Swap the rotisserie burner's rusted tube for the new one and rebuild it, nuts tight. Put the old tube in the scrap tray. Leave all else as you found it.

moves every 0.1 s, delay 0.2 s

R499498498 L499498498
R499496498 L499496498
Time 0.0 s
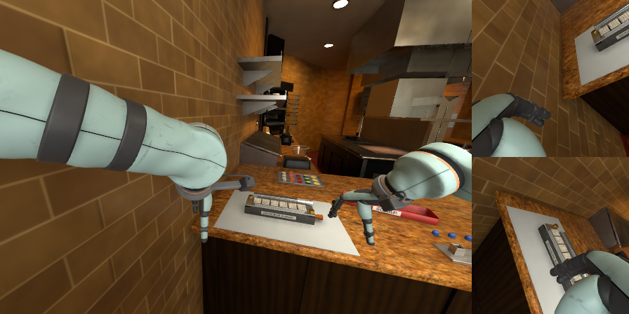C515 R568562340500600500470500595081t513490603i518589604m503590605e619523258 L481555332500600500530500405081t513510603i518411604m503411605e439491256 E482509

R500490498e499490499 L499490498e496497503
R500483498501500500500e499480498 L500483497501500500500e493491505
R499478497e500476499 L500478497e495486504
R499474497e501478501 L499475497e496485503
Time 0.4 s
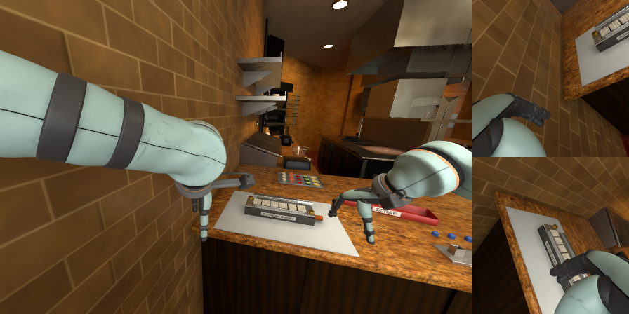C515 R568561341500600500470500595081t513490603i518589604m503590605e618524258 L480554333500600500530500405081t513510603i518411604m503411605e437492256 E482509

R500473498e501480502 L499474498e496486503
R500477499e502482503 L499477499e498486503
R499480500e502482503 L499480500e499485502
R499480500e502482502 L499480500e499485502
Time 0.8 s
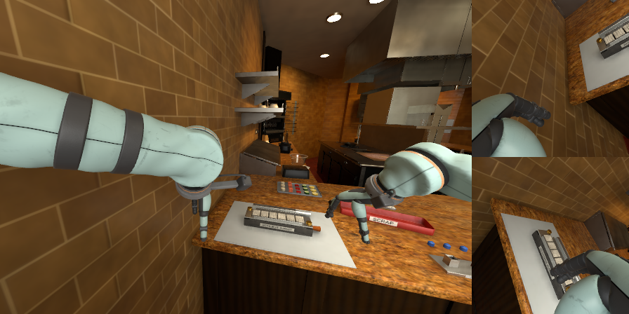C513 R567560345500600501470499595081t513490603i518589604m503590605e617524263 L479554337500600501530501405081t513510603i518411604m503411605e434496262 E482509

R499480499e502483502 L499480499e499485502
R499480498e502483502 L499481498e499485502
R498478498e502483503 L499479498e499485502
R499480499e502483503 L499480499e499485503
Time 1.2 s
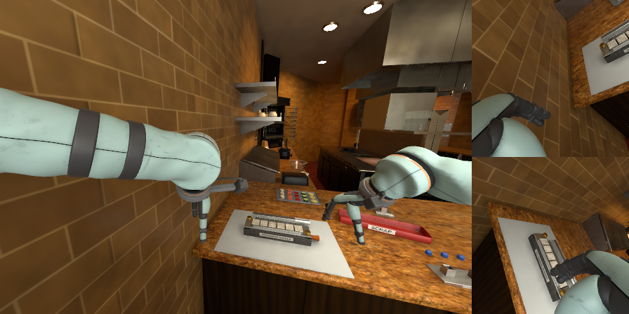C511 R566561349500600501470499595081t513490603i518589604m503590605e617525267 L478555340500600500530501405081t513510603i518411604m503411605e432499265 E482509

R499479499e501482503 L499480499e499485503
R499480499e501482502 L499481499e498485503
R499483499e501482502 L499483499e498486504
R499486499e501481502 L499486499e498487505
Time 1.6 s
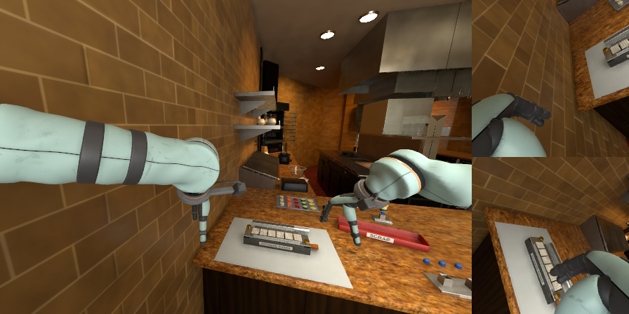C510 R565562351500600501470499595081t513490603i518589604m503590605e616527271 L477556343500600501530501405081t513510603i518411604m503411605e430501269 E482509

R499492499e500487501 L499493499e497495505
R499497499500500500500e499496501
Re499502501
R499497499500500500500
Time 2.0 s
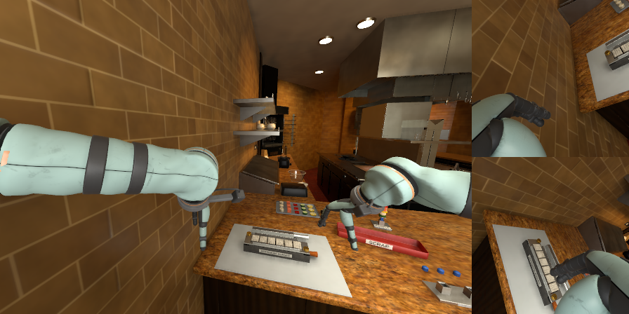C510 R564566353500600501470499595081t513490603i518589604m503590605e616527273 L476559345500600500530501405081t513510603i518411604m503411605e428503272 E482509

hold
hold
B502499499
B506495497
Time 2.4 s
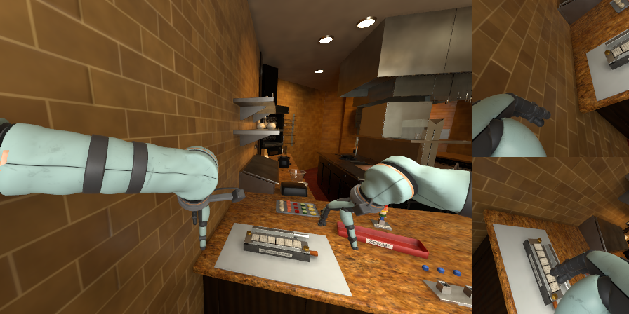C510 R564565353500600500470500595081t513490603i518589604m503590605e616527272 L476559345500600500530501405081t513510603i518411604m503411605e428503272 E482509

B512490495
R501500502 L501499502499500500500 B518486492
L501500505 B523481489
B529476486
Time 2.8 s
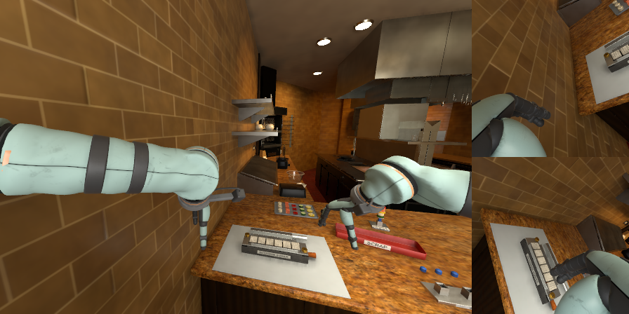C509 R564564354500600501470499595081t513490603i518589604m503590605e617527274 L477558345500600501530501405081t513510603i518411604m503411605e429503273 E482509

B534472484
B538469482
B542466481
B545463479
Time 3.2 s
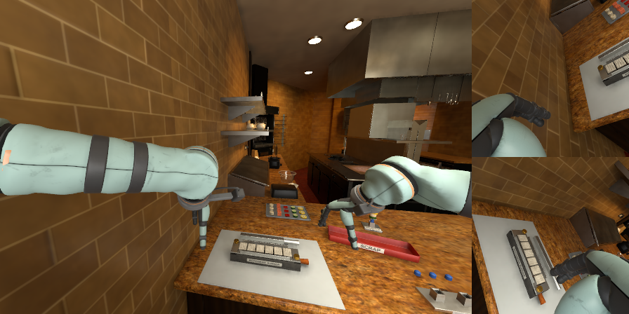C510 R564565353500600500470500595081t513490603i518589604m503590605e615527271 L476559345500600500530500405081t513510603i518411604m503411605e427504270 E482509

B548460477
B550458476
B552457476
B553456476
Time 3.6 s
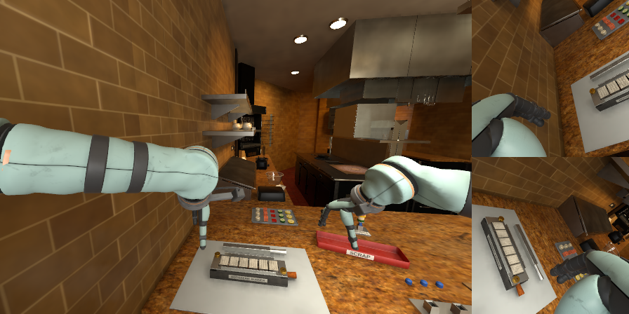C510 R564565353500600500470500595081t513490603i518589604m503590605e615527271 L476558345500600500530500405081t513510603i518411604m503411605e427504269 E482509

B553456475
B553456475
B552457476
B550458476
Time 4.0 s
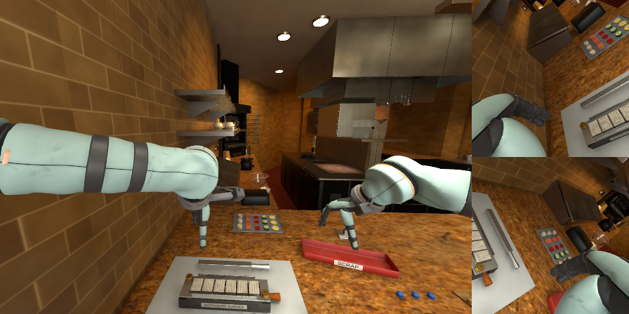C510 R564565353500600500470500595081t513490603i518589604m503590605e615527269 L476559345500600500530500405081t513510603i518411604m503411605e426503267 E482509

B548460477
B545463479
B542466481
B538469482
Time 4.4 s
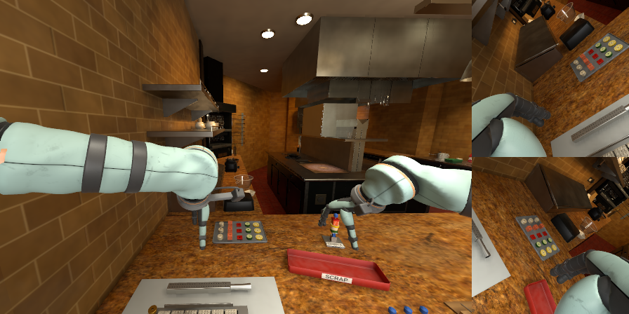C510 R564565353500600500470500595081t513490603i518589604m503590605e615526269 L476559344500600500530500405081t513510603i518411604m503411605e426503267 E482509

B533473484
B528477487
B523481490
B517486492
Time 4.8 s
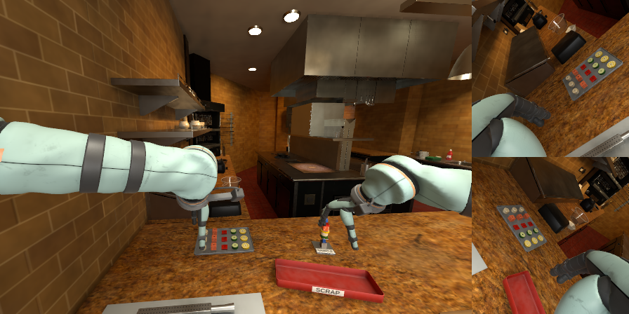C510 R564565352500600500470500595081t513490603i518589604m503590605e615526269 L476559344500600500530500405081t513510603i518411604m503411605e426503268 E482509

B512491494
B506495497
hold
hold
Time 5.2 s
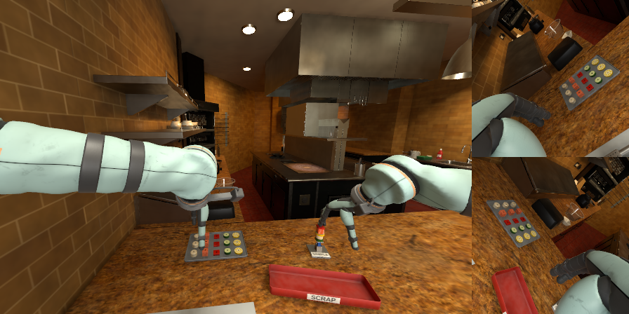C510 R564565352500600500470500595081t513490603i518589604m503590605e615526270 L476558344500600500530500405081t513510603i518411604m503411605e426503270 E482509

hold
hold
hold
hold
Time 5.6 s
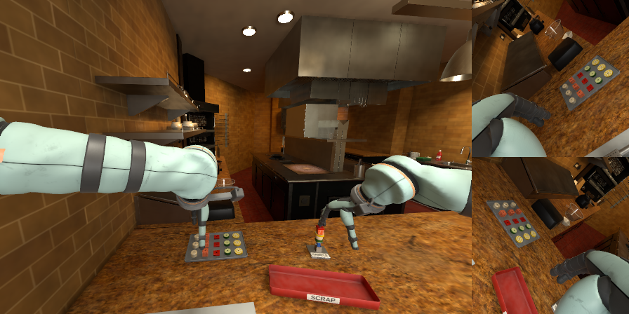C510 R564564353500600501470499595081t513490603i518589604m503590605e616526273 L476558345500600500531500405081t513510603i518411604m503411605e428503272 E482509

hold
hold
hold
E501503
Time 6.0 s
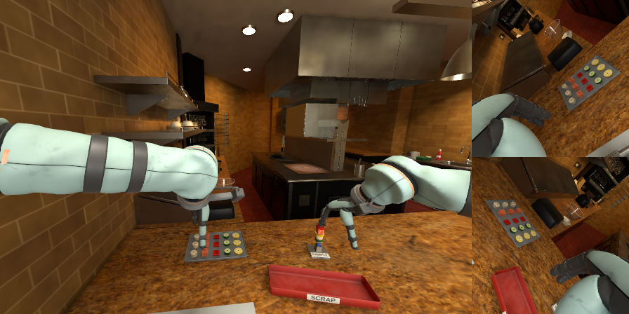C510 R564565353500600500470500595081t513490603i518589604m503590605e616527272 L476559345500600500531500405081t513510603i518411604m503411605e428503272 E482509

E505521
E513550
E522583
E528607
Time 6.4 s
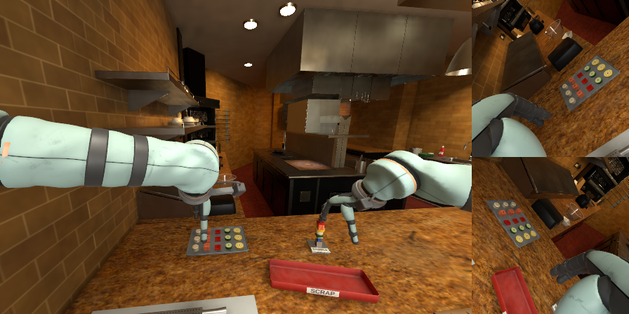C513 R566564352500600500471500596081t513490603i518589604m503590605e617526271 L478557345500600500529500404081t513510603i518411604m503411605e428502273 E483512

E530616
E527606
E521579
E512545
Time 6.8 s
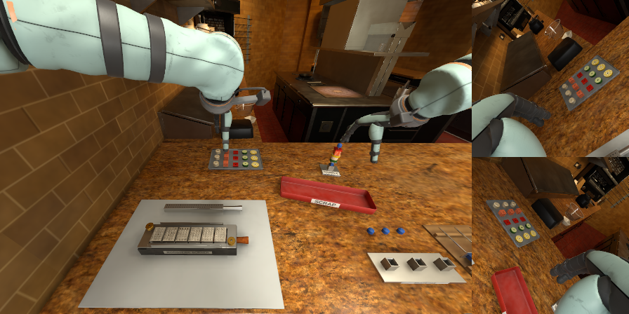C539 R580555346500600500483500599081t513490603i518589604m503590605e621517259 L492549350500600500517500402081t513510603i518411604m503411605e434494284 E490538

hold
hold
L499499499
hold
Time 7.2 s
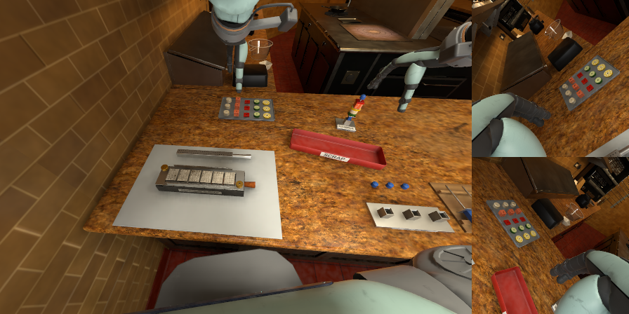C551 R587552344500600500489500599081t513490603i518589604m503590605e622514255 L499545353500600500512500401081t513510603i518411604m503411605e437490291 E493550

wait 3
Li499500500m500511500
Li497500500m500533492
Li496500500m501548473
Li496500500m502541461
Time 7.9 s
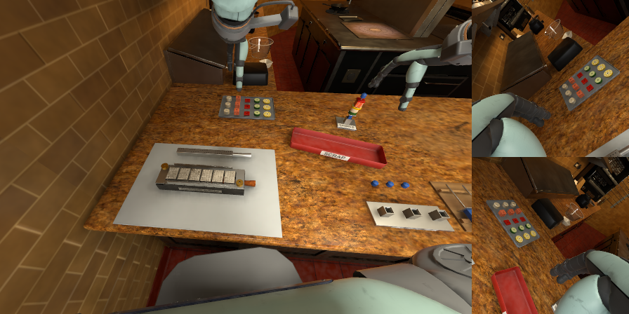C551 R587551344500600500489500599081t513490603i518589604m503590605e622513255 L499545353500600500512500401081t513510603i518411604m503412605e437490291 E493550

Lm502521465
hold
hold
hold
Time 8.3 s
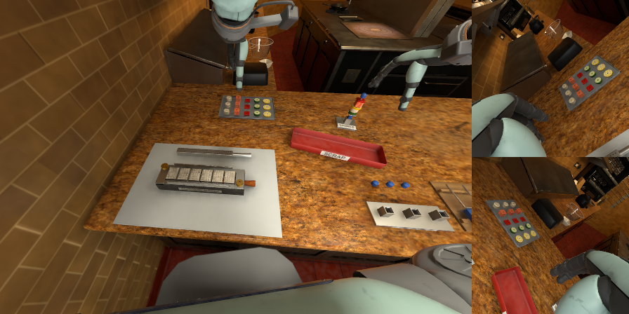C551 R587552344500600500489500599081t513490603i518589604m503590605e622513255 L499545353500600500512500401061t513510603i513412604m505462570e437490291 E493550

hold
L499502498499501500500
L500509497498504501500e497509508
L502517495496507502500e494517515
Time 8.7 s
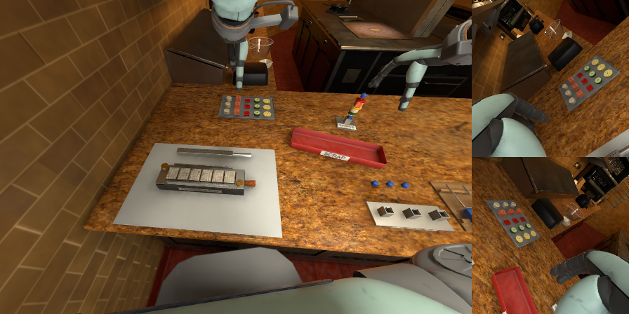C551 R587552344500600500489500599081t513490603i518589604m503590605e622513255 L499545353500600500511500401060t513510603i513412604m505463563e437490291 E493550

L502523494494510501500e490524519
L502527494494512501500e486532522
L501530492494514500500e483540524
L500531492494516499500e480547524
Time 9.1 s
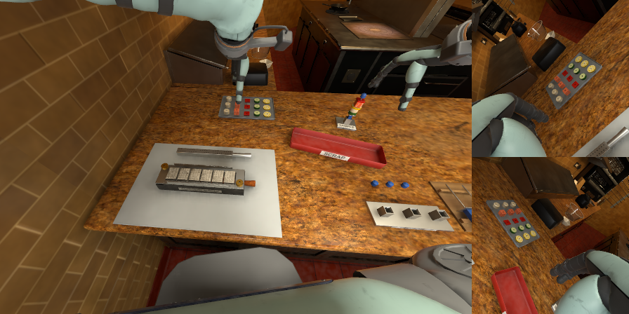C551 R587552344500600500489500599081t513490603i518589604m503590605e622513255 L500554351497600493499493400060t513510603i513412604m505463563e434497296 E493550

L497530493496516497500e477555522
L494527495497515495500e474561517
L488525498499513494500e473565511
L480522503501510493500e473569504
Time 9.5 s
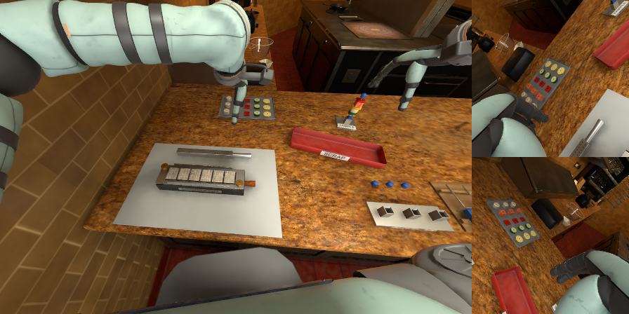C551 R587552344500600500489500599081t513490603i518589604m503590605e622513254 L500568348497599486475486404060t513510603i513412604m505463563e425517306 E493550

L472521507503506493500e472573496
L463522510504501494500e474572488
L453523511505498495500e475569480
L445524510505494497500e476564473
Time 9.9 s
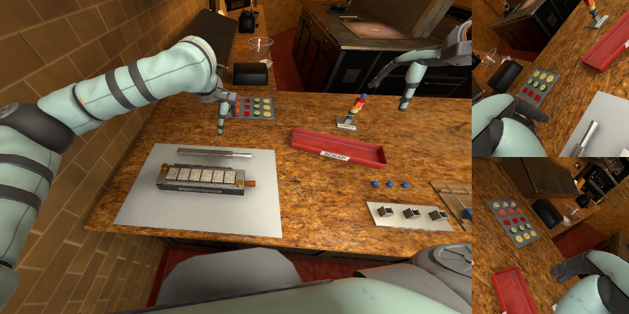C551 R587552344500600500489500599081t513490603i518589604m503590605e622513254 L491579351505599489462492408060t513510603i513412604m505463563e413548308 E493550

L439526507505491500500e479558468
L437527504504490502500e482550465
L437527499503489504500e485542465
L440526495502489505500e488535466
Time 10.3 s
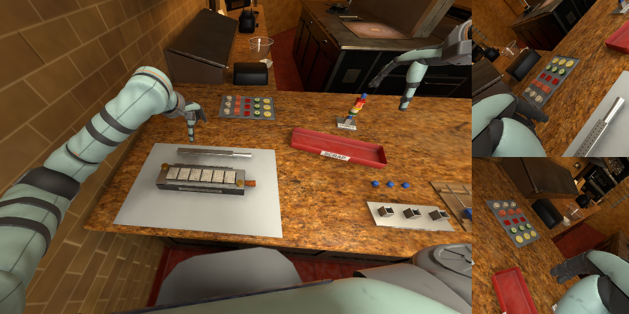C551 R587551344500600500489500599081t513490603i518589604m503590605e623513254 L466590356510599497471500404060t513510603i513412604m505463563e402576297 E493550

L448522492500490505500e491528470
L458517491500491505500e494519476
L470512492500494505500e496513483
L483507495499496503500e498507491
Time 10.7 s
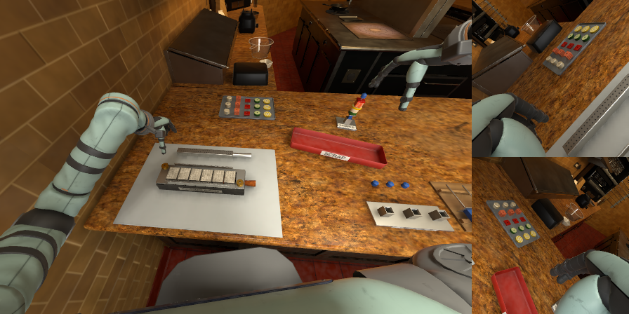C551 R587551344500600500489500599081t513490603i518589604m503590605e623513255 L441601354504600500487501401060t513510603i513412604m505463563e396592282 E493550

R500499499 L494502498e500502497
L499499499
hold
hold
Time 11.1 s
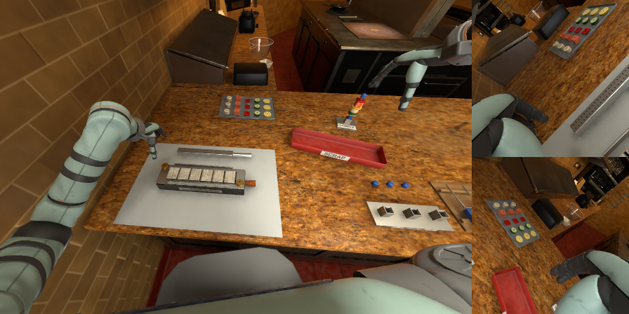C551 R587552344500600500489500599081t513490603i518589604m503590605e623514255 L434604353500600500492500400060t513510603i513412604m505463563e395596276 E493550

hold
hold
L500498498
L499497498
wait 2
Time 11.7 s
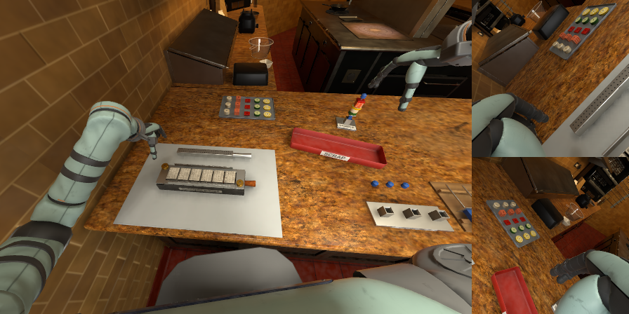C551 R587552344500600500489500599081t513490603i518589604m503590605e623514255 L434604352500600500492500400060t513510603i513412604m505463563e395596276 E493550

L500499498
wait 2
Ri498500500m500490501
Ri497500500m500463490
Ri496500500m501450470
Rm502461461
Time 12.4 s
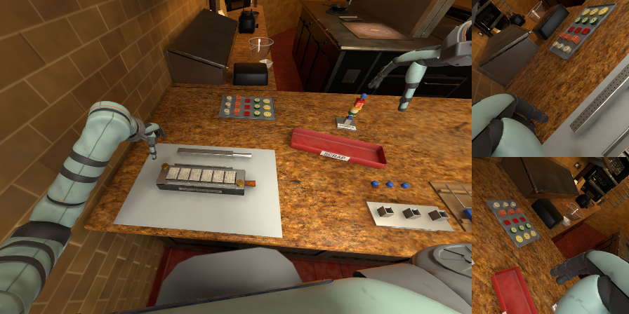C551 R587552344500600500489500599081t513490603i517589604m503584606e623514255 L434604352500600500492500400060t513510603i513412604m505463563e395596276 E493550

Ri498500500m502481469
Rm501495485
Rm500498494
Rm500500496
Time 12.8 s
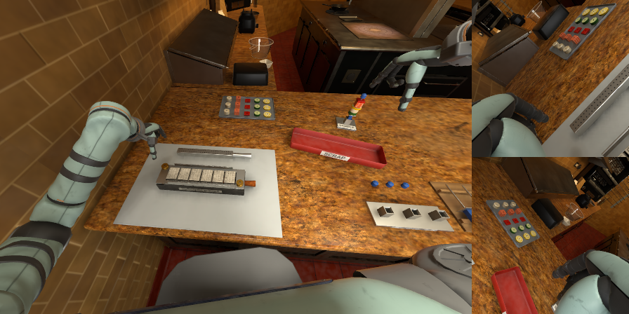C551 R587552344500600500489500599061t513490603i513589604m505537568e623514255 L434604352500600500492500400060t513510603i513412604m505463563e395596276 E493550

Rm500500497
R496499499500501503500
R491500500500502507500
R485501501499503512500
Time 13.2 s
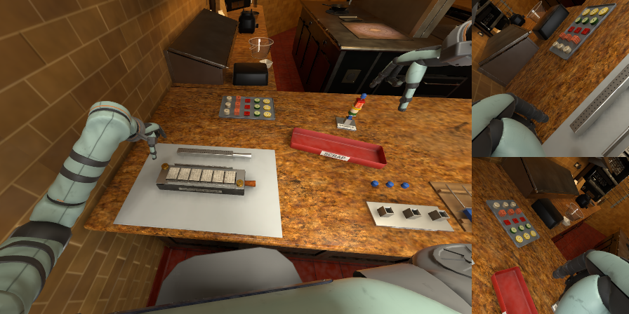C551 R587552344499600500489500599061t513489603i513589604m505537563e623514255 L434604352500600500492500400060t513510603i513412604m505463563e395596276 E493550

R479501502498505517500
R474500503497507522500
R469498504496508528500
R465495504494510533500
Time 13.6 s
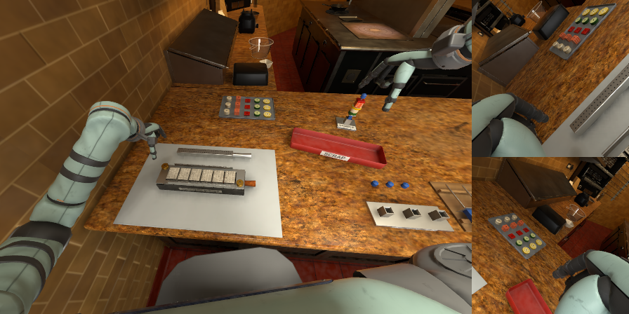C551 R578553345478597499495500600061t513489603i513589604m505537563e624516257 L434604352500600500492500400060t513510603i513412604m505463563e395596276 E493550

R462492505491513538500
R461487506487514543500
R462482507483515547500
R466478509478517551500
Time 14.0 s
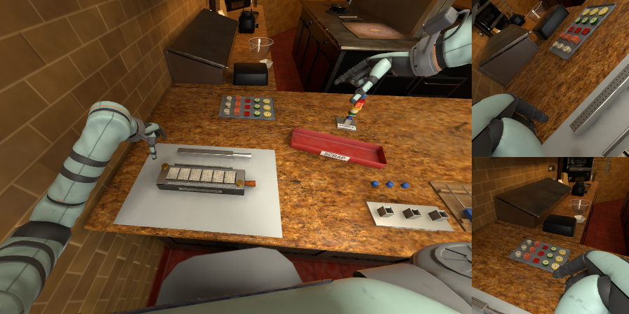C551 R561550348431572497510514599061t513489603i513589604m505537563e626521261 L434604352500600500492500400060t513510603i513412604m505463563e395596276 E493550

R471474513472517555500
R479473516467517558500
R488476520462517560500
R496482524456515562500
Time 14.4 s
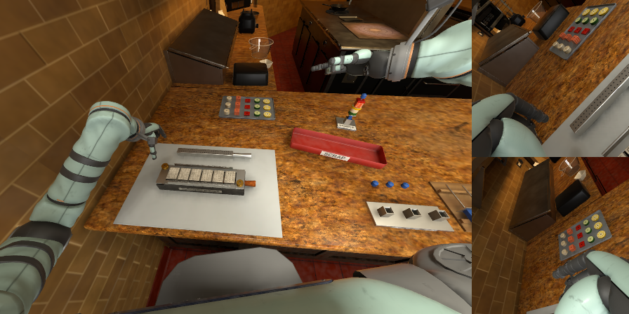C551 R546537354400499506505557582061t513489603i513589604m505537563e627530268 L434604352500600500492500400060t513510603i513412604m505463563e395596276 E493550

R503491528452514564500
R506502529452514562500
R506513527453514559500
R505524523454514558500e491526519
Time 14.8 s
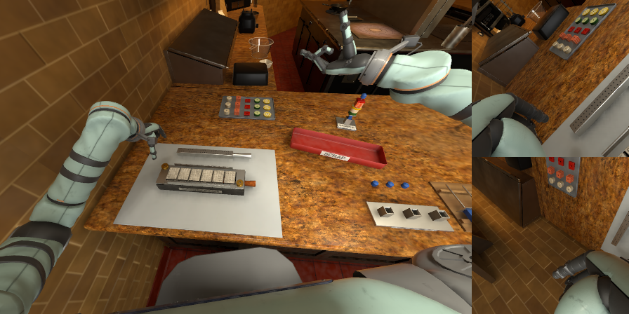C551 R547530367443437553447577536061t513489603i513589604m505537563e627543275 L434604352500600500492500400060t513510603i513412604m505463563e395596276 E493550

R502536518454514557500e490525518
R497544512454514556500e489524518
R492550504454515554500e487522518
R487557495455516552500e486523517
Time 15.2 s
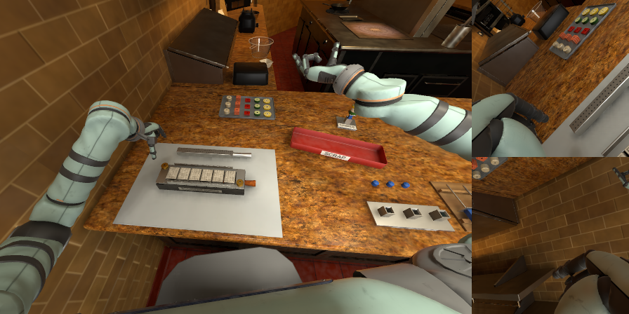C551 R551544379507471596403521514061t513489603i513589604m505537563e624555283 L434603352500600500492500400060t513510603i513412604m505463563e395596276 E493550

R482556487457518548500e484521517
R479554479459520542500e483520517
R477549473461521536500e482518517
R478544469465523530500e482517516
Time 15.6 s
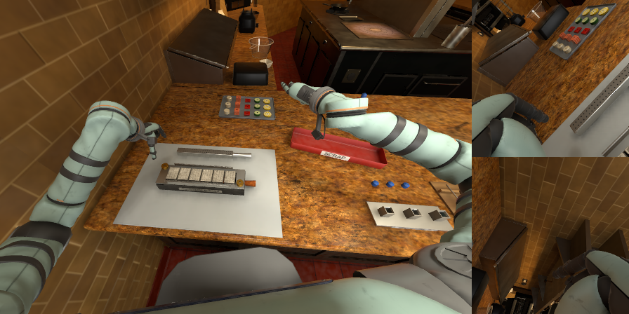C551 R545572376524551583418465545061t513489603i513589604m505537563e617566290 L434604352500600500492500400060t513510603i513412604m505463563e395596276 E493550

R479537466469523524500e480515515
R480531465472523520500e480514514
R482524465476521515500e480513514
R484519467481519510500e481511513
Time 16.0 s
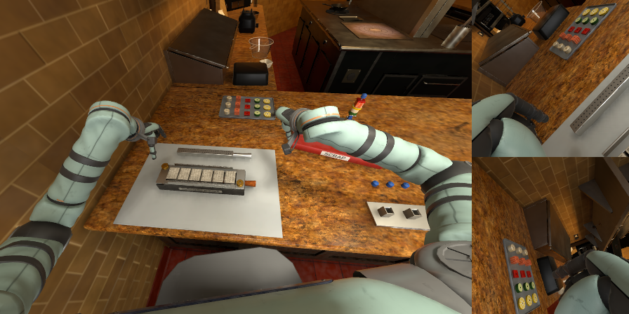C551 R535593361512591539456470585061t513489603i513589604m505537563e609574297 L434604352500600500492500400060t513510603i513412604m505463563e395596276 E493550

R486514470485518507500e480510512
R489509473488516505500e482510509
R490506476491513504500e483508508
R491504481494511502500e485506508
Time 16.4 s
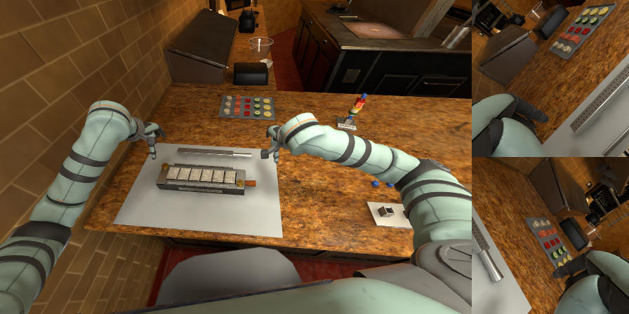C551 R528602346504599510487491599061t513489603i513589604m505537563e601579302 L434603352500600500492500400060t513510603i513412604m505463563e395596276 E493550

R492502484496509501500e486505507
R493500487497507501500e488503506
R494499490498506501500e490504504
R496498492499504501500e492504503
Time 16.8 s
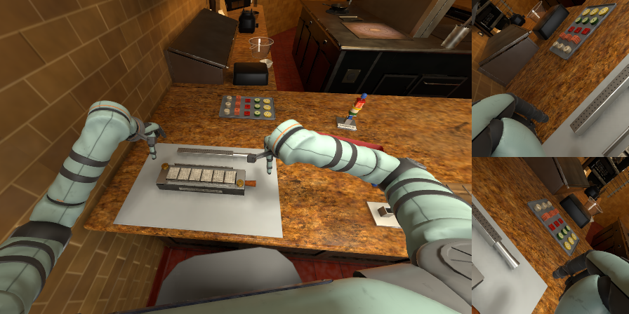C551 R524604338502600501502499600061t513489603i513589604m505537563e594582306 L434604352500600500492500400060t513510603i513412604m505463563e395596276 E493550

R497498494500503501500e494503502
R498499496e496502501
Re498500501
hold
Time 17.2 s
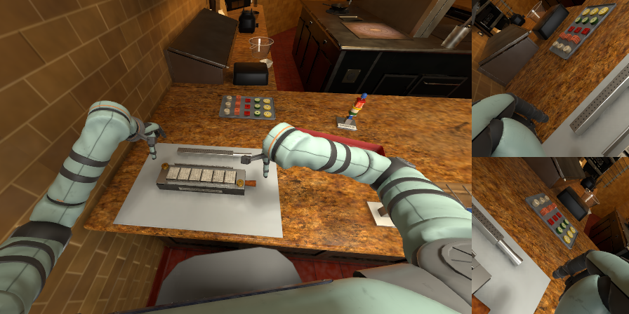C551 R522604335500600500508500600061t513489603i513589604m505537563e591583307 L434604352500600500492500400060t513510603i513412604m505463563e395596276 E493550

hold
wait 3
R500498498
R501497497
hold
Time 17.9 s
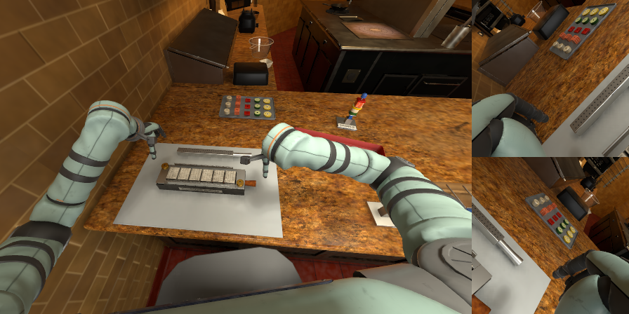C551 R522604335500600500508500600061t513489603i513589604m505537563e590583307 L434603352500600500492500400060t513510603i513412604m505463563e395596276 E493550

hold
R499499499 L500499499i500501500
R493505499t500506501i500494501e494501502 L497506500t500494501i500506501
R486512499t500511501i500489501e489501505 L495513500t500489501i500511501
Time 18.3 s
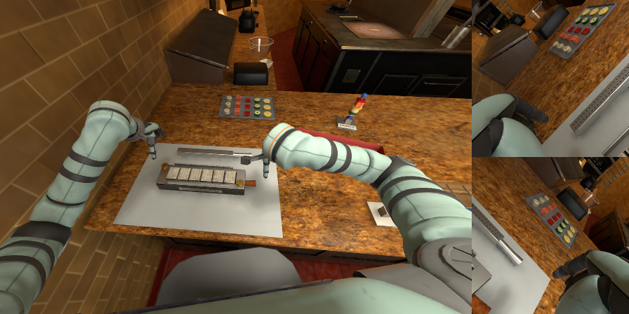C551 R522603334500600500508500600061t513489603i513589604m505537563e591583308 L434603352500600500492500400060t513510603i513412604m505463563e395596276 E493550

R482514499t500512501i500489501 L494516500t500488501i500510500
R481514498t500513500i500488500 L493518501t500487500
R482515498t500512500i500487500 L492518501501500501500t500488500i500507499
R482516498t500512500i500487500 L493517500t500488500i500510500
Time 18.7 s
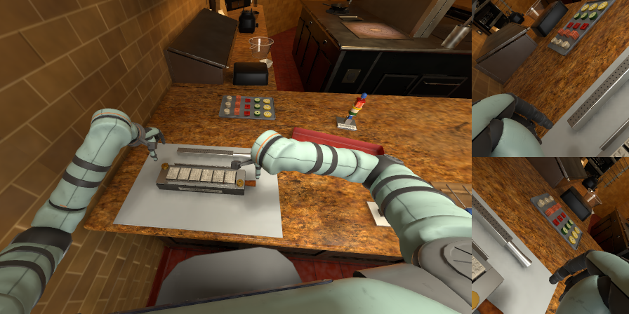C551 R515609334500600500508500600044t513500605i513578605m505537563e586584309 L432610353500600499492499400043t513500605i513425606m505463563e395598273 E493550

R483515498t500507500i500494500 L495516500t500489500i500511500
R484515499t502525495i502478495m500500498 L496516500t501486499i501513499m500500499
R487514499t500502500i500497500m500500499 L498514500t500501500i500501500m500501500
R491513499t500501500m500500501 L499511500t500499500i499500500
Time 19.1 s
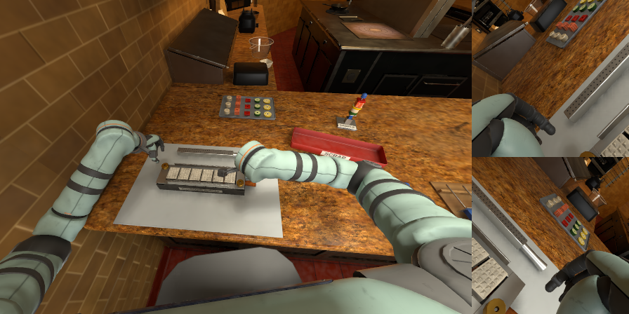C551 R507617334500600500508500600025t513513605i513565605m505537563e579589309 L429618353500600500491500400024t513486605i513436606m505463563e395601270 E493550

R495513499m500500501 L499510499i499498500
R497512498i499503501 L499510499
R498512498i499501500 L500509499
R500511499e500509493 L501508499
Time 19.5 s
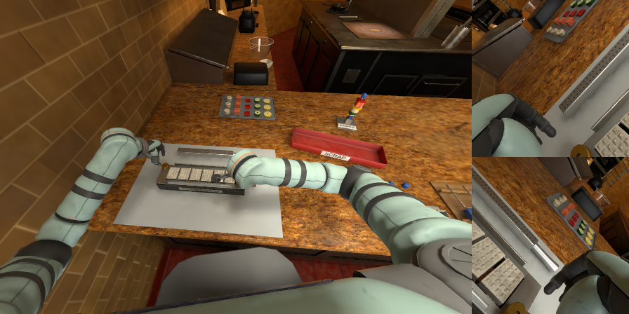C551 R504624334500600500508500600019t513517604i513562605m505537562e575593308 L428624353500600500492500400020t513484605i513438605m505464563e396603267 E493550

R501506499 L501505499
hold
hold
hold
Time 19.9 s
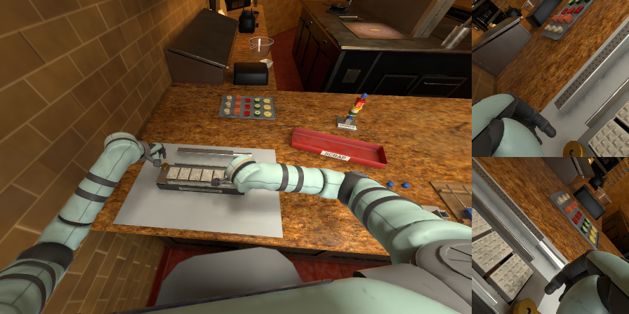C551 R503628334500600500508500600020t513517604i513562605m505537562e575596306 L428628354499600500492500400020t513483604i513438605m505464563e396604266 E493550

hold
hold
L502498499
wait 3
R500505499 L500504500
R500511499 L500510500
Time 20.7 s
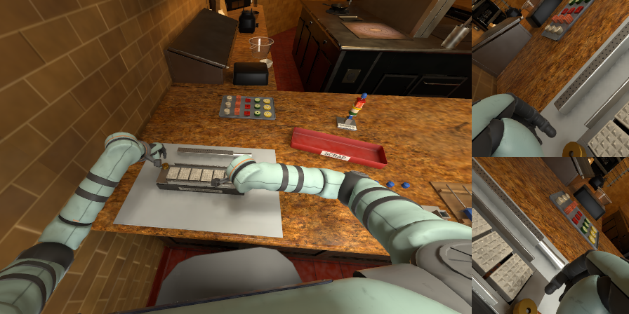C551 R503628334500600500508500600020t513517604i513562605m505537562e575596306 L428628354499600500492500400020t513483604i513438605m505464563e396604266 E493550

R500512499 L500512499
R502511499 L502511498
R509508495t500507499i501493499m500500499 L507508496t500493499i501506499m500500499
R515505492t500501500i500498500m499500500 L511504492t499499500i500501500m500499500
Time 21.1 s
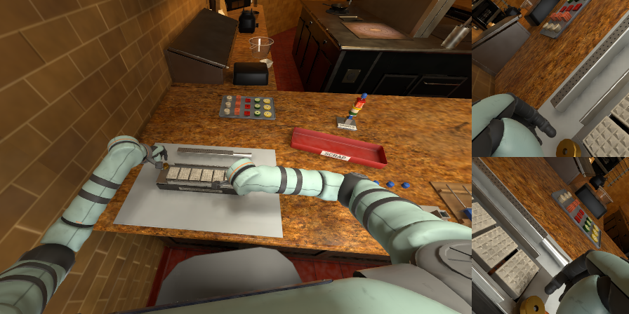C551 R503632334500600500508500600020t513517604i513562605m505537562e575597305 L428632354500600500492500400020t513483604i513438605m505464563e397605265 E493550

R510502487t500510498i501490498m500500499 L509501487t500491499i501508499m500500499
R503499485t500498501i500502501m500500501 L503499485t500502500i500499500m500499500
R495498494 L496498494500500499500
R490499504m500500501 L491498504t500506501m500500501
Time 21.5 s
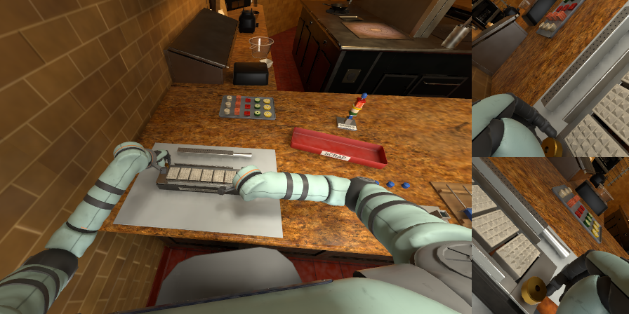C551 R507635331500600500508500600014t513521604i513558605m505536562e579598302 L431635351499600500492500400015t513480604i513440605m505463562e398608262 E493550

R486499506i500501500 L486499506i498500501
R482498502e485499506 L482499503t500501500
R482498496e486501503 L480499497
R485498493i502495500e489502501 L482499494i498506499
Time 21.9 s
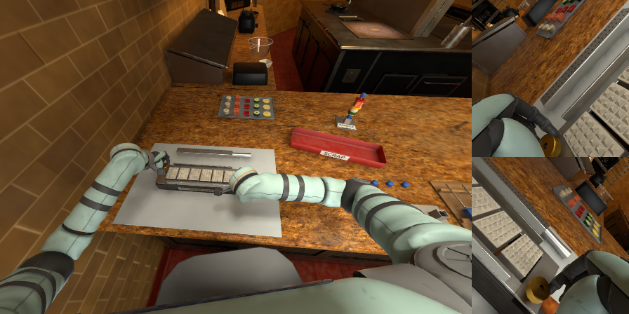C551 R503635332500600500509500600019t513519605i512564606m505536563e575599303 L428634351501600500491500400019t512482605i514438605m505463563e395607262 E493550

R493498510i502492499e496493507 L491499511i500508499
R501498528i502491499e501485513 L502498528i501506499
R507498520e505489508 L509497520500500501500i501501499
R511499502i500499500 L512498502i501500500
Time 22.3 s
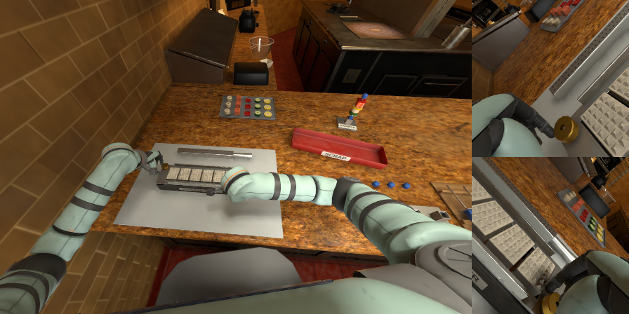C551 R500635333501600500509500600018t513518605i513562606m505536563e573599304 L424635353501600500491500400018t513482604i512439606m506464563e396605262 E493550

R514499495i499501500 L514498495
R516499496t494502499i499502500 L516498496i500499500
R517499502t492503499 L517497502t507497501
R516499505t491506498 L516498504t509494501
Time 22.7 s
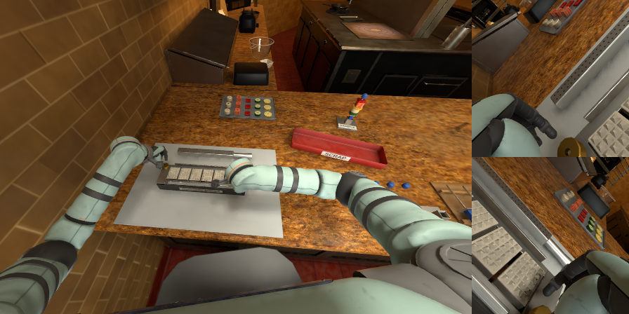C551 R503635337500600500509500600019t519515605i513558605m505536563e576596305 L427635357500600500491500400020t507485604i513440605m506464563e399605266 E493550

R510499488t493509498 L509499487t509491500
R501499470t496509498e499512489 L500499470t505490499
R493498478t501502500e493509495 L494498478
R489498496t503499501e490502503 L491498496
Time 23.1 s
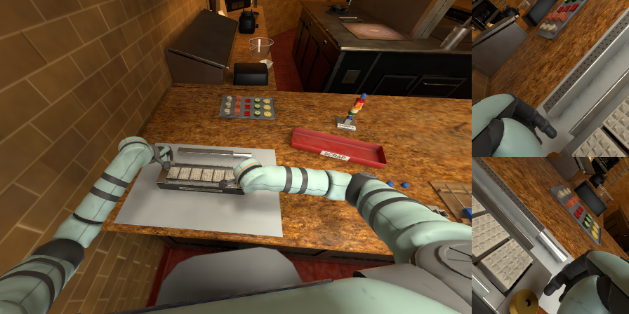C551 R507635336500600500508500600018t510517604i513560605m505536563e579596304 L431635355500600500491500400019t514483605i513439605m506464563e399607266 E493550

R487499503e487500505 L487499503t501501500
R484498502e485501504 L483499502t499503500i499503500
R484499496e486503501 L482499497t497503501
R486498493i502494500e489503500 L484499494t497503500i499508499
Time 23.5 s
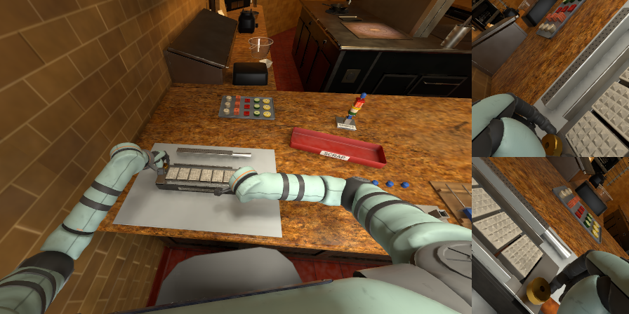C551 R503635332500600500509500600019t512519604i511564605m505536563e575599303 L428634351500600500491500400016t516478604i514435606m506464563e396607262 E493550

R493498510i502492500e496494507 L492499510i500510499
R500498528i501491499e501485513 L501498528t499501500i500509499
R507498520i500497500e505489508 L508497520i500501500
R511499502e508497500 L512498502i500498500
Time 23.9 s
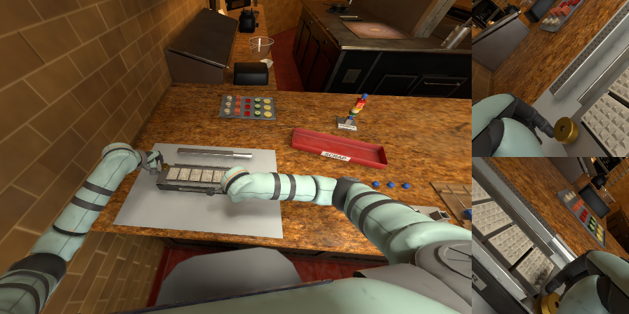C551 R500635333501600500508500600018t512518604i513562605m505536563e572598304 L424635353500600500491500400017t513481604i512440605m506464563e396605262 E493550

R514500495i500502500 L514498495
R517499496 L516498496i500498500
R518499502t493503500 L517498502t507497500
R517500504t491506499i499501500 L516498504t508495500
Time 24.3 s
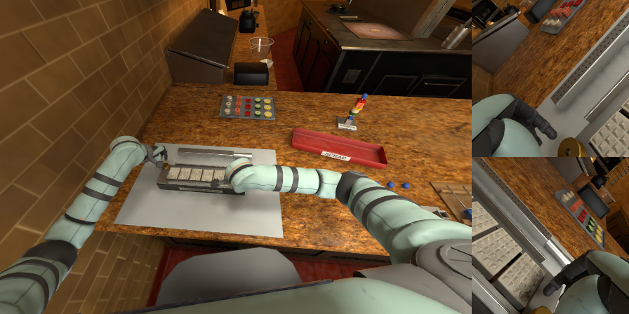C551 R503635337500600500508500600019t518516605i513559605m505536563e576596305 L427635357500600500491500400020t507484604i513441605m506464563e399605267 E493550

R510500488t492509499 L509499487t508491499
R501499470t496509499 L500499470t505490499
R493498478t501502500 L494499478t501496500
R489498496t503499500e490500504 L491498496
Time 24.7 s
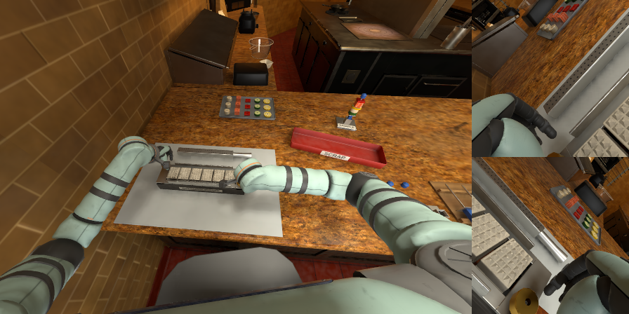C551 R507635336500600500508500600018t510517604i513560605m505536563e579596304 L431634355500600500491500400019t514483604i513440605m506464563e399607266 E493550

R487499503 L487499503t500502501i500501500
R484499502t502498500i501498500 L483499502t499502500i499502500
R484499496i502495500 L482499497t498502500i499505500
R486498493i502493500 L484500494t498502500i499507500
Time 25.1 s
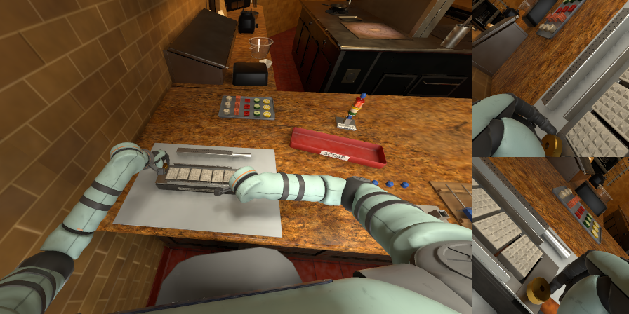C551 R504635332500600500509500600019t511519604i511565605m505536563e575598303 L428634351500600500491500400017t515479604i514435606m505464563e396607262 E493550

R493498510 L491499510i500509499
R500498528i501490499 L501498528i500509499
R507498520i500497499e505487509 L508497520i500502499
R511499502i500501500 L512498502i500499500
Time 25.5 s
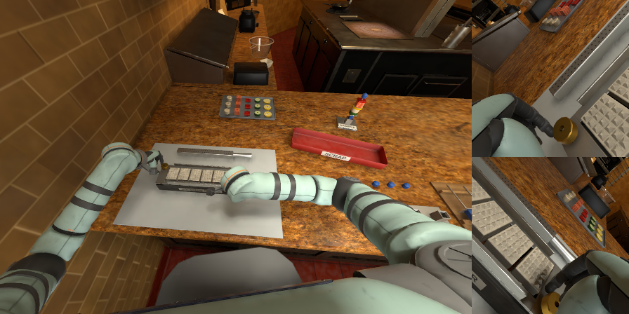C551 R500635333501600500509500600018t512518604i513562606m505536563e572599304 L424635353500600500491500400018t513481604i512439606m506464563e395605262 E493550

R514499495 L515498495i500497500
R517499496t495503500 L517498496t504499500
R518499502t493504500 L517498501t507497500
R516499506t492507499 L515498505t509494500
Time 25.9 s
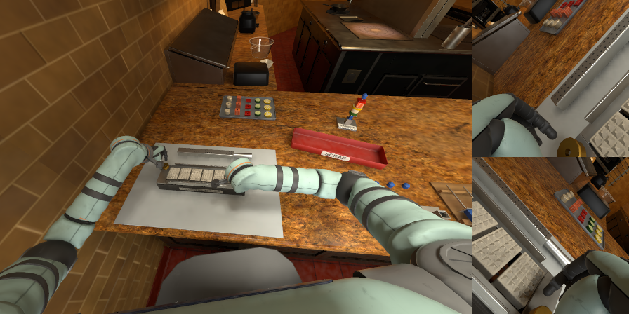C551 R503635337500600500508500600020t518515605i513559605m505536563e576596305 L427635357500600500491500400020t507485604i513441605m506464563e398605267 E493550

R510499496t494509499 L509498496t508491499
R503500484t497509499 L502499485t505490499
R499499485t501502500 L498499486t502496499
Rt503499500 L498498492t502500500
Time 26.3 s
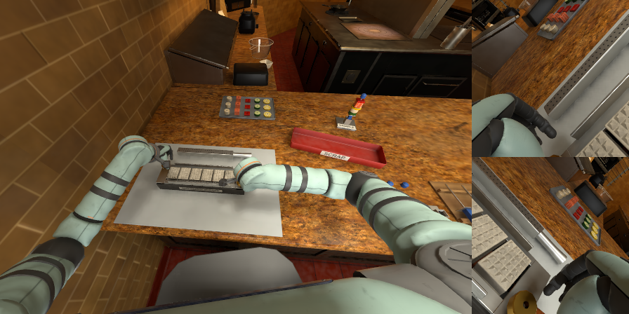C551 R507635337500600500508500600018t510518604i513560605m505536563e579595305 L432634357500600500491500400019t514483604i513439605m506464563e399606268 E493550

Lt501502501
Rt502498500 L501499498t499502501
R501499500 Lt498502501
Lt498502500
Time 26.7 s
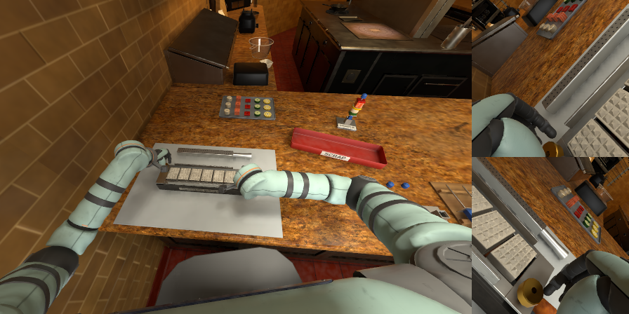C551 R507635333500600500508500600016t512519604i513560605m505536563e580597303 L431634353500600500491500400015t515479604i513439605m506464563e399607265 E493550

R501499500 L501499500t498502500
R500499500 L501499500
Lt499501500
hold
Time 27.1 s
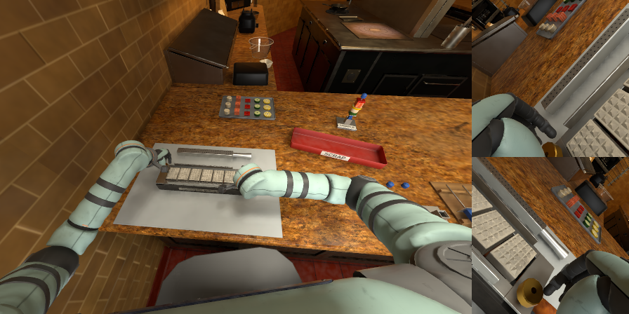C551 R507635334500600500508500600017t513518604i513560605m505536563e579597303 L431635353500600500491500400018t513482604i513439605m506464563e398607264 E493550

R501499499
hold
R500499494e500500501 L500499494
R499498486e499503498 L498499486
R497498487 L496498488
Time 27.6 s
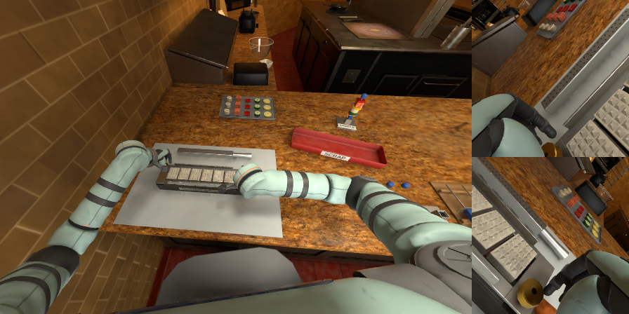C551 R507635334500600500508500600017t513518604i513560605m505536563e580597303 L431635353500600500491500400018t512482604i513439605m506464563e399607265 E493550

R493499498 L494498498
R489499505i500499500 L490498505i500504500
R485498504 L485498504
R482499499 L481499499i499505500
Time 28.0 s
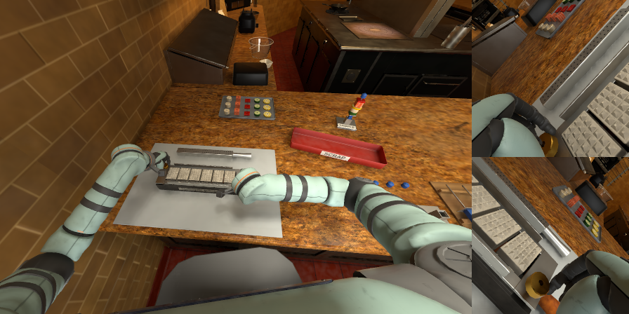C551 R505635331500600500508500600018t513518604i512562605m505536563e577598303 L430635350500600500491500400020t512482604i513437605m506464563e396607262 E493550

R484498492i501495499 L482499492
R490498500i501493499 L488499501i499509499
R498498522 L497498523i500510499
R505498527i501495499e504484513 L506497527i500504499
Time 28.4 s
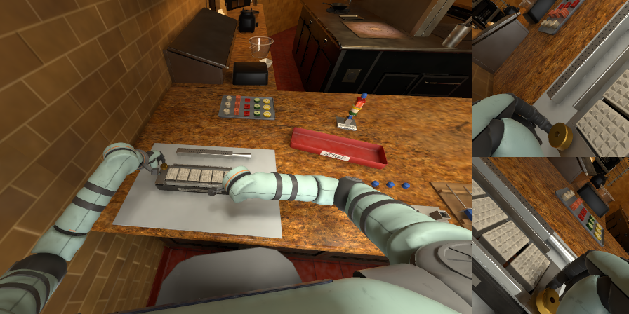C551 R500635331500600500509500600021t513518604i512566606m505536563e572600302 L424635350500600500491500400021t512482604i512434606m505464563e394606259 E493550

R509499510i500499500 L511498510i500499500
R512499497i500501500 L513499497i500497500
R515499495t496503500 L515498494t503498500
R518499499t493503500 L517497498t506497500
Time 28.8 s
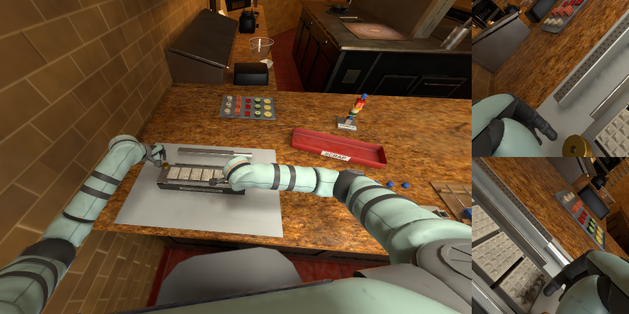C551 R501635339500600500508500600019t516516605i513558605m505536563e573595307 L425635358500600500491500400018t510484604i512442605m506464563e397604267 E493550

R519499505t491505499i500501500 L517497505t508496500
R514500497t491509499 L513498497t509493500e507505499
R506500477t494512498 L505499477t507489500
R497499473t499505499 L497499473t503494500
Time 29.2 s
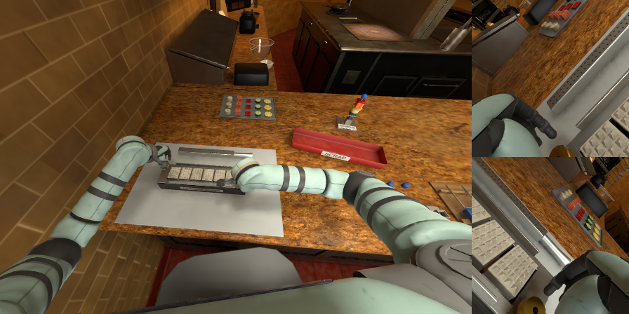C551 R507634339500600500508500600025t515510605i513560605m505536563e580595307 L431634358500600500491500400025t509489605i512440605m506464563e401605270 E493550

R490498488t502500500 L492499488t500499500
R487498500t503497501e489499506 L489499500
R485498503e487498507 L485499503t499502500
R484499499i501497500e486502503 L482499499t498502500
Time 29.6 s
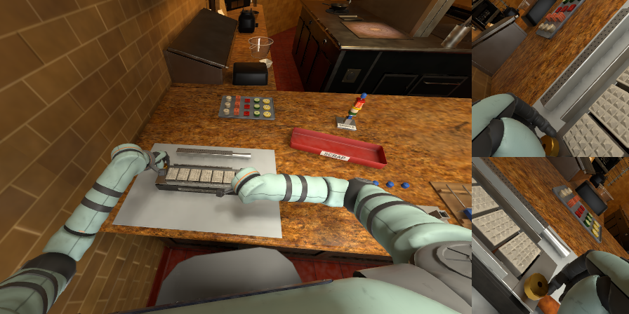C551 R505635331500600500508500600016t510521604i513561605m505536563e577599302 L430634350500600500491500400015t515479604i513438605m506464563e397608261 E493550

R485498493i501494500e488504500 L482499493i499506500
R490498500i501493500e493499503 L488499501i500508499
R497498522i501491500e499488511 L496498522i500509499
R505498527i501493500e504486511 L505498526t500501500
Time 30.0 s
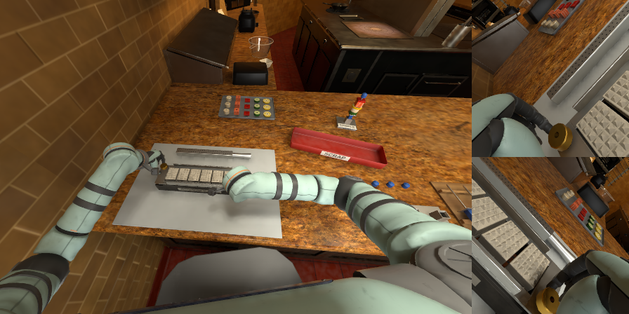C551 R500635331500600500509500600021t512518605i512566605m505536563e572599303 L424634350500600500491500400020t513481604i512433606m505464563e394606259 E493550

R509499510i500499500e507494503 L511498510i500499500
R512499497i500502500 L513498497
R516499494t497503499 L516498495
R518499498t494504499 L517498498t506498500
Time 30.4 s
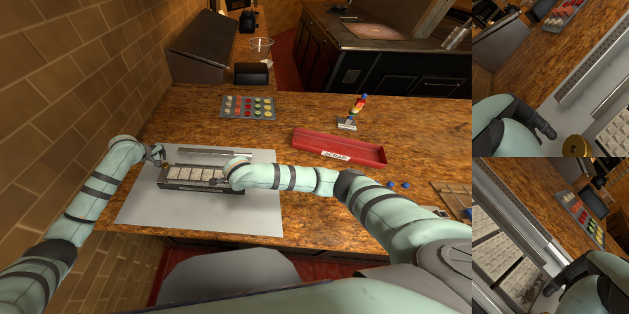C551 R501635339500600500508500600019t516515605i513558606m505536563e574595307 L425634358500600500491500400018t510483604i512441605m506464563e398605267 E493550

R518499506t492506499 L517498505t508496500
R514499498t492509499 L513498497t508492500
R506499477t494511499 L505498476t507489500
R497500472t499505500e496512491 L496499472t502494500
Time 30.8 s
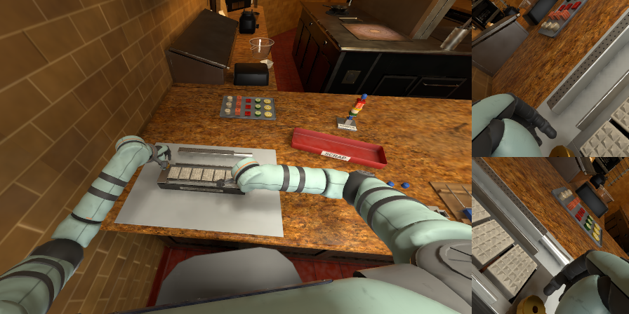C551 R507634339500600500508500600025t515511605i513560606m505536563e580595307 L431634358500600500491500400025t510490605i513440605m506464563e402606270 E493550

R490498488t502500500e491504500 L492499488t501499500
R487498501t503498501e488500505 L489499501t499501500
R486498503t502498500e486500505 L485499504t498502500
R484498499t501498500 L482499500t498502500i499503500
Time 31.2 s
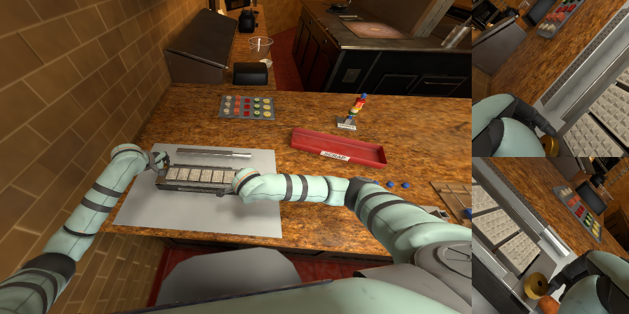C551 R505635331500600500508500600016t510520604i513561606m505536563e577598303 L430634350500600500491500400016t515479604i513438605m506464563e397608261 E493550

R485498493i501495499 L483499493i499506500
R489498500i501493499 L488499500
R497498521i501491499 L496498522i500509499
R504498526 L505498527
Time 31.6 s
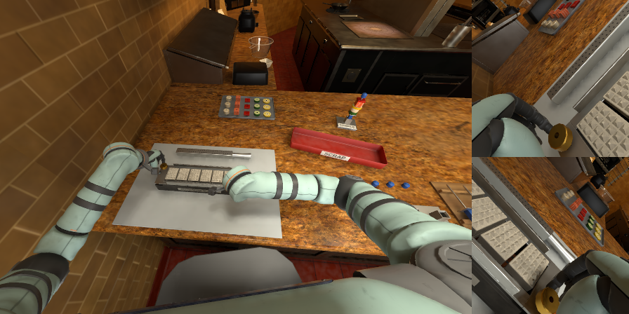C551 R500635331500600500509500600021t512518604i512566606m505536563e572599303 L424634350500600500491500400020t513481604i512433606m505464563e394606259 E493550

R509499510i500499500 L510498510i500500499
R513499497i500502500 L513498497i500498500
R516499495t497503500e514497498 L516498495
R517499499t494504499e515494499 L518498498t506498500
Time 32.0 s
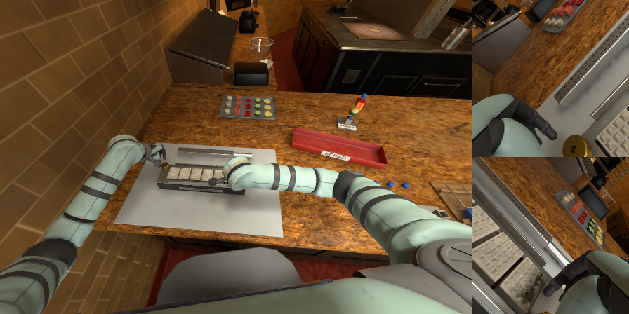C551 R501634339500600500508500600019t516516605i513558605m505536563e573596306 L425634358500600500491500400018t510483604i512442605m506464563e398605267 E493550

R518499506t492506499e514494500 L517498505t508496500
R514500498t492509499e509499497 L513498497t509493500
R506500477t494511499e502510491 L505499476t507489499
R497499472t499505499e496512491 L497499472t503494499
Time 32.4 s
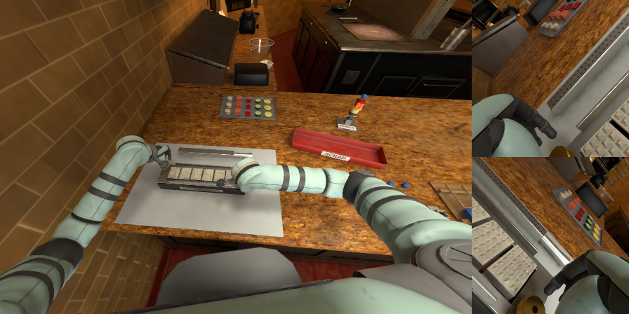C551 R507634339500600500508500600025t515511605i513560605m505536563e580594307 L431634358500600500491500400026t509490605i512440605m506464563e401606270 E493550

R490498488t502500500 L492499488t501499500
R487498501t503498500 L489498501
R486498503 L485499504t498502501
R484498499t501498500i501497500 L482499500
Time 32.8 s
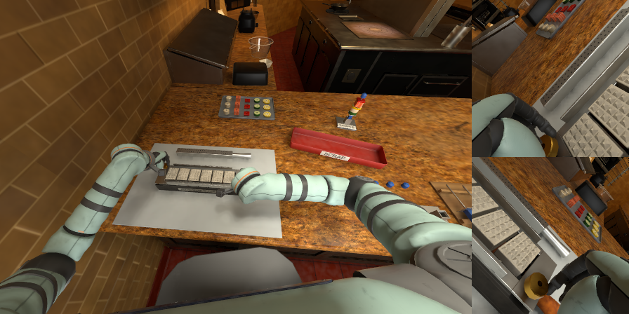C551 R505635331500600500508500600015t510521604i512561605m505536563e577598303 L430634350500600500491500400016t515480604i513439605m506464563e397608261 E493550

R485498493i502494500 L482499493t498501500i499505500
R489498496 L488499496i500508500
R496498509i501491500 L495498509i500509499
R501498514i500492499 L501497515i501507499
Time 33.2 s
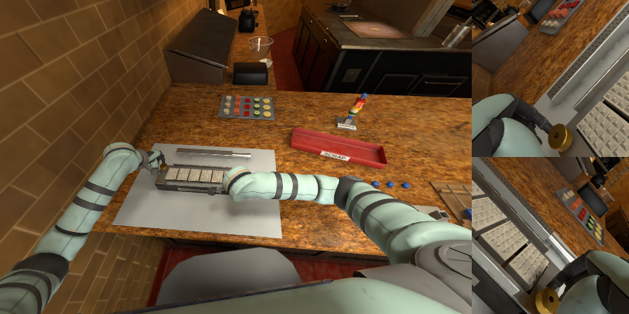C551 R500635331500600500509500600020t512518604i512566606m505536563e572599303 L424634350500600500491500400020t513482605i512433606m505464563e394606259 E493550

R503499509i500499500 Li500501500
Ri500502500 L503499503i500498500
hold
R500498499 Li500498500
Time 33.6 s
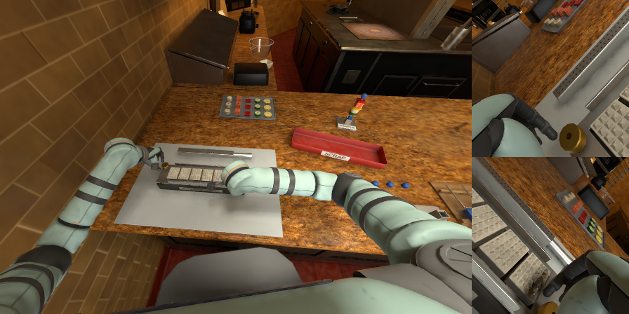C551 R500634336500600500508500600016t512518604i513558605m505536563e572597306 L424634355500600500491500400016t513482604i513442605m506464563e396605265 E493550

hold
R500498498
R500498497 L499498498
hold
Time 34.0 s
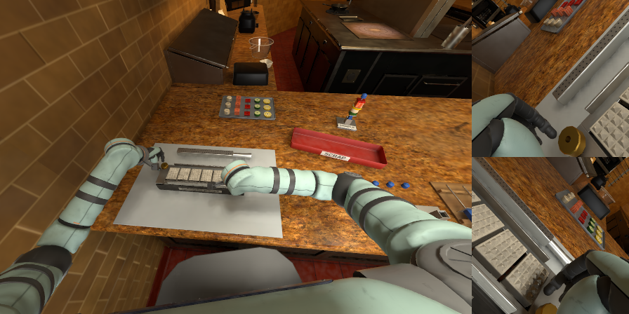C551 R499634336500600500508500600018t512518604i513560605m505536563e572597306 L424634355500600500491500400017t513482604i513440605m506464563e396605264 E493550

hold
R501499504 L501497503
R502498507e502494505 L502497507
R505498504e505494504 L506498505
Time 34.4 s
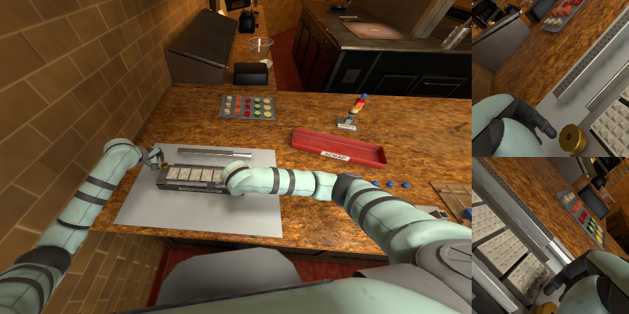C551 R499634335500600500508500600018t512518604i513560605m505536563e572597305 L423634355500600500491500400018t513482604i513440605m506464563e396605264 E493550

R509499500 L510498500
R514499499t499502500 L514498498
R517499499t496503500 L517498498
R518499503 L518498503t505498500
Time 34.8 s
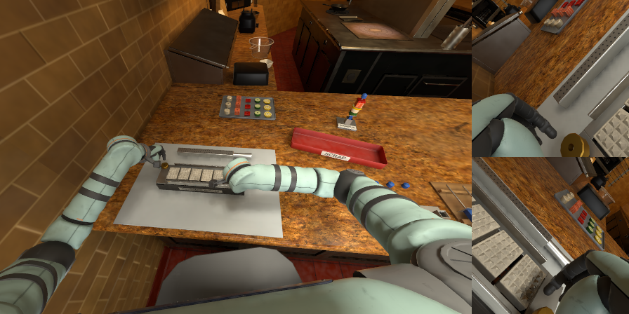C551 R501634337500600500508500600020t516516604i513560605m505536563e574595306 L425634357500600500491500400018t511482604i513440605m506464563e398605266 E493550

R516499505t494507500 L515498505t507496500
R509500488t495509499 L508499487t507492500
R500500470t497508499 L500499470t505490500
R493498478t501501500 L493499478t501496500
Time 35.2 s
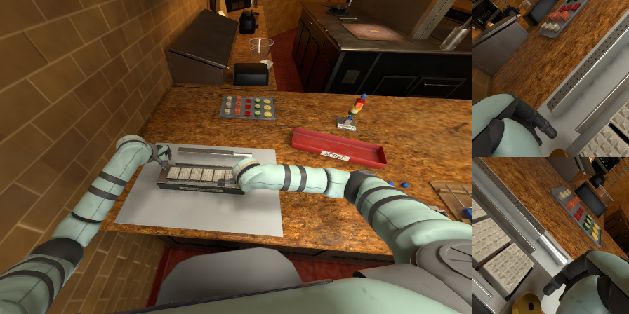C551 R507634339500600500508500600022t512514605i513560605m505536563e580594307 L431634358500600500491500400024t511489605i513440605m506464563e400606269 E493550

R489497496t502498500e491500504 L491498496t498500500
R487498504e488497507 L487498503
R484499502e485500505 L482499502t498502500i499503500
R483498496i501495499 L481499496
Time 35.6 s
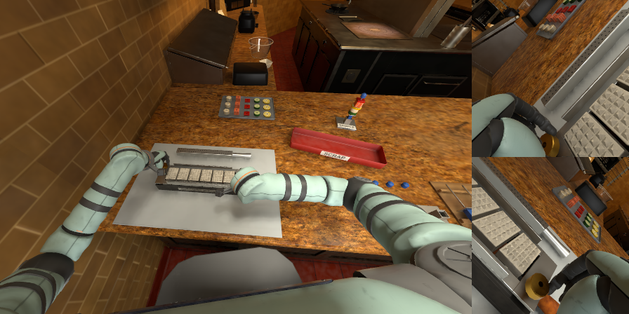C551 R505634331500600500509500600017t511520604i512563606m505536563e577598303 L429634350500600500491500400017t515480605i514437606m505464563e396607262 E493550

R485498493i501493499 L484499494i499508499
R493498510i501491499 L491499511i499510499
R501498528i501490499 L501498528i500509499
R507498520500500501500i500497500 L509497519i500501500
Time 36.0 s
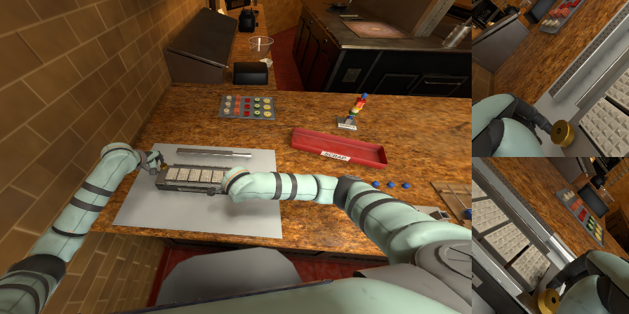C551 R499634330500600500509500600020t512518604i512566605m505536563e572599303 L423634350500600500491500400020t513482605i512435606m506464563e394606259 E493550

R511499502i500501500 L512498502i501498500
R514499495 L514498495i500497500
R516499496t495502500i500502500 L516498496
R518499502t493504500e515493500 L517498501t507498500
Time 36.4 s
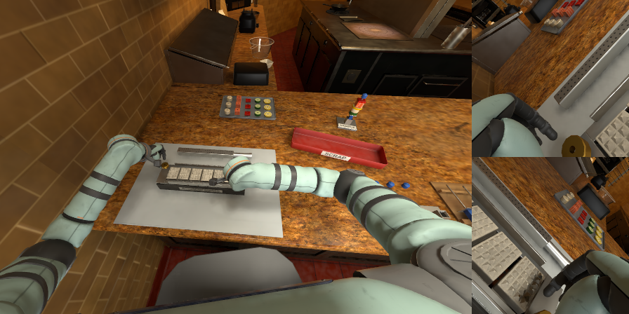C551 R501634338500600500509500600019t517516605i513558605m505536563e574596306 L425634357500600500491500400018t509483604i513441605m506464563e397604267 E493550

R517499504t492506499 L515498504t508495500
R510499488t493509499 L509499487t508492500
R501500470t497509499 L501499470t505490499
R493499478t501502500 L493499479t500497500
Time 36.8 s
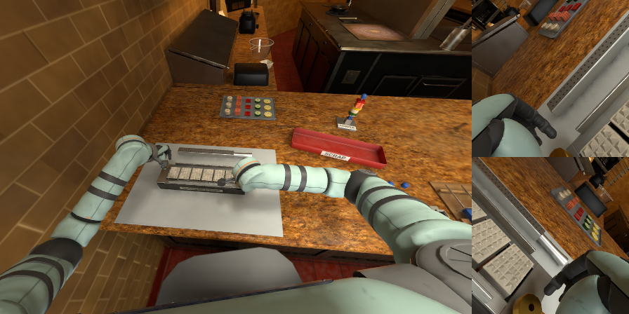C551 R507634339500600500509500600022t512513605i513560605m505536563e580594307 L431634358500600500491500400024t511488605i513440605m506464563e401606270 E493550

R489498496t503499500 L490498496
R486498504 L486498503t498502500
R484499502t502498500e485499506 L483499502i499503500
R484499495 L483501496i499506500
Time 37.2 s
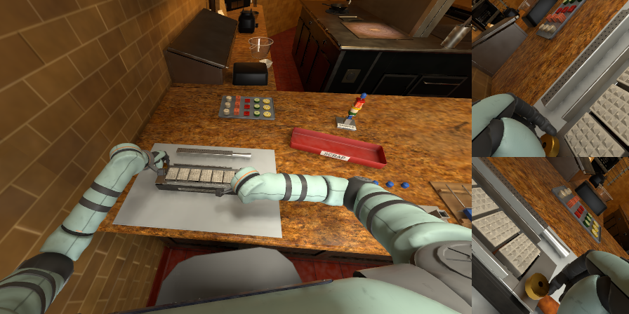C551 R505634331500600500509500600017t511520604i512562605m505536563e577598303 L429634350500600500491500400018t515480604i514437606m505464563e396607262 E493550

R487498493i501493500 L486500494i500507499
R496498511i501492500 L495498511t499500500i501508499
R503498529i500493500 L503497529
R508499520i500499500 L509498521i501500500
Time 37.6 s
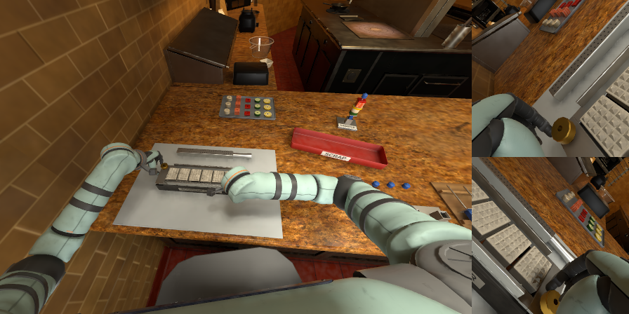C551 R499634330500600500509500600019t513518604i513564605m505536563e572599303 L423634350500600500491500400018t513482604i512438606m506464563e394606259 E493550

R511499502 L512499502i500498500
R513499495t498501500i500502500 L513498494t501500500
R516499496t495503500e515496498 L516498496
R517499502t494505500e515493500 L516498502t505496500
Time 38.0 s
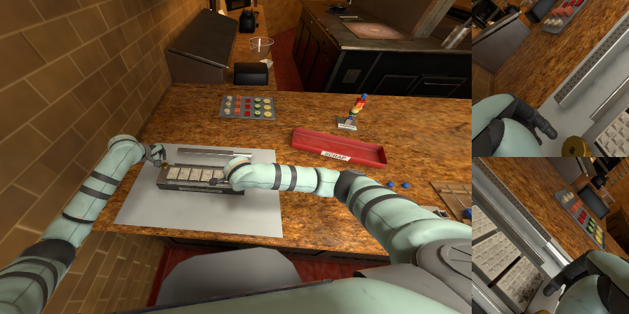C551 R501634338500600500509500600020t517516605i513559605m505536563e574595306 L425634357500600500491500400018t509483604i513441605m506464563e397604266 E493550

R515500506t494508499e511494501 L514499506t506494500
R508500498t497508499 L508500498t504492500
R500499486t500505499 L499499487
R490498486t502500500 L491498487t500498500
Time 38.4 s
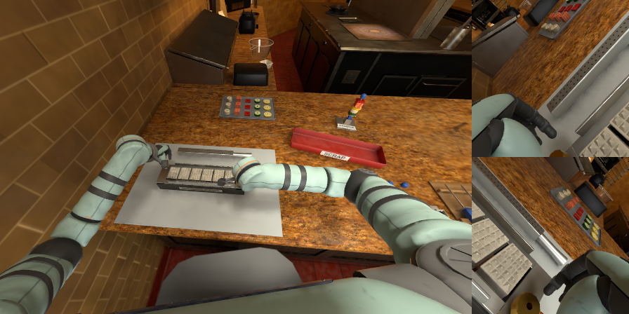C551 R507634339500600500509500600020t511516605i513560605m505536563e579594307 L431634358500600500491500400021t514485605i513440605m506464563e400606270 E493550

R484498492 L486498492t498501500
R489498497t502498501 L490498497t498502500
Rt501498500 Lt498502500
hold
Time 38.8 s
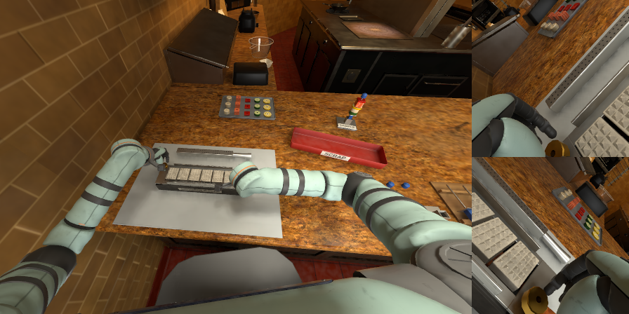C551 R504634334500600500509500600016t512520604i513560605m505536563e576596305 L428634354500600500491500400016t515480605i513440605m506464563e397606264 E493550

hold
hold
hold
hold
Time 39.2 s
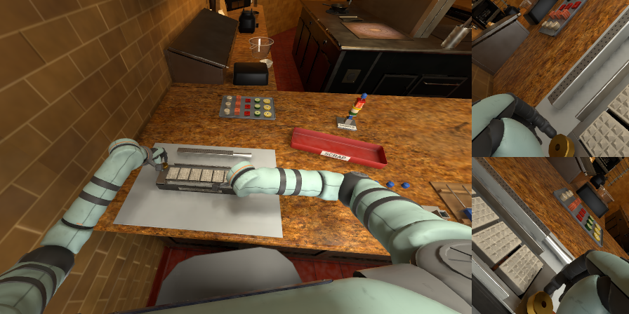C551 R503634334500600500509500600018t512518604i513561605m505536563e575596305 L427634354500600500491500400018t513482605i513440605m506464563e397606264 E493550

L501498499
hold
hold
hold
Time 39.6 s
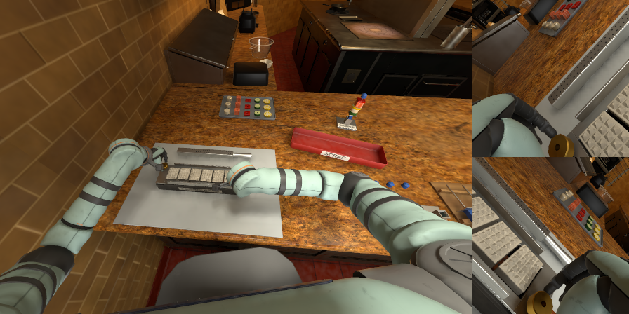C551 R503634334500600500509500600018t512518604i513561605m505536563e576596305 L427634354500600500491500400018t513482605i513440605m506464563e397606264 E493550

R500500499t500505500i499495500 L501499499t500494500i500504501
R500500499 L500500498
Ri500494500 Li500504500
Rt501502500i501496499 Lt500499499
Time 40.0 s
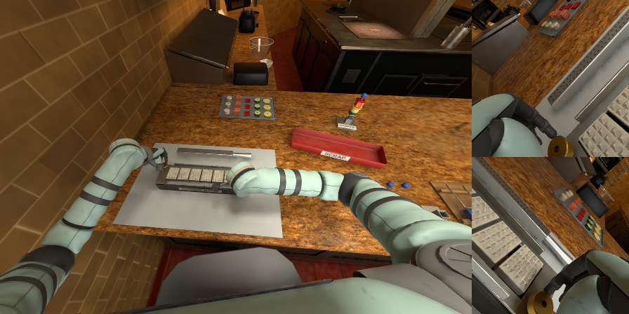C551 R503634334500600500509500600016t512519604i513559606m505536563e575596305 L428634354500600500491500400015t513480605i513441606m506464563e397606264 E493550

Rt501508498i502490497m500500498 Lt500494498i501509498m500500499
Rt501514496i502485495m500500497 Lt501487496i502514496m500500497
Rt501516495i502484495 Lt501483495i502517494
Rt501516495m500500497 Li502516495m500500497
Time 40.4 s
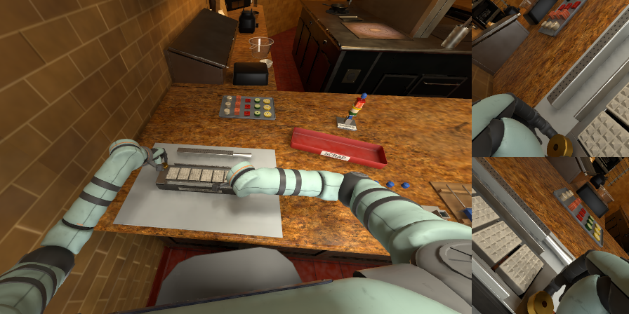C551 R503634335500600500509500600013t513521604i513556605m505536562e575596305 L427634354500600500491500400012t513478604i513443605m506464562e397606264 E493550

R500498499500496500500t500511497i501489497m500500497 L501498499500496500500m500500497
R500497499500489500500t500506499i501493499 L501497499500489500500
R501496499501485500500m500500497 L500496499500484500500m500500497
R501496499501484500500 L501496499500483500500
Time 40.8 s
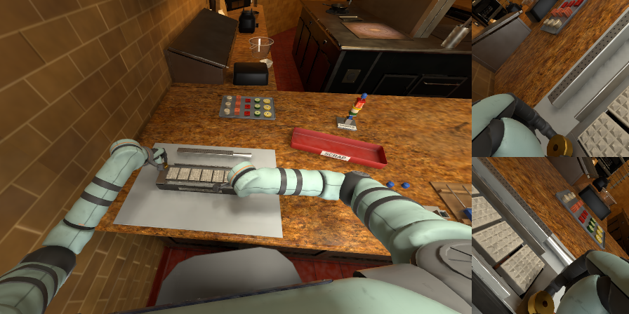C551 R503634334500600500504500600012t513522604i512556605m505537558e576596305 L428634354500600500496500400011t513477604i513444605m506463558e397606264 E493550

R501496499500486500500m500500497 L501496499500486500500
R501495499499490500500e509488505 L501495499500491500500m500500498
R500495499500495500500e505491504 L500495499500495501500
R500496499 L500496499
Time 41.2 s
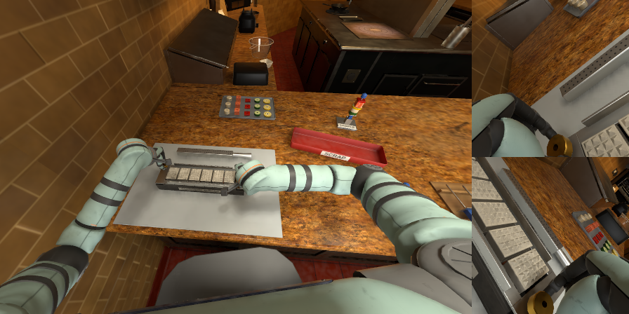C551 R503633335500600500482500598013t513521604i513556606m505537555e581591307 L427633354501600500519500402011t513477604i513444605m506463556e402609265 E493550

L500496499m500499498
hold
hold
hold
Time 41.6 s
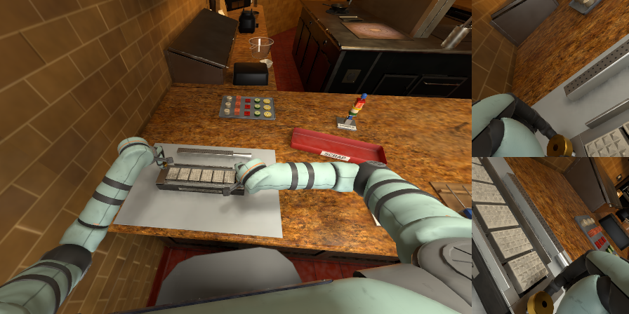C551 R503632335500600500479500598013t513521604i513556606m505537554e583589308 L427632354500600500522500402011t513477604i513444605m506463554e404609266 E493550

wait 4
R503490498 L498491497t501485496i503514496
R508484495500501500500i501494499m500501500 L494484495t500486496i502514496
R519489488500503501500t501506499 L481489491500498500500t501487496i502513496
R529498482500506500500 L470498487500497500500t501487497
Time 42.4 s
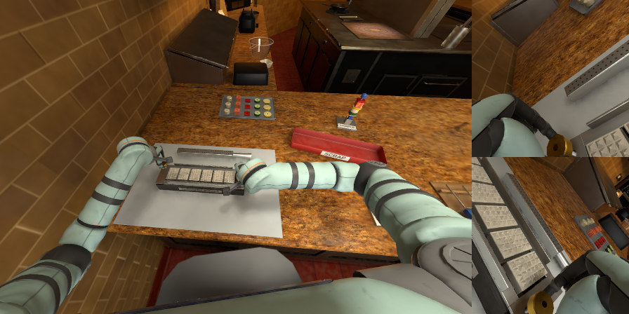C551 R503631334500600500479500598013t513521604i513556606m505537554e583588308 L427630353500600500521500402011t513477604i513444605m506462553e403609266 E493550

R531508480500506500500 L469508486500497500500
R527517482499505500500t500507499i501492498 L474517487500497500500t501488497i502512497
R516527489t500506499i501494498 L485526492
R506532497500501499500i500494498e502509491 L495531497
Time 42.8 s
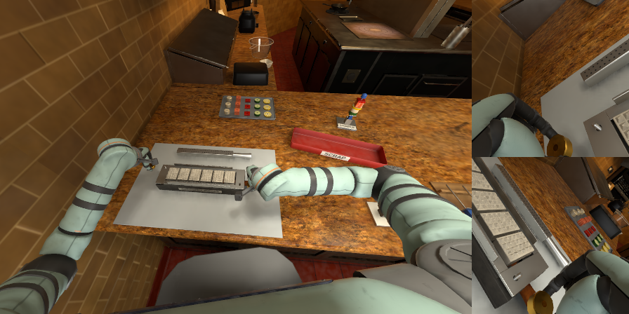C551 R514630328499600501486499599014t513521604i513557606m505537554e592588303 L416630349500600500525500403012t513477604i513444605m506462553e397608260 E493550

R501527500e498507496 L500527500
R500519500t500508498i501493498e498506497 L500519500
R500514499t500509498i501492498e499505497 L500512499
R500510498t500505499i501495499e499503498 L501509498
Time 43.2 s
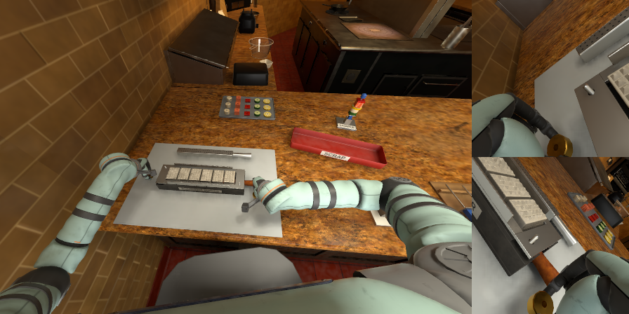C551 R518643326500600500488500599014t513521605i513556605m505537554e595592298 L412643348500600500527499404012t512477604i514444605m506462553e397610255 E493550

R500505498 L501505498
R501502499t500504499i501496499 L501502499t501491498i500509498
Rt500501500i500498500 Lt500497499i500503499
R500500499t500499500i500501500 L500500500t500501500i500499500
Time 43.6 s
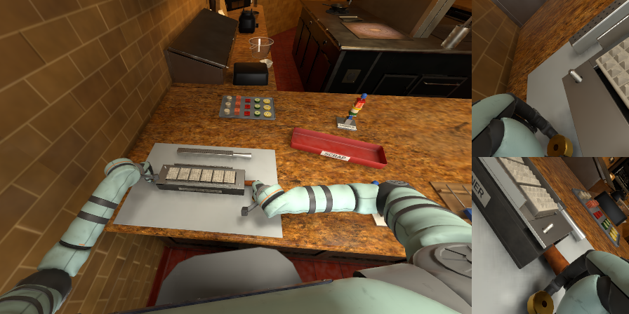C551 R518648326500600500488500599014t513521604i513557605m505537554e595594297 L412648347500600500526500404012t512477604i514444605m506462553e398611254 E493550

Rt500499500 Lt500501500i501499500
Rt500498500i500502500 Lt500502500i501498500
Rt500497500i500502500 Lt500502500i500498500
Rt500496500i500505500m500500501 Lt500506500i500494500m500500501
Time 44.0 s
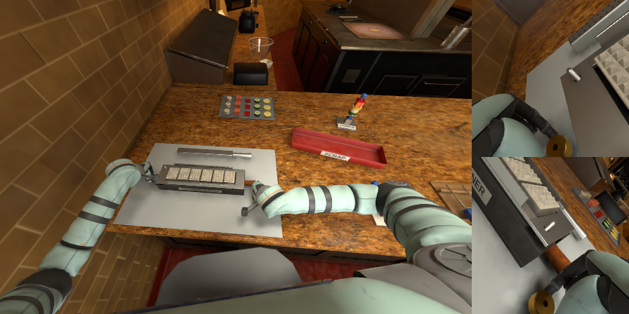C551 R518649326500600500488500599015t513520604i513558605m505537554e595594297 L412648348500600500526500404014t512479604i513442605m506462553e398611254 E493550

Rm500499504 Li499495500m500501505
R501497499m500500505 L501497499m500500505
R501489499m500500505 L501488499m500500505
R500478499t500499500m500500505 L500476499m500500505
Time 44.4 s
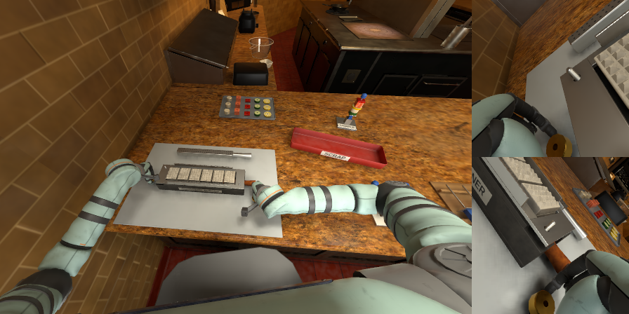C551 R518649326500600500488500599021t513516604i513562605m505537555e595594297 L412648348500600500526500404021t512483604i513437606m506463554e398611254 E493550

R500470499 L500468499
R500466500t500502500i500498500e502489508 L501465499t500498500i500502500
R501472499t500508500i500493500e501489508 L500472499t500492500i500508500
R500481499t500507500 L500482499t500493500
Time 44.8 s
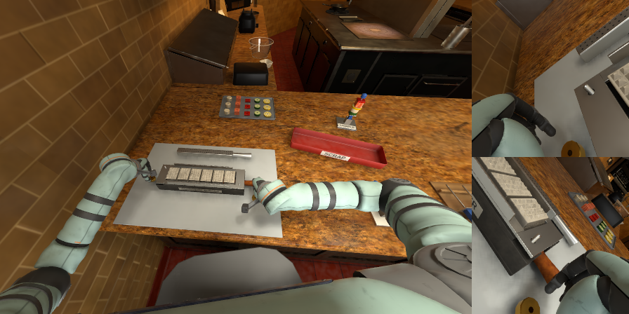C551 R518640326500600500488500599022t513515604i513563605m505537562e595592298 L412640347500600500526500404023t512485604i513436605m506463561e397610255 E493550

R496485500500501500500t500505499i500495499 L505485501500502500500t501495499i501505499
R491483501t500501500i500497500 L512483503500504500500t500499500i500503500
R478487504500504500500t500503500i500495500 L524488508500508500500t500497500i500505500
R463495506500509500500i500496500 L537495513500513500500i500503500
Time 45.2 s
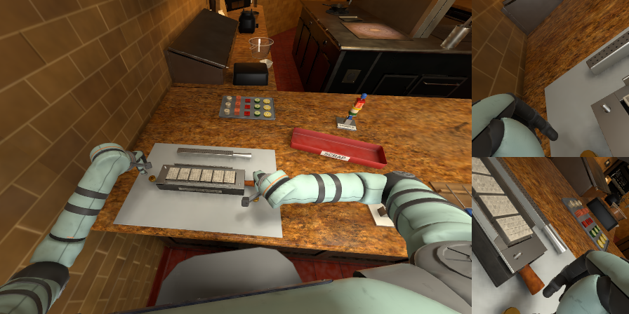C551 R517631326500600500489500599012t513522604i513557605m505537562e595589301 L413630348500600500525500403013t512479604i513443605m506463562e396608258 E493550

R456499507500510500500t500504500e446515514 L543499515500516500500t500496500i500503500
R456500507500509500500t500502500i500497500 L544500516500516500500t500499500i500502500
R463499505501507500500t500506498i501493498m500500499 L537500513500513499500t501495499i501506499
R474498503501505501500t500499500i500501500m500500501 L528499508501510499500t500498500i500501500
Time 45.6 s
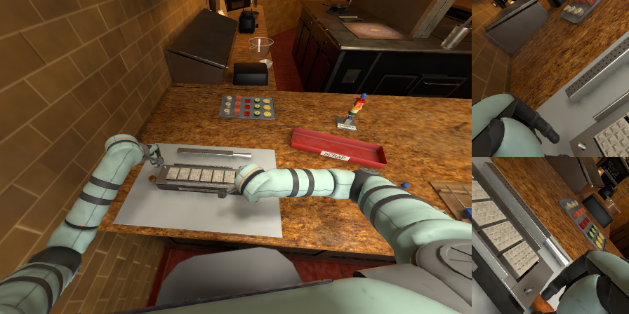C551 R503628329500600500500500600008t513524604i513553605m505537562e577594307 L427628353500600500508500400008t513476604i513447605m506463562e400607266 E493550

R486499500501503501500t500504499i500497499m500500499 L517498503501506500500t500496499i500504499
Rt499497501i499503501m500500501 Lt499500501i499497501
R501498499t500500501i500500501
Rt500504499i500496499m500500499 Lt500501501
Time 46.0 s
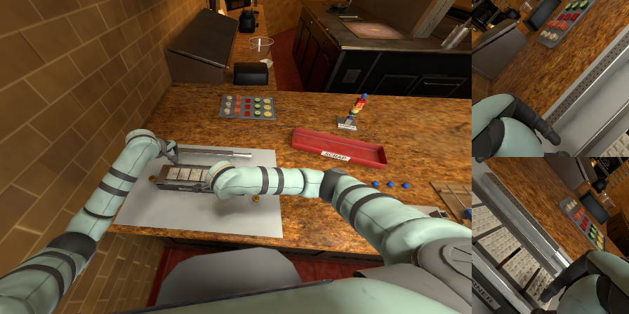C551 R491629331500600500508500600004t513527604i513550605m505537562e563596308 L440628357500600500492500400003t513473604i513450605m506463562e405606272 E493550

Rt500500501i500501500m499500500 Lt500501500i500499500
Rt500499500i500502500m499500500
Rm500500501 L500499500
hold
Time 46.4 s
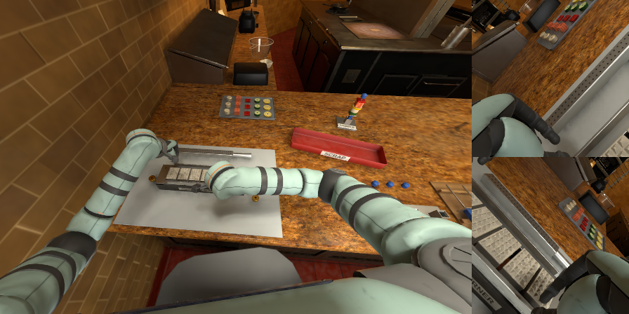C551 R490628331500600500508500600001t513529604i513548604m505537562e562596308 L440628358500600500492500400005t512473605i513448606m506463562e405606272 E493550

hold
R501507499 L501507499
R501515500499501500500 L501515499
R501515500 L501514499
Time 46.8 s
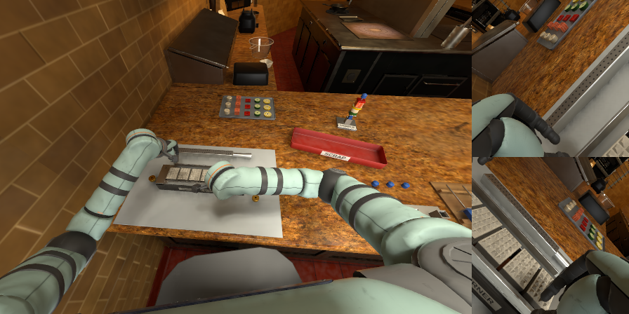C551 R490628331500600500508500600005t513526604i513551605m505537563e563596308 L440628358500600500492500400005t512474604i513448606m506463562e405606272 E493550

R500512499t500502500i500498500 L501511499t500497500i500503500
R500506499t500505500i500496500 L500507498t500495500i500506500
R501502500 L500502497t500495500
Rt500504500i500496500 L500500497t500495500i501506500
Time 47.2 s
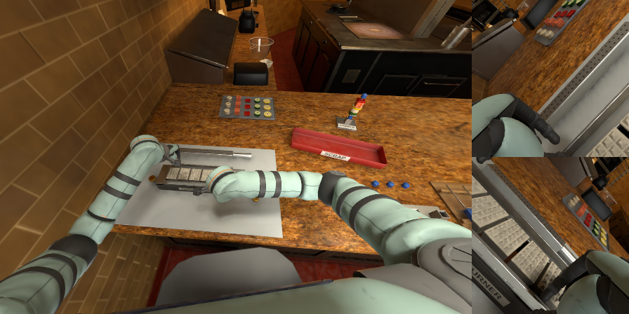C551 R490635331500600500509500600005t513526604i513551605m505537563e563598307 L440635358500600500492500400005t512473604i513448606m506463562e406608270 E493550

R501500500t500504500i500496500 L501499497t500495500i501506499
Rt500504500i501496500 L501499498t500495500
Rt500504500i501495500 Lt501496498i501506498
Rt500503499i500497499 Lt501489495i502513495m500500498
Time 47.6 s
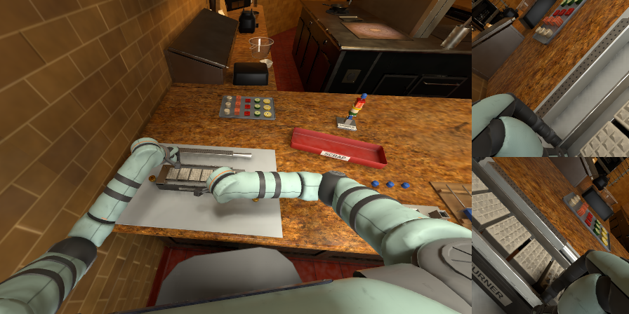C551 R491636332500600500509500600000t513532604i514547605m505537563e563598307 L440636357500600500492500400000t512468605i514455606m506463562e405608269 E493550

Rt501510496i502490495m500500498 Lt503482491i504519491m500500497
R500497499501500500500t502517492i503482491m500500497 L501497499t503480491i504520490
R501492499504500500500t503519491i504482490 L501491498504500499500m500500497
R501485498508500500500t502520491i503482491m500500497e498498502 L501484497508500499500t502481492
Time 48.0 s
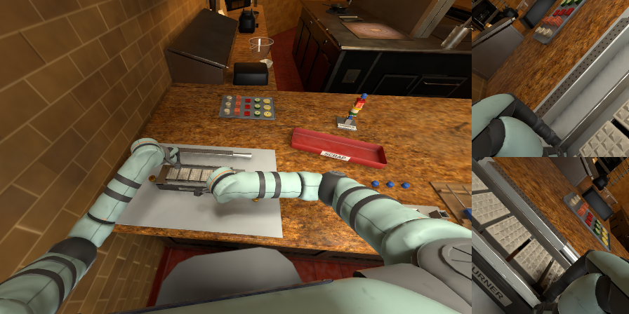C551 R491636332500600500509500600000t513533605i514544606m505537562e563598307 L440636357500600500492500400000t513467604i514457605m506463560e405609269 E493550

R500478497508500500500t502519492m500500497e497498502 L501478497507500500500m500500497
R500476495505500499500e495502499 L500476495505500500500
R499482482503500499500i504481491m500500497e492512490 L500482482
R498490468e488530472 L499490468501500500500m500500498
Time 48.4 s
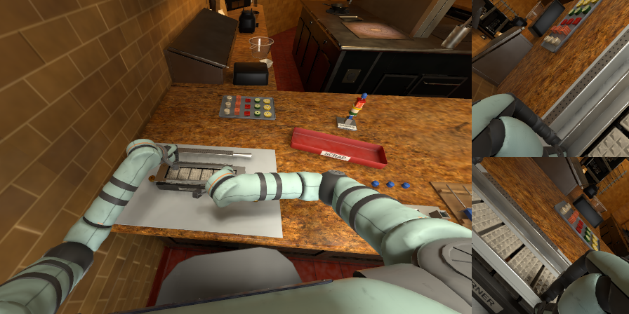C551 R491631331500600508509492599000t512534604i514544605m505537559e563597307 L440630357501600508492508401000t513467604i514457605m506463557e404609267 E493550

R497495459e483545450 L498495459
R497498454t503518492m500500498e480547436 L498498454
R497499453e480538433 L498499453m500499498
R498502455e485526439 L498502456
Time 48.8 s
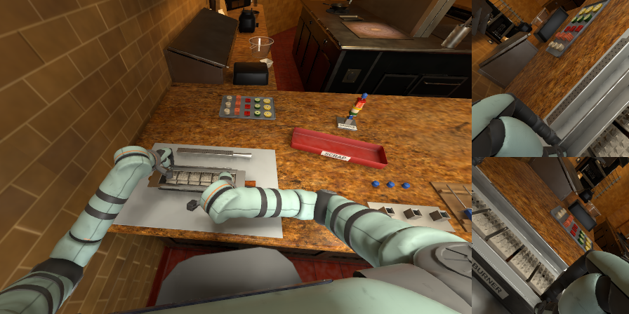C551 R490626319501599511509489599000t512535604i514544605m505537556e557610294 L439626345501599511492511401000t512467604i514457605m506463555e400611257 E493550

R499512464m500501498e497515460 L499513465499501500500
R499524475e508507481 L499525476
R500532488e513503494 L500532488
R501533497e514499505 L501534497
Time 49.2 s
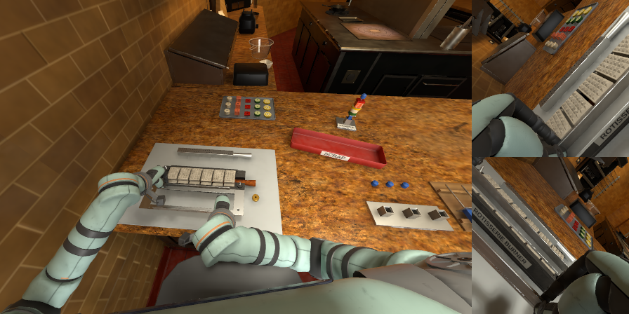C551 R489629302501599511509489599000t513534604i514544605m505537554e552622271 L438628328501599511492512401000t512467604i514457605m506462553e397613242 E493550

R501526500 L501527500
R501518500 L501518499
R501512499 L501512499
R501509499 L501509499
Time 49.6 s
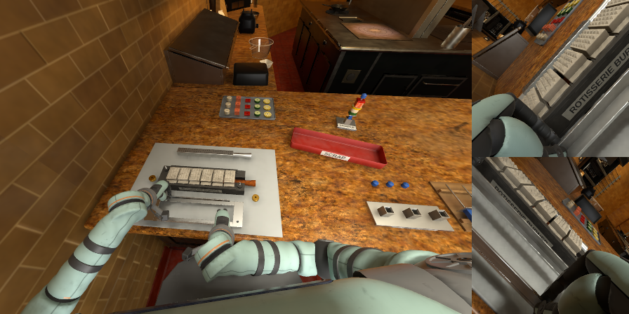C551 R488643298501599511509489599000t513534604i514544605m505538553e557622271 L437643324501599511492511401000t513467604i514457605m506462553e398614233 E493550

R501505499 L501505499
R501502499t502514494i503485493 L501502499t502485494i503514493
R501501500t501505498i501495498 L501500499t501495498i501505498
Rt500499500i500501500 Lt500501500i500499500
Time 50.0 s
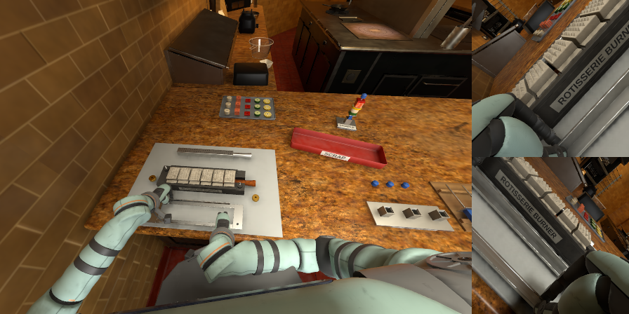C551 R488648299501599511509489599000t513534604i514544605m505538553e559621273 L437648324501599511492511401000t513467604i514457605m506462553e399615232 E493550

Rt500499500i500501500 Lt500502500i500499500
R501497499t500498500i500502500 Lt500502500i500499500
Rt500498500i500502500 Lt500502500i500498500
Rt500494500i499506500m500500501 Lt500506500i499493500m500500501
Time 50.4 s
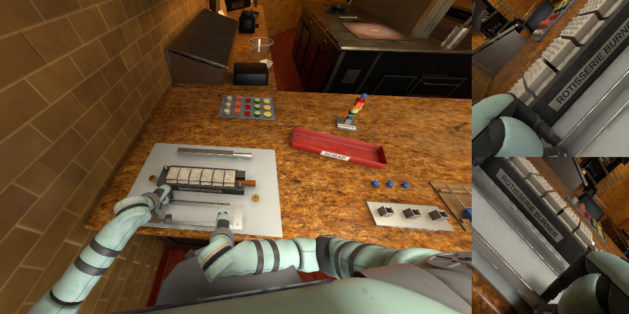C551 R488648299501599511509489599000t513533604i514546606m505538553e559621273 L437648324501599511491511401000t513468604i514455606m506462553e399615232 E493550

Rt500494500i499507500m500501503 Lt500507500i499492500m500499503
Rm500500504 L501498500t500504500m500500504
Rm500499507 Lt500502500m500501507
hold
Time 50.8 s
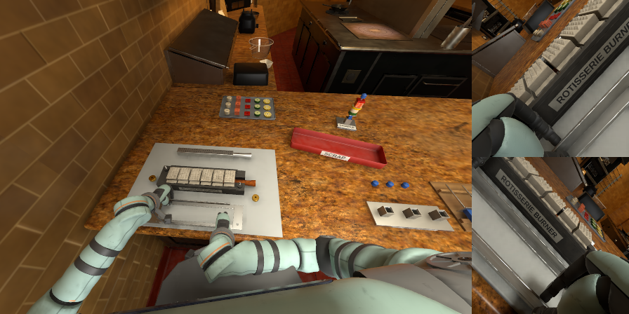C551 R488648299501599511509489599004t512528604i513551605m505538554e559621273 L437648324501599511491511401005t512473604i513450605m506462554e399615232 E493550

Rt500499500m500499502 Lm499501502
Rm500500502 L502498500m499500502
hold
hold
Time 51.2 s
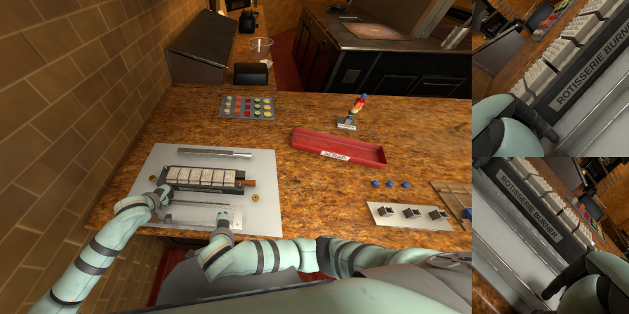C551 R488648299501599511509489599007t512526604i513554605m505537560e559621273 L437648324501599511491511401008t512475604i513446605m506463560e399615232 E493550

Rm500500501 Lm500500501
hold
R501493500t500494501i500506500 L501493499t500506501i500494500
R501483500t500488501i500511500m500500501 L501485499t500512501i500489500
R501472500t500483500i500516500e492503492 L500476499t500516500i500484500
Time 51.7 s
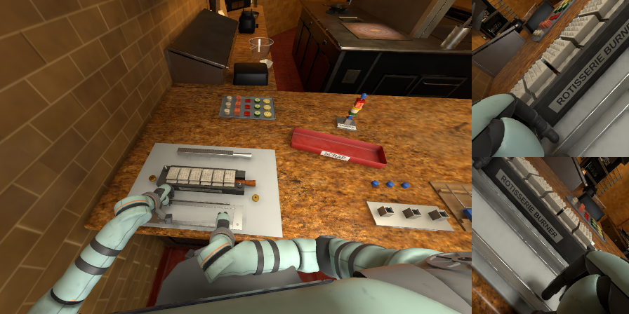C551 R488648299501599511509489599007t512525604i513554605m505537562e559621273 L438648324501599511491511401008t512475604i513446606m505463562e399615232 E493550

R499463502t500481500i500518500 L501468500t500518500i500482500
R493465512499500501500t500485500i500514500 L500467504499500499500t500515500i500486500
R486476528498500503500 L499471510497500498500
R480486539497500504500e483487533 L499479514496500497500
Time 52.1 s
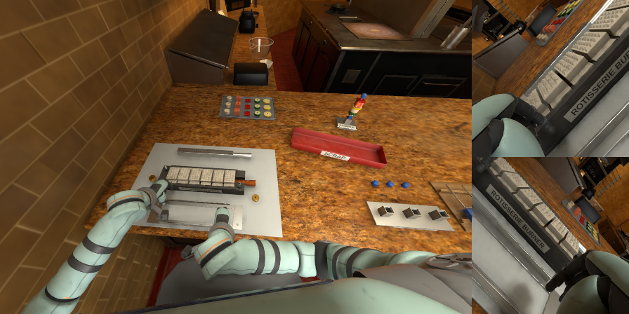C551 R488637299501599511509489599030t512510605i513569606m505537562e555623269 L437638324501599511491511401030t512490605i513431606m505463562e398614235 E493550

R478493544496500504500e486481541 L499489513496500497500
R477495545496499504500e488478542 L499495513496500498500
R477495544497499504500e489475541 L499496515495500497500
R482496544498500504500e493474538 L500496521496500497500
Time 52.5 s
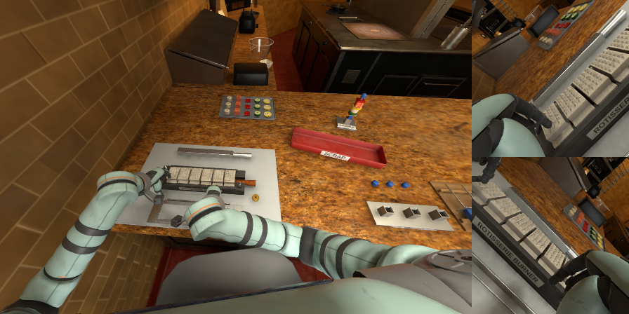C551 R479630314496600505509495599044t512501605i513577606m505537562e547618280 L437630329505600506492506401044t512499605i513423606m505463562e397612244 E493550

R489497545499500503500e499474535 L502497530498500498500
R496499542499500502500e502477529 L503499532
R501500533e504483521 L503500526
R503500520 L502499515
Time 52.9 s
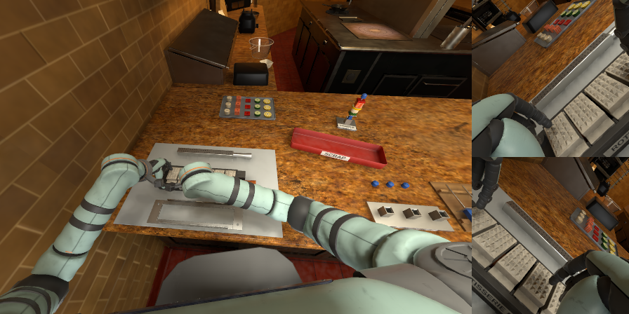C551 R471629334492600501509500600044t512501605i513577606m505537563e543607296 L437629339509600499492500400044t512500605i513423606m505463562e398610255 E493550

R502499507 L501498505
hold
hold
hold
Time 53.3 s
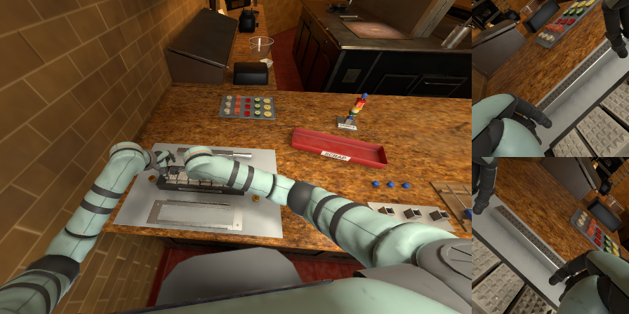C551 R471629344491600500509501600044t512501605i513577606m505537563e544602301 L437629346509600499492500400044t512499605i513423606m505463562e399609260 E493550

hold
hold
R502500500 L502498499
R502500500
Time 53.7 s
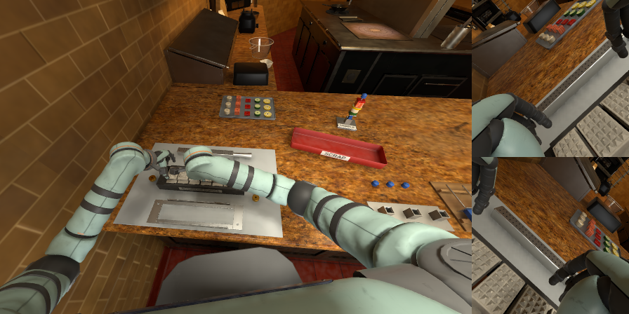C551 R471629344491600500509500600044t512501605i513577606m505537563e544602302 L437629347509600500492500400044t512499605i513423606m505463562e400609261 E493550

hold
hold
hold
R501506498 L501507499
R501514498 L501515499
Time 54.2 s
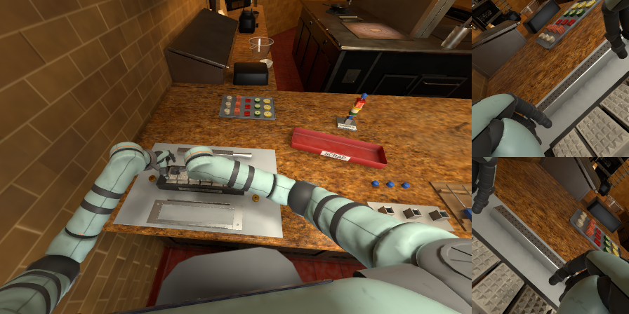C551 R471630344491600500509500600044t512501605i513577606m505537563e544602302 L437629346509600500492500400044t512499605i513423606m505463562e400609261 E493550

R502515499 L501515498
R501511499i500499500 L501512498i500501500
R501506499t500506500i500493500 L501507499t500494500i500507500
R501502499t500510500i500490500 Lt500491500i500510500
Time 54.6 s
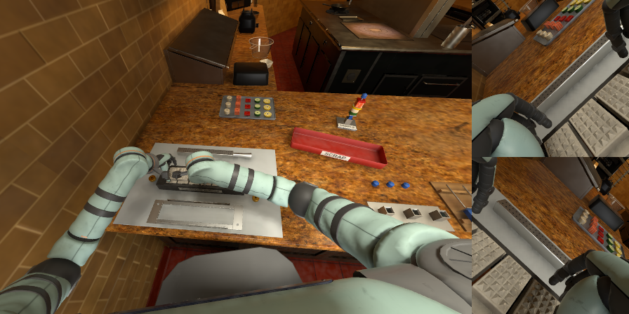C551 R471635344491600500509500600044t512501605i513577606m505537563e545602301 L437634346509600500492500400044t512499605i513423606m505463562e400610259 E493550

Ri500490500 Lt500491500i500510500
Rt500508500i500497500 Lt500492500i500498500
Rt500499500 Lt500501500i500502500
Rt501504500i501493500m500500498 Lt501496500i501508499m500500498
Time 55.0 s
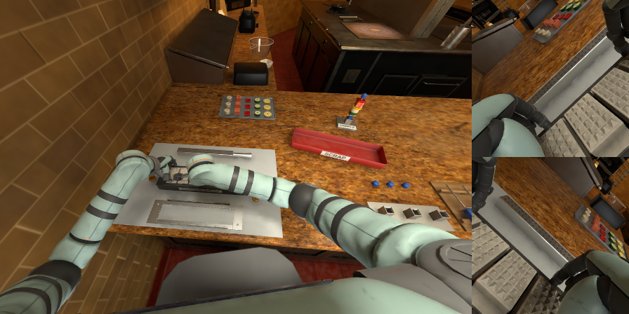C551 R471637344491600500509500600034t512507605i513570606m505537563e545603301 L437637346509600500492500400034t512493605i513429606m505463562e401611258 E493550

Rt501509500i501486499m500500497 Lt501492500i501516499m500500497
Rt501511499 L502499499i501513499
R501498498t501513499i501487498m500500497 Lt501488499i501514499m500500497
R501497498t501514498i501487498m500500497 Li501514498
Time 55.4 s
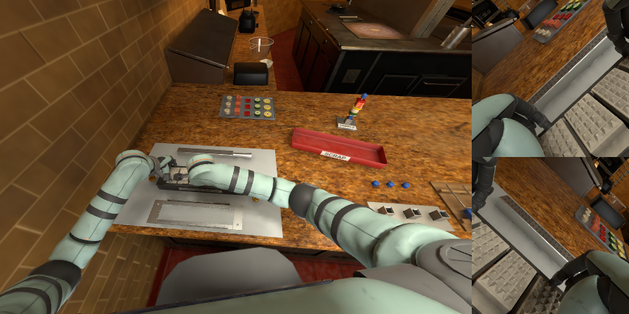C551 R471637344491600500509500600034t513507605i513569606m505537561e545603301 L437637346509600500492500400033t513493605i513430605m505463560e401611258 E493550

Lt501487499m500500497
Rm500500497 Lt501488499
hold
Lm500500498
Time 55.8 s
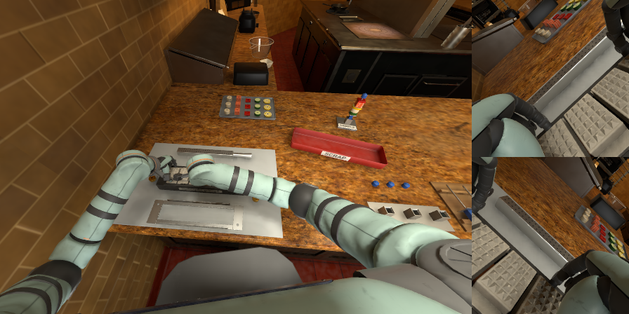C551 R471637344491600500509500600033t513507604i513569605m505537557e545603301 L437637346509600500492500400033t512492605i513431605m505463557e401611258 E493550

R501494498t500513499m500500498 L501495499
R501486498 L501489499
R501481491 L501483494m500499498
R500481477m500501498e497506492 L500480487
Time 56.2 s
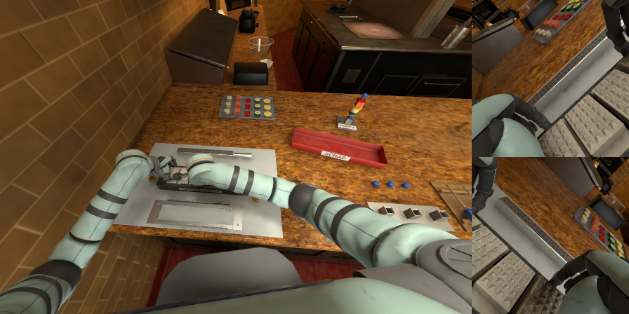C551 R471635344491600500509500600033t513507604i513569605m505537555e545603301 L437636346509600500492500400033t513493605i513431605m505463555e401611258 E493550

R504486465e501513484 L498483477
R514493458 L496491465
R526498457500500500500 L493497459
R536499462 L488499458499500500500
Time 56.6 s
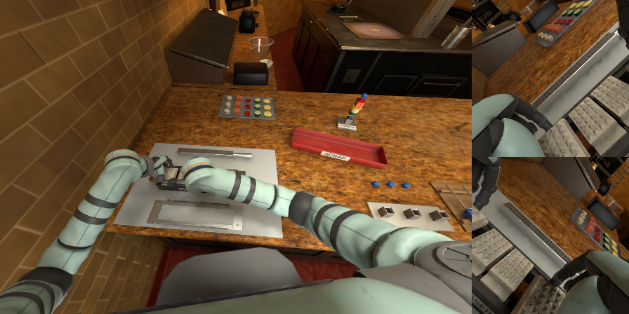C551 R472629333491600501509500600033t512507604i513569605m505538553e544606296 L436629339509600500492501400034t513493605i513431605m505462553e398610255 E493550

R542500466e531520470 L484501460
R544500468e534517470 L483504462499501500500
R540506472e535512474 L486512470
R532518477e537504484 L492523483
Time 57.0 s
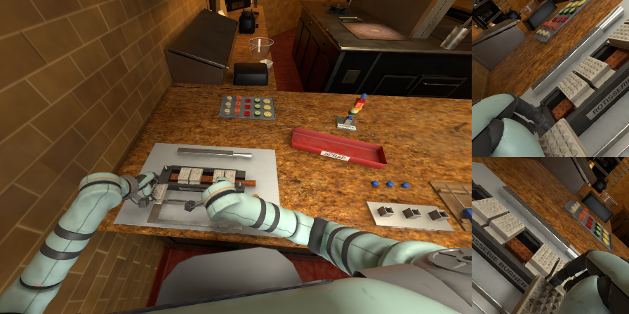C551 R488629317490599501508500600033t512507604i513569605m505538553e555617283 L430630321509600500492500400034t513493605i513431605m505462553e392610239 E493550

R521526484e533497496 L497527493
R510529493e523494505 L499523498
R503526499e513494507 L500517500
R501518501e507496505 L501512500
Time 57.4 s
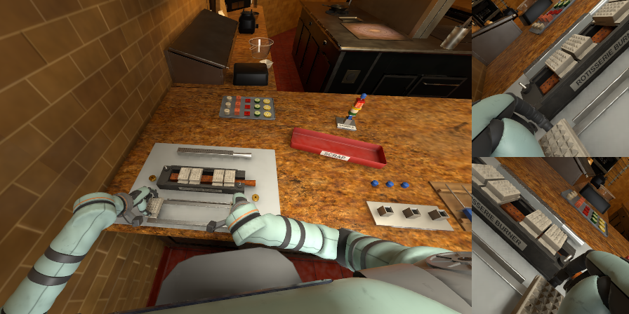C551 R499638308491600501509500600033t512507604i513569605m505538553e570619277 L426640315509600499491500400034t513493605i513431605m505462553e391609226 E493550

R501509500e504498503 L501507499
R501504499e501499502 L500503499
R501501499t500507500i500493500 L501500499t500493500i500506500
R501500499t501500500i500499500 L501500499t500499500i500499500
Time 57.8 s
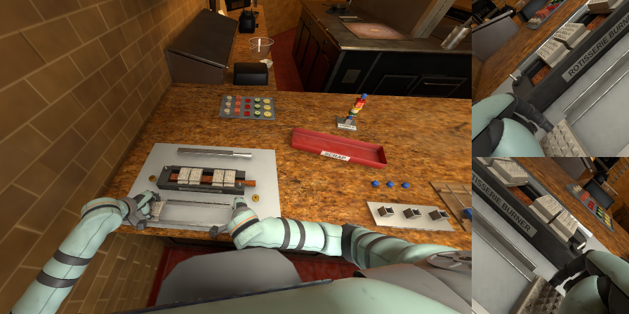C551 R499645308491600501509500600033t512507604i513569605m505538553e575617279 L426645314509600499491500400034t513493605i513432605m505462553e393611224 E493550

Rt500499500i500501500 L501501500t500501500
Rt500498500i500502500 Lt500502500i500499500
Rt500498500i500502500 Lt500502500i500499500
Rt500498500i500503500 Lt500503500i500497500
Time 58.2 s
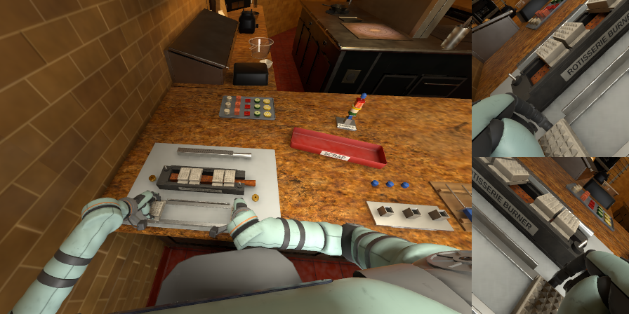C551 R499646308491600501509500600036t513506604i513570605m505538553e575617279 L426646315509600499491500400036t513494605i513430605m505462553e393611224 E493550

Rt500495500i500506500m500499504 Lt500506500i500493500m500501503
Rt500496500m500498506 L501498499t500504500m500502506
R501491500m500498506 L501491499t500502500m500502506
R500481500t500499500m500500505 L501481499m500500506
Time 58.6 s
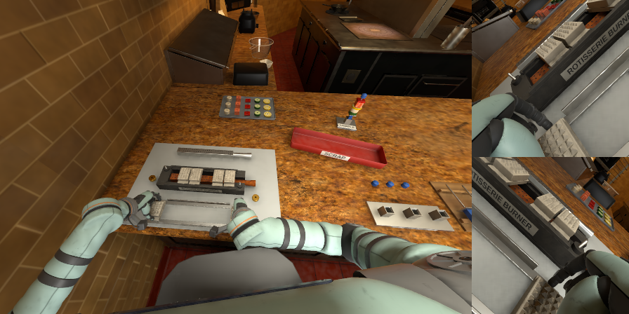C551 R499646308491600501509500600041t512502604i513575606m506537554e575617279 L426646315509600499491500400042t513499605i513425605m505463554e393611224 E493550

R498471502m500500504 L503470501
R495463506e477507493 L505462504e494496517
R486469517m500500502e471502506 L515468514m500500502
R476483530e470493522 L529482526
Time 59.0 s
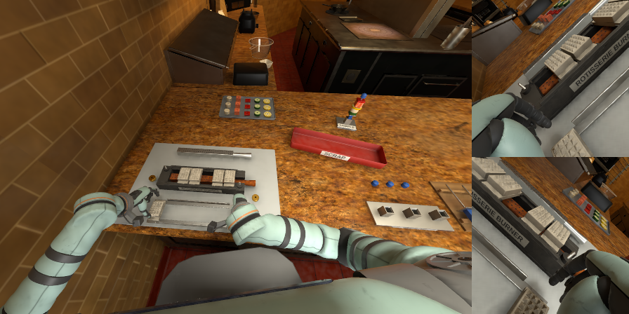C551 R499636309491600500509501600044t512500604i513577606m505536561e571619277 L427636315509600499491500400044t513499605i513423605m505463561e391609226 E493550

R471492537e472487531 L536491532
R470494540e475482535 L537493534
R476496542e484478535 L532495537501499500500
R485498543e493476534 L524497540
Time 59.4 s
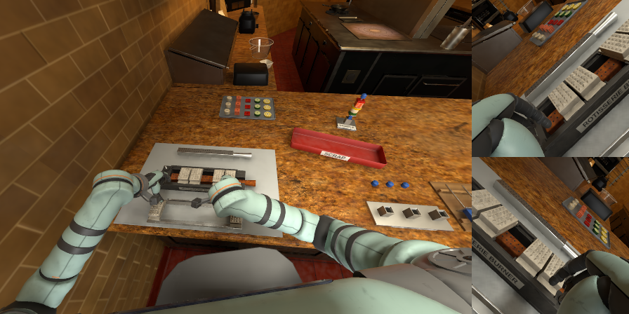C551 R488629322491600500509501600044t512500604i513577606m505536562e559616284 L439629326509600499491499400044t513499605i513422605m505463563e396612243 E493550

R494498537e500478527 L514498535
R500499529e504484519 L506499527
R502499517 L502499515
R502499505 L501500504
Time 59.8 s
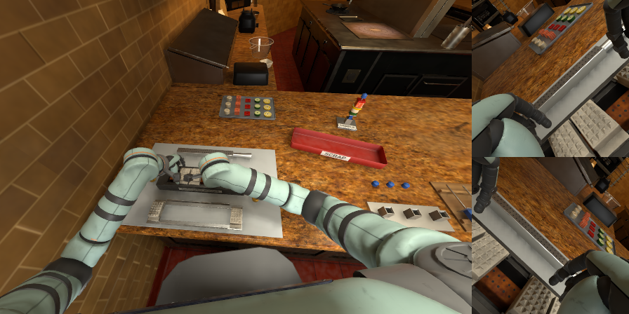C551 R482629340491600500509501600044t512500604i513577606m505536562e553607297 L448629342509600499492500400044t513499605i513422605m505463563e405613260 E493550

hold
R501499499
R501499499501500500500 L500498499
hold
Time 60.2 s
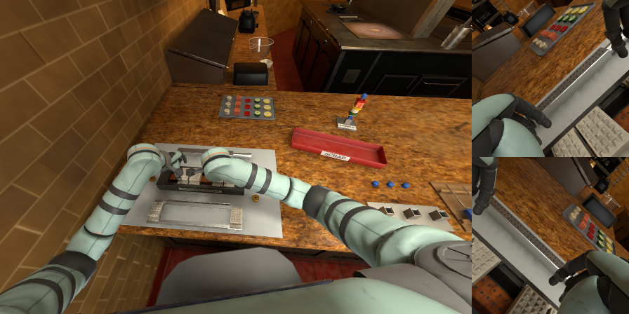C551 R482629343491600500509500600044t512500604i513577606m505536562e554605300 L448629345509600499492500400044t513499605i513422605m505463563e406612263 E493550

R501499500
R501505500 L501504500
R501512499 L501512499
R501515498 L500515499
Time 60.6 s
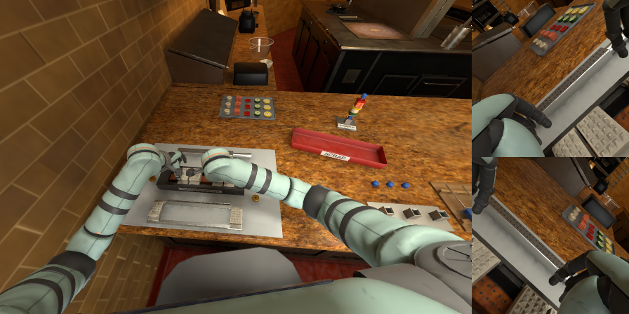C551 R482630343491600501509500600044t512500604i513577606m505536562e554605300 L448630345509600500492500400044t513499605i513422605m505463563e406612263 E493550

R501514498t500501500 L500513499t500501500i500502500
R501508499t500507500i500494500 L501509499t500495500i500507500
R500503499t500512500i500489500 L501504499t500490500i500512500
Li500506500
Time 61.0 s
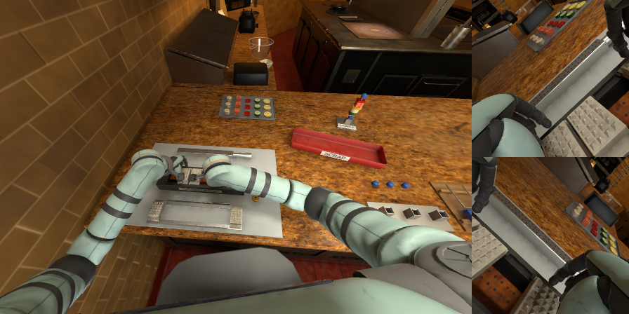C551 R482636343491600501509500600043t512501604i513577606m505536562e556605300 L448636346509600499492500400044t513500605i513423605m505463563e406613261 E493550

R501499499t500504500i500497500 Lt500491499i500501500
Rt501507500i501493500m500500498 Lt501500500i500504500m500500499
Rt501512499i501488499m500500497 Lt500496500i501511499m500500497
Lt500492500i501517499
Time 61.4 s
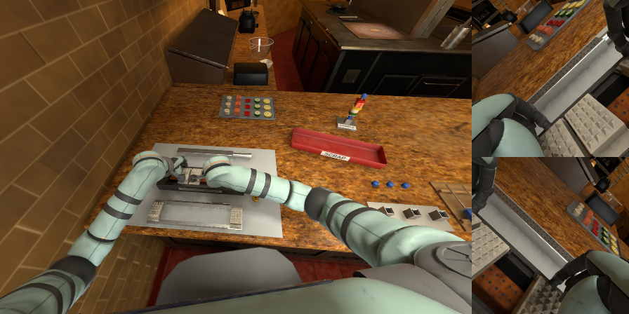C551 R482637343491600501509500600034t512507604i512571606m505536562e556606299 L448637346509600499492500400033t513492605i512428605m505463563e406613261 E493550

R501494499t501514498i501486498m500500497 L501493499t500490500i501514499m500500497
R501486499t501514499m500500497 L501486498t500486499i501515498m500500497
R499481489e497501499 L500482489
R499481476m500500497 L498481477m500500497
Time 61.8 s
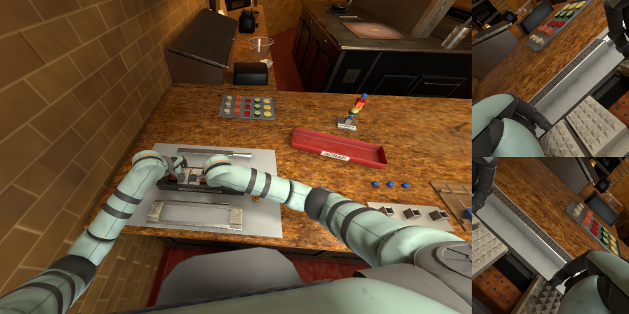C551 R482636343491600501509500600032t513508604i513570605m506536558e556606299 L448635345509600500492500400033t513494605i513432605m505463559e406613261 E493550

R503487464 L493486466
R509493456 L487494458
R518497454m500500498e510521469 L477498457m500500498
R528499458 L468499462499501501500
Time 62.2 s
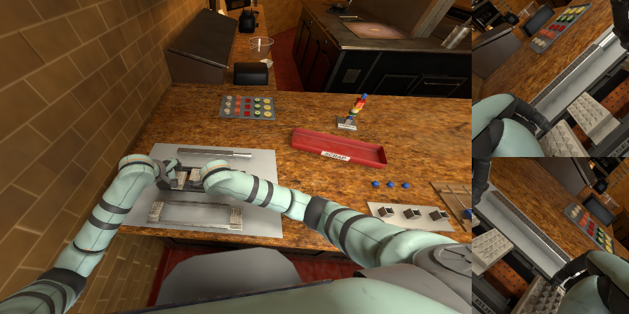C551 R483629331491600501509500600032t513508605i513570605m506537555e554609294 L446629334509600500492501400033t512494605i512433605m505463556e403613255 E493550

R533501462 L465501467
R532504464e525514467 L466503470m500499498
R524512474t500515499m500501499e525506481 L475510478
R513521487e522498497 L489520489
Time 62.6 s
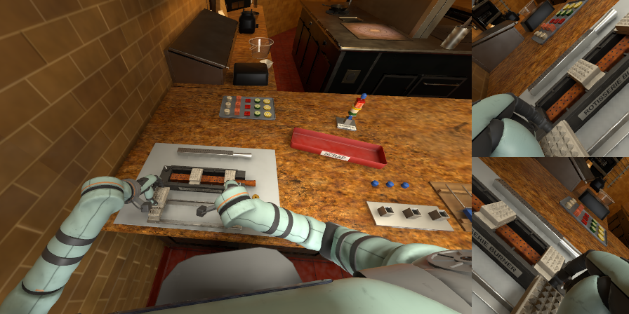C551 R495630314490600502508499600032t513508605i513570605m506537554e562618280 L432630319509600500491500400033t512494605i512433605m505463554e393611237 E493550

R505521495e515495505 L497521497
R502515499e508496505 L500514500
R501508501e504498503 L501508500
R501503500t501513499i501487499e501499502 L501504499t501487499i501512498
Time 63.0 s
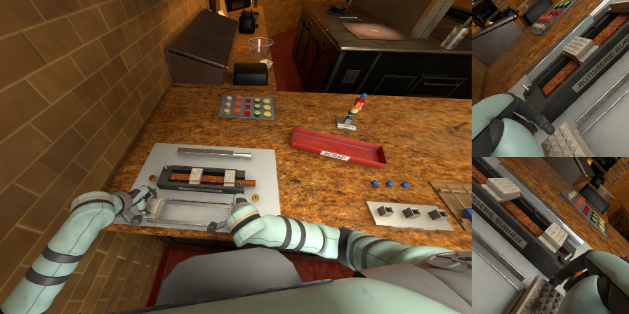C551 R499638308491600502509499600033t512508605i513570605m506537553e571618277 L426638315509600499491500400034t512494605i512433605m505462553e391609226 E493550

R501501499t500506500i500494500e501499501 Lt500493500i500505500
R500501499t500499500i500501500 L501503499t500500501i500499500
R500500500t500499500 L501503500t500501500i500499500
Rt500498500i500501500 Lt500502500i500499500
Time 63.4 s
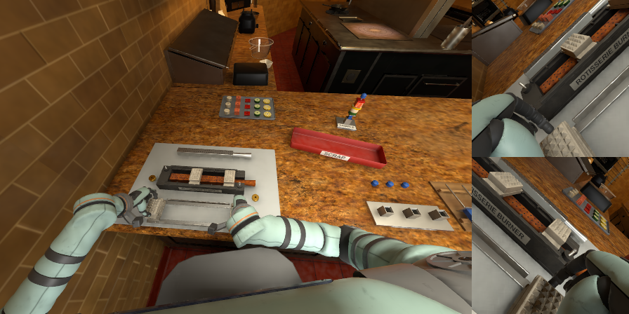C551 R499640308491600501509499600033t512508605i513570605m506538553e572618278 L426639315508600499491500400034t512494605i512432605m505462553e391610226 E493550

Rt500498500i500502500 Lt500502500i500498500
Rt500496500i500504500 Lt500504500i500496500
Rt500494500i500506500m500499504 Lt500506500i500492500m500501504
Rt500496500m500499506 Lt501503499m500502506
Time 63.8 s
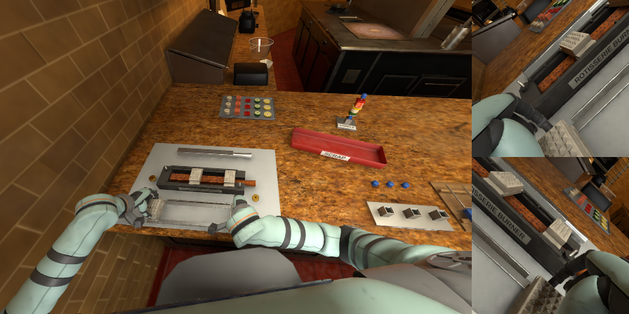C551 R499640308491600501509500600037t512506605i513572605m506538553e573618278 L426640314508600499491500400038t512497605i512430605m505462553e392610225 E493550

R501492499t501498500m500499507 L500489499t501500500m500501507
R501483500m500500505 L501479500m500500505
R499478505m500500504 L512476506i501500500m500499504
R496477512e484502502 L525479513i501500500
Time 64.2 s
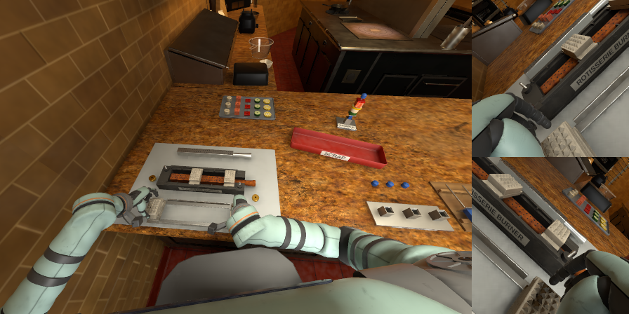C551 R499638308491600501509500600043t512501605i513578605m506536559e572618278 L426637314508600499491500400044t513500604i512423605m505464559e391609226 E493550

R493483523e485496515 L536485520
R490490534e488489527 L543491524
R489494540e492484532 L546495526
R491495541e495482532 L546495526
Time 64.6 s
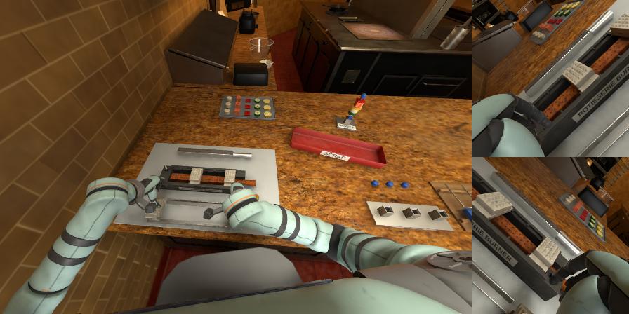C551 R497630316491600501509500600043t513501605i513578605m506536562e566618280 L438630321508600499491500400044t513500605i513423605m505463562e394612238 E493550

R495497539e500481529 L539496530
R499499536e503481526 L529497536501500499500
R501499529 L517498534
R502499522 L507500527
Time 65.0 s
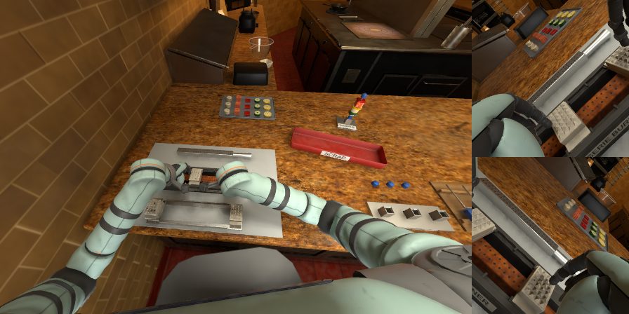C551 R493629334491600501509500600043t513501605i513578605m506536562e563611292 L456629334508600499491499400044t513500605i513423605m505463562e407616256 E493550

R501499511 L501500515
R500499502 L499499505
hold
R500498498500500500500 L500498498
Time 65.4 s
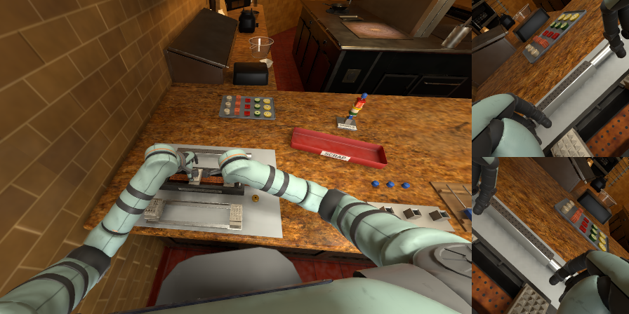C551 R493629342491600501509500600043t513501605i513578605m506536562e564606298 L460629344509600499491500400044t513500605i513423605m505463562e412613266 E493550

hold
R501499500
R501506500 L500506499
R500513500 L500513499500499500500
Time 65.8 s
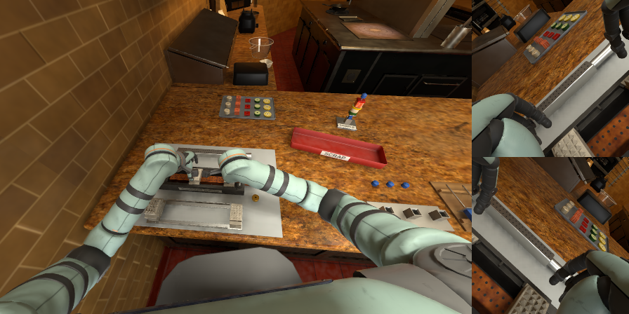C551 R493629342491600501509500600043t513501605i513578605m506536562e564606298 L460629345509600499491500400044t513500605i513423605m505463562e412613267 E493550

R500515499 L500515499
R501513498i500498500 L500513498i500503500
R501508499t500506500i500493500 L500508498t500494499i500509500
R500503499t500510500i500488500 L500503499t500490499i500506500
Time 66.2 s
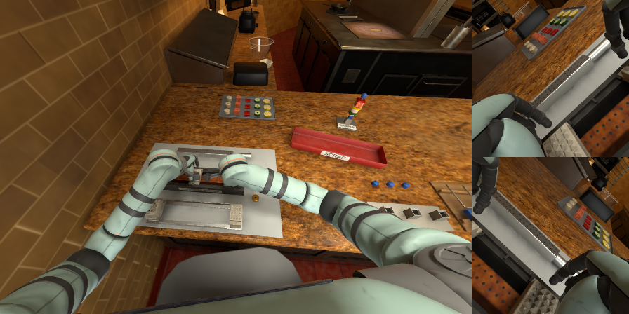C551 R493635342491600501509500600043t513501605i513578605m506536562e565606298 L459635344509600499492500400044t513500605i513423605m505463562e412614265 E493550

R500500499t500510500i500494500 Lt500490500i500506500
Rt500508500i500495500 Lt500501500i500503500
Rt500501500 Lt500498501i500508500m500500499
Rt500506500i501490500m500500498 Lt500492500i501513499m500500497
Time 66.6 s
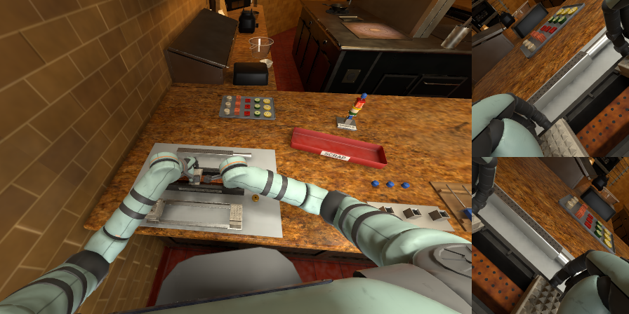C551 R493637342491600501509500600033t513508605i512571605m506536562e566607297 L459637344509600499492500400035t513494604i513429605m505463562e412615264 E493550

Rt500511499i501485498m500500497 Lt500489500i501514499
R500493499 L501492499t500487499i501515498m500500497
R500486498t501514499i501486498m500500497e500496504 L501483497t501487499i501515498m500500497
R500482490t501515499m500500497 L499480484t501486499
R499481480 L496483468m500500497
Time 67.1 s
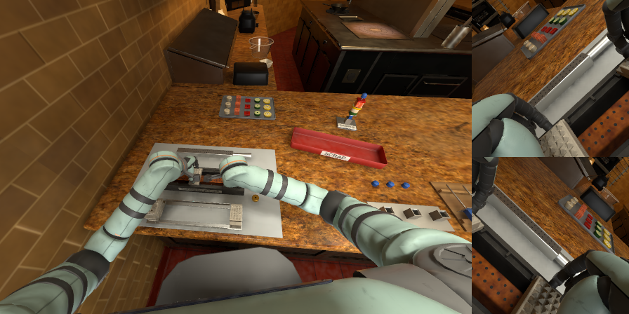C551 R493635342491600501509500600033t513506605i512568605m506536559e566607297 L459635344509600499492500400033t513493605i513432605m505463559e412614264 E493550

R500486467m500500497 L485489460
R502493457 L471495458
R506498453e500520470 L460499463m500500498
R511500453m500500498e504519468 L453500469499501500500
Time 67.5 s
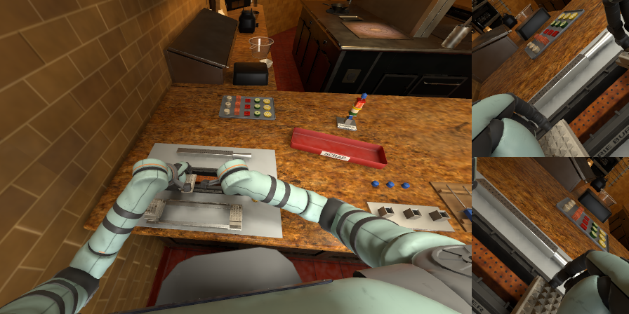C551 R493629331491600501509500600033t513506605i512568605m506536556e564610293 L454629331509600500492501400033t513493605i513432605m505463556e409616256 E493550

R513500459e505517467 L452500474
R513500466e504513469 L455499476m500499498
R509502477e504508479 L467500482
R505504488m500501499e504503491 L481502489500500501500
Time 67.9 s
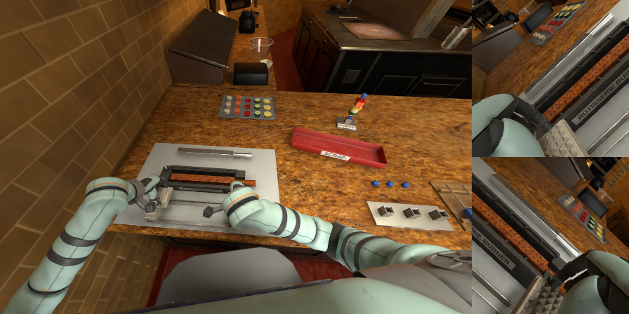C551 R498629313491600501509500600033t513506605i512568605m506536554e566618280 L434629319510600499491500400033t513493605i513432605m505463554e394612238 E493550

R503507495e505499499 L492506495
R502508499e506497504 L499509499
R501506500 L501507500
R501504500t500513499i501489499 L502504500t500488499i501512499
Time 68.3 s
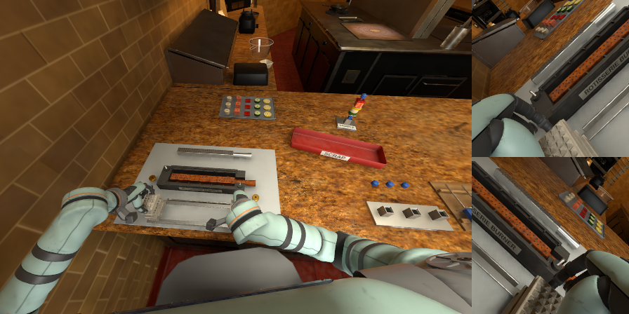C551 R499632308491600501509500600033t513506605i512568605m506537553e568620275 L426632314509600499491500400034t513493605i513432605m505462553e389608228 E493550

Rt500505500i500495500 L501501499t500495500i500505500
R501500499t500499500i500501500 L501500499t500501500i500499500
Ri500501500 Li500499500
Rt500498500i500501500 Lt500502500i500499500
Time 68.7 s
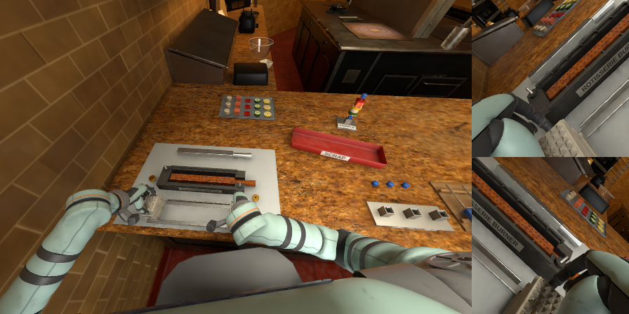C551 R499634308491600501509500600034t513506605i512569605m506537553e570619276 L426634314509600499491500400034t513493605i513431605m505462552e390608227 E493550

Rt500498500i500502500 Lt500502500i500498500
Rt500495500i500505500m500500501 Lt500505500i500495500
Rt500495500i500508500m500499504 Lt500506500i500492500m500501504
Rt500497500m500500505 Lt500503500i500494500m500500505
R501494499t500500499i501503500m500500505 L500494499i500497500m500500505
R501486500t500501500m500500505 L500486499t500499500m500500505
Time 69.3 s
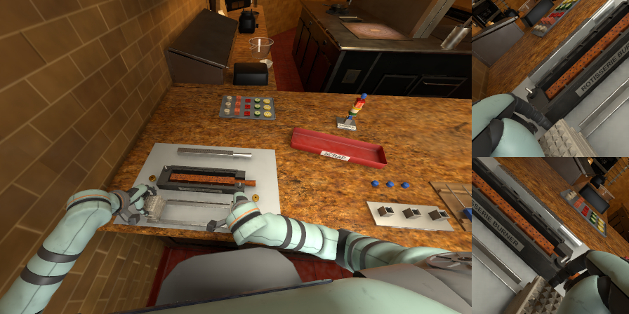C551 R499634308491600501509500600042t513501605i512574605m506537554e570619276 L426634314509600499491500400042t513499605i512425605m505462553e390608227 E493550

R499485501m500500504 L501484501m500501504
R496491503m500500503 L502489505m500501504
R489496510500501499500m500500502 L502494515500500501500e502503519
R479500519500500498500e478494519 L503496529500500502500e505504531
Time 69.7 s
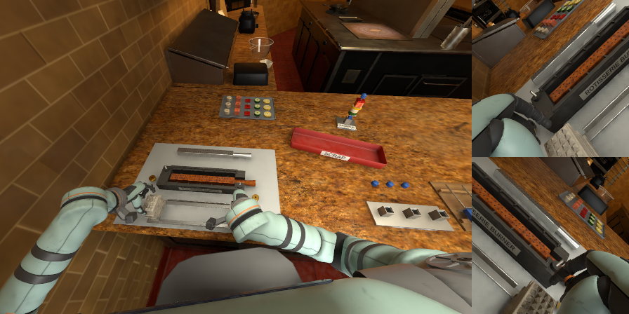C551 R499630309491600501509500600043t513501604i513577605m506537560e567620274 L426630315509600499491500400044t513499605i512422605m505463560e388607229 E493550

R471502527500500497500t500505500i500494500e474488528 L503497540500500502500t500496500i500506500m500500501e507503540
R466502532500500497500t500510500i500488500e471484531 L503496546500500502500t500490500i500511500
R464502533500500498500t500511500i500488500e470481532 L504496548501500503500t500490500
R464501532500499498500t500510500i500488500e470477532 L504496548501500503500t500492500i500505500
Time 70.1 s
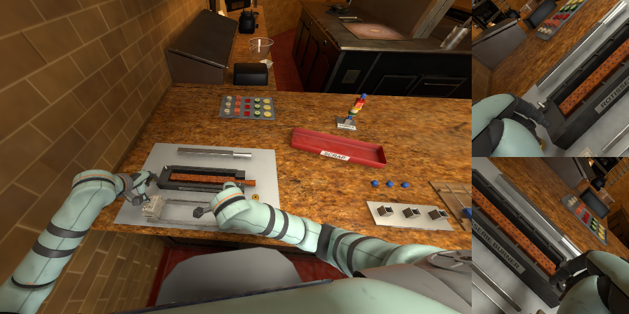C551 R490630317494600500509500600042t513502605i513576605m506537562e557618281 L427628327507600499491500400043t513499605i512423605m505463562e390608242 E493550

R468502533500499498500t500508500i500495500e474474531 L505495547501500503500t500499500i500502500
R476504535500500499500t500499500i500499500e481472530 L505495545501500503500t500499500
R486505534501500499500t500502499i500495499m500500499 L504496540t500501500i500502500
R496505528t500500499i500498500m499500500 L504497530501499502500t500495499i501507499m500500499
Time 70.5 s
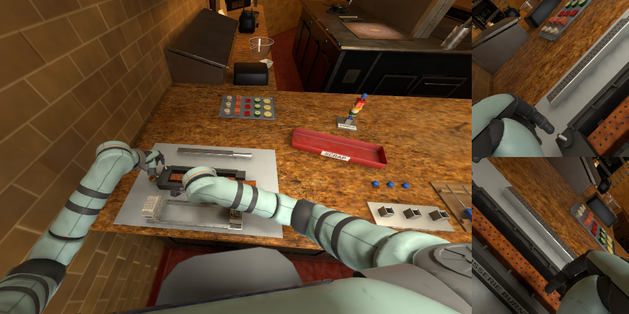C551 R475632331499600499509501600023t513514605i513562605m506537562e544608294 L428628348503600499491499400028t513489605i512432605m505463562e396606261 E493550

R502503518t500504500 L503497518t500500499i500501500m501500500
R503500508t500504500i500498500 L502497506t500499500i500499500m501500500
Rt501509499i501492498m500500498 Lm500500501
Rt500501500i500499500m501500500 Li500498500m499500500
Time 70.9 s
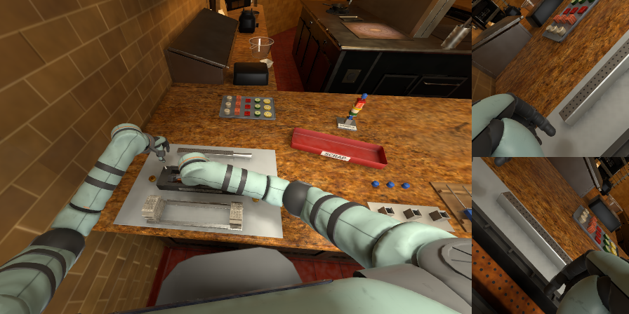C551 R471635343501600499509500600021t513515604i513560605m505537562e541601301 L429627361500600499492499400024t513487604i513437605m505463562e401603273 E493550

R501499498i499503500
Rt499498501i499505501
Rm500500501
R501500499
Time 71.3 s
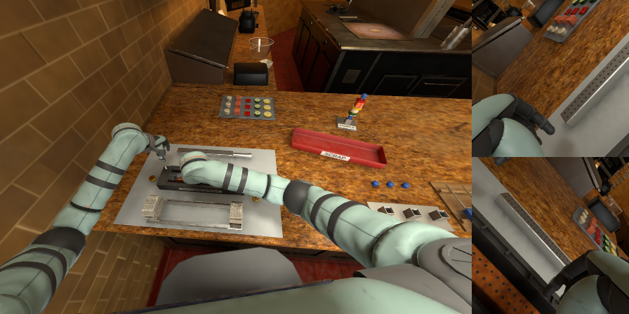C551 R471635344500600500509500600016t513519604i513558605m505537561e541601302 L429627362500600500492500400027t513488605i513434605m505463562e401603273 E493550

hold
hold
hold
R501506499
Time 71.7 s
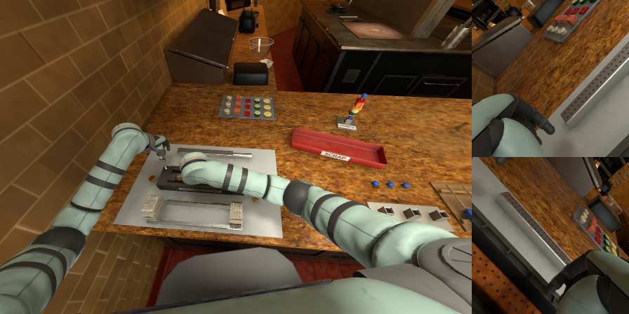C551 R471635344500600500509500600018t513518605i513561605m506536562e541601302 L429627362500600500492500400027t513488605i513433605m505463562e401603273 E493550

R502514499
R502514499
R501510499
R501508499
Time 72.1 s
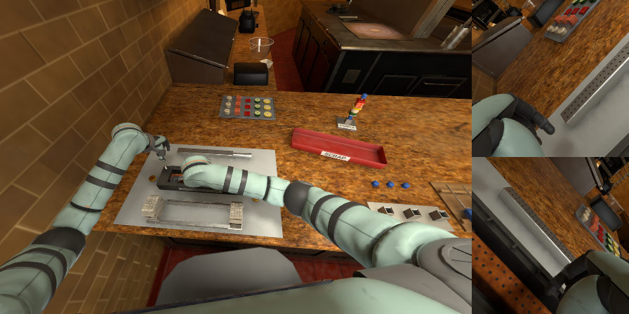C551 R471640344500600500509500600018t513518605i513561605m506536562e542601302 L429627362500600500492500400027t513488605i513433605m505463562e401603273 E493550

R501507499t500504500i500497500
R501504499t500506500i500495500
R501504499t501506499
Rt501512497i501488497m500500498
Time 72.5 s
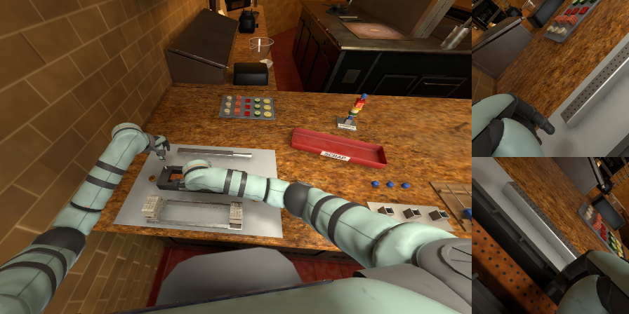C551 R471643344500600500509500600015t512520605i513560605m506536562e542602301 L429627362500600500492500400027t513488605i513433605m505463562e400603273 E493550

Rt502519494i503481494m500500497
R502502500t502520493i503480493
Ri503482494m500500497
R502501500m500500497e502498503
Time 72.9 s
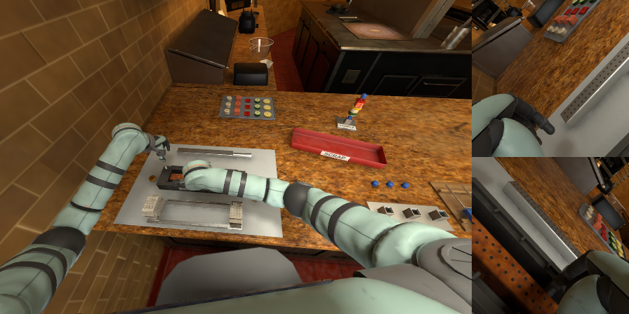C551 R471644344500600500509499600013t512521605i512558605m506537560e541602302 L429627362500600500492500400027t513488605i513433605m505463562e401603274 E493550

R502496500e501497504
R502490500
R501485500t502520494m500500497
R501482498
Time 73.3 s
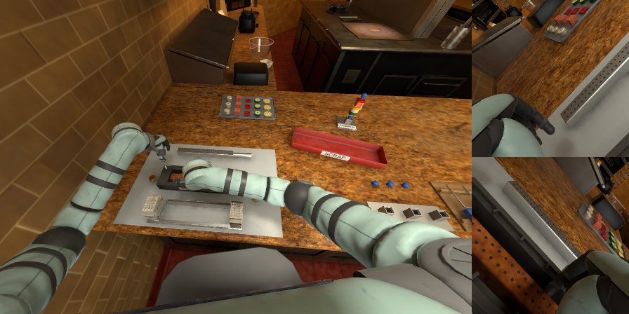C551 R471643344500600500509500600013t512521604i512558605m506537557e542601302 L429627362500600500492500400027t513488605i513433605m505463562e401603273 E493550

R501475498
R503469499m500501498
R511471502
R521478506500501500500e514498505
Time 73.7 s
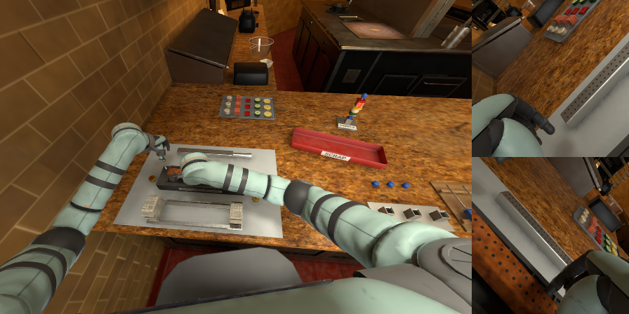C551 R471634344500600500509500600013t513521604i512558605m506537554e542601302 L429627362500600500492500400027t513488605i513433605m505463562e401603273 E493550

R536487512500502500500e528500506
R549495517500503500500e539502504
R556499518500503500500e545501502
R558498519500503500500e547497500
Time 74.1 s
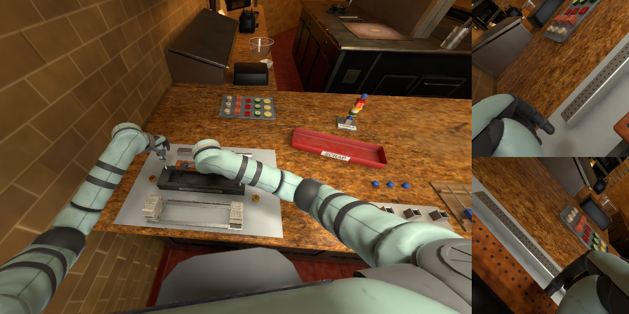C551 R483627348500600500511500599014t513521604i512558605m506538553e549601303 L430627362500600500492500400027t513488605i513433605m505463562e401603273 E493550

R558498519500503500500e547494499
R558498519500503499500e546492497
R558498519500503499500e544490495
R558498519500503500500e542487493
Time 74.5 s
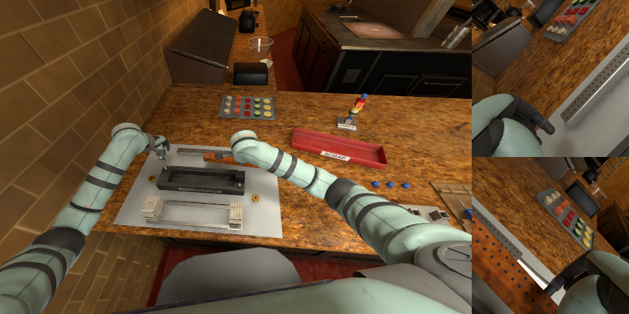C551 R508627357499600500515500599014t513521604i512558605m506538553e569600303 L429627362500600500492500400027t513488605i513433605m505463562e400603273 E493550

R558498520500503500500e540486492
R558498519500503499500e536485491
R558498519500503499500e533485490
R558498519501504500500e529484490
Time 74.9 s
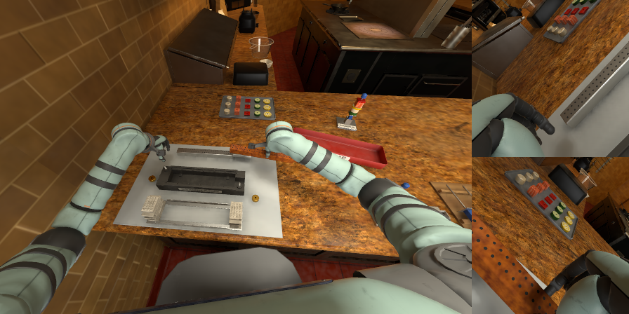C551 R534627366499600499519501598014t513521604i512558605m506538553e588595300 L429627362500600500492500400027t513488605i513433605m505463562e400603273 E493550

R557498519501504500500
R557497519500503499500
R557498519500503499500
R557498519501503500500
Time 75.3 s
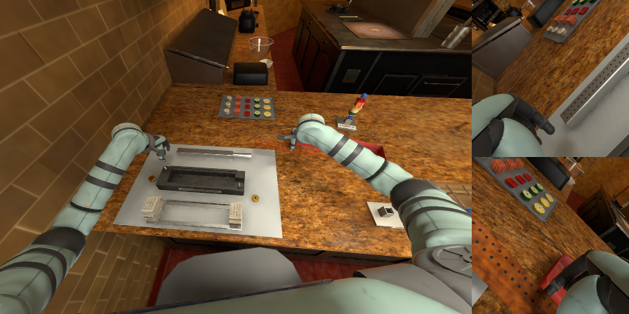C551 R560627375500600500524500597014t513521604i512558605m506538553e602588295 L429627362500600500492500400027t513488605i513433605m505463562e400603273 E493550

R557497519501503500500
R557497519500503499500
R557498519500503499500
R555498519501503500500
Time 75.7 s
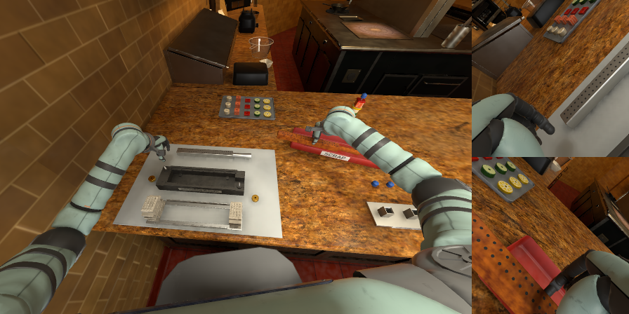C551 R586628384500600500528501596014t513521604i512558605m506538553e608582292 L429627362500600500492500400027t513488605i513433605m505463562e400603273 E493550

R548502516501503500500
R538509512
R521521507500501499500
R507528502
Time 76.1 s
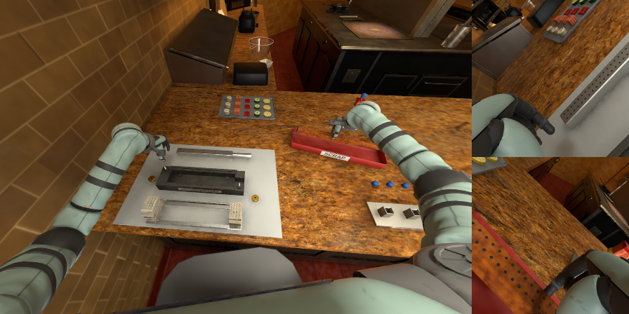C551 R610629392499600500532501595014t513522604i512558605m506538553e608578295 L429627362500600500492500400027t513488605i513433605m505463562e400603273 E493550

R499525499
R497518498
R497512498
R498508498
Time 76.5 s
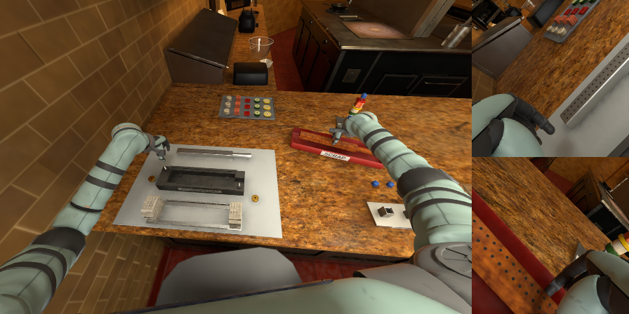C551 R614641393500600499533501594014t513522604i512558605m506538553e603582298 L429627362500600500492500400027t513488605i513433605m505463562e400603273 E493550

R499504498
R498501499t500515496i502486496
R498500499t500505499i501495499
Rt500499500i500501500
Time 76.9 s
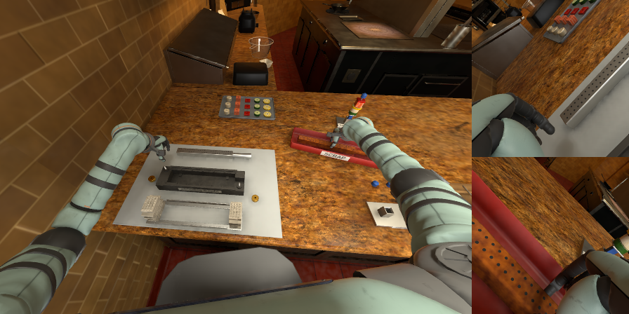C551 R614645393500600500533501594014t513521604i512558605m506538553e601583299 L429627362500600500492500400027t513488605i513433605m505463562e400603273 E493550

Rt500499500i500501500
Rt500498500i500502500
Rt500498500i500502500
Rt500493500i500506500m500500501
Rt500493500i500506500m500499505
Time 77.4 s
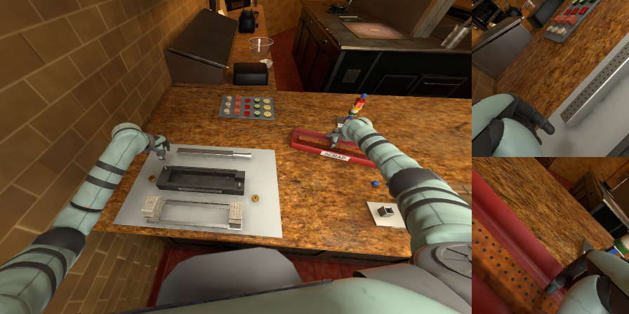C551 R614646393500600500533500594017t512519604i512560605m506538553e600584300 L429627362500600500492500400027t513488605i513433605m505463562e400603273 E493550

Ri500504500m500500505
R499497498m500500505
R498496498m500500505
hold
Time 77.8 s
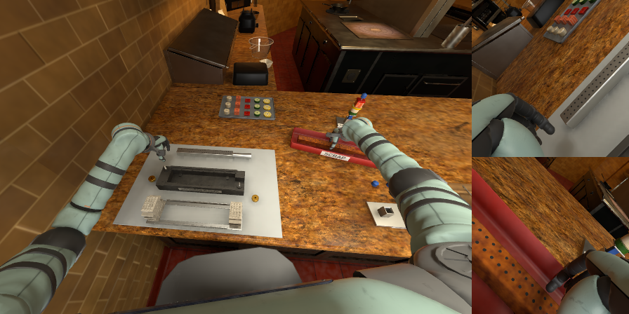C551 R614646393500600500533501594026t512513605i512566605m506537557e600584300 L429627362500600500492500400027t513488605i513433605m505463562e400603273 E493550

hold
R499488498 L500499501
R499477498 L500499503
R498468498m500500501 L500499504
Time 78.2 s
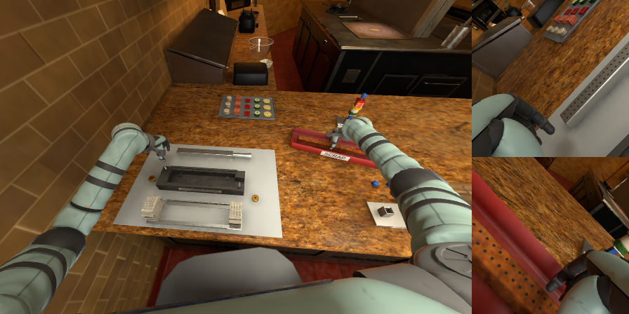C551 R613645393500600500533500594027t512512604i512566605m506537562e601584299 L429627362500600500492500400027t513488605i513433605m505463562e400603273 E493550

R494463498 L500499505
R477469495500499500500e510490496 L500499507
R458480492500497500500 L500499508
R446490491500496500500 L500499508
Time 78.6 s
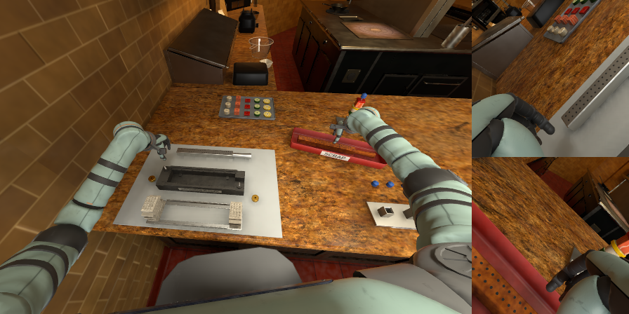C551 R612633393500600500533500594027t512512604i512566605m506537562e606580297 L429627364500600499492499400027t513488605i513433605m505463562e401602275 E493550

R440496490500496501500 L500499509
R437498489500496501500 L500499511
R437499489500496500500 L501499512
R438499489500496500500 L502499513501500500500
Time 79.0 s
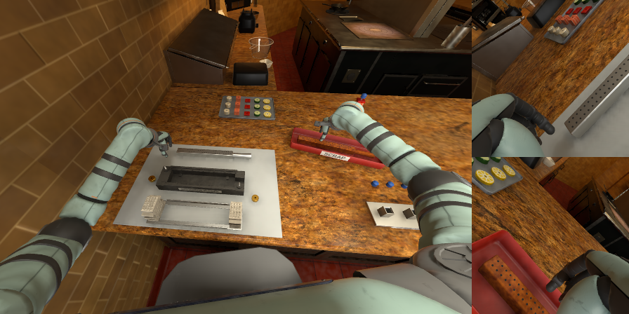C551 R590628390500600500528500596027t512512604i512566605m506537563e606581296 L430627369500600499492499400027t513488605i513433605m505463562e403600278 E493550

R439498489500496501500 L501500513
R439498489499496501500 L501502512
R438499489499496500500e472509515 L502504511
R438499490500496500500e469508515 L502505509
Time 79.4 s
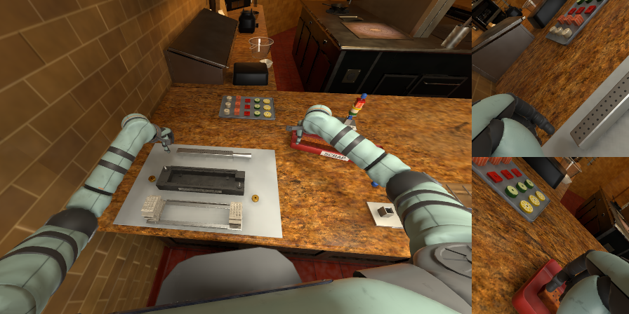C551 R563628385500600501523499597027t512512604i512566605m506537563e598587299 L431628375500600500492500400027t513488605i513433605m505463562e406598283 E493550

R439499490500496500500e466508514 L501507506
R439498489500496500500 L501506504
R439498489500496501500 L501507502
R439498489500496501500 L501507500
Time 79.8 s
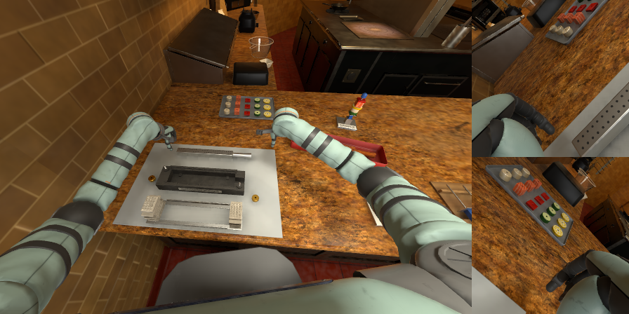C551 R535628381500600500517500599027t512512604i512566605m506537563e585590305 L432631379500600500492500400027t513488605i513433605m505463562e408597286 E493550

R440500489500496500500 L501506499
R445505491500497500500 L501505499
R453511493500497501500e464497504 L501504500
R471517496e477498502 L501502500
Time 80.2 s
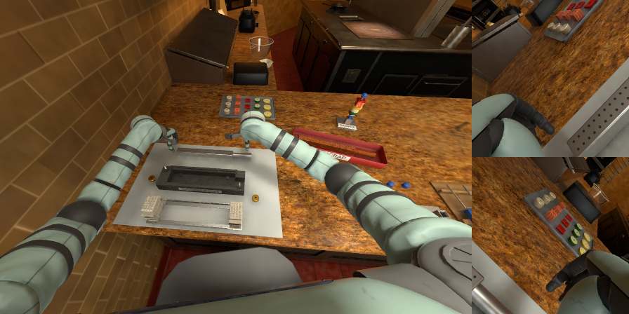C551 R508628377500600500511500599027t512512604i512566605m506537563e566593310 L432634380500600500492500400027t513488605i513433605m505463562e410597286 E493550

R489519499501499500500 L501501499
R499512500
hold
hold
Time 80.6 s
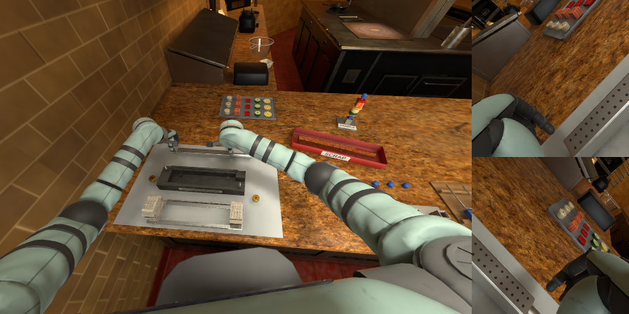C551 R494636376500600500508500600027t512512604i512566605m506537563e555593311 L432637381500600500492500400027t513488605i513433605m505463562e411597286 E493550

hold
hold
hold
R501499500
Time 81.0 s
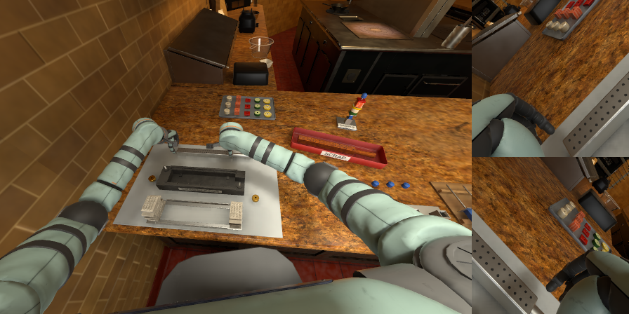C551 R494637376500600500508500600027t512512604i512566605m506537563e555593311 L432637381500600500492500400027t513488605i513433605m505463562e410597286 E493550

R502499500 L501498498
hold
hold
hold
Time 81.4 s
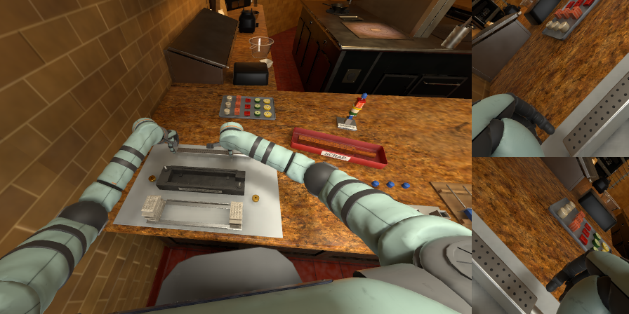C551 R494637376500600500508500600027t512512604i512566605m506537563e555593310 L432637380500600500492500400027t513488605i513433605m505463562e411597286 E493550

R497504503 L504504503
R494510507 L507509507
R494511506 L508511507
R495510504500501501500 L506510505
R498508502 L504509502
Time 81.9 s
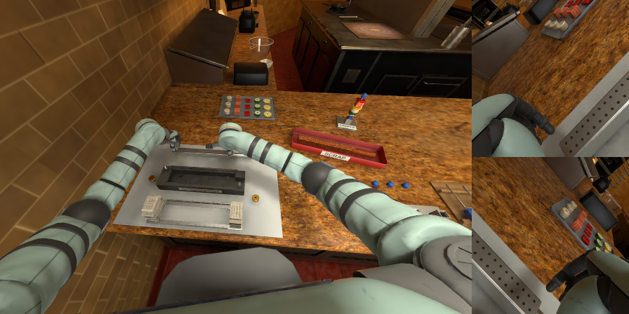C551 R493639378500600500508500600027t512512604i512566605m506537563e552592311 L434639382500600500492500400027t513488605i513433605m505463562e413597288 E493550

R500507499t500503500i500497500 L502508499t500497500i500503500
R501505498t500509500i500492500 L501504498t500491500i500508500
Rt500507500i500493500 L500501498t500494500
R501500499t501506499i501495499m500500499 L500500499t500494499m500500499
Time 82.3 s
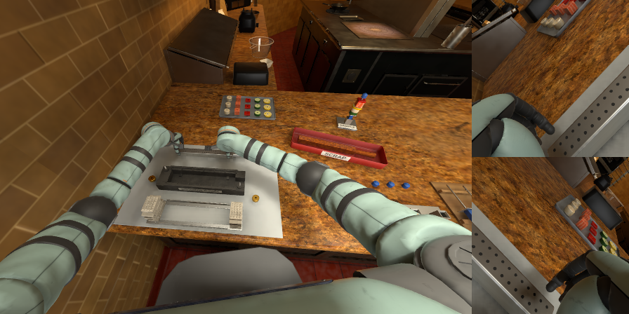C551 R492644379499600500509500600027t512512604i512566605m506537563e550592310 L435644384500600500492500400026t513487605i513434605m505463562e415597289 E493550

R501500499t500501500i500498500m499500500 Lt500499500i500501500m501500500
Rt500499500i501500500 L501499499t500499500i500499500
Rt501507499i501493499m500500499 Lt500494499i500507499
Rt502514497i502486497m500500497 Lt501486497i502514497m500500498
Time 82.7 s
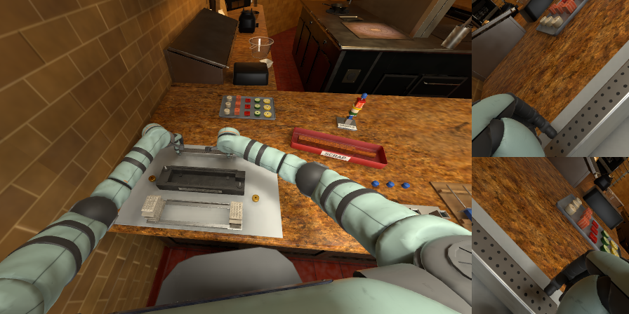C551 R492645379499600500509500600017t512518604i513560605m505537562e549593310 L435645384500600500492500400017t513481605i513440605m505464562e415597289 E493550

Rt502519495i502482495 Lt501481495i502519495m500500497
R501497499m500500497 L500496498
R501489499t502519495i502483495m500500497 L501489498t501481494i502518494m500500497
R501479499t501519495 L501479499t502481494
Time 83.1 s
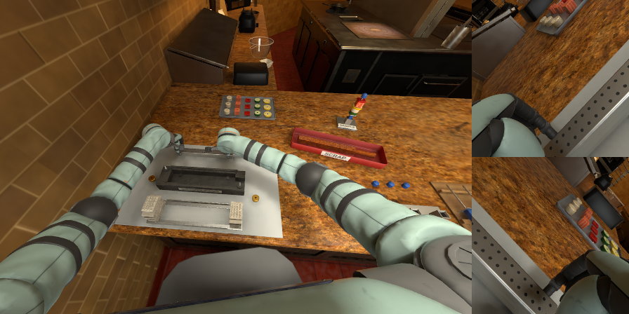C551 R492645379499600500509500600014t513520604i513557605m505537560e549593310 L435645384500600500492500400014t513479604i513442605m506464560e416597289 E493550

R500469498m500500497 L500468499m500500497
R500461496t501518495i502482494e505490507 L501461496
R501464484 L501465483
R502473469m500500498 L502473470m500500497
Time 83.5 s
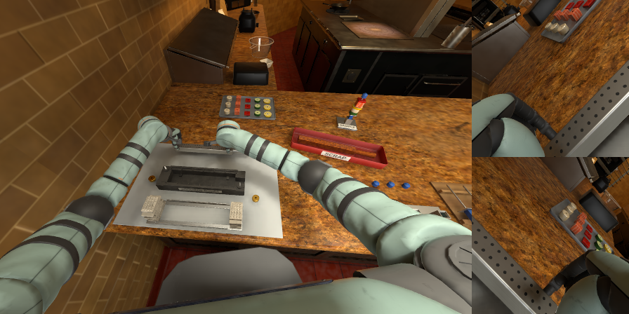C551 R492636379499600500509500600014t513521604i514558605m505537556e551591311 L435635383500600500492500400014t513479604i512442605m506463557e414596289 E493550

R503484458 L503484459
R503494452 L503494451
R503498449m500501498e508523480 L503499449
R503499450e506522479 L503500451m500499499
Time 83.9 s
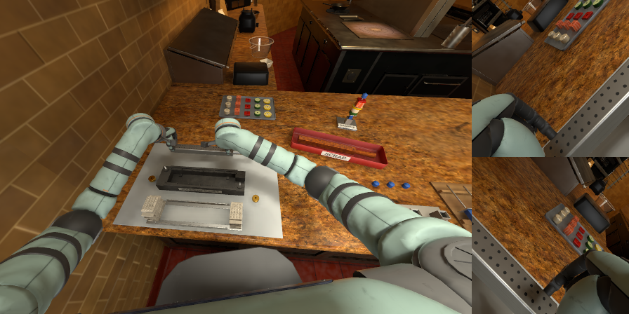C551 R492626365499600501509499600014t513521604i513558605m505537554e556595309 L436626369500600501492501400014t513479604i512442605m506463554e408600281 E493550

R503502457 L502502457
R502506465 L502505465
R501512478 L502511478
R501516491 L501516491
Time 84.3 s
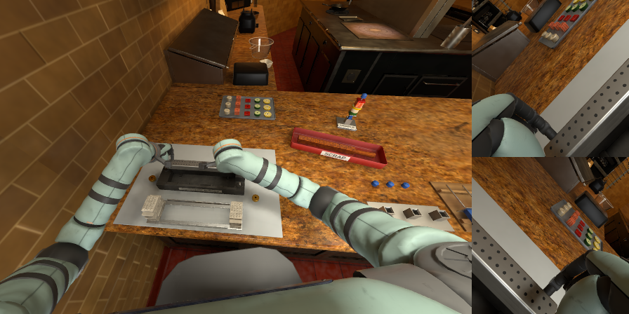C551 R493627346499600501509499600014t513521604i513558605m505538553e559605300 L437627350500600501492501400014t513479604i512442605m506463553e402608267 E493550

R501510498 L501511498
R501502500
hold
hold
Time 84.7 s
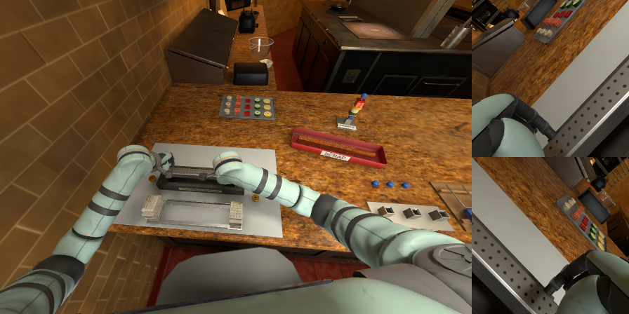C551 R493632342500600500509500600014t513521604i513558605m505538553e560609296 L437632346500600500492500400014t513479604i512442605m506463553e401610261 E493550

hold
hold
R501501498 L501502498
R502506497 L501507498
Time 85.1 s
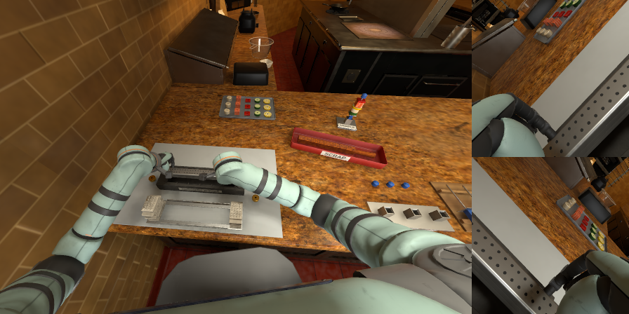C551 R493632342500600500509500600014t513521604i513558605m505538553e560609296 L437632346500600500492500400014t513479604i512442605m506463553e401610261 E493550

R502509498 L501509498
R501510499e505497503 L501510499
R501510499 L501510499
R501509499 L501509499
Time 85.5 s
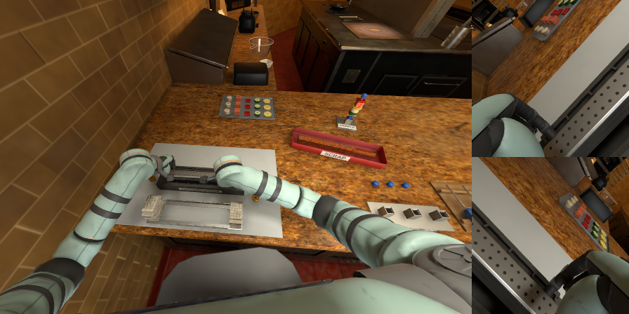C551 R493636341500600500509500600014t513521604i513558605m505538553e561609295 L437636346500600500492500400014t513479604i512442605m506463553e402611259 E493550

R501504499 L500505499
R501499498500499500500 Lt500481494
hold
R501498499 L501498499
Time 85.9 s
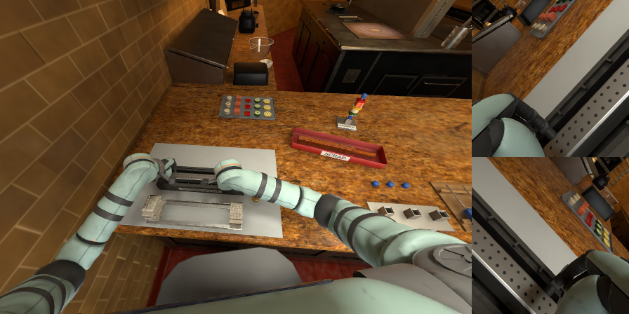C551 R493640342500600500509500600014t513521604i513558605m505538553e562608296 L437640346500600500492500400014t513479604i512442605m506463553e402612258 E493550

hold
R501499500
R501500500 L501499500
R501502500 L501501500
R501503499 L501503500
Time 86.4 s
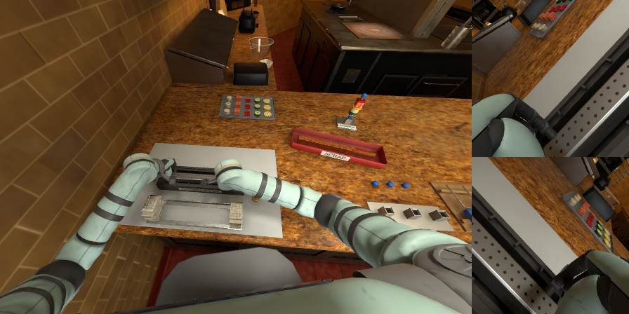C551 R493640342500600500508500600014t513521604i513557605m505538553e562608296 L437640346500600500492500400014t512479604i512442605m506463553e402612258 E493550

R501504499 L500504499
R501504499 L500504499
hold
hold
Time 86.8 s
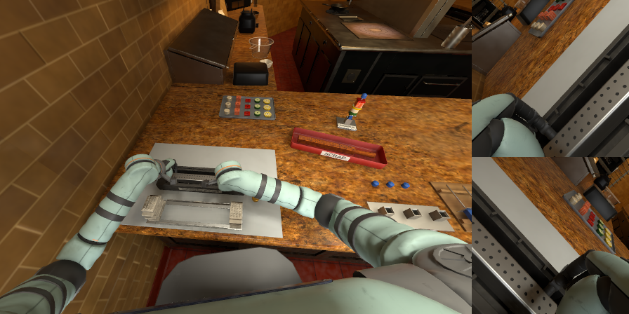C551 R493642342500600500508500600014t513521604i513557605m505538553e563608296 L437642346500600500492500400014t512479604i512442605m506463553e403612258 E493550

L501498499
hold
R501499499t501514496i502486496 Lt501486496i503514496
R501498499t500505499i500495499 Lt500495499i501505499
Rt500499500i500501500 L501497499t500501500i500499500
R501497499t500499500i500501500 L501496499t500501500i499499500
R501497499t500498500i500502500 Lt500502500i500498500
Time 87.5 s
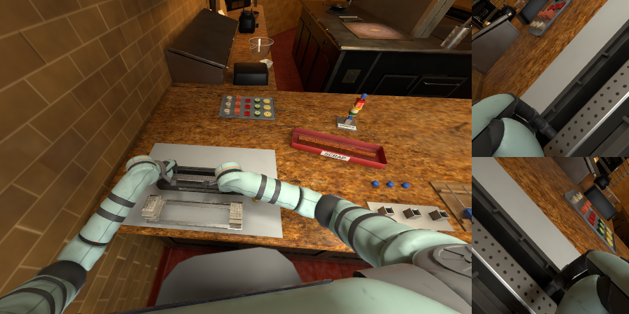C551 R493643342500600500508500600015t513520604i513558605m505538553e563608296 L437643346500600500492500400015t512479604i513442605m506463553e403612258 E493550

R501497499t500497500i500502500 L500497499t500502500i500498500
R500497499 L500497499t500502500i500498500
Ri500502500 Lt500502500i500499500m500501502
R501498499t500497500 L501498499m500501504
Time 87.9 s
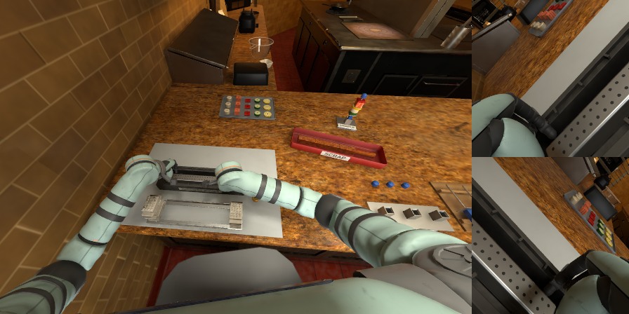C551 R493643342500600500508500600018t513519604i513560605m505538553e563608296 L437642346500600500492500400018t512482604i512439605m506463553e403612258 E493550

hold
Rt500497500
R501497499t500497500 L501497499t500502500
R501489499i500502500 L501489498
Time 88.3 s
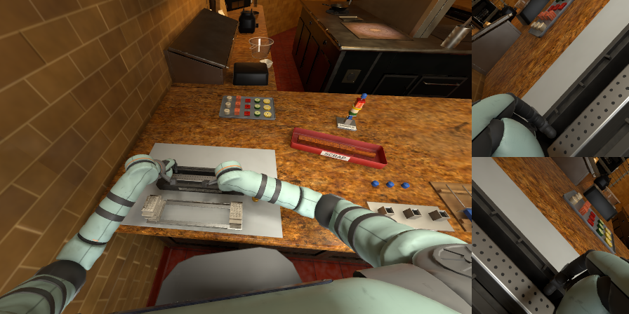C551 R493642342500600500508500600019t513518604i513561605m505538553e563608296 L437642346500600500492500400019t512483604i512439605m506464556e403612258 E493550

R500480498t500497500i500501500 L501480498t500501500
R500472498t500499500m500499503e494499502 L500472499m500500502
R502468496t500497500i500503500m500500505e493500501 L499468496t500502500i500497500m500500504
R505474481500500501500t500492500i500509500m500500505e497508490 L494474483500500498500t500508500i500491500
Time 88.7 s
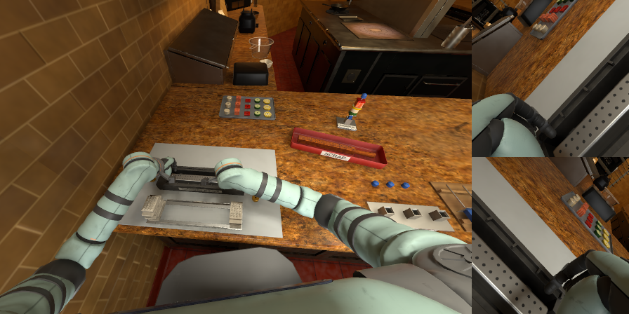C551 R493638342500600500508500600022t513515604i513562605m505538553e562609296 L437638346500600500492500400020t512484604i512439605m506463557e402612259 E493550

R508483465500500503500t500487500i500514500m500500505e502517477 L488483468500500497500t500513500i500486500m499500503
R510490456501501504500t500488500i500512500m500500504e505520468 L485489458499501496500t500513500i500487500m499500502
R512495453501501504500m500499504e506520464 L484494455499501496500
R510498453500500504500e506518464 L485497456499500496500m500500501
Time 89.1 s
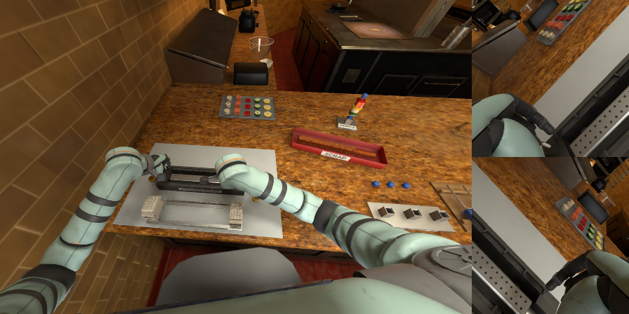C551 R495627334497600500508500600032t513509604i513570605m505537558e561612290 L434627339502600500492501400030t512490604i512431605m506464561e398610255 E493550

R508499456500500503500e504516466 L488499459499500497500t501502500
R505500465m500500501e500511471 L492500467
R502501476499500500500e497508479 L496501477
R501501487 L499501488
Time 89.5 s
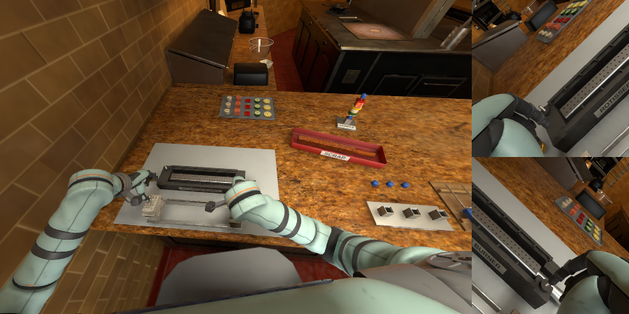C551 R499626315491600502508499600043t513501604i513577605m505536562e564620276 L428625321508600500491501400043t512499604i512423605m505464562e390609237 E493550

hold
hold
L501498500
hold
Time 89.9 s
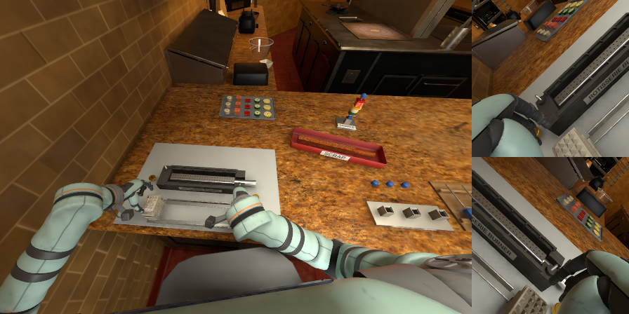C551 R499626308491600501508500600043t513501604i513577605m505537562e563622271 L426626314508600499491500400043t513499604i512423605m505464562e389608230 E493550

hold
R501507498 L501507499500500499500
R501516498500501500500 L501515498
R501516499 L501516498
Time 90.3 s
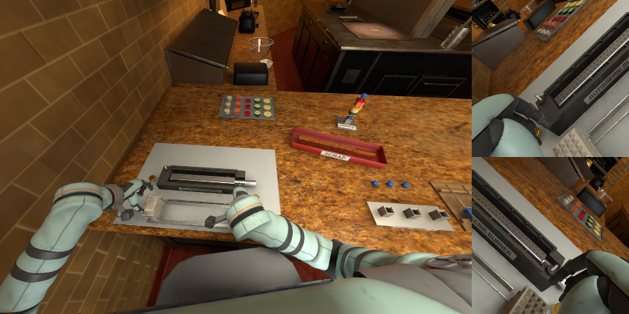C551 R499626308491600501508500600043t513501604i513577605m505537562e563622270 L426626314508600499491500400043t513499604i512423605m505464562e389608230 E493550

R501513500t500504500i500497500 L501513499t500497500i501503500
R501507500t500509500i500491500 L501507500t500491500i501509500
R501502499t500502500i500498500 L501502500t499494500i500503500
Rt500506500i500495500m500500499 Lt500494500i500505500
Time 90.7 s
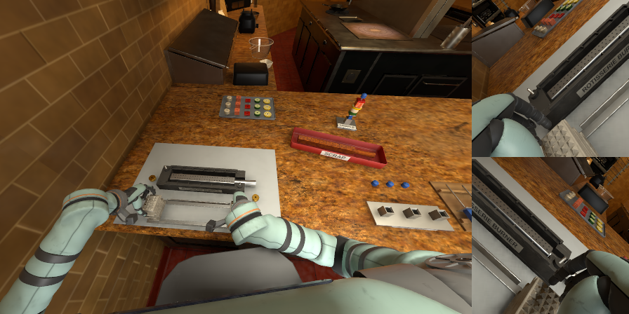C551 R499633308491600501509500600043t513501604i513576605m505537562e568621273 L426633314509600499491500400043t513499604i512423605m505464562e391610226 E493550

Rt500511500i500490500m500500497 Lt500491500i500509500m500500498
Rt501515499i501485499 Lt501486499i501514499m500500497
R501499500m500500497
Rt501515499i501486499m500500497 Lt501485499i501514499m500500497
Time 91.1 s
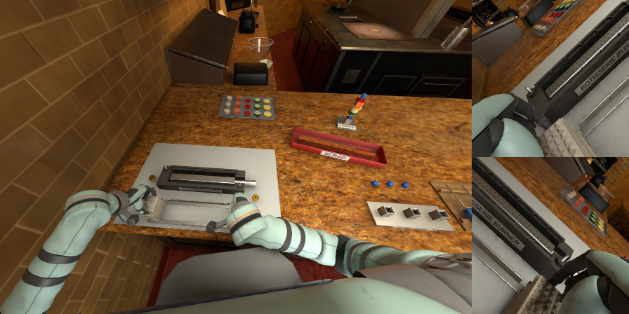C551 R499634308491600501509500600034t513508604i513571605m505537561e569621273 L426634314509600499491500400033t513492604i513429605m505464562e392610226 E493550

Lm500500497
R501499500m500500497 L501498500
Ri501486498 Li501515498m500500497
hold
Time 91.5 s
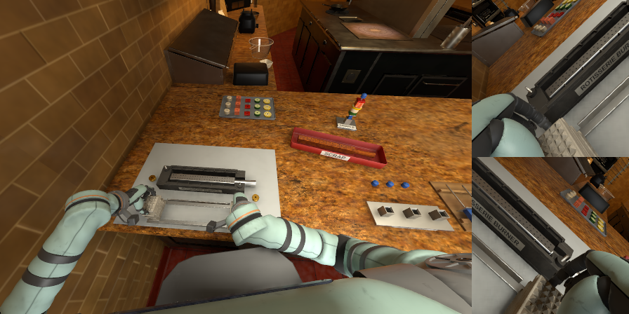C551 R499634308491600501509500600032t513508605i513570606m505537558e569620273 L426634314509600499491500400032t513491605i513430605m505464558e392610226 E493550

Rm500500498
Lm500500498
R501499500
R501496500m500501498e501498503 L501495500
R502491500e498500501 L501488500i501514499m500499499
R500488504501500501500 L508486504501500499500
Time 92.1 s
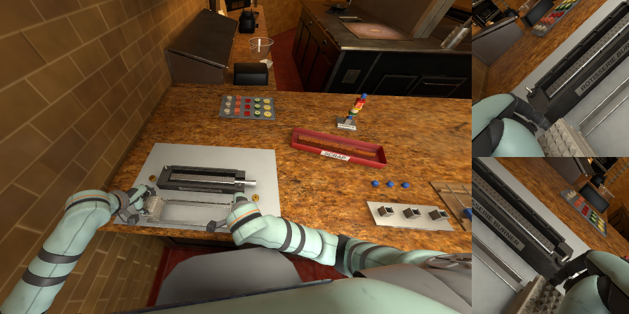C551 R499634308491600501509500600032t513508605i513569605m505537554e569620273 L426634314509600499491500400032t513491605i513430605m505464554e392610226 E493550

R497488511501500502500 L520489511501500498500
R495489521502500504500 L532491518502499496500
R492494531504500506500 L539495522502499495500
R491497537505500507500e511480536 L543497524503500494500
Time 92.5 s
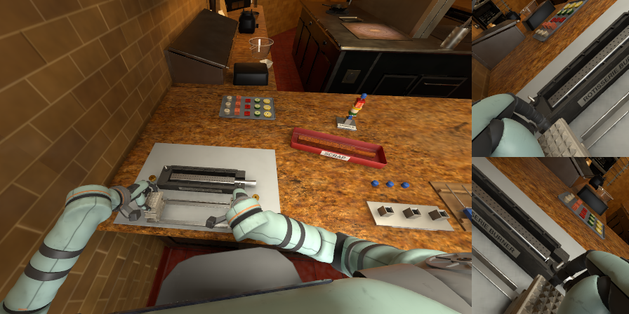C551 R499630310489599501509500600033t513508605i513569605m505538553e567620275 L430630317511599500491501400032t513491605i512430605m505463553e392611231 E493550

R492498540505500507500e512477536 L544498525503500494500
R495498539504500506500e510479530 L540498527502500495500
R498498537e507481524 L533498532502500496500
R500500532 L523499533502500497500
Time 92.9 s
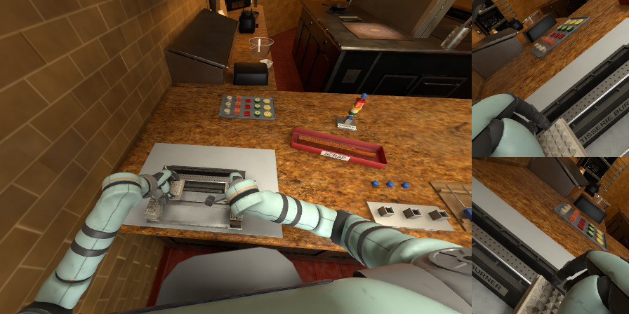C551 R494629326481598508509494599033t513508605i513569605m505538553e570612288 L448629327519598503492505400032t513491605i512430605m505463553e403617244 E493550

R502502524 L511501530
R502506514 L503505522t500486498
R501509505 L500510511
R500507500 L499509502
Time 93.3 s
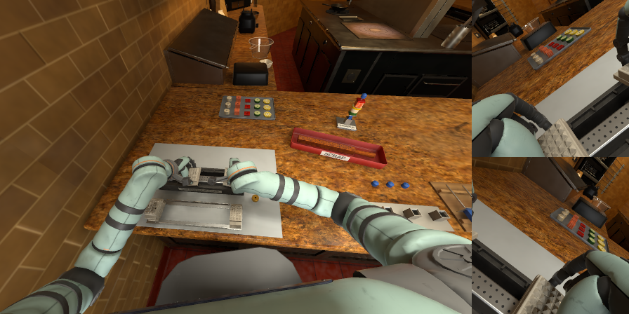C551 R493630340478597509510493599033t513508605i513569605m505538553e572606296 L459629341523597505493507401032t513491605i512430605m505463553e411617257 E493550

R501503498 L499503499
hold
L500499499
hold
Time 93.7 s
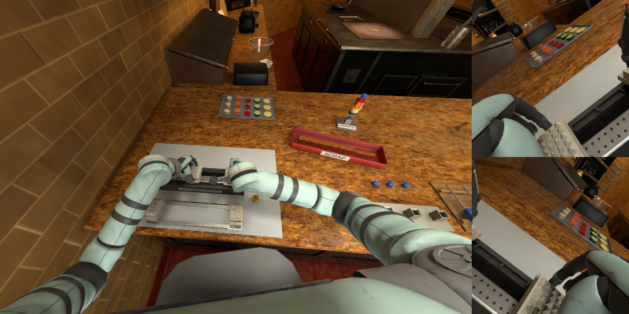C551 R494634342478597509510493599033t513508605i513569605m505538553e573606296 L459633344523597505492507401032t513491604i512430605m505463553e412617258 E493550

hold
R500498499
R499498498
L500498498
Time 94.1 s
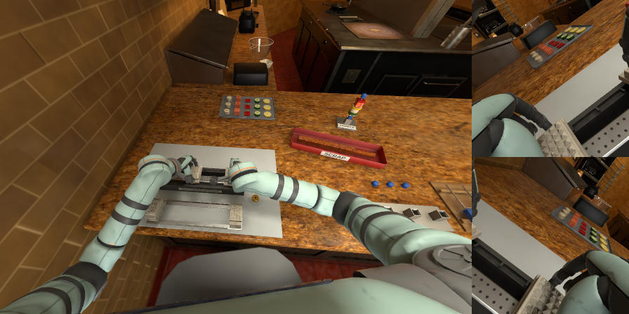C551 R494634342478597509510493599033t513508605i513569605m505538553e573606296 L459633345523597505493507401032t512491604i512430605m505463553e412617258 E493550

hold
hold
L500499499
hold
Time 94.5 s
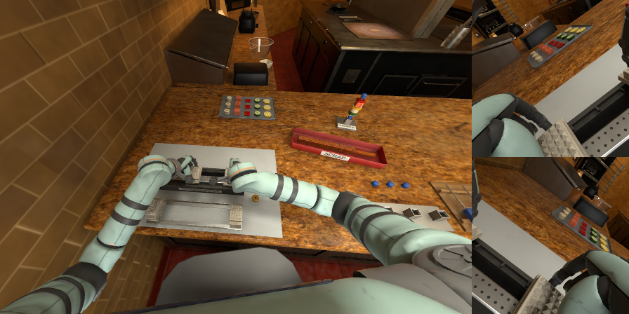C551 R494634342478597509510493599033t513508605i513569605m505538553e573606296 L459633344523597505493507401032t512491604i512430605m505463553e412617258 E493550

R500500500 L500501499501500499500
R500503499500500501500 L500503499
R500503497 L500503497
R501502496499500501500 L500502496
R501501498496499501500 L500501498496500500500
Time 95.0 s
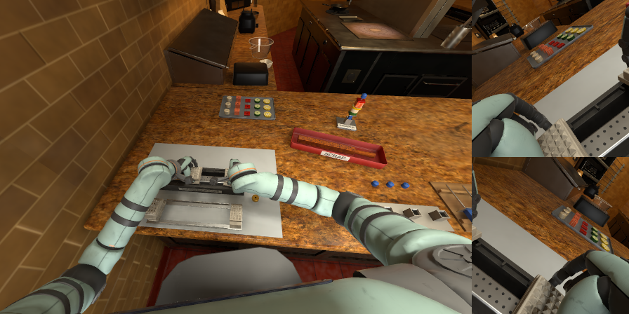C551 R493635342477597509510493599033t513508605i513569605m505538553e573606296 L459635344524597506493508401032t512491604i512430605m505463553e412617257 E493550

R501501501493499500500 L500501501493501500500
R502500501494500500500 L499500501495501500500
R503499500498500499500e502496504 L498499500498500502500
R500501500500500492500 L501500500500500508500
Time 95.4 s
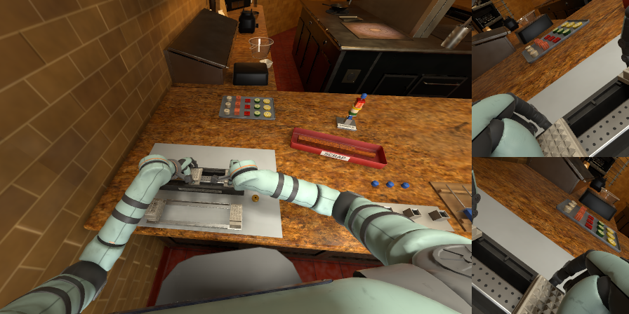C551 R494636342476597502509500600033t513509605i513570605m505538553e573606296 L459636344524597500492502400032t512491604i512429606m505463553e412617258 E493550

R497502500499500487500 L504502500501500513500
R498501500499500490500 L503501499501500510500
hold
L500499500
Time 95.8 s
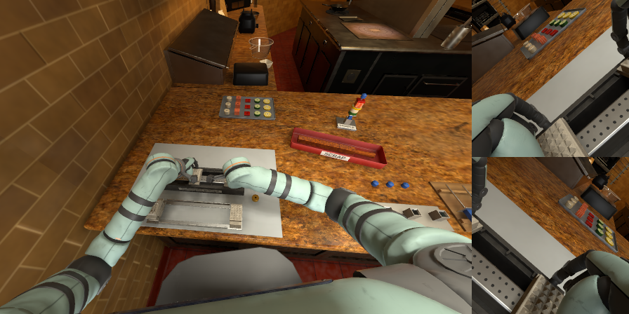C551 R494637342488599500509501600033t513509605i514570605m505538553e569605299 L459637345512599500492501400032t513491604i513430606m505463553e413616262 E493550

hold
Rt500511499i500490499 L500499499t499490499i501511499
R500500499t500504500i500496500 L501500499t499496500i500504500
R499500499t500499500i500501500 Lt500501500i500499500
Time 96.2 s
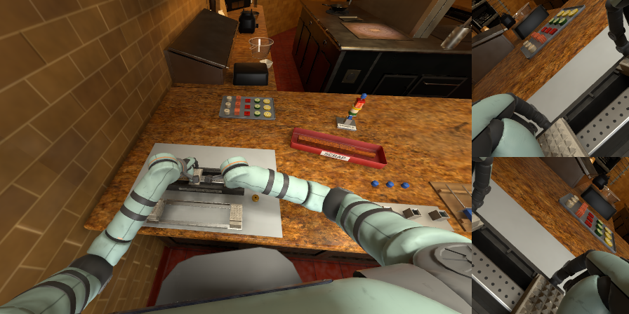C551 R494637342490600500509501600033t513508605i514570605m505538553e567605299 L459637345510599500492501400032t513491604i513430606m505463553e414616262 E493550

R499499499t500499500i500501500 L501499499t500501500i500498500
R500498500t500498500i500502500 L501498499t500502500i500498500
Rt500498500i500502500 Lt500502500i500498500
R500498499t500495500i500505500m500500501 Lt500506500i500495500m500500501
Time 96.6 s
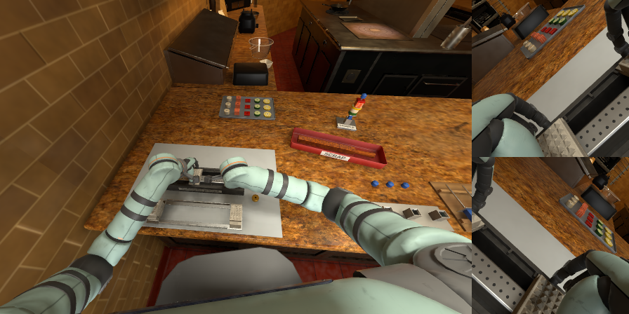C551 R493638342490600500509501600035t513507605i513572605m505538553e567605299 L459637345510599500492501400035t513493604i513428606m505463553e414616262 E493550

Rm500499505 Lt500505500i500496500m500501505
Rt500497500m500498506 Li500498500m500501506
R500497499m500499506 L501496499t500501500m500501506
R500490499m500500505 L501487499m500500505
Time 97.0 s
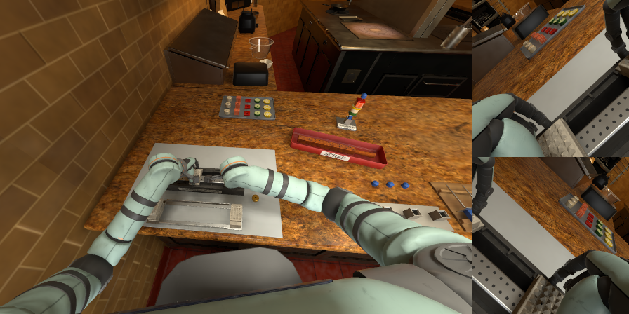C551 R493637342490600500509501600042t513502605i513576605m505537555e567605299 L459637344510599500492501400042t513498604i513423606m505463556e414616262 E493550

R501483497i499500500 L498479497
R503481489m500500503 L486481488
R505483478t499499500i499501500e502506493 L473486479t500501500i500499500
R507490468i500501500m500500501 L466493472m500500501
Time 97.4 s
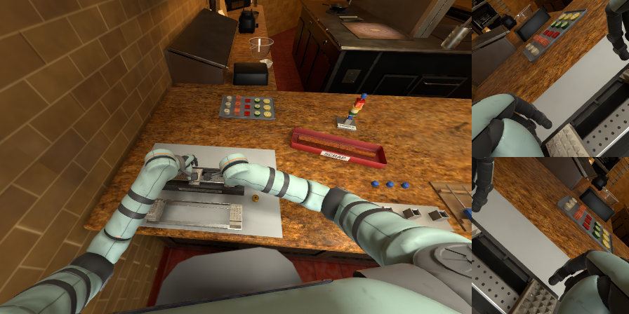C551 R493633341490599500509501600042t513502605i513577605m505536561e566605299 L458631343511599500492501400042t513498604i513424606m505464561e414616263 E493550

R508497462 L462499469500500501500
R509500460500500499500 L461501470e475497464
R509502460 L462501470499501501500e477494463
R507504462 L465502469
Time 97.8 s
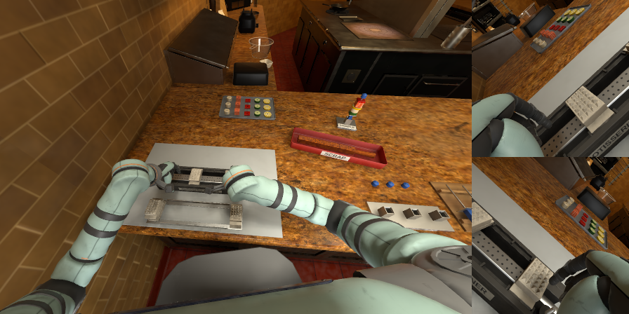C551 R497629327490599501509500600044t512501605i513577605m505536562e568610292 L442629332510600501492502400043t513499604i513423606m505464562e404615251 E493550

R505504465e502512476 L470503469
R503505472e501509482 L481504472
R501504481 L492504478
R500502490 L498502488
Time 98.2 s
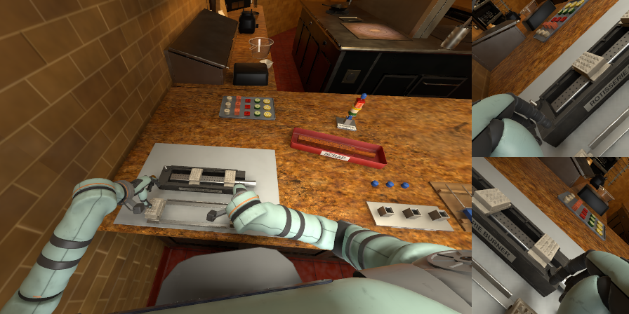C551 R499631312490600501509500600044t512501605i513577605m505536562e569617281 L428631319509600500491501400043t513499604i513423606m505464563e394612234 E493550

L500500496
hold
hold
hold
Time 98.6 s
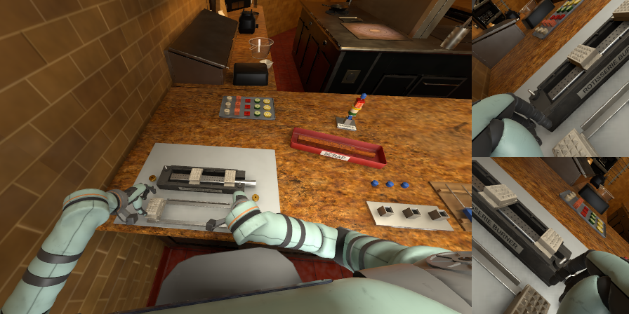C551 R499633308491600501509500600044t512501605i513577605m505536562e569619277 L426632314509600500491501400043t513499604i513423606m505464563e393611226 E493550

hold
R502506499501499500500 L501507499
R502514499 L500515498
R502516500 L500515498
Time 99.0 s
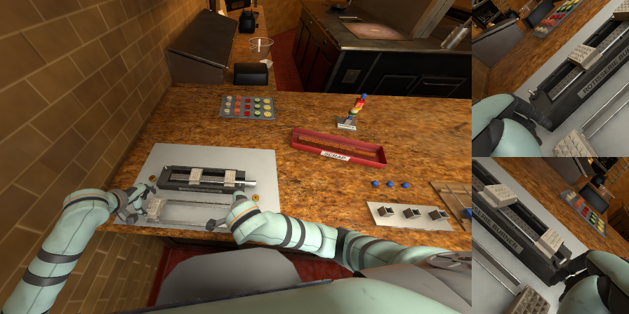C551 R499633308491600501509500600044t512501605i513577605m505536562e569619277 L426633314509600500491501400043t513499604i513423606m505464563e393611226 E493550

R501513500t500501500i500497500 L501512499t500497500i500502500
R501507500t500507500i500491500 L501507499t500491500i500507500
R501502500t500511500i500489500 L501502499t500488500i500511500
Rt500510500i500495500 Lt500498500i500501500
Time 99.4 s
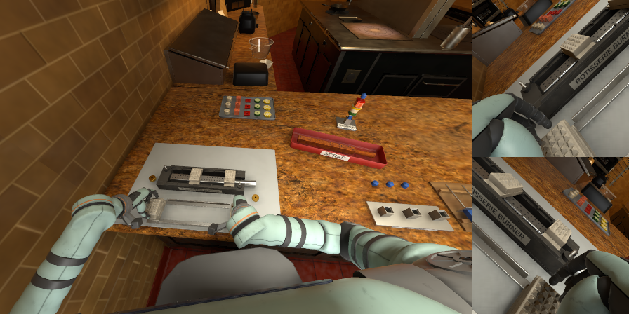C551 R499640308491600501508500600043t512501605i513576605m505536562e573617280 L426639314509600500491500400042t513498604i513424606m505464563e395612224 E493550

Rt501500500 Lt500495500i500504500m500500499
Rt501502500i501494500m500500499 Lt501490500i501510500m500500497
Rt501506500i501488499m500500497 Lt501487499i501513499
Rt500512499i501485498 Lm500500497
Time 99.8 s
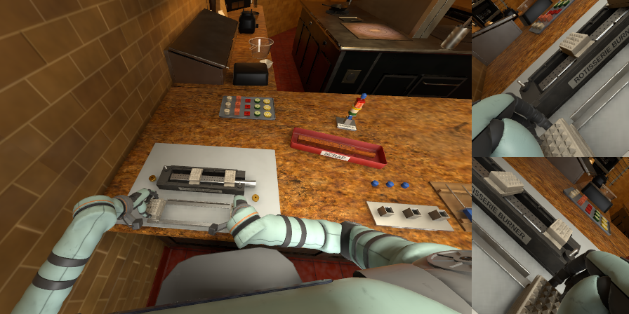C551 R499640308491600501508500600035t513506605i513571605m505536562e574616280 L426640314509600500491501400034t512492604i512428606m505464562e396612223 E493550

Ri501487499m500500497 Lt501486499i501514499m500500497
R501495499t500515499i501486499m500500497 L501495500
R501489499e497501500 L501489500m500500497
R499481501i501486498m500500497e491503499 L502481501
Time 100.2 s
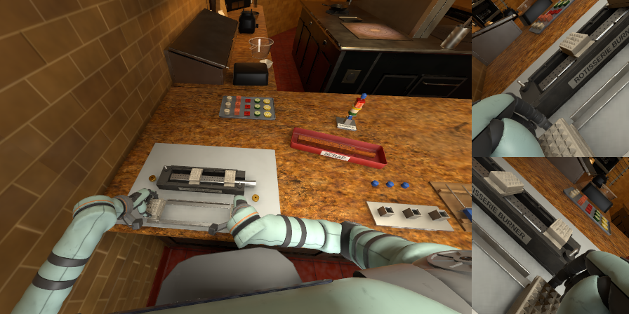C551 R499640308491600501508500600033t513506605i513568605m505536559e574616280 L426640314509600500491500400032t513491605i513430606m505464558e396612223 E493550

R497472504e483506494 L504473503
R491474513501500501500e481502503 L512474510500500498500m500500498
R480485525503500504500m500500498 L524484522502499495500
R474494534505500507500 L532494530503499493500
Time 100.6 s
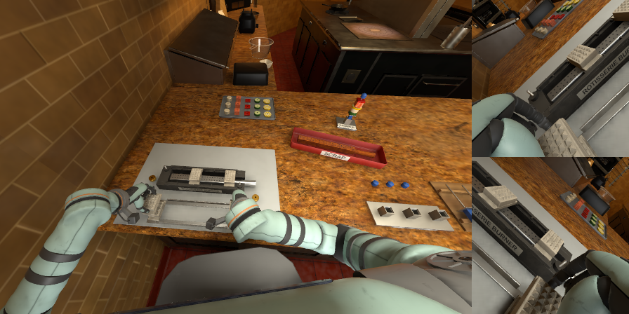C551 R498631310490600501508500600033t512506605i513567605m505536556e569618279 L427631315510600500491501400032t513491605i513430606m505464556e393611227 E493550

R472497538505500508500e491479537 L536497533503500493500m500499498
R476498540504500506500m500501498e492477534 L533497536503500494500
R482499542503501505500e495477530 L525498538503499495500
R490499538502500504500e500479525 L517499536502499496500
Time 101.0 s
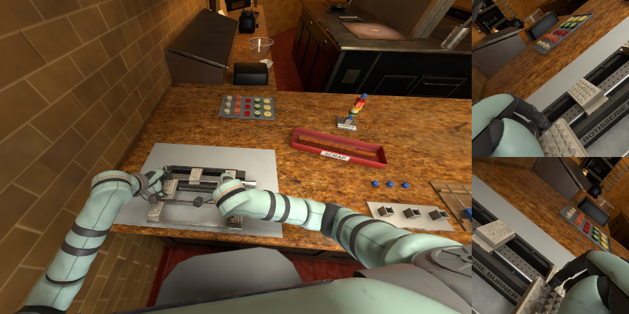C551 R486629325482598507508495600033t512506605i513567605m505536554e564612291 L442629328519598503492505400032t513491605i513430606m505463554e400615241 E493550

R498501532502500502500e504484518 L509502530
R502505522 L503505521501500500500
R502510510 L501510510
R502509502 L501509502
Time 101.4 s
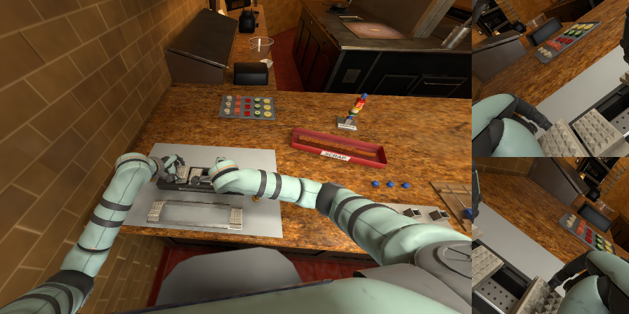C551 R482630341478597509509492599034t512506605i513567605m505537553e562603301 L448630343523597505493507400032t513491605i513430606m505463553e407616254 E493550

R501503499 L500503499
hold
hold
R501499500 L501499499
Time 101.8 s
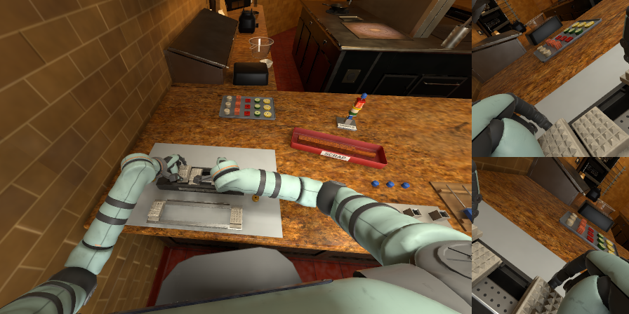C551 R482633343478597510509492599034t512506605i513567605m505537553e563603302 L448633345523597505493507401032t513491605i513430606m505463553e408616256 E493550

R502500500500500501500 L501500499
R502502501 L500502499502501500500
R501503500501500501500 L500503497
R501503497 L500502495
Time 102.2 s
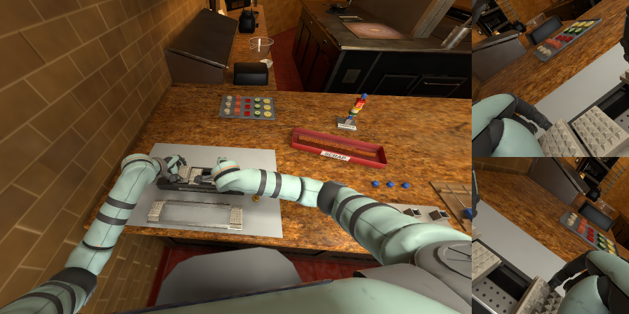C551 R483634343477597510509492599034t512506605i513567605m505537553e564602302 L448634345523597506493508401032t513491605i513430606m505463553e408616255 E493550

R501502497498500501500 L500501497498500500500
R500501499494499501500 L501501500494501500500
R501501501493499501500 L500501501493501501500
R504500501 L498500501
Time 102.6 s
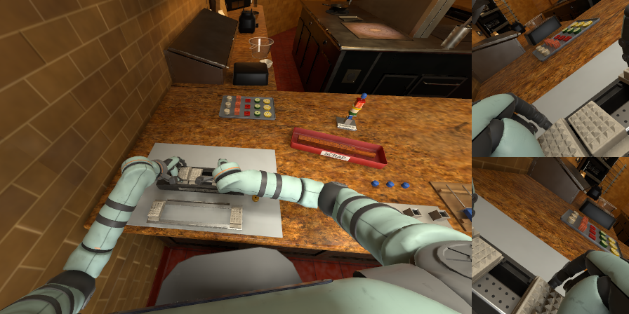C551 R483636343476597508509494599034t512506605i513568605m505537553e564603302 L448635345523597504492506401032t513491605i513429606m505463553e407616254 E493550

R503499500499500496500 L499499500500500504500
R499501499499500488500e482496506 L503501499501500511500
R497502500499500487500 L504502499501500513500
R499501500500500493500 Lt499487498i501514498
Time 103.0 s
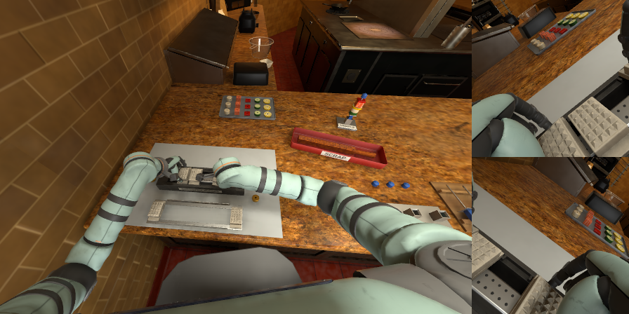C551 R483637343481598502508499600034t513506605i513568605m505537553e564602302 L447636345518598500491501400032t513491605i513429606m505463553e407615257 E493550

hold
hold
hold
R500500500t500507500i500493500 L501499499t499493500i500507500
Rt499500500i500499500 L502499499t500500501i500500501
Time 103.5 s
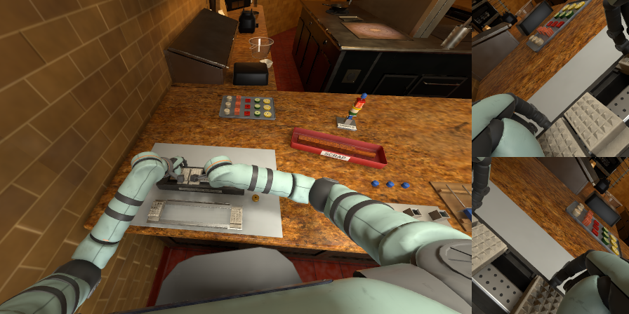C551 R483637344490599502508499600034t513506605i513567605m505537553e558601304 L448637345509600500491501400032t514491604i513430605m505463553e409615259 E493550

R500499499t500499500i500501500 Lt500501500i500499500
Rt500499500i500502500 Lt500502500i500499500
Rt500498500i500502500 L501498499t500502500i500498500
Rt500498500i500503500 L501498499t500503500i500497500
R500498499t500495500i500507500m500499503 Lt500505500i500495500m500501503
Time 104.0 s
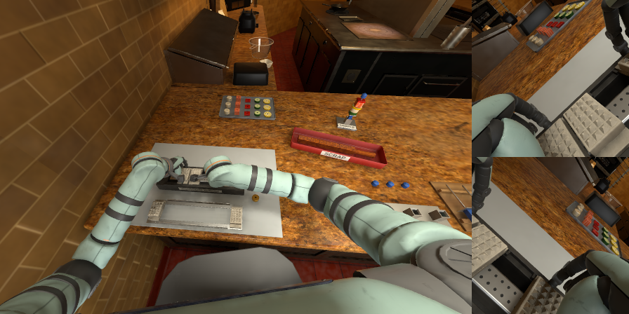C551 R482637344490599502508499600037t513504605i513569605m505537553e558601304 L448637345509600500491501400035t513493605i513428606m505463553e409615259 E493550

Rt500497500m500499506 Li500497500m500501506
R501496499t500499500m500499507 L501496499m500502506
R501484499t500502500 L501485499t500501500m500500505
R503474495m500500504 L498475496m500500504
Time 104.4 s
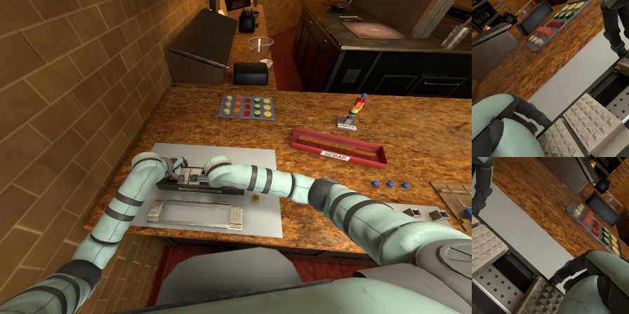C551 R482637344490599502508499600043t513500605i513575606m505536555e558601304 L448637345509600500491501400041t513497605i513423606m505463555e409615259 E493550

R513480478e509507493 L486480482m500499503e491500489
R523491461t500499500i500501500e519516482 L473490467t500501500i500499500e482502470
R528497452500500499500t500499500e521522473 L468497458499500501500
R529501450e521523468 L467501456
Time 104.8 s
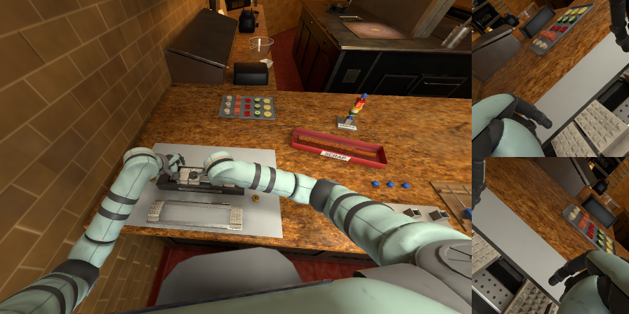C551 R485630339489599502508499600042t513502605i513577605m505536561e560602302 L445630342510600500491501400042t513498605i513423606m505464561e407615257 E493550

R526508451499500499500e520521466 L469507457
R521514454e518517468 L474514460
R513518464e513510478 L485518469
R505519477e507505488 L494518479
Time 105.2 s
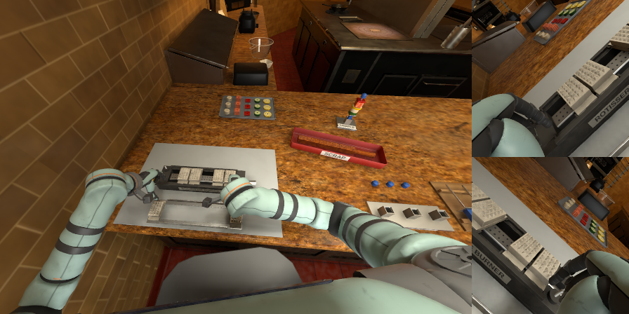C551 R496631319490599502508499600043t513501605i513577605m505536562e569612290 L431631324509600500491501400044t513499605i513422606m505463562e397614238 E493550

R502512489 L498511490
R501504497
hold
hold
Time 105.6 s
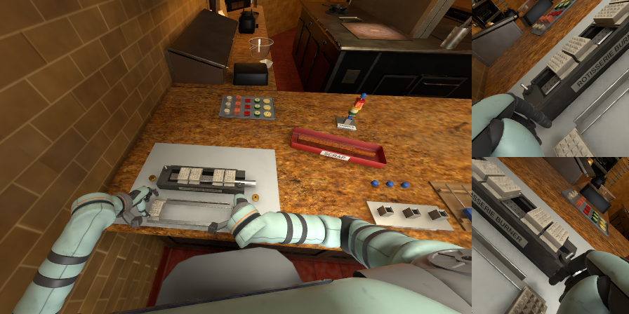C551 R499638308490600501508499600043t513501605i513577605m505536562e574615284 L426638314509600500491501400044t513499605i513422606m505463562e396613225 E493550

hold
hold
L502498499
hold
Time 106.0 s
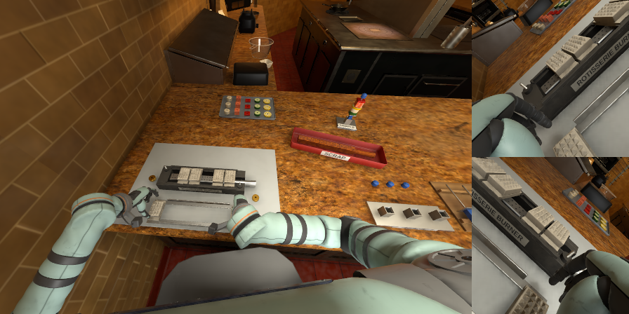C551 R499638308491600501508500600043t513501605i513577605m505536562e574615283 L426638314509600500491500400044t513499605i513422606m505463562e396613224 E493550

hold
hold
R501507499 L501507499
R501515499500500499500 L501515499
R501516499 L501515499
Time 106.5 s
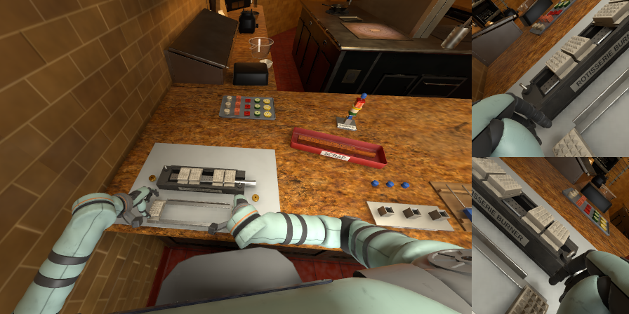C551 R499638308491600501508500600043t513501605i513577605m505536562e574615283 L427638314509600500491500400044t513499605i513422606m505463562e396613224 E493550

R500513499t500502500i500498500 L501513499t500498500i500501500
R501507499t500508500i500492500e503496505 L500508499t500493500i500507500
R501502499t500511500i500489500 L500502500t500489500i500510500
Rt500501500i500499500 L501499500t500490500i500510500
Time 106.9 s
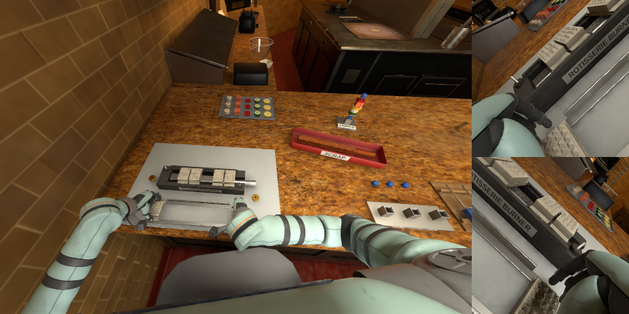C551 R499645308492600501508500600043t513501605i513577605m505536562e575614284 L427645314509600500491500400044t513499605i513423606m505463562e399614222 E493550

Rt500504500i500496500m500500499 Lt500499500i500501500
Rt501509500i501490500m500500497 Lt500495500i500505500m500500498
Rt501513499i501487499 Lt501490499i501510499m500500497
R501498500m500500497 Lt501489499i501512499
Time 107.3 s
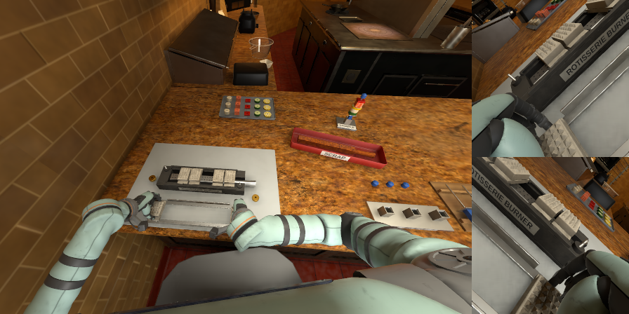C551 R499646308491600501508500600034t513507605i513571606m505536561e575613285 L427646314509600500491500400034t513493605i513429606m505463562e399614222 E493550

R501492500t500514498i500487498m500500497 L500493499t501487499i501514499m500500497
R501484499 L501487499t500485498i501514498
R500474499m500500497 L501480500m500500497
R498466501e487508492 L501474500
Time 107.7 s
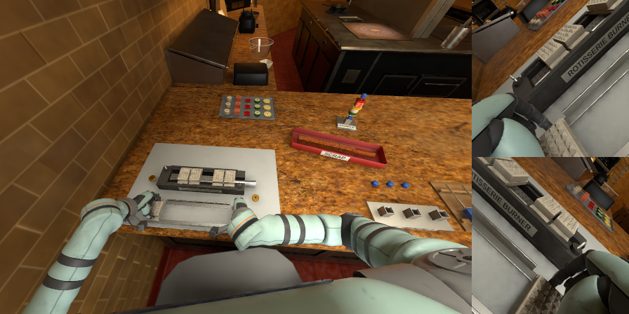C551 R499644308491600501508500600032t513508604i513570605m505536557e575614285 L427644314509600500491500400032t513492605i513430606m505463558e398614222 E493550

R489467508501500502500 L502469503m500500497
R478474517502500503500i502487499m500500498 L505468510500500499500
R469485525503500504500 L510477522501499495500e501503528
R464494530504500505500 L514489533503499492500t501486499m500499498e510507530
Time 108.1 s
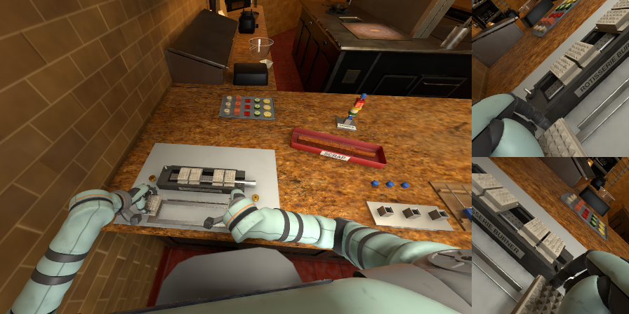C551 R496631311489599501508499600032t513508604i512570605m505536555e569616283 L427633316509600500491501400032t513491604i513430605m505463555e395612227 E493550

R463498532504501506500m500501499 L516495538504500491500e513507529
R464498533504500506500 L516497538504500492500
R469498535503500505500e483476529 L513498537503499495500
R477498538503500504500e488476527 L508499535
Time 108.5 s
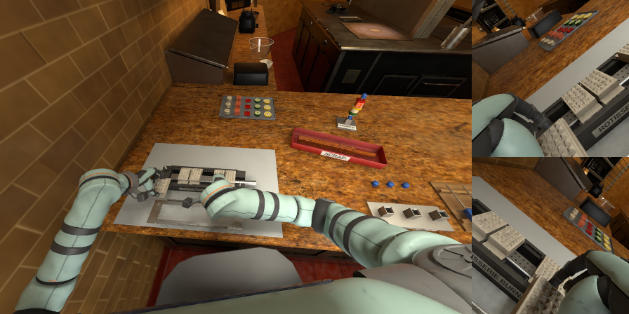C551 R480629324483598506509495599032t512508604i513570605m505537553e558610294 L434629330521598503492505400033t513492604i513430605m505462553e398614239 E493550

R489500536502500503500e496480521 L505501528
R499503530e503485514 L504504520
R503508518 L502507510
R503511507 L502509503
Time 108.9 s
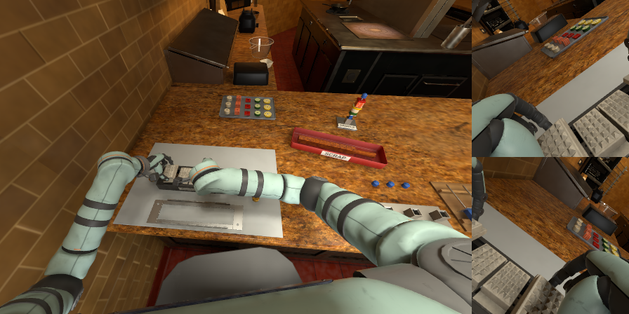C551 R471629340479597509510493599033t512508604i513570605m505537553e552600304 L437629344523597505493507400033t513492604i513430605m505462553e403614252 E493550

R502507501 L501506499
hold
hold
hold
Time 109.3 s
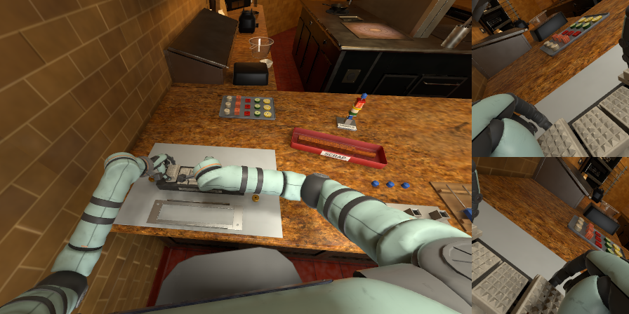C551 R471633344478597509509493599033t512508604i513570605m505537553e553599306 L437633346523597505493507400033t513492604i513430605m505462553e404615254 E493550

hold
hold
R502498499
hold
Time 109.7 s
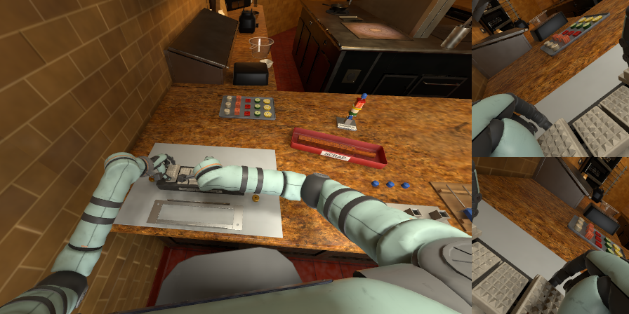C551 R471634344478597509509493599033t512508604i513570605m505537553e553599306 L437633346523597505493507400033t513492604i513430605m505462553e404615253 E493550

hold
hold
R501501499 L501501499
R501503498501501500500t502514499 L502503499
R501503497 L501503498
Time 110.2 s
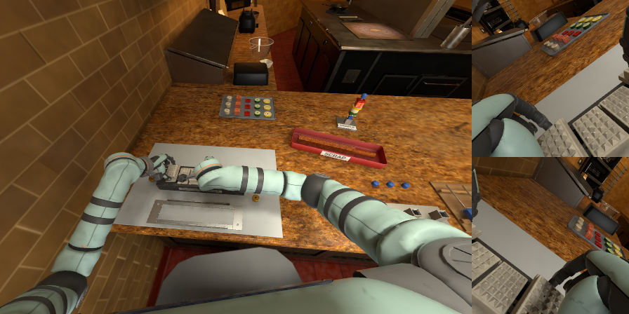C551 R471633344478597509509493599033t512508604i513570605m505537553e553599306 L437633346523597506493507400033t513492604i513430605m505462553e404615254 E493550

R501502496500500500500 L500502496
R501501497496499501500 L501502498497501501500t502485499
R501501500493499501500 L501501500493501501500
R503500501495499500500 L499500501
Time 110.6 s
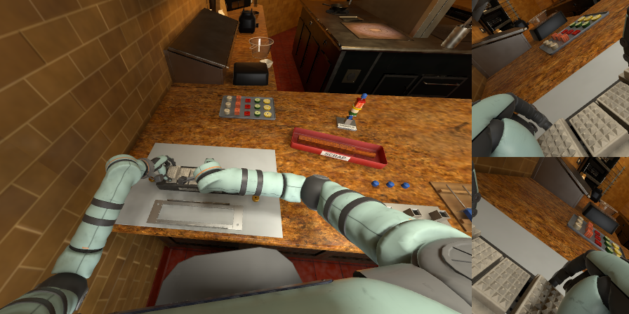C551 R471635343478597510510492599032t513508604i513570605m505537553e553600305 L437635346523597506493507401033t513492604i513430605m505462553e404615252 E493550

R504499500498500499500 L498499501498500501500
R501500500499500493500 L501500500500500508500
R498502500499500487500e479493504 L505501499501500514500
R498501500499500490500 L504501499501500510500
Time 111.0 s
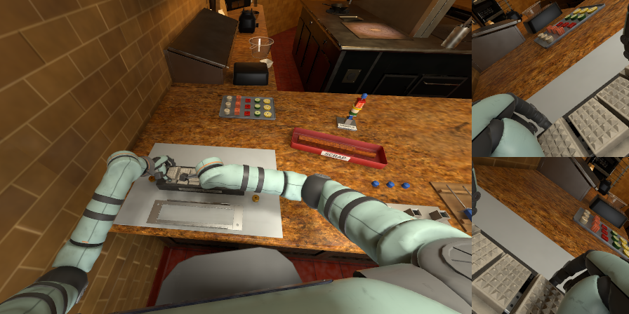C551 R472636343478598503509499600032t513509604i513571605m505537553e553599305 L436636346522598499492500400033t513491605i513430605m505462553e404614255 E493550

hold
hold
hold
R500499499t500506500i500493500 L502499499t500493500i500507500
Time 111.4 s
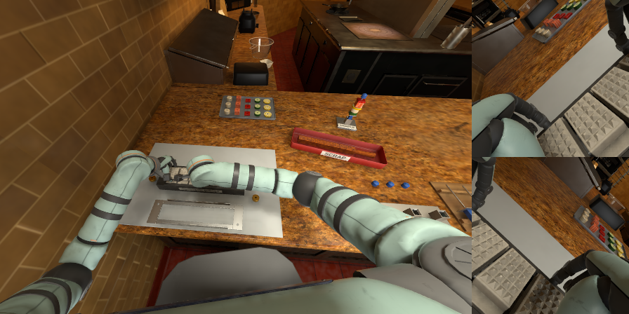C551 R472637344491600501509500600032t514509604i513571605m505537553e548597307 L437637346509600500492500400033t514491605i513430605m505462553e406614257 E493550

Rt499500500i500499500 Lt501500500i500501500
Rt500499500i500501500 L502499499t500501500i500499500
R500498499t500499500i500502500 L502498499t500502500i500498500
Rt500498500i500502500 Lt500502500i500498500
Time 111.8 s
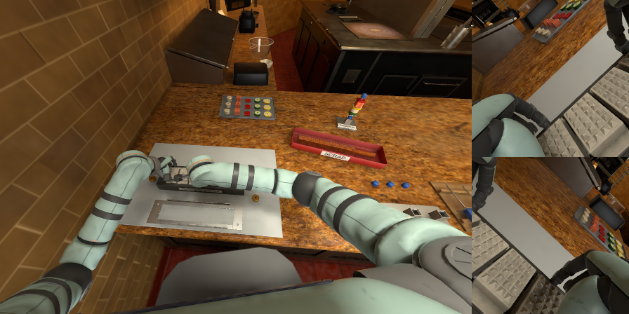C551 R471637344491600501509499600034t513508605i513571605m505537553e547597307 L437637346509600500492500400034t514492605i513429605m505462553e405614257 E493550

Rt500497500i500503500 Lt500503500i500497500
Rt500494500i500505500m500499503 Lt500504500i500496500m500501503
Rt500496500i500503500m500500505 Lm500500505
R501496499m500500506 L501497499t499502500m500500505
R501486499m500500505 L501491499m500500505
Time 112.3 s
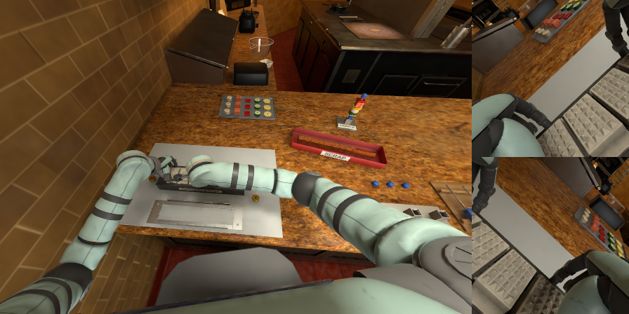C551 R471637344491600501509500600039t513505605i513575605m505537554e547597307 L437637346509600500492500400039t513496605i513425605m505462553e406614257 E493550

R503476496m500500505 L501484499m500500504
R512480480 L501480493m500501504
R521489464e516518486 L502480486
R526495455e519524479 L502488475
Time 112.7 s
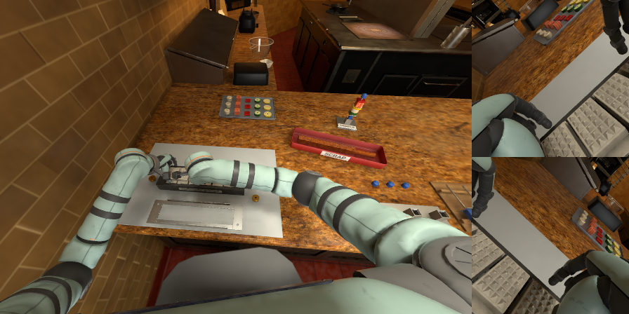C551 R471632343491600501509500600042t513502605i513577605m505537560e547597307 L437634346509600500492500400042t513498605i513424605m505463560e405614258 E493550

R527499451t500502500i500497500e518527471 L502497466t500499500i500504500
R527501450t500508500i500492500e516528465 L502503463t500493500i500509500
R525504451501500498500t500511500i500488500e514527462 L502508465501500501500t500490500i500513500
R517514452503500496500t500511500i500488500 L502516474504500504500t500490500i500513500
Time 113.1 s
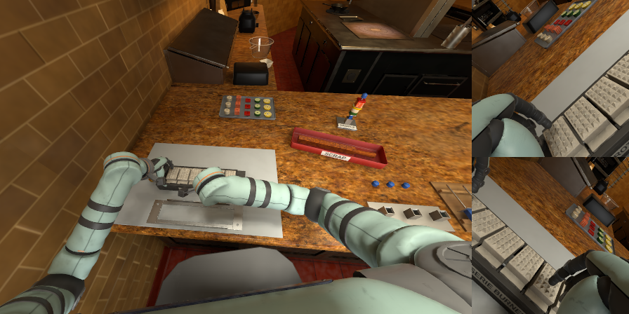C551 R481629325490600502509499600042t513502605i513576605m505537562e555607297 L437629336509600500492501400041t513498605i513424605m505464562e403615251 E493550

R507523455505501493500t500509500i500488500e498524456 L501521484507501505500t500491500i500512500
R501523464506501493500t500509500i500488500e494519460 L501519490507501505500t500492500i500512500
R499517475505500495500t500508500i500490500e495512472 L501514494505500504500t500492500i500505500
R500509487502500497500t500510500i500494500e497505485 L501507498t500490500i500505500
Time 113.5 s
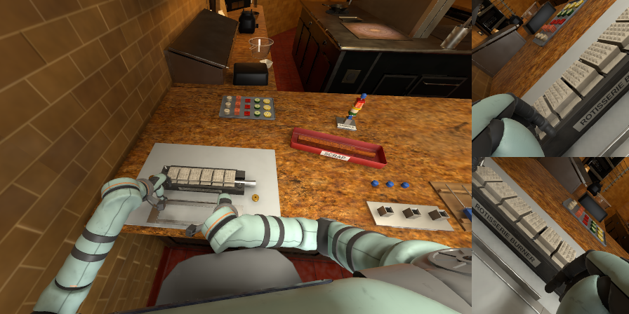C551 R488635305496600507509494599023t513514605i513562605m505537562e558618280 L437636325504600506491507401023t512487605i513439605m505464562e403617237 E493550

Rt500501499i500497499 Lt500498499i500503499
R501499500t500506499i501492498m500500499 Lt501495498i501509498m500500499
R501499500500500500500t500503500i500499500m500499500 Lt500496500i500502500m500499500
Rt500503500i500498500 Lt500496500i500501500
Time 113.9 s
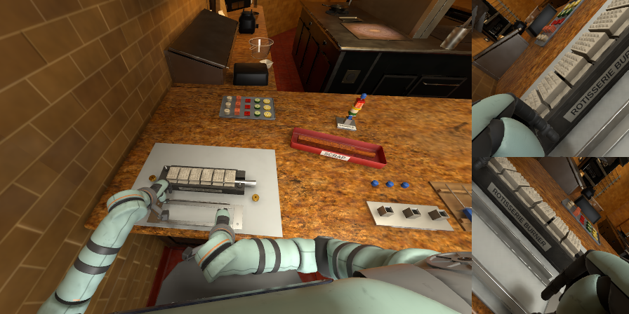C551 R488640299501599511509489599009t513523605i513553605m505537562e557622273 L438640324501599511491511401011t513478605i513446605m505464562e404618232 E493550

Rt500507498i500494498m500500498 L501498499t501493499i501504499m500500498
R501501499t499500500i500501500m500501500 L501500499t500498500i500498500m500500501
R501508500t499500501i499503501 L500507498t500497499i500502499m500501500
R500514501500499500500t500498501e505499503 L499514498500499500500t501491498i501508498m500500499
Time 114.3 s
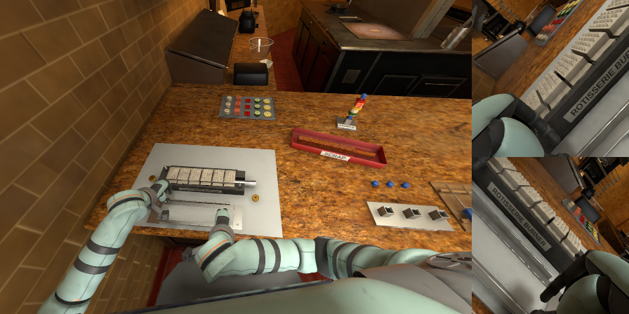C551 R488640298501599511509489599004t513526604i513549605m505536562e557622272 L438640324501599511491511401005t513474604i513450604m505463562e404618232 E493550

R500514500m500500501 L500514499t500498500i500501500m500500501
R501511499t500503500i500497500 L501511499t500494499i500504499m500500498
R501506500t500505500i501495500 L501505499t499501502i499497502m500500501
R501502500t500505500i501494500 L500501500i499495502
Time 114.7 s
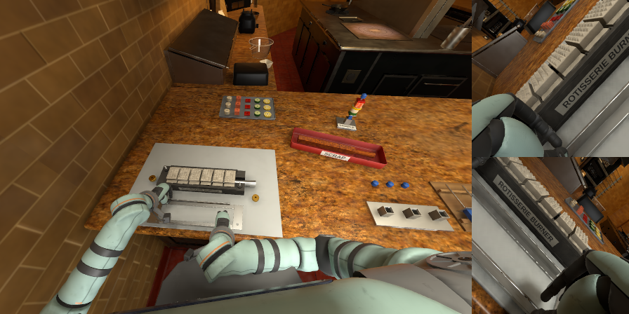C551 R488646299501599511508489599005t513526604i513552605m505537562e558621274 L437646324501599511492511401000t514468603i514455603m505463561e404618230 E493550

Rt500505500i501494500 L500501500t499500500i500499500
R501500499t500505500i501494500 Lt501489496i502511496m500500498
Lt502481492i504519492
Rt500503499i500494498 Li503517493m500500497
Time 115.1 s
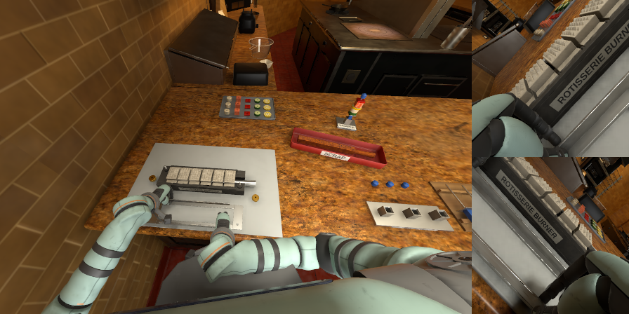C551 R488648299501599511508489599000t513531604i514546606m505537562e559621274 L437648324501599511492511401000t513469604i513451605m505463562e404618230 E493550

Rt501511495i502488495m500500498 Lm500500497
Rt502519491i503482491m500500497
R500497499t503522490i504482491 L501496499m500500497
R501490500t502524490i503481490m500500497 L501489499
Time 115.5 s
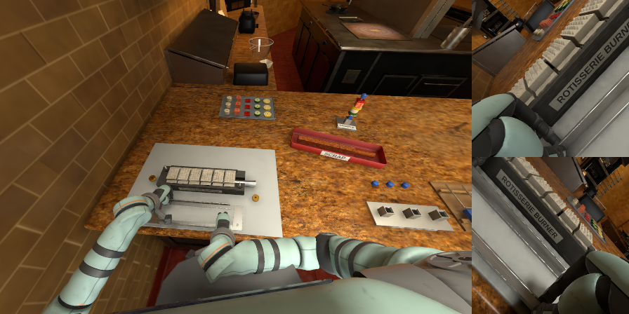C551 R488648299501599511508489599000t513531605i514542605m505537562e559621274 L437648324501599511492511401000t513466603i514456604m505463559e404618230 E493550

R501480500m500500497 L501480500
R500469499i504480490 L501470500m500500498
R500462501 L501462501
R502460508t503521491i504479490m500500497 L502459507
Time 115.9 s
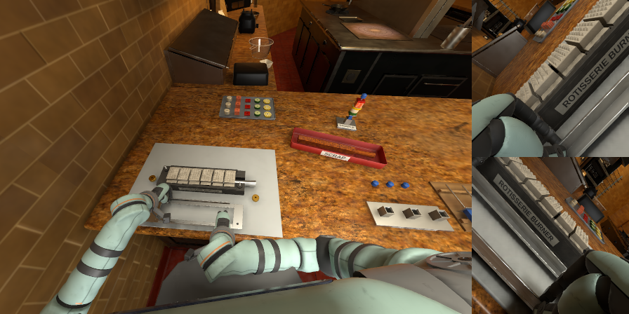C551 R488644299501599511508489599000t513533604i514543605m505537558e558622272 L437644324501599511492511401000t513466603i514456604m505463556e404618231 E493550

R502464517 L503463517m500499498
R503478531e492495518 L504478531
R504492543m500500498e504489536 L504492543
R505497547e510485541 L505497548
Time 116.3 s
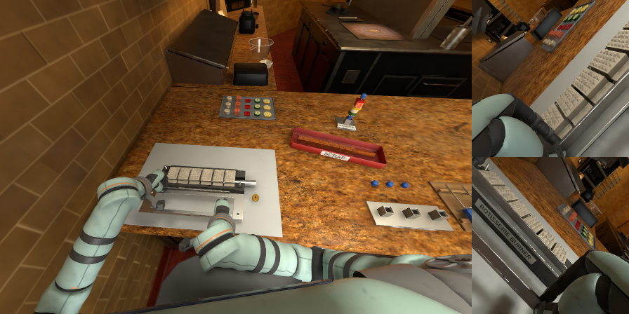C551 R488628303501599511508489599000t512534604i514543606m505537555e551623267 L438627328501599511492511401000t513466603i514456604m505463554e404617241 E493550

R505498546e512482540 L505498546
R504498539e512482535 L504499539
R503500530e511484528 L503501530
R502506517e510489519 L502506517
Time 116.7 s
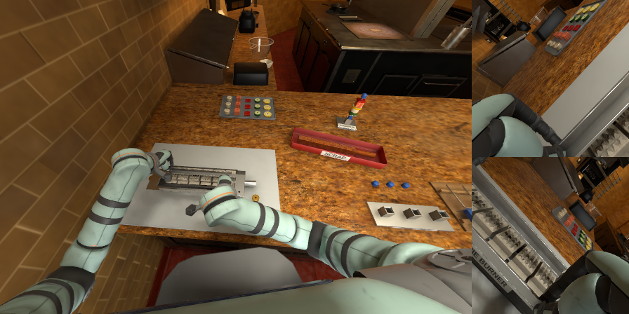C551 R490627322502599511508489599000t513533604i514543605m505537553e554617282 L439626347501600510492510401000t513466603i514455604m505462553e407614258 E493550

R502509507e509493511 L501510507
R501505501 L501507502
hold
R501499499
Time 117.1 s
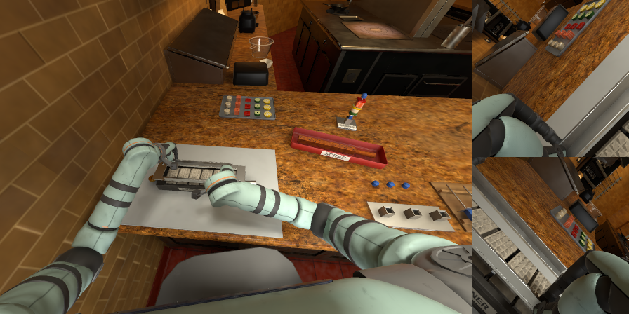C551 R491629331501599511508489599000t513533604i514543605m505537553e558612291 L440629356501599510492510401000t513466603i514456604m505462553e409612265 E493550

hold
hold
R500501499 L500500499
R499503499 L500502499
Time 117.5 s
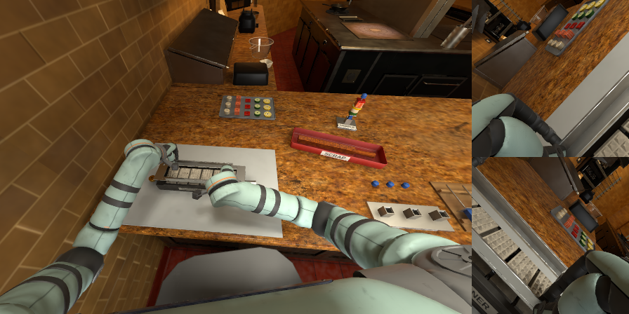C551 R491630332501599511508489599000t513533604i514543605m505537553e559612292 L440630357501599511492511401000t513466603i514456604m505462553e409612265 E493550

R500504499 L500504498
R501504499 L500504498
R501503499 L501503499
R501503499 L501503499
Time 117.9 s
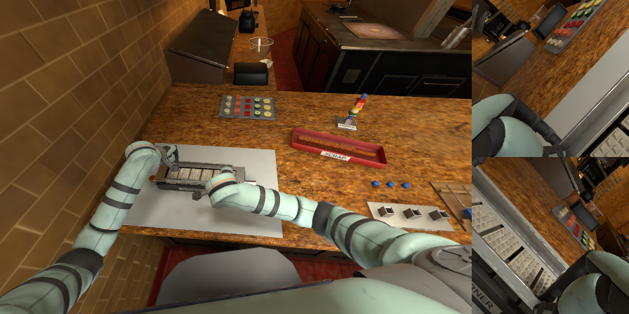C551 R490632332501599511508489599000t513533604i514543605m505537553e559611292 L439632356501599511492511401000t513466603i514456604m505462553e409613264 E493550

R501504499 L501504499
R500504499 L501504499
R500503499 L501503499
R501503499 L501503499
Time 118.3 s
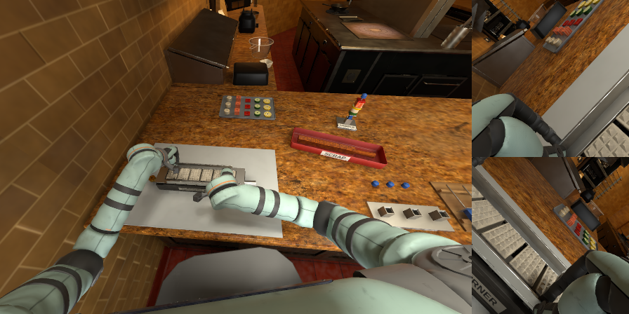C551 R491635332501599511508489599000t513533604i514543605m505537553e560611292 L439634357501599511492511401000t513466603i514456604m505462553e409613264 E493550

R501502499 L501502499
hold
hold
Rt503516494i503485494 Lt502489495i502511495
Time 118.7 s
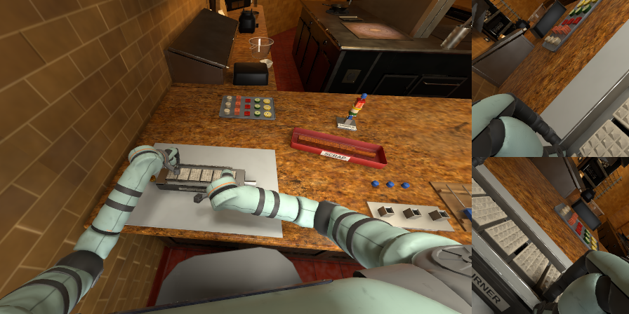C551 R490636332501599511508489599000t513534604i514543605m505537553e561611292 L439636357501599511492511401000t513465603i514455604m505462553e409614263 E493550

Rt501505499i501496499 L500498499t500497499i500503499
R500498499t500499500i500501500 L500498500t500501500i500499500
R500498498t500499500 L501498500t500501500i500499500
R500499497t500499499i500502500 L501498501t500501500i500498500
R500498497t500498499i499503500 Lt500502500i500498500
Rt500494499i499509499m500500502 L501497500
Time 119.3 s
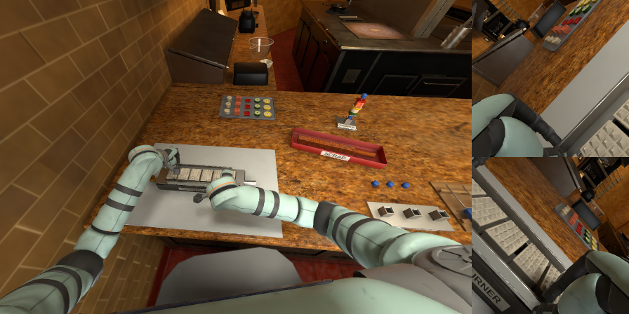C551 R490636332501599511508489599000t513531605i514544606m505537553e560611292 L439636357501599511492511401000t513468604i514454604m505462553e409613263 E493550

Rt500494500i499510498m500500505 Lt500501499
Rt500497500i499509497m500499506
R501499499i499504500m500500506
R501498499m500500504 L501497499
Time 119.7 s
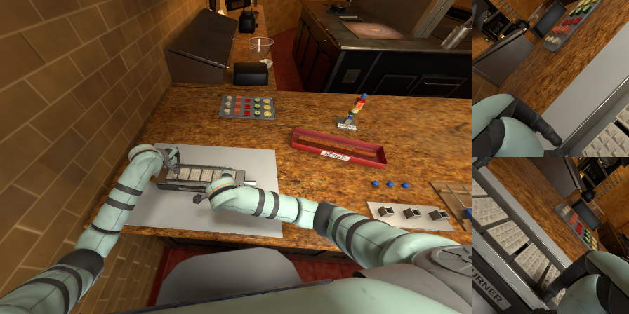C551 R490636331501599511508489599005t512526604i513550604m505537556e560612292 L440635357501599511492511401000t513470604i514452604m505462553e409613264 E493550

R501491500 L501490499t500501501i500499500m500500502
R503484500t500495500i499507501m500500502e498499501 L499483499t500505501i499495500m500502503
R510482498499499500500t500489500i500511500e506499500 L490483496499497500500t500511501i499489501m500503505
R519484495498496500500t500488500i500511500e516500498 L480485492498493500500t500514501i499485501m500501505
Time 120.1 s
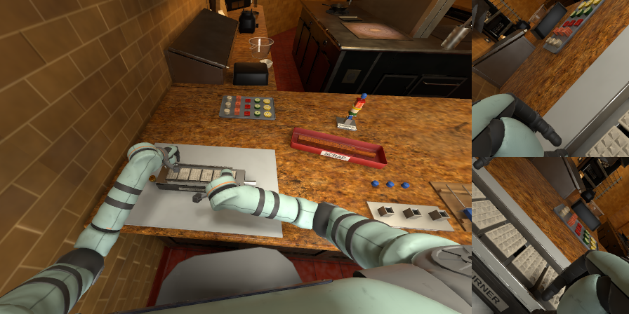C551 R490633331501599511508489599006t513526604i513553605m505537561e560612291 L440633357501599511492511401001t513471604i514452604m505462554e409613264 E493550

R530491493497494500500e532498498 L470492488497489500500
R540498492496492500500e545494498 L464498485496486500500t500507500m500499504
R543501491495491499500e552488497 L461500485495485500500
R541504492495492499500e551484495 L463502486495485500500i500499500
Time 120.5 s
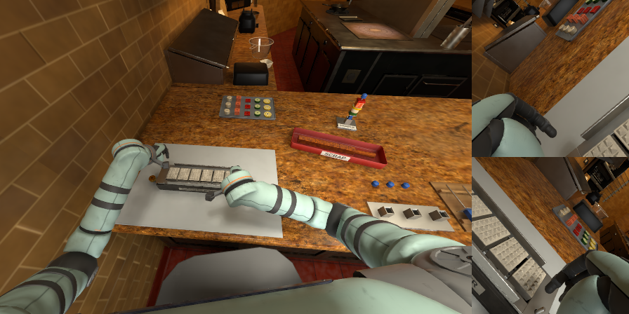C551 R501629329500600507501493600023t512515604i513564605m506537562e568611291 L429629354500600507505507400020t513484605i513437605m505464559e407612263 E493550

R533512494496494500500 L470510489496488500500
R523521495497496500500 L479520492497493500500m500500501
R511522497 L489522495499497501500
R503519499 L496520498
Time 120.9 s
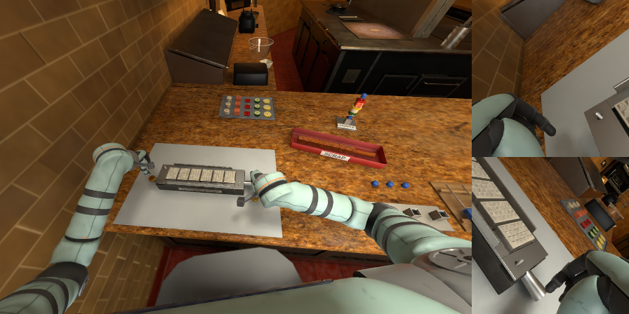C551 R516633326500600501490499599024t512514604i513565605m506537562e589605288 L413632348500600501524501403023t513485604i513436605m505464562e403613258 E493550

R500510499 L500511499
L501503499500500500500
hold
hold
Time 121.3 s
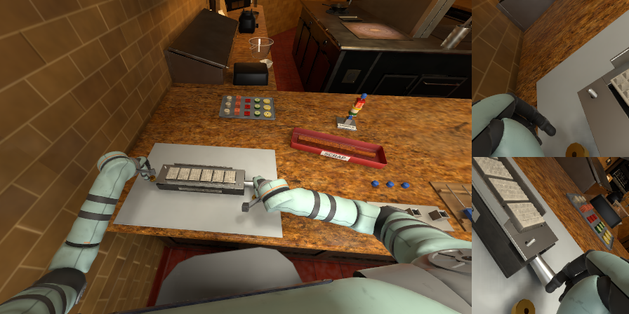C551 R518640325500600500489500599024t512514604i513565605m506537562e594605285 L412640348500600500526500403023t513486604i513436605m505464562e403614255 E493550

hold
hold
hold
R499499499
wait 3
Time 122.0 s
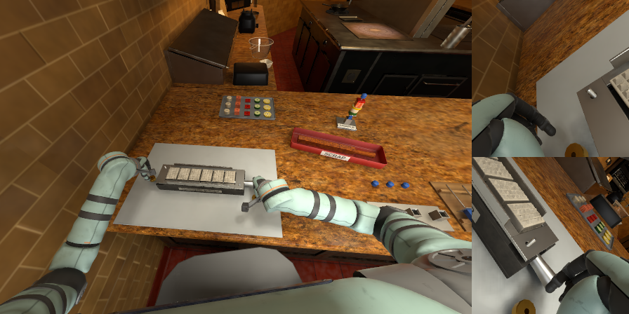C551 R518640325500600500489500599024t512514604i513565605m506537562e593605285 L412640348500600500526500403023t513486604i513436605m505464562e403614255 E493550

R501507500 L500507499
R501516500 L500516499
R501517499 L500517499
R500514499t500503500i500497500 L500513499t500497500i500503500
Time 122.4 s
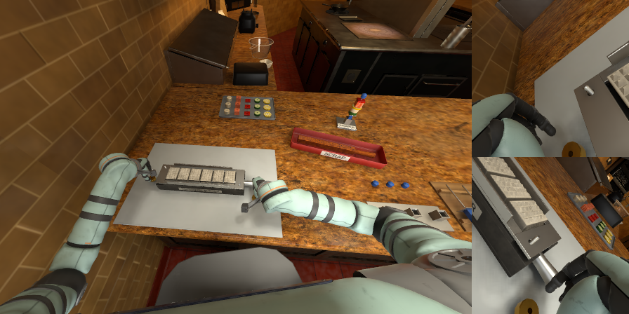C551 R518643326500600500489500599024t512514604i513565605m506537562e593605285 L412643348500600500526500403023t513486604i513436605m505464562e403614254 E493550

R500508499t500508500i500492500e501498502 L500507499t500492500i500509500
Rt500507500e501497503 L500502499t500496500i500505500
R501499499i500496500m500500499 L500500499t500494499i500505499m500500499
Rt500500501i500498500m499500500 Lt500499500i500503500m500499500
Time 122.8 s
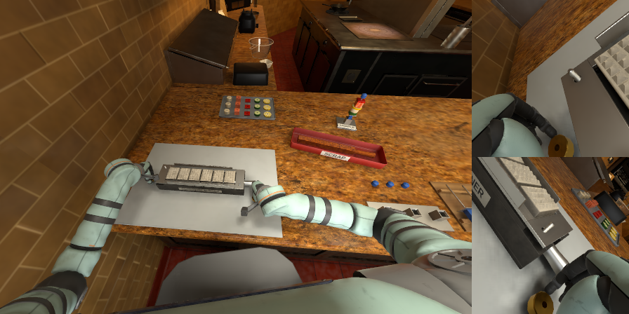C551 R518648326500600500489500599018t513518604i513560605m506537562e593605285 L412648348500600500526500403017t513481604i513441606m505464562e404615253 E493550

R500499499t500499500 Lt500497500i500505500
Rt501504499i501494499m500500499 Lt500499500i500503500
Rt501511497i502488497m500500497 Lt501493499i501507498m500500498
Rt501514497i502485496 Lt501488497i502511496m500500497
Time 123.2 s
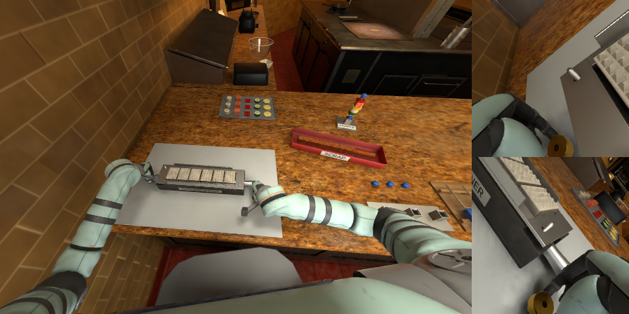C551 R518648326500600500489500599015t512519605i513557605m505536562e593605285 L412648348500600500526500403014t513480604i513444606m505463562e404615253 E493550

Rm500500497 Lt501487496
Rm500500497 Lt501486496i502512496m500500497
Ri501488496
R500497499m500500497 L501497499m500500497
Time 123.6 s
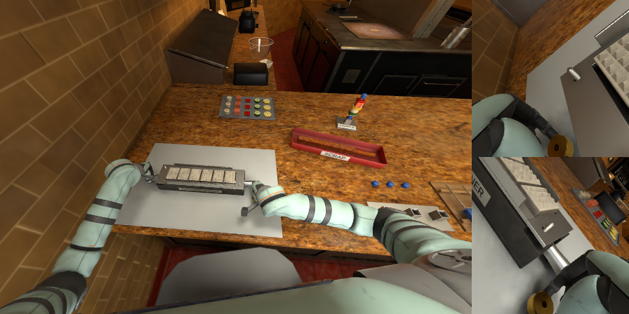C551 R518648326500600500489500599012t513521604i513555605m505537559e593605285 L412648348500600500526500403012t513478604i514445605m506463560e404615253 E493550

R501490499 L501486499t501487497i501513496
R501480499 L500473499
R500470499m500500498 L501461499m500500498
R499462500 L503454500
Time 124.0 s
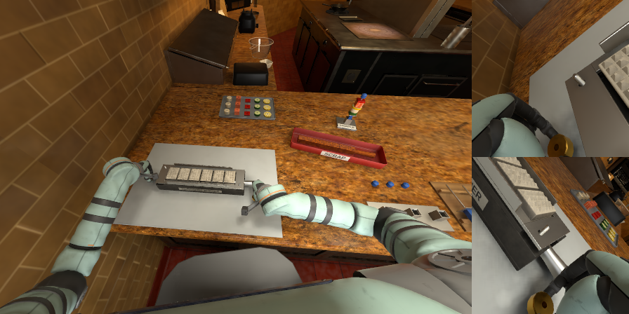C551 R518646326500600500489500599012t513521604i513555605m505537556e594605285 L412644348500600500526500403012t513478604i514445605m506463557e404615253 E493550

R494464503500502500500e486500512 L511465503500506500500
R486471508500505500500m500501499e474505515 L519480507500513500500m500500498
R476482514500509500500e461510514 L523491510500516500500
R470493517500511499500 L525497510500516499500
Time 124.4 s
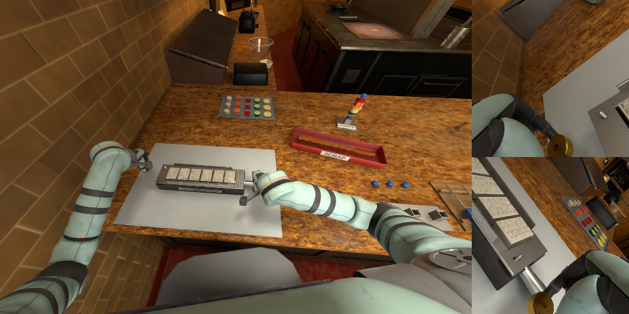C551 R516631327500600500491500600012t513521604i513555605m505537554e591605288 L415629349500600500519500402012t513478604i513445605m506463555e403613258 E493550

R474498513500510499500 L522498508500514499500
R482500508500507500500 L516499505500512500500
R490503504501504500500 L512502503500508500500
R497506501 L508506501
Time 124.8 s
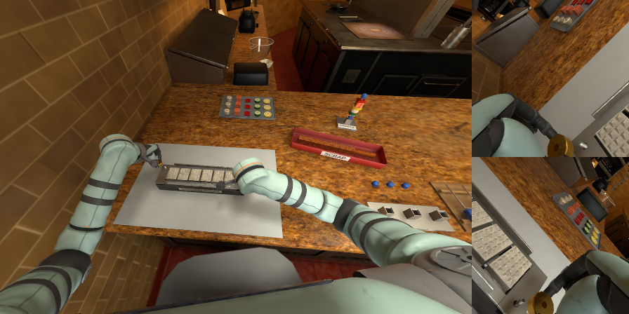C551 R505628333501600499506501600012t513521604i513555605m505537553e573609292 L425628353500600500497500400012t513478604i513445605m506463553e404610263 E493550

R500504500 L504504500
hold
R501499499500500501500 L500499499
hold
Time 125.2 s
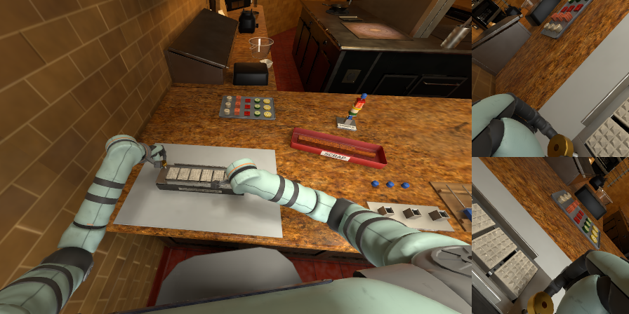C551 R503631335501600500508500600012t513521604i513555605m505537553e569609293 L427630354500600500492500400012t513478604i513445605m506463553e404610265 E493550

hold
hold
R501500500 L501500499
R501502500 L501502499
R500503500 L501503499
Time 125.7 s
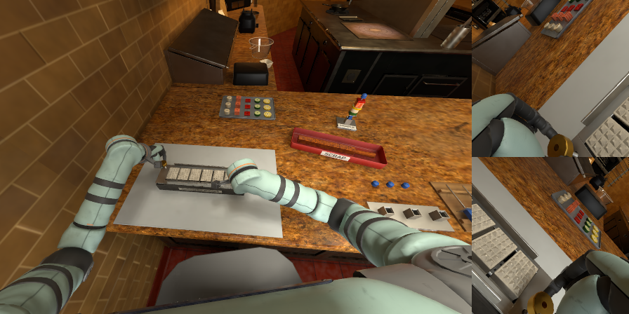C551 R503631334500600500508500600012t513521604i513555605m505537553e570609293 L427630354500600500492500400012t513478604i513445605m506463553e404610264 E493550

R500504499 L501504499
R501504499 L500504499
R501504499 L500503499
R501503499 L501502499
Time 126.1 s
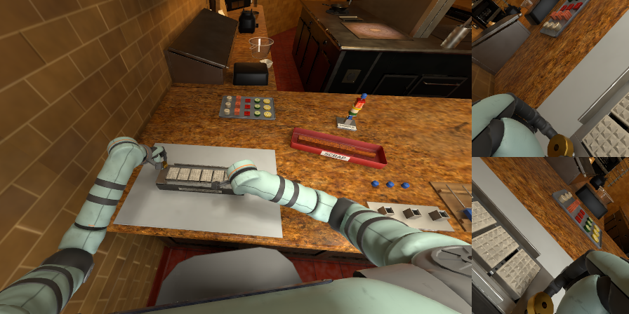C551 R503633335500600500508500600012t513521604i513554605m505537553e571609293 L427632354500600500492500400012t513478604i513445605m506463553e405611264 E493550

L501501499
R500499499
hold
hold
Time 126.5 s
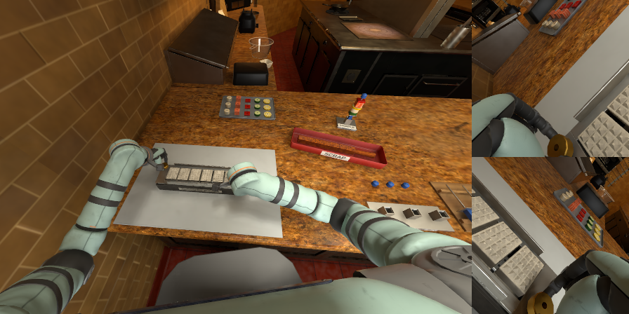C551 R503634335500600500508500600012t513521604i513554605m505537553e571609293 L427634354500600500492500400012t513478604i513445605m506463553e405611263 E493550

R500498499t500508498i501493498 L500497499t501492498i501508498
R500497499t500501500i500499500 L500496499t500499500i500501500
Rt500499500i500501500 Lt500501500i500499500
R499498498t500499500i500501500 L499498499t500501500i500499500
R494498496t500498500i500502500e494499503 L492498496t500502500i500498500
R489499493t500498500i500502500 L486498493
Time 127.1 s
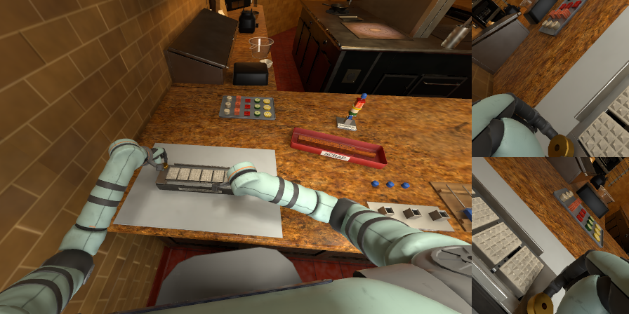C551 R503634335500600500508500600014t512519605i512555605m505537553e571609293 L427634354500600500492500400014t513479604i513443605m506463553e405611263 E493550

R490499488 L489499488
R496499485 L496499486m500500502
R504498493 L505498494t500501500m500501503
R510499502 L512498502
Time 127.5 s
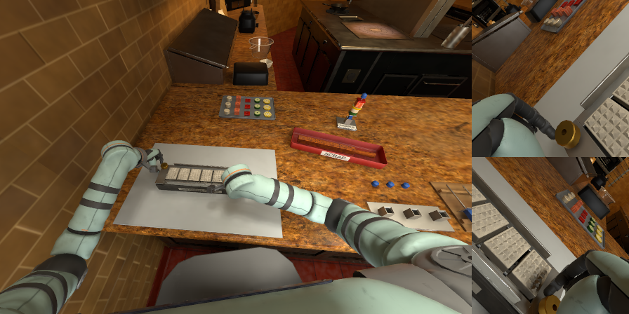C551 R499634332500600500508500600018t512518605i512559605m505537553e568610292 L423634351500600500492500400017t513481604i513441605m506463553e402611260 E493550

R515500503i500494499 L516498503
R519499499i499494499 L520498500500501500500
R520499493i499493498e514499496 L520498493
R517499491i499489498 L516497491i503508499
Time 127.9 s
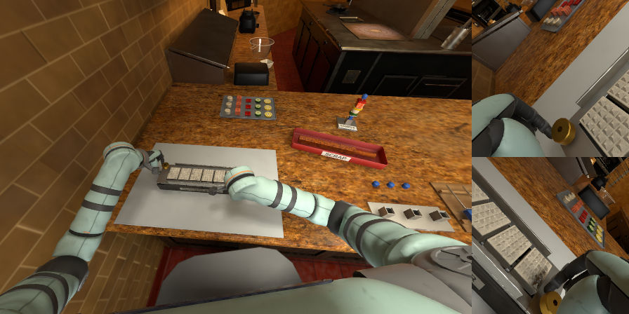C551 R502634332500600500508500600020t512517605i514563606m505537553e572610291 L426634351500600500493500400018t513481604i512437606m506464556e405612260 E493550

R510499509i501488498 L509497509i503510499
R503498528i501491498 L503499528i502510498
R495499522i500501501m500499503 L496500521i500501500m500500502
R490500504t501501500i500505501m500500504 L491500504i499497500m500500504
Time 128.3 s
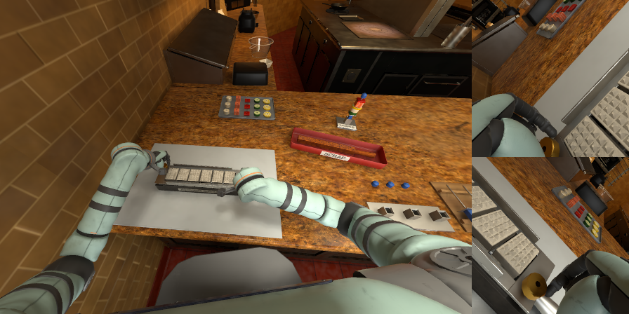C551 R506634333499600500508500600017t512517605i513556604m505537553e574609291 L430634352500600500492500400017t513482604i514441605m506464556e405612263 E493550

R487499496i500506502m500500503e489501503 L487499497t498499500i498496501
R485498498m500500502 L484499498t494498500
R485498504t508504500i500502500m500500502 L483500504t491497499
R486498506t510507500m500499503 L484500507t490494499
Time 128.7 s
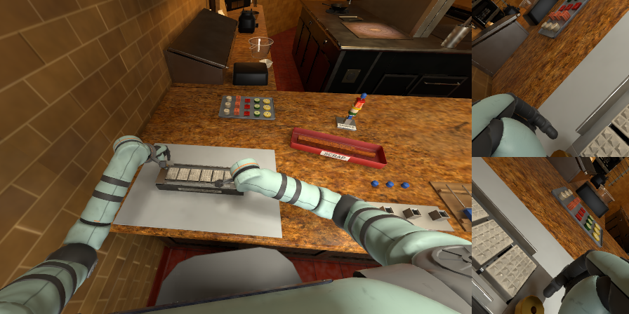C551 R503634337500600500508500600021t506515604i513558605m505537556e572607295 L428634357500600500492500400019t519484605i513441605m506464559e405610266 E493550

R491499489t509511500 L489500489t492490499
R496499471t506512499 L496500471t497492499
R504498477t500504499m500500501 L504498478t502499500m500500501
R510498494t497499500e508499500 L512496494m500500502
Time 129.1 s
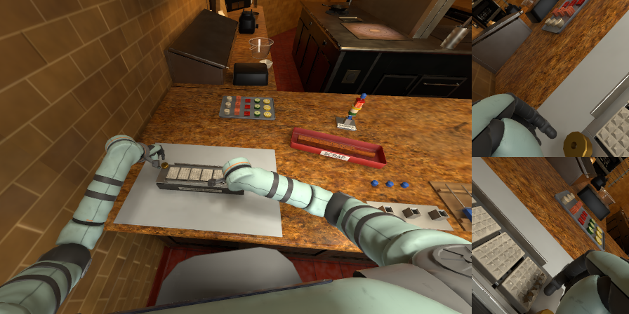C551 R499634336500600500508500600019t515516605i513560605m505536559e568608295 L423634356500600500492500400018t510482604i513440605m506464560e403610264 E493550

R515499501e513495504 L516498501t503502501
R518500500i498497500 L518499500
R518500494i498494500 L518498494t501501500
R515499492t499499500i499492500 L514497492i503508500
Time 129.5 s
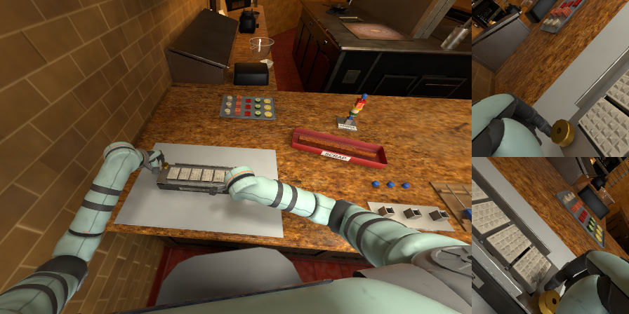C551 R502634332500600500508500600019t514519604i514565606m505536560e572610292 L426634351500600500492500400019t512481604i511435606m506464562e404611261 E493550

R509498510i500491499 L509497509i502509499
R503498529 L503498528i502510499
R496499522i501500500m500500501 L497500521i500502499
R490499504i500502500m500500502e493498505 L492500504i499498500
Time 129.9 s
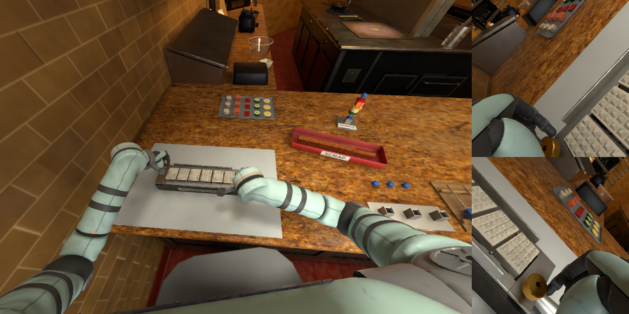C551 R506634333500600500508500600017t513518605i512560606m505536560e575609292 L430633352500600500492500400018t512482604i513439606m506464562e405612263 E493550

R487499496e489501503 L487499497
R484499497t506502500e486501503 L483499498t495498500
R484498503t509503500 L482500504t493496499
R486498505t511506500 L484500506t491493499
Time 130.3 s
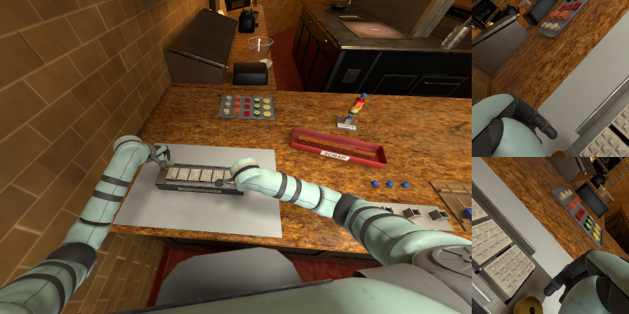C551 R504634338500600500508500600020t506515604i513560605m505536561e572607295 L428634357500600500492500400020t518485605i513440605m506464562e404610266 E493550

R490500489t510511500 L489500489t492489499
R496500471t506512499 L495500471t496490499
R504498478t500504500 L504498478t501498500
R510497494t497499500e507498500 L512496494t503502500
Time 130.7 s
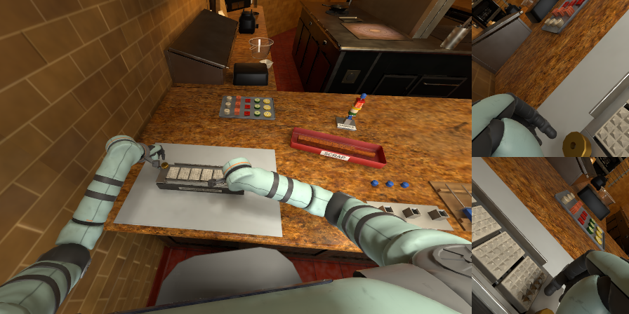C551 R499634336500600500508500600020t515516604i512560605m505536562e568608295 L424634356500600500492500400018t510482604i513440605m506464562e403610264 E493550

R515499501i500499500 L516498501
R518499500i499497500 L518498500
R517499493i499494499 L517498494i502505500
R514499491t499499500i499493499 L514498491i502507500
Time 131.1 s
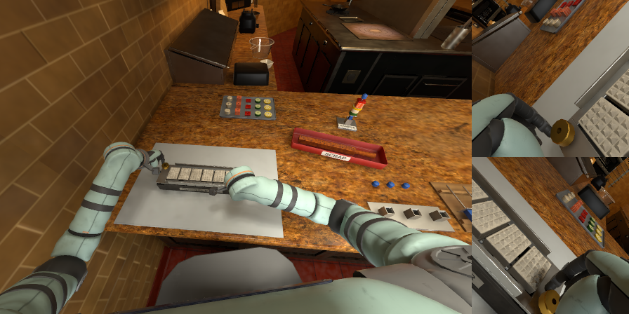C551 R502634332500600500508500600019t514519604i513565606m505536562e572610292 L426634351500600500492500400019t512481604i511435605m506464562e404611261 E493550

R509498510i500492499 L509498509i502509499
R504498529i501493499e504483520 L503498528i501510499
R496499522i501499500e498488516 L497499522i500503500
R490500504i500501500 L492500504i499499500
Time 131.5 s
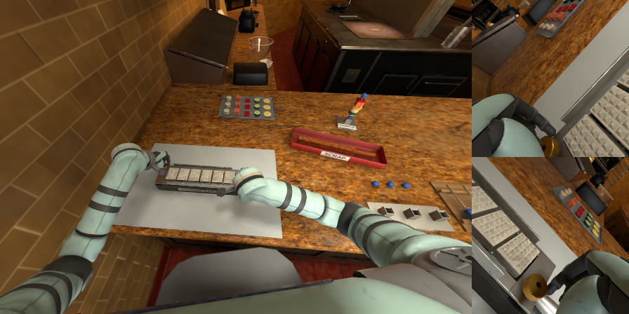C551 R506634333500600500508500600017t513518604i512560605m505536562e575609292 L430634352500600500492500400018t512482604i513439605m506464562e404612263 E493550

R487499496 L487499497t498498500i499497500
R484498497t506502500i500502500 L483499498i500498500
R484498503t509504500 L482500504t493496500
R486499507t510507500 L484500508t491493499
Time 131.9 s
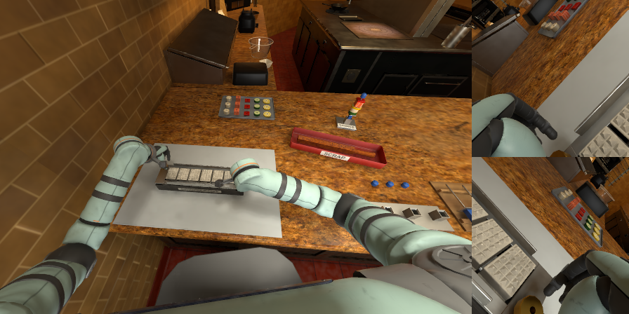C551 R504635338500600500508500600020t506515604i513559605m505536562e572607295 L428634357500600500492500400020t518485605i513441605m506464562e404610266 E493550

R491499498t510511500 L490500497t492490499
R497499485t506512499 L496500485t496490499
R501499485t501505500 L500498485t501498500
Rt497499500 Lt503501500
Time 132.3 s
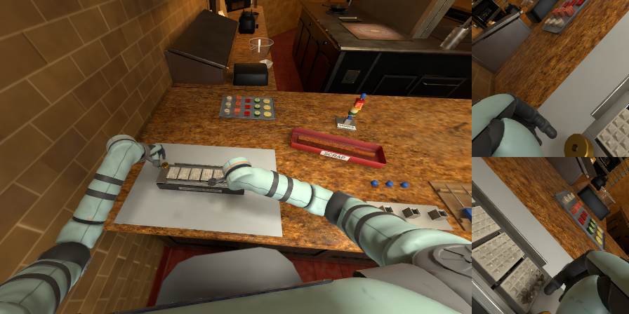C551 R499634338500600500508500600020t515516605i513561605m505536562e569607297 L424634357500600500492500400018t510483604i513440605m506464562e403609266 E493550

Rt496497500
Lt502502500
Rt498498500
R500499500
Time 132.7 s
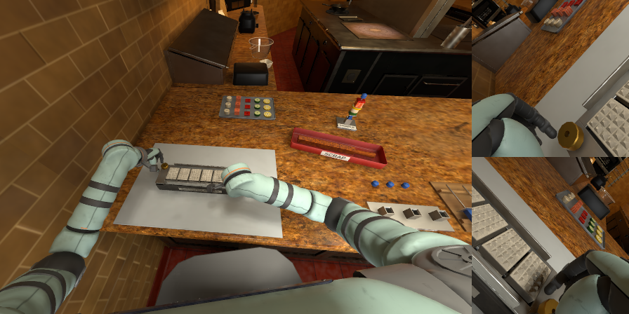C551 R499634334500600500508500600016t515520604i513561605m505536562e568609294 L423634353500600500492500400016t512481604i513440605m506464562e401610262 E493550

L500500500
R501499499 L500499500
hold
R501499499 L501498499
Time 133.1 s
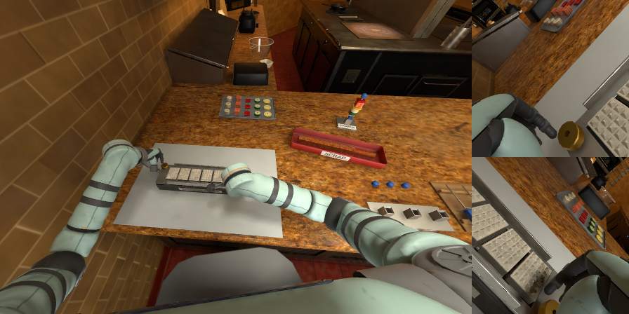C551 R499635334500600500508500600018t513518604i513561605m505536562e568609293 L423634353500600500492500400017t512482604i513440605m506464562e402610262 E493550

hold
hold
R500499490e500502498 L500498491
R500498483e499505493 L501498484
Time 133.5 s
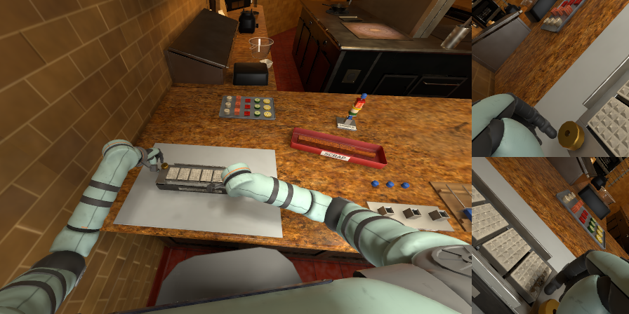C551 R499635334500600500508500600018t513518604i513561605m505536562e568609294 L423634354500600500492500400017t512482604i513440605m506464562e401610262 E493550

R504498491e502503496 L505499490
R509498501e508497502 L510498501
R514499504i499496500 L515498504i500501500
R519499501i498496500 L519498500
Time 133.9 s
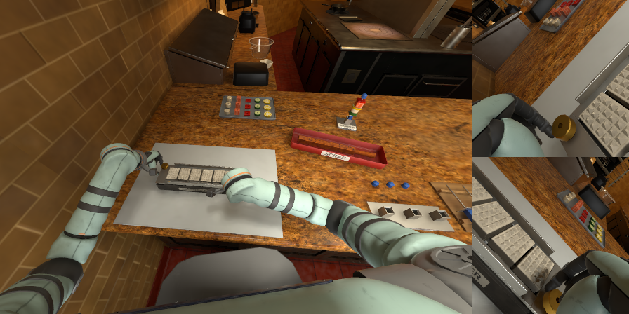C551 R500635331500600500508500600019t513518604i514564605m505536562e569610292 L424634350500600500492500400018t512482604i512439605m506464562e402611259 E493550

R519499494i498494500 L519498493
R515499491i499492499 L515497492i502506500
R509498510i500491499 L509497510i502509499
R503498529 L503498528i501509499
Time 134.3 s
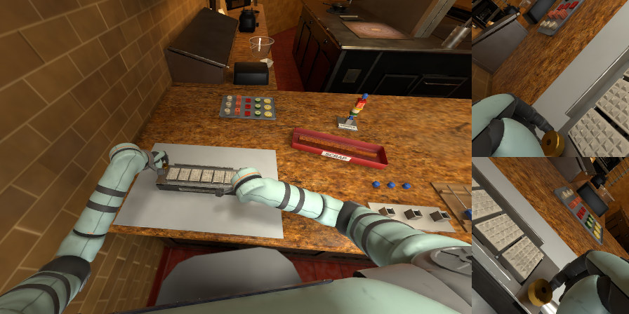C551 R506635330500600500508500600020t513518604i512565606m505536562e574610290 L430635349500600500492500400021t512482604i512433606m506464562e404612259 E493550

R496499522i500501500e497488515 L496500521i500502499
R490499505e492497506 L491501504i499499500
R487499496e488502502 L487499497i500497501
R484499497t505503500 L483499498t495497500
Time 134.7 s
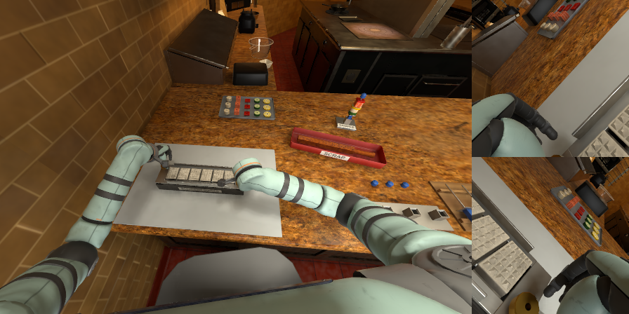C551 R506635338500600500508500600019t510516604i512559605m505536562e575606295 L430634358500600500492500400019t516484605i513442605m506464562e406610267 E493550

R484498503t508504500 L482500504t492496500i500499500
R486498506t510507500 L484500506t490493499
R490499489t510510500 L488500489t491489499
R496500471t506511499 L495500471t496490498e494510472
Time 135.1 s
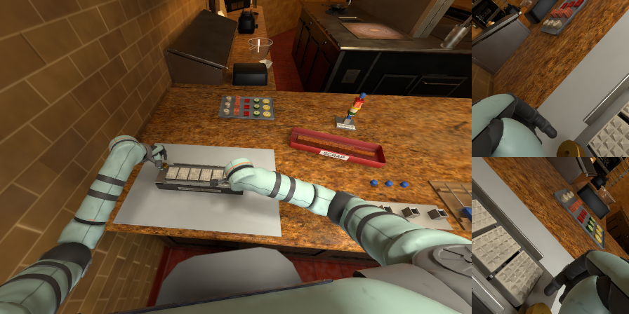C551 R500635339500600500508500600025t509510604i512560605m505536562e569606298 L424634359500600500492500400025t515489605i513439605m506464562e402609268 E493550

R504499478t500504500 L504498478t501498500
R510497494t497499500 L512497494t503501500
R515498501i500499500 L516498501t504503501
R518499500e515496500 L518498500
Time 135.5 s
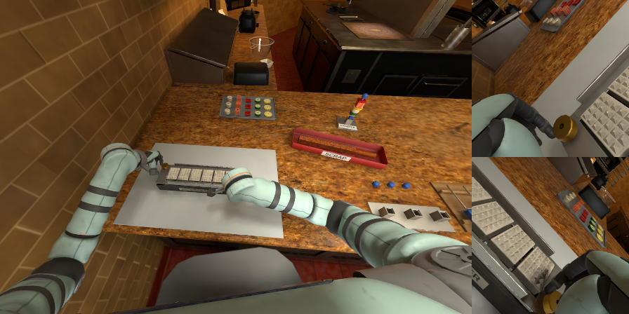C551 R500635331500600500508500600016t516521604i513563606m505536562e569610292 L424634350500600500492500400015t510479604i512439605m506464562e402611259 E493550

R517499494i499494499 L517498494i502504500
R514499492t499499500i499492499 L514497492i502507500
R509498510i500491499 L509498510i502509500
R504498529 L503499528
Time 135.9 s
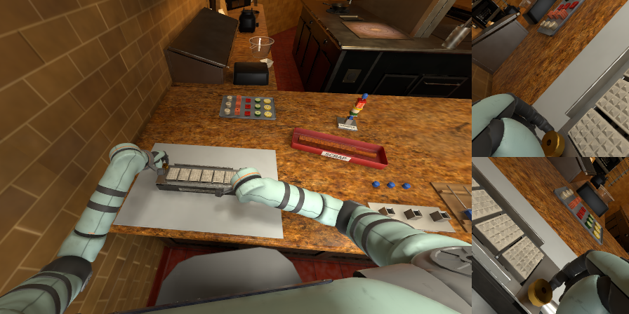C551 R506635330500600500508500600020t513519604i512565606m505536562e574609290 L430635349500600500492500400021t513482605i512434606m506464562e405612259 E493550

R496499521i500499500 L497499521i500502500
R490499504i500502500e492498505 L492500504i500499500
R487499496e489501503 L487499497i499498500
R484499497t505502500 L483499498t494497499
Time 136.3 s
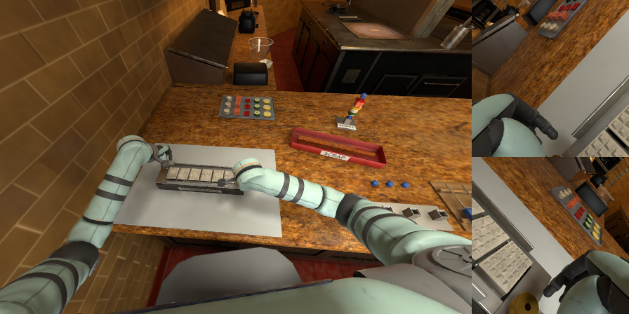C551 R506635338500600500508500600018t509517604i513558605m505536562e575606295 L430634358500600500492500400019t516485605i513442606m506464562e406610267 E493550

R484499503t509503501 L482500503t492496499
R486499506t511506501 L484500506t490493499
R490499489t511510500 L488500489t491489498
R495499471t507512499 L494500471t495489498
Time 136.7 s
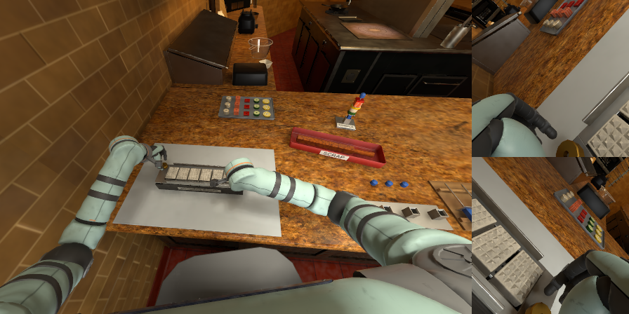C551 R500635339500600500508500600026t509510605i513560605m505536562e569606298 L424634359500600500492500400025t515489605i513440606m506464562e403609268 E493550

R503498478t500504499e501509488 L504498479t501497500
R510498494t497500500e508498500 L512497494t503501501
R515499501t496497500i500499500e512496502 L516497501t504503501
R518499500e514498498 L519498500
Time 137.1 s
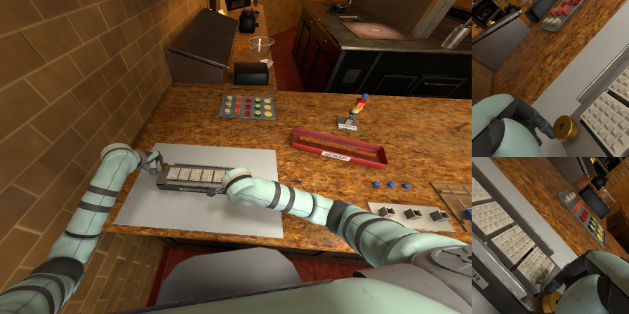C551 R500635331500600500508500600016t516521604i513562605m505536562e569610292 L424635351500600500492500400015t510479604i512440606m506464562e402611259 E493550

R518499494i498494500e512501494 L517498494i502504499
R515499492i499493499e509501495 L513497491i502506499
R509499509i499492499e506492508 L509497509i502508499
R503498529i500496499e503484519 L504498529i501509499
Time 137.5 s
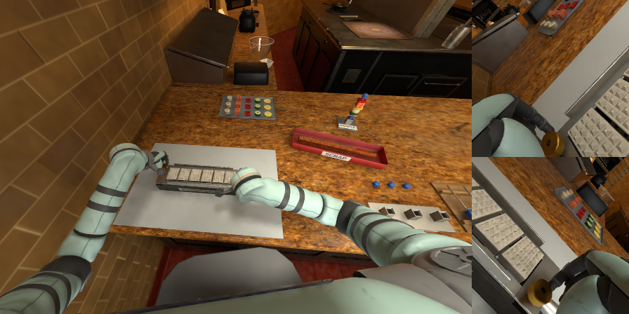C551 R506635330500600500508500600020t513518604i512565606m505536562e575609290 L430635349500600500492500400020t513482604i512434606m506464562e404612259 E493550

R496499522i501500500 L497500522i500503500
R490500504 L491501504i500499500
R487499496 L486499496
R484498497t505502500i500501500 L483499498t495497500
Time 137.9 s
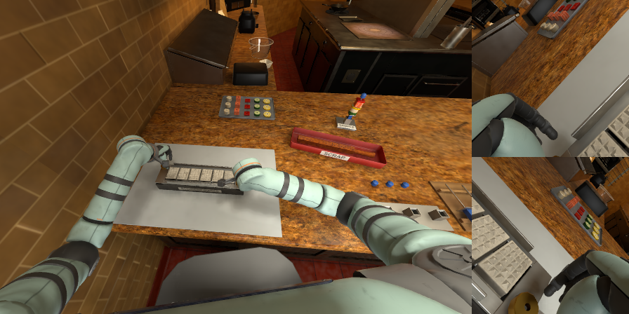C551 R506635338500600500508500600019t510516604i513559605m505536562e575606296 L430635358500600500492500400019t516484605i513442605m506464562e406610268 E493550

R484498503t508503501 L482500504t491497500
R486499505t510507500 L483500506t489494499
R490500488t510511500 L488501489t490489498
R495500471t507512499e496513484 L495501471t495489498
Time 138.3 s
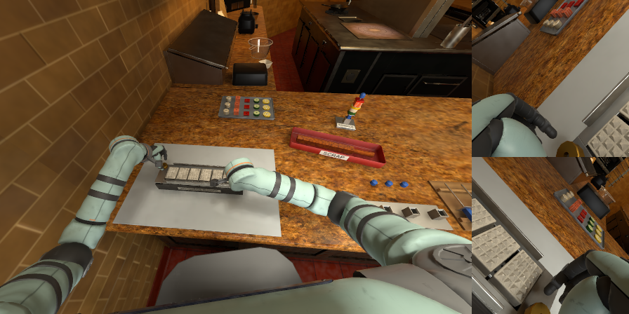C551 R500635339500600500508500600026t509510605i513560605m505536562e569606298 L424634359500600500492500400026t516490605i513440605m506464562e403609268 E493550

R503498479t501504500 L504498478t501498500
R510497495t497499500 L512496494t503501501
R515499501 L516497501t504503501
R518499499i498497500 L518498500
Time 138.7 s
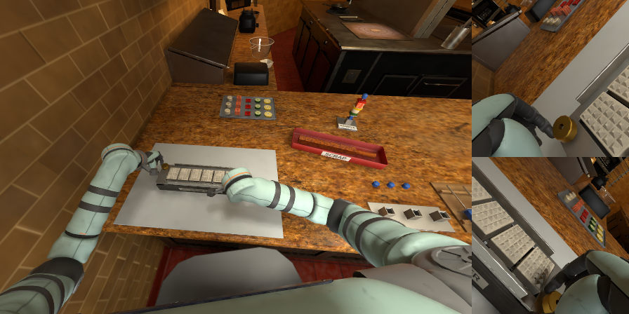C551 R500635331500600500508500600016t516521604i514562605m505536562e570610292 L424635350500600500492500400016t509480604i513439605m506464562e402611259 E493550

R517499493i498494500 L517498494i501505500
R514499490t499499500i499492500 L513497490i501507500
R509498502i500491499 L508497501i501508500
R503498515e503490513 L503498514i501509500
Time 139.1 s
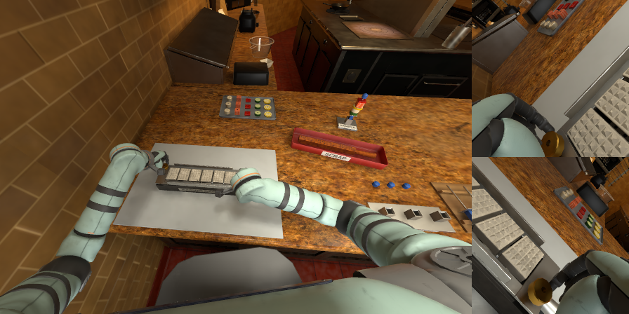C551 R506635330500600500508500600019t513519604i512565606m505536562e574609290 L430635349500600500492500400021t513482605i512434606m506464562e404612259 E493550

R500499514i501500500e502491511 L500499514
Ri500502500 Li500499500
hold
hold
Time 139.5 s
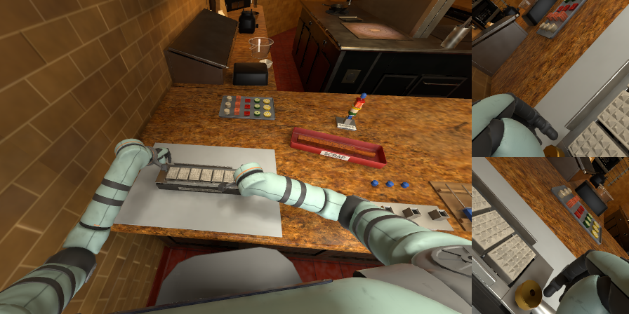C551 R507635335500600500508500600017t513518604i513559605m505536562e576607294 L431635355500600500492500400017t513482605i513442606m506464562e406611265 E493550

R501498498i500501500
hold
hold
L501498498
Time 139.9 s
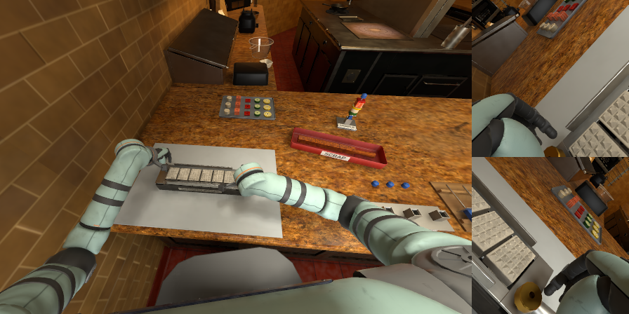C551 R507635335500600500508500600018t513518604i513560605m505536562e576607294 L431635354500600500492500400018t513482605i513440606m506464562e405611264 E493550

hold
hold
hold
R501498502 L501499503
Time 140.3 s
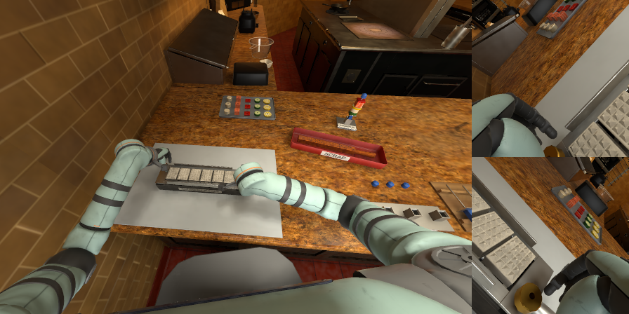C551 R507635335500600500508500600018t513518604i513561605m505536562e576607294 L431635354500600500492500400018t513482605i513440606m506464562e406611264 E493550

R500498506 L500499507
R496499505 L497499505
R492499501 L493498502
R488499499 L488498500
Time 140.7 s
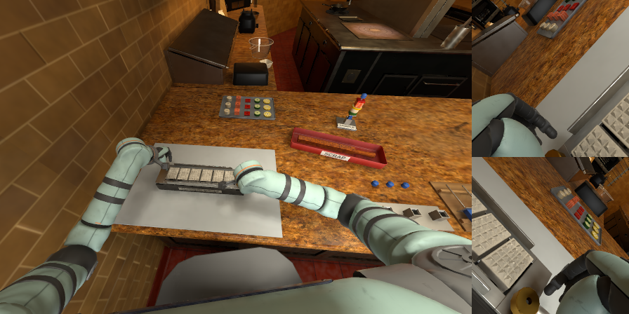C551 R507635337500600500508500600018t512518604i513561605m505536562e576606295 L431635356500600500492500400018t513483605i513440606m506464562e406611266 E493550

R484499500t504501500 L485498501t497498500
R485499505t506503500 L484499505t495497499
R488499507t508506500 L486499507t494494499
R492499489t507509500e494505496 L490500488t494491499
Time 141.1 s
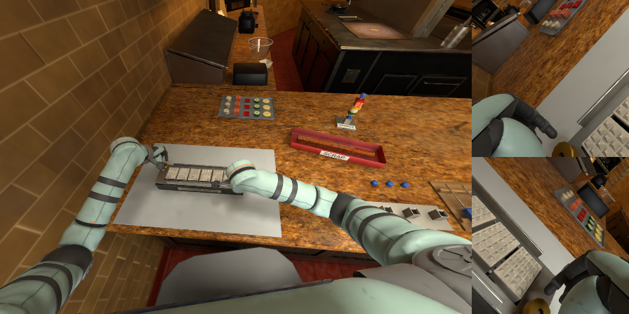C551 R501635338500600500508500600023t508512604i513561605m505536562e570607297 L426634357500600500492500400023t517487605i513440606m506464562e403610266 E493550

R497499470t505510499e496513484 L496500470t497491499
R504498478t500503500e501509488 L504497478t500498500
R510497495t498500500e507500499 L511496494t502501500
R514499502t497498500e511497501 L516498501
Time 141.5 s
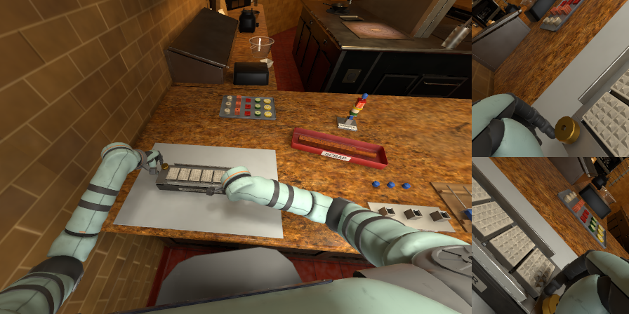C551 R499635330500600500508500600016t516520604i513561605m505536562e569609293 L423635350500600500492500400016t510480604i513440606m506464562e402611259 E493550

R518499500i499496500e513498498 L520498500
R519499494i498494499e513500495 L519498494i502505499
R516499492i498491499e509501495 L515497492i502509499
R510498509i499490499e506492507 L509497509i502511499
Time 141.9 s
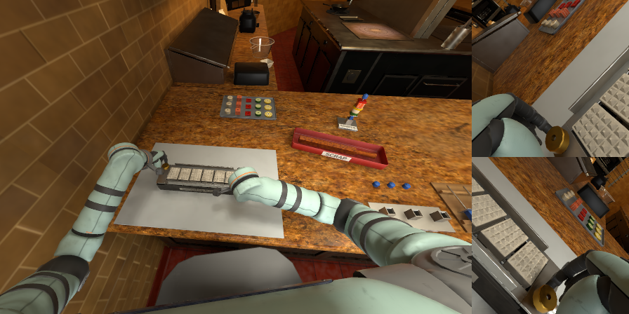C551 R505635330500600500508500600021t513518604i513567606m505536562e574609291 L429635350500600500492500400021t512481604i511433606m506464562e405612260 E493550

R503498529e502484519 L503499528i501510499
R495499522i501500500e496490514 L497500522i500501500
R490500504i501502500 L491500504i499498500
R487499496 L487499497
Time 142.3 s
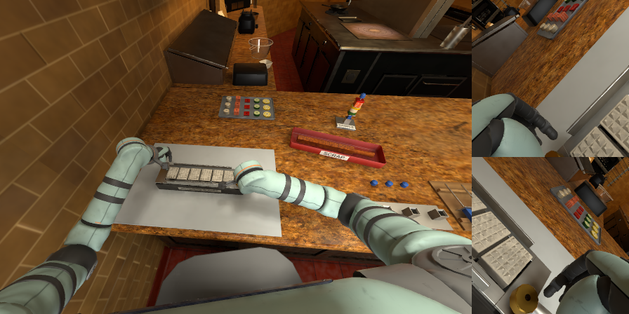C551 R506635338500600500508500600016t513518604i512558605m505536562e576606296 L431634358500600500492500400016t513482604i513443605m506464562e405611267 E493550

R484499497 L484499498i500498500
R484499503t508503501 L483499503t493497500
R487499506t509506500 L485500506t492495499
R491499489t509509500 L489501489t492491499
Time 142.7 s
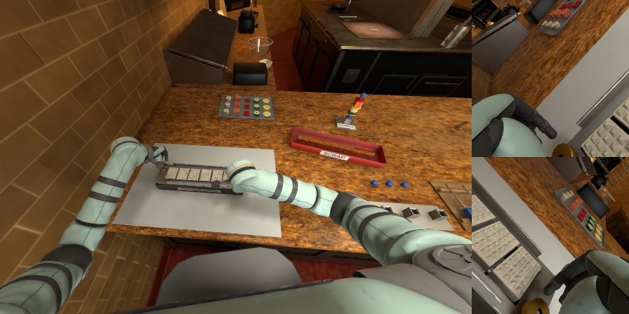C551 R501635338500600500508500600023t507513604i513560605m505536562e570606297 L425634357500600500492500400023t518487605i513440605m506464562e402610266 E493550

R496499471t506510499e496514483 L495500471t496491499
R503498478t500503500e501508489 L504498478t501498500
R510497494t497500500e507499499 L511496494t503501500
R515499501t496498500i499499500 L516497501
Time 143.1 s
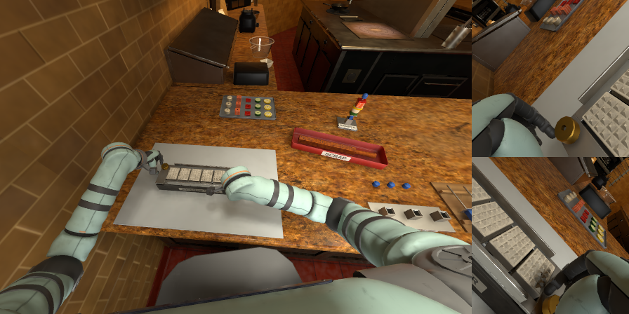C551 R499635331500600500508500600016t516520604i513561605m505536562e569609293 L424635350500600500492500400016t510480604i513439605m506464562e402610259 E493550

R519499500 L520497500
R519499494i498495500 L520497494i502504500
R518499492 L518497492i502507500
R512498509i499490499 L512497509i502511500
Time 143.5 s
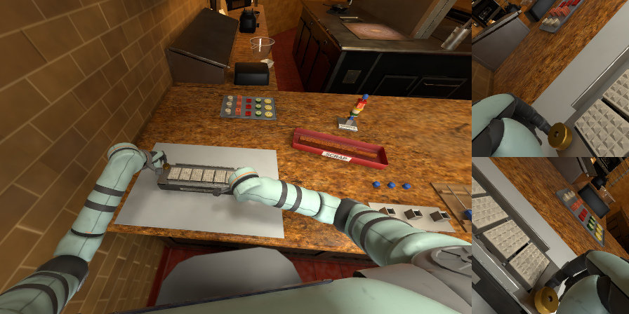C551 R505635331500600500508500600021t513518604i514567606m505536562e575609292 L429635350500600500492500400021t512482604i511432605m506464562e405611260 E493550

R504498528i499492499e501484520 L505498528i501511499
R495499521i500499499 L496499521i500503500
R489500504i500502500 L490500504i499499500
R486499497 L486500497i500497500
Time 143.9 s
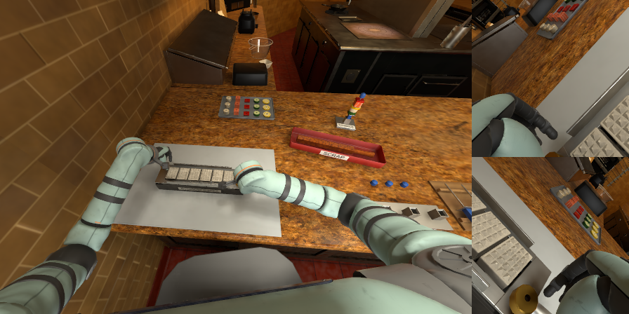C551 R506635338500600500508500600016t512518604i512558605m505536562e575606296 L431634358500600500492500400016t513482604i513442605m506464562e405610267 E493550

R484498497t506501501 L484499498t496498500i500498500
R484498502t511501501 L483499504t493497500
R485498504t516501501 L483500505t490495500
R485498486t520504501 L484500487
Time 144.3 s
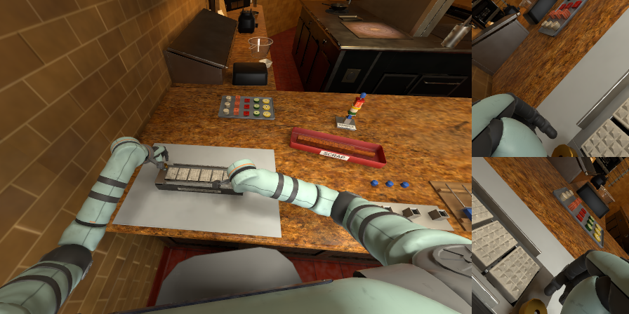C551 R501635338500600500508500600020t500516603i512560605m505536562e570606297 L426634357500600500492500400021t522486605i513440605m506464562e402610266 E493550

R487498469t523508501e492514483 L486500470t485490499
R495499479e500508489 L497500479t492494499
R507499496t498502500e508499499 L509498496t500500499
R517499501t494499500i501499500 L517498502t502502500
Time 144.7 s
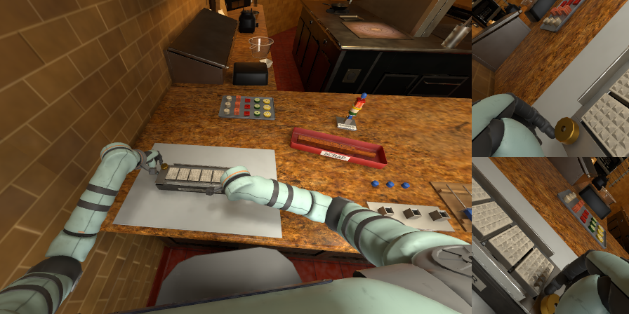C551 R499635331500600500508500600018t519518604i512561605m505536562e568609293 L423635350500600500492500400016t511481605i513440605m506464562e401610260 E493550

R520499500t493499500 L521497500t503502500
R521500495t496499500 L522497494
R520499493i497496499 L517497492
R513498509i498491499 L512496509i502510499
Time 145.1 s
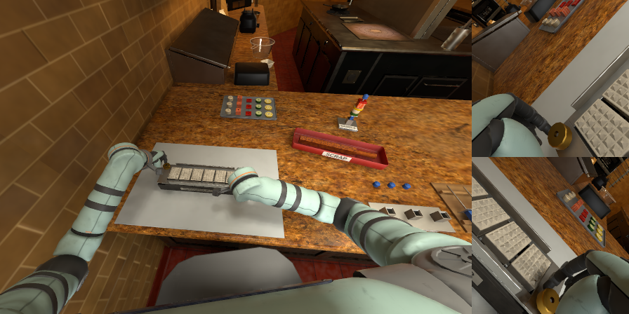C551 R505635331500600500507500600020t514519604i516566606m505536562e575609292 L429635350500600500492500400021t512482604i511432606m506464562e405611260 E493550

R505498527i499492499e501485519 L505497527i502510499
R495499520i500498500e496489515 L496500520i500503500
R488499504i500501500 L490501503i500499500
R485498497 L485500497
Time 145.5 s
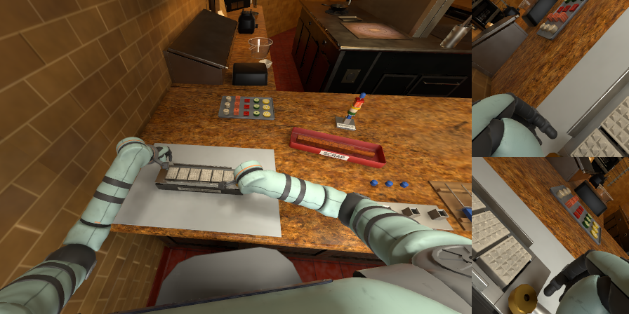C551 R506635338500600500508500600017t513518604i513559605m505536562e575606296 L430634358500600500492500400017t513482604i513441605m506464562e404610267 E493550

R484499498 L483499498
R485498503t509503500 L484499504t493496500
R486498506t513505501 L484499507t490495499
R487498496t517507501 L485500496t488492499
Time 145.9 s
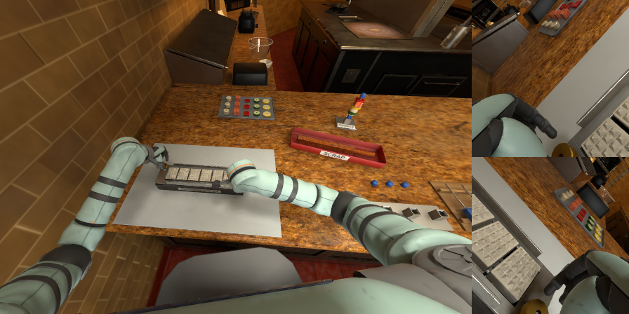C551 R501635338500600500508500600021t502514603i513560605m505536562e571606297 L426635357500600500492500400022t521486605i513440605m506464562e402609266 E493550

R488498484t521511501 L487500485t484489499
R492499487t518512499 L492500487t489489498
R499499493t503504499 Lt499498500
Rt495499500 Lt503502500
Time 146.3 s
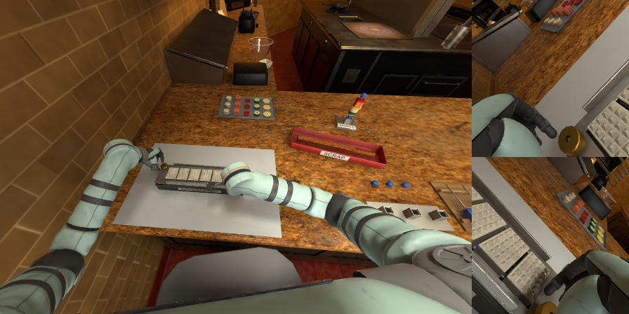C551 R499635335500600500508500600017t517519605i513560605m505536562e568607296 L423635354500600500492500400016t510481604i513440605m506464562e401609263 E493550

Rt493496500 Lt505503501
Rt495497500 L503498499
Rt497498500 Lt502501500
L499500500
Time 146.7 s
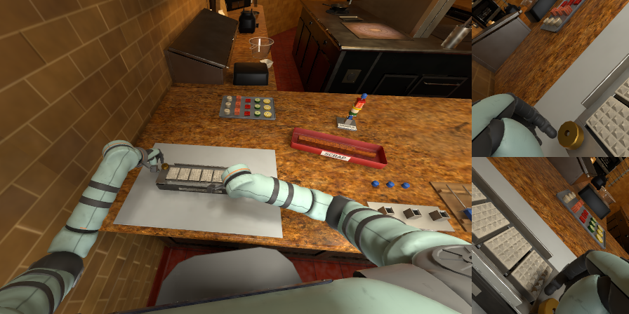C551 R499635334500600500508500600017t515519604i513561605m505536562e568608295 L423635353500600500492500400017t512481604i513440605m506464562e400610262 E493550

R500498498
Re500498503
hold
R501499499
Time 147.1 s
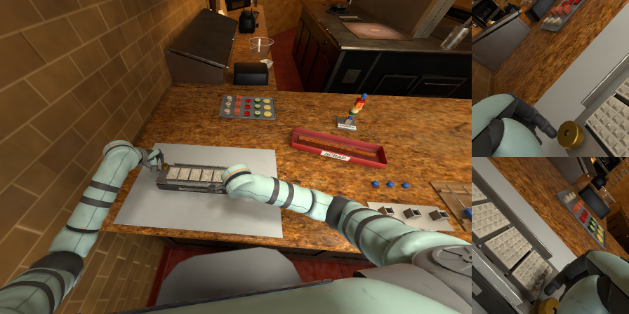C551 R499635334500600500508500600018t513518604i513561605m505536562e569609294 L423635354500600500492500400017t513482604i513440605m506464562e401609262 E493550

R501499499500500500500
R501499497 L501499497
R500498492 L500499494
R502498491 L503498493
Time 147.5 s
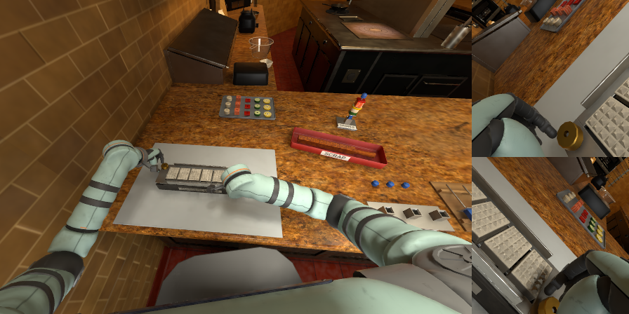C551 R499635333500600500508500600018t513518604i513561605m505536562e569608295 L423635353500600500492500400017t513482604i513440605m506464562e401609262 E493550

R507499495 L508498495
R511499498 L512498497
R516499498 L516498498i500501500
R520500495i498496500 L518498495e510505500
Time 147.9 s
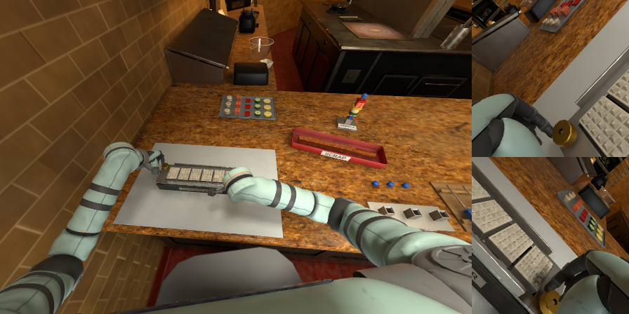C551 R501635331500600500508500600019t513518604i514564606m505536562e570609293 L425635351500600500492500400018t513482604i513438605m506464562e402610261 E493550

R520500490i497493499 L518497490i501505500
R515499493i498490499 L513496494i501507500
R507498507i500490499 L506497506i502510500
R496498514i500496500 L497499513i501506499
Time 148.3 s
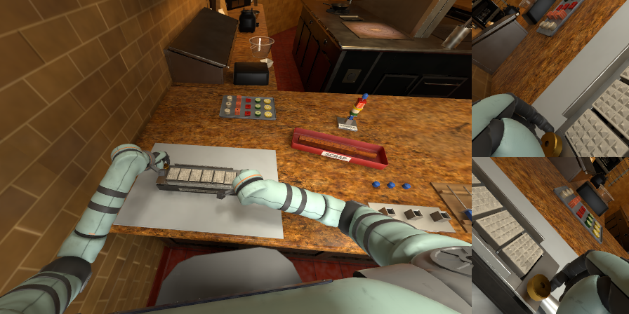C551 R507635329500600500508500600020t513518604i512564606m505536562e576609290 L431635349500600500492500400019t513482604i512435606m506464562e404612259 E493550

R485499511i501501500e488495511 L488501510i500501500
R485499505 L487500505i499498500
R493498500
Ri500501500
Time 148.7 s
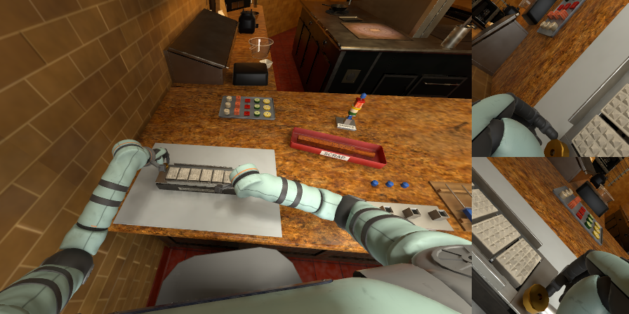C551 R504635334500600500508500600017t513518604i513559605m505536562e574607294 L428635354500600500492500400016t513482604i513442605m506464562e404611264 E493550

Li500499500
L502498498
hold
hold
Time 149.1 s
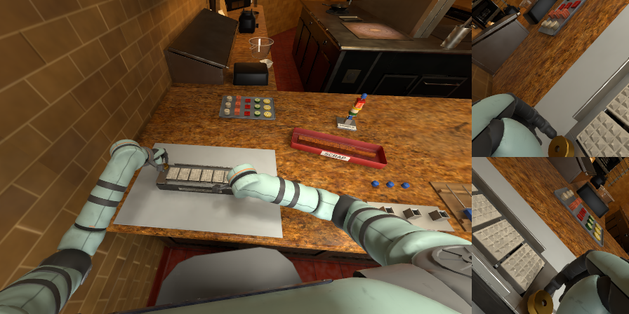C551 R503635334500600500508500600018t513518604i513560605m505536562e572608295 L428635354500600500492500400018t513482604i513440605m506464562e404611264 E493550

R500499501 L499499500
hold
hold
hold
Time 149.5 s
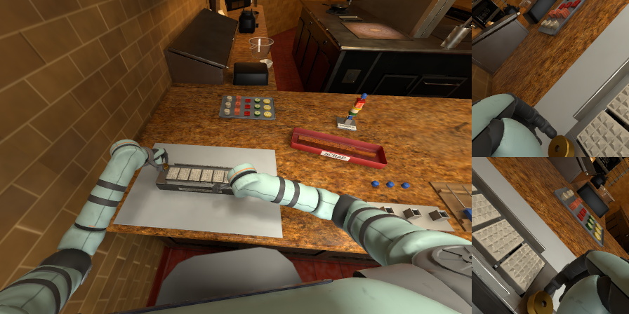C551 R503635334500600500508500600018t513518604i513560605m505536562e573607295 L427635354500600500492500400018t513482604i513440605m506464562e404611263 E493550

R500498499500483500500 L501498498500477500500
R500498499500469500500t500502500i500498500 L501498498500458500500t499498500i500503500
R502499500500478500500t500504500i500496500 L502497499501470501500t499496500i500505500
Ri500496500 L503498499500489501500t500496500i500505500
Rt500504500i500496500 L501499499500498500500t500501500
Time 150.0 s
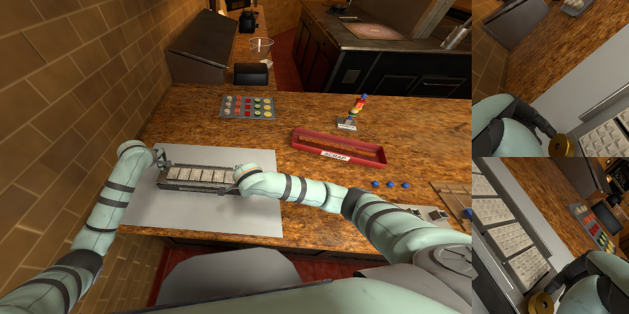C551 R503635334501600500485500599017t513518604i513560605m505536562e580602299 L428635354501600500523500403017t513482604i513440605m506464562e412614264 E493550

Rt500498500i500495500 Lt501488497i502514496m500500499
Rt500507499i501493499 Lt502479493i504522491m500500497
Rt502522493i503479492m500500498 Lt502481494i503519493
Rt504534486i506469485m500500497 Lt502478493i503522492m500500497
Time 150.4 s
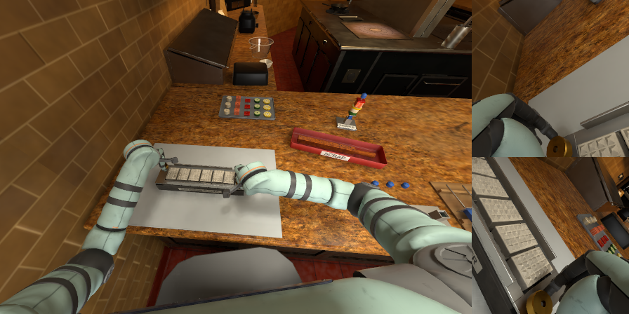C551 R503635334501600500479500598014t513520604i513557606m505536562e581600299 L428635354500600500532500405013t513479604i513443606m506464562e414615264 E493550

Rt502527490i504475489 Lt501476492i502523491m500500497
R500499498t502528490i505474489m500500497 Lt502475491i503525490
Rt502529488i505472487m500500497 L499499498t502472489i501527488m500500497
Rt503532485i505469484 Lt503469486i500529485
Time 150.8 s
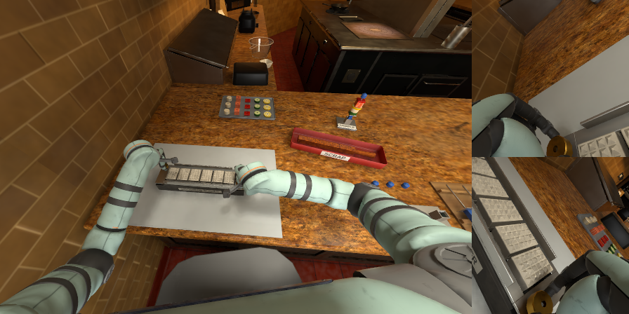C551 R503635334500600500479500598010t514522604i513555605m505536559e581600299 L428635354500600500532500405010t514477604i516446605m506464558e414615264 E493550

Rt504535483i507466481m500500497 Lt504466484i504533482m500500497
Rt503536482i507465480 Lt505465482i505534480
Rm500500498 L497499498m500499498
R499499499500502500500m500501498 L497499498500501501500
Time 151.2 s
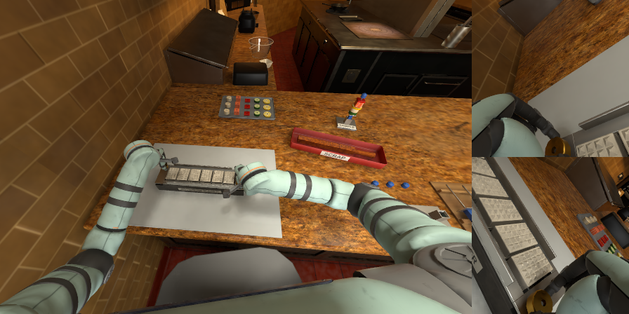C551 R502635334500600500479500598010t514523604i513555605m505536556e580600299 L428635354500600500532500405008t513476604i514446605m506464555e413615264 E493550

R499499499500511500500 L497499498500511501500
R499499499500521500500t503534483i507466481e480516492 L496499498500521500500
R499499499500526500500t503534484i506467482m500501499 L496499498500526500500t502468484i506533481m500499499
R500499499501525499500t505533485i506468483 L497499498500525500500
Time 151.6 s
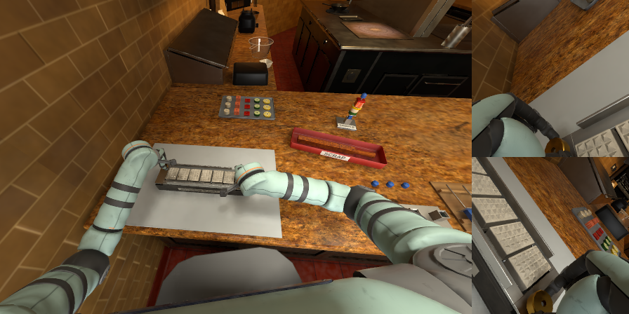C551 R502635334500600500490500600010t512523604i513555605m505537553e578602298 L428635354499600500520500402007t516474603i513446605m506463553e411614264 E493550

R500499498501515499500 L497498498500515500500t497470485i507532482
Rt510532485i504469484 L498498498500505500500t494471486
R502499499500501500500 Lt492472486i506531483
Rt512531486
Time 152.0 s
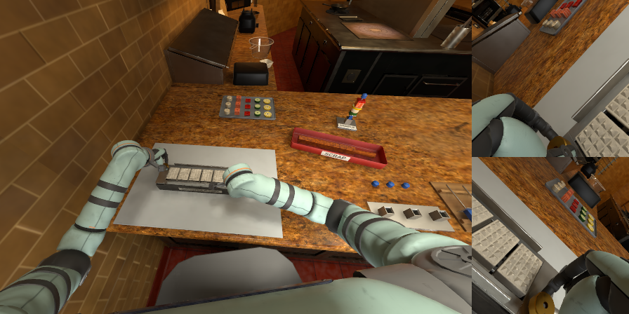C551 R503635334500600500519500598010t506524603i514554605m505538553e569610292 L428635354500600501492501400007t522473603i513446605m506462552e404611263 E493550

Rt509525491i502476490 Lt494479491i505525489
Rt503509498i500492498 Lt497493498i501509497
R501498498t499500500i499501500 Lt500501500i500499500
R500497499t499499500i499501500 L499497499t500501500i500499500
R500497499t499498500i499501500 L499496499t499502500i500499500
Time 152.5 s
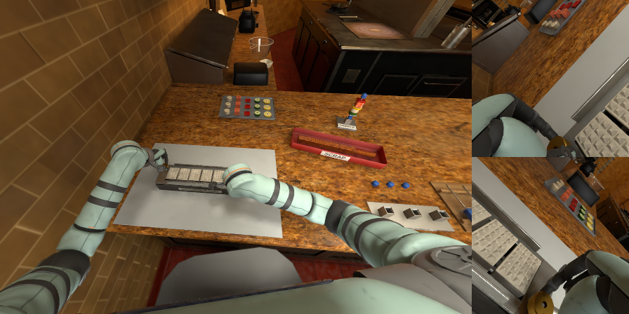C551 R503635334500600500520500598011t507523604i516555605m505538553e568610292 L428635354500600501492501400008t522474603i513445605m506462552e403611263 E493550

R501496499t500498500i500501500 L500496499t499502500i500499500
R501494499t501494500i500505500m500500501 L500494499t497506500i500495500m500501502
R500487499500497500500t504489500i499513499m500499505e500497504 L500487499t493514501i500488500m500501505
R500478499500495500500t505491501i499511500m500500505e500496506 L500479499t491513501i500490500m500502506
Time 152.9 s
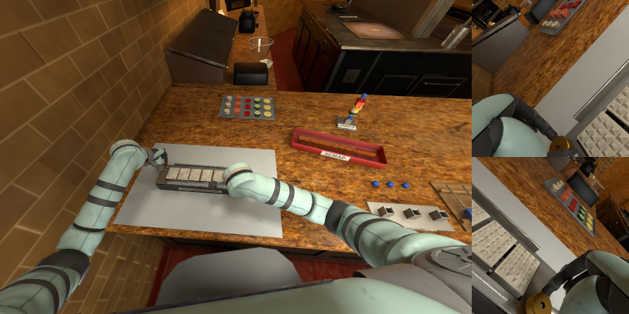C551 R503634334500600500519500598015t506520604i515557606m505538553e568610292 L428634354500600500492500400012t523477603i512443605m506462552e403610263 E493550

R501469499500494500500i499506500m500500505e496497505 L501471499t493508501i500494500m500501506
R504463501500494500500t503498500i499501500m500500505 L499465498m500500505
R512462509500495500500i499499500 L491462493
R520466515m500499503 L484463489m500500502
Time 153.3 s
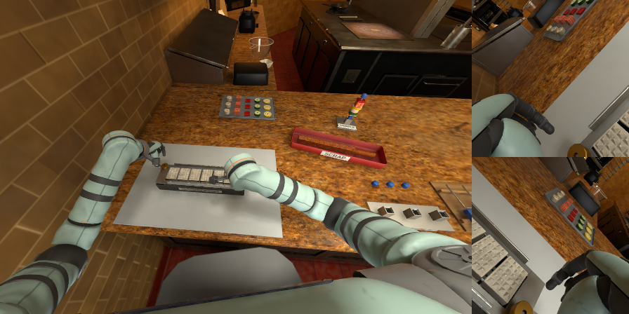C551 R503624334500600500512500599029t511511605i514568605m505538558e567609294 L427624354500600501492501400028t514489605i512433605m506464559e402608266 E493550

R520474515t501500500e506492509 L484471488
R516482512e508492509 L487481490m500500501
R509491506e505495504 L493490494
R503497501e501498501 L498496498
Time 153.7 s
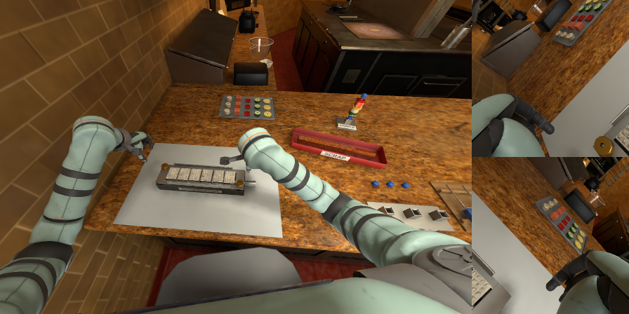C551 R510611341500600500509500600029t512511604i513567605m505537562e567607296 L421610350500600501492501400029t513489605i512433605m506464562e396604267 E493550

Re501499501
hold
hold
R501498499
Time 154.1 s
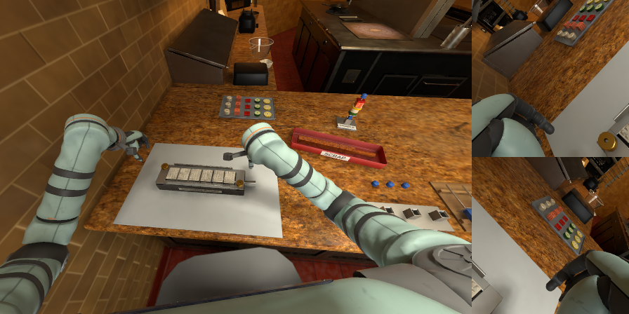C551 R512610342500600500509500600029t512511604i513567605m505537562e569606297 L419609349500600501492501400029t513489605i512433605m506463562e394602267 E493550

L501498498
hold
hold
L501498499
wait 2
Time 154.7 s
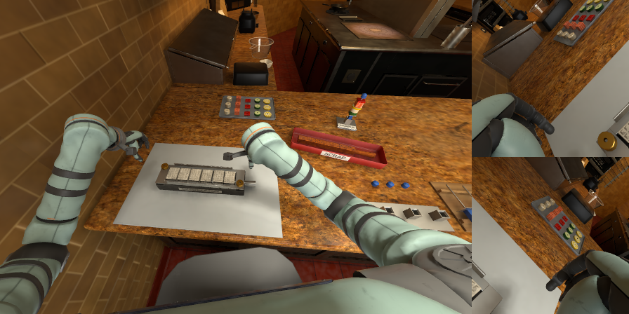C551 R512610342500600500509500600029t512511604i513567605m505537562e569606297 L419609349500600500492500400029t513489605i512433605m506463562e394602267 E493550

hold
hold
hold
hold
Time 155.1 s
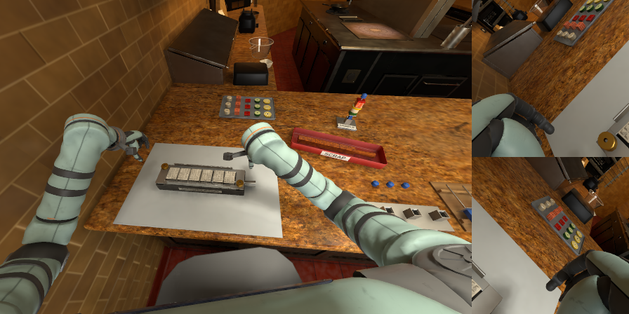C551 R512610342500600500509500600029t512511604i513567605m505537562e569606297 L420609349500600500492500400029t513489605i512433605m506463562e394602267 E493550

hold
hold
hold
hold
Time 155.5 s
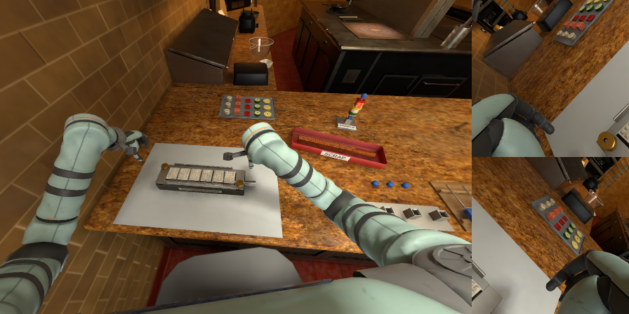C551 R512610342500600500509500600029t512511604i513567605m505537562e569606297 L420609349500600500492500400029t513489605i512433605m506463562e394602267 E493550

done
